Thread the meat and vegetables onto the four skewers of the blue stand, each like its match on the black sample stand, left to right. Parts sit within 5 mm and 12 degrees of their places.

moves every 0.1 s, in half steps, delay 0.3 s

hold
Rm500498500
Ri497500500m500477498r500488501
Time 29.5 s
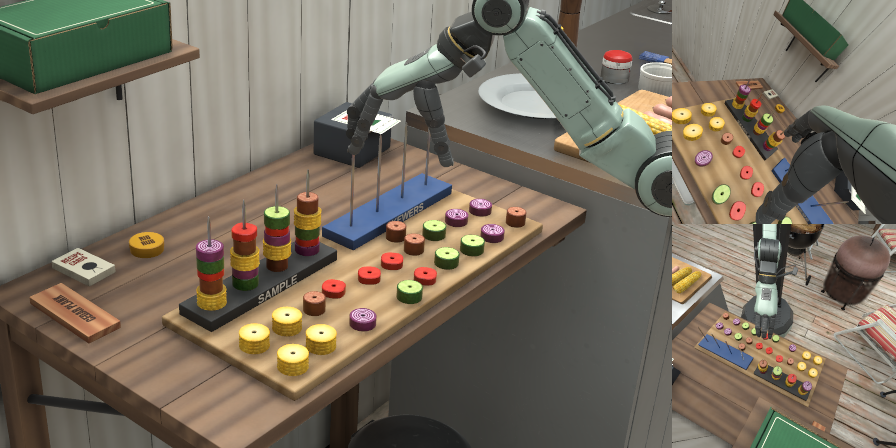C529 R531670608500600500405500530115t519487648i527625649m505626650r484626645e625667589

Ri495500500m501448482r500451492
Ri493500499m502435455r502430465
Rm502453450r503440438
Rm502480464r504472444
hold
Rm500498492
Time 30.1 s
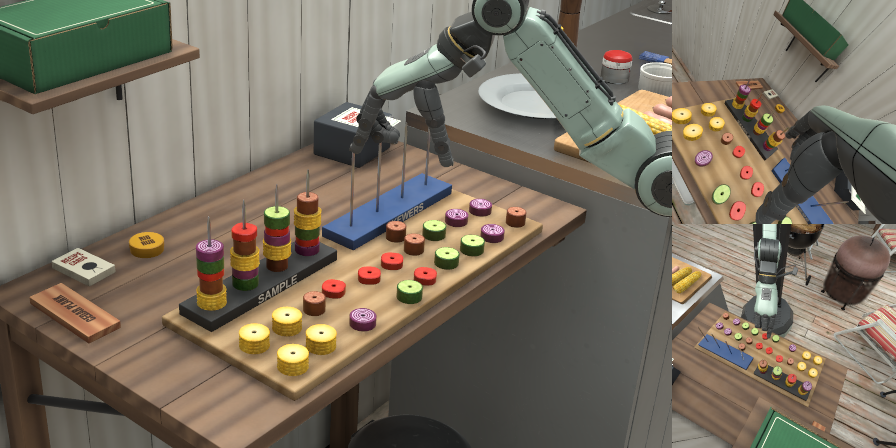C529 R531670608500600500405500530083t519487647i521622650m507557609r485554611e625667589

Ri500501500m500499494
R497504495498508502500t500503501i500497500
R493512487495520507500t500507501i500494500
R489520476494528509500t500510501i500491500
R483528467493530507500t500511500i500490500
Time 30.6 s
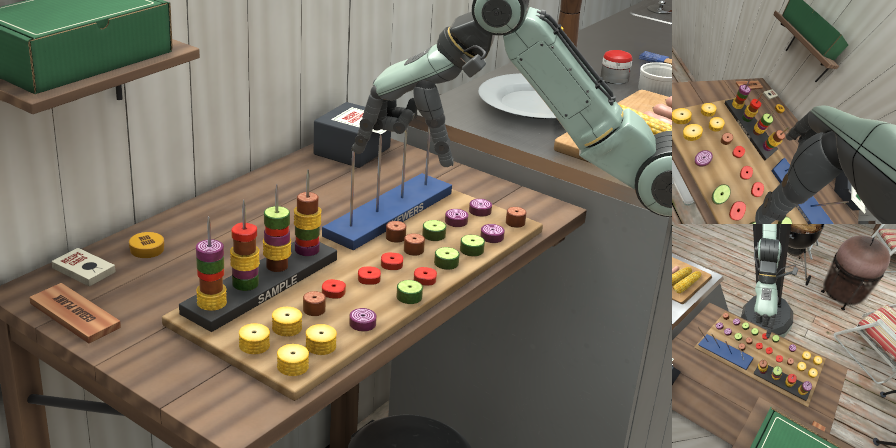C529 R530670608499600499405499533079t520487648i520620650m508552590r487549580e626668589

R477536458493530507500t500510500i500490500
R474540454494530509500t500510500i500489500
R474542452494530509500t500511500i500489500
R474542452492530510500t500511500i500495500
R474542452492530510500t500510500i500495500
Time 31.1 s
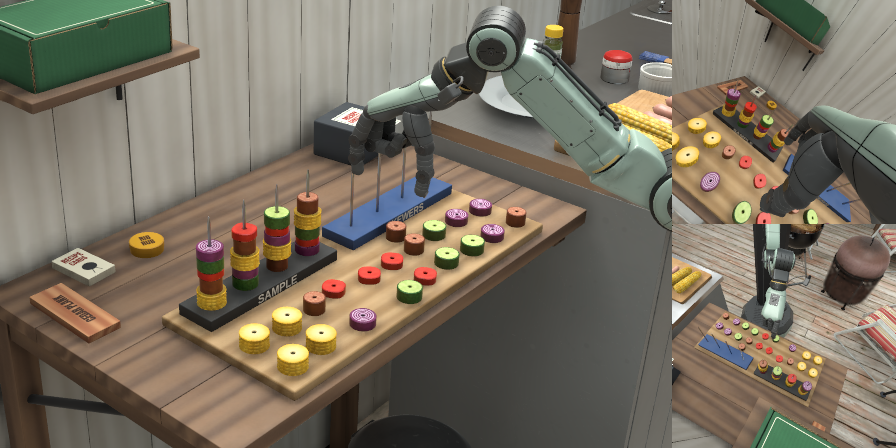C529 R525678598490599494419495558055t520503649i520604650m508552590r487549580e629671581

R474542452494530509500t500504500i500494500m500500499r500500499
R473540450494530509500t500515499i501481498m500500497r500500497
R473540450494530509500t500501500i499500500m500501500r499500500
R474540452494530509500t500499500i499505500m500500501r500500501
R476542452494530509500
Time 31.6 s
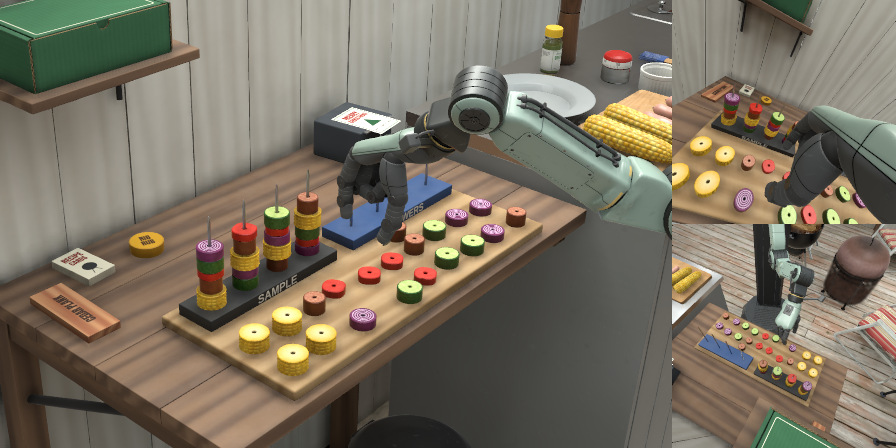C529 R517690584479597491440494580035t520517649i520591650m508552588r487549579e629671572

R473540450492530510500m500500501
R473542450492530510500
R476546454494528509500
R479550459494528509500
R486546470492530510500
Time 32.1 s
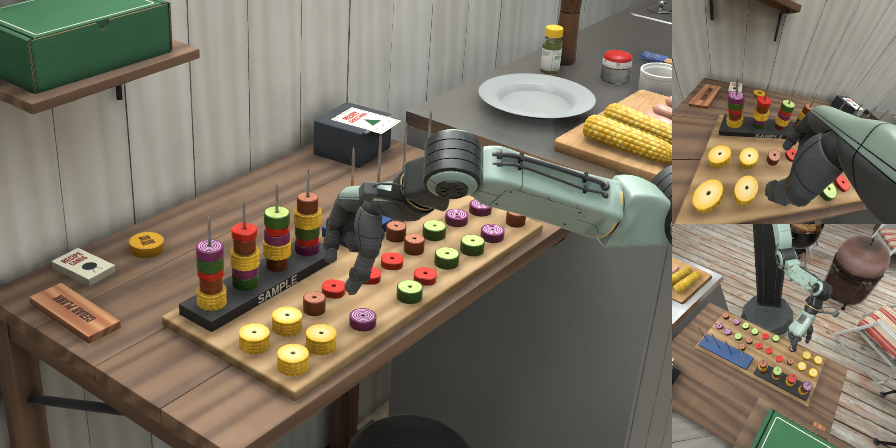C529 R509702570469595493466496594038t520516649i519595650m508552590r487549580e624667563

R492538481494528509500
R496530491495520507500
R499520496
R500512500
hold
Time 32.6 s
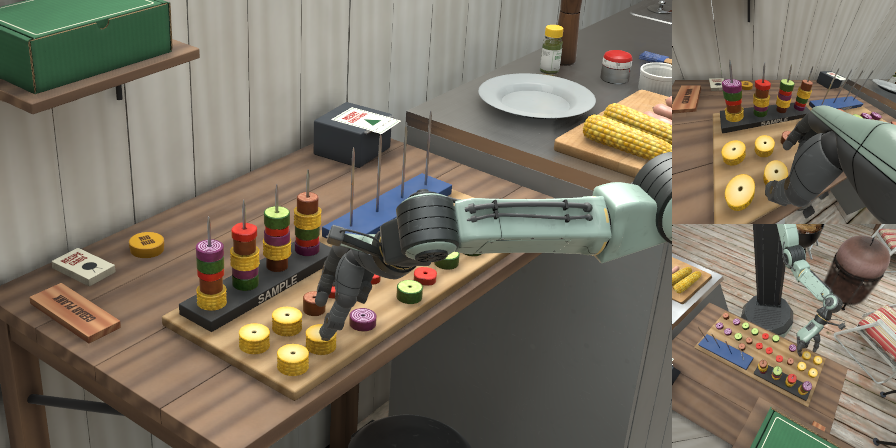C529 R505714563459591497491499600038t520516649i519595650m508552590r487549580e618660557

R500500500
hold
Rt500501500
R500508500t500505500i500496500
R500522502t500506500i500495500
R500528502i500495500
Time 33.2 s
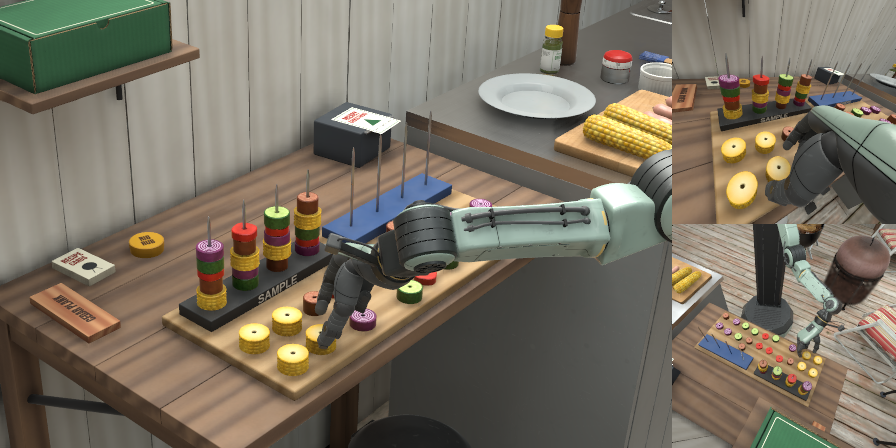C529 R505715563459591497491500600038t520516649i519595650m508552590r487549580e618660557

R500524500t500504500i500495500
R500516500t500503500i500495500
R500506500t500503500i500495500
Rt500504500i500495500
R500500500t500504500i500495500
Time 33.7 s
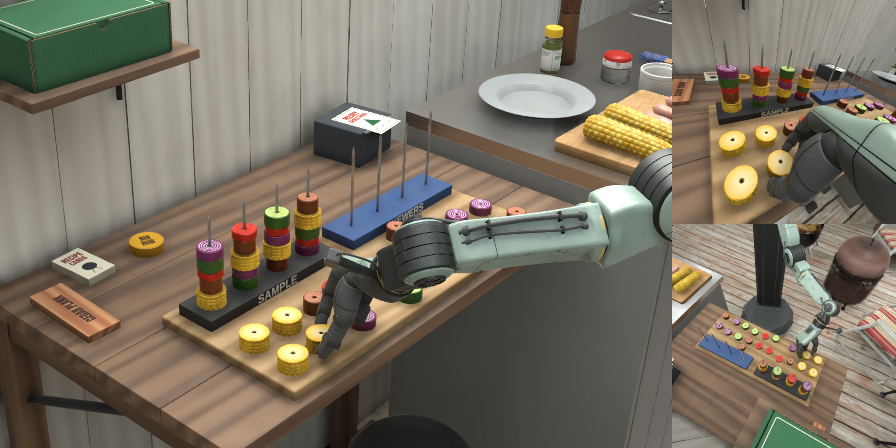C529 R505721563459591497491500600028t520523649i519589650m508552590r487549580e617659557

Rt500501500i500499500
Rt500504499i501495499m500500498r500500499
R500490500t500507498i501492498m500499496r500500496
R500474500
R503452505500502500500t501508499m500500496r500500496
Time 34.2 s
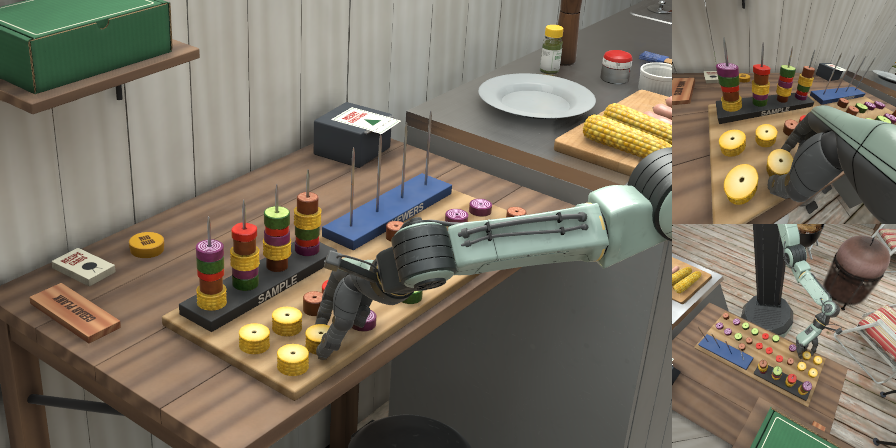C529 R505722563459591497491500600025t520525649i520586650m508552589r487549580e617659557

R505436513500504500500m500500496r500500497
R509430535500508500500m500500496r500500497
R516434558500514498500t500508499i501493499m500500496r500500497
R520444578500516498500m500500496r500501497
R522454587500516500500
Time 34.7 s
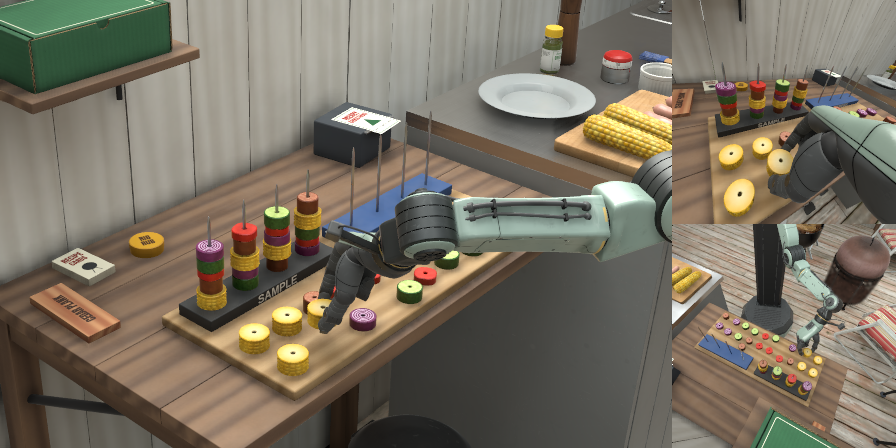C529 R506708567459591498495500600023t520526649i520585650m508552583r487549574e618661559

R525460591500518500500m500500497r500501497
R525460591500518500500
R525462591502518500500m500501498r499501497
R525462591502518500500
R525460591500516500500
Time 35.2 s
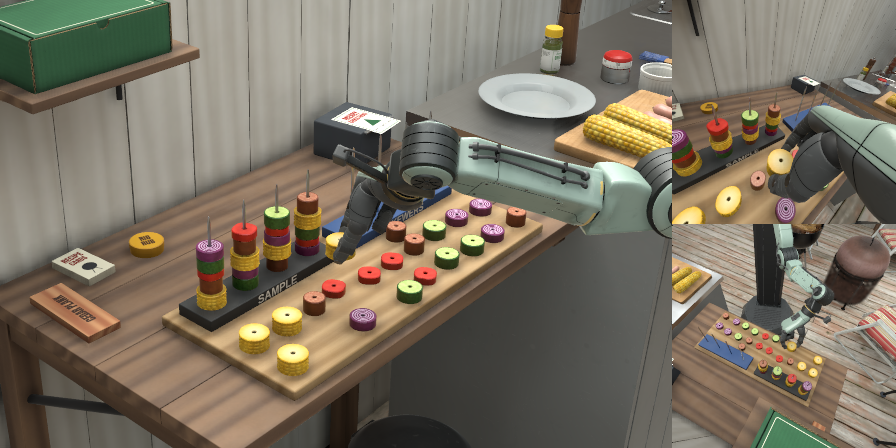C529 R512694591459591504511501599023t520526649i520585650m508552578r487550569e619663568

R525460591500516500500m500501499r500501499
R525460591502518500500
R525460591502518500500
R515466591500518498500
R499472594500516500500
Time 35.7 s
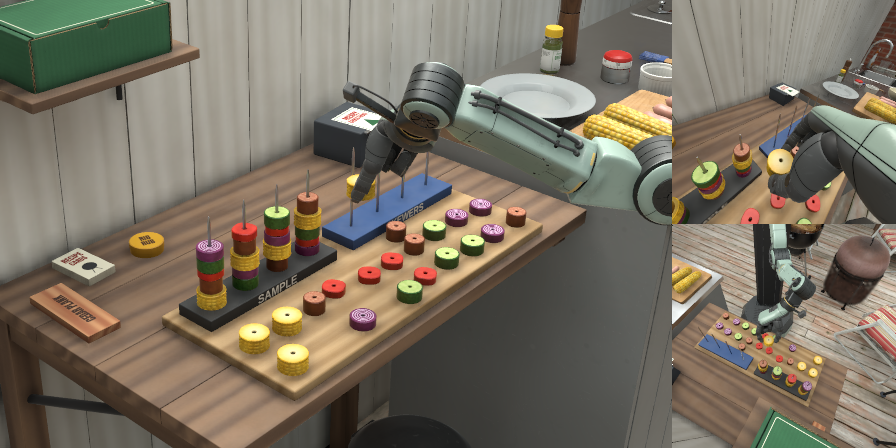C529 R519683617460591510527501596024t520526649i520585650m508554576r486551567e618663578

R486484580502516500500
R475496558502516500500
R473502536502512500500
R477504519
R488504511
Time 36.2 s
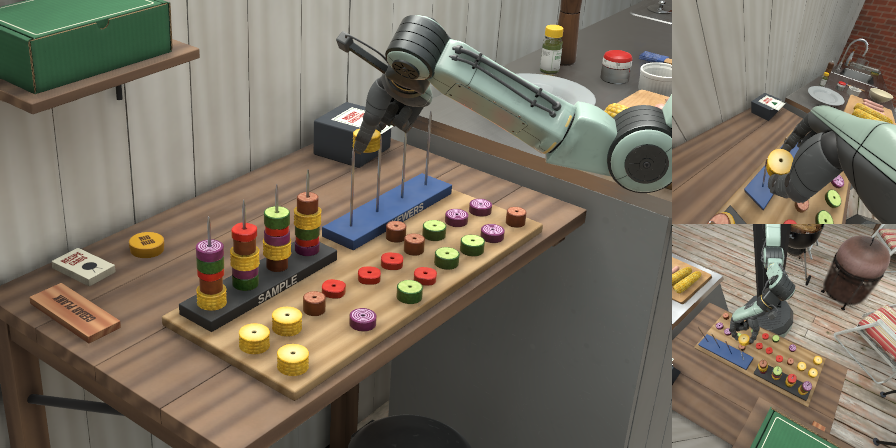C529 R518677640463591516542501591024t520526649i520585650m508554576r486552567e611654588

R497502505
hold
hold
hold
hold
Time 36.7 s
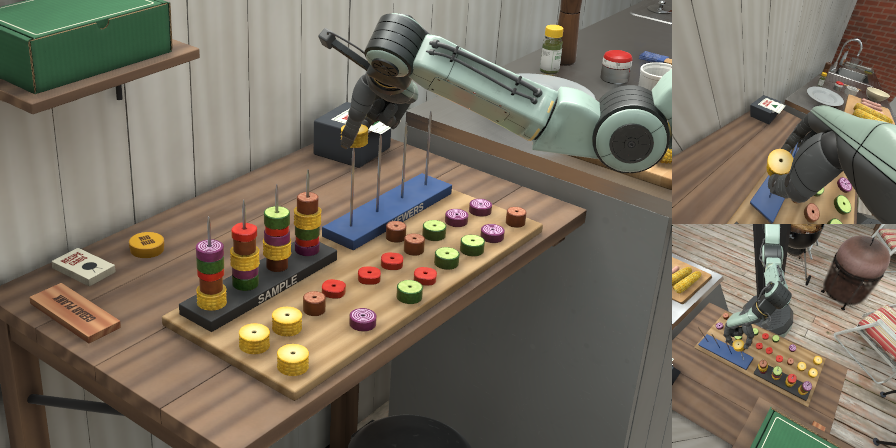C529 R515678643464591518544500590024t520526649i520585650m508554576r486552567e608651589

R500504498
R500508498
R500514498
R500518498
R500524500
R500530500
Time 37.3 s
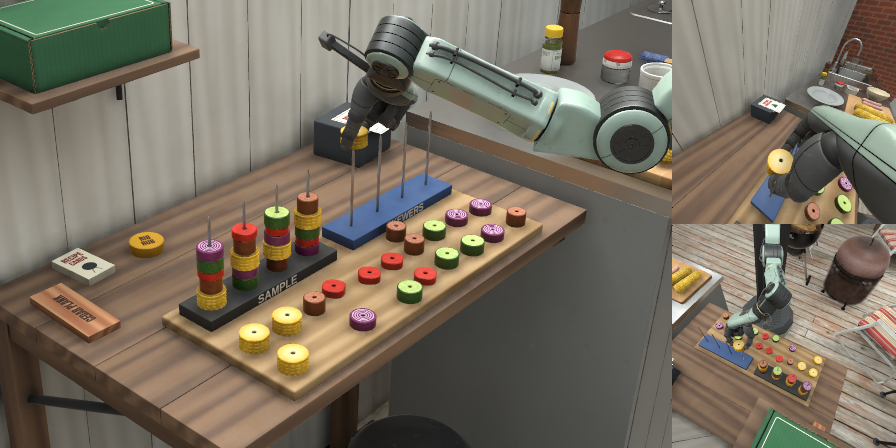C529 R515680643463591518544500590024t520526649i520585650m508554576r486552567e608651589

R500544500
R500556500
R500566500
R500574500
R500578500
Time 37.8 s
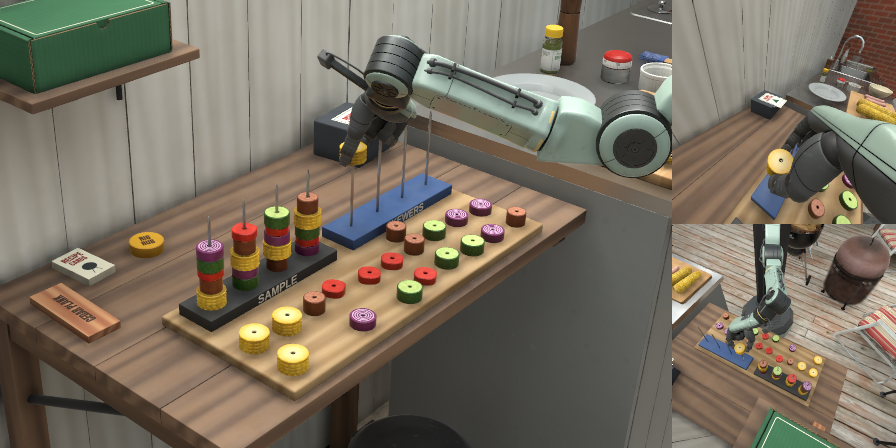C529 R515689643464591518544500590024t520526649i520585650m508554576r486552567e610653589

R500574500
R500560500
R502544500
R502530500
R500522500
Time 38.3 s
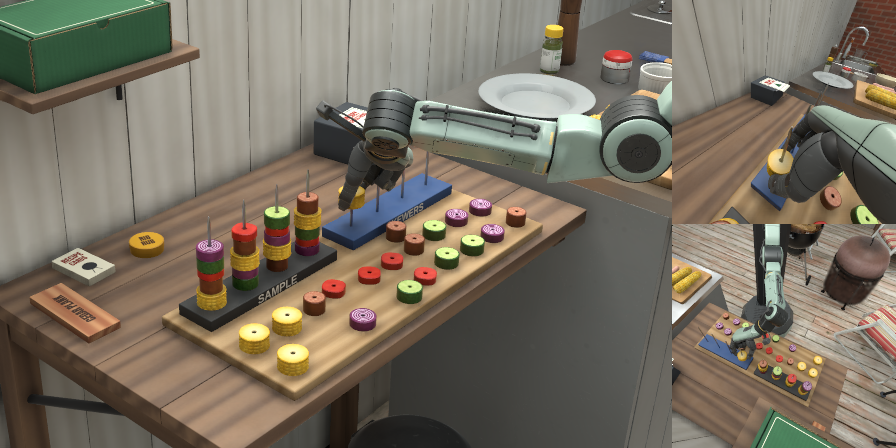C529 R515710643464591518544500590024t519526649i520585650m508554576r486552567e610654588

R500510500
hold
hold
R500500500t500504500i500496500
R500502500t501500500i500499500
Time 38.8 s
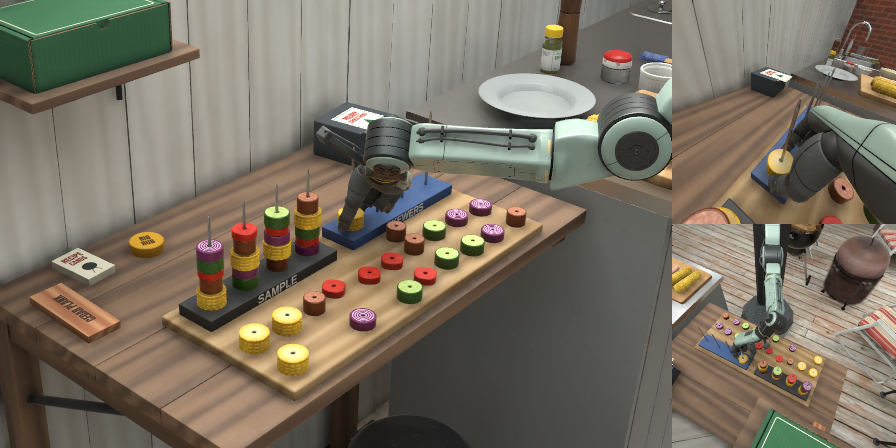C529 R515716643463591518544500590024t519526649i520585650m508554576r486552567e610653588

R500502500t500499500i500501500
hold
R507496494t500499500i500501500
R516494487i500501500
R526490478500498500500t500496500i500504500
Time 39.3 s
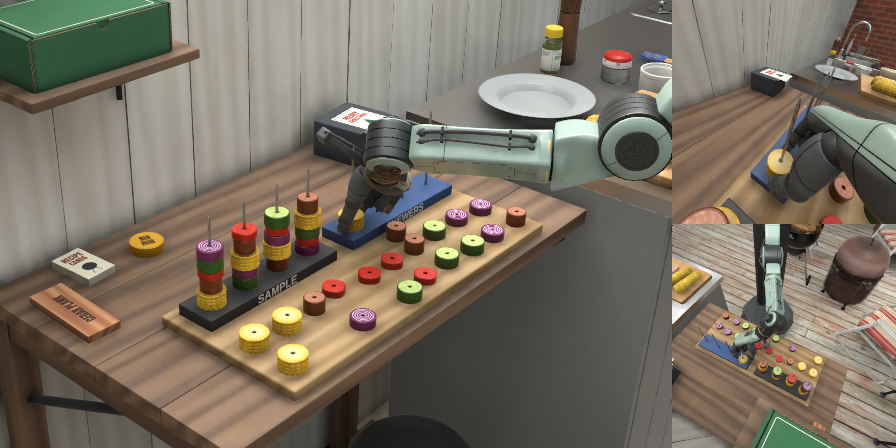C529 R515717643463591518544500590027t520524649i519587650m508554576r486552567e610653589

R534486468500496500500
R537484454500490500500m500499504r500499504
R537482439500486500500m500499507r500499506
R514488430500484500500i500501500m500500507r500499507
R480494422500482500500m500500507r500499507
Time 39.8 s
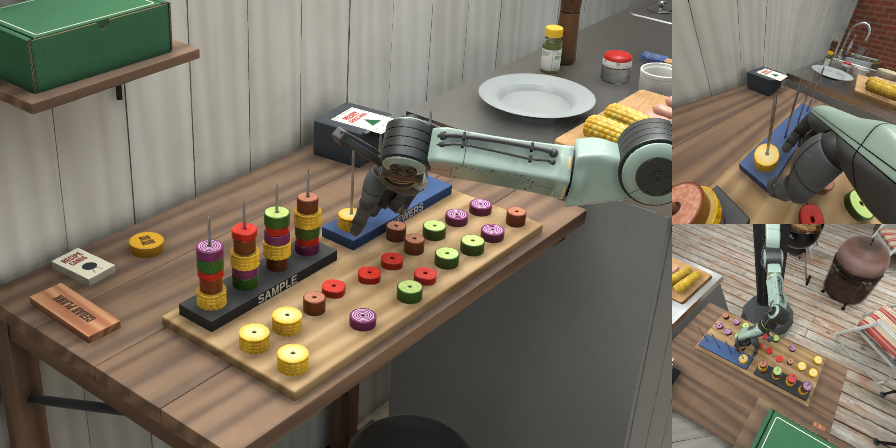C529 R523713635463591516540500592032t520521649i519591650m508553577r486551568e621664584

R459498419500480500500m500500507r500499506
R453500420500480500500r500498505
R453500422500480500500m500500503
R455500421500480500500
R453498422498480500500m500500501
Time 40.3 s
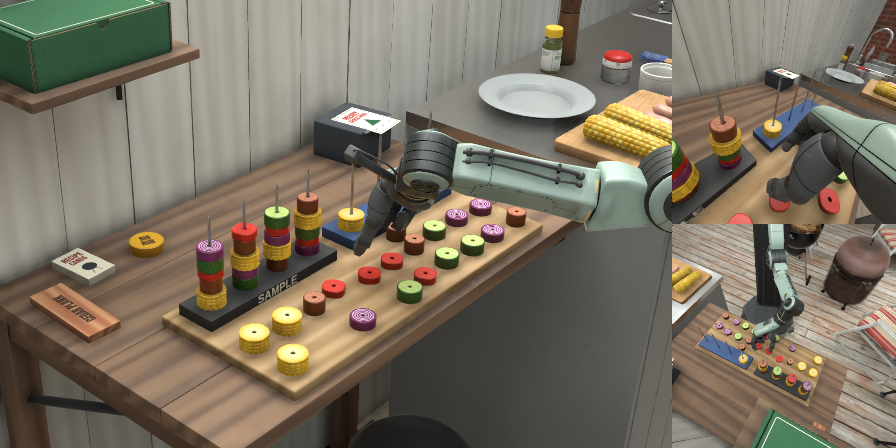C529 R518712613460591510523500597032t520520649i519592650m508553588r486549578e623667576

R453500422498480500500
R457502431500480500500
R466508446500480500500
R478514464498480500500
R490518484498482500500
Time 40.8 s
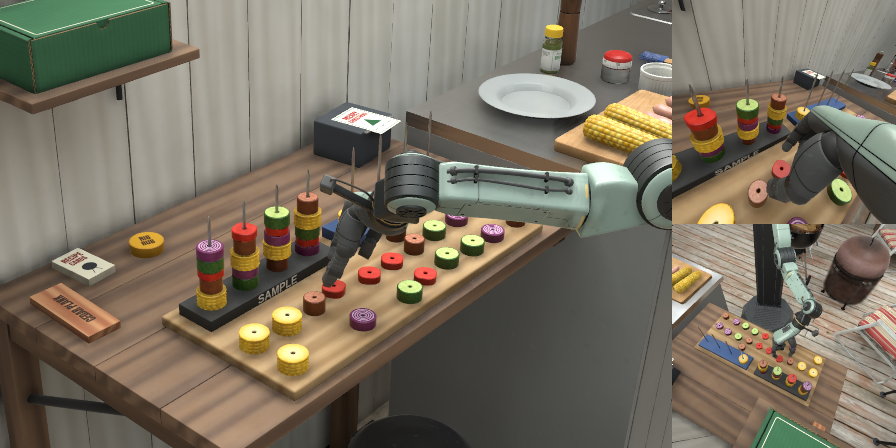C529 R505712592460591502505499600032t520520649i519592650m508552590r486548580e616661568

R497514496498488502500
R500506500500494502500
R500502500500498500500
hold
Rt500501500i500499500
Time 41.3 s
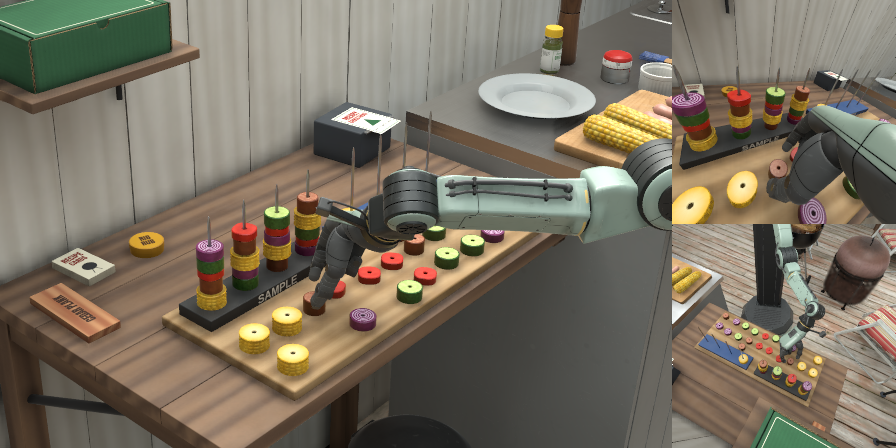C529 R502715586459591497491500600032t520520649i519592650m508552590r486548580e617661568

R500510502t500505500i500496500
R500524502i500495500
R500528500t500505500i500495500
R500524500t500504500i500495500
R500514500t500504500i500495500
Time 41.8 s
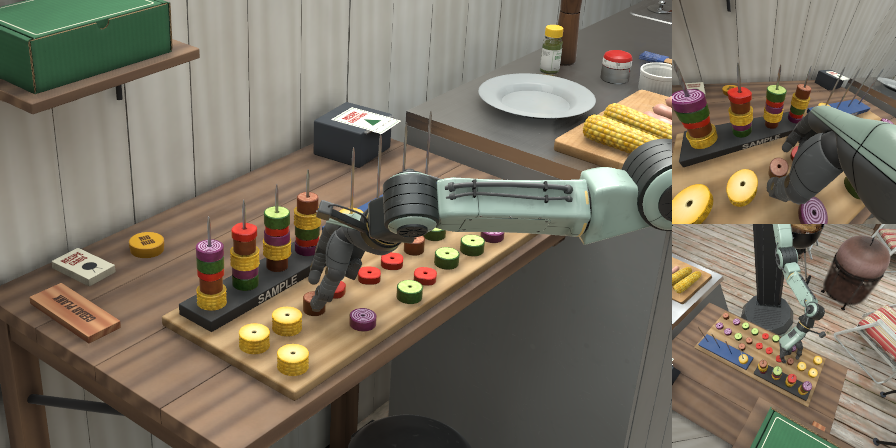C529 R502718586460591496491500600027t520524649i520589650m508552590r486548580e617661568

R500506500t500504500i501495500
Rt500505500i501495500
Rt500505500i501495500
Rt500501500i500498500
Rt500503499i500496499m500500499
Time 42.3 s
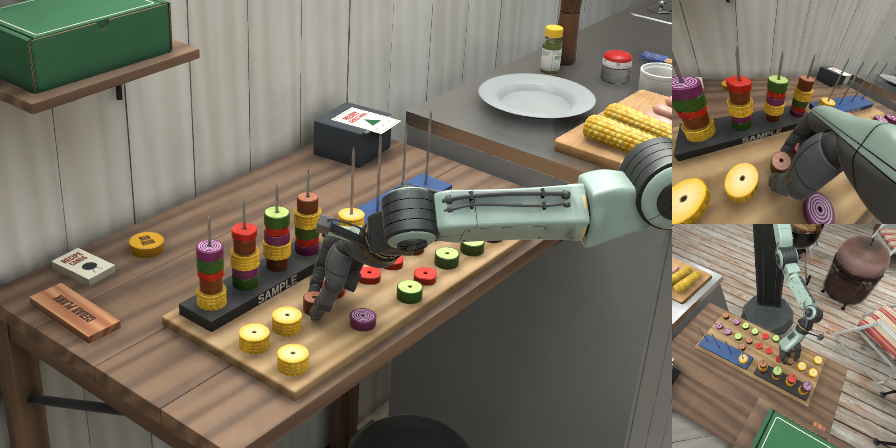C529 R501722586460591496491500600018t520530649i521582650m508552590r486548580e616661568

R500488500t500507498i500493498m500500496r500500497
R500474500r500500496
R503454504500502500500t501508498i501492498m500500496
R506438509500508500500m500500496r500500496
R512430526500512500500m500500496
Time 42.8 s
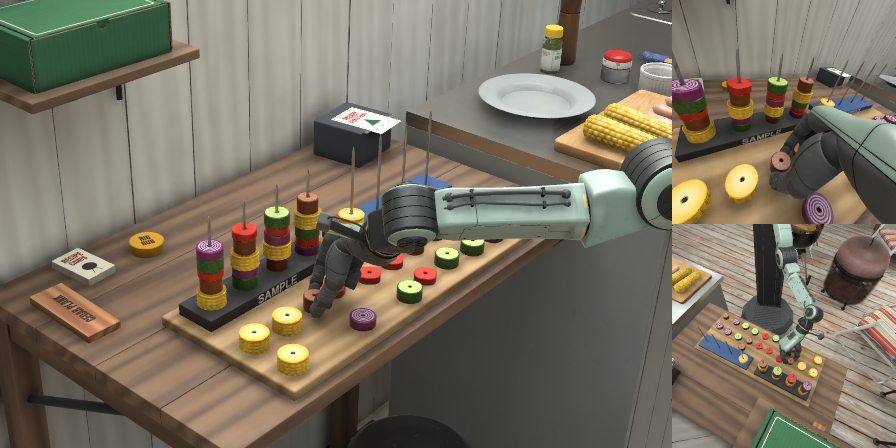C529 R501719586460591496491500600016t519531648i520580650m508553586r486548577e617661568

R519430543500516500500t501507499m500500496r500501497
R526438558500518500500m500500496r500501497
R533446569500518500500
R534450575500520500500m500500497r500501497
R533452573500520498500m500501497r500501497
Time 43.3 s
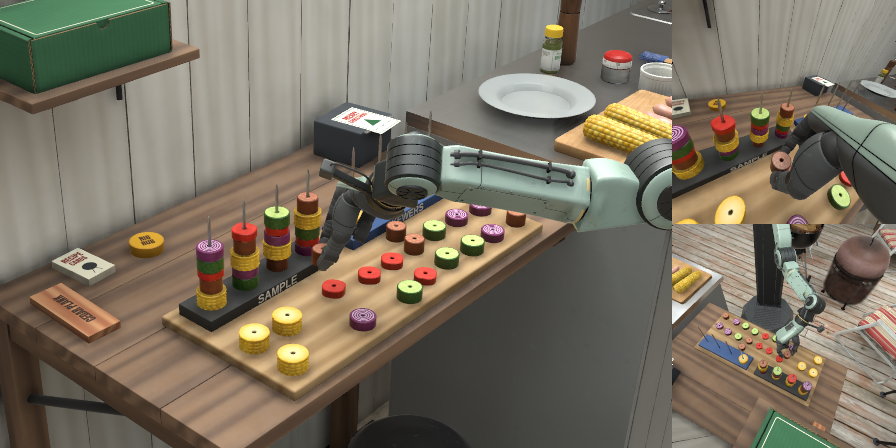C529 R506701595459591501503500600015t519532648i520579650m508553580r486549572e617662570

R533454573500518498500
R534452575502518500500m500501498r500501498
R533452573502520500500
R533452573500520500500
R520458578500518500500
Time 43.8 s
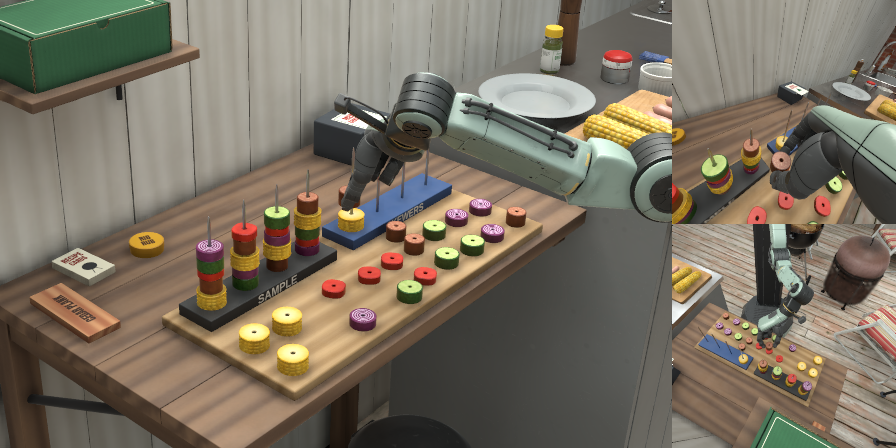C529 R516687616460591508521500598015t519532648i520579650m508554576r486550568e618663578

R505468583502518498500
R490482569502520498500
R477496548500520500500
R475502530500512500500
R479504519
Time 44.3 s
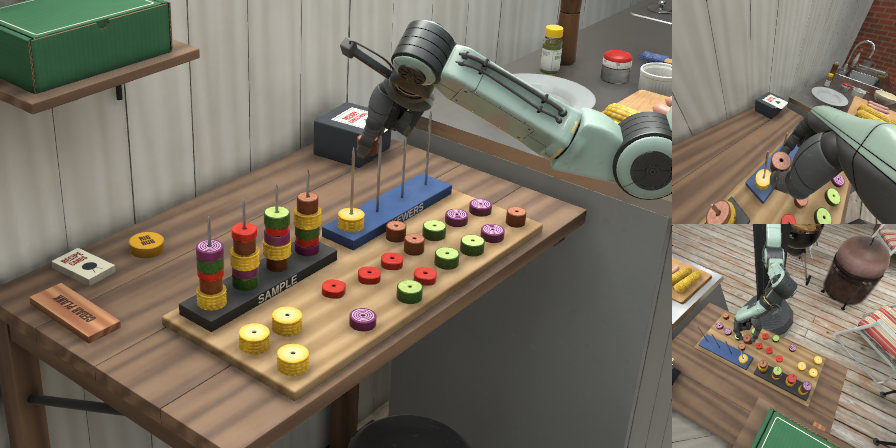C529 R519677638463591515538500592015t519532648i520579650m508554576r486551567e612656587

R488502511
hold
hold
hold
R500504500
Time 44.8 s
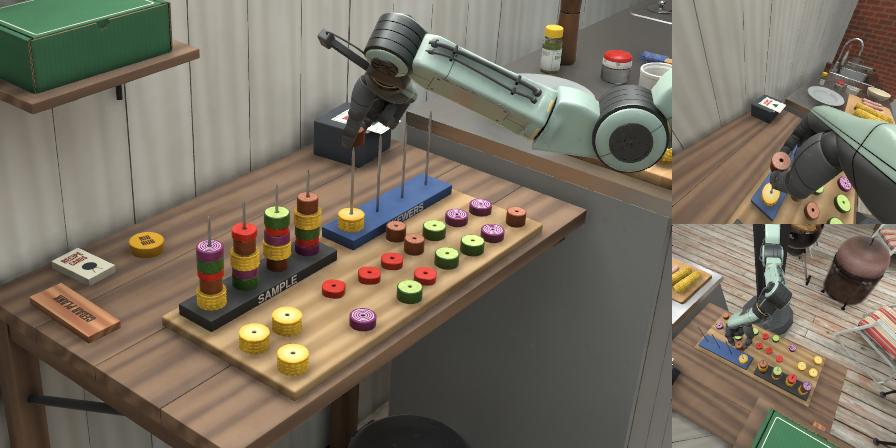C529 R515678643464592517543500590015t519532648i520579650m508554576r486551567e608651589

R500510500
R500514500
R500518500
R500526498
R500534498
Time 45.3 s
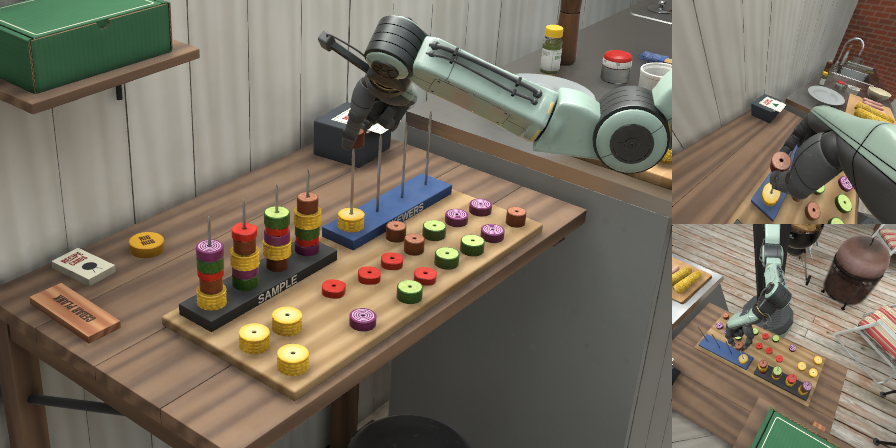C529 R515680643463591517543500590015t519532648i520579650m508554576r486551567e608651589

R500548500
R500562500
R500574500
R500578500
R502568500
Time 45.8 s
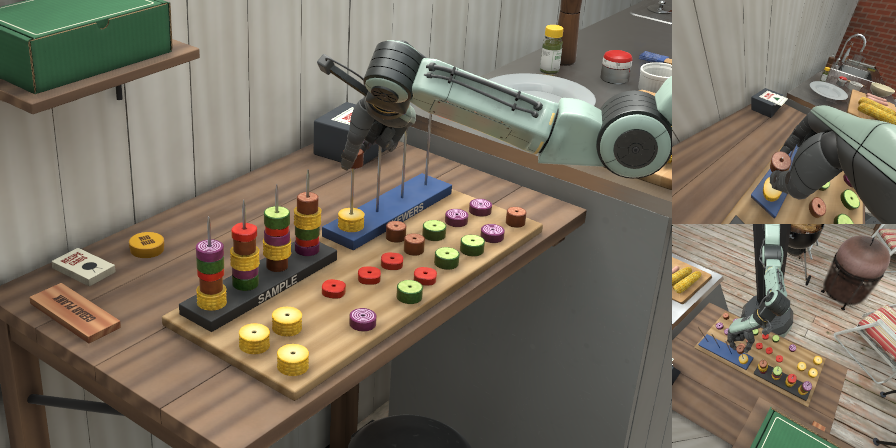C529 R515692643464592517543500590015t519532648i520579650m508554576r486551567e610653589

R502550500
R500534500
R500524500
R500512500
hold
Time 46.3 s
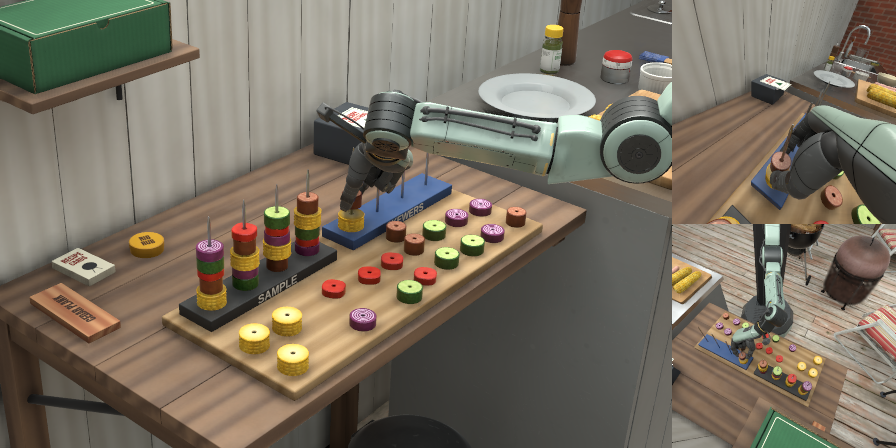C529 R515709643464592517543500590015t519532648i520579650m508554576r486551567e611654589

hold
Rt501504499i500497499
R500502500t500501500i500500501
Rt500499500i500501500
R502500498t500499500
R509500492t500499500i500500499
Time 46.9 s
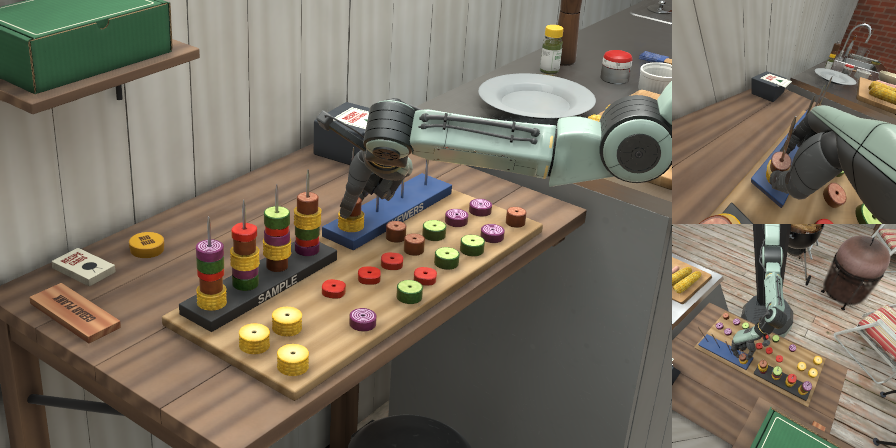C529 R515710643463591517543500590016t519532648i520580650m508554576r486551567e611654589

R518498486t500499500i500501500
R527496474500494500500t500495500i500505500m500500501r500500501
R533496461500488500500t500491500i499509500m500499506r500498506
R526500437500482500500t500491500i499509500m500498509r500497508
R507500417500476500500m500498509r500498508
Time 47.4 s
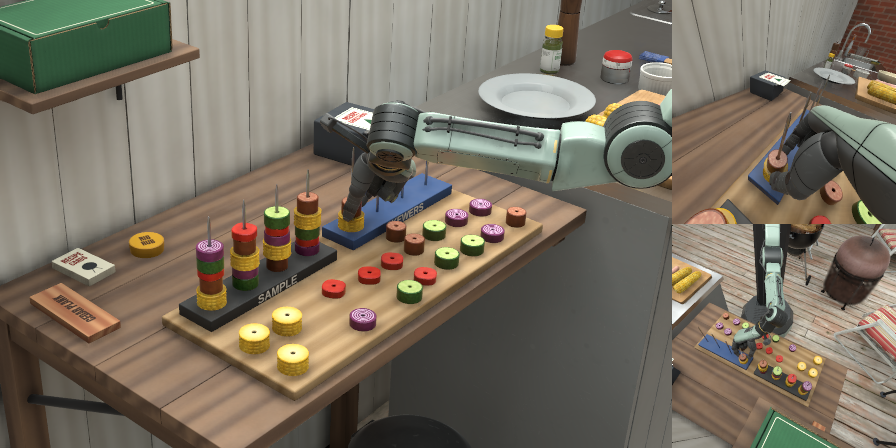C529 R517710640463591517543500590018t519530649i520582650m508554576r486551567e615659587

R483502409500476500500m500500507r500500506
R465504411500476500500m500501505r500500504
R458508413500476500500
R458506417500474500500
R465508428500474500500r500500501
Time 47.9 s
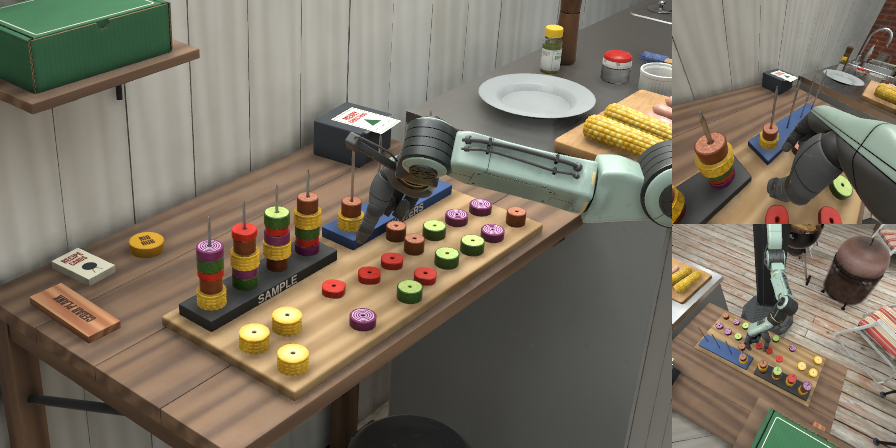C529 R519710620461591509524500597032t519521649i519591650m508552587r486548578e623667578

R474512442498476502500
R483518467498476502500
R491520486500476500500
R497512496500486500500
hold
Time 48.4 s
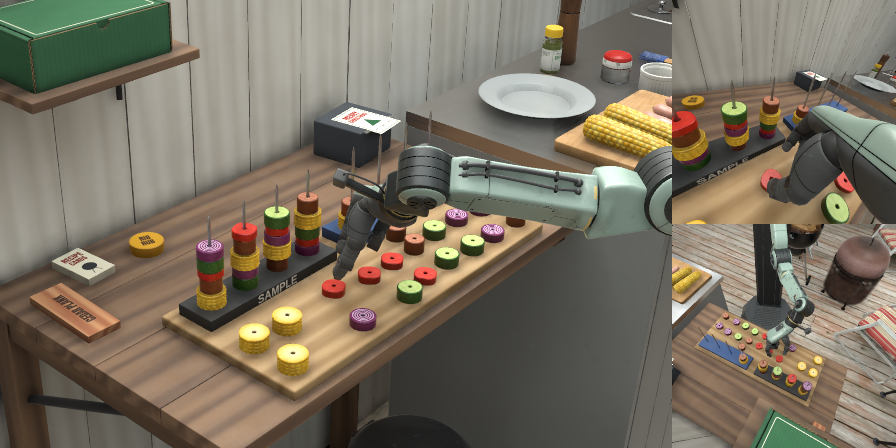C529 R509713599459591500500500600033t519520649i519592650m508553589r486548580e623667573

hold
R500500500
R500504502t500502500i500498500
R501516504t500505500i500495500
R499530506
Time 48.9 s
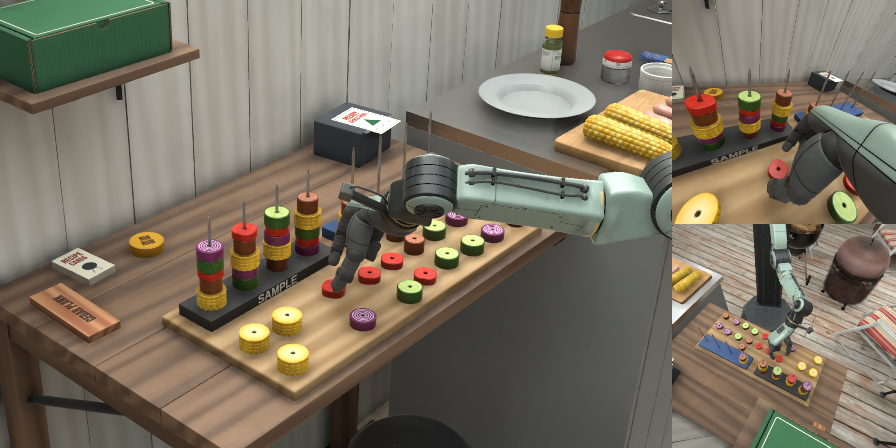C529 R509715598460591497491500600033t519520649i519592650m508553589r486548580e624668573

R499530504t500504500i500495500
R498520500t500504500i500495500
R500512500
Rt500504500i500495500
Rt500504500i500495500
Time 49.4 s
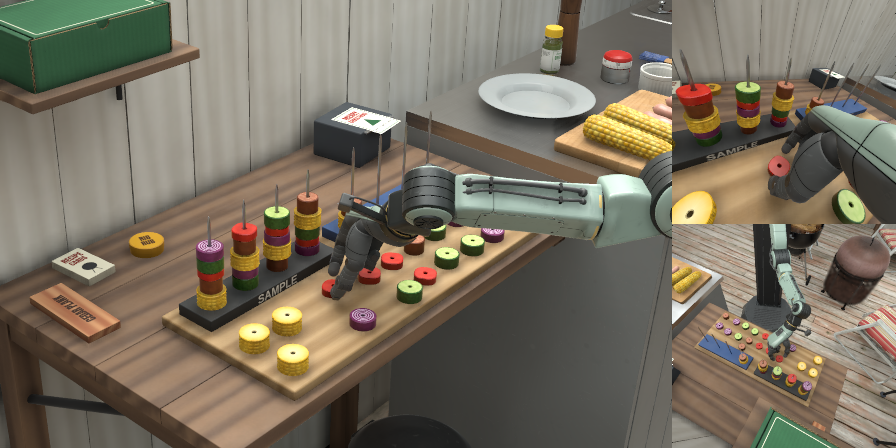C529 R508721599459591497492500600025t519525649i519586650m508553589r486548580e624668573

Rt500504500i501495500
R500502500500498500500t500502500i500498500
R500500500t501506499i501495499m500500498r500501498
R500488500t501508498i501493498m500500496r500500496
R500470500500502500500t500506498i501494498
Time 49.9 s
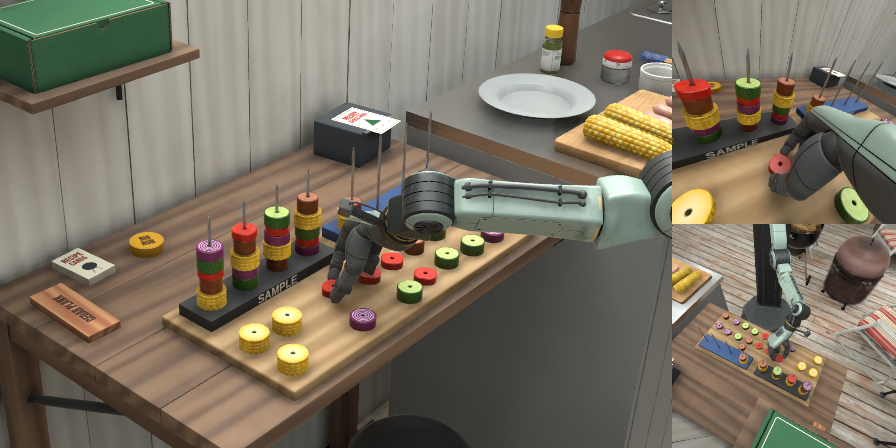C529 R509722599459591496491500600020t519528649i520581650m508553589r486548580e624668574

R501448504500506500500t500505499i501495499m500500496r500500496
R504434511500512500500m500500496r500500497
R511426524500516500500i500496500r500501497
R518426539500520500500i500495499r500501498
R523432554500520498500t500506499i500494499m500500499
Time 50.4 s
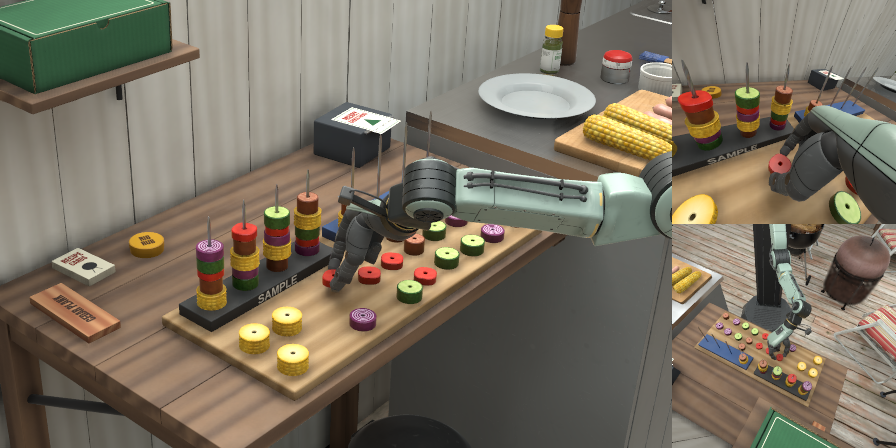C529 R509714600459591497494500600018t520529648i521580650m508553584r486548575e624667574

R527438564500520498500t500507499i501493498m500500498r500501498
R528440568500522500500t500508499m500500497r500501498
R528442568502522500500i501492498m500500497r500501497
R528442566502520498500m500501497r500501497
R526444568500520498500t500508498m500501497
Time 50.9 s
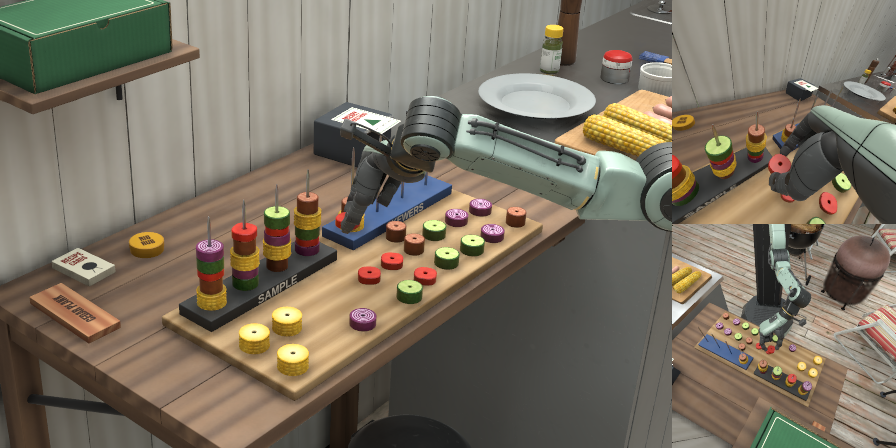C529 R515694613459591505513501599018t520529649i520580650m509553581r486550572e621665578

R511450573500522500500
R497462576502522500500t500507499i501493499
R482480561502522500500t500506499i501494499
R474496540500520500500t500504499i500496499m500499502r500500502
R477502525500512500500m500499504r500499503
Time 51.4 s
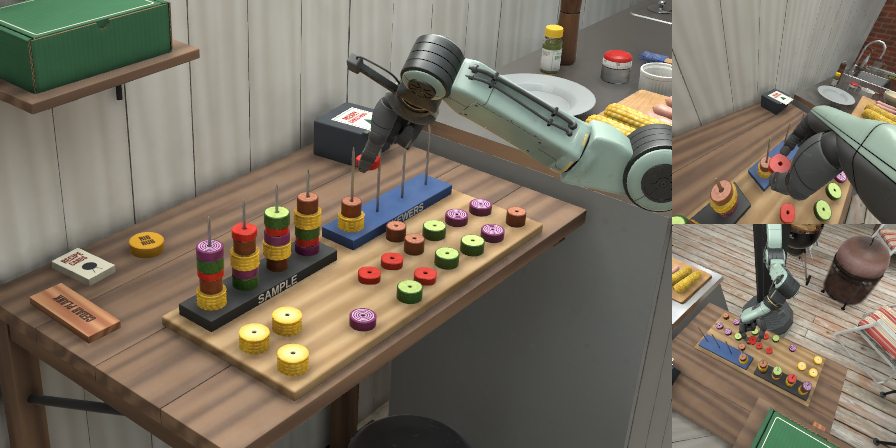C529 R521679633461591513533500595018t520530648i520580650m509554576r486551568e615659586

R483504516t501505499i501495499
R491502508t500505499
Ri500496499m500500502r500500501
Rr500500501
hold
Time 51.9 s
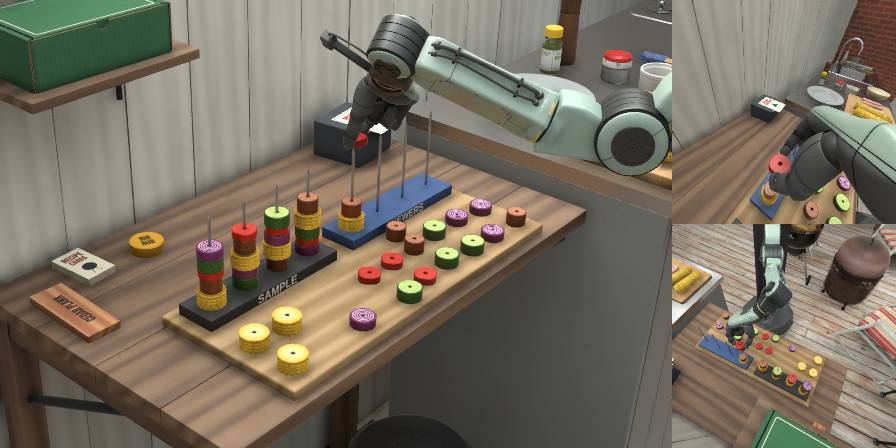C529 R515679642463591517543500590018t520529648i520581650m509553580r486550571e608651589

hold
R500504500
R500508500
R500514500
R500520500
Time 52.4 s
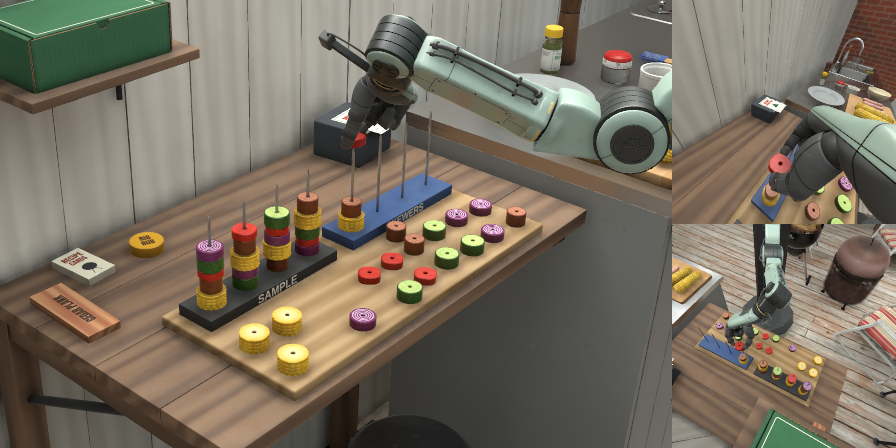C529 R515679643463591517543500590018t520530648i520581650m509553581r486550572e608651589

R500528500
R500538500
R500556500
R500570500
R500566500
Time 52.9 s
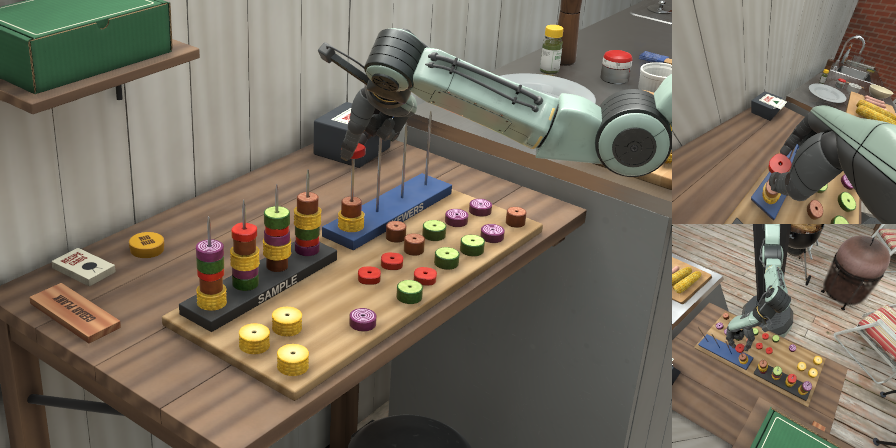C529 R515686643463591517543500590018t520530648i520581650m509553581r486550572e609653589

R500556500
R502542500i501494499
R502528500t501504500
R500514500i501495500r500500501
hold
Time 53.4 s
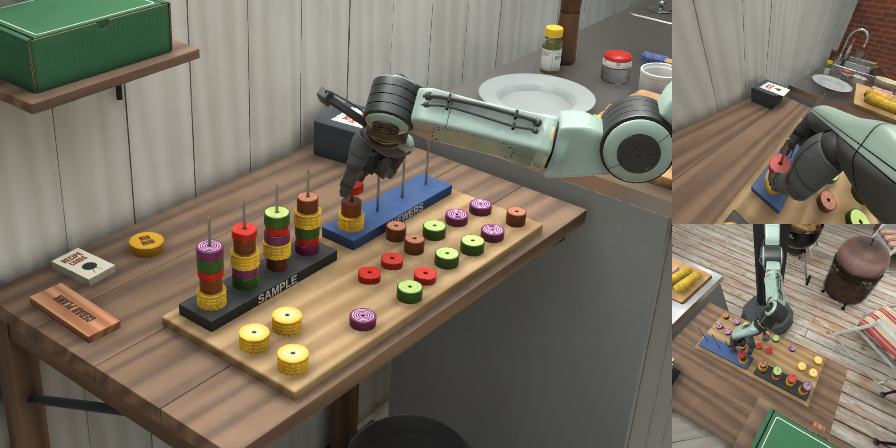C529 R515703643463591517543500590018t519530648i520581650m509553581r486550572e611655588

Rm499500501
hold
Rt500503499i500496499m500500501
R500500500t500501500i500499500m501500500
R500502500t500499500i500501500m501500499
hold
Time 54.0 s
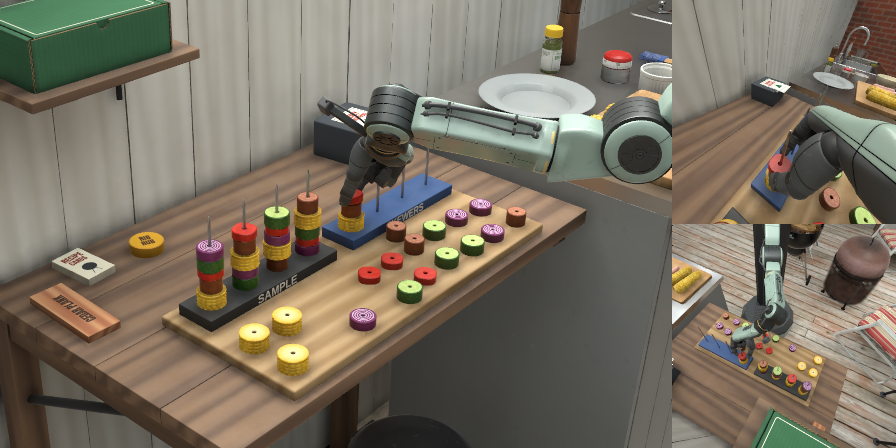C529 R515704643463591517543500590018t520529649i520581651m508553582r486550573e611655589

R502500498t500499500i500501500
R509500492t500499500i500501500
R517498484t500497500i499503500
R529498474500494500500t500494500i499508499m499500503r500499502
R541500463500486500500t500491500i499509499m499500505r500499504
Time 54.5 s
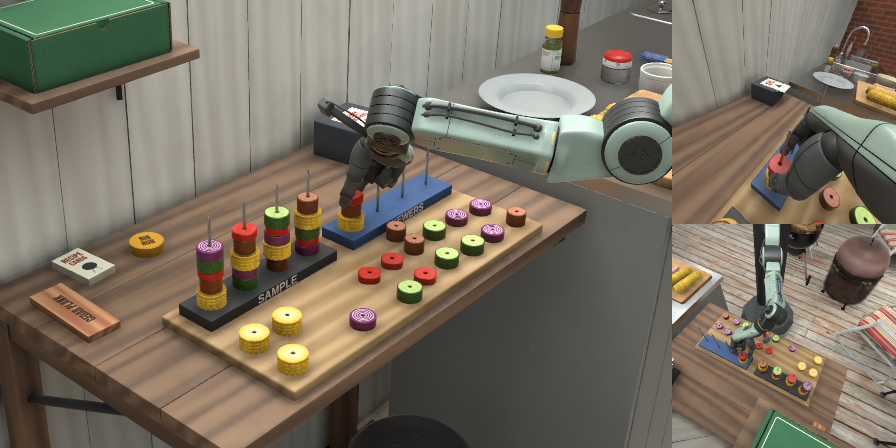C529 R516705642463591517543500590021t520528649i520583651m509553581r486550573e612656588

R548504443500478500500t500492500i500508500m499500506r500499505
R550508424500474500500t500496500i500504500m500500505r500499504
R545514413500472500500r500499503
R536518407500472498500m500500502
R531522404500472498500
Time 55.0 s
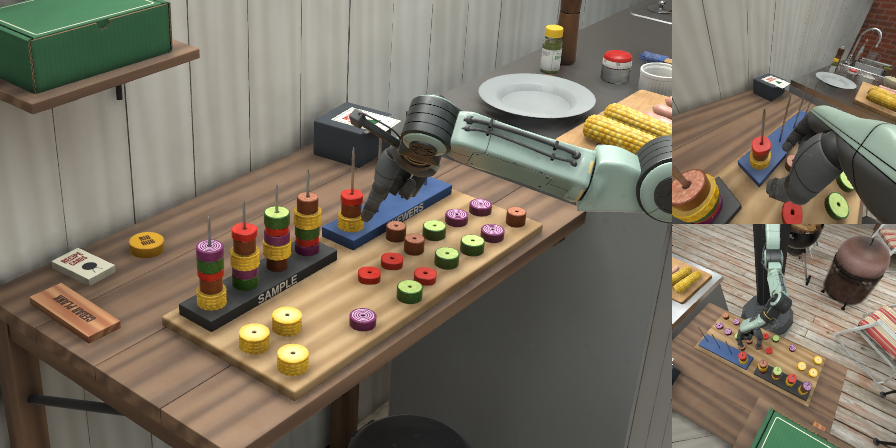C529 R527705628461591511529501596035t519519649i519593650m508553587r486549578e628670582

R532522406500470500500
R528522419500470500500
R522524436500470500500
R513526463498470500500
R505526483498472500500
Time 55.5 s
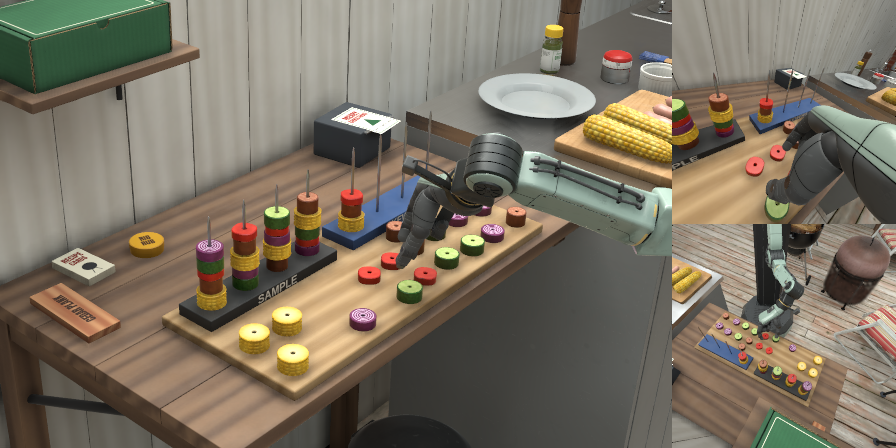C529 R536710603459591501502500600035t519519649i519594650m508553589r486548579e646681574

R501516496500484500500
R502504500500494500500
hold
hold
R498516500t500502500i500498500
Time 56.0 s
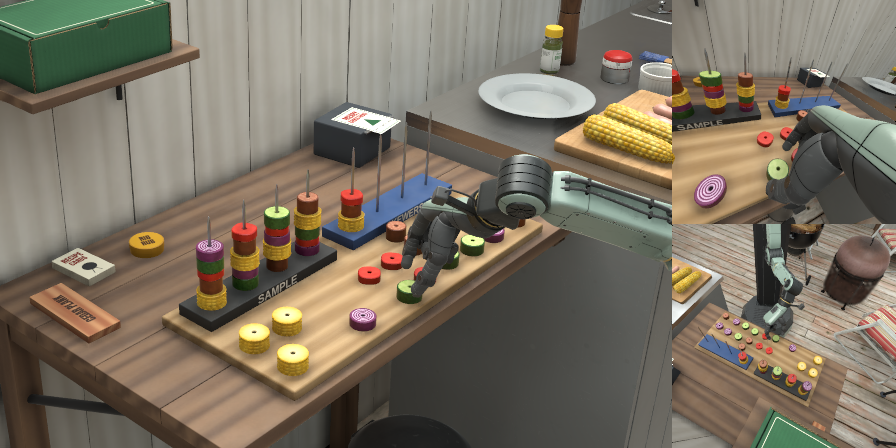C529 R538715597460591493482500598035t519519649i519594650m508553589r486548579e654683574

R498532502t500505500i500495500
R498530502t500505500i500495500
R500522500t500505500i500494500
R500512500t500505500i500494500
Rt500504500i500494500
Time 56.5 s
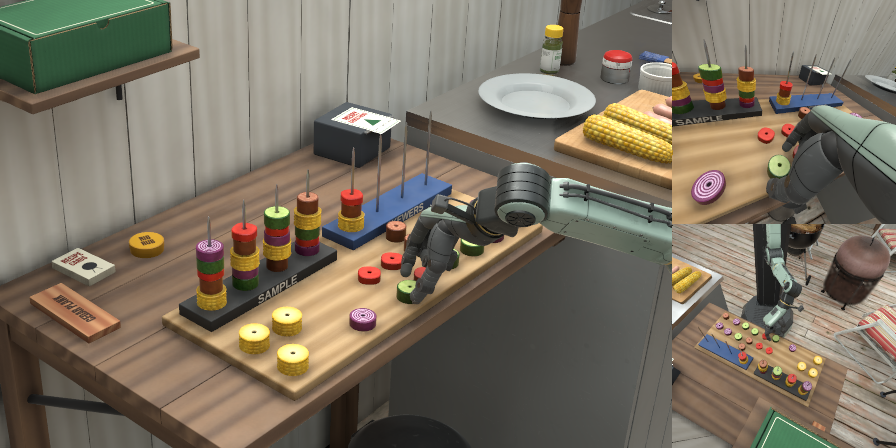C529 R538720597460591493482500598030t520522649i520590650m508553589r486548579e655684574

R500500500t500505500i501494500
Rt500505500i501494500
Rt500503499i500497499
R500498500t500507498i500493498m500500498r500501498
R500486500m500500496r500500496
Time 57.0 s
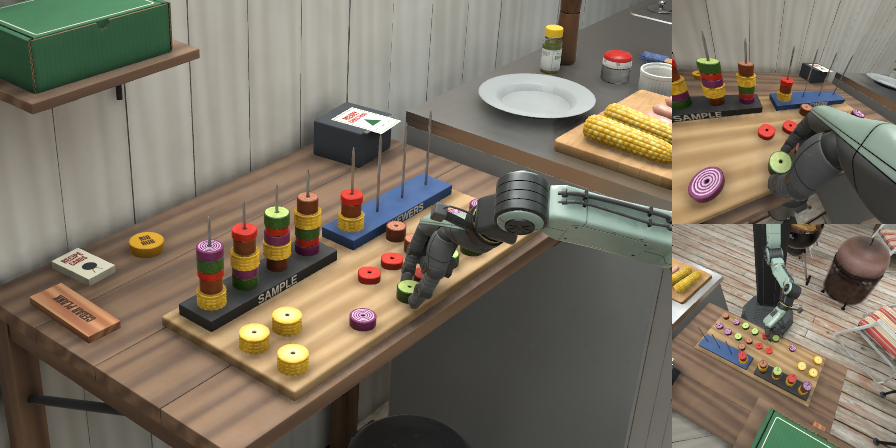C529 R538722597460591493482500598022t520527649i520584651m508553589r486548579e655684575

R500468500500502500500t500504499i500496499
R499448504500508500500i500497500m500500496r500500497
R496432511500512500500m500500496r500501497
R490424529500518500500
R483424546500524500500
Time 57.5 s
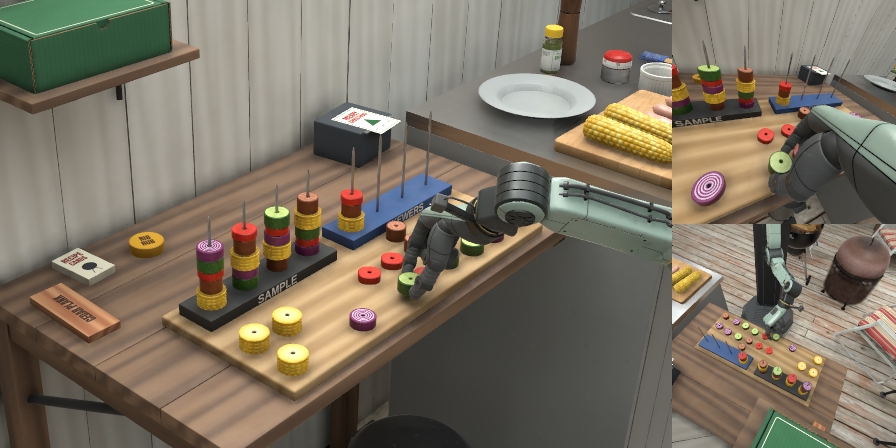C529 R538715598460591494485500599021t519527648i520583650m508553585r486548575e653683574

R476430560500524500500t501505500i501495499m500500499r500501498
R473438569500524498500t501504500m500500498
R474440571500524498500t501503500i501496499m500500499
R476440570500524500500i500497499r500500501
R474440571502524500500t500504499m500500501
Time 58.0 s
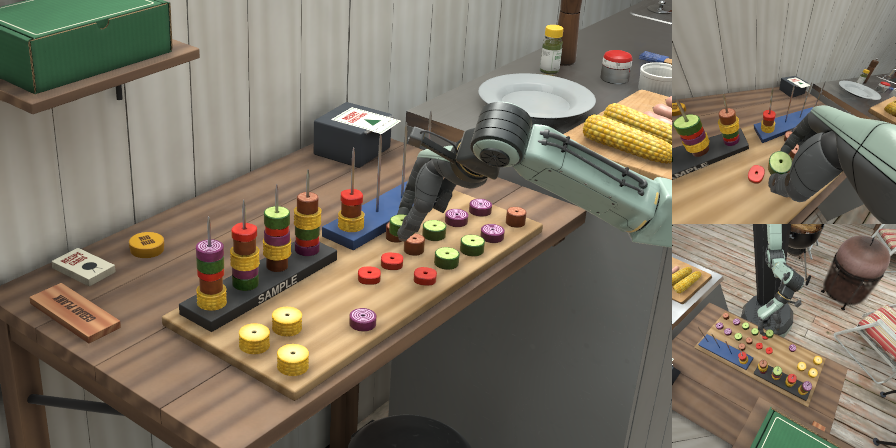C529 R533695611459591502506500600021t520527649i520583650m508553581r486550572e638677577

R472442571502524500500
R464454573500524500500
R455468570500524500500
R456484556502524500500
R463496538502522502500i500495499
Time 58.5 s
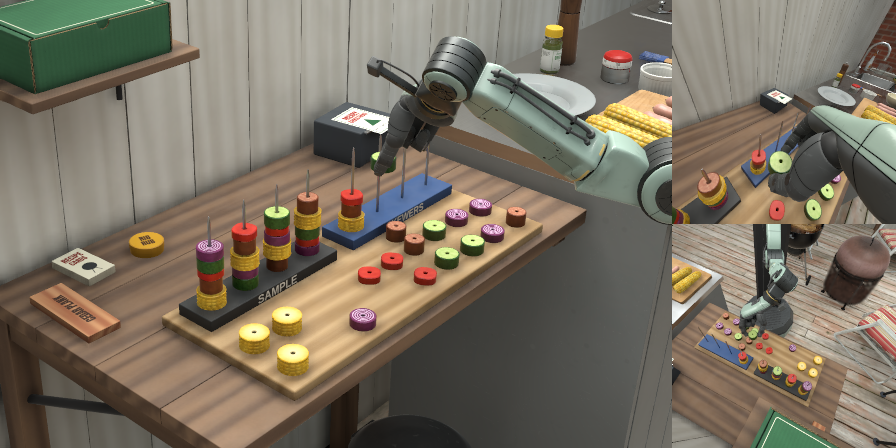C529 R524680632461591511529501596021t520527649i520584650m508553581r486550573e620664584

R474502522500514502500t500504499r500500499
R483502516t501505499i501494499m500500499r500500498
R491502508i501495499m500501498
R498502502t500503500i500496500m500500499
Rm500500501r500500501
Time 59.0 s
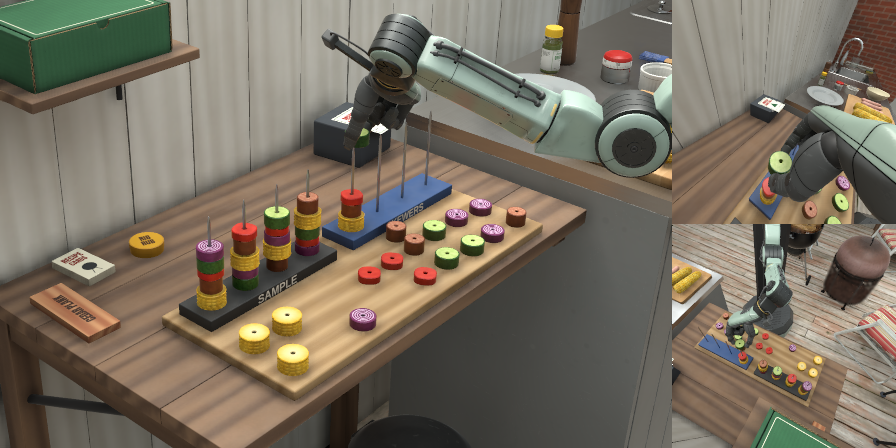C529 R515678642463591517543500590021t520527648i520583650m508553581r486550572e608651589

hold
hold
R500504498
R500508498
R500514498
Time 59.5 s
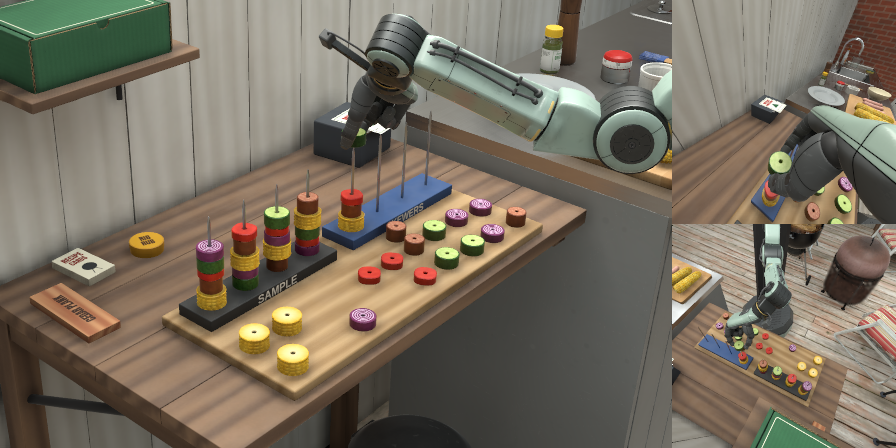C529 R515679643463591517543500590022t520527649i520583650m508553581r486550572e608651589

R500518500
R500526500
R500534500
R500548500
R500560498
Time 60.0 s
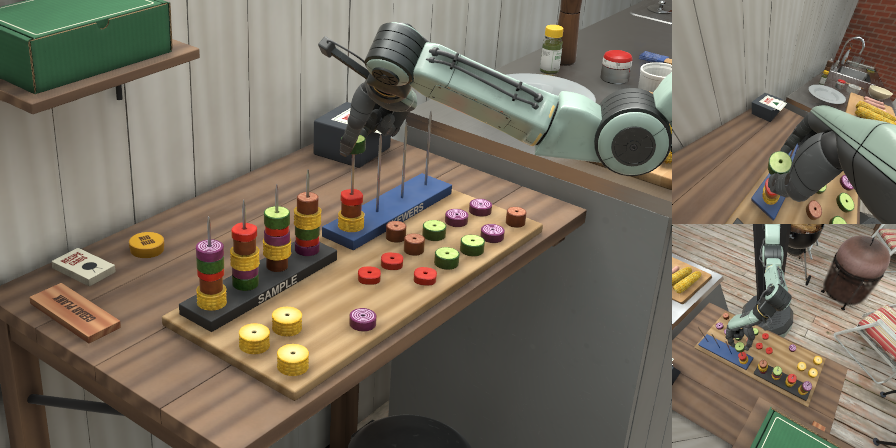C529 R515683643463591517543500590022t520527649i520583650m508553581r486550572e609652589

R500558498
R500548500
R500536500
R500524500
R502510498
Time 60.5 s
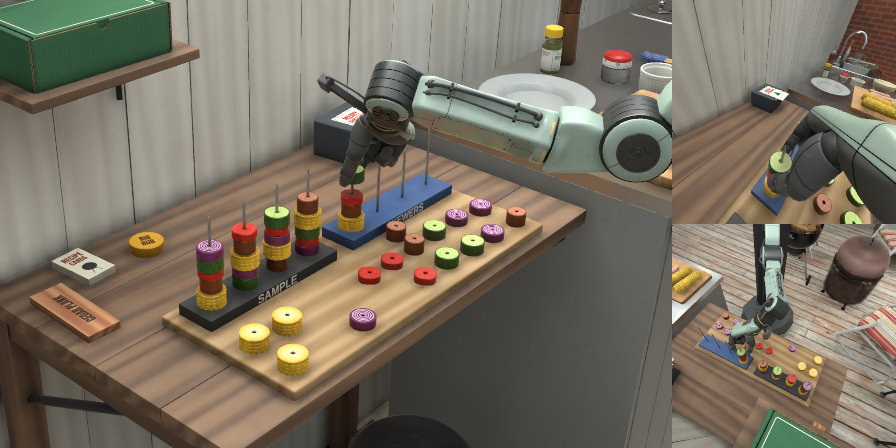C529 R515698643463591517543500590021t519527649i520584650m508553581r486550572e611654588

hold
R500500500
hold
Rt501502500i501497499m500500501r500500501
Rt500501500i500499500r500500501
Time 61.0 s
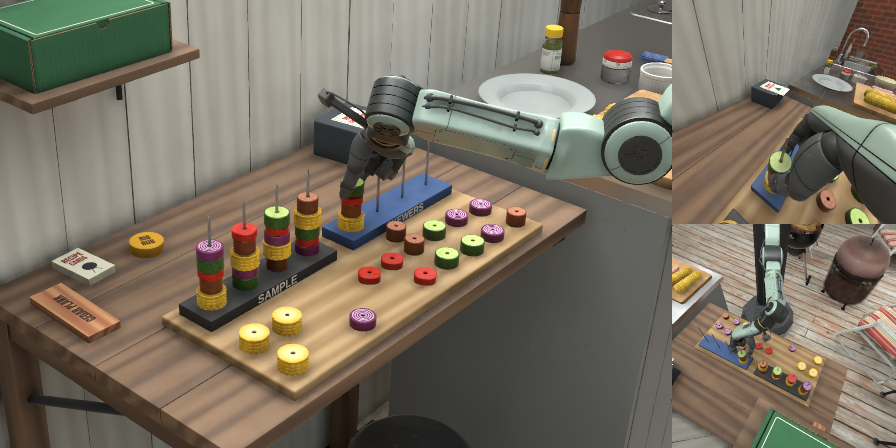C529 R515701642463591517543500590021t519527649i520584650m508553581r486550572e611655588

R500502500t500499500i500501500m500500499r500500499
Rm500500499r500500499
Rt500499500i500501500
R507498493t500499500
R517498484t500497500i499503500
R530498476t500494500i499507500m500500503r500499503
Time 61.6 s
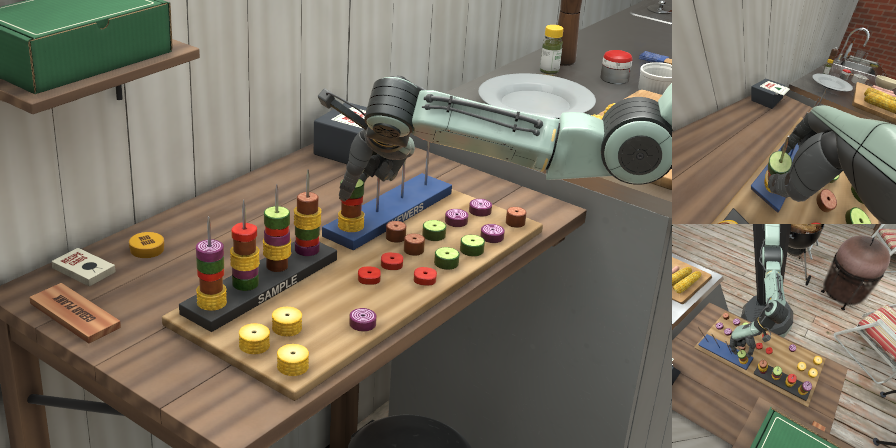C529 R515701642463591517543500590023t519526649i520585651m508553581r486550572e611655588

R535498464500496500500t500492500i500509499m500500506r500499505
R535502442500490500500t500494500i500506500m500500506r500499506
R529508421500484500500t500497500i500502500m500500505
R514514411502482498500r500500503
R498518409502480498500m500500502
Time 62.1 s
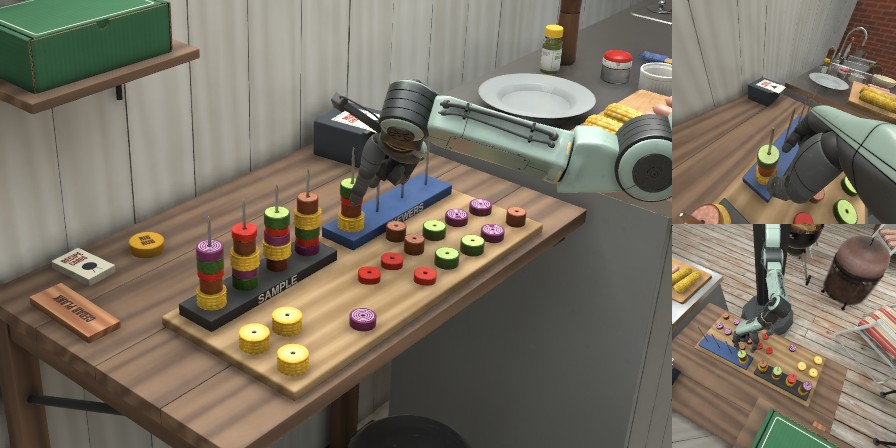C529 R522701635462591516541501591034t519520649i519593650m508553585r486549576e620664584

R489520408500480500500
R489518408498482500500
R491518408498482500500t500501500
R491518408500480500500
R491518408500480500500
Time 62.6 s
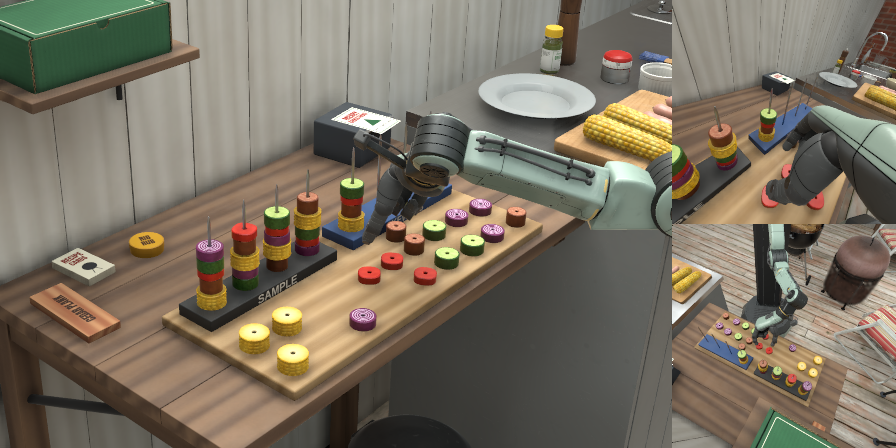C529 R523705610460591510524500597036t519518649i519594650m508552589r486549579e627670574

R492520412498480500500
R493522426498480500500
R495522444498480500500
R495522466498480500500
R497522484500482500500
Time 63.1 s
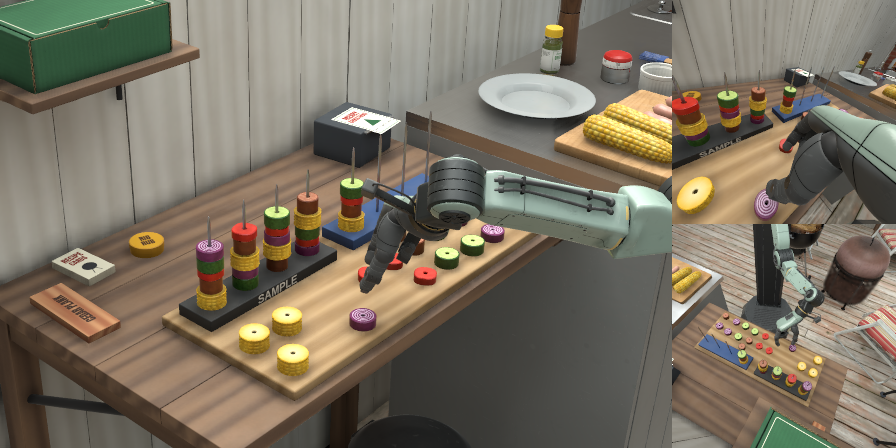C529 R521710584459591502505500600035t519519649i519594650m508553589r486549579e631672566

R499514496500490500500
hold
hold
hold
R500516502t500502500i500497500
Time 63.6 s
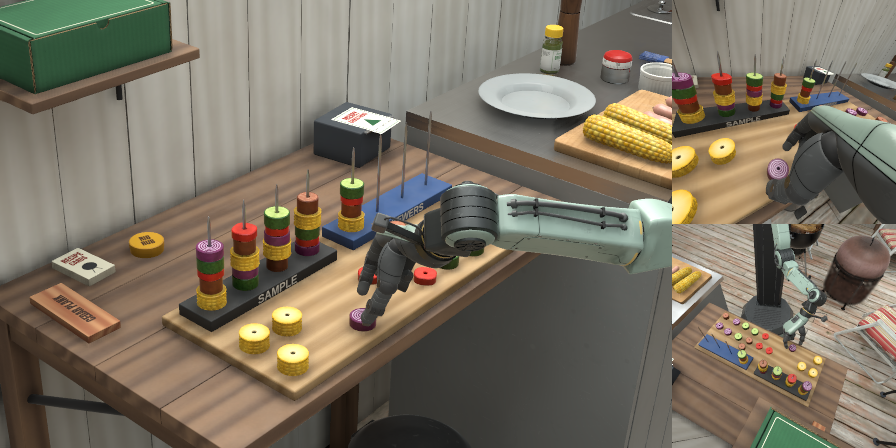C529 R520716577460591497491500600035t519519649i519594650m508553589r486549579e634673565

R501530504t500505500i500494500
R501530504i500494500
R500520502t500505500i501493500
R500512500t500504500i501493500
Rt500504500i501493500
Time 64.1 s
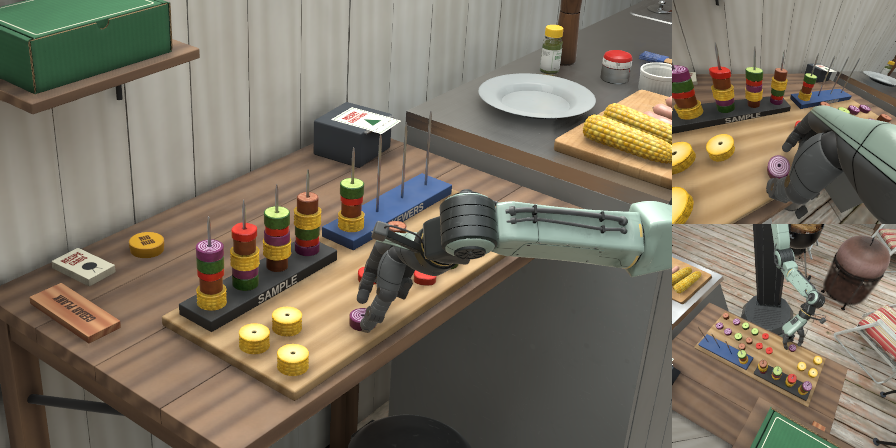C529 R520720578459591496491500600029t520522649i519589650m508553589r486549579e634674566

R500500500t500504500i501493500
Rt500501499i500497499
Rt500505499i500494499m500500499r500500499
R500498500t501509498i501492498m500500496r500500496
R500484500t500507499i500495499
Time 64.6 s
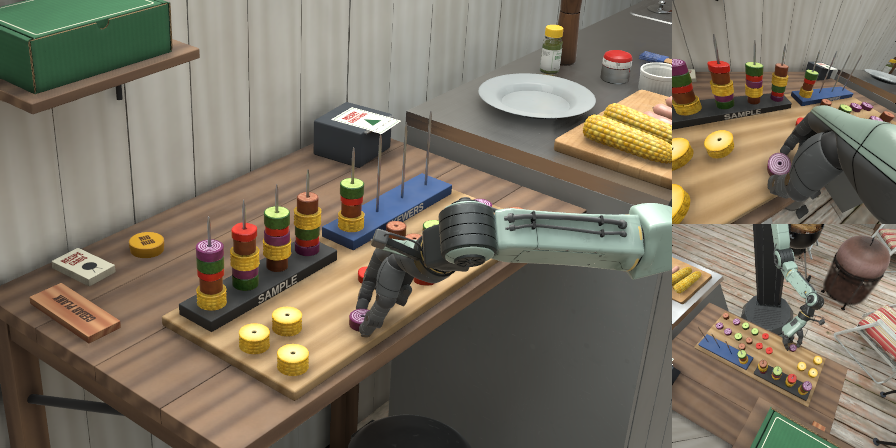C529 R520722578459591496491500600023t520525649i520582651m508553589r486549579e634674566

R500466500t500504499i500497499m500500496r500500496
R501448506500504500500m500500496r500500497
R501432516500508500500r500501497
R502428538500512500500
R504432560500516500500t501505500i501495499
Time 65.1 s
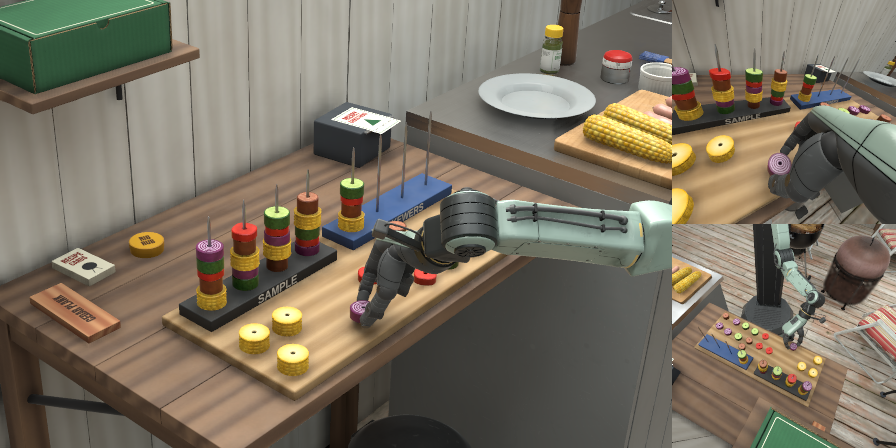C529 R520715578459591497493500600022t519526648i520582650m508553584r486549574e634674566

R506442576500518500500m500500499
R507448584500520498500t501506500i501494499m500500498r500500499
R508452586500520498500m500500497r500501498
R505452585502518500500t500505499i500495499m500500499r500500499
R505452585502518500500t500504499i500496499
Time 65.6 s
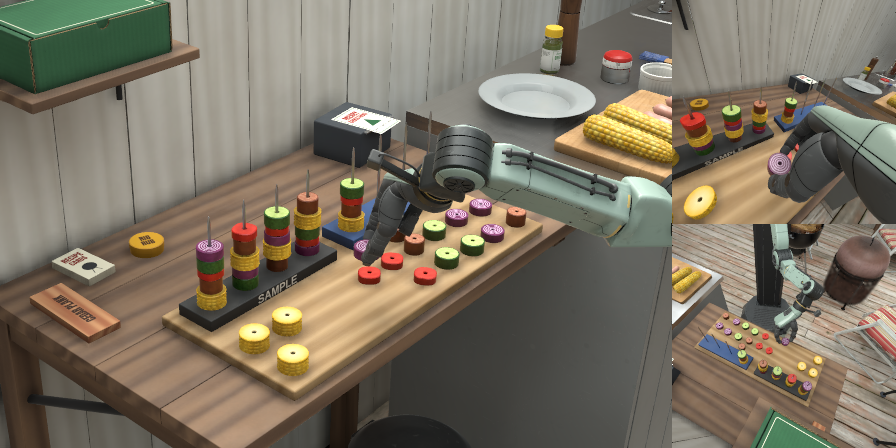C529 R521697596459591503508501600022t520526649i520582650m508553581r486550572e628671570

R508452586500520500500m500500501r500499501
R506452587500520500500m500500502
R503456585502518500500r500500501
R493464585502518500500
R479472584500518500500
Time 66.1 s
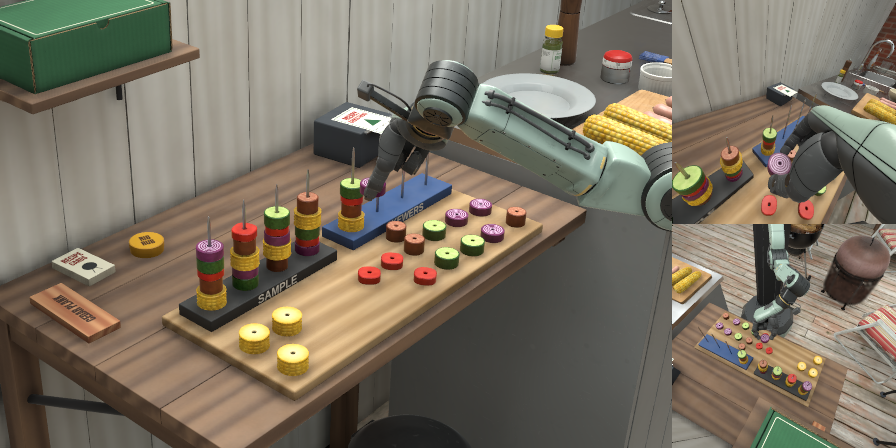C529 R523684620461591510526501597022t519526649i520582650m508553581r486550572e621665579

R471486567500518500500
R470498545502518500500
R475504526502512500500t501505499i501494499m500500499
R481504516t501506499m500500498r500500499
R491502508t501505499r500501498
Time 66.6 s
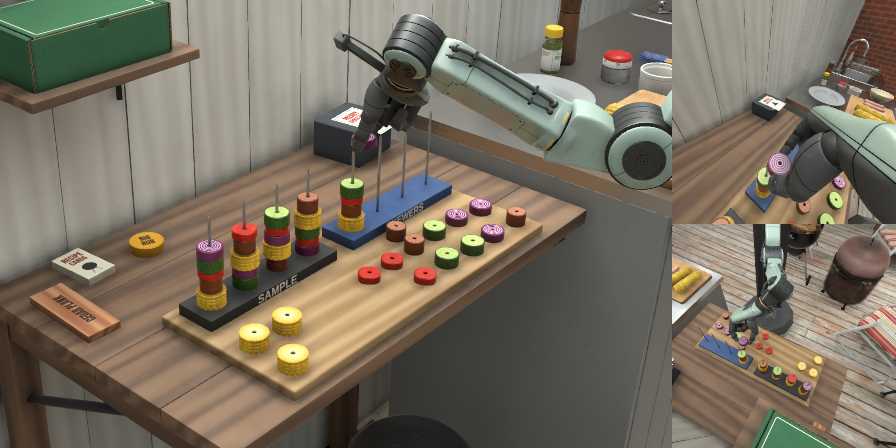C529 R518678641464592517542500591022t519526649i520582650m509553582r486550572e610654588

Ri500496499
Rt500504500r501500500
Rm500500501r500499501
Rm500500502r500499502
R500504498
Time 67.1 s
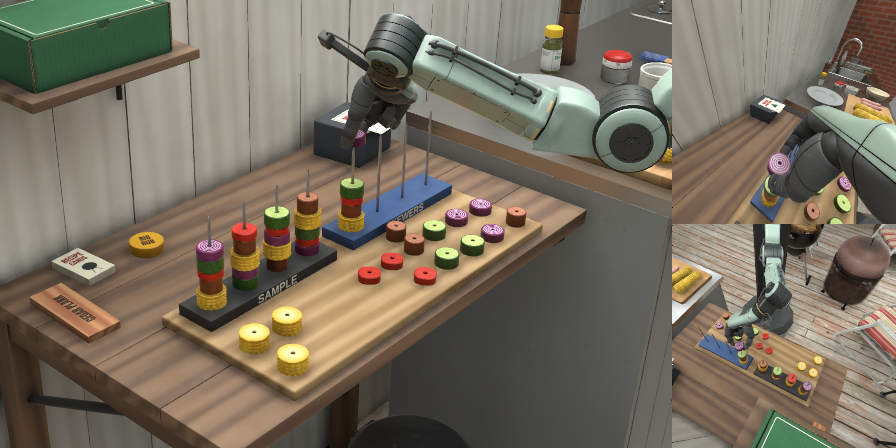C529 R515679643464592518544500590022t520526648i520582650m509553580r486551571e608651589

R500510500
R500514500
R500518500
R500522500
R502526500
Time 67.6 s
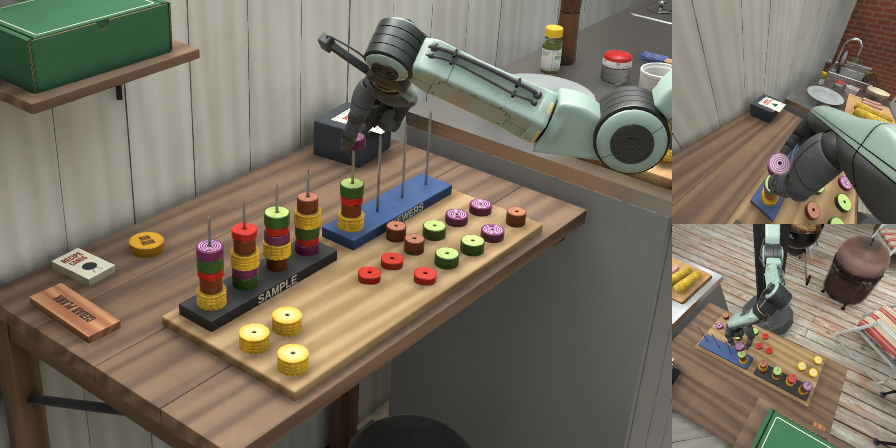C529 R515681643464592518544500590022t520526649i520582650m509553582r486550573e608651589

R502536500
R500544500
R498542500
R500534498
R502526498
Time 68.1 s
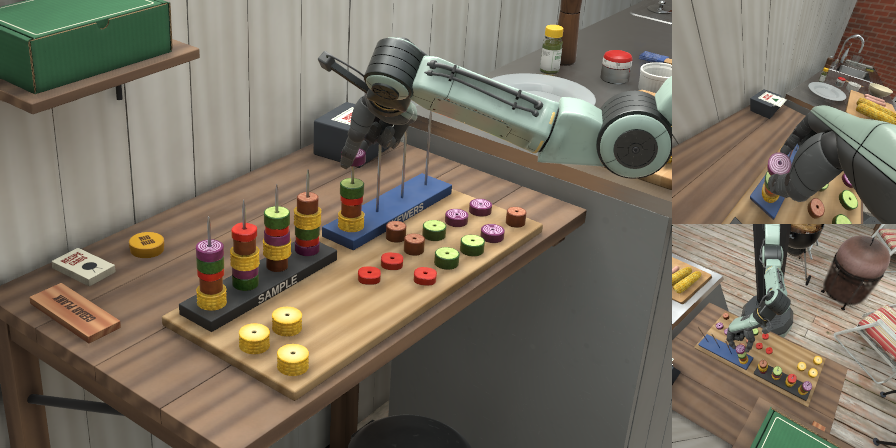C529 R515690643464592518544500590022t520526649i520582650m509553582r486550573e610653589

R500518500
R500510500
hold
hold
hold
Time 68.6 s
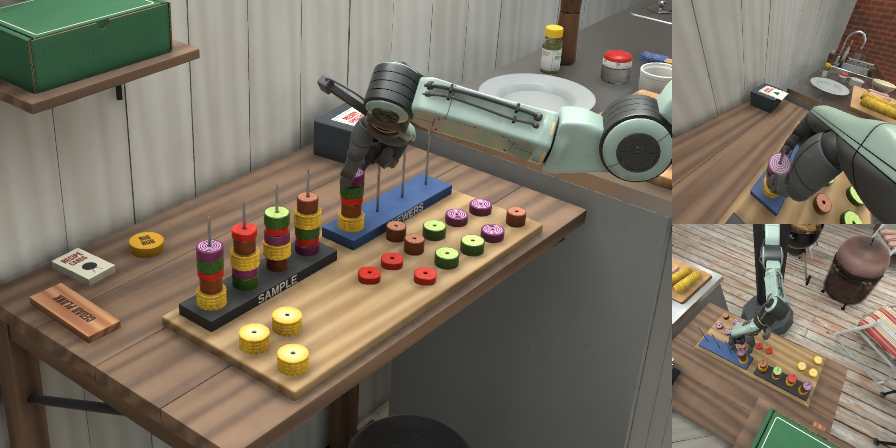C529 R515696643464591518544500590022t519526649i520582650m509553582r486550573e610654588

Rt500502500i500498500
R500502500t500501500i500500501
Rt500499500i500501500
R502500498
R509498492t500498500i500501499
R518498486500498500500
R526498478500494500500t500495500i500505500
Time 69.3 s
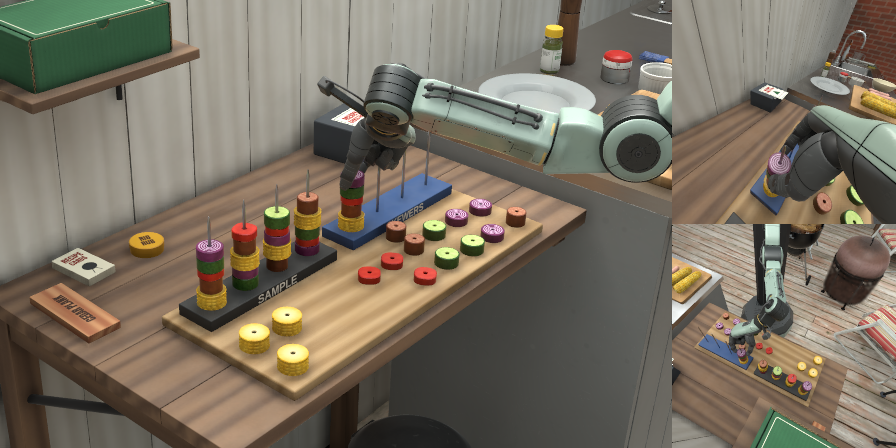C529 R515697643464591518544500590023t519526649i520584650m509553582r486550573e611654588

R537500470500488500500t500493500i500509500m500500504r500499503
R552506465500482500500m499500506r500499505
R564514462500480500500t500497500m499500506r500499505
R570526465500478500500r500500504
R575536468500476500500m500500502
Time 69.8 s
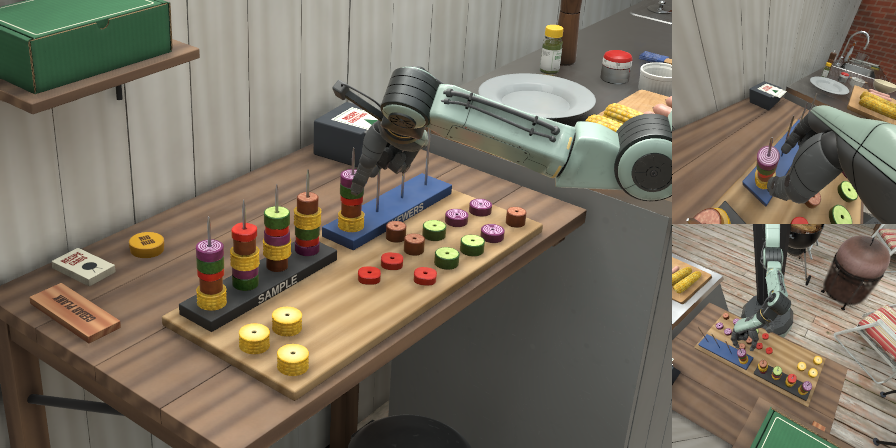C529 R523696637463591515538500593032t519520649i520591650m509552584r486549574e622665585

R577544470500476500500
R578546472500476500500r500500501
R569544476500476500500
R553540481500476500500
R534536489500476500500
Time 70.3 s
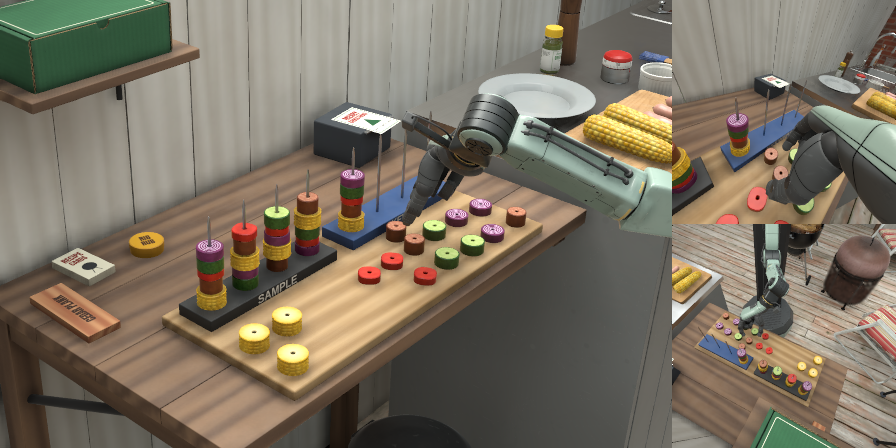C529 R543705627460591507516500599036t519518649i520594650m508552589r486549579e650682581

R518530496500476500500
R508520498498482500500
R502508500
hold
hold
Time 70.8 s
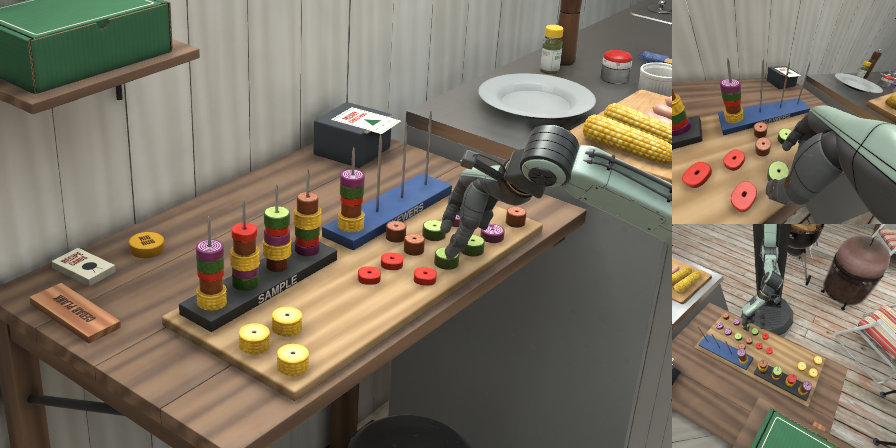C529 R554715623459591497493500600036t519518649i520594650m508552589r486549580e666687579

R500502500
R500516502t500504500i499496500
R500528502t500505500
R500528502t500505500i500495500
R500522500t500505500i500495500
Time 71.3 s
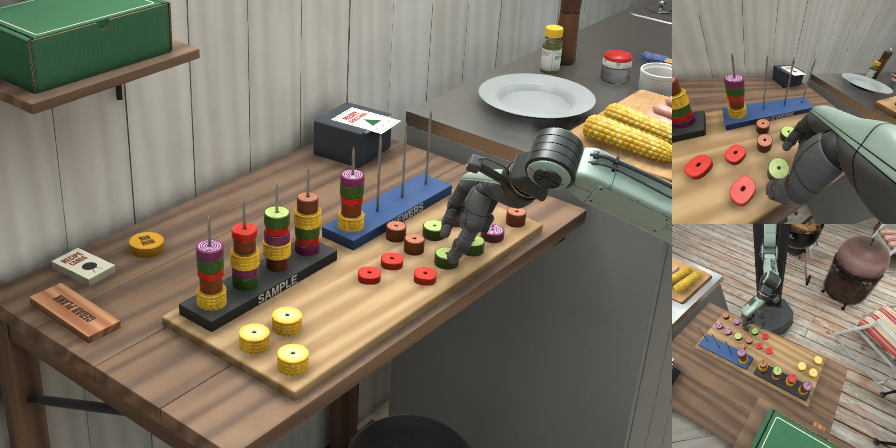C529 R554717623459591496491500600035t519519649i520593650m508552589r486549580e666687579

R500512500t500505500i500495500
R500504500t500505500i500495500
Rt500505499i501495500
Rt500505499i501495500
Rt500501500i500498500
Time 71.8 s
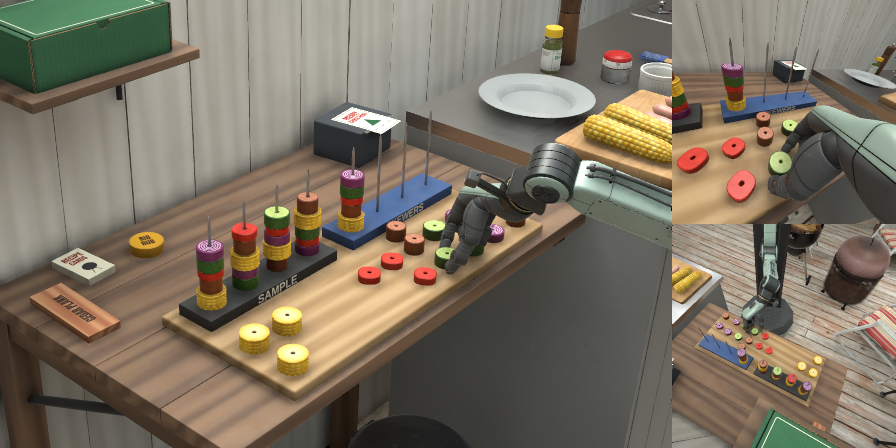C529 R554722623459591496491500600023t519526649i519586650m508552589r486549580e667687579

R500498500t500503499i500496499r500500499
R500484500t501507499i501493499m500500497r500500496
R500466500i501493498m500500496
R496444503500508498500t501508499i501493499r500500496
R492428510500516498500i500492499m500500496r500500497
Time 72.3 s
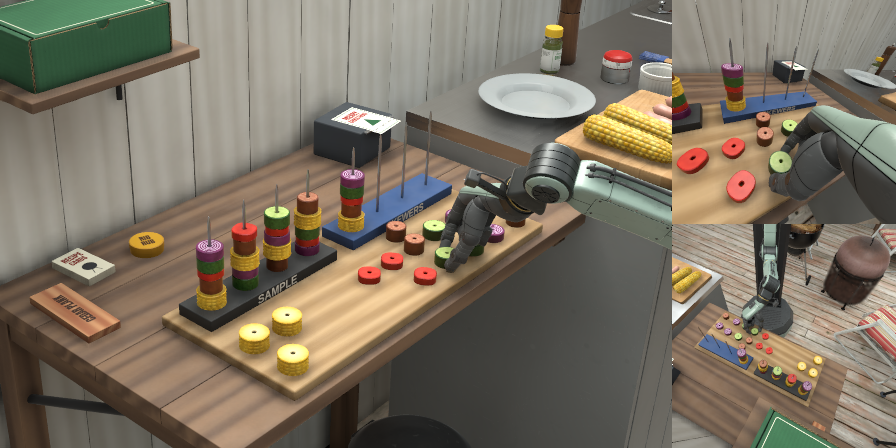C529 R554720623459591496492500600020t520529648i520583650m508552588r486549578e667687579

R481418524500520500500m500500496r500500497
R469416539500522500500m500500496r500501497
R461418551500522500500i501493498m500500496r500501497
R457424558502524498500
R457426560500524498500m500500496r500501497
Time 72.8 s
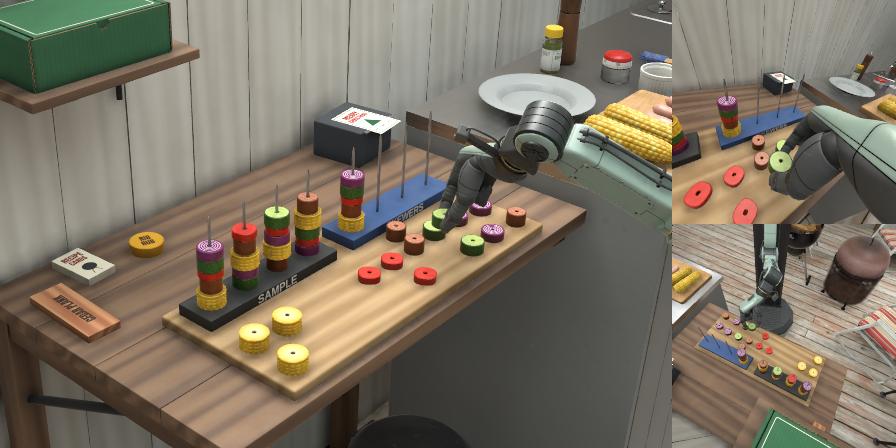C529 R550701628459591502506501600019t520530649i520583650m508552582r486549573e654683582

R455428560500524500500
R447438562502522500500
R443454563502522500500m500502498r500501498
R449474551500524500500
R459492537500522502500
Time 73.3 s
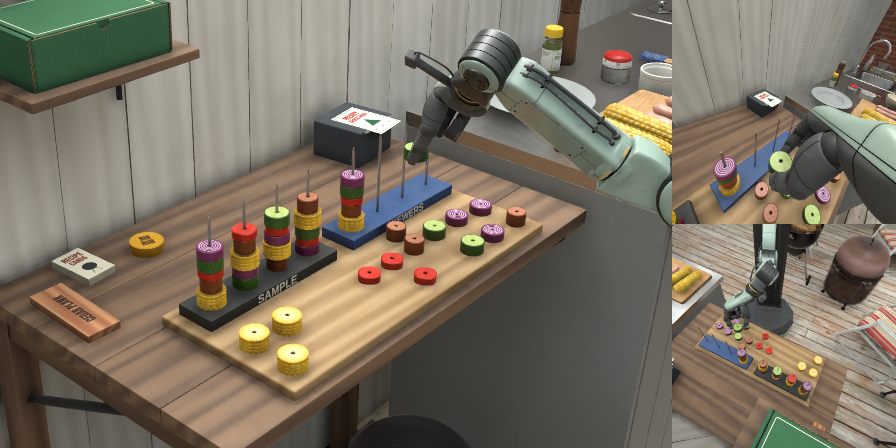C529 R537681646461592511528500596019t520530649i520582650m508552577r486550569e629670590

R470502524502514502500
R481504516502508500500
R489502508
hold
hold
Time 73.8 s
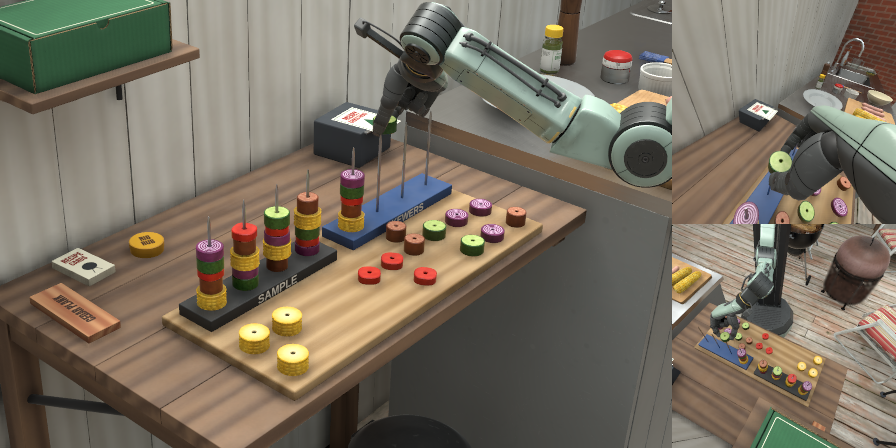C529 R527678656464592518544500590020t520530649i520582650m508554575r486551567e615658595

hold
R500504498
R499510496
R500514498
R500518500
R500524500
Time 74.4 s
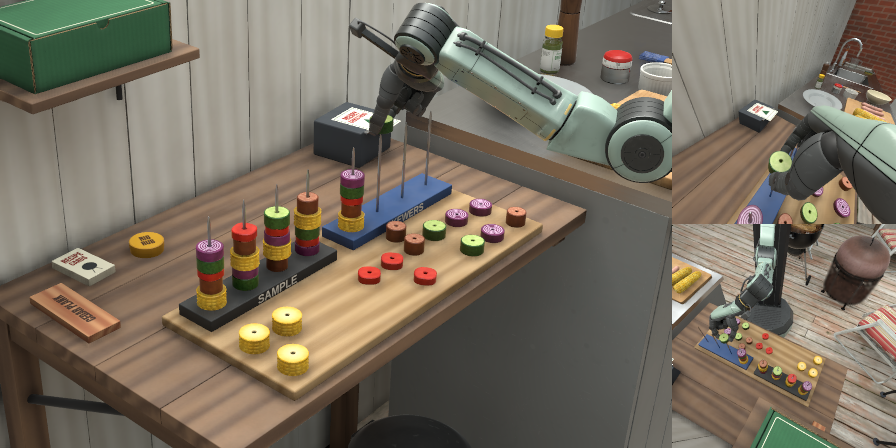C529 R526679656464591518544500590020t520530649i520582650m508554575r486551567e615658595

R500530500
R502544500
R502558500
R500568500
R500572500
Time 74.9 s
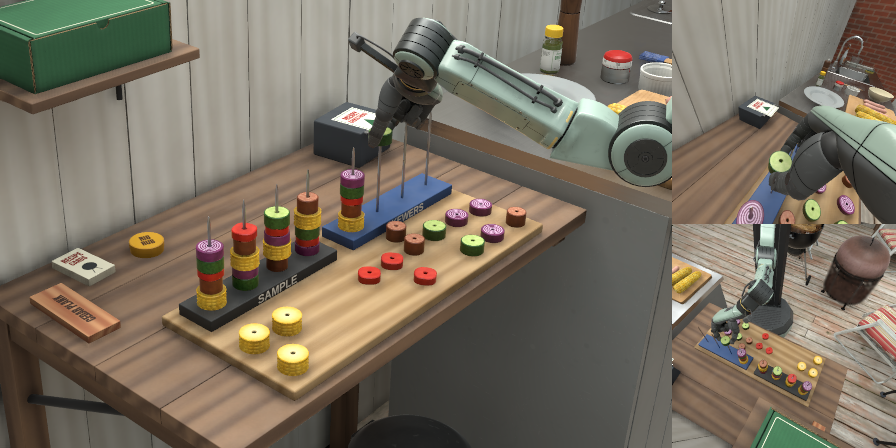C529 R526686656464591518544500590020t520530649i520582650m508554575r486551567e617660594

R500576500
R500574498
R502558498
R502544500
R500530500
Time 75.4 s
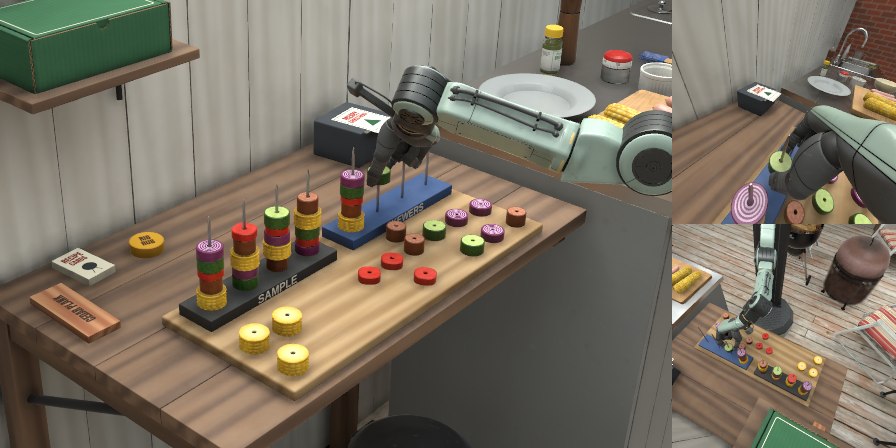C529 R526706656464592518544500590020t520530649i520582650m508554575r486551567e620662594

R500520500
R500510500
hold
hold
hold
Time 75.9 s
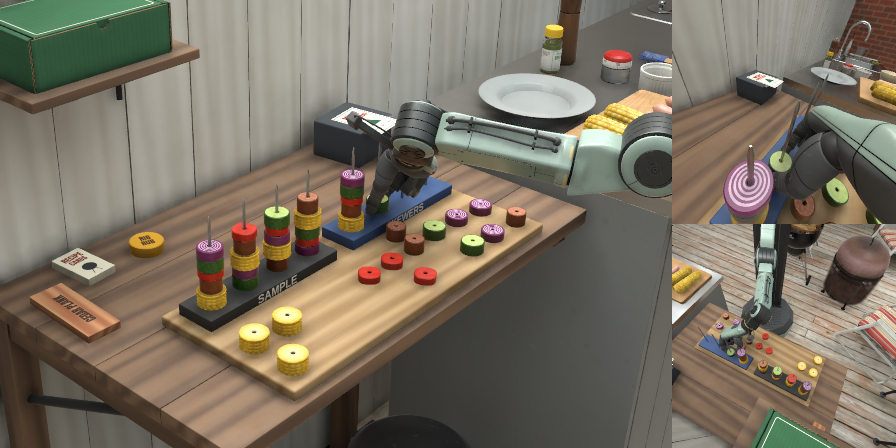C529 R526716656464591518544500590020t520530649i520583650m508554575r486551567e620662593

hold
R500500500t500505499i501495499
R500502500t500502500i500498500
Rt500499500i500501500
R502500498
R509496492t500499500i500501500
R518492486t500499500
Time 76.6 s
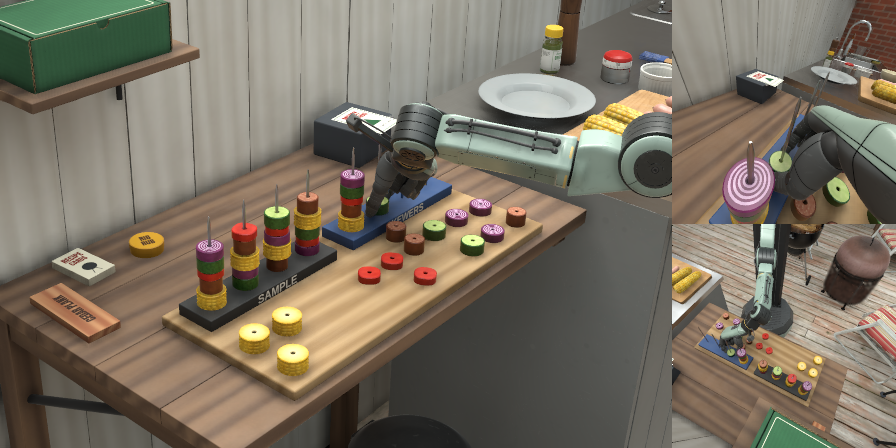C529 R526717656464591518544500590021t520529649i520583650m508554575r486551567e620662593

R530486477500496500500t500497500i500502500
R539482472500490500500t500493500i500506500m500499504r500499503
R555486470500488500500t500491500i500509500m500499507r500497507
R566488474500488500500i500506500m500500507r500498509
R580490480500486500500i500503500m500500507r500498507
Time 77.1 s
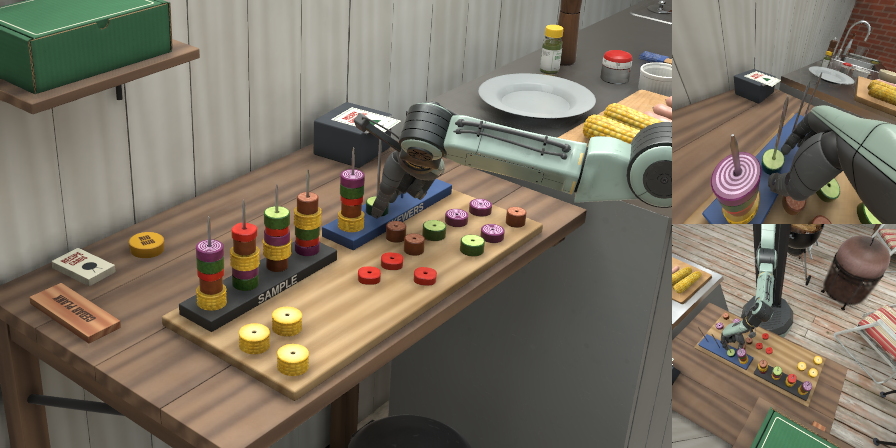C529 R531714652463591517542500591024t520527649i520586650m508554575r486551567e628669590

R591496487500484500500m500500506r500500505
R601500494500484500500m500499506r500500503
R604500497500484500500r500500502
R595504497500484498500
R579508496500484498500r500500501
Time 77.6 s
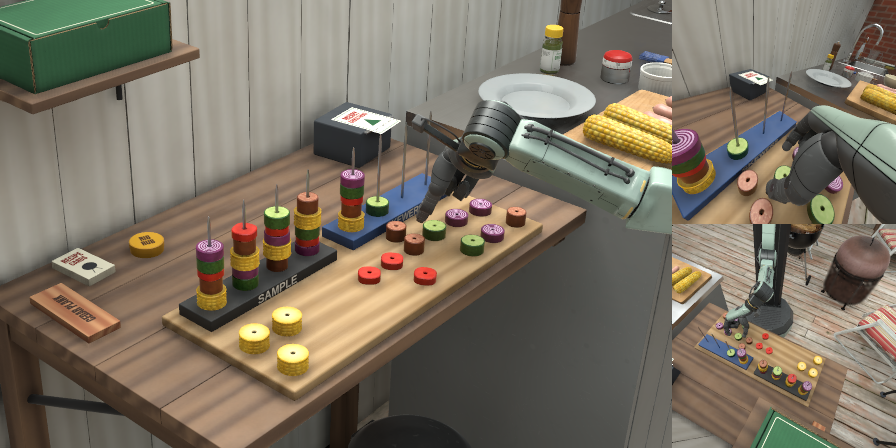C529 R552711646461591512529500596035t520519649i520593650m508553586r486548578e653683585

R557514499500484500500
R533520499500484500500
R515520501500486500500
R504512501
hold
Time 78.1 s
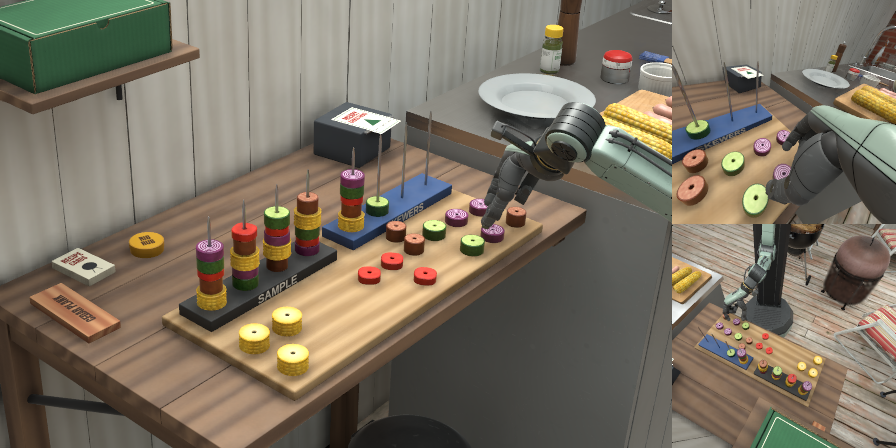C529 R574713645459591505513500599035t520518649i520593650m508553589r486548580e674688580

hold
R500514502t500502500i500499500
R501530504t500505500i500495500
R500530502
R500520500t500505500i500495500
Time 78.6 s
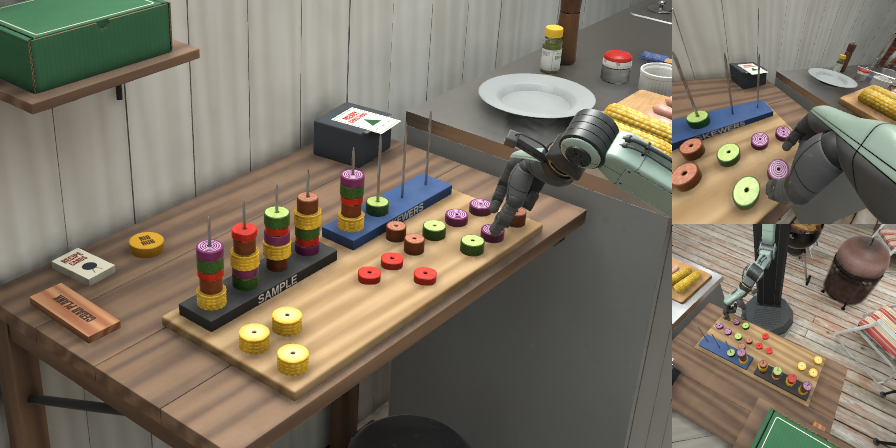C529 R575716645459591503508500600035t520518649i520593650m508553589r486548580e676688580

R502512498t500504500i500495500
R500506500t500504500i500495500
R500502500t499504500i500495500
Rt499505500i500495500
Rt499505500i500495500
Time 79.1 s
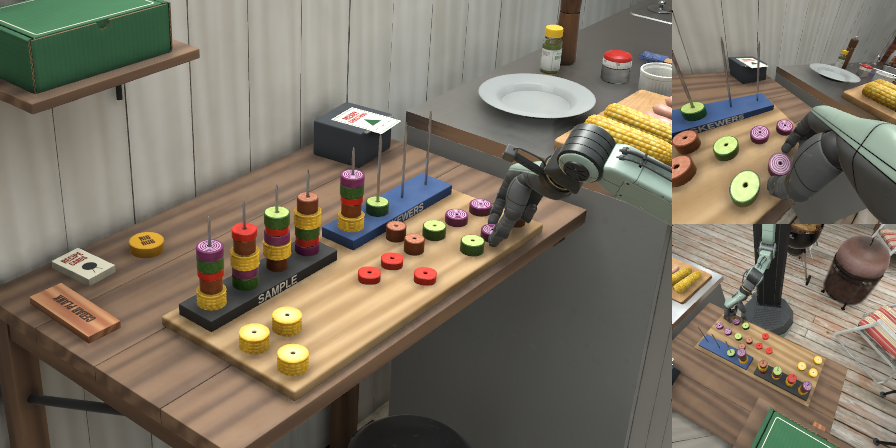C529 R575722645459591503508500600025t520525649i520586650m508553589r486548580e677688579

R500498500t500502499i500498499
R500486500t500506499i501494499m500500498r500500498
R498468500t501507498i501493498m500500496r500500496
R494448501500504500500t500504499i500496499
R488434500500508500500m500500496r500500496
R470426502500510500500m500500496
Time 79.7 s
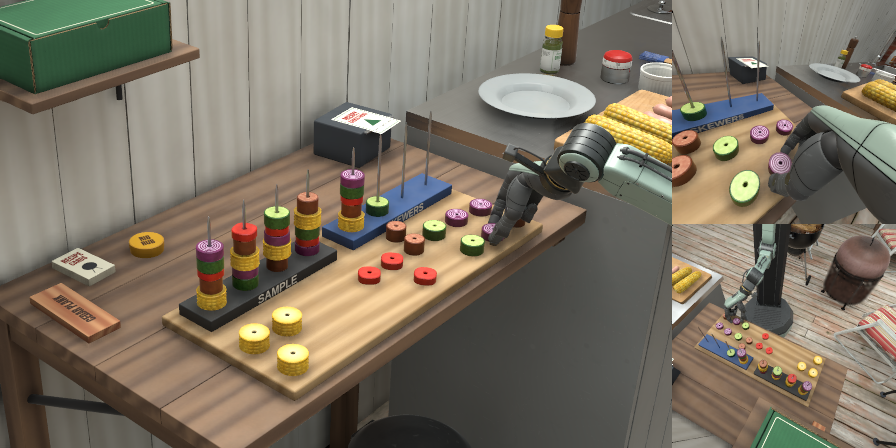C529 R575720645459591503509500600020t520528649i520582650m508553588r486548579e677688580

R452424504500514498500r500501497
R435430503500514498500t501505499i501495499m500500498
R426436505500514500500t501506499m500500498r500501498
R424438506500514500500t501507499i501494499m500500497r500501497
R424440506500514500500i501493499m500500497
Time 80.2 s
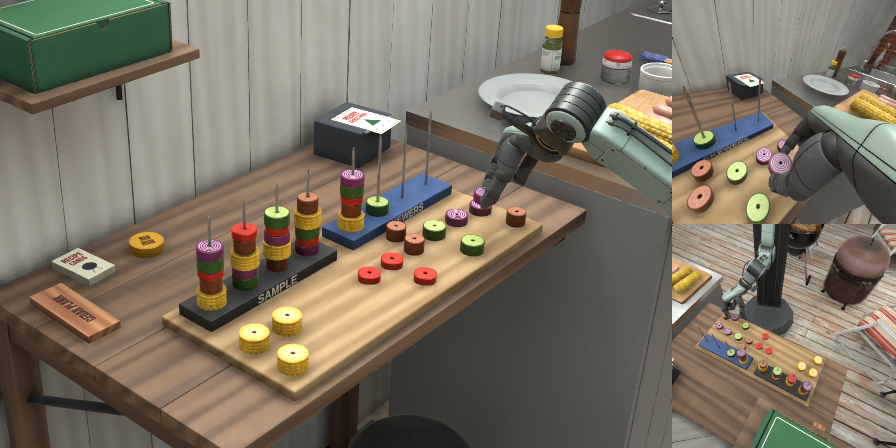C529 R567701646460591507518500598020t520528648i520582650m508553582r486549573e659685585

R424440506500512500500m500500497r500501497
R424442509500512500500t500507499m500501497
R422452516500514500500r500501498
R422466526500514500500
R436484527500512500500
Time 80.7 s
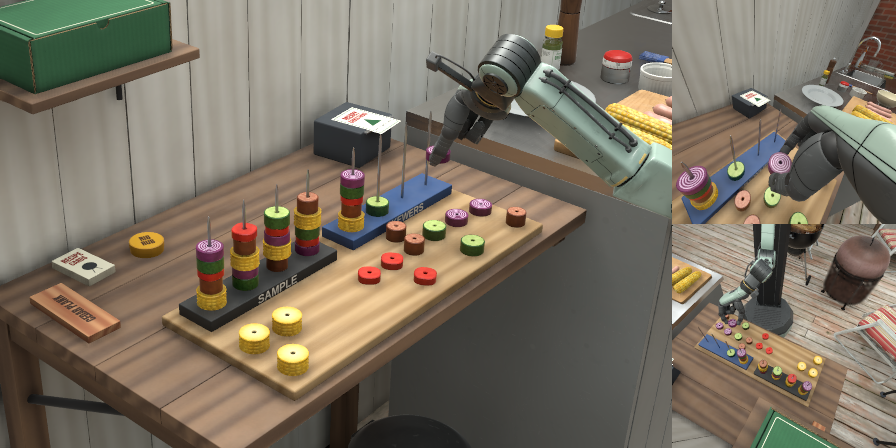C529 R546684648461591512531500595020t520528648i520582650m508553578r486551569e632672590

R454496526500512502500
R472502522500508502500
R483504516
R491504508t501506499i501494499
Rt500503499i500497499m500500501r500500501
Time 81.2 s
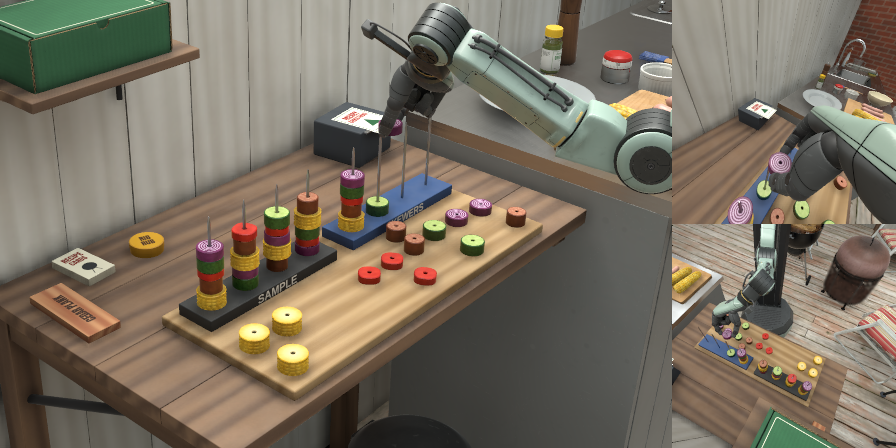C529 R528678655464592517543500590020t520529649i520582650m508554576r486551568e616659595

Rm500499503r500499503
R500500500500502500500m500499504
Rm500499504r500499503
hold
hold
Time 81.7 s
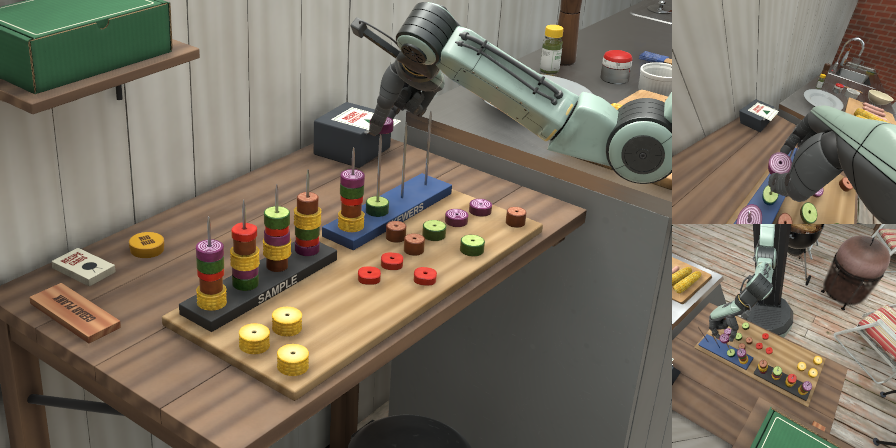C529 R526679656463591517543500590021t520528648i520582650m508553578r486551570e615658595

R500502498
R498508498
R498514498
R500518500
R500526500
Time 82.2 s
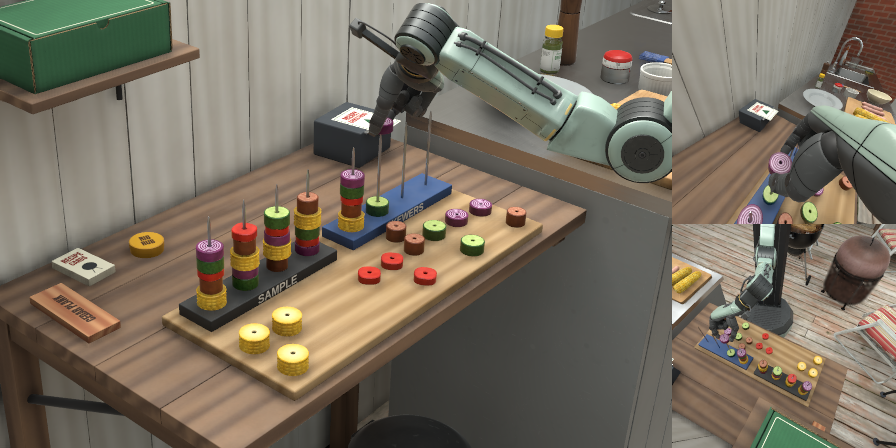C529 R526679656464591517544500590020t520528648i520583650m508553581r486550572e615657595

R500536500
R502550500
R500564500
R500576500
R500582500
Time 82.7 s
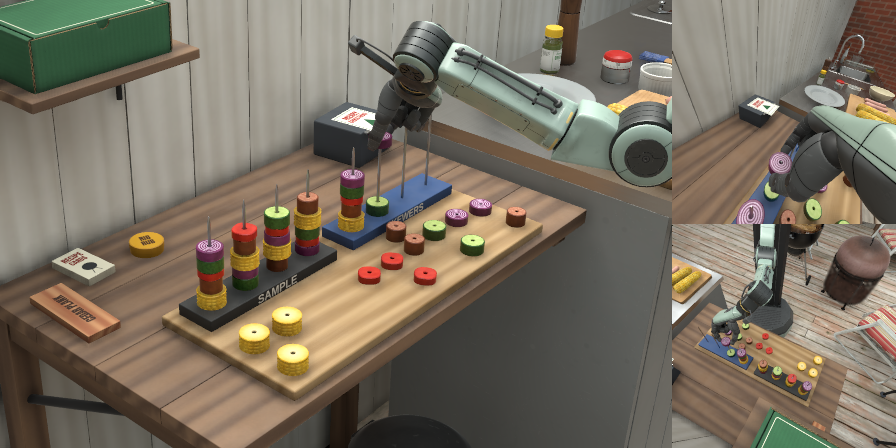C529 R526689656464592517544500590020t520528648i520583650m508553581r486550572e617660594

R502570498
R502550498
R500534500t501504500i501495500
R500524500t501503500i500496500
R500512500r500500501
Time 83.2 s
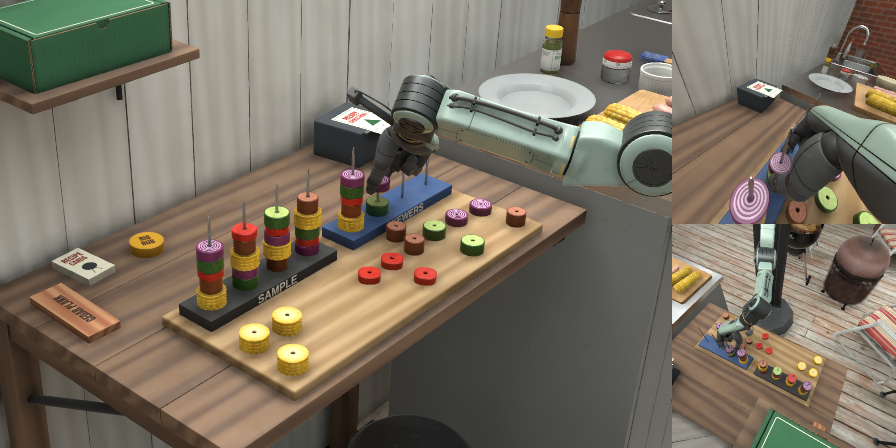C529 R526708656464591518544500590020t520528648i520583650m508553581r486550572e620662594

Rm500500501
hold
hold
R500502500t500501500i500498500
Rt499500500i500499500m500500499
Rt500499500i500501500
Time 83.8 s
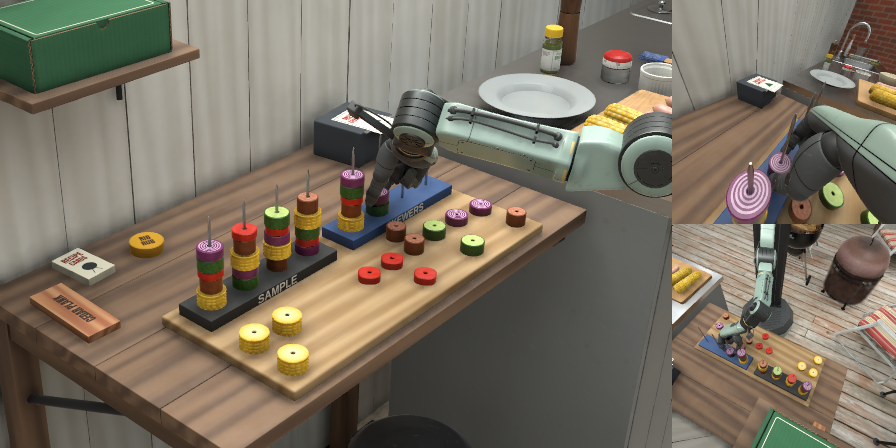C529 R526711656464591517544500590020t520528649i520583650m508552582r486550573e620662594

R502500498
R509500492t500499500i500501500
R517498484t500498500i500501500
R527496474t500495500i499505500m500500501
R533496461500498500500t500492500i500509499m500500503r500499503
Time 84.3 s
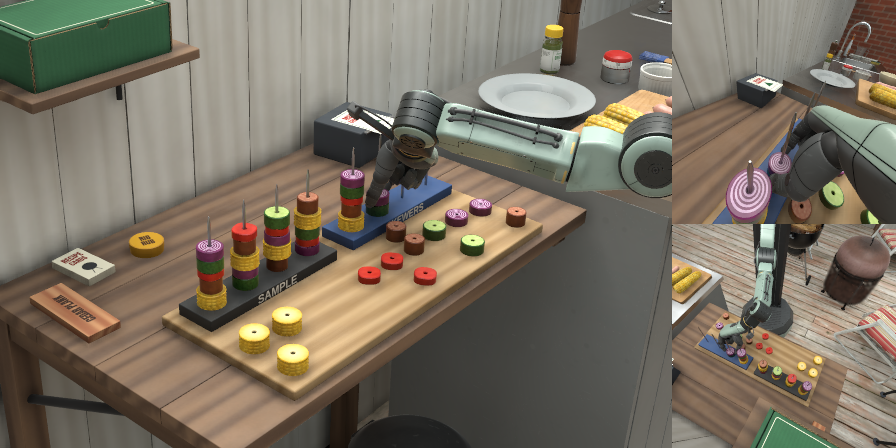C529 R527712655464591517544500590022t520527649i520585651m508552581r486550573e621663593

R520498437500492500500t500490500i500510499m500500506r500499505
R497498417500486500500t500494500m500500506r500499505
R474500412500482500500m500500505r500499504
R454502414500480500500
R448502415500480500500
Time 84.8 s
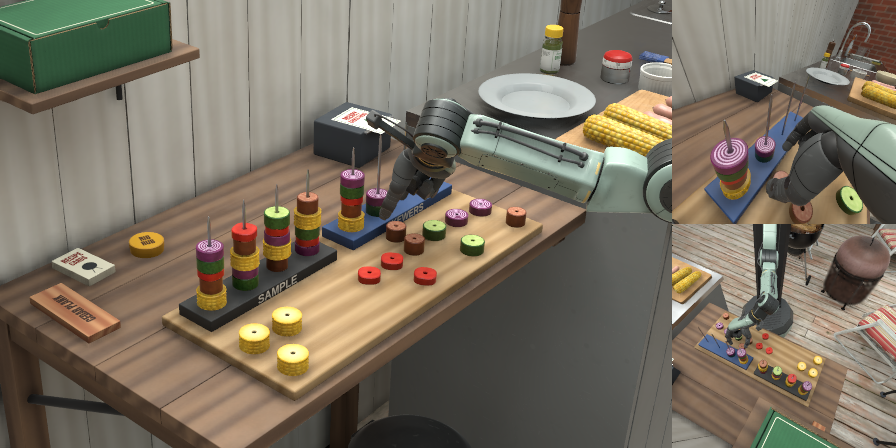C529 R532711641462591515538500592037t520517649i519595650m508552587r486549577e629671586

R448500417500480500500
R448500417500478500500
R448500415498478500500
R448500417498478500500
R448500417500478500500
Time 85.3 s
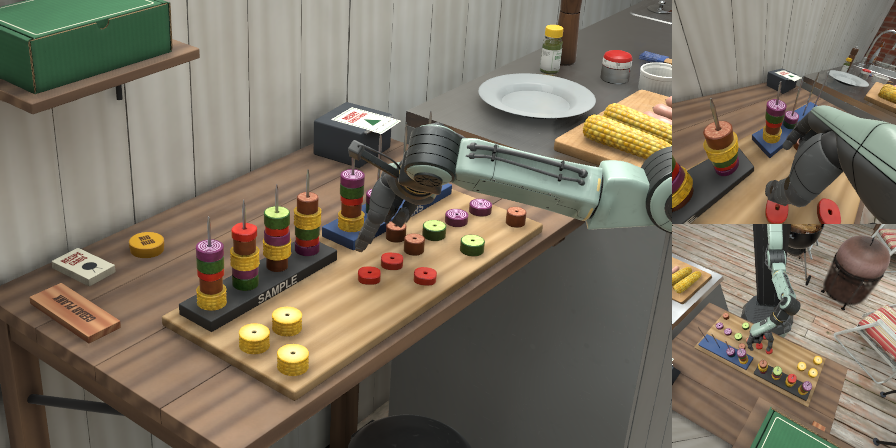C529 R518711616460591508519499598038t520517649i519596650m508552589r486548579e624668578

R448500417500480500500
R448500417498480500500
R448500415498478500500
R451500418498478500500
R457504431498478502500
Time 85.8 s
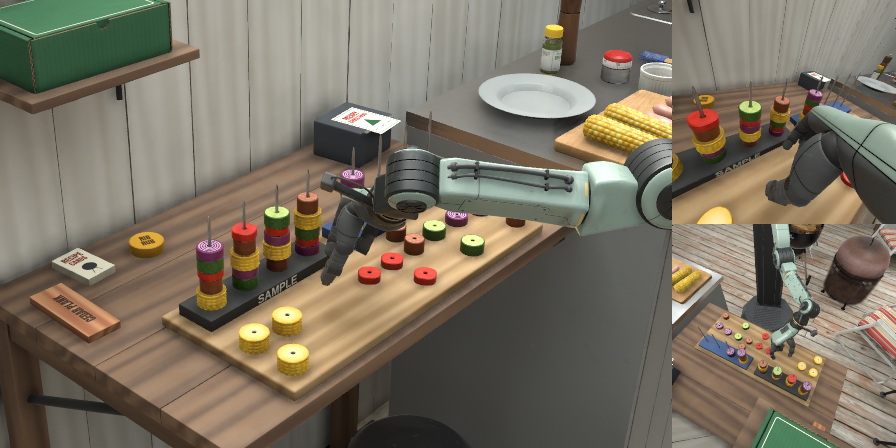C529 R503711592460592500500500600038t520517649i519596650m508552589r486548579e616660569

R466510446498478502500
R479516468500480500500
R489518486500482500500
R497514496498488502500
hold
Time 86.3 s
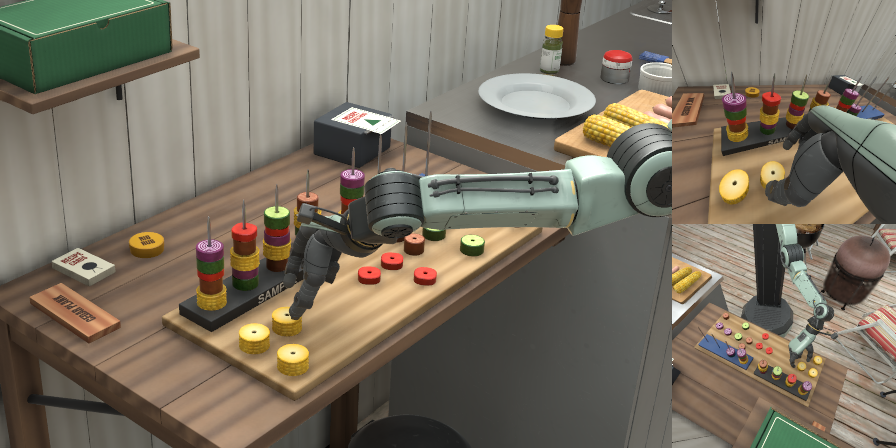C529 R492713575461592492479500598038t520517649i519596650m508552589r486548579e610653563

hold
R498498500500500500500
hold
hold
R502514502t500503500i500498500
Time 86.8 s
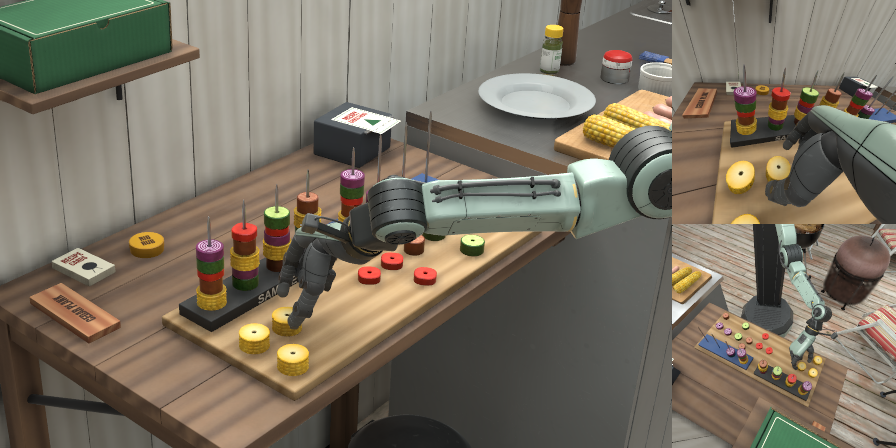C529 R492715574460591489474500597038t520517649i519596650m508552589r486548579e611655564

R502528500t500506500i500495500
R500528500
R498520500t500504500i500495500
R500512502t500503500i500496500
R500504500t500503500i500496500
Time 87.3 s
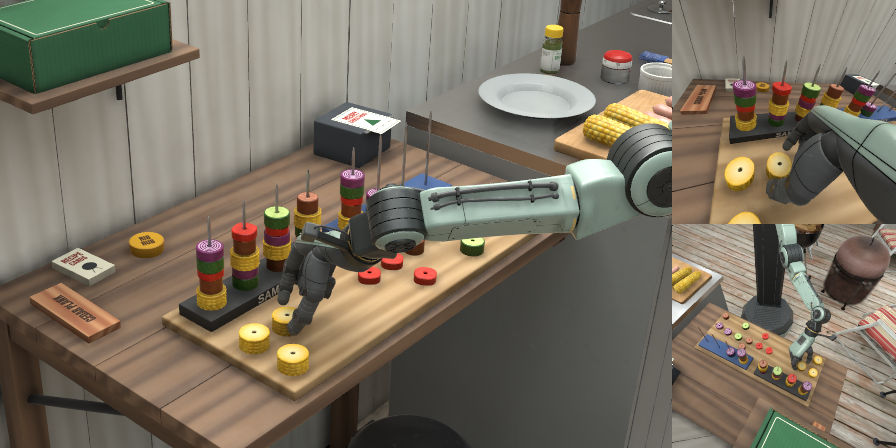C529 R492720574461591489474500597032t520521649i519592650m508552589r486548579e610654564

Rt500503500i500496500
R502500500t500504500i500496500
Rt500504500i500496500
R500498500t500504500i500500501
R500484500t500502500i500498500
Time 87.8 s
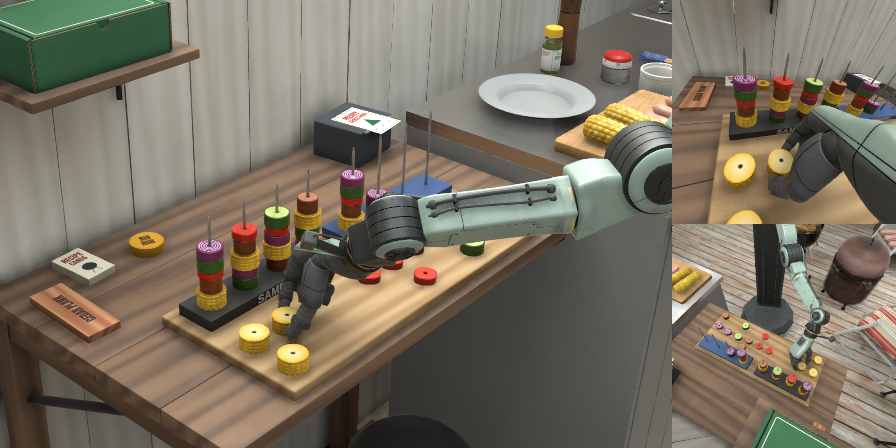C529 R492721574460591489474500597025t520526649i520587650m508552589r486548579e610653564

R500466502t500505499i501493499m500500497r500500497
R504446507t500505499i501491498m500500496r500500496
R512434518500504500500t500508498i501491498
R525432540500512500500m500500496r500500497
R535440560500518498500i501493499m500500496r500500497
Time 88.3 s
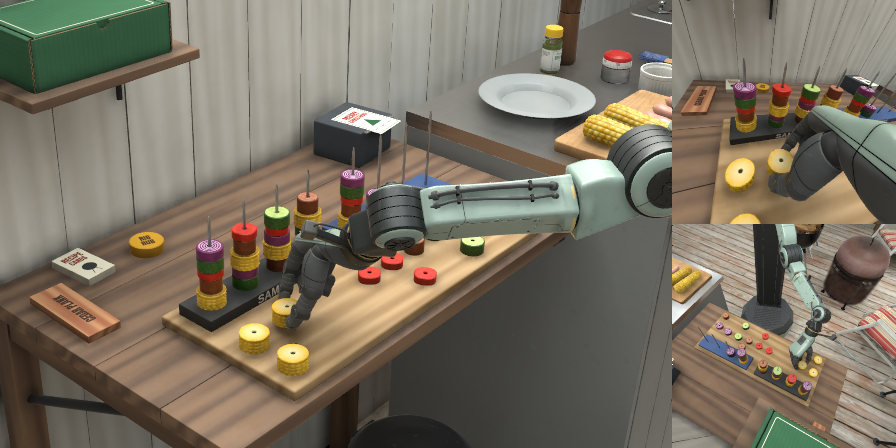C529 R492714575460591489474500597023t519527649i520585650m508552587r486548577e612656565

R542452573500520498500m500500496r500500497
R547464580500520500500t501508499m500500496r500501497
R548468582500522500500i501492499m500500496r500501497
R550466584502522500500
R548466582502520500500m500501497r500501497
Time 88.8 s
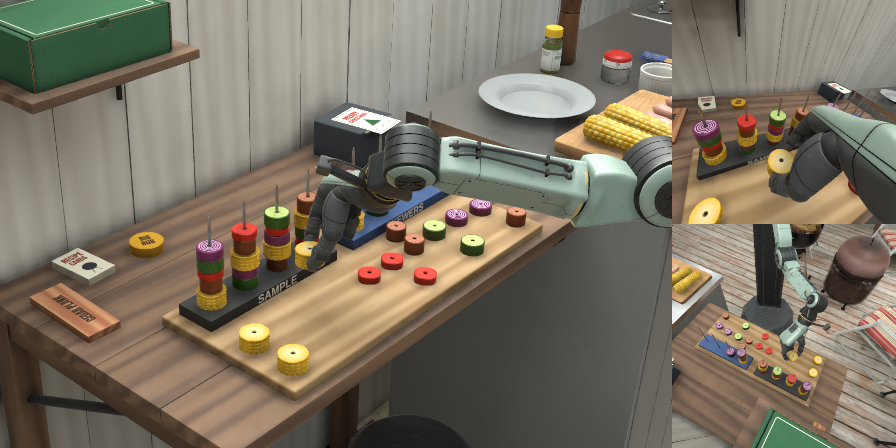C529 R502699591459591495489501599022t519527648i520585650m509552581r486549572e618662570

R548468582500522498500
R548466584500522498500
R548466582502520500500m500501499r500502499
R548466582502520500500
R548466582500522498500
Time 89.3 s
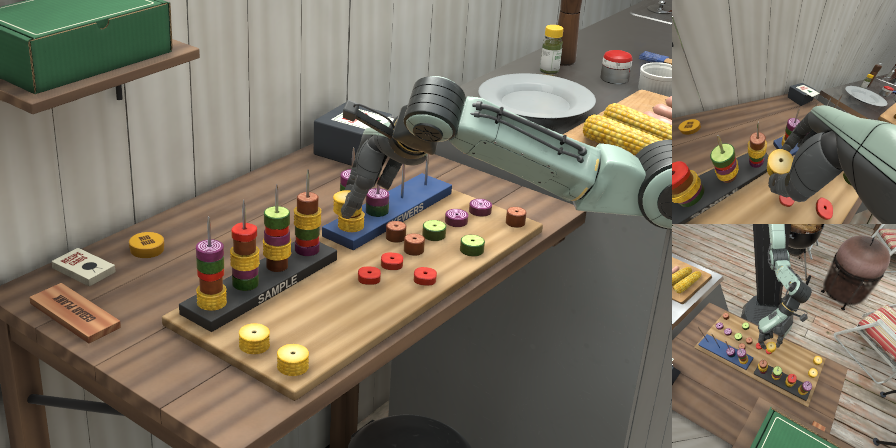C529 R516689614459591503509501600023t519527649i520585650m509553576r486550568e622666578

R548466582500522498500
R544466583502522500500
R532472585502522500500
R516478587500520500500
R496490570500518498500
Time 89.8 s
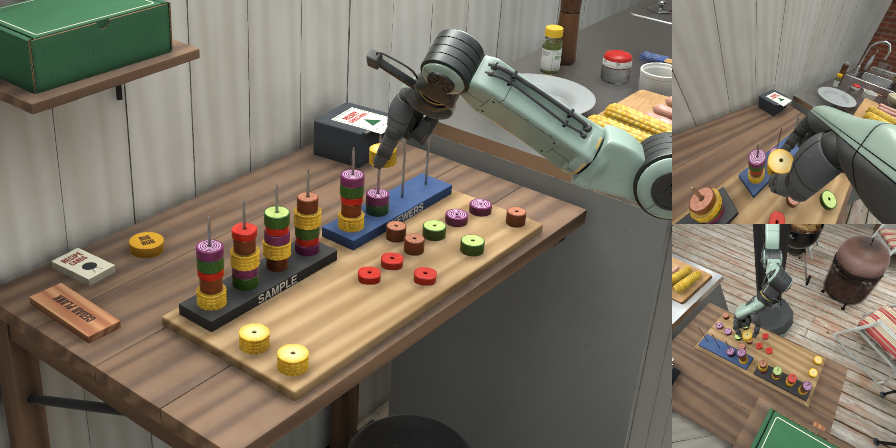C529 R529680638461591511529501596023t519527649i520585650m508554576r486552568e623666587

R479502549502516498500
R475506530502510500500
R481504516
R489502508
hold
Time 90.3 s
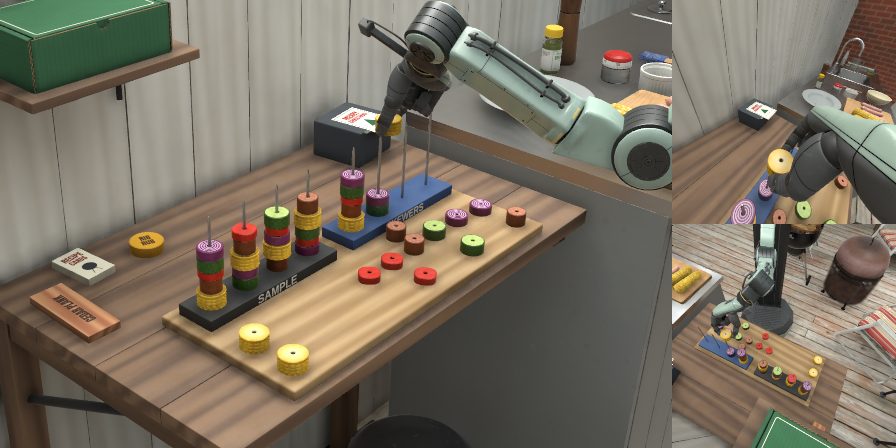C529 R528678655464592517543500590023t519527649i520585650m508554576r486552568e616658595

hold
hold
R499504496
R499508496
R500514498
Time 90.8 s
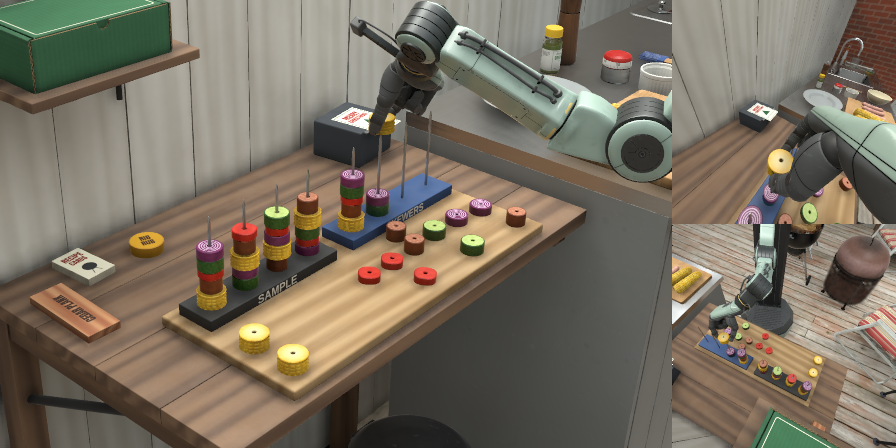C529 R526678656463591517544500590023t519527649i520585650m508554576r486552568e615657595

R500518500
R500524500
R502530500
R502544500
R500556500
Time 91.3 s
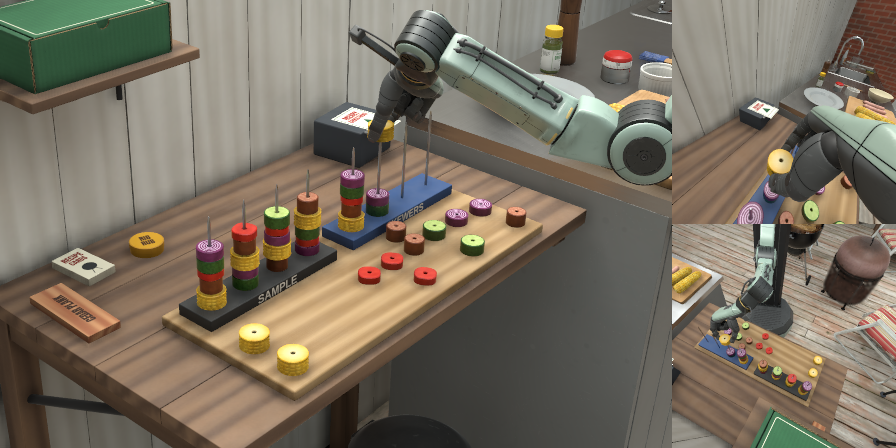C529 R526683656463591517544500590023t519527649i520585650m508554576r486552568e616659595

R500566500
R500568500
R502560500
R502544500
R500530500
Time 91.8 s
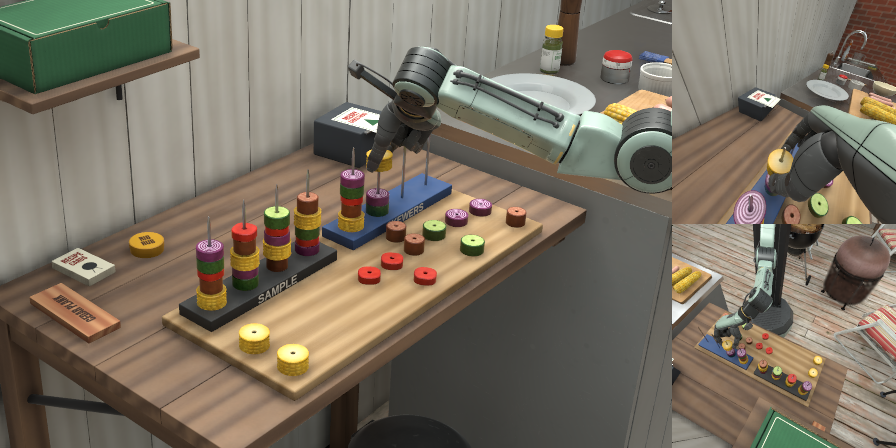C529 R526699656464591517544500590023t519527649i520585650m508554576r486552568e619661594

R500520500
R500510500
hold
hold
hold
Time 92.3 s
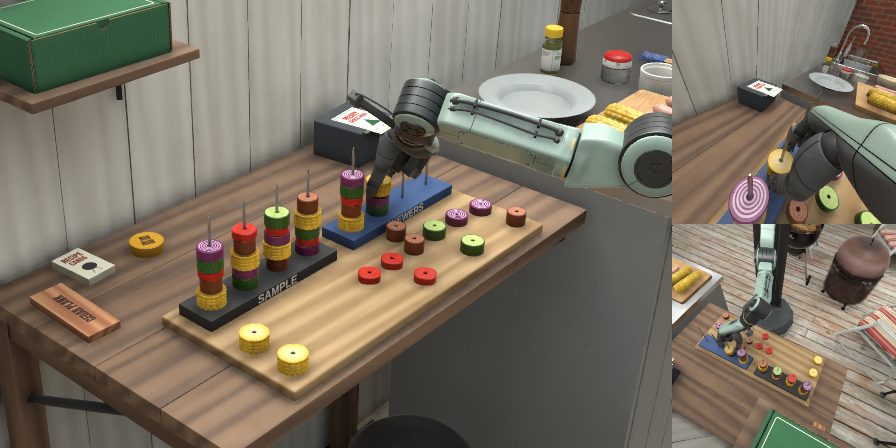C529 R526707656463591517544500590023t519527649i520585650m508554576r486552568e620662594

R500500500t501504499i500496499
R500502500t499500500i500499500
Rt500499500i500501500
R502500498
R507500494t500499500i500501500
R512500489t500499500i500501500
R519498484500502500500t500495500i500505500m500500501r500500501
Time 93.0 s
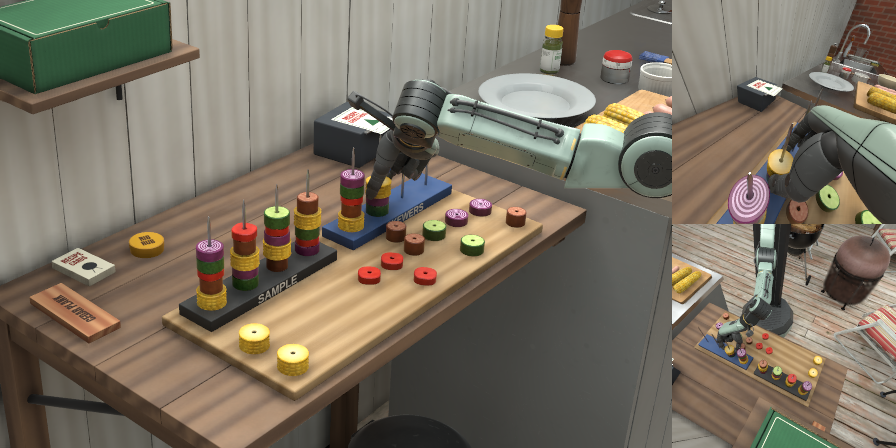C529 R526707656463591517544500590025t519526649i520586650m508554576r486552568e620663593

R526498476500504500500i500505500m500499506r500498505
R531508463500504500500m500499507r500497508
R532520455500504500500i500501500m499500507r500497508
R519528461500506500500m499500507r500499506
R503532473m500499506r500500504
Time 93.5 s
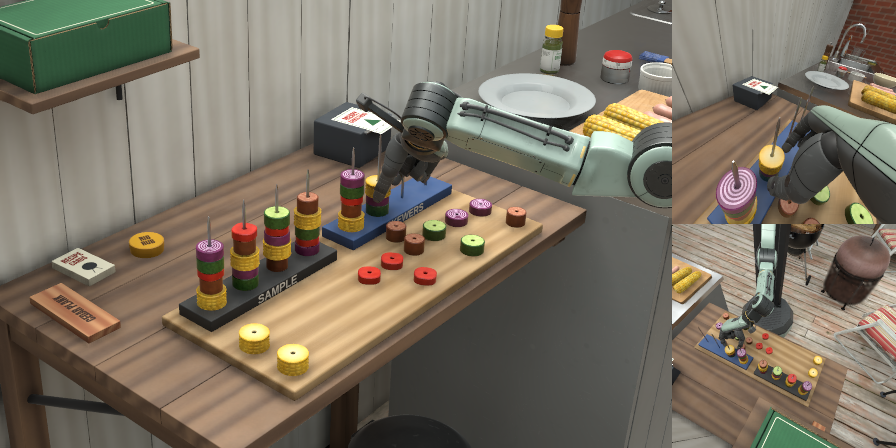C529 R531707651463591518545500589031t519522649i519591650m508553579r486551571e626668590

R496530482500504498500m500499505
R496520489500504498500m500500502
R497508495500502500500m500500501
hold
hold
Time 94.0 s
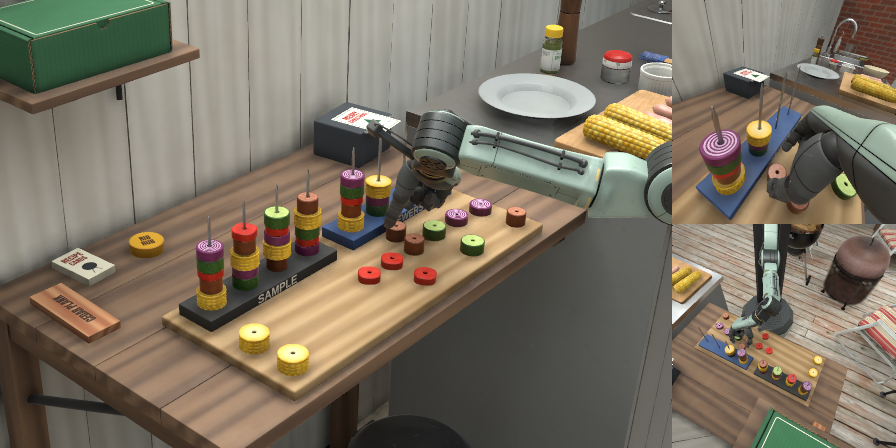C529 R534715643465591520549500587032t519521649i519592650m508552589r486549579e627669586

R500514500t500502500i500498500
R500528500t500505500i500494500
R500528500
R500520500t500505500i500494500
R500512500t500504500i500494500
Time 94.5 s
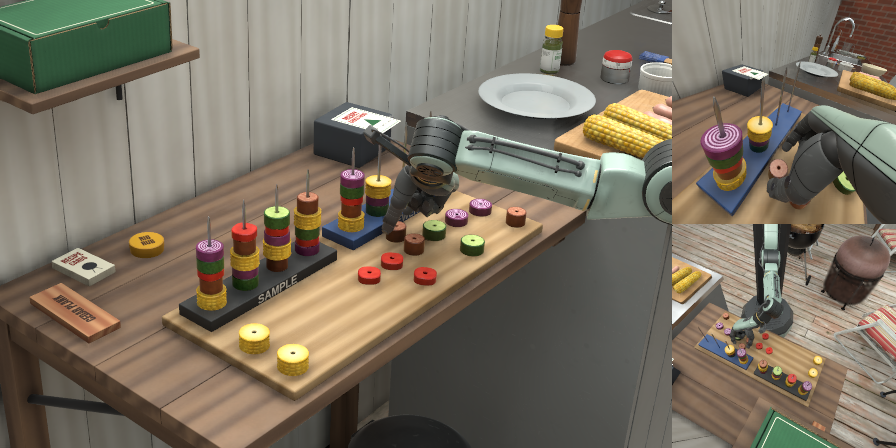C529 R534718642465591520550500587031t519522649i520591650m508552589r486549579e627669586

R500504500t500504500i500494500
Rt500504500i501494500
Rt500504500i501494500
Rt500504500i501494500
R500498500t500502499i500497499
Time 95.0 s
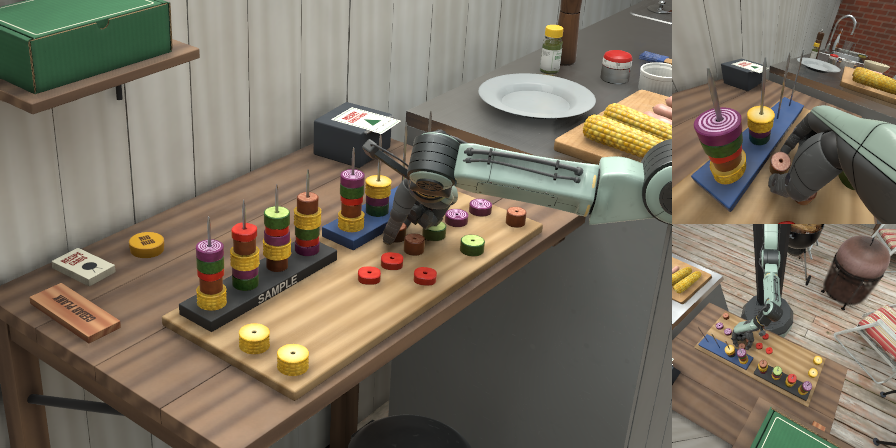C529 R534722642465591520550500587019t520528649i520582650m508552589r486549579e627669586

R500484500t501506498i501494498m500500497r500500498
R500466500t501508498i501493498m500500496r500500496
R500446502i501493498
R501430504500498500500m500500496r500500497
R502416508500496500500m500500496r500500497
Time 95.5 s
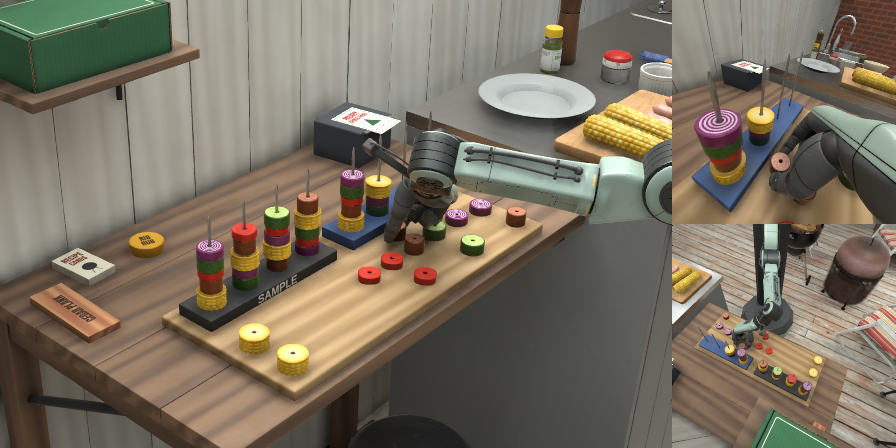C529 R534719642465591520550500587016t520530648i521578650m508552588r486549578e627669586

R502408512m500500496r500500497
R503404516500498500500m500500496r500501497
R502404520500496500500m500500496r500501497
R492410528
R481422535500498500500m500501497r500501497
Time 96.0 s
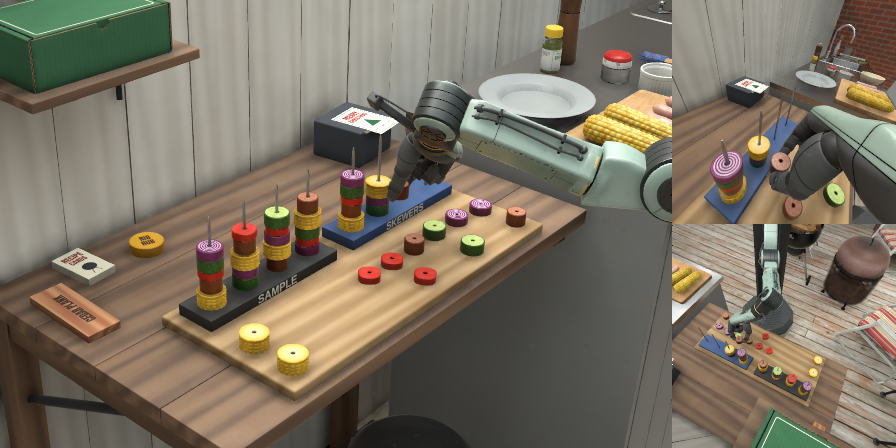C529 R535697644464591519548500588015t520531648i521578650m508552582r486549573e625668588

R471452537500496500500
R468484535
R473500526500498500500t501508499m500501499r500501498
R479502517
R489502508
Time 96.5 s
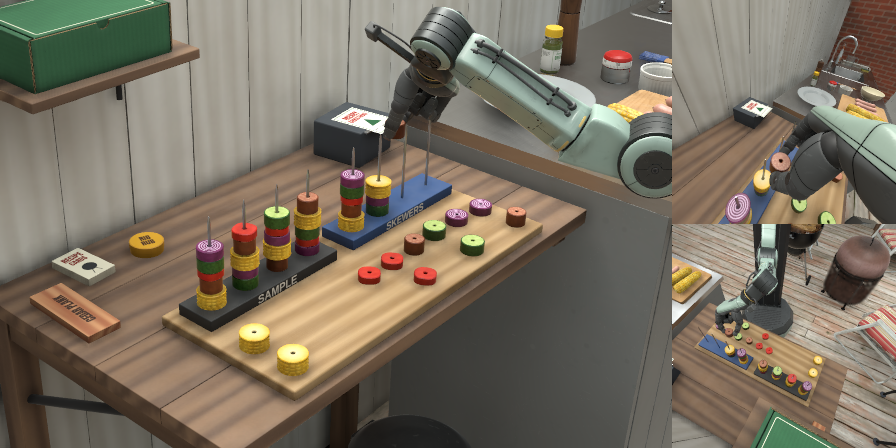C529 R530678653463591518545501590016t520531648i521578650m508553577r486551569e617659594

hold
R502500500
hold
hold
R500504500
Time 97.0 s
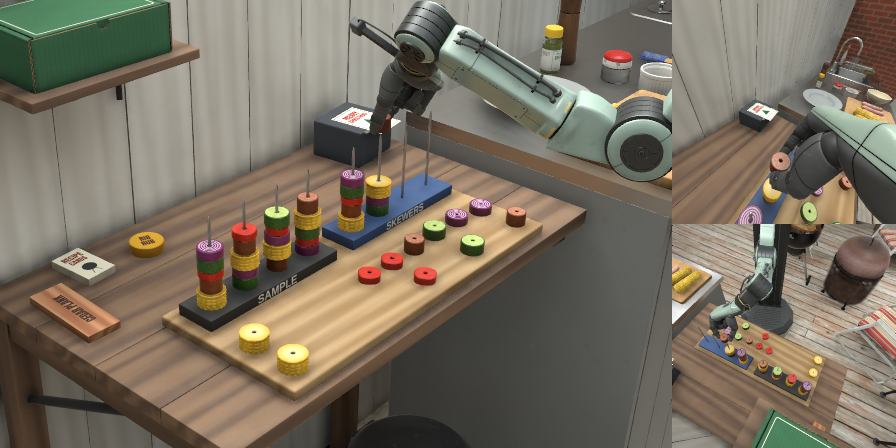C529 R526678656463591517544501590016t520531649i521578650m508554576r486552567e615657595

R500510500
R502514500
R502518500
R500526500
R500534500
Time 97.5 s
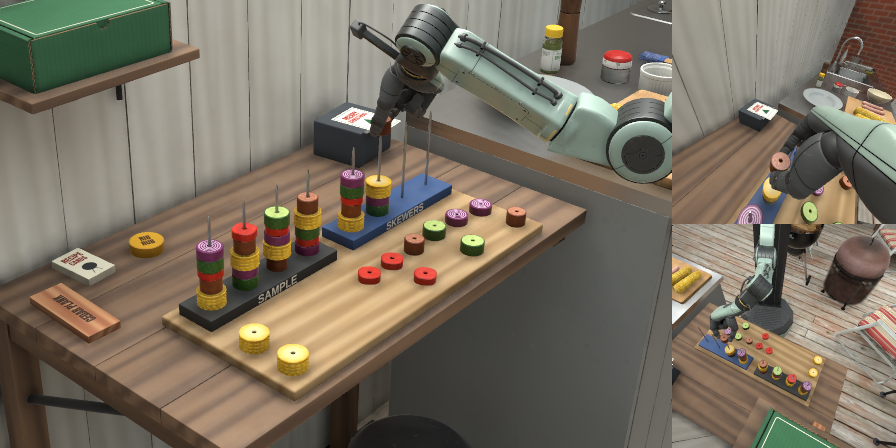C529 R527680656463591517544501590015t520531649i521578650m508554576r486552567e616658595

R500550498
R500562498
R500560500
R500548500
R502536500
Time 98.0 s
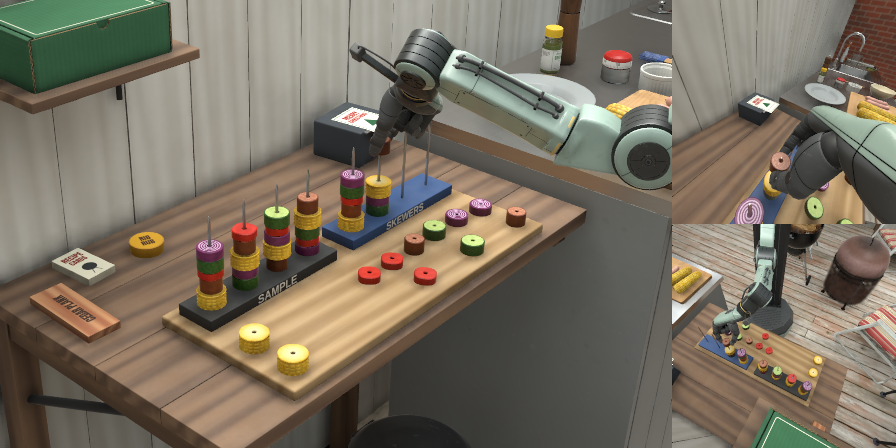C529 R526692656463591517544501590015t520532649i521578650m508554576r486552567e618661594

R502524500
R500512500
hold
hold
hold
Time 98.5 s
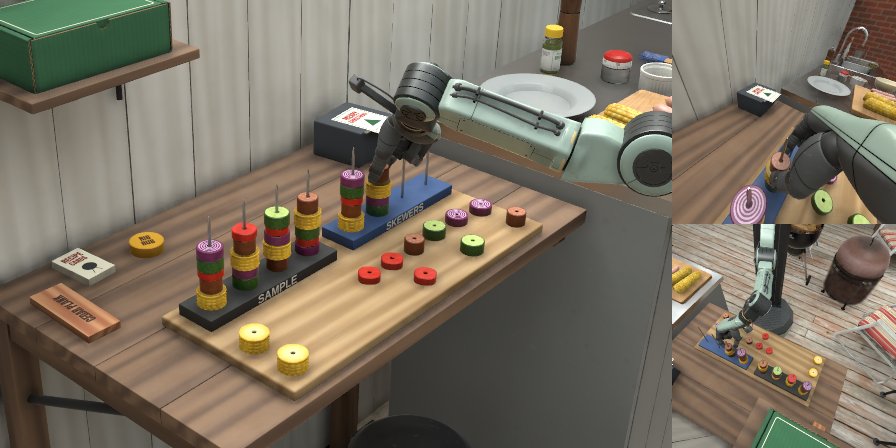C529 R527701656463591517544501590015t520532649i521578650m508554576r486552567e620662594

hold
R500500500t501505499i500495499
R500502500t500502500i500498500
Rt500499500i500501500
R502500500
R509498494t500499500i500501500
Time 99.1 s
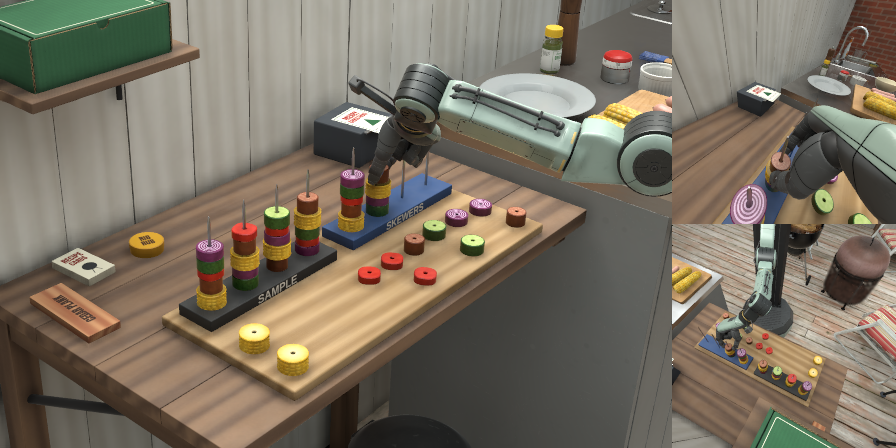C529 R526701656463591517544501590016t520531649i520579650m508554576r486552567e620662594

R516498487500498500500t500499500
R526498476500496500500t500497500i500503500
R534498466500492500500t500494500i499508500m500499504r500499504
R530504447500486500500t500491500i499510500m500498508r500498506
R520510429500480500500m500498509r500499506
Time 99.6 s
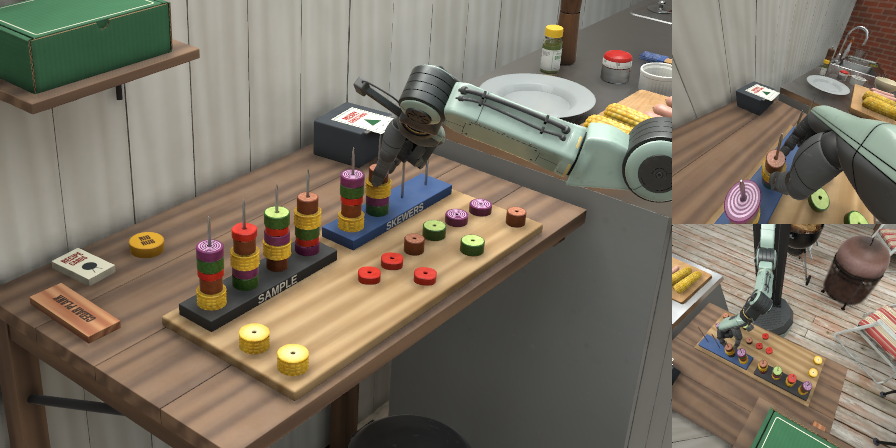C529 R530701653463591517543501590019t520529649i520581650m508554576r486552567e624666592

R500516420500478500500t500496500i500504500m500499508r500499507
R480520420500478498500m500500506r500499506
R470524423500480498500r500499505
R470524423500480500500r500499503
R472522422500478500500
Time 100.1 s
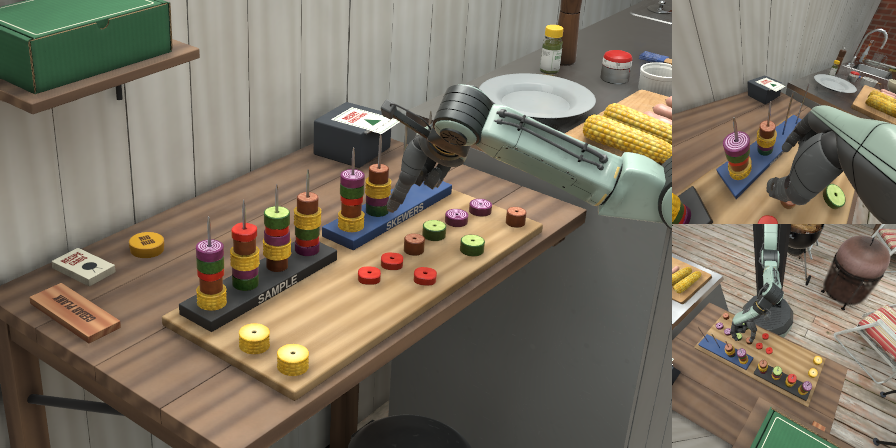C529 R532704634461591510526500597032t520521649i520591650m508552588r487549577e633674584

R472520424500478500500
R476524435498478500500
R482526453498478500500
R488526474498478502500
R496522489500478502500
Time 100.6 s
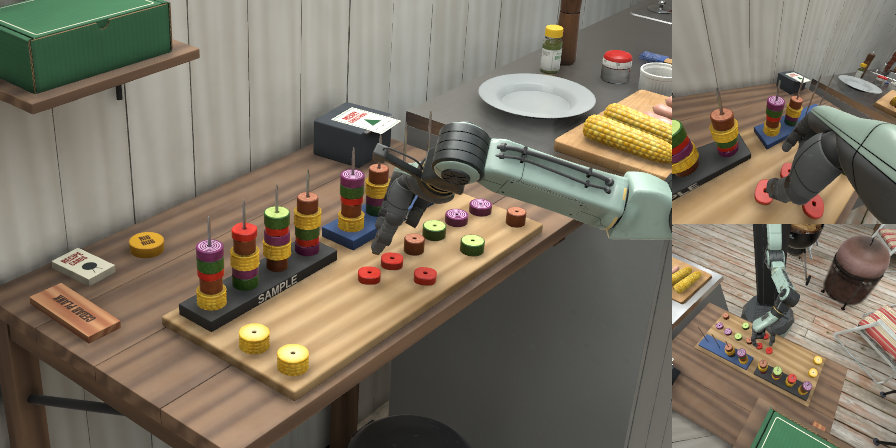C529 R524711613460592502505500600032t520520649i520591650m508552589r487548579e634674577

R500512498
R500502500498496500500
R500500500
R500500500500500500500
R500502502t500502500i500498500
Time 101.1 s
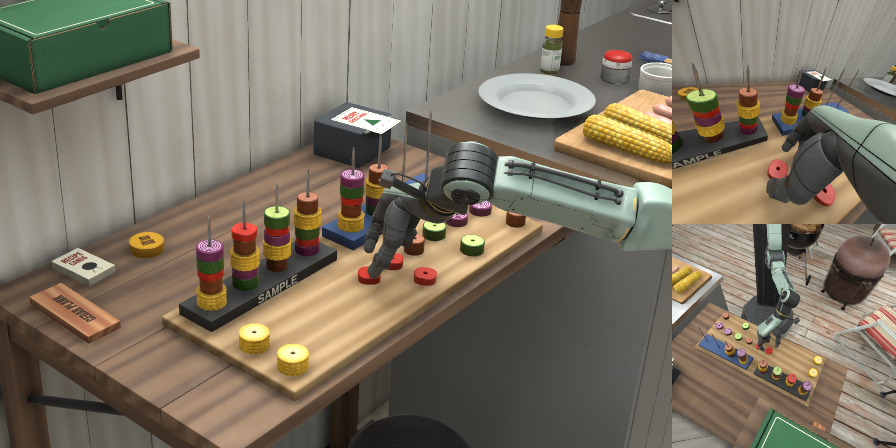C529 R523715608459591496491500600032t520520649i520591650m508552589r487548579e638676577

R499516504t500505500i500494500
R499530506t500505500
R499530504t500505500i500494500
R500522502t500504500i500494500
R502512500t500504500i501494500
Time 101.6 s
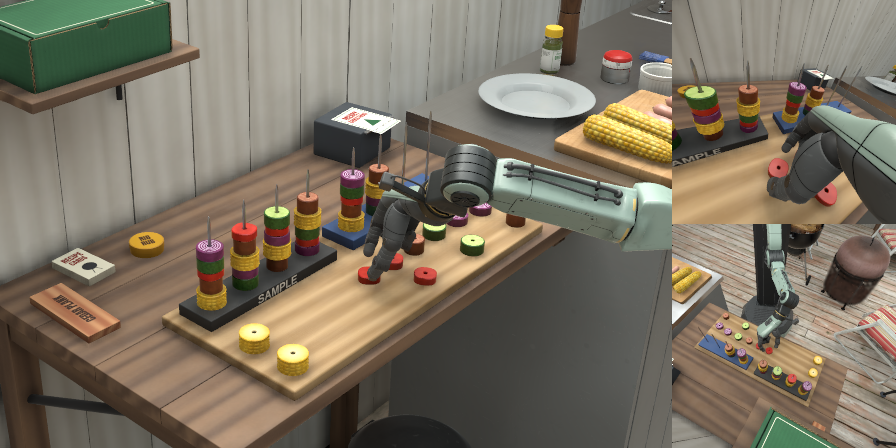C529 R523719609460591496491500600026t520524649i520587650m508552589r487548579e638677578

R502504500t500504500i501494500
Rt500505500i501494500
Rt500501499i500498499
Rt500505498i500495498m500500499r500500499
R498498500t500508498i501492498m500500496r500500496
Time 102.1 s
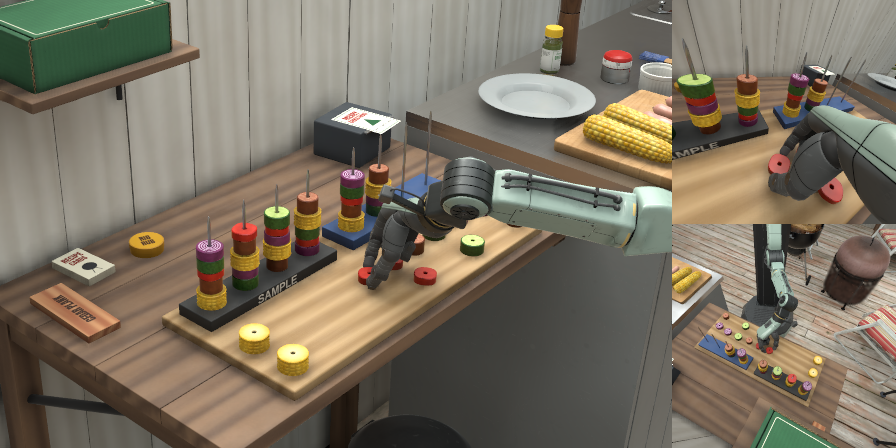C529 R523722609459591496491500600018t520528649i521580651m508552589r487548579e638677578

R500484500t500506499i500495499
R500468502t500503500i500497500m500500496r500500496
R503450505500506500500m500500496r500501497
R504434511500512500500
R508426527500516500500
R516426546500520500500
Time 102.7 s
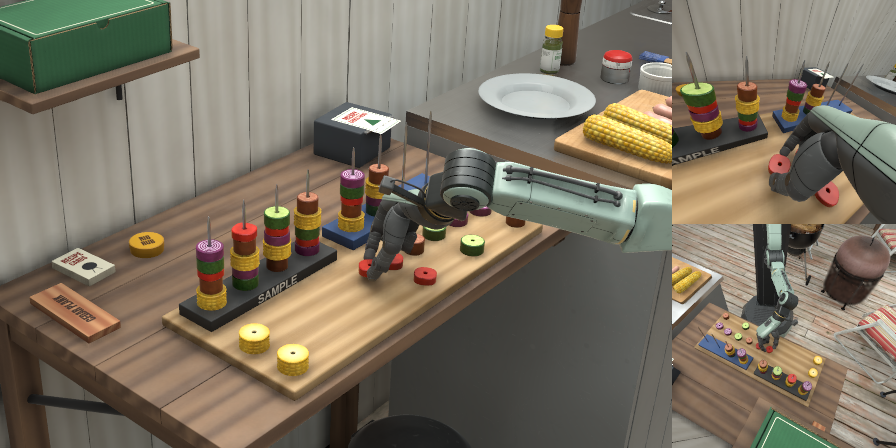C529 R523715610459591497493500600018t519529649i520579650m508552584r487549574e637676578

R520430559500520500500t501505499i501495499m500500499r500501499
R522438567500520498500t501506499m500501498r500501498
R523444571500522498500t501507499i501494498m500501497r500501497
R523442571500522500500t501507499i501493498m500500497r500501497
R523444571502520500500i501494498m500500497r500501497
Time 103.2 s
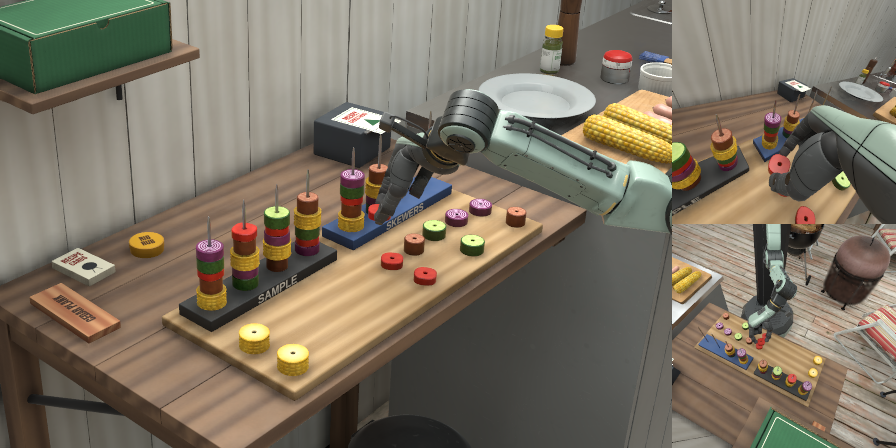C529 R527696623459591504511501599018t520529648i521579650m508553581r486550572e632673581

R521444571502520500500t500505499i500495499
R509452576500522498500t500506499i500494499
R491462577500522498500i500495499
R478480562500520500500t500503499i500497499m500500501r500499501
R474496542502518500500t501504499i501496499m500500502r500499502
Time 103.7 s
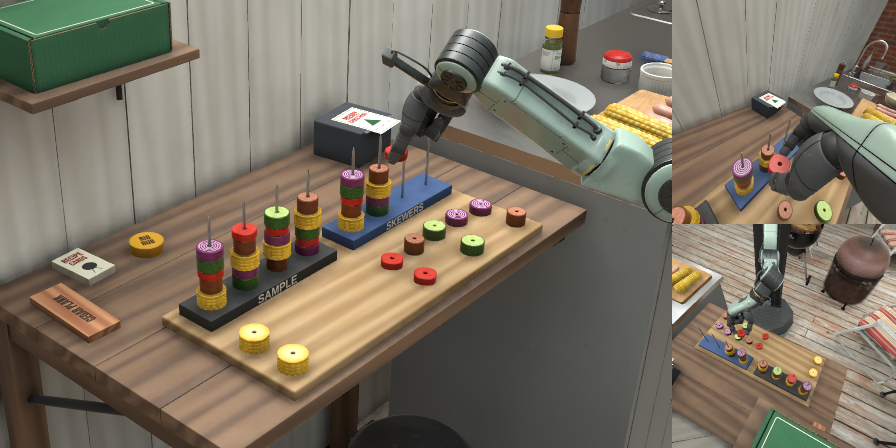C529 R533680644461591512531501595017t520529648i520579650m509553577r486551569e625667589

R477502525502512500500
R483504516t501505499i501494499
R491502508500502500500i500495499
Rt500503500i500497499m500500501
Rm500500502r500500501
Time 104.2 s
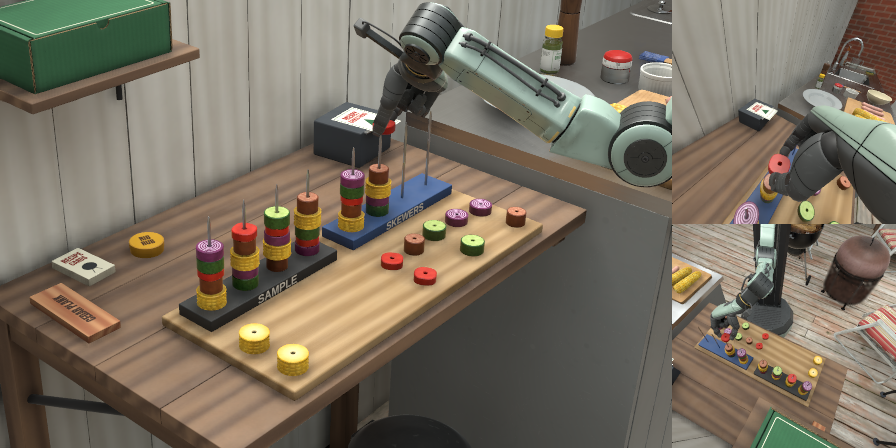C529 R527679656464592517543500590018t520529648i521579650m509553579r486550570e616658595

Rr500499502
hold
R500500500
R498502500
R498506500
R500512500
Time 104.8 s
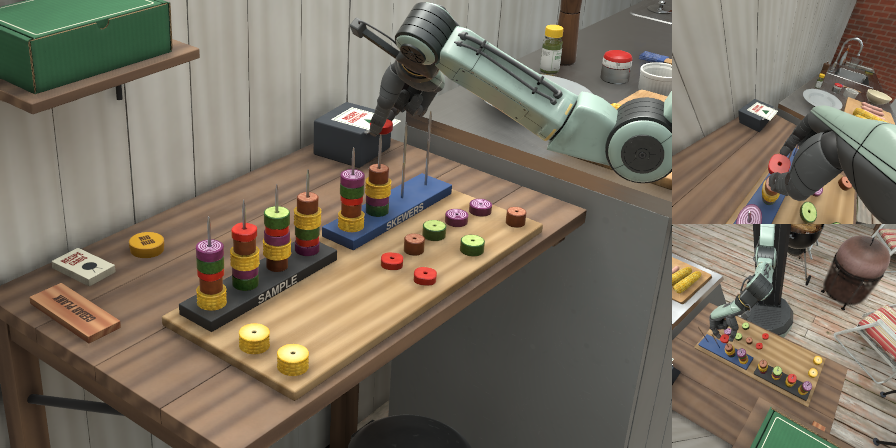C529 R527679656464592517544500590018t520529649i520579650m509553581r487549572e615658595

R500516500
R500522500
R500532500
R502542500
R500548500
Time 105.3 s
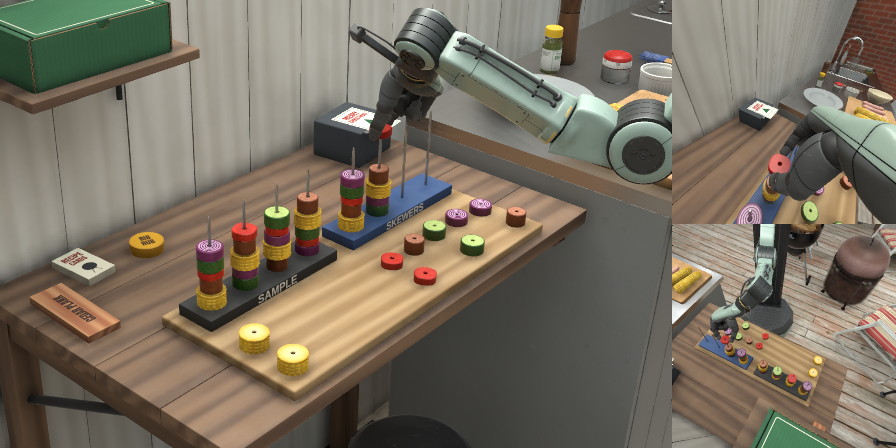C529 R526682656464592517544500590018t520529649i520579650m509553581r487549572e616658595

R500546500500500502500
R500536500
R500522500500500500500
R500508500
hold
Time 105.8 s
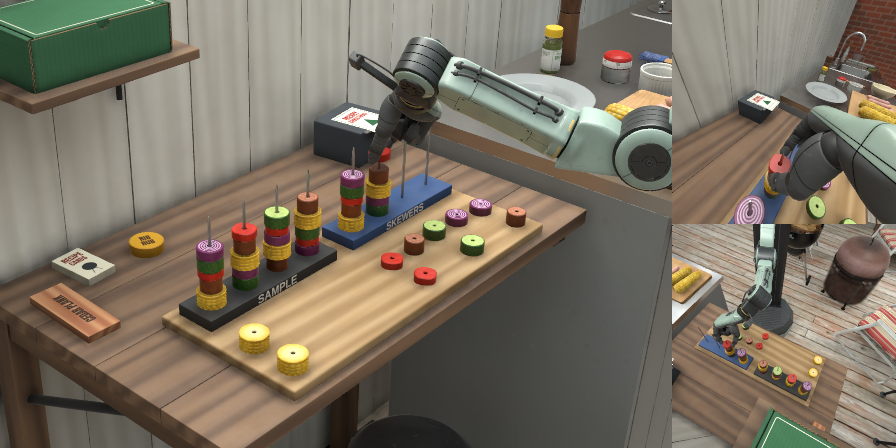C529 R526693656463591517544500590018t520529649i520580650m509553581r487549572e619661594

hold
R500502500t500501500i500498500
Rt499500500i500499500
R500502500t500499500i500501500
R502500498
R509500492t501499500i500501500
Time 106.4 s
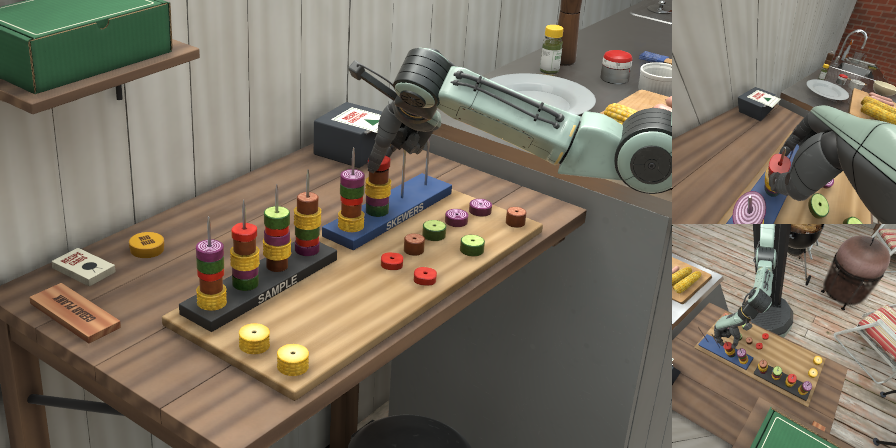C529 R526696656463591517544500590019t519529649i520580650m509553581r487549572e619661594

R516498487500498500500t501498500i500501500
R526498478500490500500t500495500i499505500
R535500470500480500500t500493500i499510500m500499504r500499504
R542516457500474500500t500495500m499499506r500499505
R544534446500472500500i500504500m499500506r500499505
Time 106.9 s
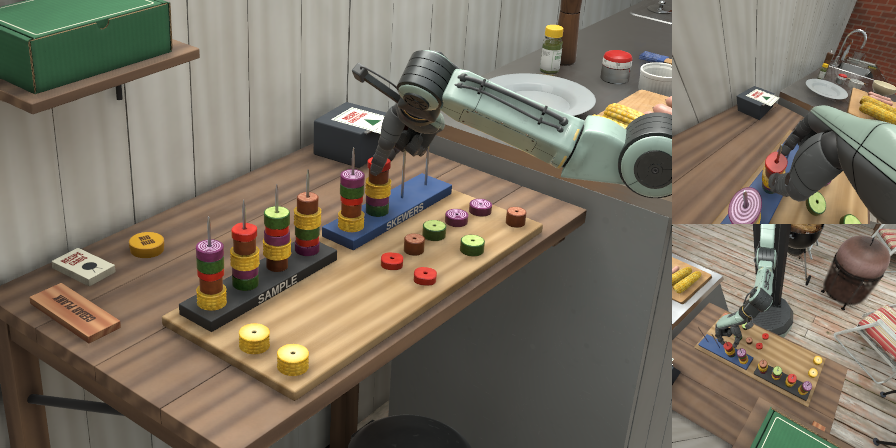C529 R529695654463591517542500591022t520527649i520582650m509553581r487549572e623665592

R535554444500472500500m500500504r500500504
R522566447500472500500m500500503
R513562456500472500500
R510550467500470500500
R508536478498470500500
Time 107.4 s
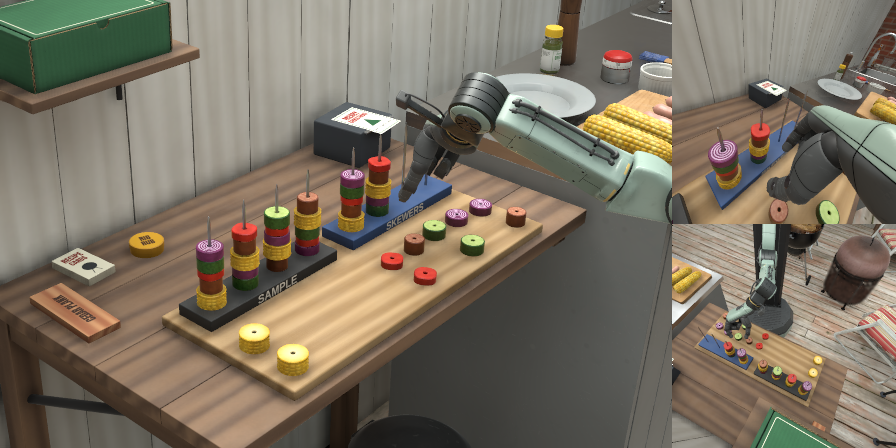C529 R539704640460591507518500598031t520521649i519591650m508552588r487548579e642678586

R507522486498474502500
R505510493500484502500
hold
hold
hold
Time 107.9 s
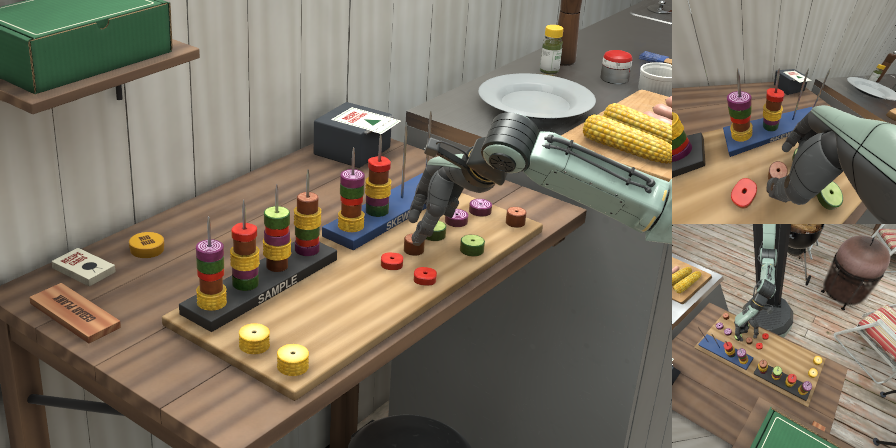C529 R542715633459591497492500600031t520521649i520591650m508552589r487548579e653683584

R500516500t500504500i500496500
R500530500t500505500i500495500
R500528500t500505500i500495500
R498520500t500505500i500495500
R500512500i500495500
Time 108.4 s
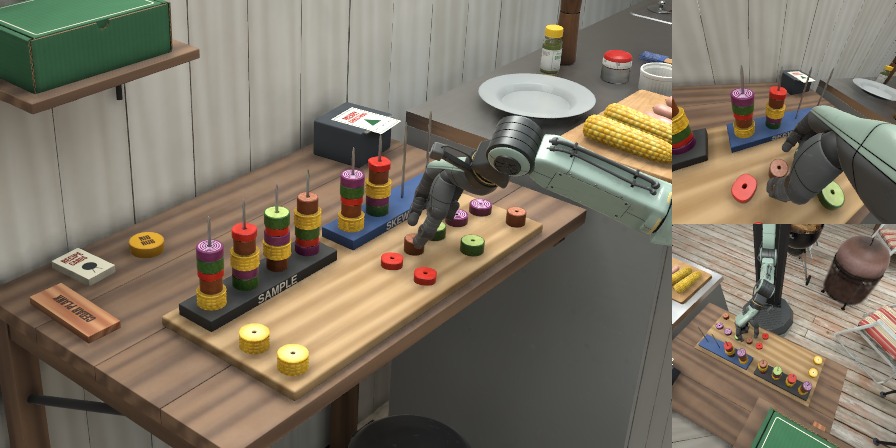C529 R541718632459591496491500600029t520523649i520589650m508552589r487548579e654683584

R500506500t500504500i501494500
Rt500504500i501494500
Rt500504500i501494500
Rt500501500i500498500
R500496500t500505499i500495499m500500499r500500499
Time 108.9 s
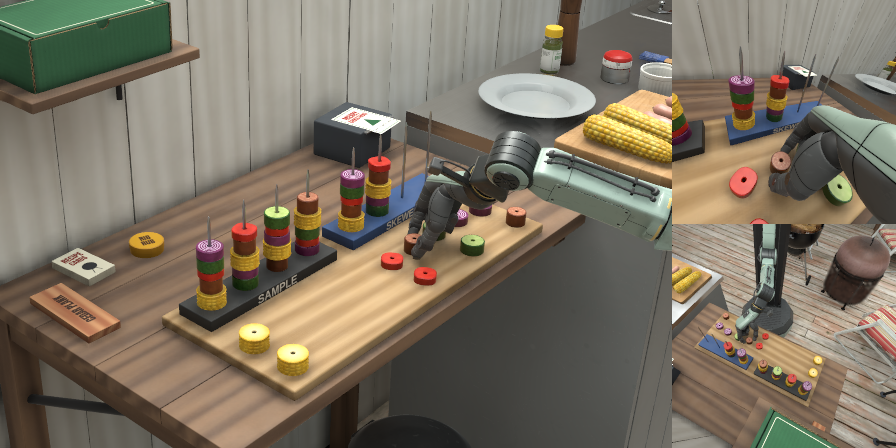C529 R541722632459591496491500600019t520529649i520582650m508552589r487548579e654683584

R500482500t500508498i500493498m500500496r500500496
R500466502500502498500
R501448504500508498500t501509498i501491498m500500496r500500496
R502432510500514500500m500500496r500500497
R505420525500520500500m500500496r500500497
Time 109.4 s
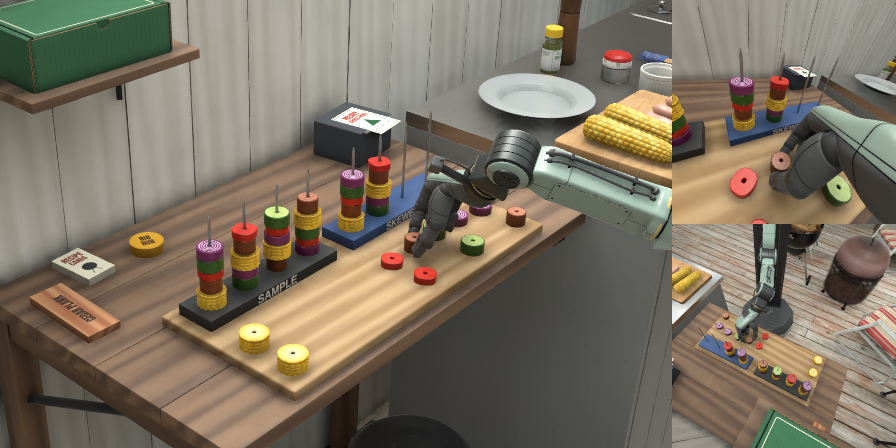C529 R541719633459591496491500600015t519531649i520579650m508552587r487548577e653683584

R509416543500522500500m500500496r500501497
R512420557500524500500
R511424565500524498500m500500496r500501497
R510428567500524498500
R510430567500524500500m500501497r500501497
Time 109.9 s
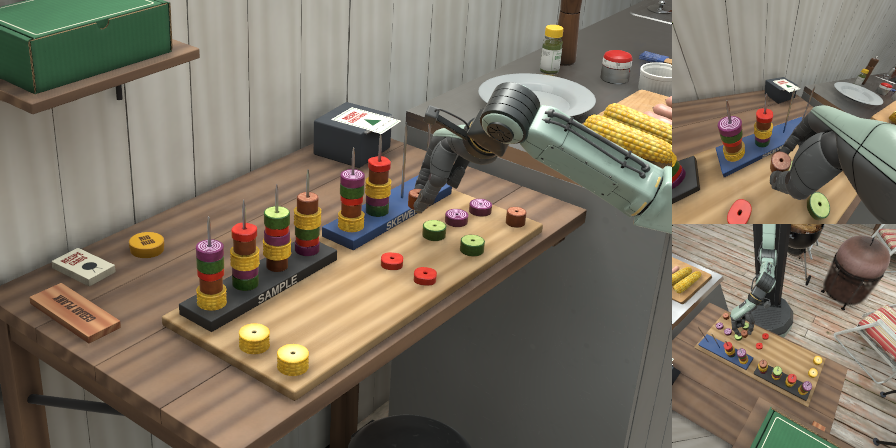C529 R543699640459591503508500600015t519532648i520579650m508552581r487549572e644679587

R498438572500524500500
R485450575502522500500
R476472560502522498500m500501499r500501499
R470492543500522500500
R473500526500516500500
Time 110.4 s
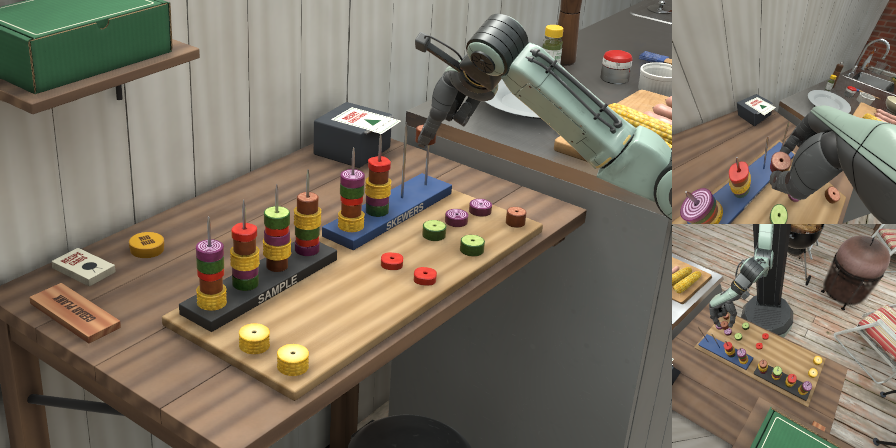C529 R544680660461591512530501595015t519532648i520579650m508553577r486550568e630669597

R481502516502508500500
R491502508
hold
hold
hold
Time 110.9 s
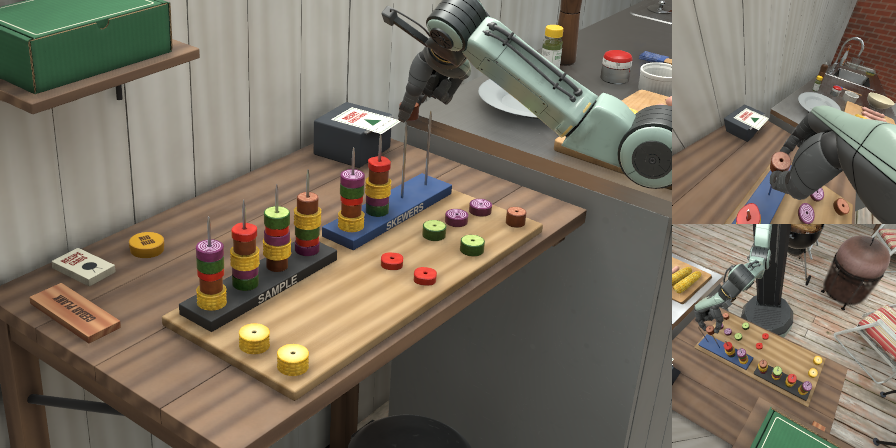C529 R538678670464592517544500590015t519532648i520579650m508554576r486551568e622662601

R498504498
R498508498
R500514498
R500518498
R500524500
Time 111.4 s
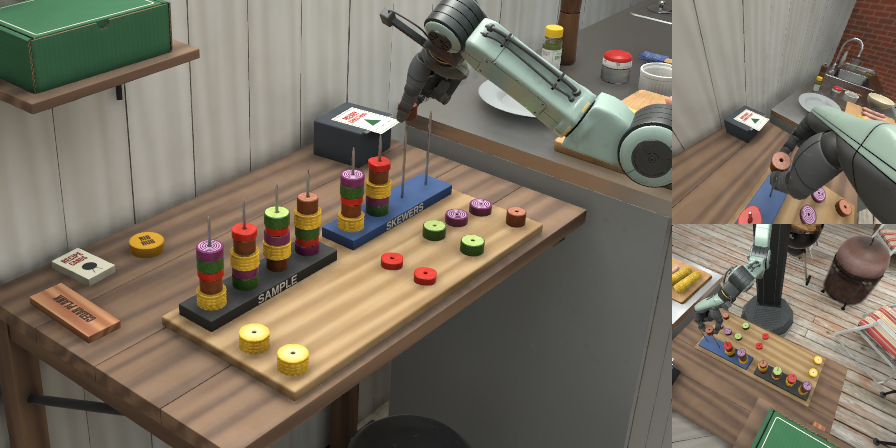C529 R537679669463591518543500590015t519532648i520579650m508554576r486551568e622662601

R500532500
R500546500
R500558498
R500566498
R500572500
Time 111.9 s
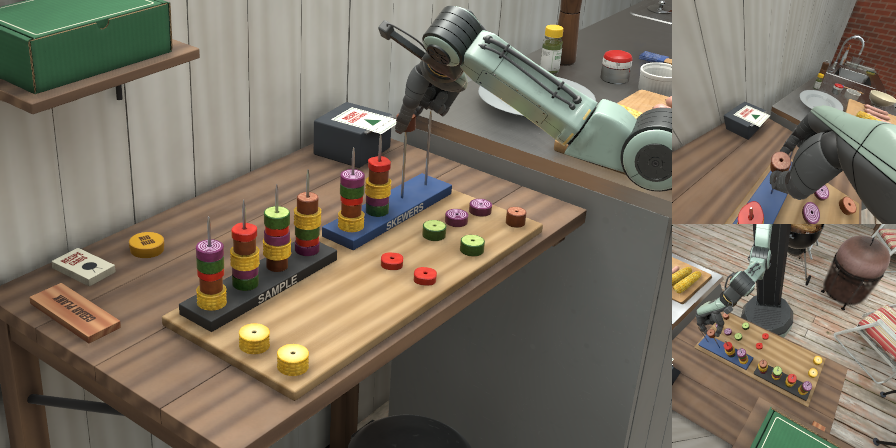C529 R537686669463591518543500590015t519532648i520579650m508554576r486551568e624664600

R500578500
R500574498
R500560498
R500544498
R500532498
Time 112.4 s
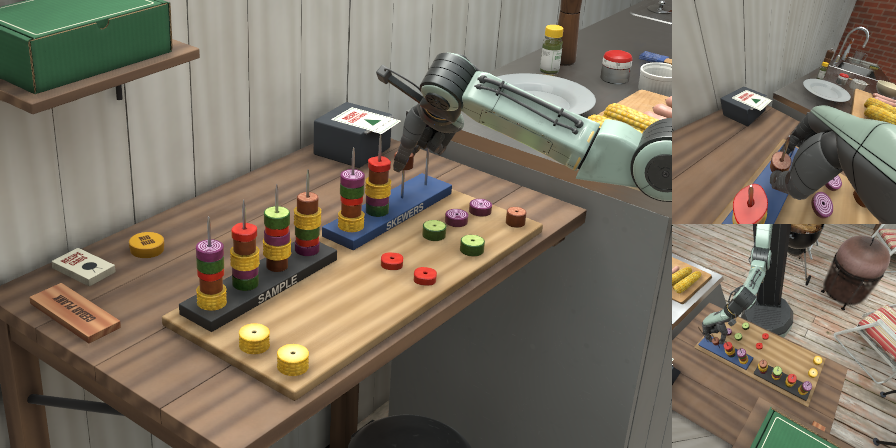C529 R537706669464591518544500590015t519532648i520579650m508554576r486551568e628667598

R500522500
R500510500
hold
R500500498t502507499
hold
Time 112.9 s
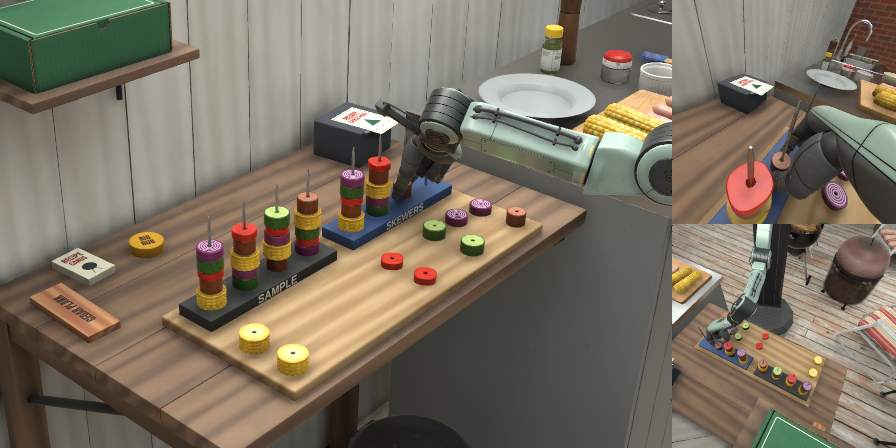C529 R537716669463591518543500590015t519532648i520579650m508554576r486551568e629668598

Rt502505499i501494498
R500502500t500502500i500498500
Rt499500500i500501500
R500502500t499499500
R502500498t500499500
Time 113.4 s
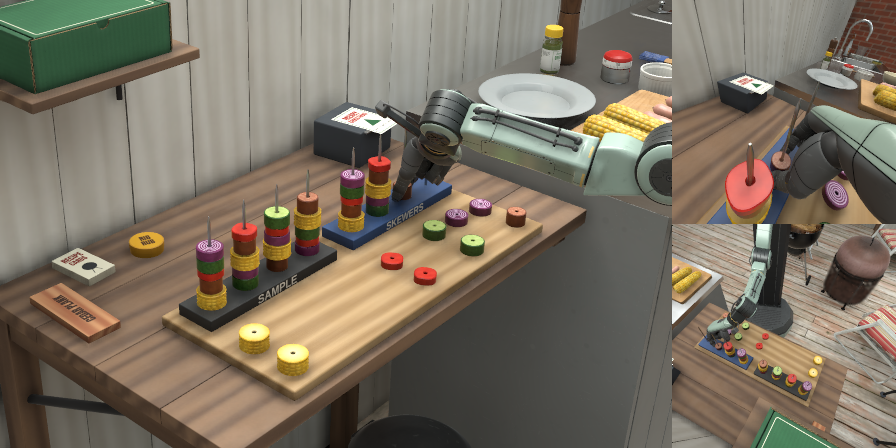C529 R537716669463591518543500590015t520532648i520579650m508554576r486551568e629668598

R509496492t500499500i500500499
R518490486t500497500i499502500
R528484476t500493500i499507500m500499504r500499503
R533484463t500490500i499511500m500500507r500498507
R522484438t501489500i500511500m500500507r500497508
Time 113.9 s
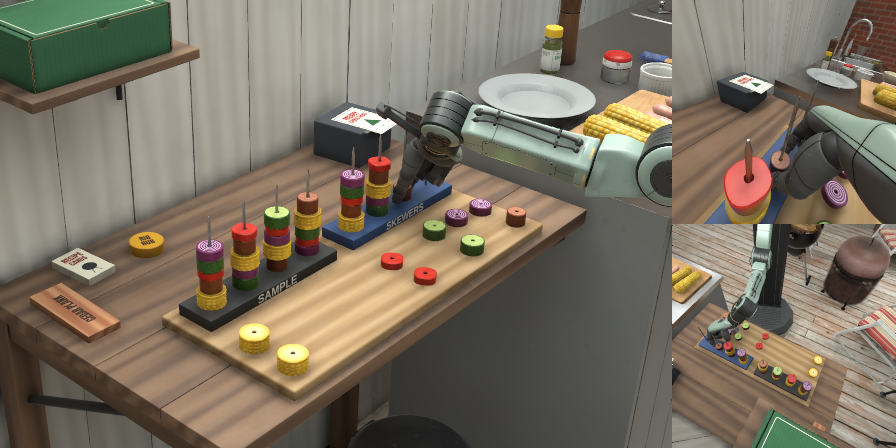C529 R539716668463591518543500590018t519530649i520582650m508554576r486551568e631670597

R505484415500496500500t500491500i500508500m500500507r500498508
R483490406500490500500t500495500m500499506
R464498405500486498500i500501500m500499505r500500503
R454500407500484498500m500499503
R455500409498484500500r500500501
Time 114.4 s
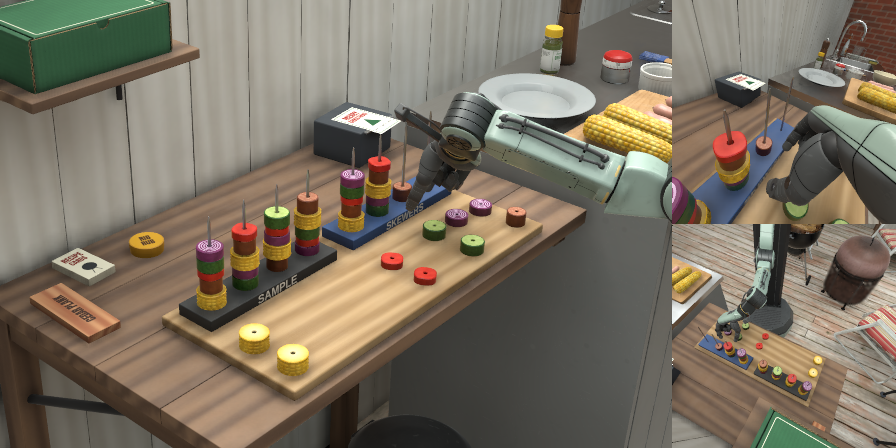C529 R543711652462591517541500591038t519517649i519595650m508553585r487548577e637675588

R455500409498484500500m500500501
R457500409500484500500
R457500409500482500500
R454498407498482500500
R454500407498484500500
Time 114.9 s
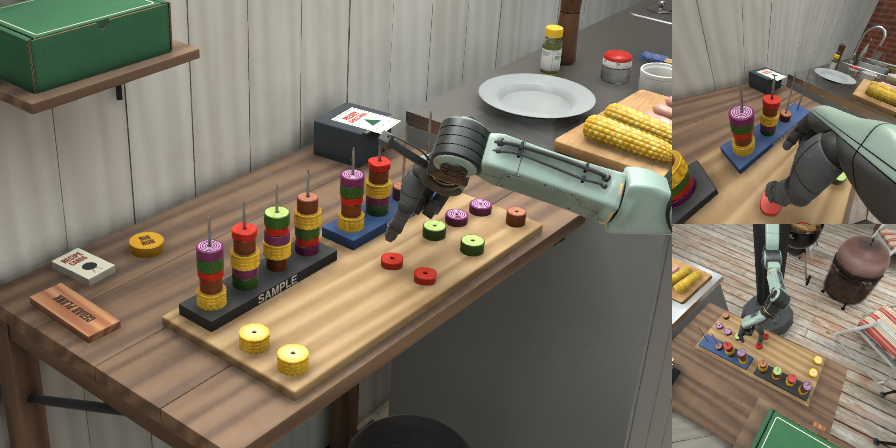C529 R531711625461591511527500596039t519516649i519596650m508552589r487548579e633674579

R457500409498484500500
R457498409498482500500
R457498409498482500500
R457498409500484500500
R457500409500484500500
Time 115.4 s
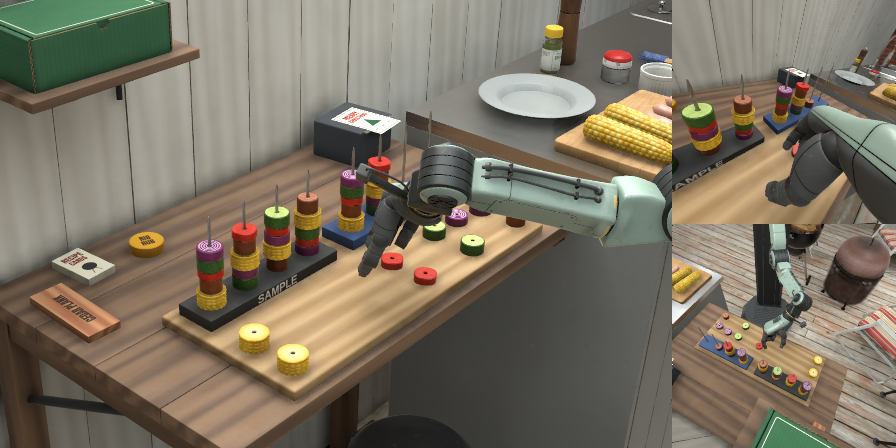C529 R519711599460591505512500599039t519516649i519596650m508552589r487548579e627669570

R455500409498482500500
R455498409498482502500
R457498409500484502500
R458500413500484500500
R462504424498484500500
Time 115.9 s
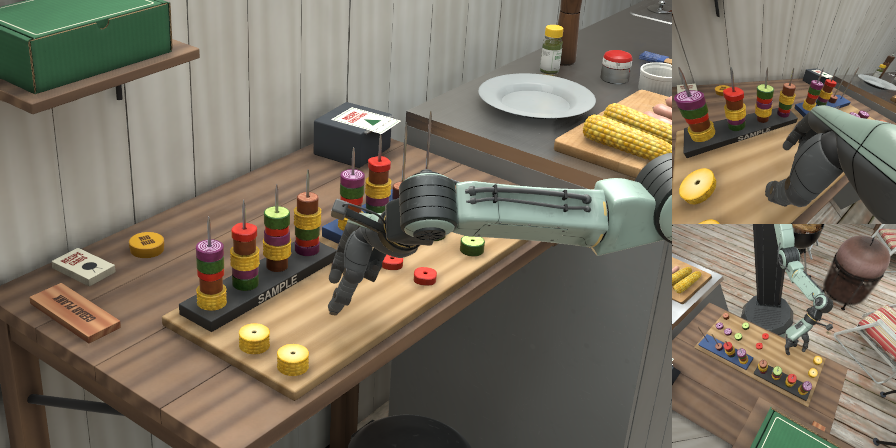C529 R506711573460591498495500600039t519516649i519596650m508552589r487548579e618661560

R471508441498484500500
R483516465498482500500
R490520484498484500500
R497514496498490500500
hold
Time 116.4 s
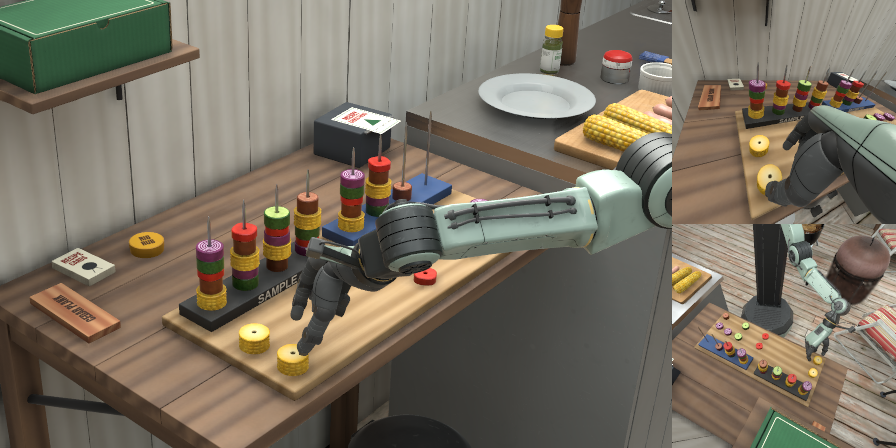C529 R496713552460591492480500598039t519516649i519596650m508552589r487548579e610651552

hold
hold
R500514500t500504500i500496500
R500528500t500505500i500494500
R502528502t500505500
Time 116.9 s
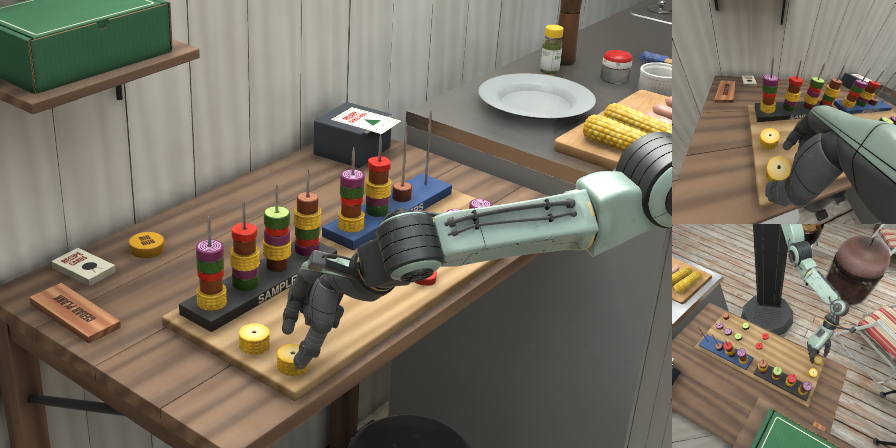C529 R495715550461591489474501596039t519516649i519596650m508552589r487548579e611652553

R500520500t500504500i500494500
R500512500t500504500i500493500
R500504500t500504500i500494500
Rt500504500i501493500
Rt500504500i501493500
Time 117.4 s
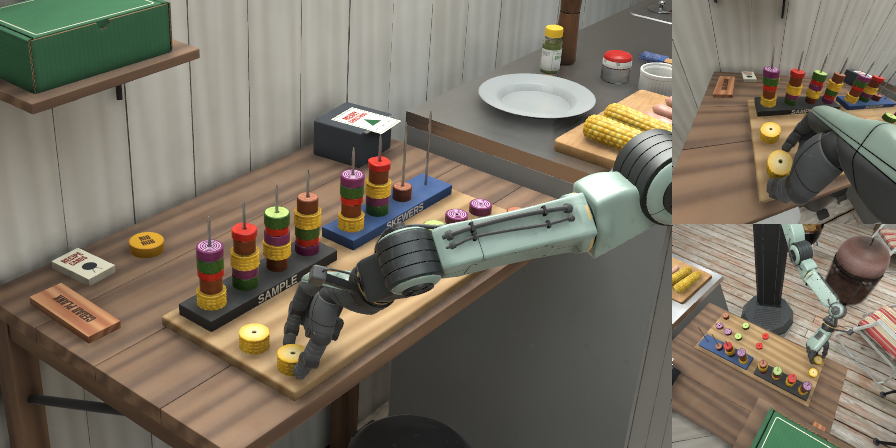C529 R495721550461591489474501597029t519522649i519588650m508552589r487548579e610650552

Rt500502500i500496499
R500498500t501506499i501494498m500500498r500501498
R500484500t501508499i501492498m500499496r500500496
R500466502
R504446509t501509498i501491498m500500496r500500497
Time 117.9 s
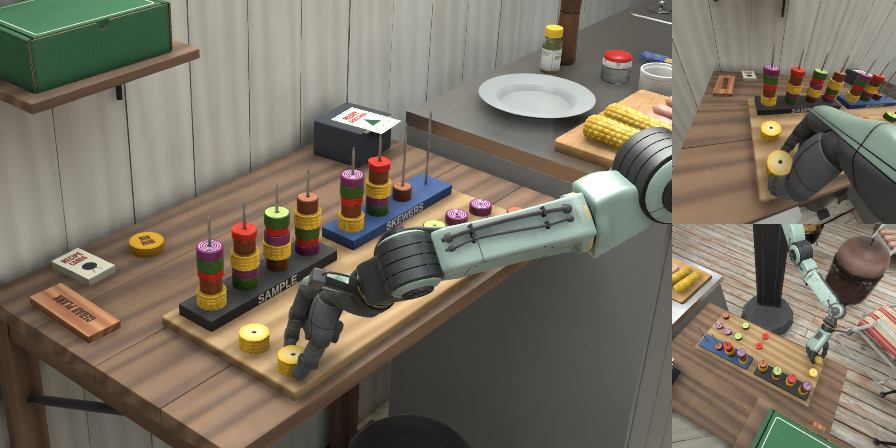C529 R495721551461591489474501597025t519524649i520583650m508552589r487548579e610650552

R510434520m500500496r500500497
R521438545500506500500m500500496r500500497
R533450569502512500500i501492499m500500496r500501497
R538462584502514500500t501509499m500500496r500501497
R540470588500516500500
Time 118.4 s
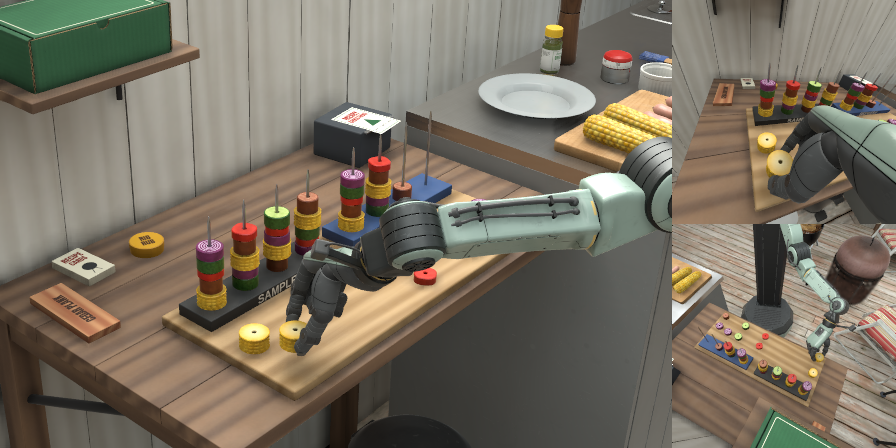C529 R497708554460591489474501597023t519524648i520582650m508552583r487548574e615657556

R541476590500516500500m500500497r500501497
R541476592500516500500
R541476590500518498500i501491498m500501498r500501498
R541476590502518498500
R541476590502518500500m500502499r500501499
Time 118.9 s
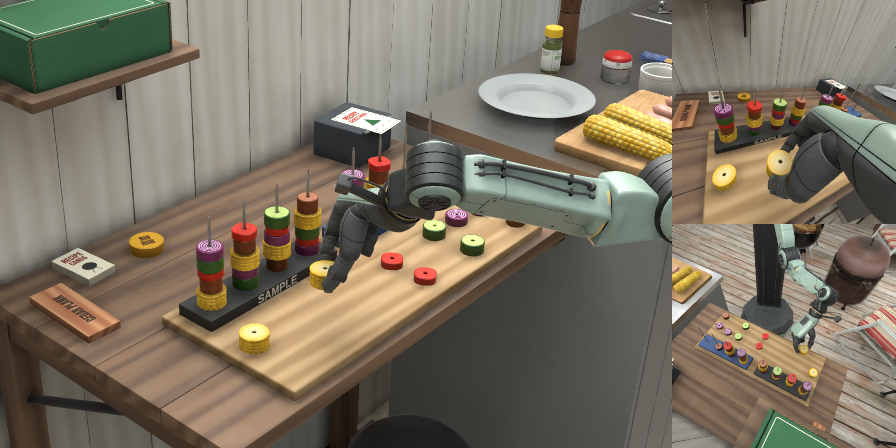C529 R508699577459591495488501599023t519525649i520583651m508552578r486550569e623666566

R543478591502516500500
R541476590500516500500
R541476590500518500500
R539474588502518500500
R540474588502516498500
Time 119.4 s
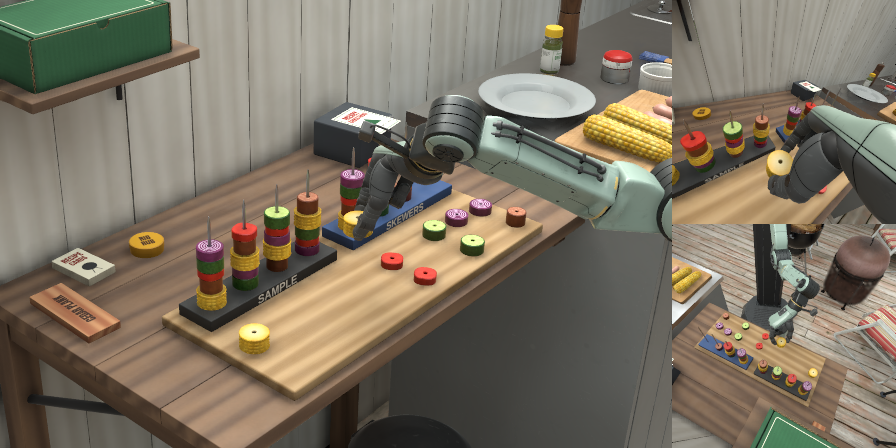C529 R520692603459591501504501600024t519525649i520582650m508554576r486551568e627670575

R540476588500516498500
R541476590500518500500
R541474590502518500500
R540474588502516500500
R540476588502516500500
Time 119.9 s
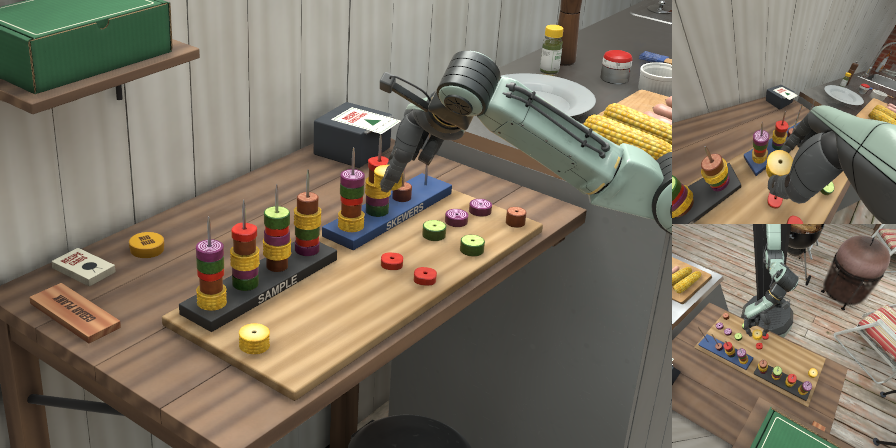C529 R531685628460591507520501598024t519525649i520582650m508554576r486551568e629671584

R539476588500516500500
R525480591500518500500
R507488593502516500500
R489498574502512498500
R477504548500510500500
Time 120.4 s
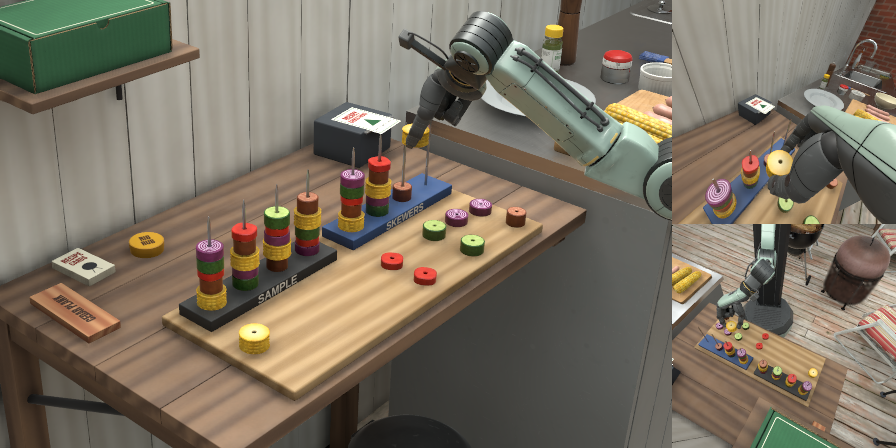C529 R542678653461591513535501594024t519525649i520582650m508554576r486551568e628669594

R477504527
R481504516502502500500
hold
R496500503
hold
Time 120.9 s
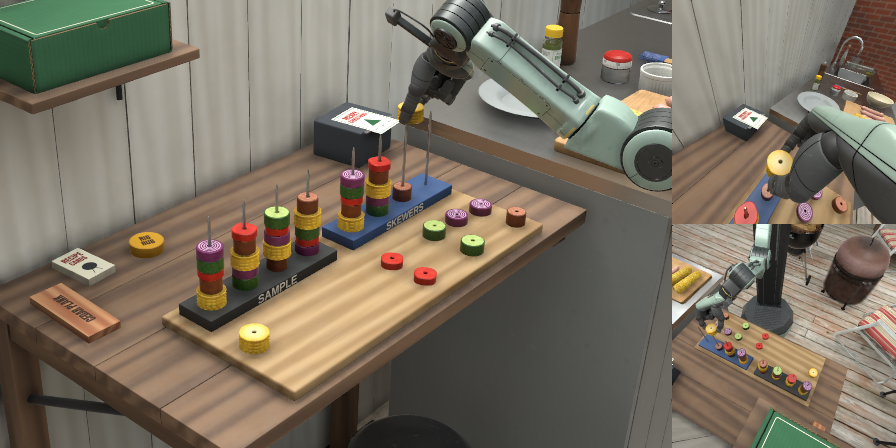C529 R538678669463591517543501590024t519525649i520582650m508554576r486551568e622662601

hold
R502504500
R504510499
R502514500
R500518500
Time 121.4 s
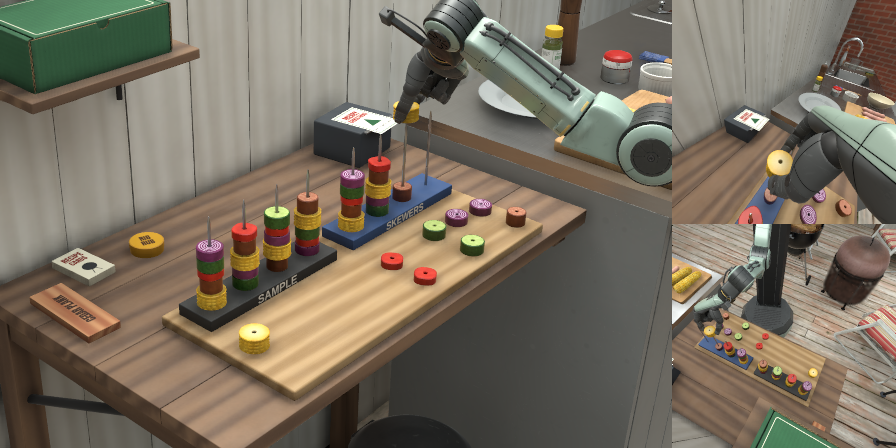C529 R537678670464591518544500590024t519525649i520582650m508554576r486551568e622662601

R500524500
R500534500
R502548500
R502562500
R500574500
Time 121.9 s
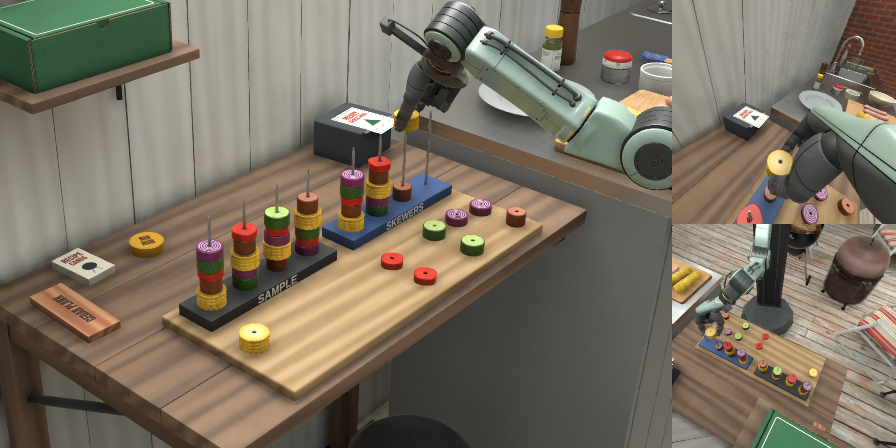C529 R538684670464591518544500590024t519525649i520582650m508554576r486551568e624664600

R500578500
R500566498
R500548498
R502534500
R502524500
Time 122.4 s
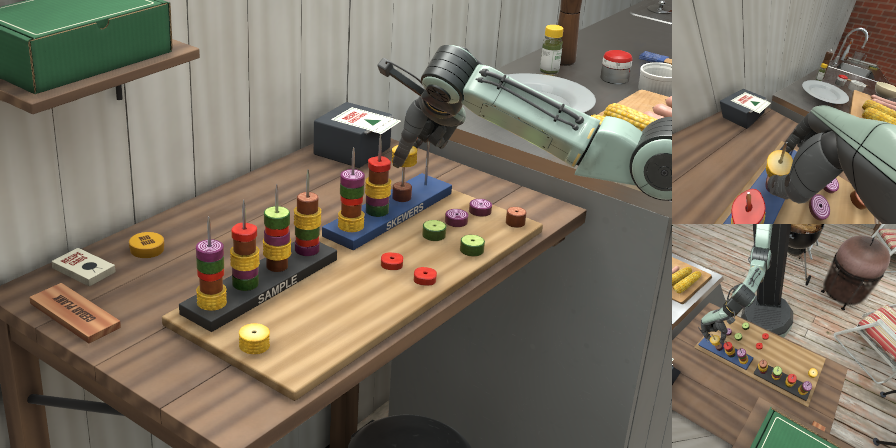C529 R538703670464592517544500590024t519525649i520582650m508554576r486551568e628667599

hold
R500502500
hold
hold
R500500500t501506499i501494499
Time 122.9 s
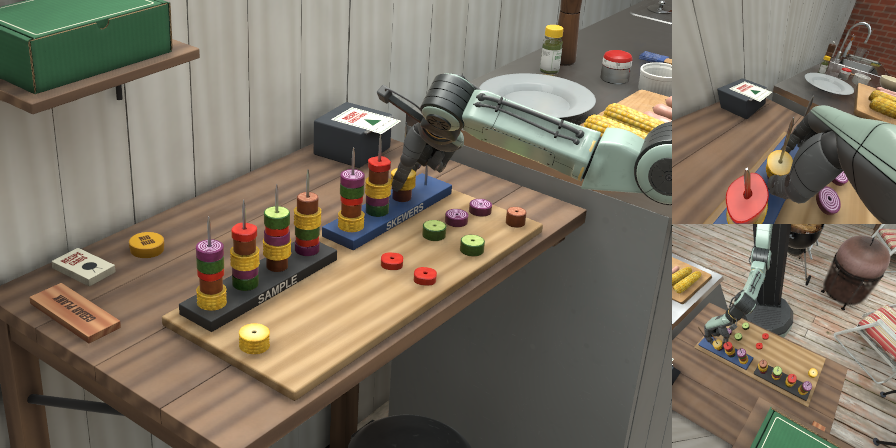C529 R538710670464591518544500590024t520525649i520582650m508554576r486551568e629668598

R500502500t500502500i500498500
Rt500499500i500501500
hold
R507498493t500499500i500501500
R516498487500498500500t500499500i500501500
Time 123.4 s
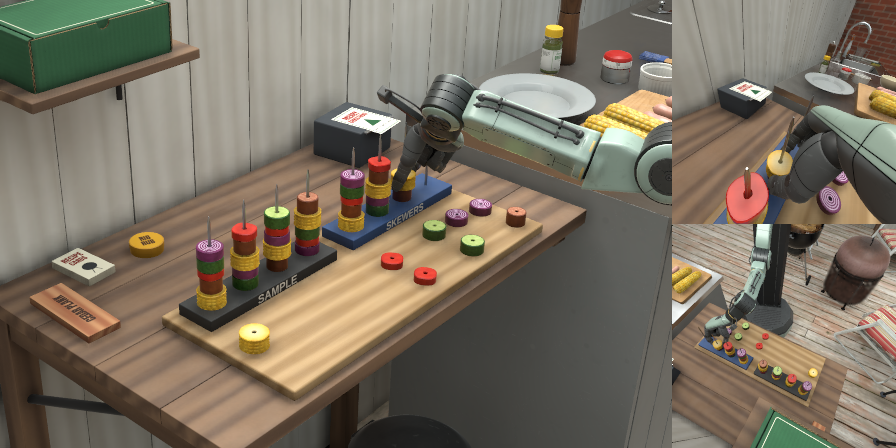C529 R538710670463591518544500590025t520524649i520583651m508554576r486551568e629668598

R527498480500484500500t500497500i500503500
R539500474500472500500t500494500i500508499m500499504r500499503
R559506468500466500500t500493500i500509499m500500507r500498507
R570512465500466500500t500496500m500500507r500497508
R566520474500466502500t500499500m500500507r500498508
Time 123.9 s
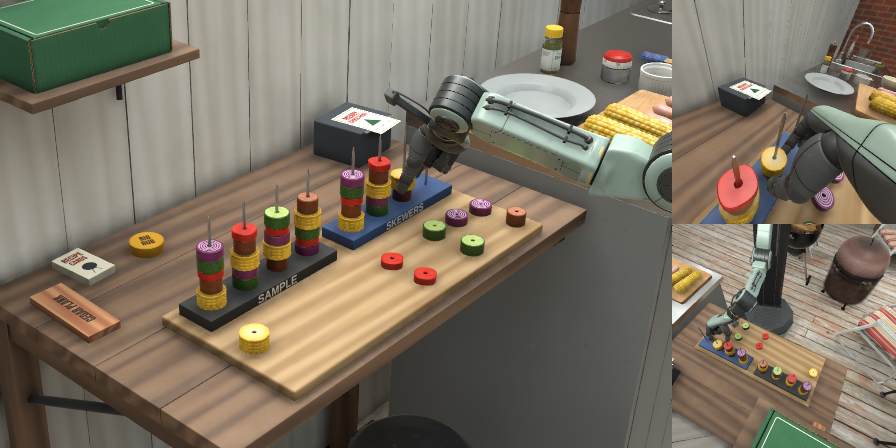C529 R542710666462592514536500593029t519521649i520586651m508554576r486551568e638674595

R554524483498464500500t500502500m500499506
R539520492498464500500m500499505r500500503
R524514497500468500500
R512508500500482500500i500499500
Rr500500501
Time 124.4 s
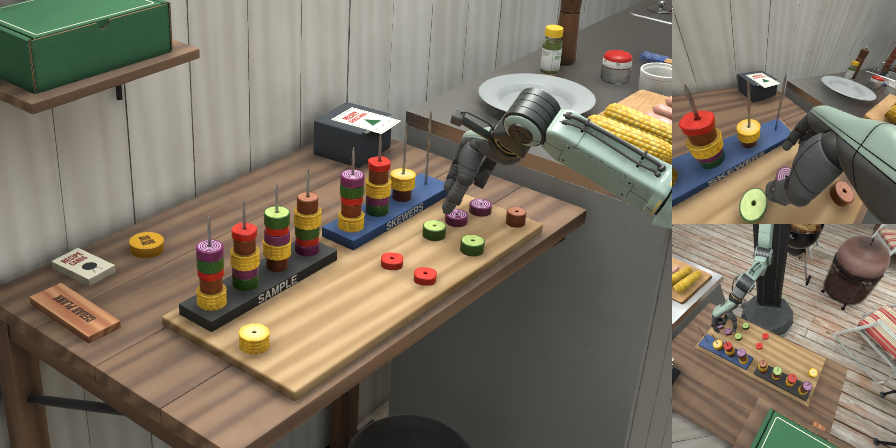C529 R559714658459591501503500600037t519517649i520594650m508553587r487548578e661685589

R500500500500500500500m500500501
hold
R500502500t500501500i500499500
R500514502t500505500i500495500
R501528504
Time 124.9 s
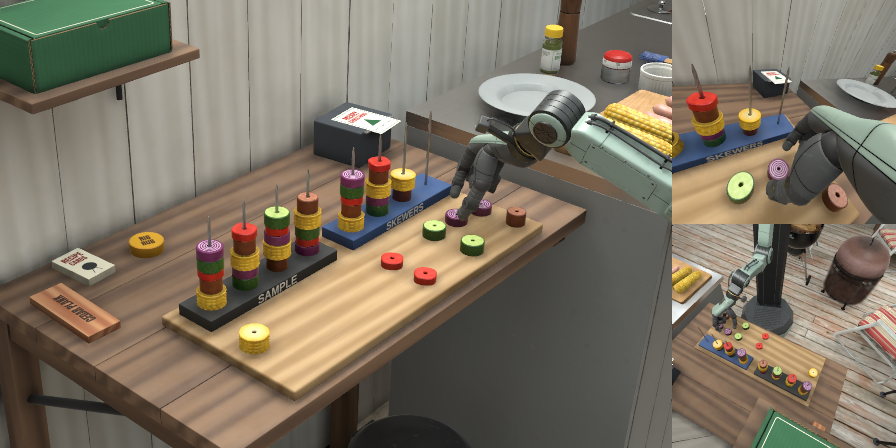C529 R561716658459591496491500600035t519518649i520593650m508553589r487548580e663685589

R501530504t500504500i500496500
R500522500t500504500i500496500
R500512500t500504500i500496500
R500504500t500504500i500496500
Rt500504500i500496500
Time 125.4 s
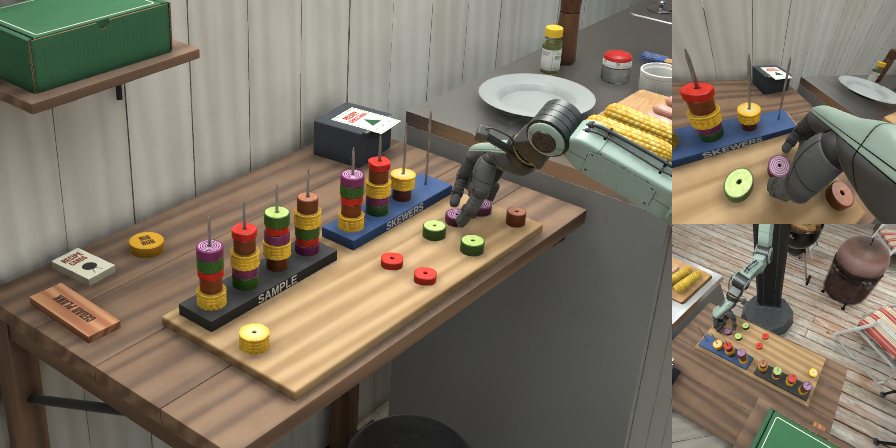C529 R561721659460591496491500600028t519523649i520589650m508553590r487548580e664685588

Rt500505500i500496500
Rt500505500
R500498500t500502499i500499500
R500484500t500505499i501496499m500500498r500500498
R500466500500502500500t500506499i501494499m500499496r500500496
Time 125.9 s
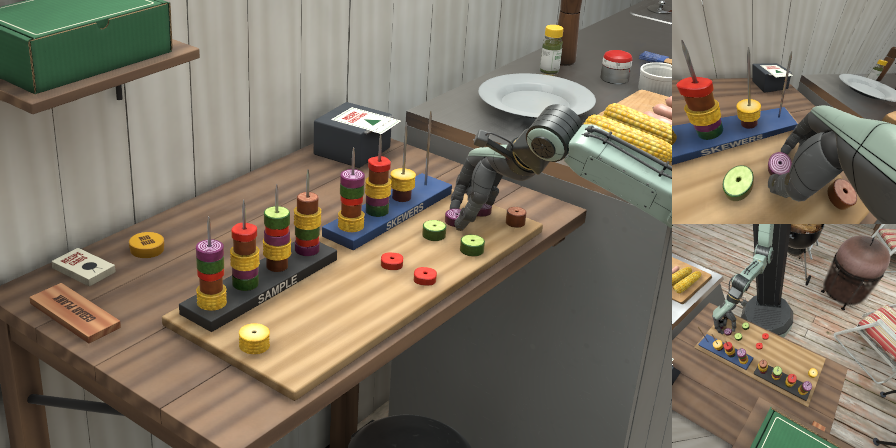C529 R561722659459591496491500600022t520527649i520584650m508553590r487548580e664685588

R496442499500510500500t499503499i500496499
R492424500500520500500t500503499m500500496r500500496
R480412504500526500500m500500496r500501497
R471404506500526500500t501505499i501496499
R463400508500526498500t501506499i501495499m500500497r500501498
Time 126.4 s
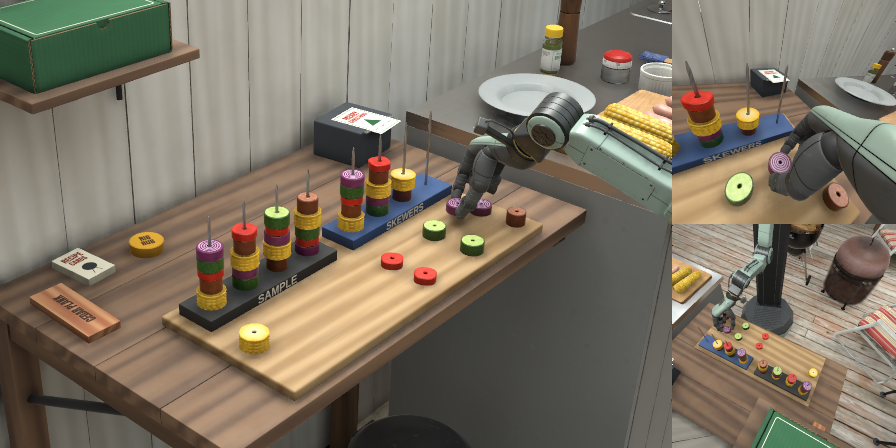C529 R561712659459591498497500600020t519528649i520583650m508552586r487548576e660684589

R455402511500526498500i501494499m500501497r500501497
R445412520500526500500t500507499m500500497
R438426527500526500500i500493499m500500497r500501497
R442456528500526498500m500501497r500501497
R455484528500526498500i501493499
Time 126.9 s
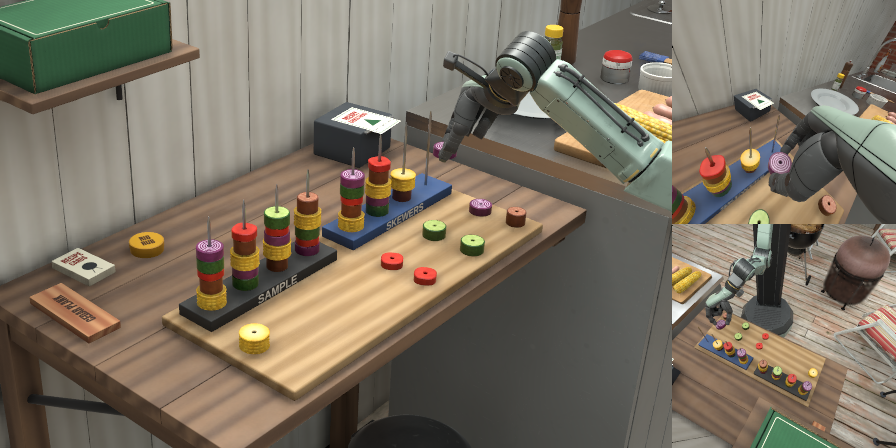C529 R551686661460591509522500598020t520528648i520582649m509553581r486550572e638674596

R468498523500518500500
R479500517500510502500m500501498r500501499
R489500508t501506499i501495499m500500499
Rt500503500i500497500m500500501r500500501
Rm500499503r500499503
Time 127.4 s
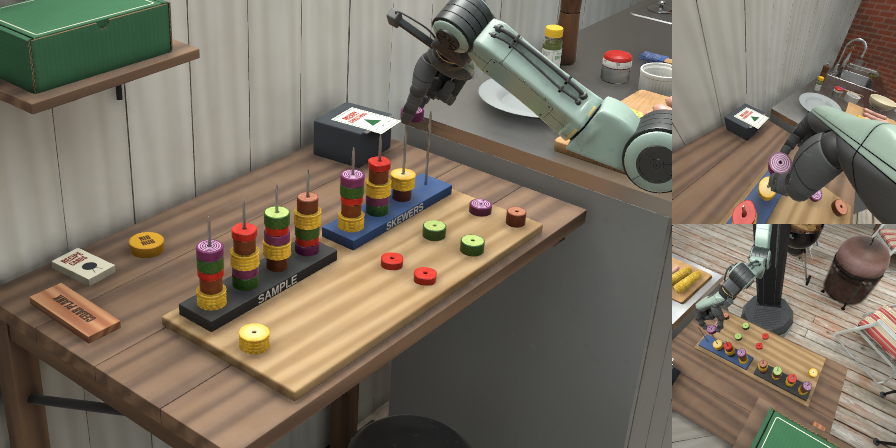C529 R538678669464592516542501591020t520529648i520582650m508554577r486551568e622662601

Rm500499504r500498504
R500502500m500499504
R500504500
R500508498
R500514498
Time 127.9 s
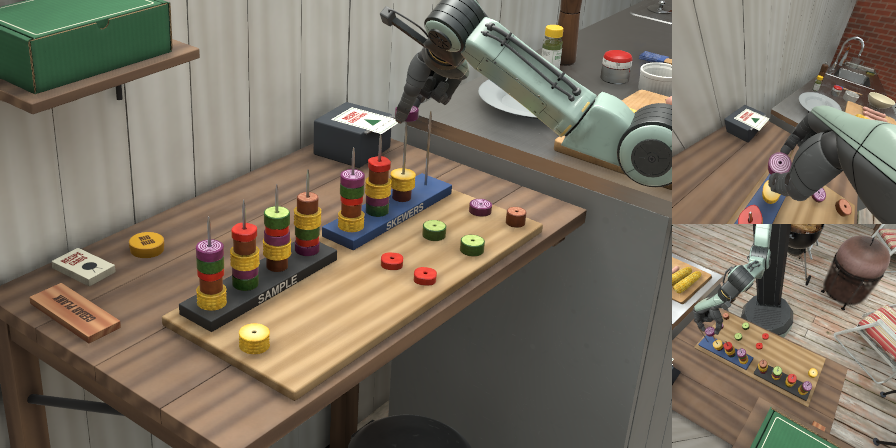C529 R538679670463591517543501590020t520528649i520583650m509553580r486550571e622662601

R502518498
R502522500
R500528500
R500540500
R500550500
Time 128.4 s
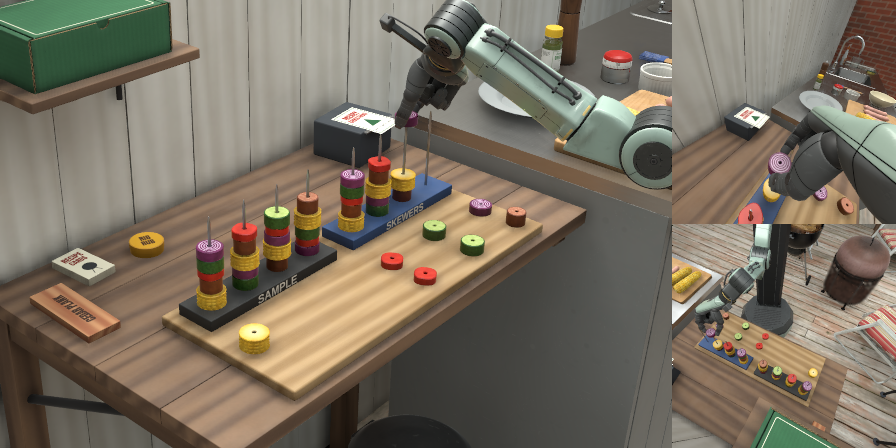C529 R538682669463591517543501590020t520528649i520583650m509553581r486550572e623663600

R500558500
R500562500
R500554498
R500538498
R500526500
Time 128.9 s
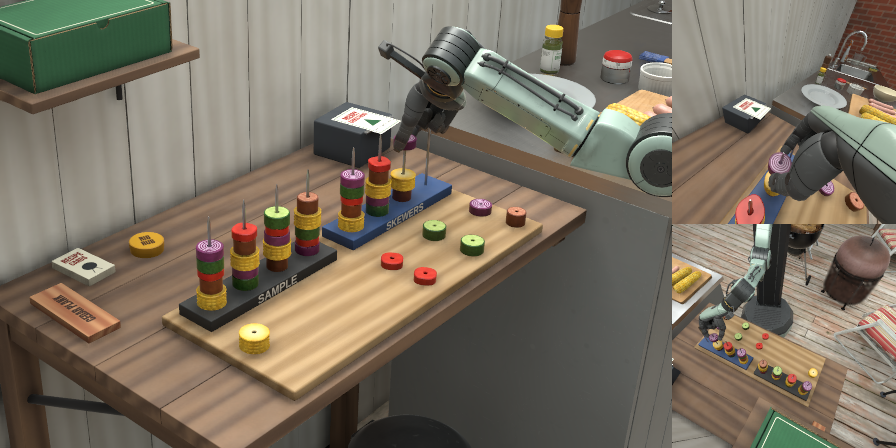C529 R538695669463591517543501590020t519528649i520583650m509553581r486550572e627666599

R502518500
R502510500
hold
R500500500
hold
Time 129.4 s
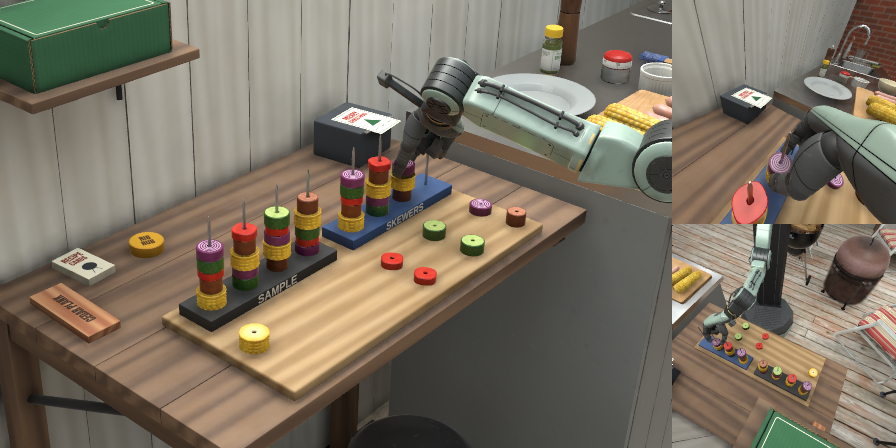C529 R538704669463591517543501590020t519528649i520583650m509553581r486550572e628667599

Rt501502499i500497499r500500501
R500500500t500501500i500499500
R500502500t500499500i500501500r500500499
Rr500500499
R502500498t500499500i500501500
R509500492t500499500i500501500
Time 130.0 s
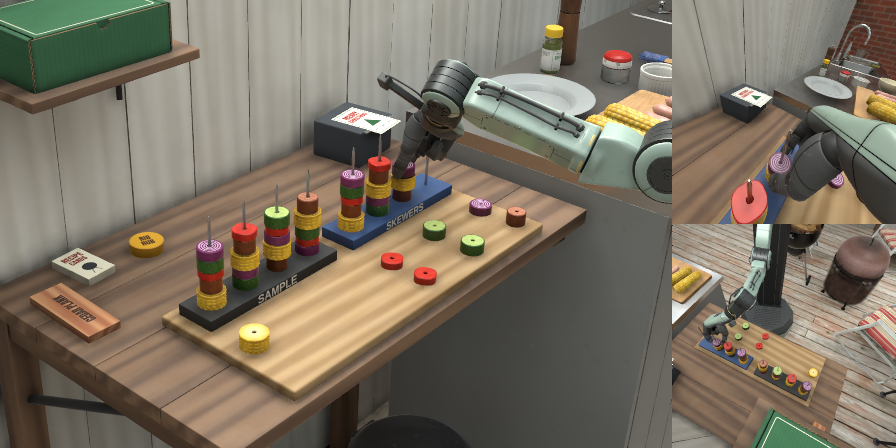C529 R538705669463591517543501590021t520528649i520584650m509553581r486550573e628667599

R516498487t500497500i500503500
R526496478500496500500t500494500i500507500m500500502r500499503
R532496467500492500500t500494500m500500505r500499505
R528502445500486500500m499500506r500499506
R517506425500482500500m499500505r500500505
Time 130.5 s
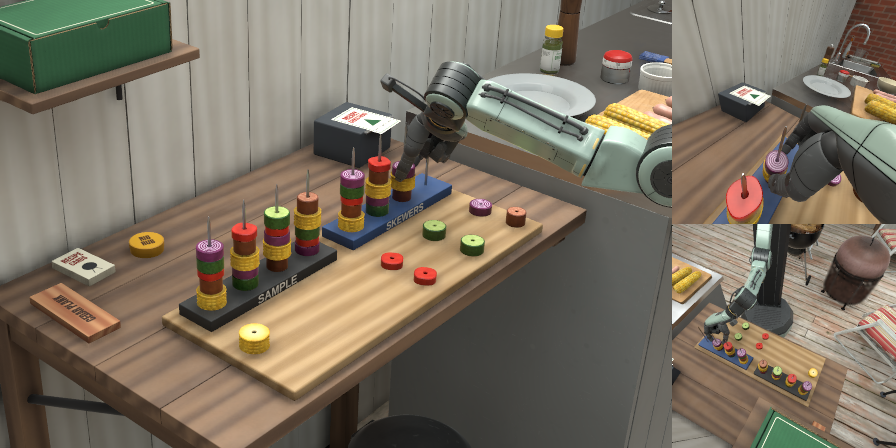C529 R540704667463591517543501590025t519525649i520586650m509553582r486550572e632670597

R495512417500480500500
R475514417500478500500m500500502
R467516421500478500500r500500501
R467518421500478498500
R467516419500478500500
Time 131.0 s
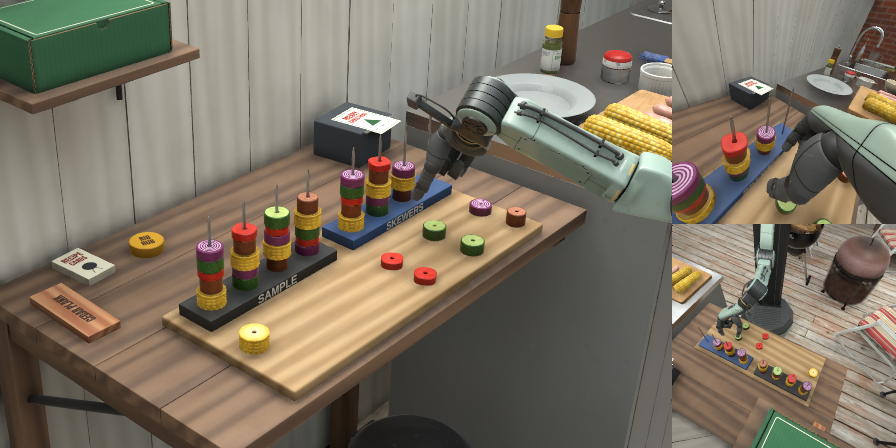C529 R543706649460591511528500596033t519520649i520592650m508552588r486549579e641677588

R469514421498478500500
R474518434498478500500
R478522451500478500500
R488524472500478500500
R495522487498480500500
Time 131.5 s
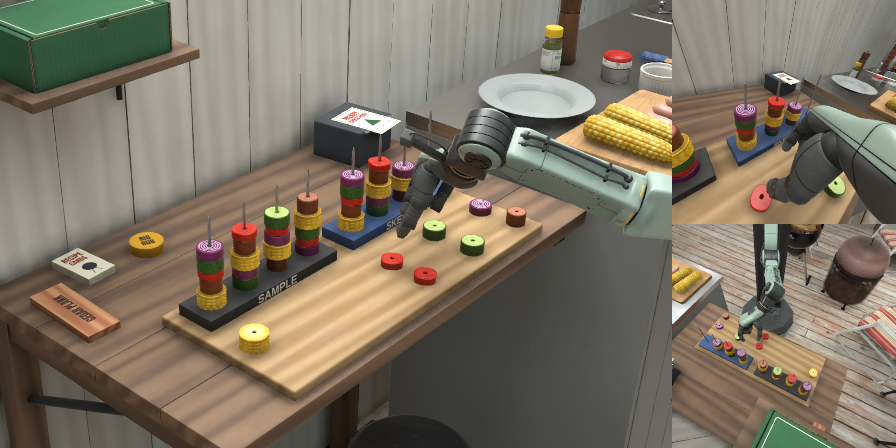C529 R534710626460591503507500600033t519520649i520592650m508552589r486549580e643679581

R499512496498488502500
hold
hold
hold
R501518504t500502500i500497500
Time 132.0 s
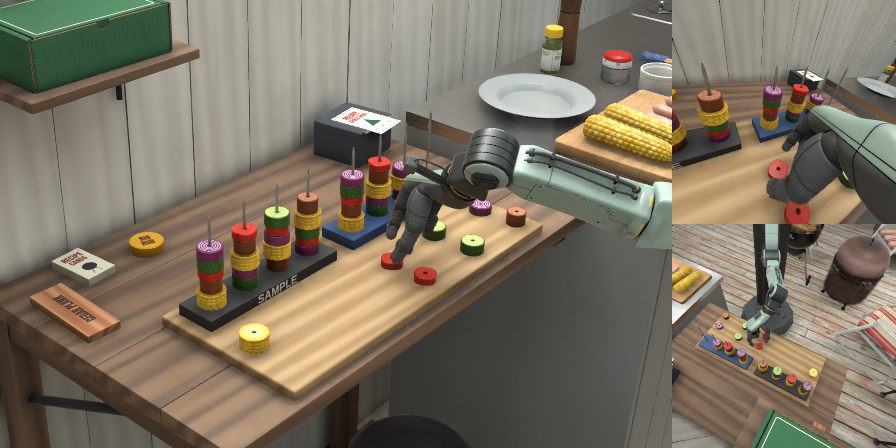C529 R532715620459591496491500600033t519520649i520592650m508552589r486549580e646680581

R499532506t500505500i500494500
R501530504t500505500
R500520502t500505500i500494500
R500512502t500504500i500493500
R500506500t500504500i500493500
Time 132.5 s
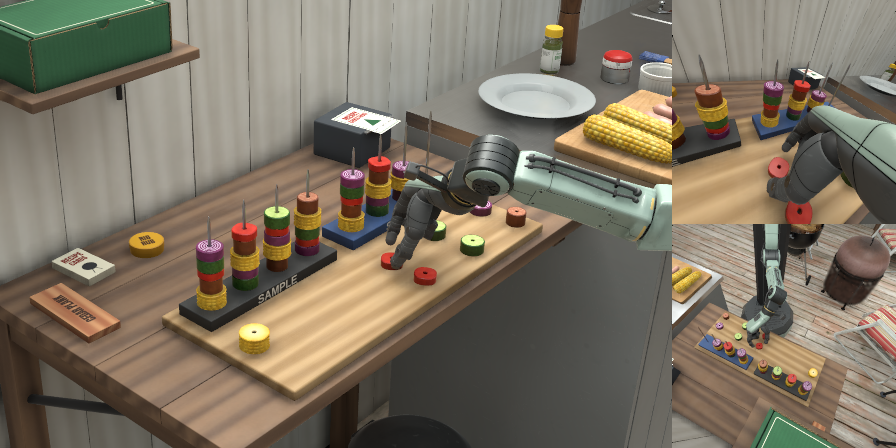C529 R532720621459591496491500600028t519523649i520588650m508552589r486549580e646680581

Rt500504500i501493500
Rt500505500i501493500
Rt500502499i501496499
R500500500t500506499i500494498m500500498r500500498
R500486500t500509498i500492497m500500496r500500496
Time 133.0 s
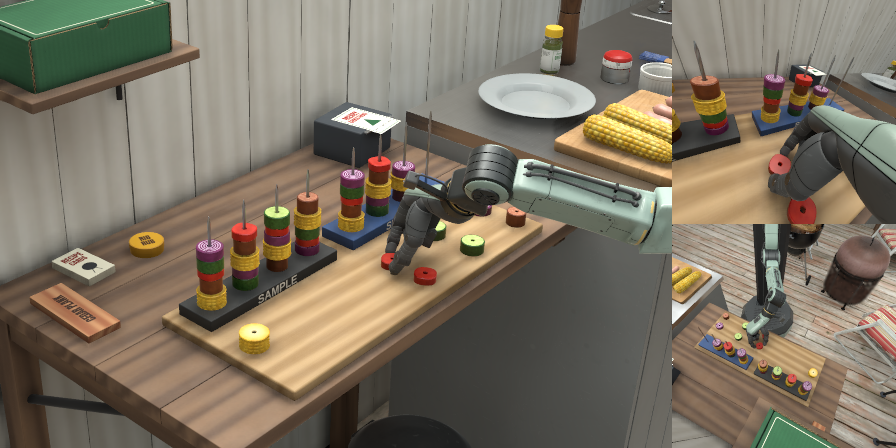C529 R532722621459591496491500600020t520527649i521580651m508552589r486549580e647680581

R500466502t500507499i500495499
R501446506500504500500t500505499i500497499m500500496r500500496
R505434513500512500500t501504499m500500496r500500497
R512426530500516498500r500501497
R518424547500520498500t501504499i501495499m500500498
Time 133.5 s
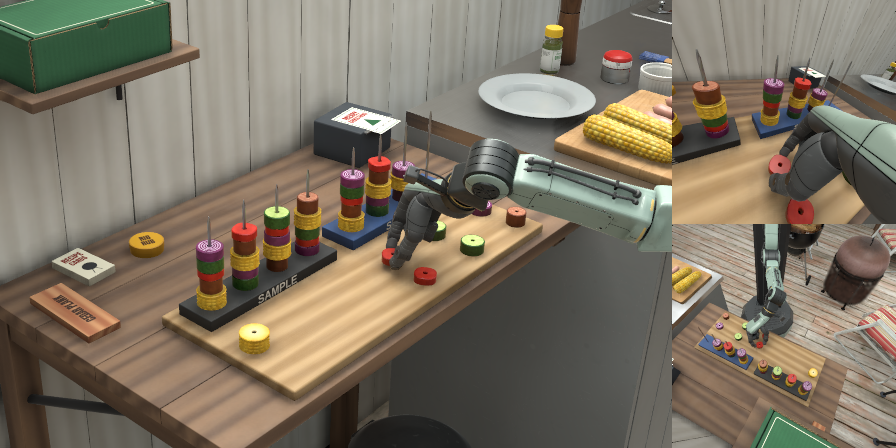C529 R532717621459591496492500600018t519528649i520578650m508553586r487549576e645680581

R521432563500520500500t501506499m500500498
R525438572500520500500i501494499m500500498r500501498
R528442576500522500500m500500498
R526442574502522500500t501504499i500496499
R525444572502520498500t501505499i500495499
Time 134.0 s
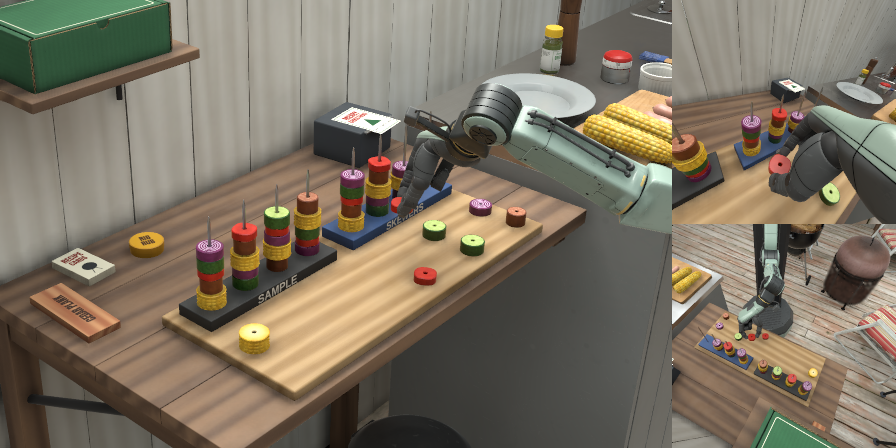C529 R536697634459591503509501600018t520528648i521579650m508553581r486550573e640677586

R524444575500520498500t501506499i501494499
R512452579500522500500t500504500i500496499
R496462580500522500500m500500501r500500501
R482480563502520500500
R474496544502520500500t501505499
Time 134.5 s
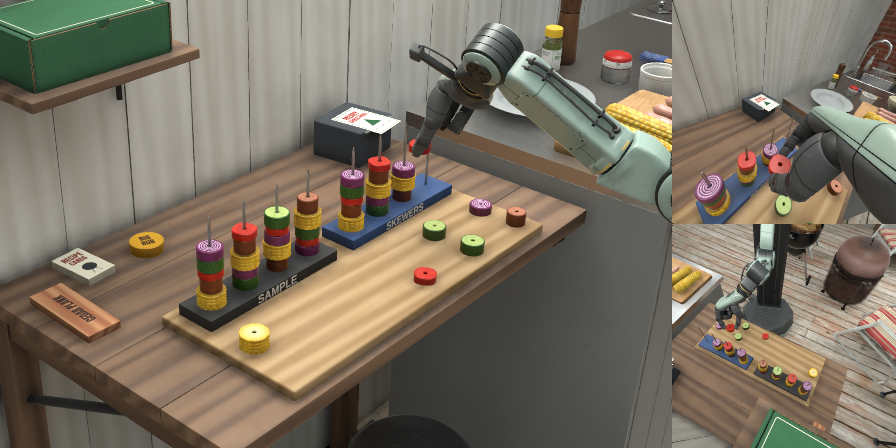C529 R543682655461591511528501596018t520528648i521579650m508553580r486550571e632671595

R475504526i501495499
R481504516500506500500t501506499
R491502508t501505499m500500499r500500499
Rt500504499i500496499m500501500r500499500
Rm500500501
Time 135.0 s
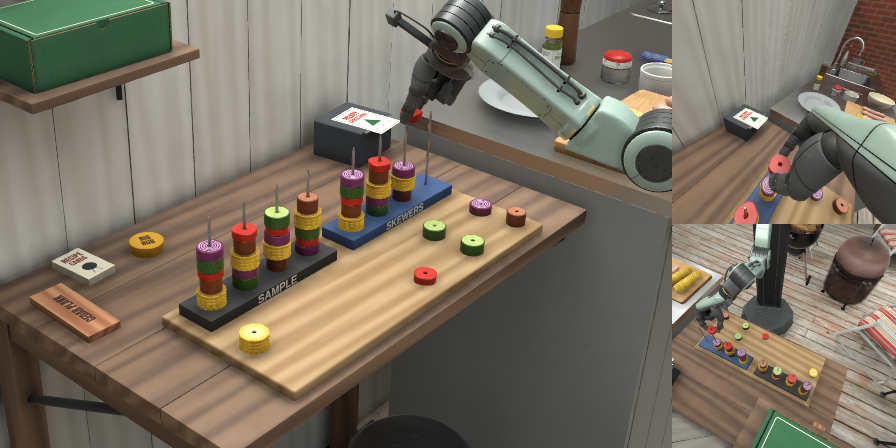C529 R538679669463591517543501590018t520528649i520579650m508553581r486550572e622662601

R500500498r500500501
Rr500500501
hold
R500502500
R500506500
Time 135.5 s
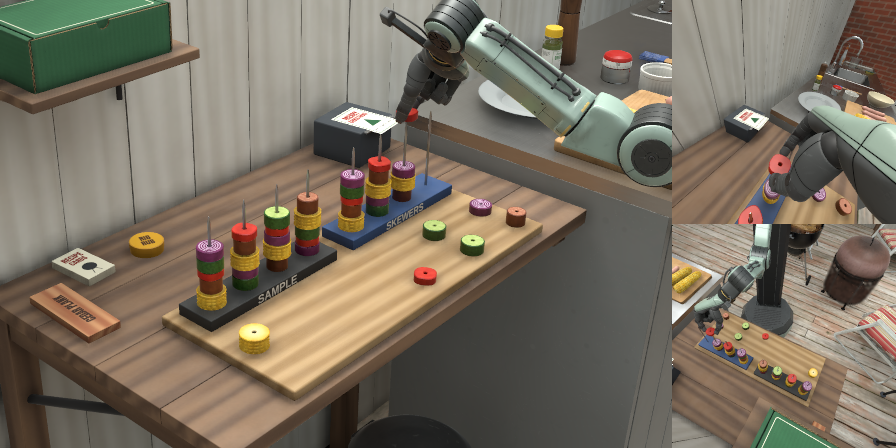C529 R538679670463591517544501590018t520528648i520579650m508552581r486550572e622662601

R500512500
R500516500
R500522500
R500528500
R500540500
R500554500
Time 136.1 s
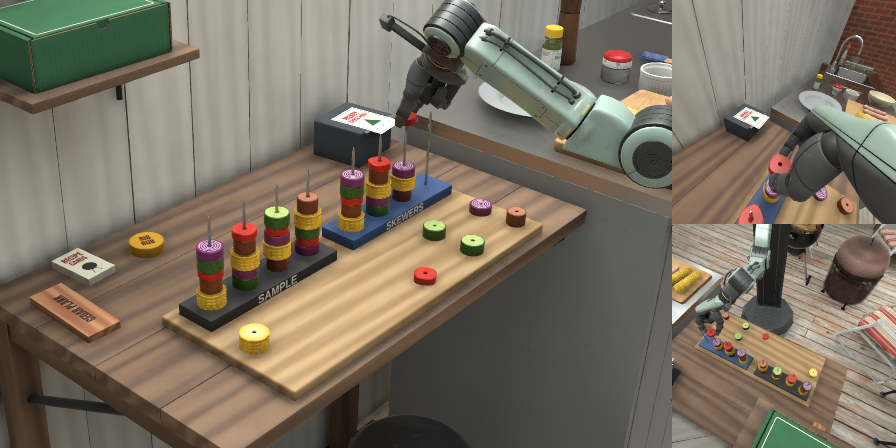C529 R537682670463591517544501590018t520528648i520579650m508552581r486550573e623663601

R500558500
R500550500t501503500m500500501
R502538500
R502528498
R500516500
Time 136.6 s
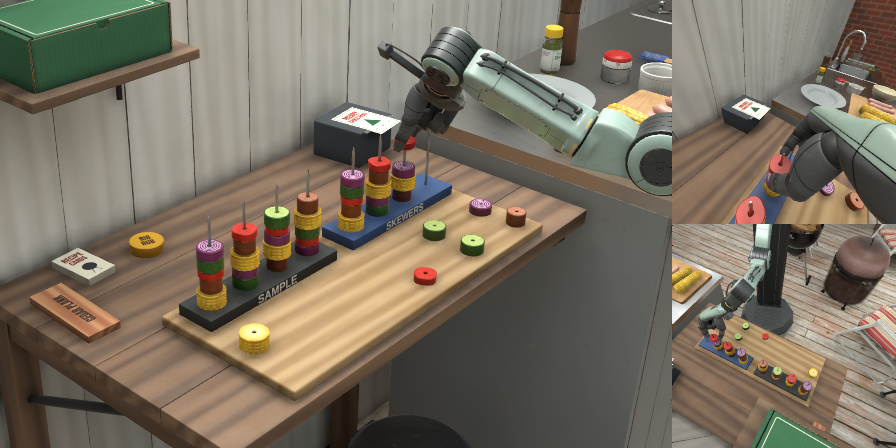C529 R537695670463591517544501590018t519529648i520579650m508552581r486550573e626666599

R500506500
hold
hold
R500502500t500502500i500498500
Rt499500500i500499500
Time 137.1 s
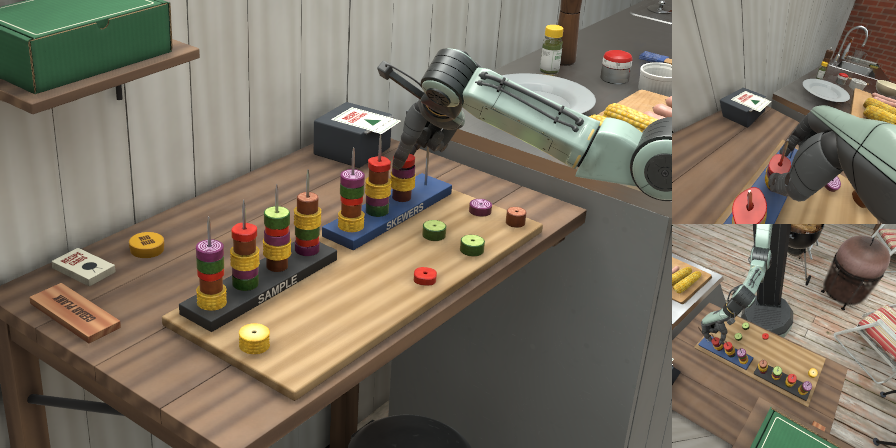C529 R538700670463591517544501590018t520528649i520579650m508552582r486550573e627666599

Rt500499500i500501500
R500500498
R507500494t501499500i500501500
R514498489500498500500t501498500i500501500
R524498479500490500500t500495500i499505500
R533500471500480500500t500492500i499512499m500500503r500499503
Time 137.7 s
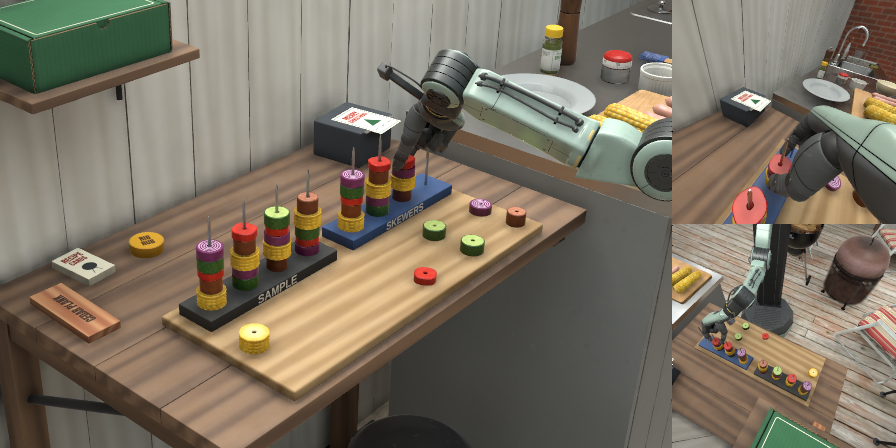C529 R538701670463591517544501590020t520527649i520581650m508552582r486550573e628667599

R541510459500474500500t499491500i499513499m500499504r500499505
R542522446500472500500t500495500i500508500m500500506r500499506
R531540441500472500500t500499500i500502500
R517550443500470500500t500501500m500501503
R509548453500470500500r500500501
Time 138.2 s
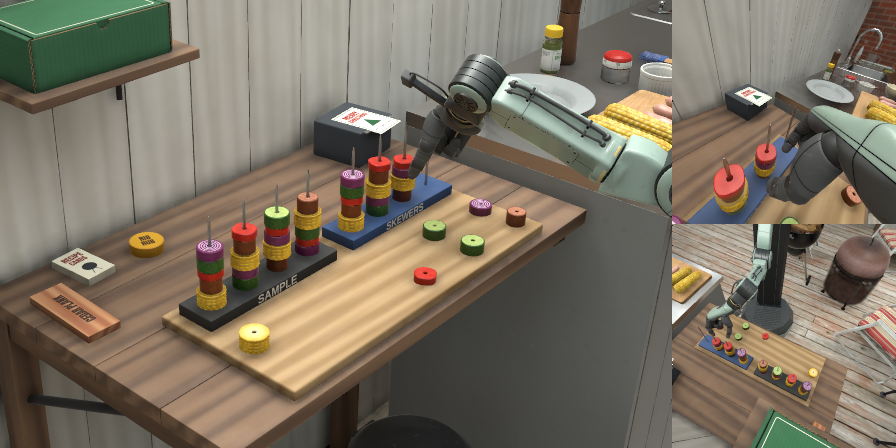C529 R546702661461591511529501596035t520518649i519593650m508552585r487549576e642677593

R507540464500472500500
R505528474500472500500
R503520485500474500500
R503510493498484502500
hold
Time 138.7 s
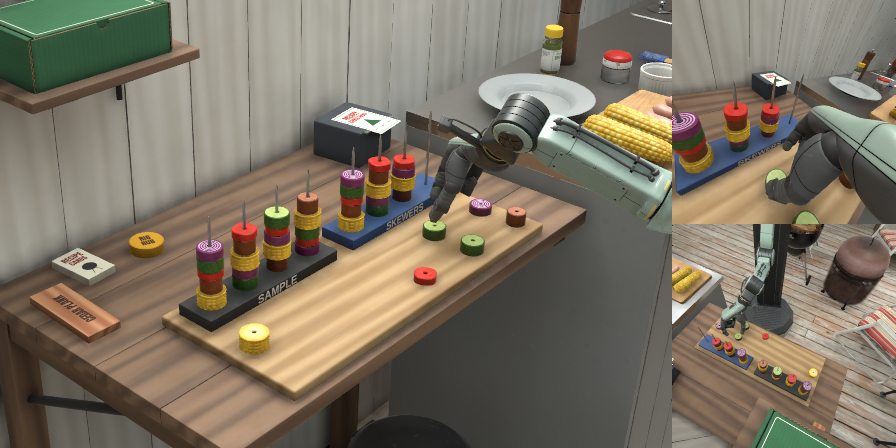C529 R550714647460592501501500600035t520518649i519594650m508553589r487548579e656683587

R498498500500500500500
hold
R500502500t500502500i500498500
R500516500t500505500i500495500
R500528502
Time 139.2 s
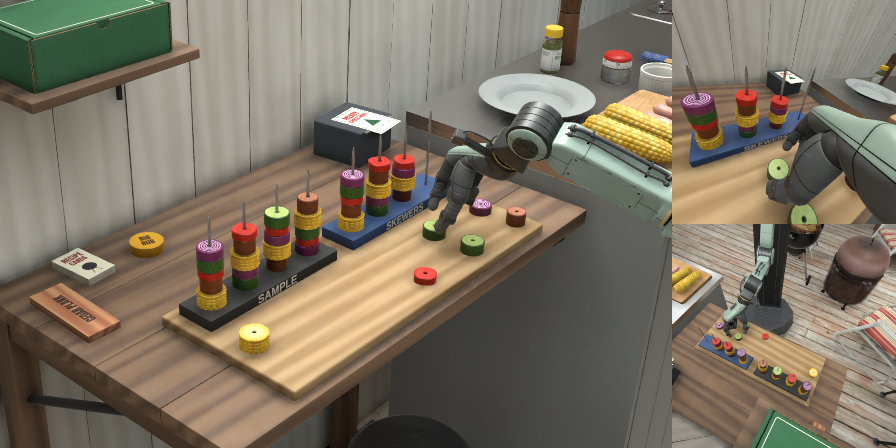C529 R550715646459591496491500600035t520519649i519594650m508553589r487548579e658684587

R500528502t500504500i500495500
R500522500t500504500i500496500
R500512500t500504500i500496500
Rt500504500i500496500
R502502500t500504500i501496500
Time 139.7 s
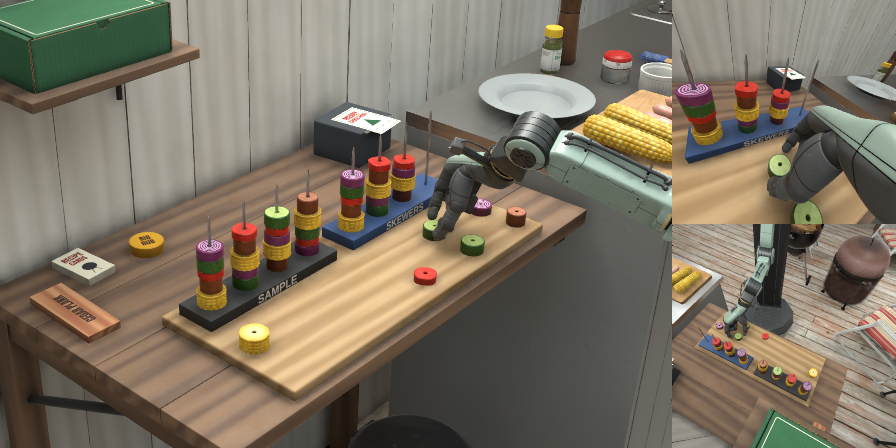C529 R550721646459591496491500600028t520523649i519588650m508553589r487548579e659684586

Rt500505500i501496500
R500500500t500503499i500498499
R500498500t500506499i500494499m500500497r500500497
R500486500m500500496r500500496
R500470500t500503500i500496500
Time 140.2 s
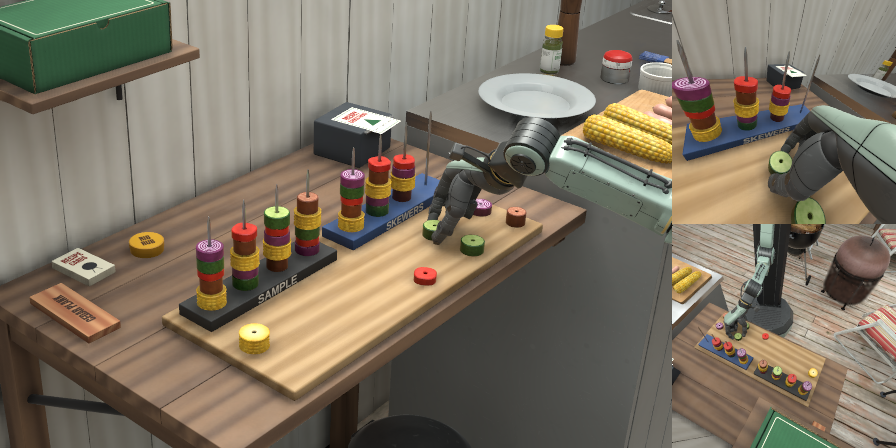C529 R550722646459591496491500600022t520528649i520585650m508553589r487548579e659684586

R498452502500506500500t500503499m500500496r500500497
R499436504500516500500m500500496r500501497
R496424511500520500500i500497499
R494418520500522498500
R492416530500524498500t500505499i500496499m500500499r500501499
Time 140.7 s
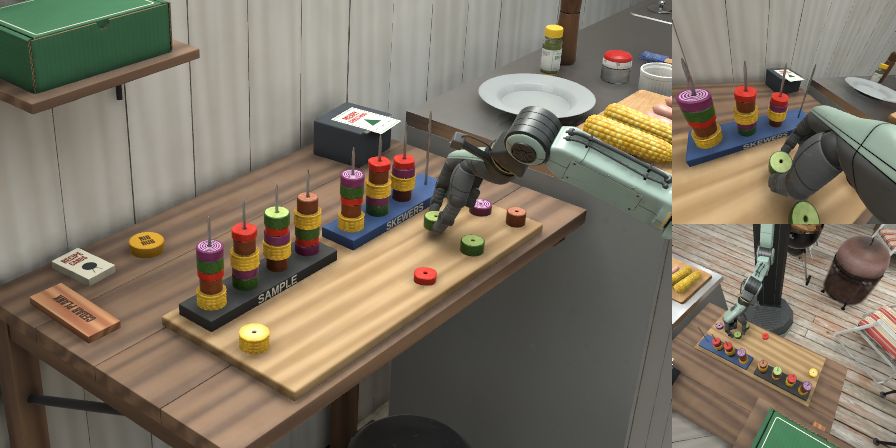C529 R551714646459591498495500600021t520528649i520584650m508553584r487548575e656684587

R491418537500524500500i501495499m500500498r500501498
R490420539500524500500t501506499i501494499m500500497r500501497
R486424542500524500500t501507499i501493499m500500497r500501497
R475436548500522500500t501506499i501494499m500501497
R464450552500522498500t500504500i500497500m500500499
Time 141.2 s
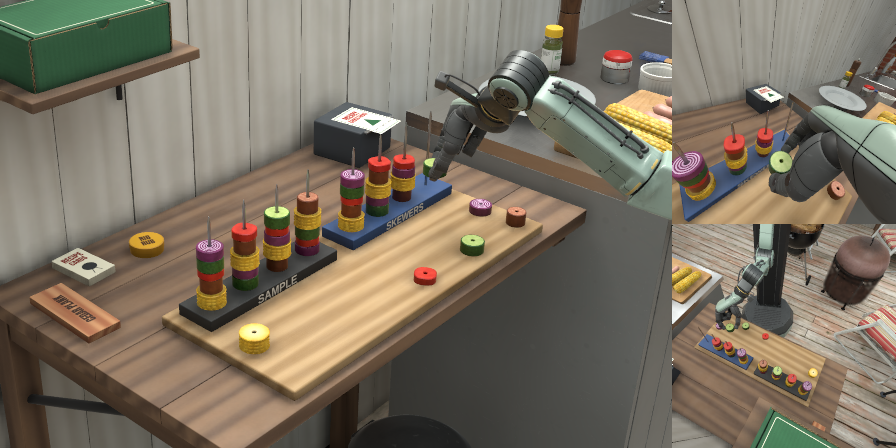C529 R549691654459591507517500599021t520528648i520584650m508553581r486550572e641677592

R462470545500524498500t500503500m500500502r500499501
R466490534502522500500r500499502
R476502521502514500500m500500503
R482504512500506500500t500504499i500495499m500500501
R491502508i500496499
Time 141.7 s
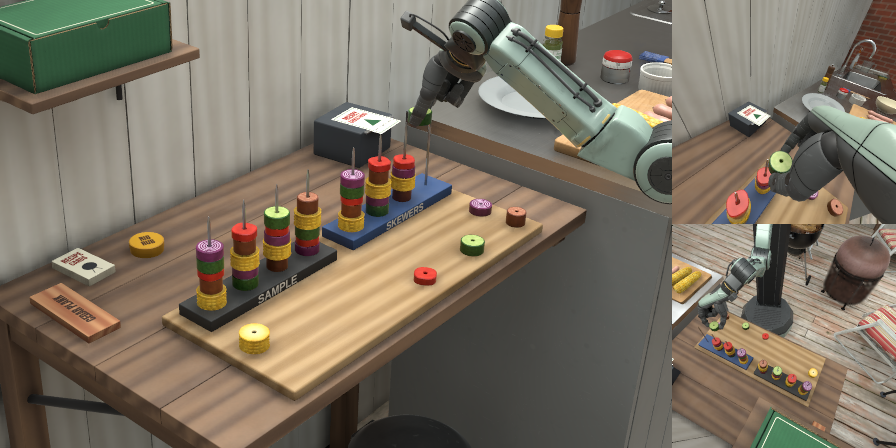C529 R541678667463592515539501592021t520528649i520584650m508553579r486550570e624664600

Rt500503499i500497499r500500501
R500498500500500502500m500500501
hold
R500500498
R500504498
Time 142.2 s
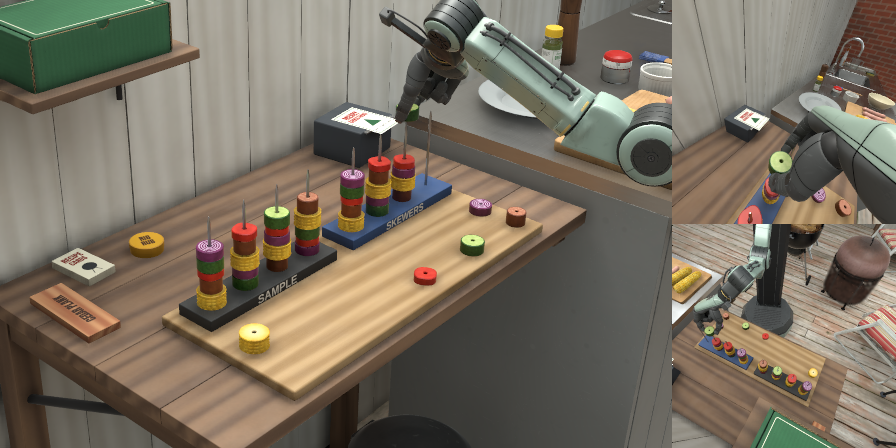C529 R538679670464592517543500590021t520528648i520584650m508553581r486550572e622662601

R499510496
R499514496
R500518498
R500522500
R500528500
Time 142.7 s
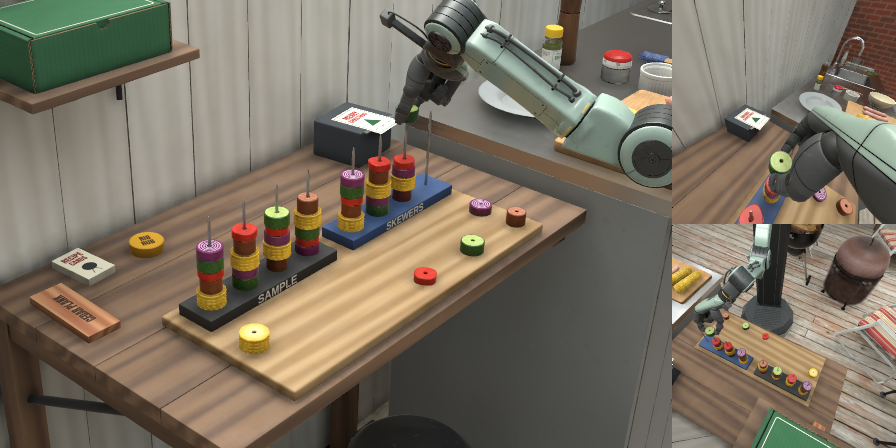C529 R537680669463591517543501590021t520528648i520584650m508553581r486550572e623663601

R500540500
R500548500
R500544500
R500536498
R502528498
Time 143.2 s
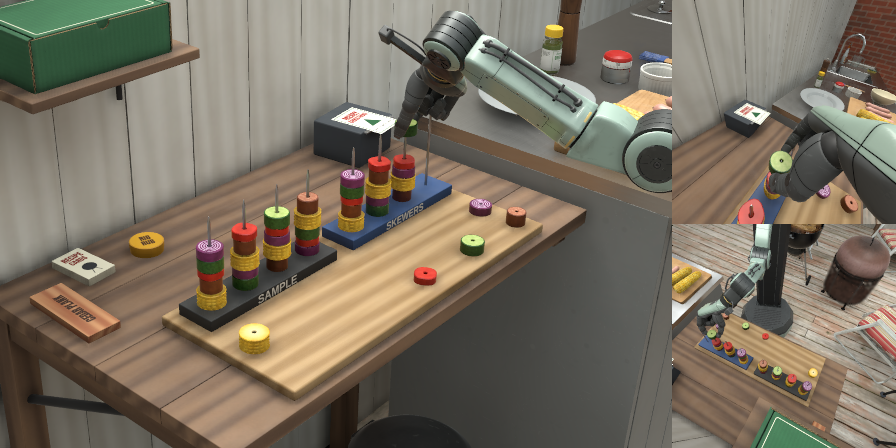C529 R537689669463591517543501590021t520528648i520585650m508553581r486550572e625665600

R502520500
R500510500
hold
hold
hold
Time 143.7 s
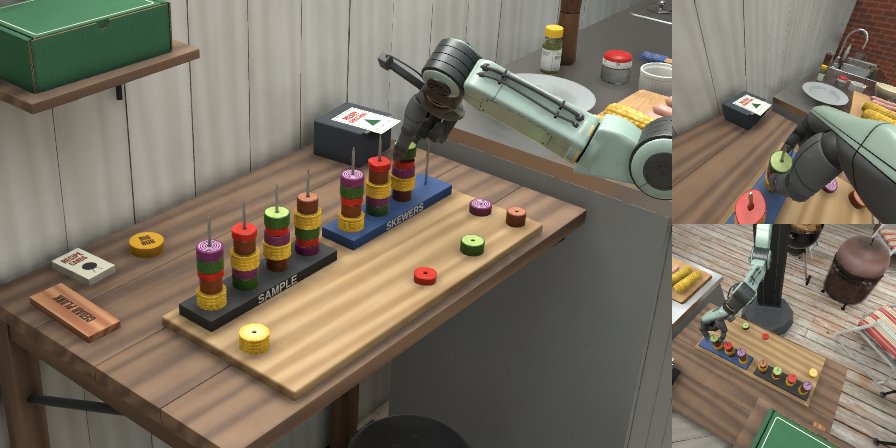C529 R537697669463591517543501590021t520528648i520585650m508553581r486550572e627666599

hold
R500500500t500501500i500498500
R500502500t500501500i500499500
Rt500499500i500501500
R502500498t500499500
R507500493t500498500i500501500
R516498487i500501500
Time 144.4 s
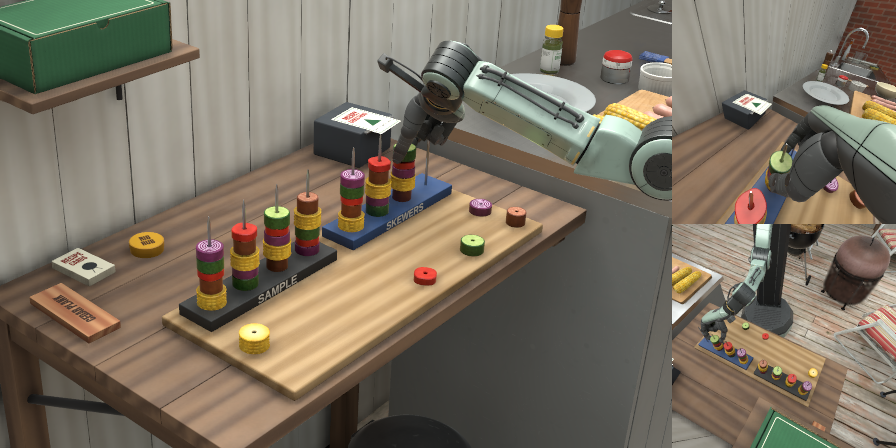C529 R537697669463591517543501590022t520528648i520585650m508553581r486550572e627666599

R527498480500494500500t500495500i500505500
R536500476500488500500t500493500i500507500m500500504r500499504
R554508477500482500500m500499506r500499505
R570518482500476500500t500496500m500500506r500499506
R575530499500474500500m499500504
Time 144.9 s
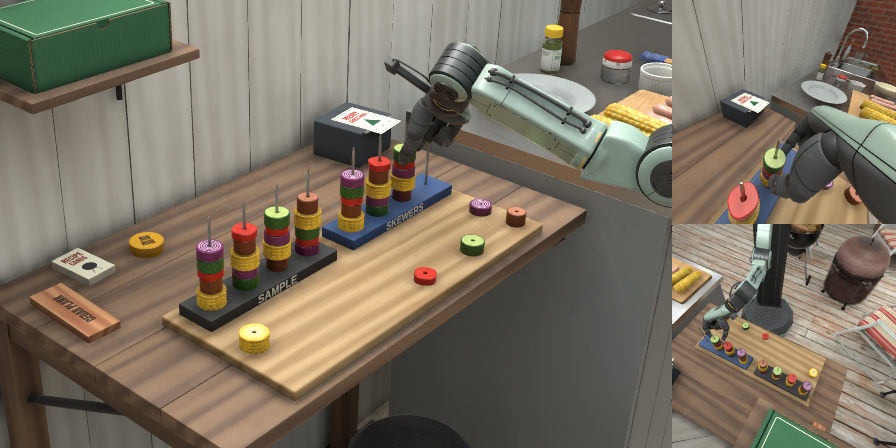C529 R542697666462591516540500592028t519524648i519589650m508553582r486550572e633671596

R575538515500476500500
R570542522500476500500r500500501
R566544521500476500500m500500501
R555542517500476500500
R542538514500476500500
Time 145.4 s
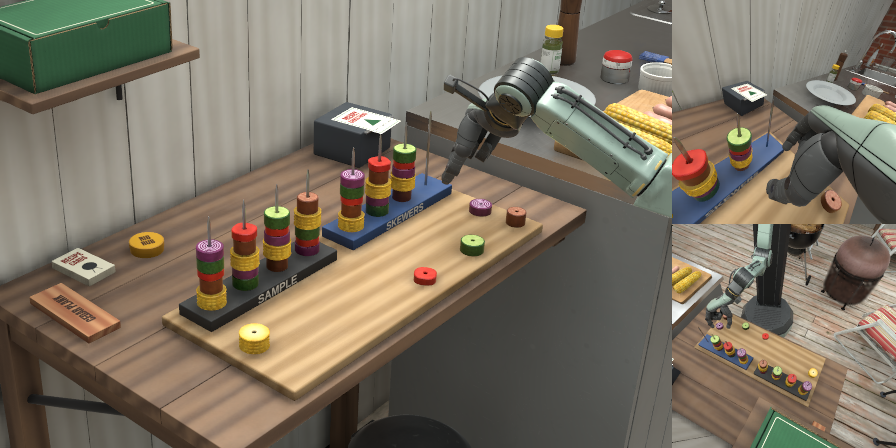C529 R561704664460591507519500598035t519519648i519594650m508553589r487549579e656683592

R524532509500476500500
R511524504500478500500
R503512504500488500500
hold
hold
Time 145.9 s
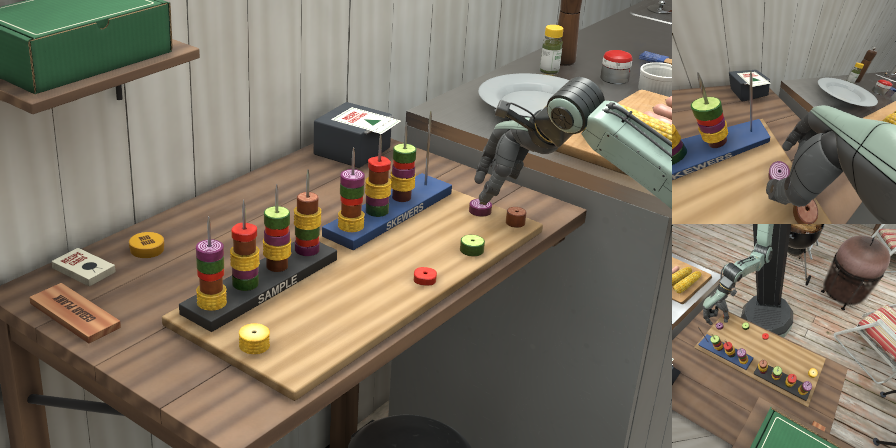C529 R572714668459591497495501600035t519519648i519594650m508552589r487549579e668686589

R500500498
hold
hold
R500516502t500503500i500497500
R501532504t500505500i500495500
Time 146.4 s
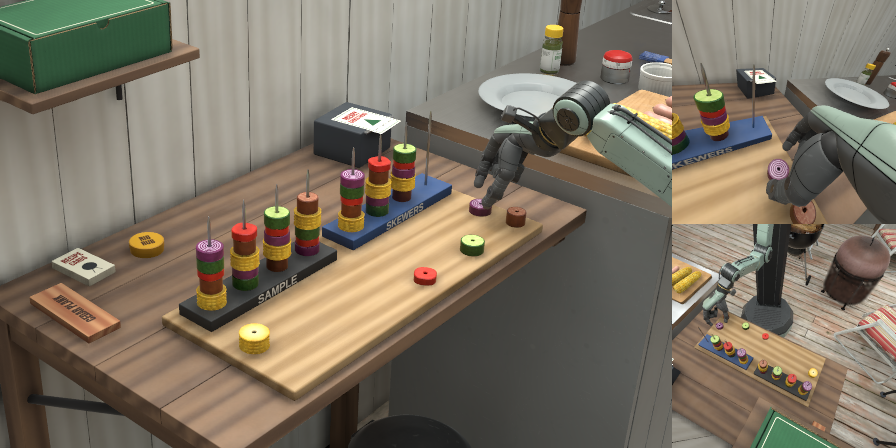C529 R572715668459591496492501600035t519519648i519594650m508552589r487549579e668686589

R500530502i500495500
R500520500t500504500i500495500
R500512500t500503500i500495500
Rt500503500i500495500
Rt500503500i500495500
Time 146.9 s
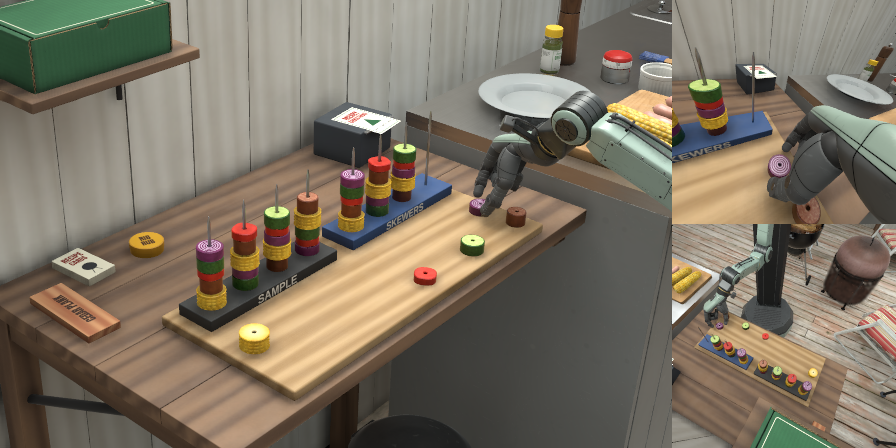C529 R572721668459591496492501600029t520523648i520590650m508552589r487549579e669686589

R500502500500498500500t500503500i500495500
Rt500503500i500495500
R500498500500500500500t500504500i501494500
R500486500t500501500i500497499
R498470500500502500500t500505499i500494498m500500497r500500498
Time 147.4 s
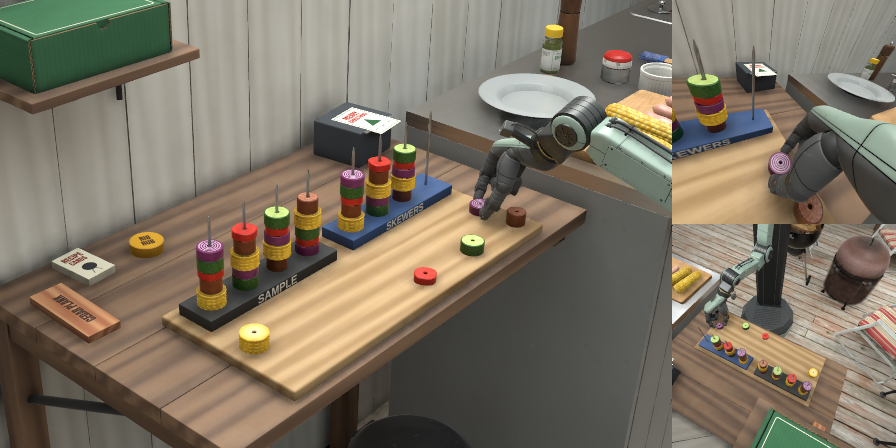C529 R572722669459591496491500600022t520527648i520584650m508552589r487549579e669686589

R498452500500508500500t500504499i500497499m500500496r500500496
R496436501500516500500t500505499i500496499
R486424503500520500500m500500496r500500497
R479418508500522500500i501495499m500500496r500501497
R472418512500522498500t501506499r500501497
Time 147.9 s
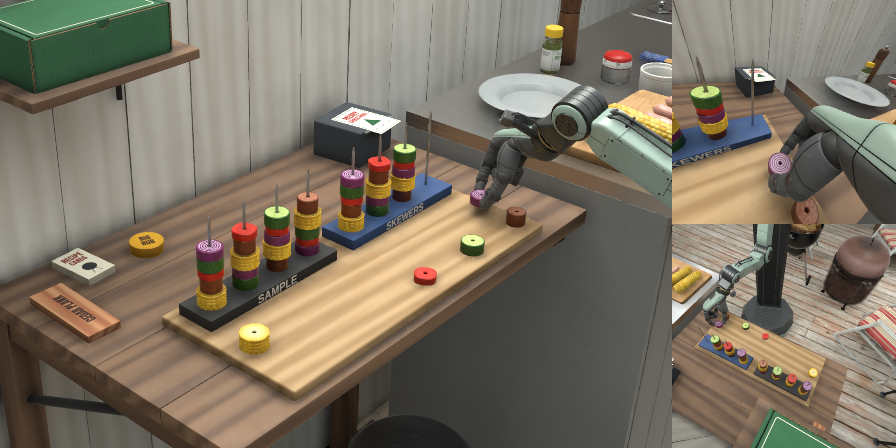C529 R572714669459591498496500600021t520527648i520582650m508553586r487549576e667686590

R466418515500522498500t501507499i501494499m500500497r500501497
R462420516500524500500i501493499m500500497r500501497
R459422519500524500500t501508499i501492499m500500496r500501497
R450434527500522498500r500501497
R444450534500522498500m500501497
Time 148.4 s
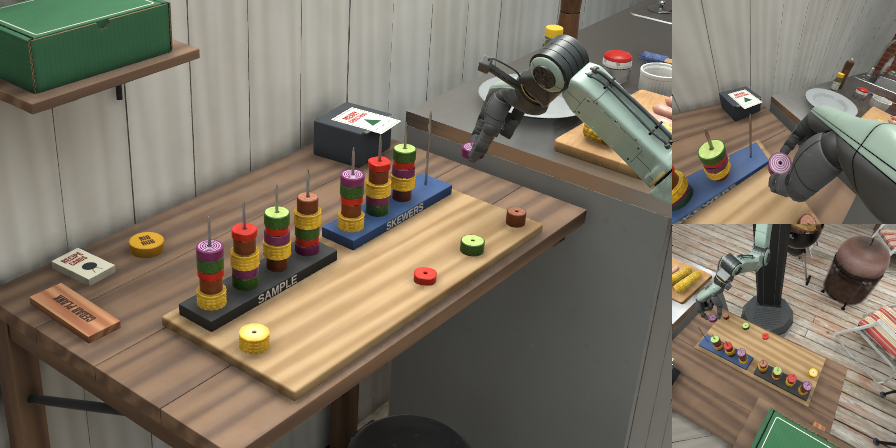C529 R565691672460591507517500599020t520528648i520582650m508553581r487550572e650679598

R450472533500522500500r500501498
R461492528500522500500
R473500520500516500500
R482502514
R491502508502502502500t500506499i500494499
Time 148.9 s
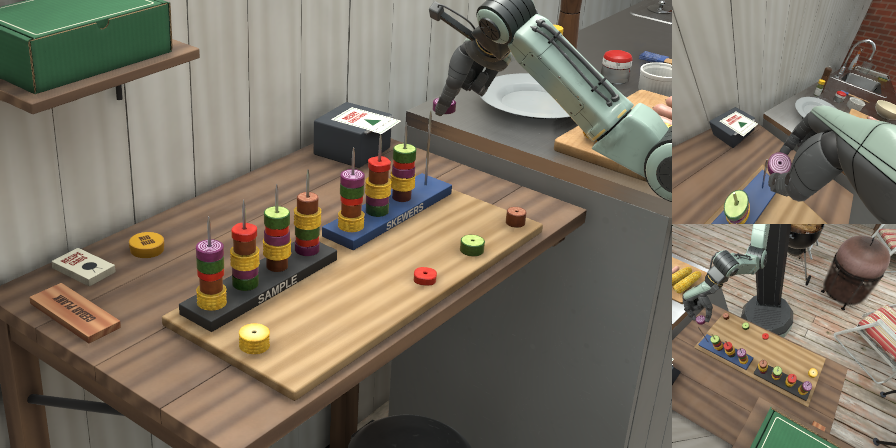C529 R552678680463592515538500592020t520528649i520581650m508554577r486552568e631667606

Rt500504499i500496499m500500501r500499501
Rt500503499m500499503r500499503
Rm500499504r500498504
hold
R502504500
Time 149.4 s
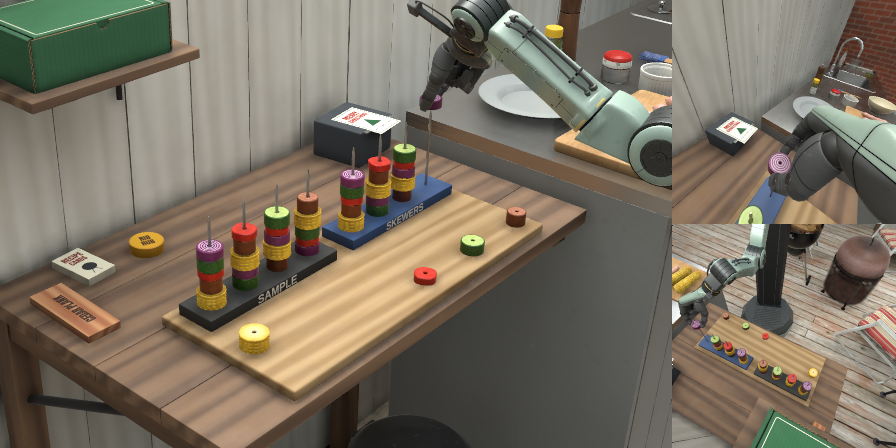C529 R549679683463591518544500590020t520528649i520582650m508554577r486551568e628665607

R502510498
R502514498m500500502r500500501
R500518500
R500524500
R500530500
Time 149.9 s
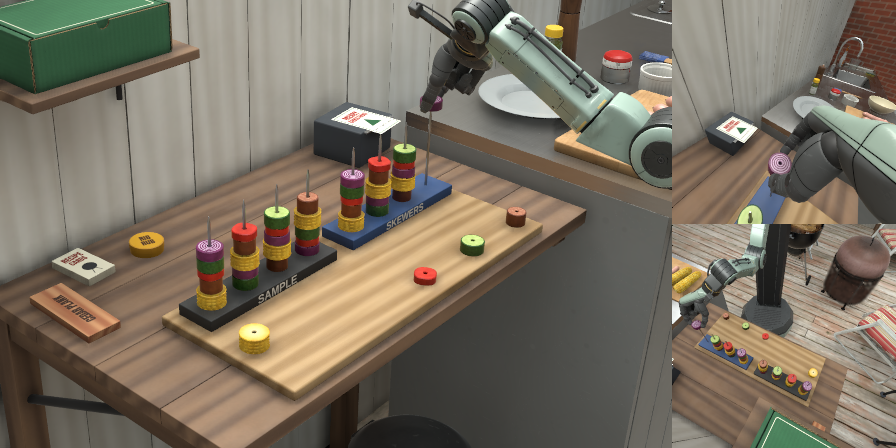C529 R549680683463591518544500590020t520527648i520581650m508553580r487550572e629666606

R500542500
R500556500
R502568498
R500574498
R500576500
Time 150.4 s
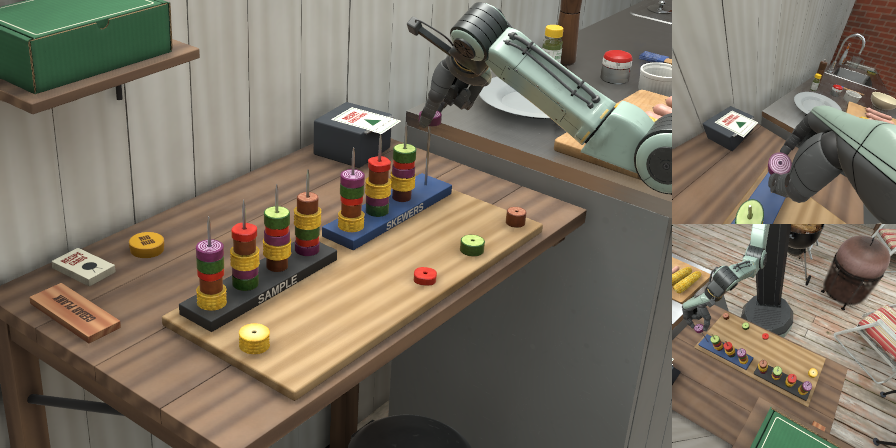C529 R549689683463591518544500590020t520527648i520582650m508552582r486550572e632668605

R502574500t500505500
R500560500t501506500i501494499m500501499r500500499
R500544498t501507499i501493499m500501498r500501498
R502532498m500500497r500501497
R502522500t500504499i501494499m500500498
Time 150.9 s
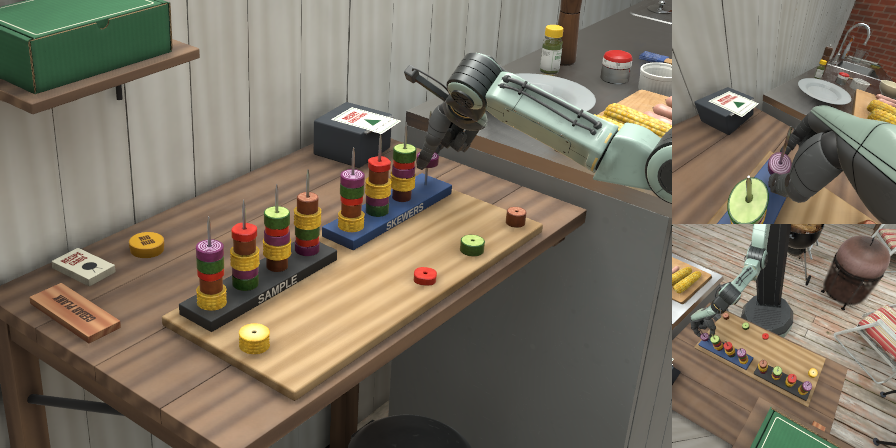C529 R549710683463591518544500590020t520528649i520582650m508552582r486550572e635671603

R500510500t500503500i501495499m500500499r500500501
Ri500496499m500500502r500499502
hold
Rr500499502
Rt500503499i501497499r500500501
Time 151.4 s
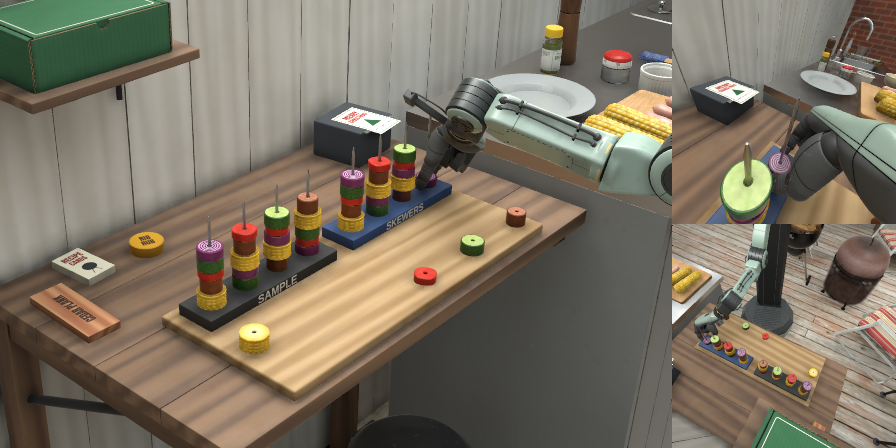C529 R549716683463591518544500590020t520528649i520582650m508553579r486551570e636671603

R500502500t500501500i500499500r500501500
Rt500499500i500500501m500500499
Ri500501500r500500499
R502500500t500499500
R509496494t500499500i500501499
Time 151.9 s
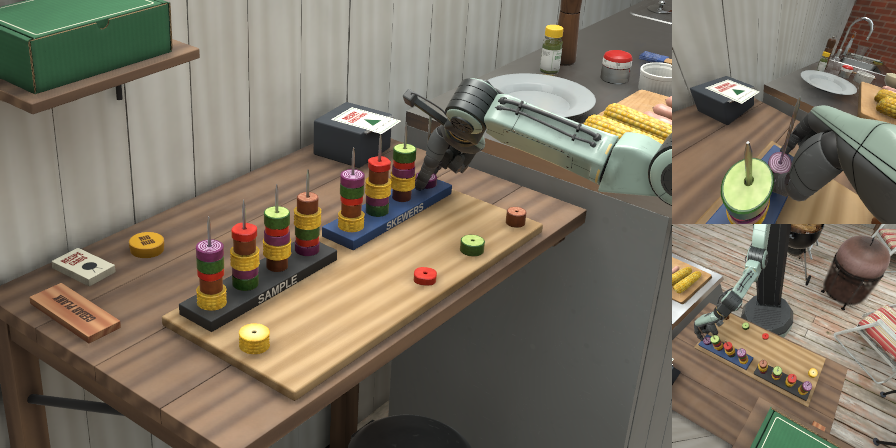C529 R549717683463591518544500590021t520527649i520583651m508553581r486550572e636671603

R516492487t500496500i499503500
R524486477t500494500i499507500m500500503r500499502
R532484467t500494500i500507500m500500506r500499505
R532482446500492500500t500497500m500500507r500499506
R525484425500486500500i500502500m500500506r500499505
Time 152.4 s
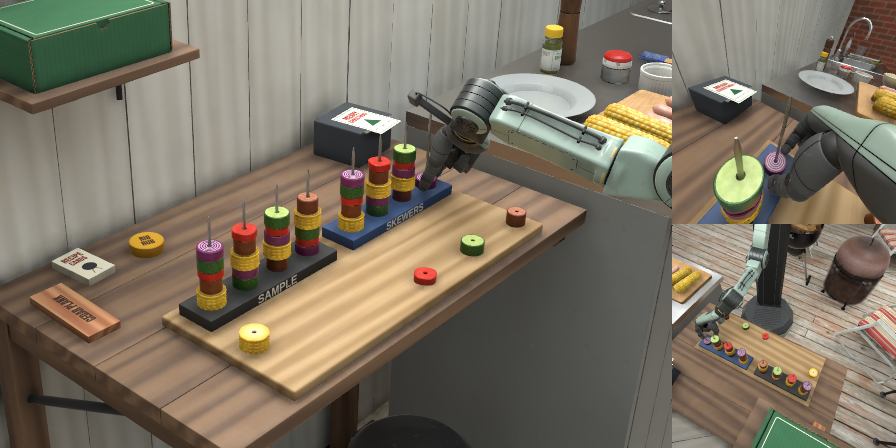C529 R552715680463591518544500590027t520524649i519587650m508553581r487550572e639674600

R509490412500484498500r500500503
R490496410500482498500r500500502
R479500410498482500500m500500501
R477502409498482500500
R477500409500482500500
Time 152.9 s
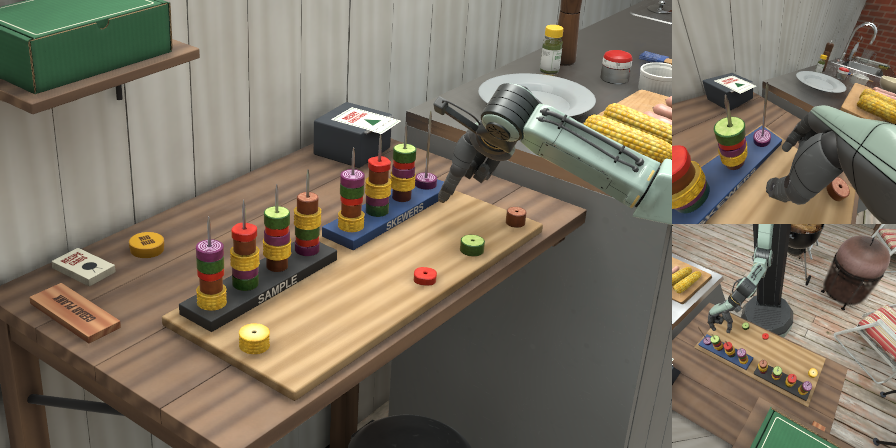C529 R557711659462591514532499595033t520520649i519592650m508553589r487549579e650681590

R478500411500482500500
R479500410498482500500
R479500410498482500500
R478500411498482500500
R478502413498482500500
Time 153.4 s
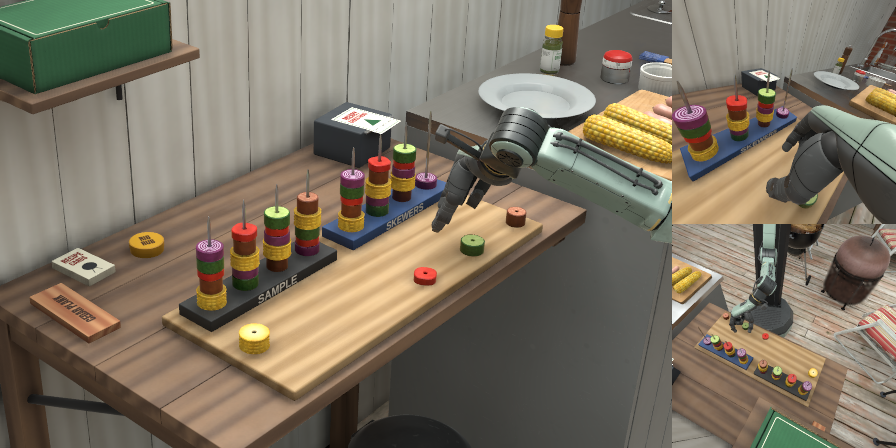C529 R550711634460591507516500599032t520520649i519592650m508552589r487549579e654683582

R483506426500482500500
R488510443500482500500
R493516465498482500500
R495518485498484500500
R499514496498490500500
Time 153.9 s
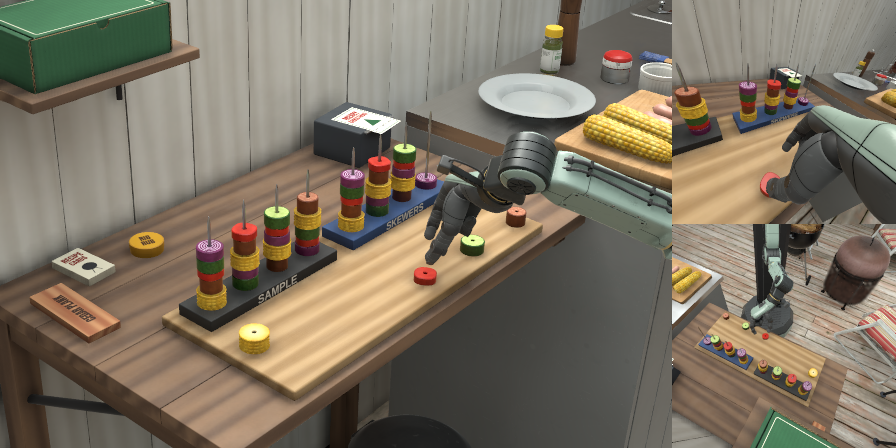C529 R545713611459591500499499600032t520520649i519592650m508552589r487549579e656684577

hold
R500500500
hold
R500502500t500502500i500497500
R499516504t500506500i500494500
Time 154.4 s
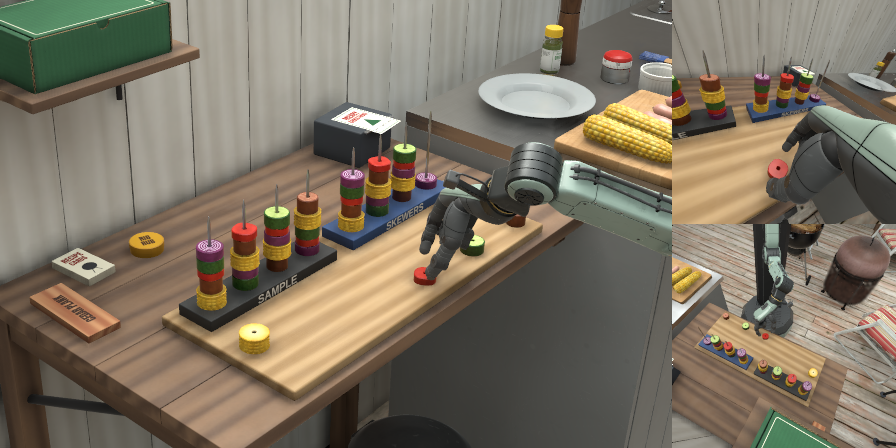C529 R545715609459591496491500600032t520520649i519592650m508552589r487549579e658685577

R499530506
R499530504t499505500i500494500
R500522502t500505500i501494500
R500510500t500505500i501494500
R500504500t500505500i501494500
Rt500501499i500498499
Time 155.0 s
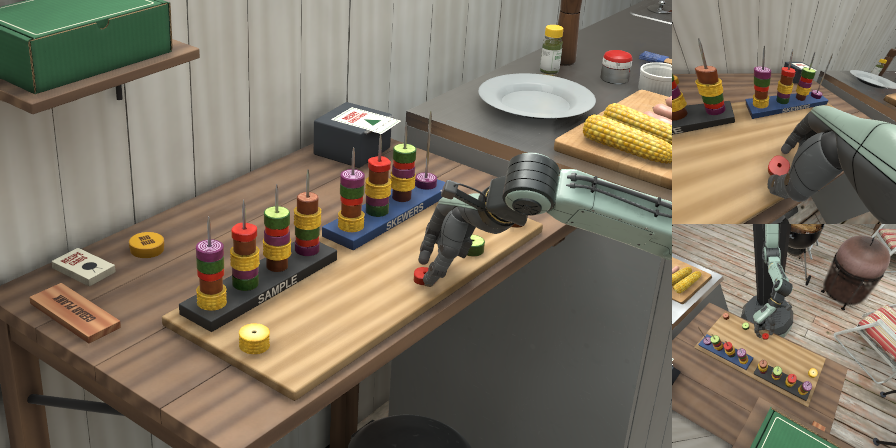C529 R544721610459591496491500600023t519526649i520585650m508552589r487549579e659685577

Rt500505499i500495499m500500499r500500499
Rt500508498i500492498m500500496r500500496
R500498500
R500486500t500509498i501493498m500500496r500500496
R500468500t501506499i501495499m500500496r500500497
R501448506500502500500t501504499i501497499m500500496r500500497
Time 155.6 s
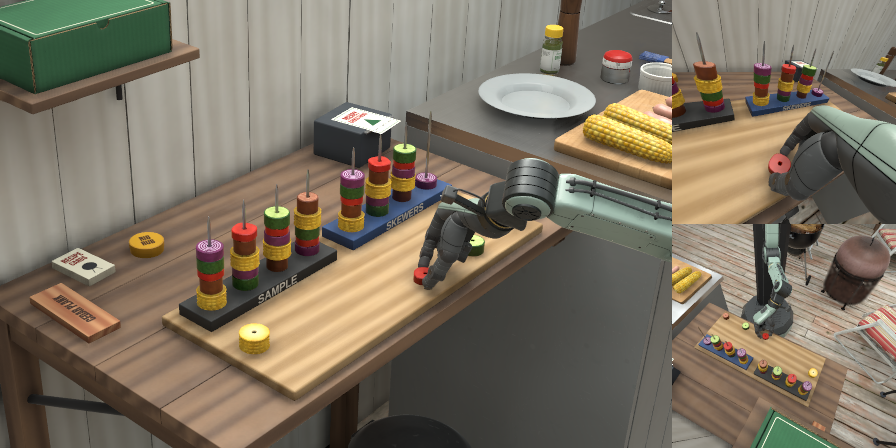C529 R545722610459591496491501600018t520529649i520580650m508553587r487549577e659685577

R503434516500506500500m500500497r500501498
R508432537500510500500
R512436557500514498500i500495499
R515444572500516498500i500496500
R517456582502518500500i500495499
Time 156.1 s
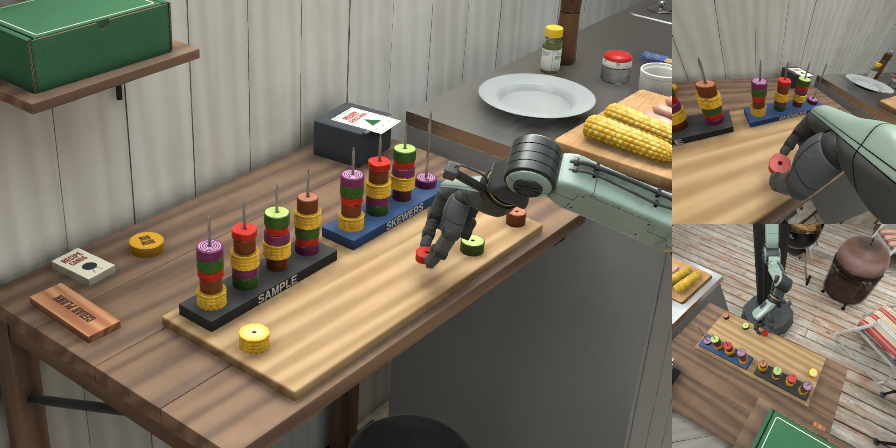C529 R545709613459591497494500600018t519530648i521581650m508553581r487549572e656684578

R515460585502518500500
R517460584500518500500m500500501
R517458582500516500500i501496500r500500501
R517460582502516500500
R517460584502518500500
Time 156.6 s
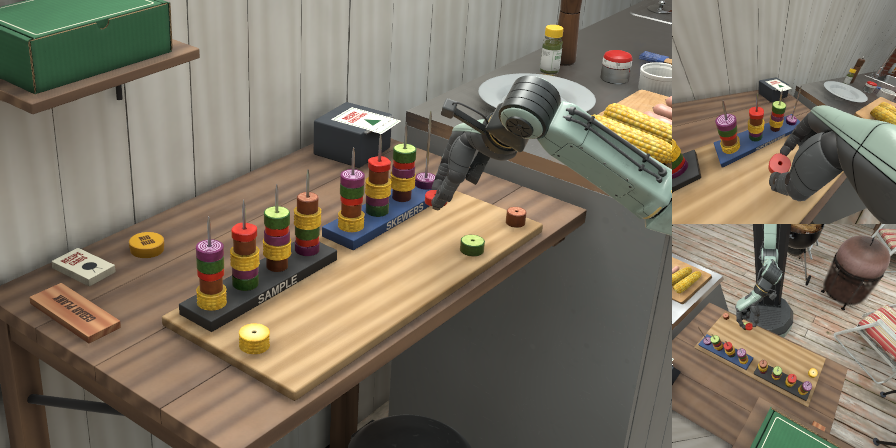C529 R550695634459591504510500599018t520530648i520581650m508553581r487550572e649681585

R517460584500518500500
R515460585500518500500
R513460583502518500500
R501468586502516500500
R486478582502516500500
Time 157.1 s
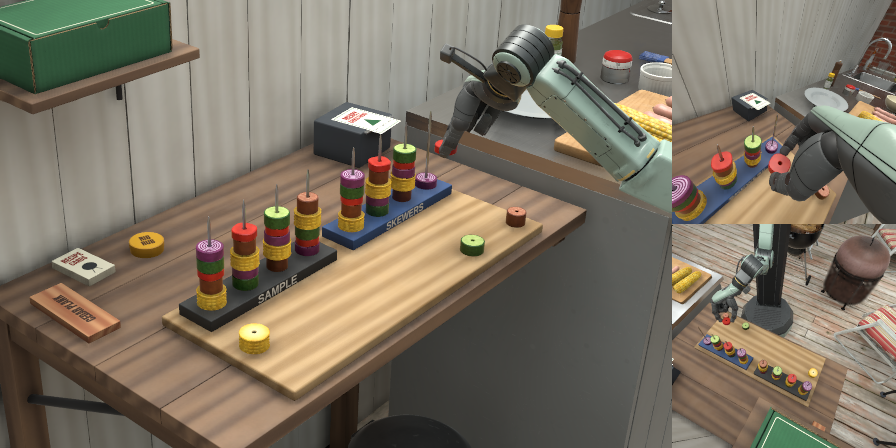C529 R554684658460591510526501596018t520530648i521581651m508553582r487550573e641676595

R476490564502516500500
R472500543500516500500i500495499
R475504528t501505499i500494498m500500499r500500499
R483504516t501506499i500493498m500500498r500501498
R491502506i501494499m500501498
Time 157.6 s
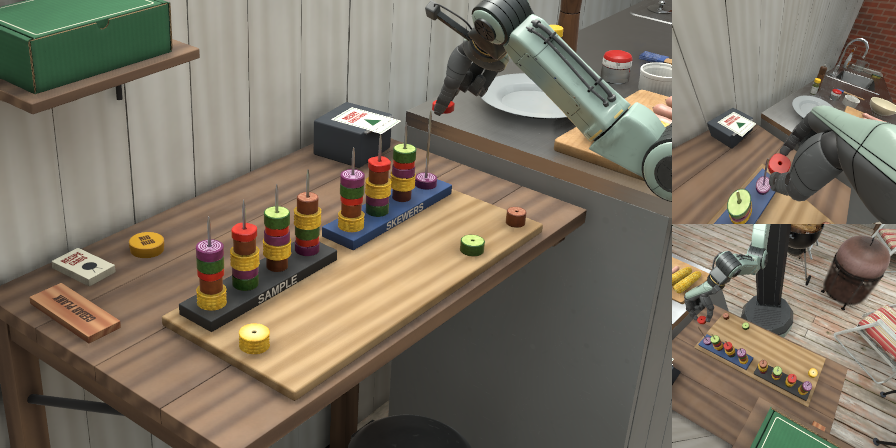C529 R552678680463591516541501591018t520530648i521581651m508553582r487550573e630667605

Rt501505500i501496499
Rt501504500
Ri500496499m500500501r500499501
Rm500499502
R500504500
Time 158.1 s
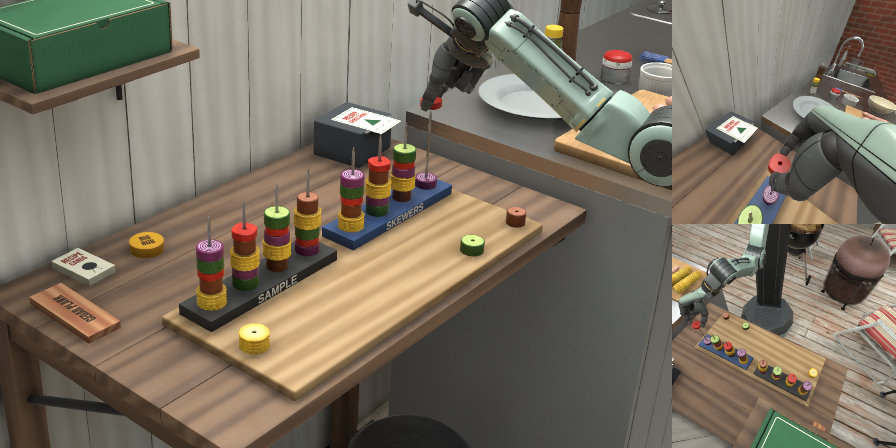C529 R549679683463591517543501590018t520530649i521581650m508553580r487551571e628665607

R502510500
R502514500
R500518500
R500526500
R500536500
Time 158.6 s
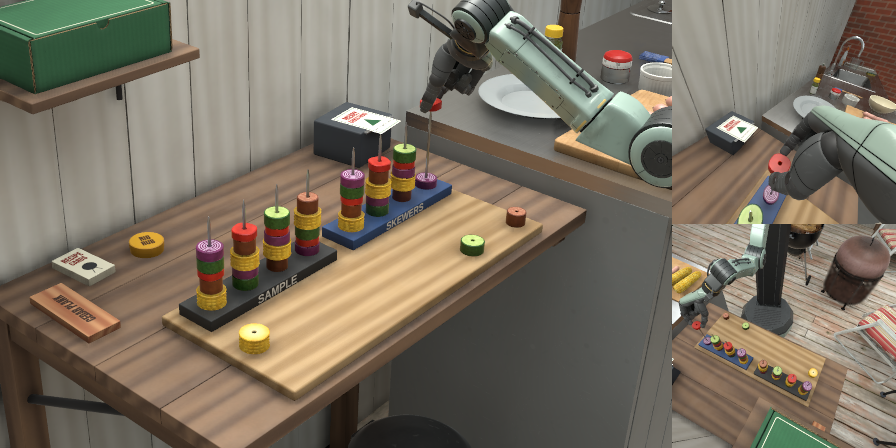C529 R549680683463591517543501590018t520529649i520581650m508552581r487550572e629665606

R500550500
R500566498
R500580498
R500584500
R502572500t500505499i501495499
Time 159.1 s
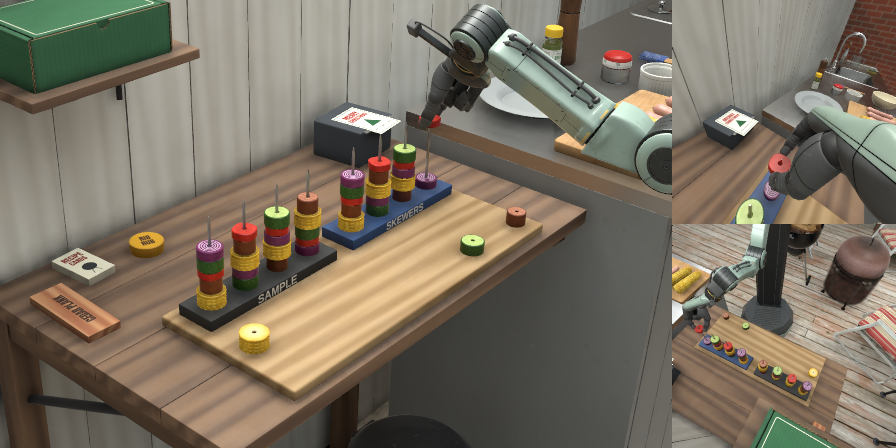C529 R549691683463591517543501590018t520529649i520581650m508552581r487550572e632668605

R500552500i501494499
R500536500t500506499i501493499m500501499r500501499
R502526498t500504499i500496499
hold
R500502500m500500501r500499501
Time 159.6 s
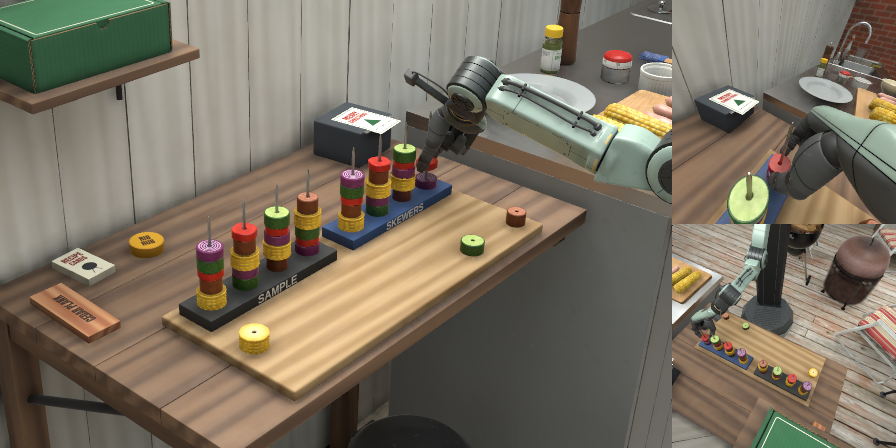C529 R549710683463591517543501590017t520530649i520581650m508552581r487550572e635671603

hold
hold
R500500500t500503500i500497500
R500502500t500501500i500499500
Rt500499500i500500499
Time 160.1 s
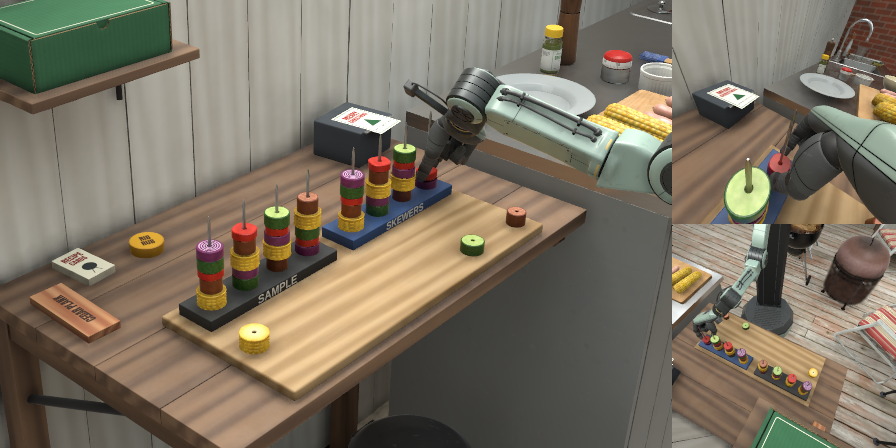C529 R549712683463591517543501590018t520530649i520581650m509553581r487549572e636671603

Ri500500499
R509500492t500499500i500501500
R519498484t500499500
R531496473500494500500t500497500i499503500
R539494461500488500500t500494500i499507500m500500502r500500502
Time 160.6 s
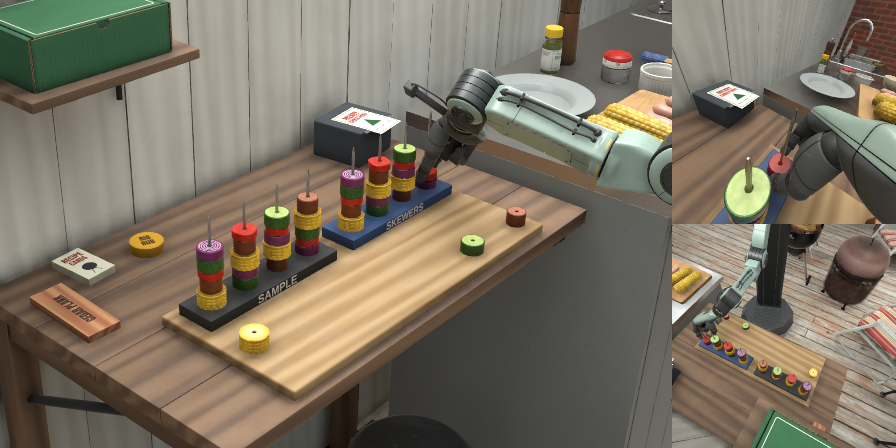C529 R549713683463591517543501590020t519528649i520582649m509553582r487549572e636672602

R542496438500482500500t500491500i499510500r500499504
R540496416500476500500i500508500m499499506r500499505
R531498404500474500500m499499506r500499505
R522500398500474500500
R516502397500476500500r500500502
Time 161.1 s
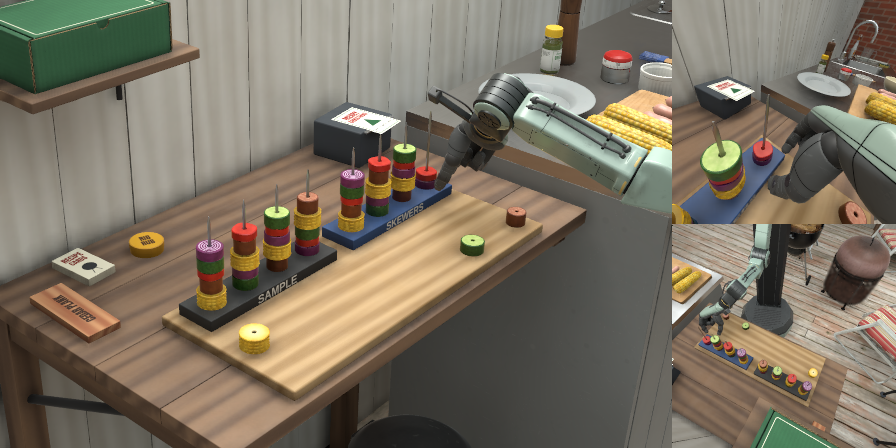C529 R559712670461591513533500594031t519521649i519591650m508553583r487549575e651681593

R514502399500476498500
R511506414498474498500
R509510433498474500500
R506518458498474500500
R502522479498476500500
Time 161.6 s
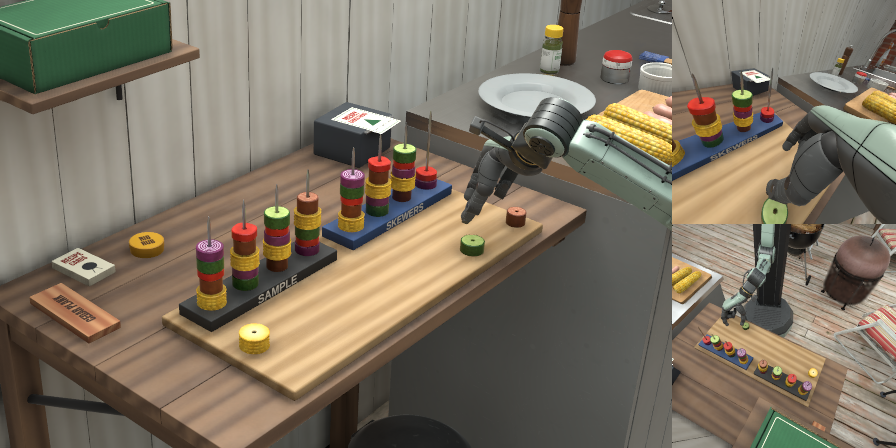C529 R564711642460591505510499600035t519518649i519594650m508552589r487548579e668687582

R501514494498486500500
hold
hold
R500516500t500502500i500498500m500500501
R498530502t500505500i500495500
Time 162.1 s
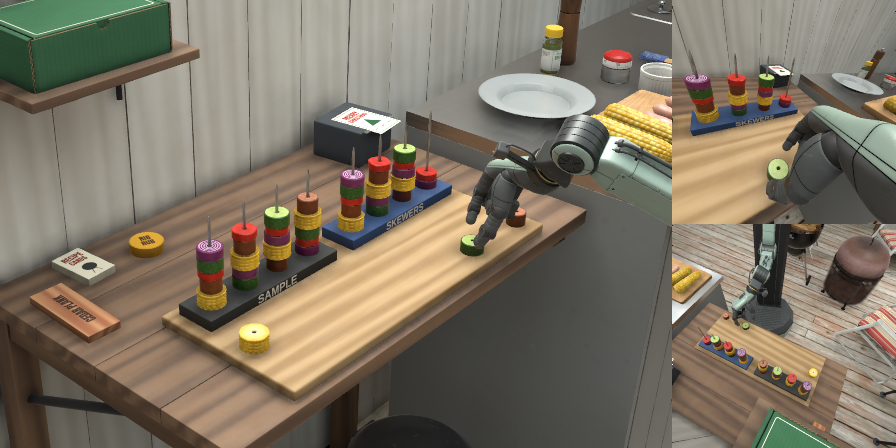C529 R565715634459591496491500600035t519518649i519594650m508552589r487548579e674688580

R500530502t500505500
R500522500t500505500i500495500
R500512500t500504500i500495500m500501500
R500504500t500504500i500495500
Rt500504500i500495500
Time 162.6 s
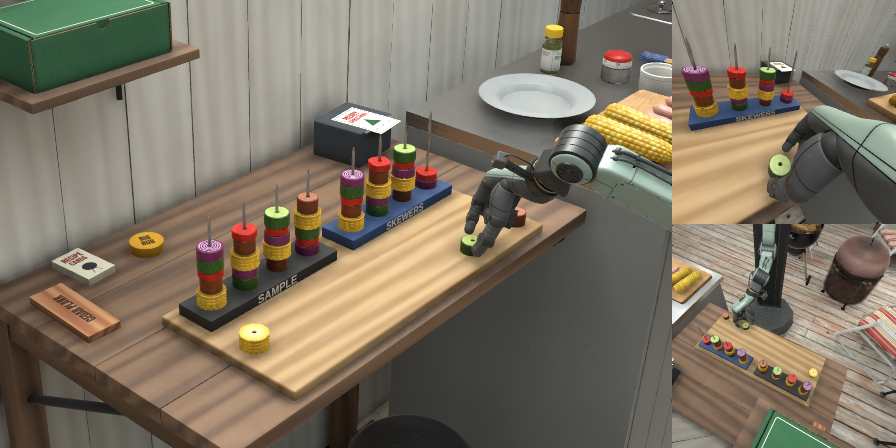C529 R565721634460591496491501600029t519523649i520590650m508552590r487548579e675688579

Rt500504500i500495500
R500500500t500504500i500498500
R500498500t500503499i500497499
R500484500t501506498i501493498m500500497r500501497
R500466502t501506498i501492498m500500496r500500496
R499448506500504500500t501507499
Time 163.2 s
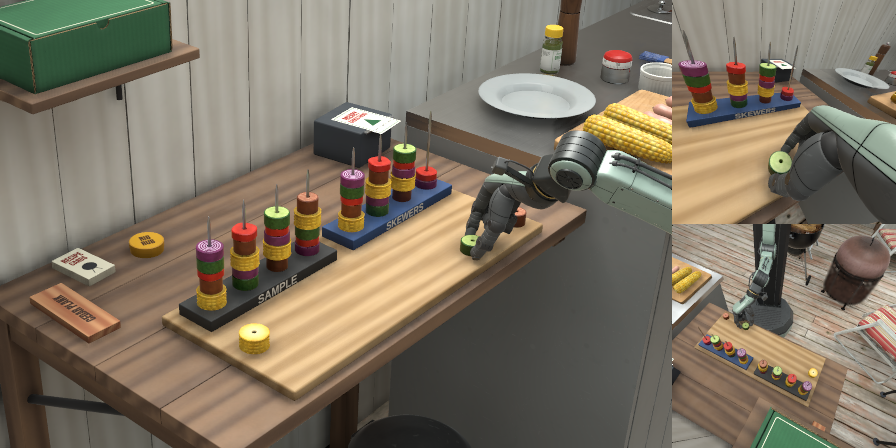C529 R565722634459591496491501600022t520528649i520585650m508553589r487548579e675688579

R497434513500512500500t500507499m500500496r500500497
R494426530500516500500m500500496r500500497
R490424549500520500500m500500496r500500497
R487430566500520498500m500500496r500501497
R485438575500520498500m500500496r500501497
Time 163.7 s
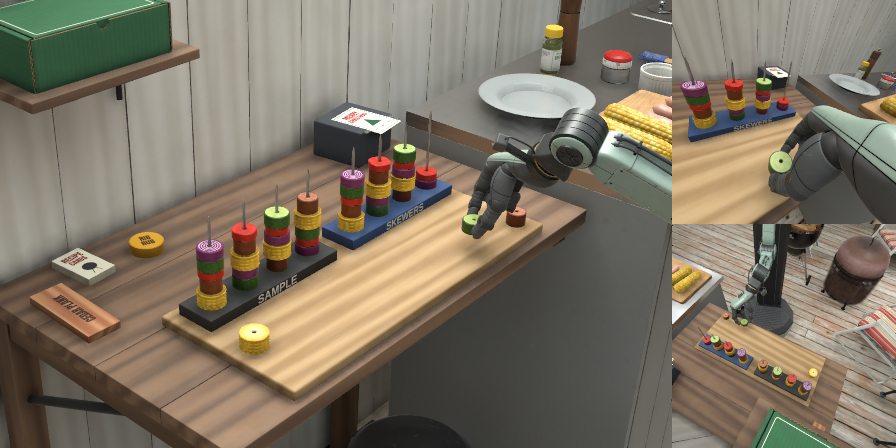C529 R565709636459591499497500600020t520528648i520583649m508553584r487549575e669687581

R485442577500520500500
R485440575502520500500m500501497r500501497
R485440577502522500500
R483444577500522500500
R473454577500520500500m500501499r500502498
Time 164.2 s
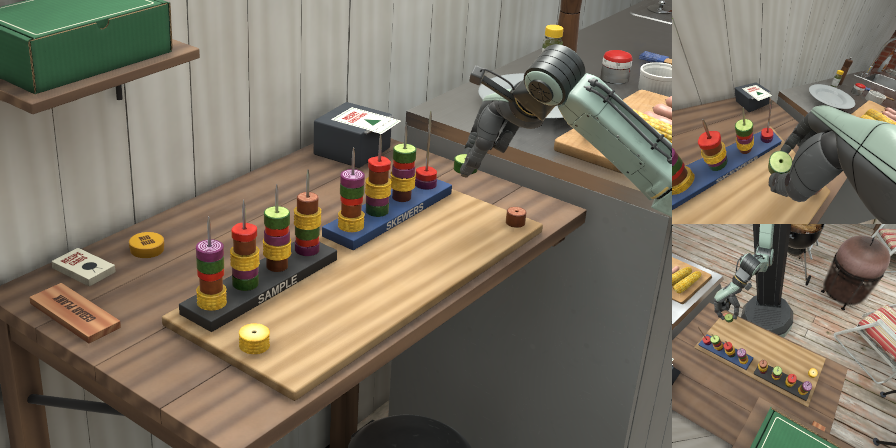C529 R561690656460591506517501599020t520528648i520583649m508553578r487550570e650681592

R465466577502520500500
R463482559502520500500
R465496540502520500500
R472502524502514500500
R480504514
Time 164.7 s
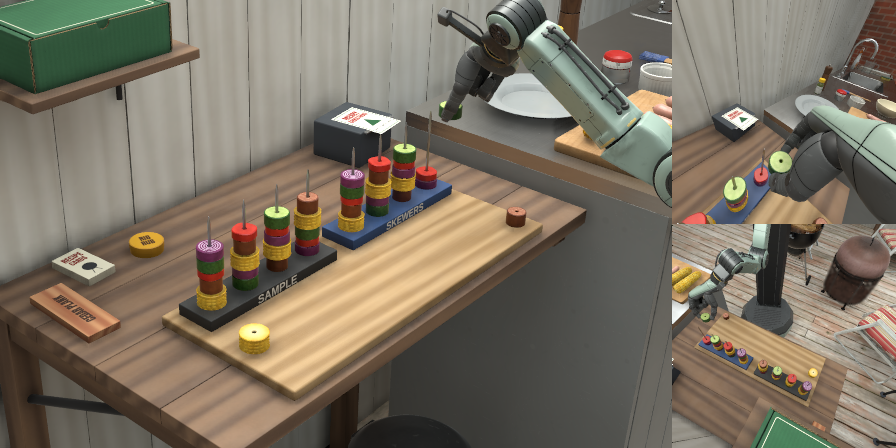C529 R554678678462591514536501593021t520528648i520583649m508555576r486552567e633669604

R489504506
hold
hold
hold
R502504500
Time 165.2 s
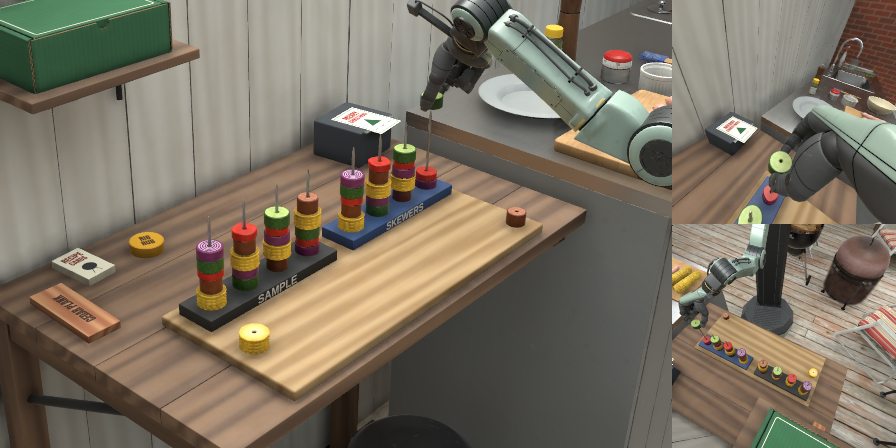C529 R549679683464592518544500590021t520528648i520583649m508555576r486552567e628665607

R502508500
R500514498
R500518498
R500524500
R500532500
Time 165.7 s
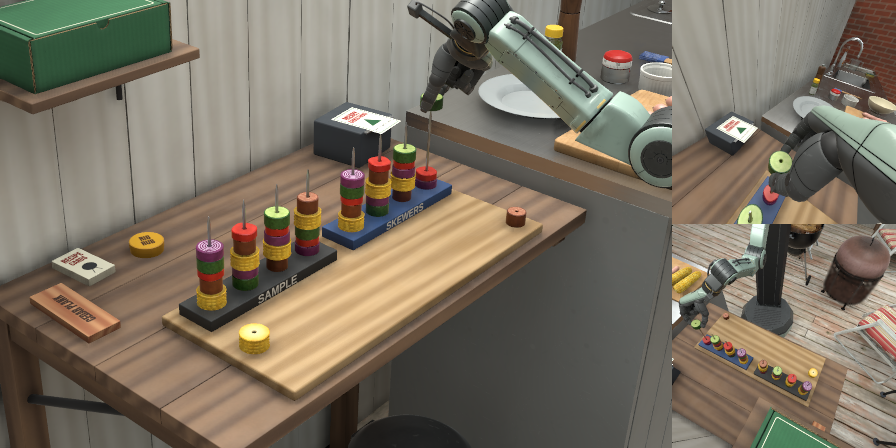C529 R549680683464591518543500590021t520528648i520583649m508555576r486552567e629665606

R500546500
R500560500
R502570500
R502574498
R500562498
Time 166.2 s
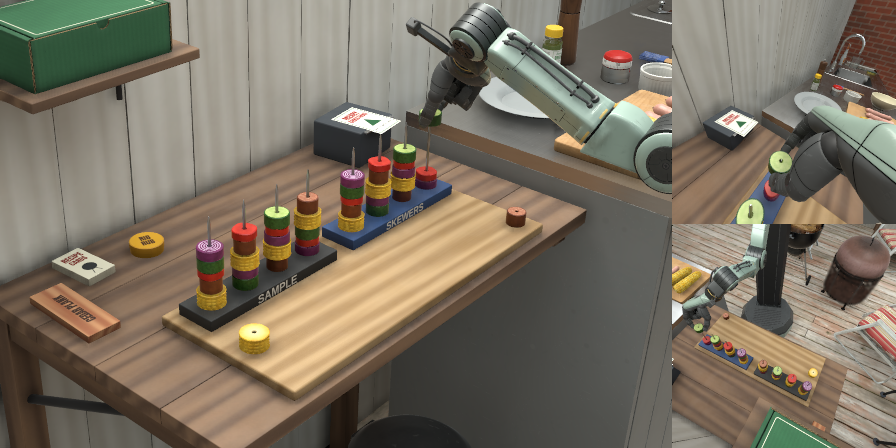C529 R549690683464591518543500590021t520528648i520583649m508555576r486552567e632668605

R500548500
R500534500
R500522500
R502510500
hold
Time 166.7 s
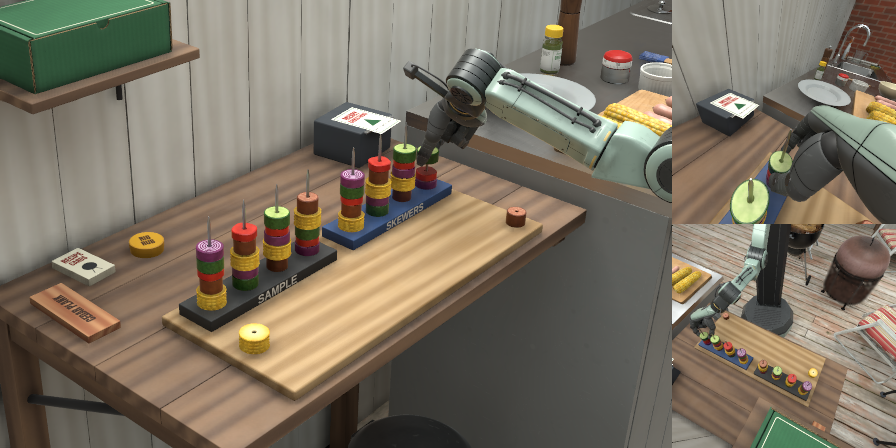C529 R549707683464592518543500590021t520529648i520583649m508555576r486552567e635670603

hold
R500500500t500505499i501495499
R500502500t500502500i500498500
Rt500499500i500501500
R502500498
R509500492t500499500i500501500
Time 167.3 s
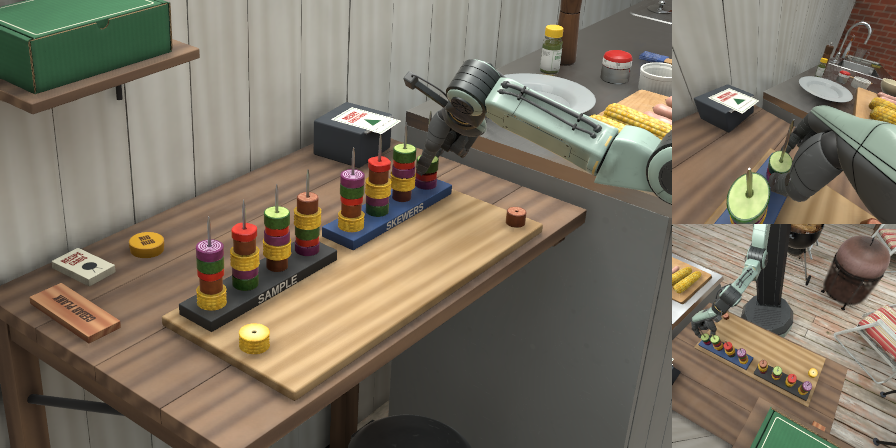C529 R549709683464591518543500590021t520528648i520583649m508555576r486552567e635671603

R517498484t500499500i500501500
R529496472t500497500i500503500
R532496459t500493500i500507500m500499504r500498504
R513498436t500491500i500509500m500498508r500498506
R489498415500498500500t500492500m500498509r500499506
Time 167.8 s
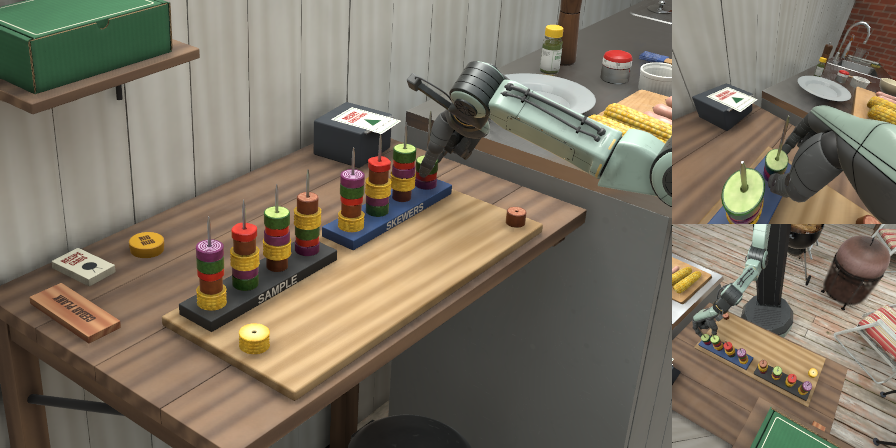C529 R552709680463591518543500590024t520527648i520586650m508555576r486552567e639674600

R463502410500490500500m500499508r500499507
R445504413498478500500m500500506r500499506
R440502416498474498500r500498505
R440502418500474500500r500499503
R440502416500472500500i500501500
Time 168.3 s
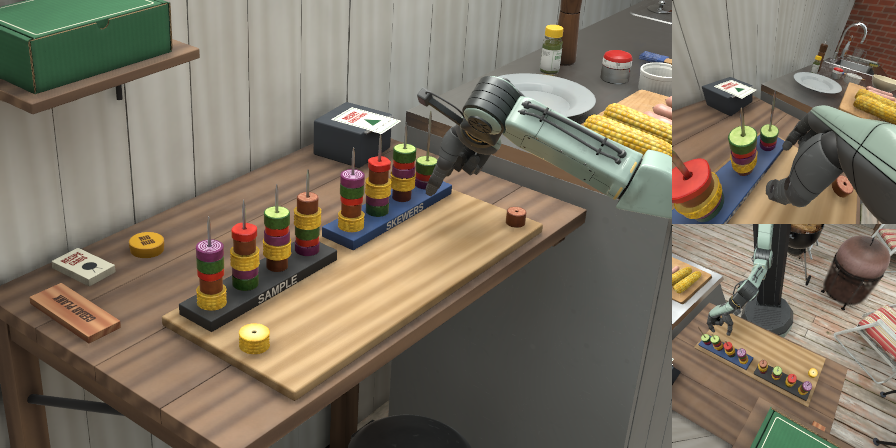C529 R549709659462591516538500592037t519517648i520595650m508552587r487550575e642677591

R440502416498472500500
R440500416498472500500
R442502418498474500500
R442502418498474502500
R440502418500474502500
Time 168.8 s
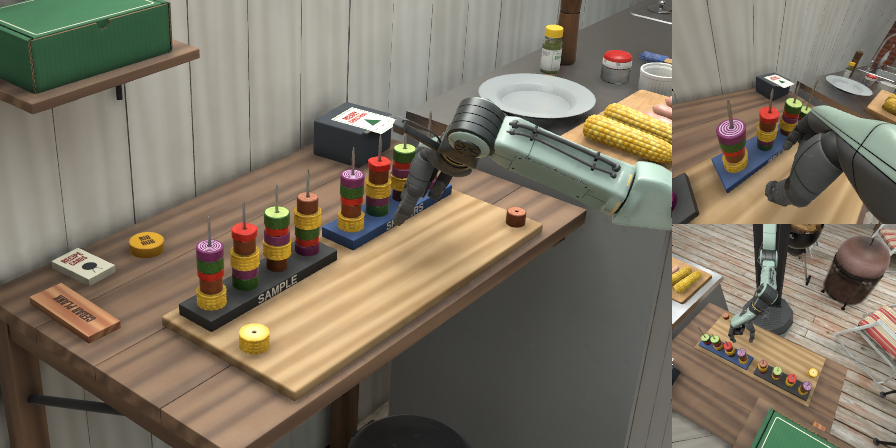C529 R532709636460592505513500599038t520516648i520596650m508552589r487548579e637676585

R440502416500472500500
R440502416498472500500
R440502418498474502500
R440502418498474502500
R440500418500472500500
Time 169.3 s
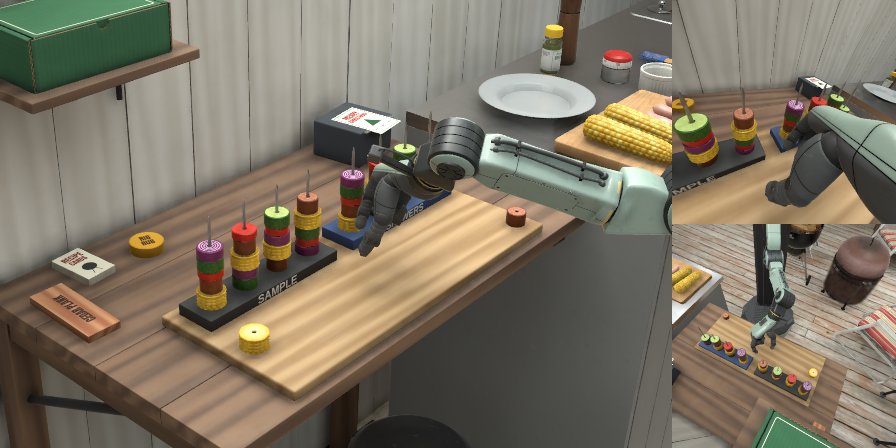C529 R516710612460592495487500599038t520516648i520596650m508552589r487548579e630672579

R440500418500472500500
R440502416498474500500
R440502418498474500500
R440500418498474502500
R441502420498474502500
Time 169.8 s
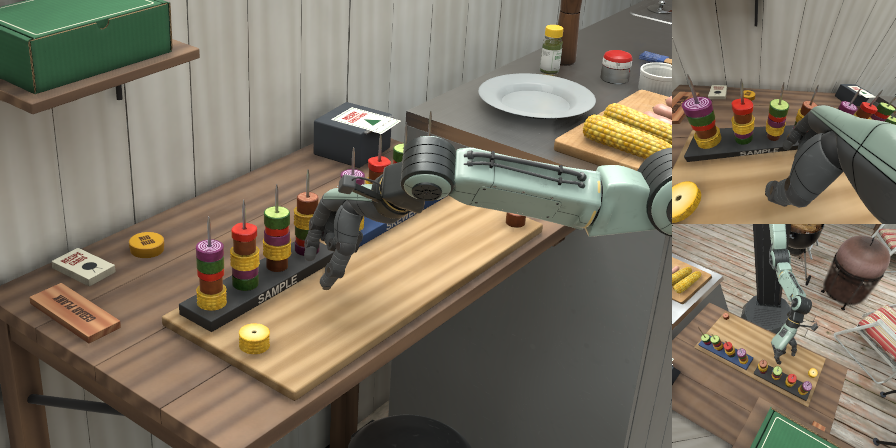C529 R499711588463592485462500593038t520516648i520596650m508552589r487548579e620664572

R449506431500474500500
R459510447500474500500
R474516471498474502500
R487518488498474502500
R496512499
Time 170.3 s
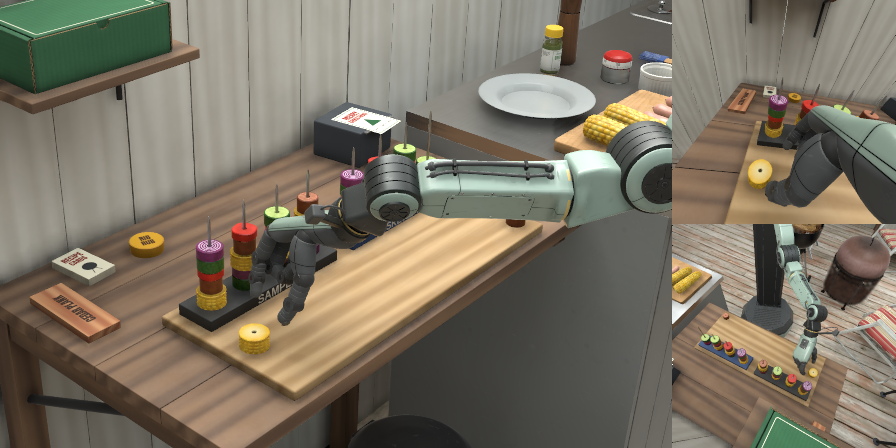C529 R483712566468592476440500580038t520516648i520596650m508552589r487548579e607651567

hold
hold
R500516500500498500500t500502500i500498500
R500530502t500505500i500495500
R500530502
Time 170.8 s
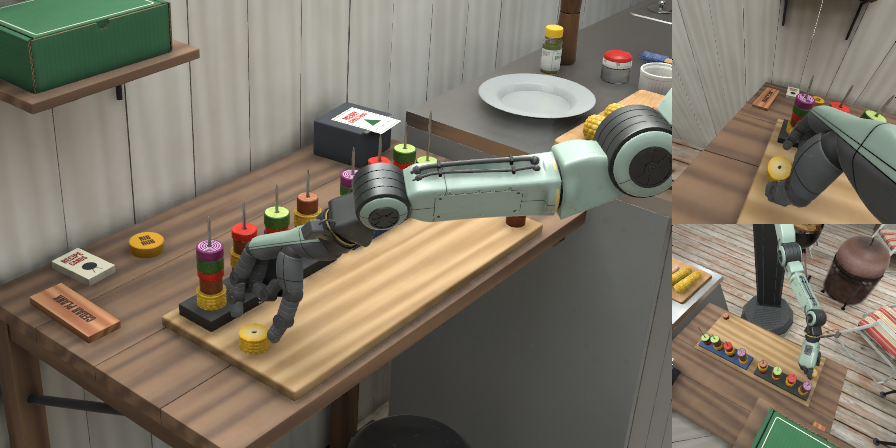C529 R481715563471591471430500571038t520516648i520596650m508552589r487548579e606650568

R500520502t500504500i500496500
R500510500t500504500i500496500
R500504500i500496500
R500502500t500503500i500496500
Rt500503500i500496500
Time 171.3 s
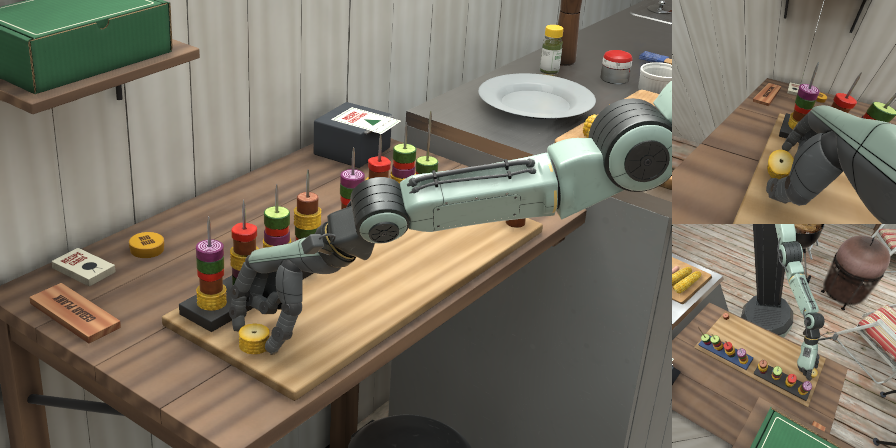C529 R481721563471591471429500570031t520521648i520591650m508552589r487548579e604647568

Rt500504500
R500496500t500504500i500496500
R500482500t500499500i499500500
R500466502t500503499i500496499m500500499r500500499
R506448509t501506499i501493499m500500496r500500496
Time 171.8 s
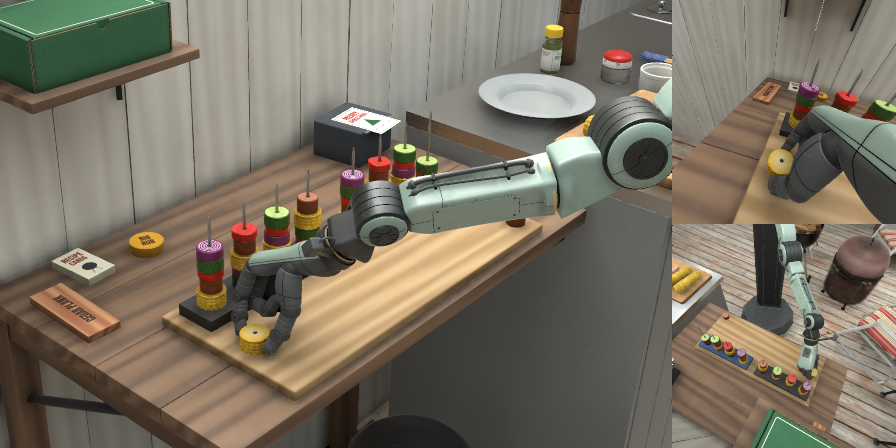C529 R481722563471591471429500570024t520526649i520586650m508552589r487548579e604647568

R512436518t501507499
R523442534500506500500t501507499m500500496r500500496
R535454552500512500500t500508499i500493499m500500496r500500497
R546466564500516498500m500500496r500500497
R552472575500520498500m500500496r500501497
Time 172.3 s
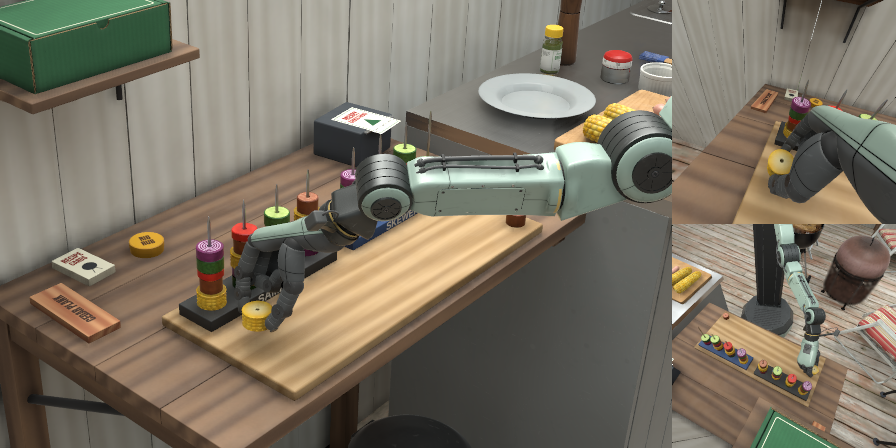C529 R483709566471591471430500571023t520526648i520585650m508552585r487548576e610655570

R558478582500524500500
R558480582500528500500m500500496r500501497
R558478582500528498500
R558478582500526498500m500501497r500501497
R558480584500528500500
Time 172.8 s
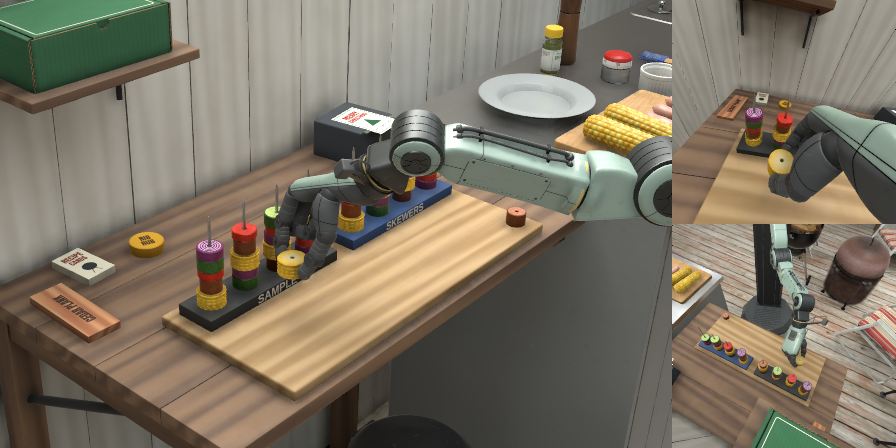C529 R496700586466591477444500583022t519527648i520585650m508553580r487549571e622666576

R556478584502528500500
R556478582502526498500m500501499r500501499
R556478582500528498500
R556478582500528498500
R556478582502528498500
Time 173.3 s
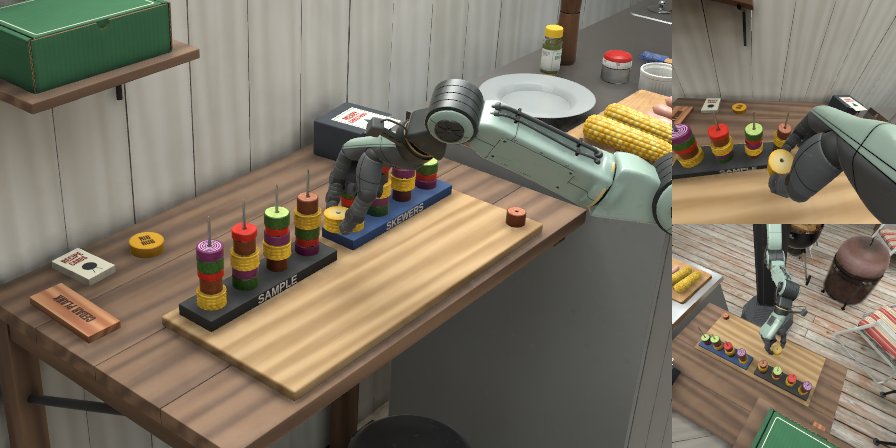C529 R512693609461591486467500595023t519527648i520585650m508554576r487551568e630672582

R558480582502528498500
R558478582500526500500
R556478582500526500500
R556478584502528498500
R556476584502528498500
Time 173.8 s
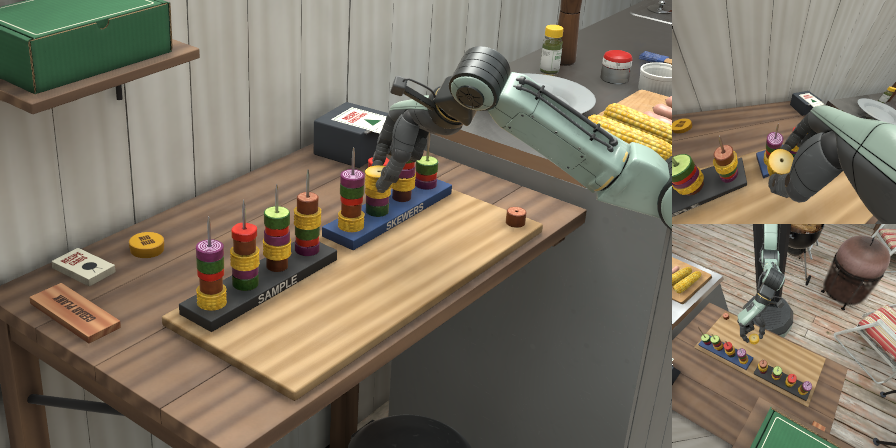C529 R528687631459591496493501600023t519527648i520585650m508554576r487551568e634674587

R556476582500528500500
R556478582500528500500
R555478580502528498500
R546480584502528498500
R533486589502526500500
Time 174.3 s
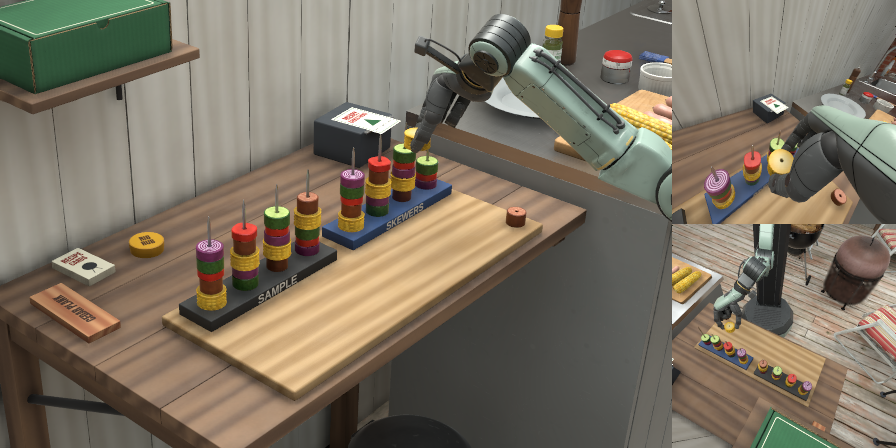C529 R544681655459591507519501598023t519527648i520585650m508554576r487551568e635673595

R513492581500522500500
R490500559500516498500
R477504539502510498500
R478506523
R484504511
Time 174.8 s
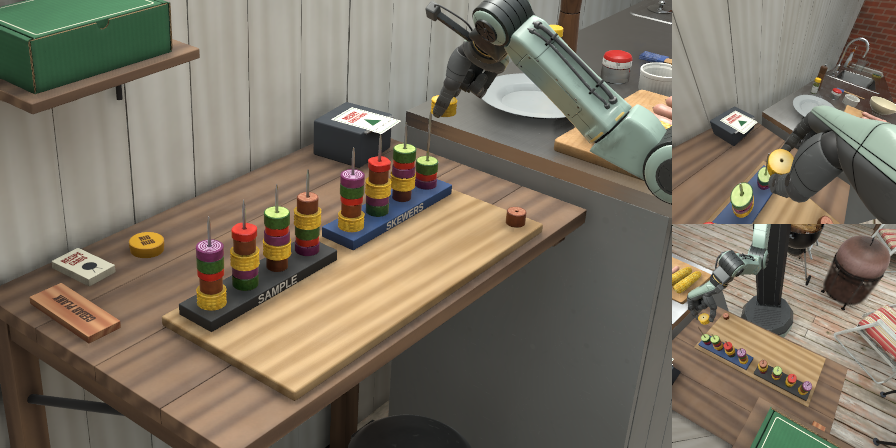C529 R553677678462591516541501591023t519527648i520585650m508554576r487551568e631667605

hold
R500500500500500502500
hold
hold
R498504498
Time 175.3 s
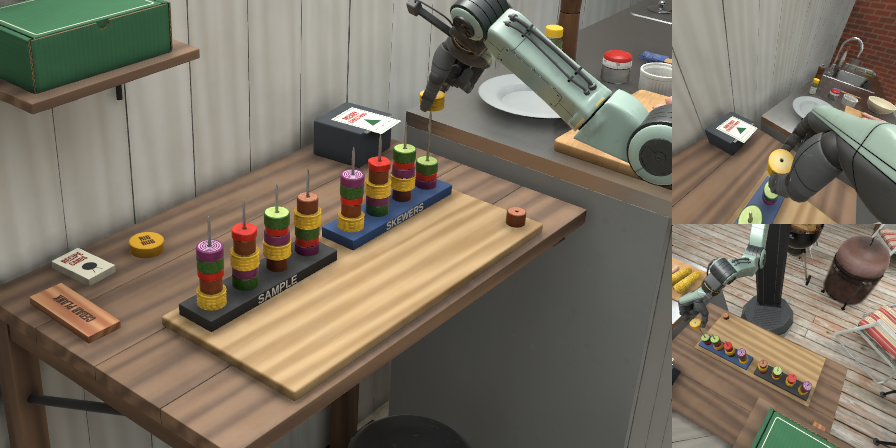C529 R549678683464592517544500590023t519527648i520585650m508554576r487551568e628665607

R498510498
R500514500
R500518500
R500528500
R500538500
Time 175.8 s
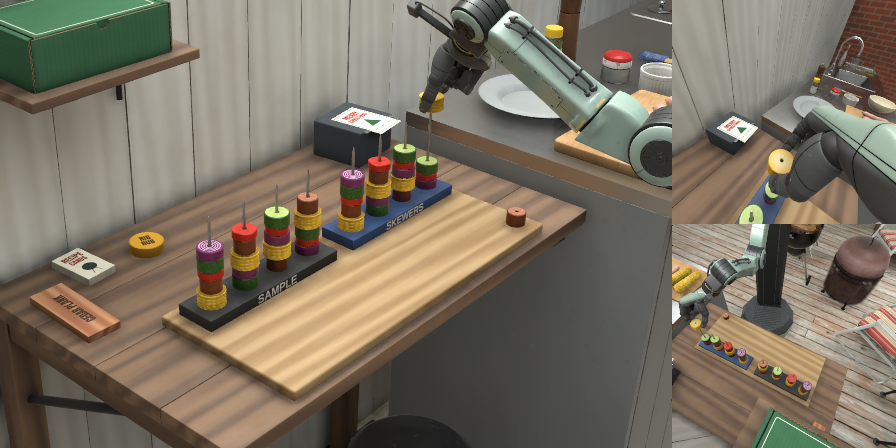C529 R548680683463591517544500590023t519527648i520585650m508554576r487551568e629665606

R500556500
R500568500
R502566498
R500554498
R500540500
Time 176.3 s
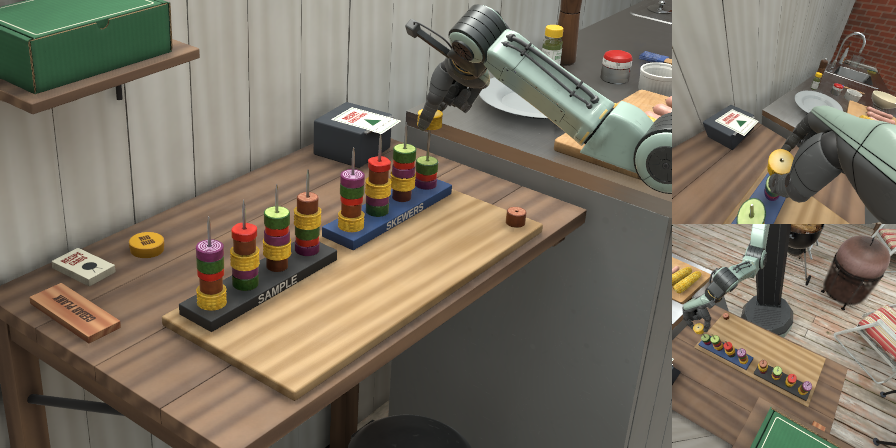C529 R548692683463591517544501590023t519527648i520585650m508554576r487551568e632668605

R502530500
hold
R500502500
hold
hold
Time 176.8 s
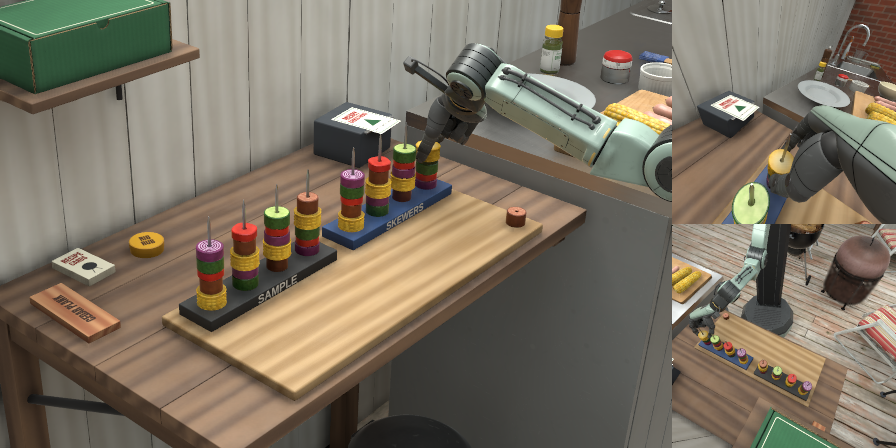C529 R549704683463591517544501590023t519527648i520585650m508554576r487551568e634670603

R500502500t500503499i501496499
Rt501500500i500499500
Rt500499500i500501500
R502500498
R509500492t500499500i500501500
R516498487t500499500i500501500
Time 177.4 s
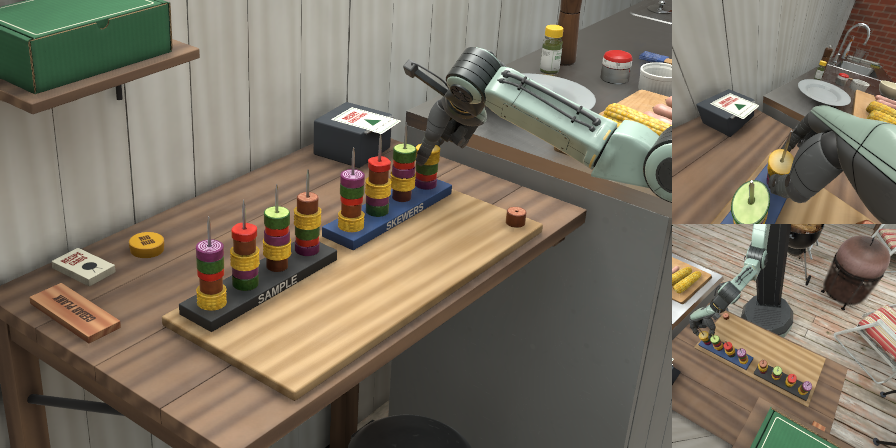C529 R548704683463591517544501590025t519526648i520585650m508554576r487551568e634670604

R526498478500494500500t500495500i500505500m500500501r500500501
R539498470500486500500i500506500m500499506r500498506
R555502462500480500500i500504500m500499507r500499506
R570508455500478500500i500501500m500500507r500499506
R576514454500476500500m500500507r500499506
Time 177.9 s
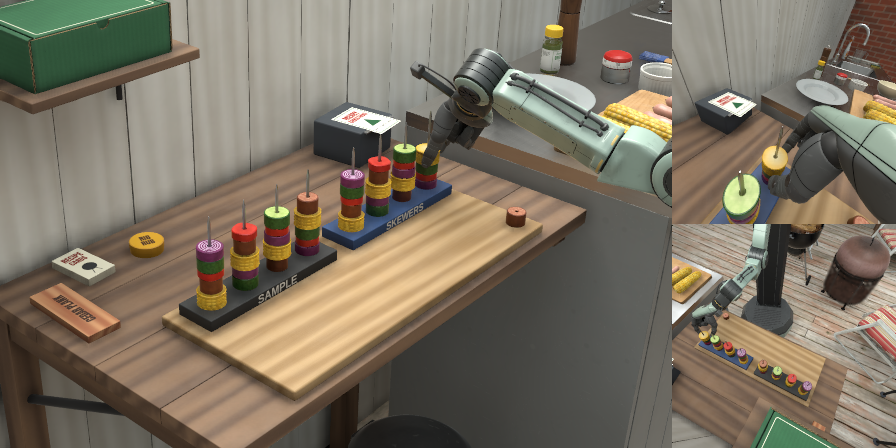C529 R553704679463591516541501591030t519523648i519590650m508554576r487551568e641675600

R577520456500474500500m500499506r500499505
R579524457500474500500m500499505r500499504
R575526460500476500500
R563526469500476500500
R546528476498476500500
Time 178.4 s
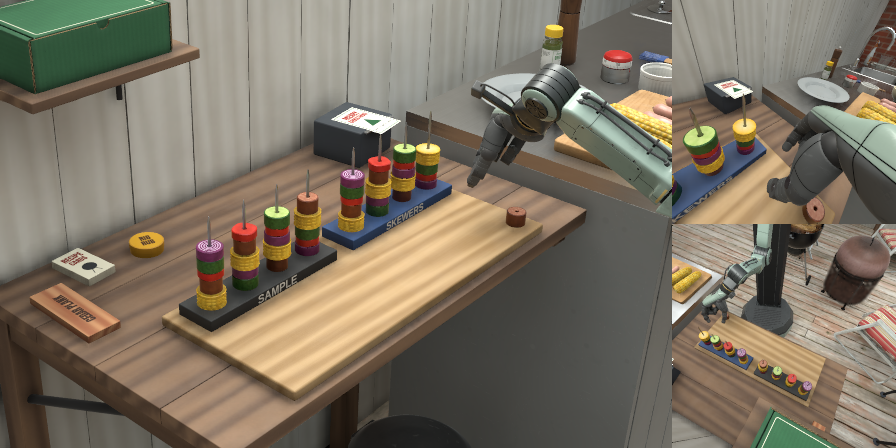C529 R573707666460591508519500598033t519521648i519592650m508553588r487549578e666686588

R528528486498476500500
R513524495500478500500
R504514499500486500500
hold
hold
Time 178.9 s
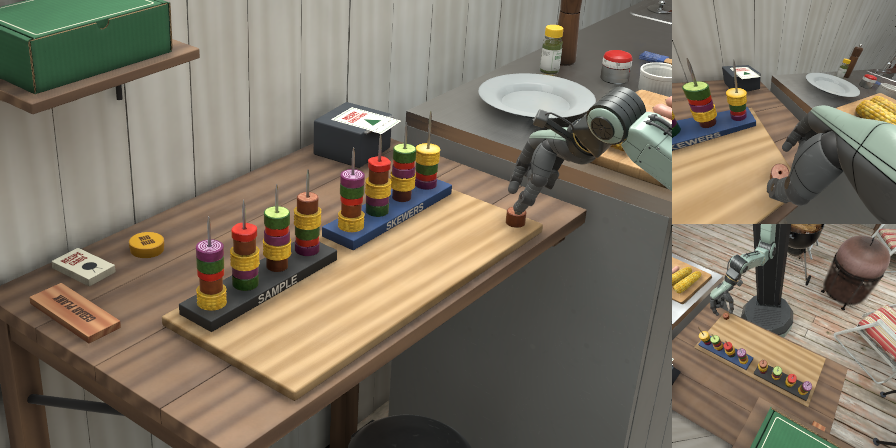C529 R586714659459591498495500600032t519521648i519592650m508552589r487548579e681688580

R500514500t500502500i500498500
R500528500t500505500i500495500
R502528500i500495500
R502520500t500504500i500495500
R500510500t500503500i500495500
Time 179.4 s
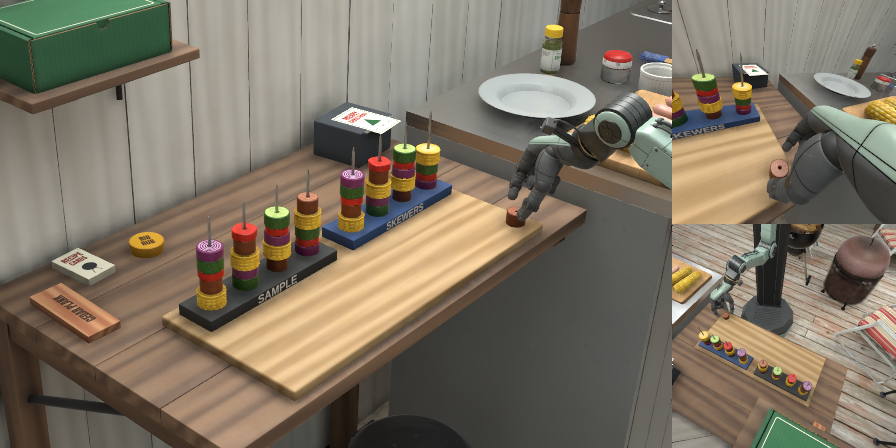C529 R586718659459591496491500600031t519521648i520591650m508552589r487548579e682688579

R500504500t500503500i500494500
R500502500t500503500i500494500
Rt500504500i501494500
Rt500504500i501494500
R500496500t500504500i501494500
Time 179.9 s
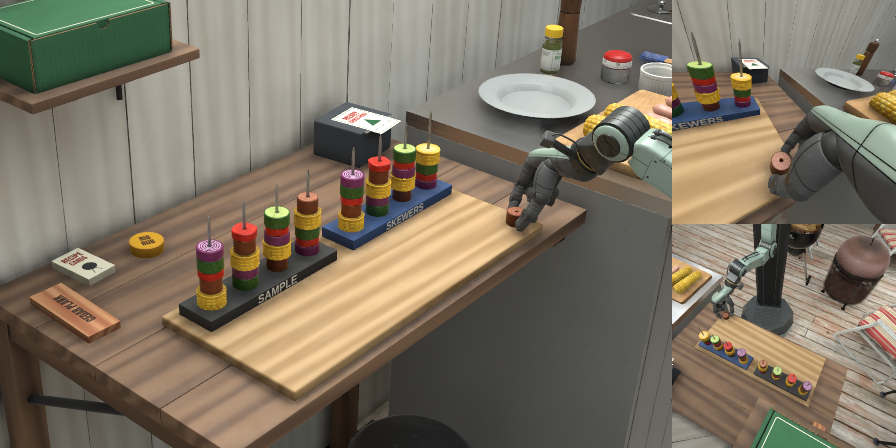C529 R587722659459591496491500600021t519527649i520583650m508552589r487548579e683689578

R500482500t500502500i500497499
R498464500t501506499i501494498m500500497r500500498
R495444503500508498500t501508498i501493498m500500496r500500496
R487428507500516498500t501509498i501492498
R468418515500520500500m500500496r500500496
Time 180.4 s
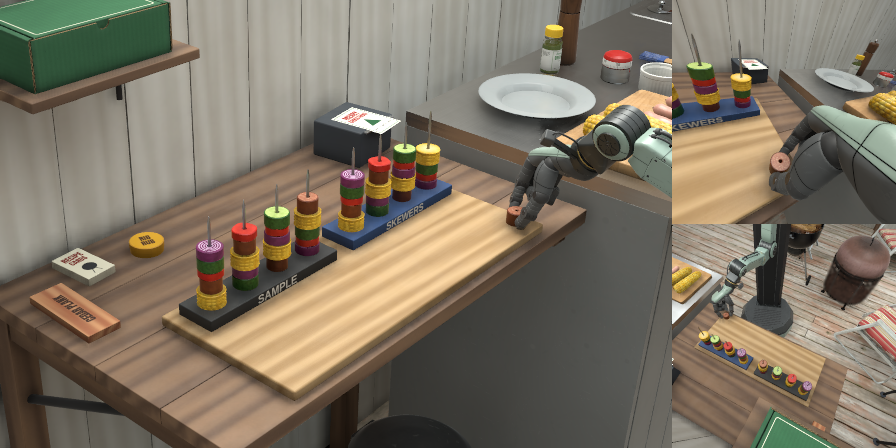C529 R587719659459591496491500600017t519529649i521578650m508552589r487548579e682688579

R452416524500522500500m500500496r500500497
R441420532500522498500m500500496r500500497
R434424536500524498500m500500496r500501497
R432426536500524500500
R432428538500522500500m500500496r500501497
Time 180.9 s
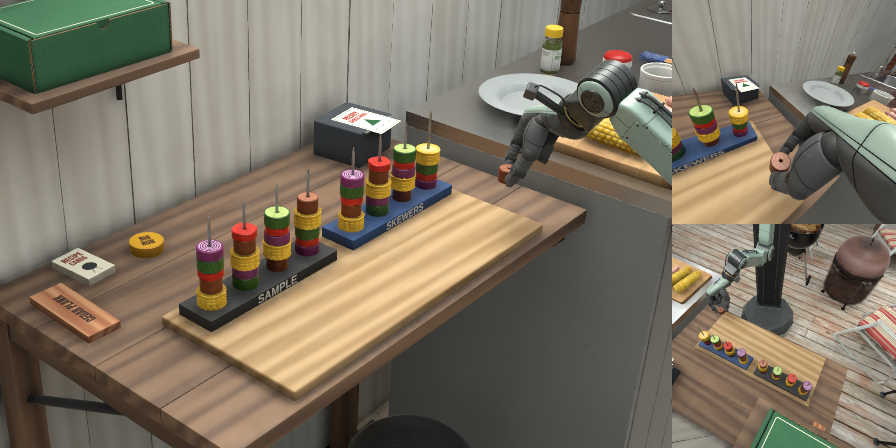C529 R579698663459591503508500600015t520531648i521578650m508553583r487549573e665685590

R429440543500522500500
R426454546500522500500m500501497r500501497
R437474542502522500500
R454492534502522500500
R468502523500516500500r500501499
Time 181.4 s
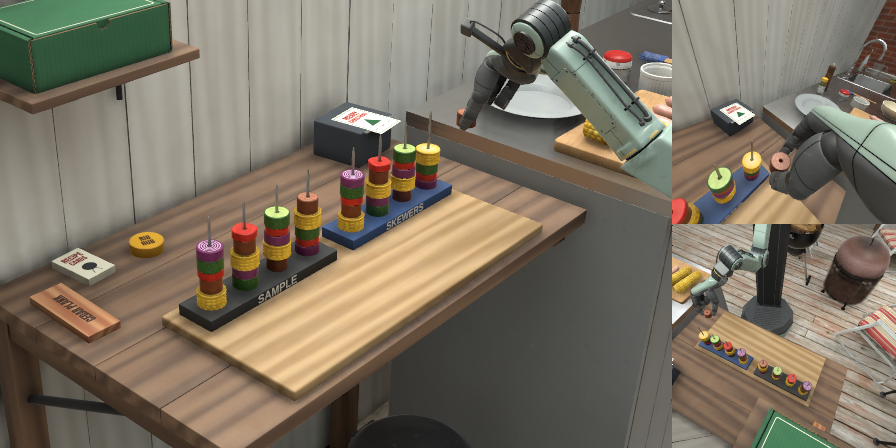C529 R559680675461591512530501595015t520531648i521578650m508553577r487550569e637672603

R479504517500508502500
R489502508
hold
hold
hold
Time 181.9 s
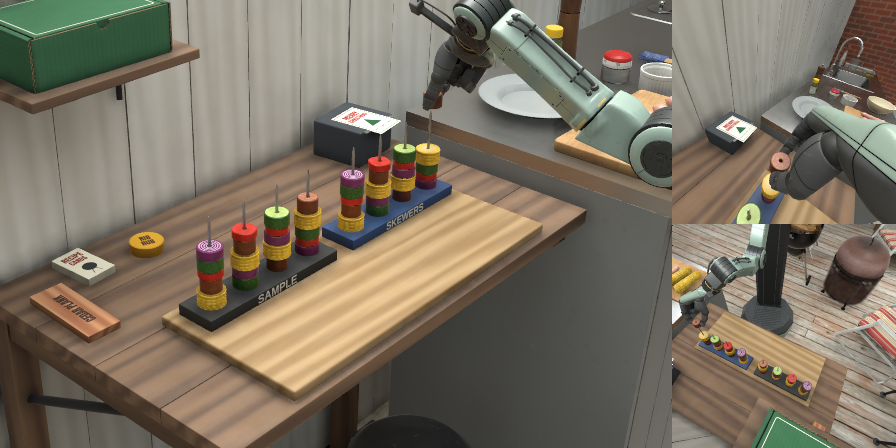C529 R549678683464592517544501590015t520531648i521578650m508554576r487551567e628665607

R502504500
R502510502
R502514502
R502518500
R502524498
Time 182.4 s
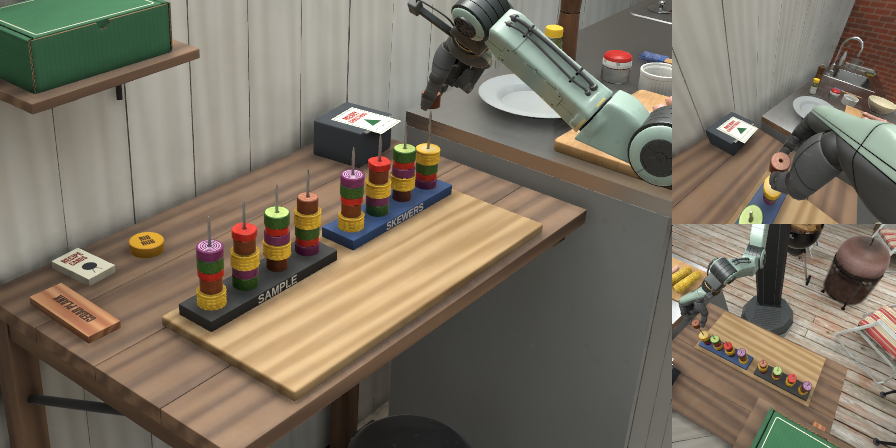C529 R549679683463591517544501590015t520531648i521578650m508554576r487551567e629665607

R500530498
R500540500
R500550500
R500550500
R500540498
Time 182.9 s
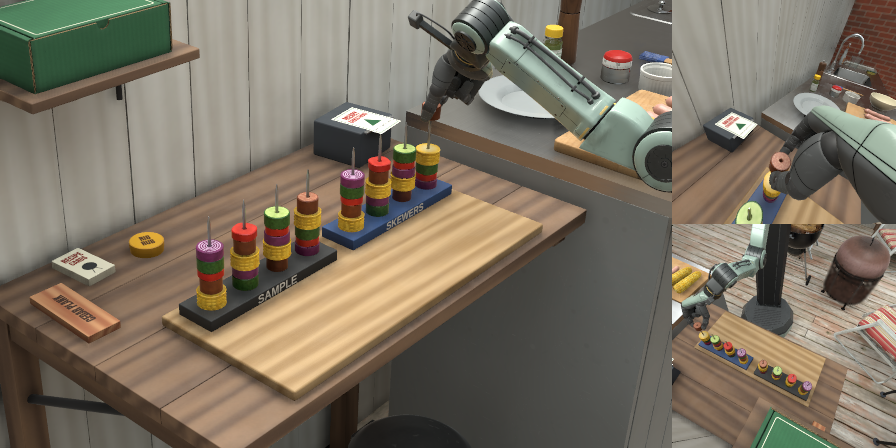C529 R549686683463591517544500590015t520531648i521578650m508554576r487551567e631667605

R500528498
R500520500
R502512500
hold
hold
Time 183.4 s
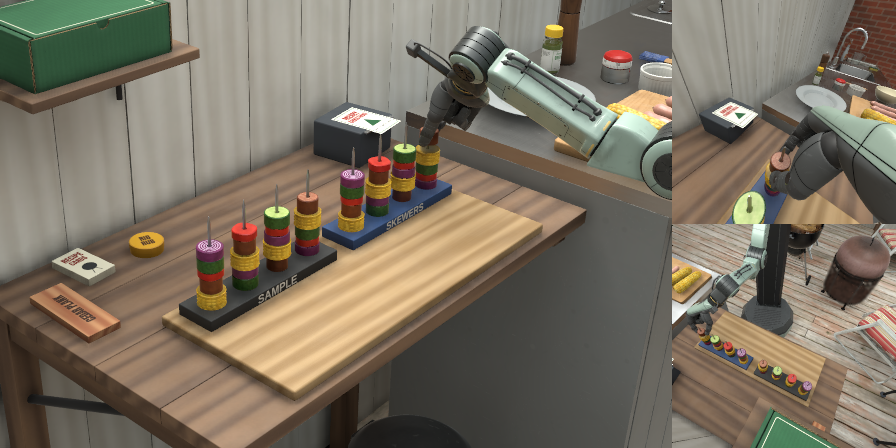C529 R549697683463591517544501590015t520531648i521578650m508554576r487551567e633669604

hold
R500500500t500503499i501496499
R500502500t500501500i500499500
Rt500499500i500501500
R502500498
R507498493t500499500i500501500
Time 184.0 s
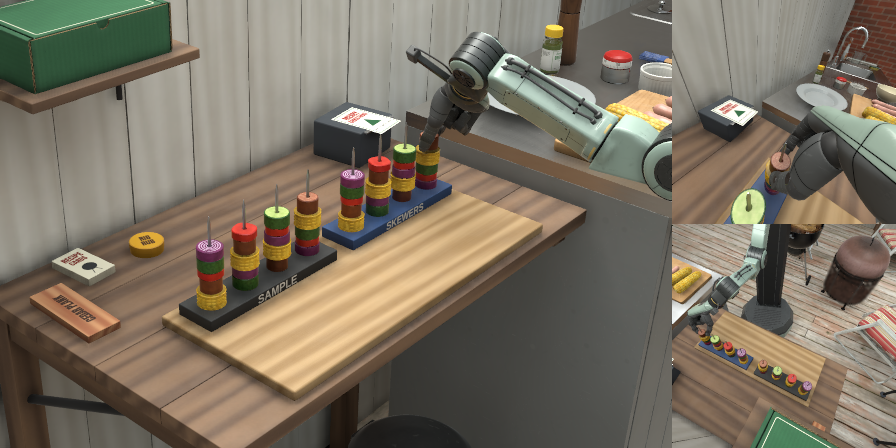C529 R549698683463591517544501590016t520530648i521578650m508554576r487551567e634669604

R516496487t500499500i500501500
R528494476500496500500t500495500i499505500m500500501r500500501
R538490468500490500500t500492500i499510499m500499506r500498506
R553478459500484500500t500489500i499512500m500500507r500497508
R562462453500482500500m500500507r500497508
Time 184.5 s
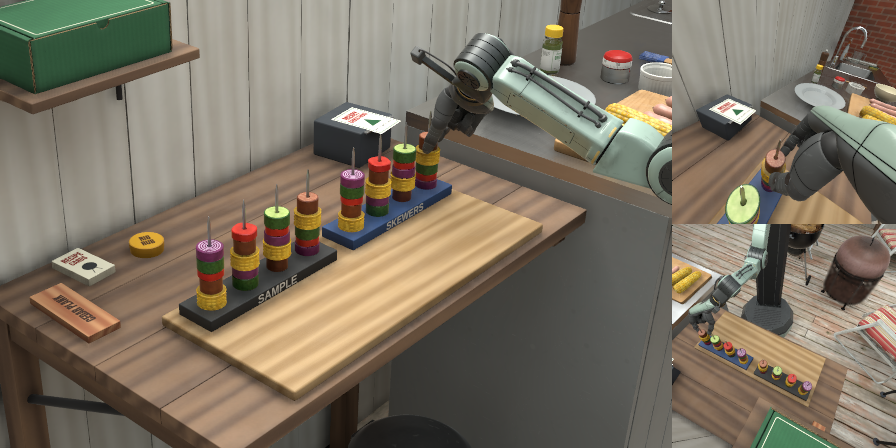C529 R553698680463591517543501591020t520528648i520581650m508554576r487551567e637672602

R558448455500480500500t500496500m500500507r500499506
R551438461500478498500m500499506r500500504
R542438467500478498500i500501500r500500503
R533446473498480498500
R527458480498480498500r500500501
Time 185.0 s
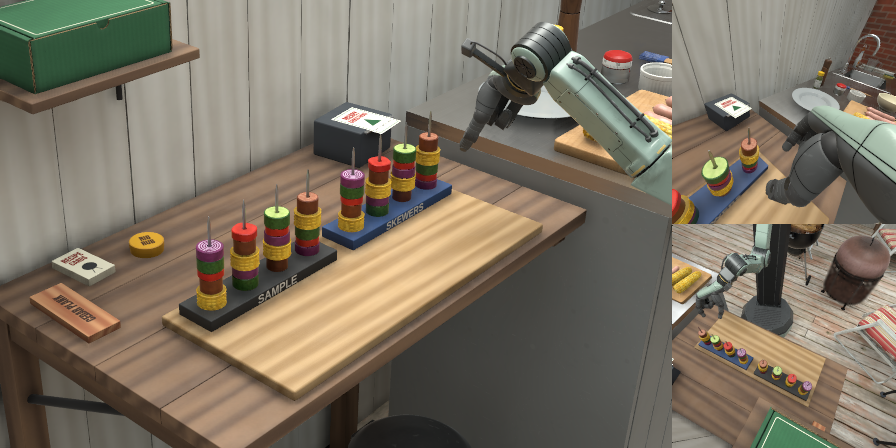C529 R568686668460591511526500597036t520518648i519593650m508553588r487548578e651680595

R518470488500480500500
R509486496500488500500
R502496500
R498500500
hold
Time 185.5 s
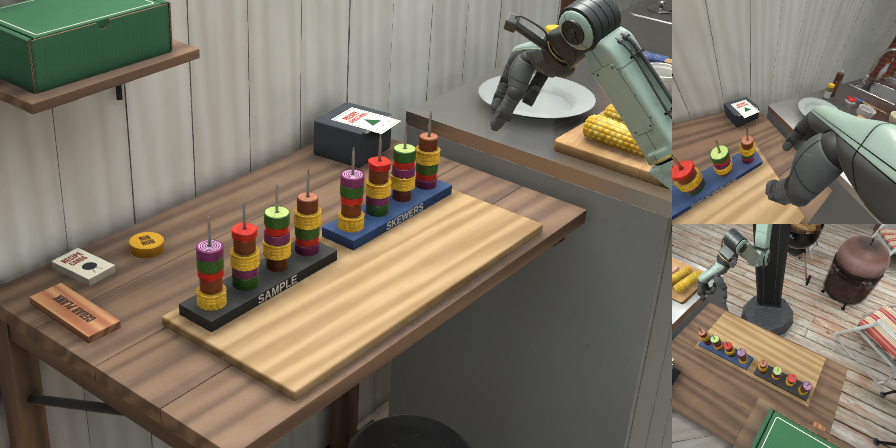C529 R574676662459591504509500600036t520518648i519594650m508552589r487548580e654681595

hold
hold
hold
hold
hold
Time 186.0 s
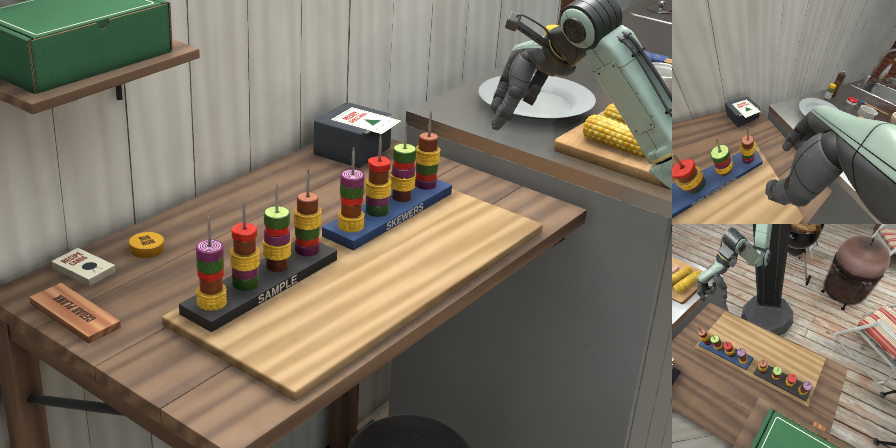C529 R574676662459591503509500600036t520518648i519594650m508552589r487548580e654681595

hold
hold
hold
hold
hold
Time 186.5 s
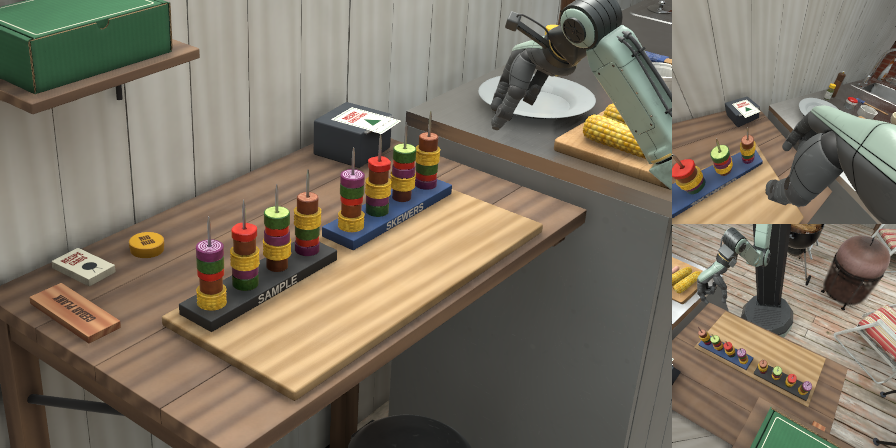C529 R574676662459591503509500600036t520518648i519594650m508552589r487548580e654681595

done
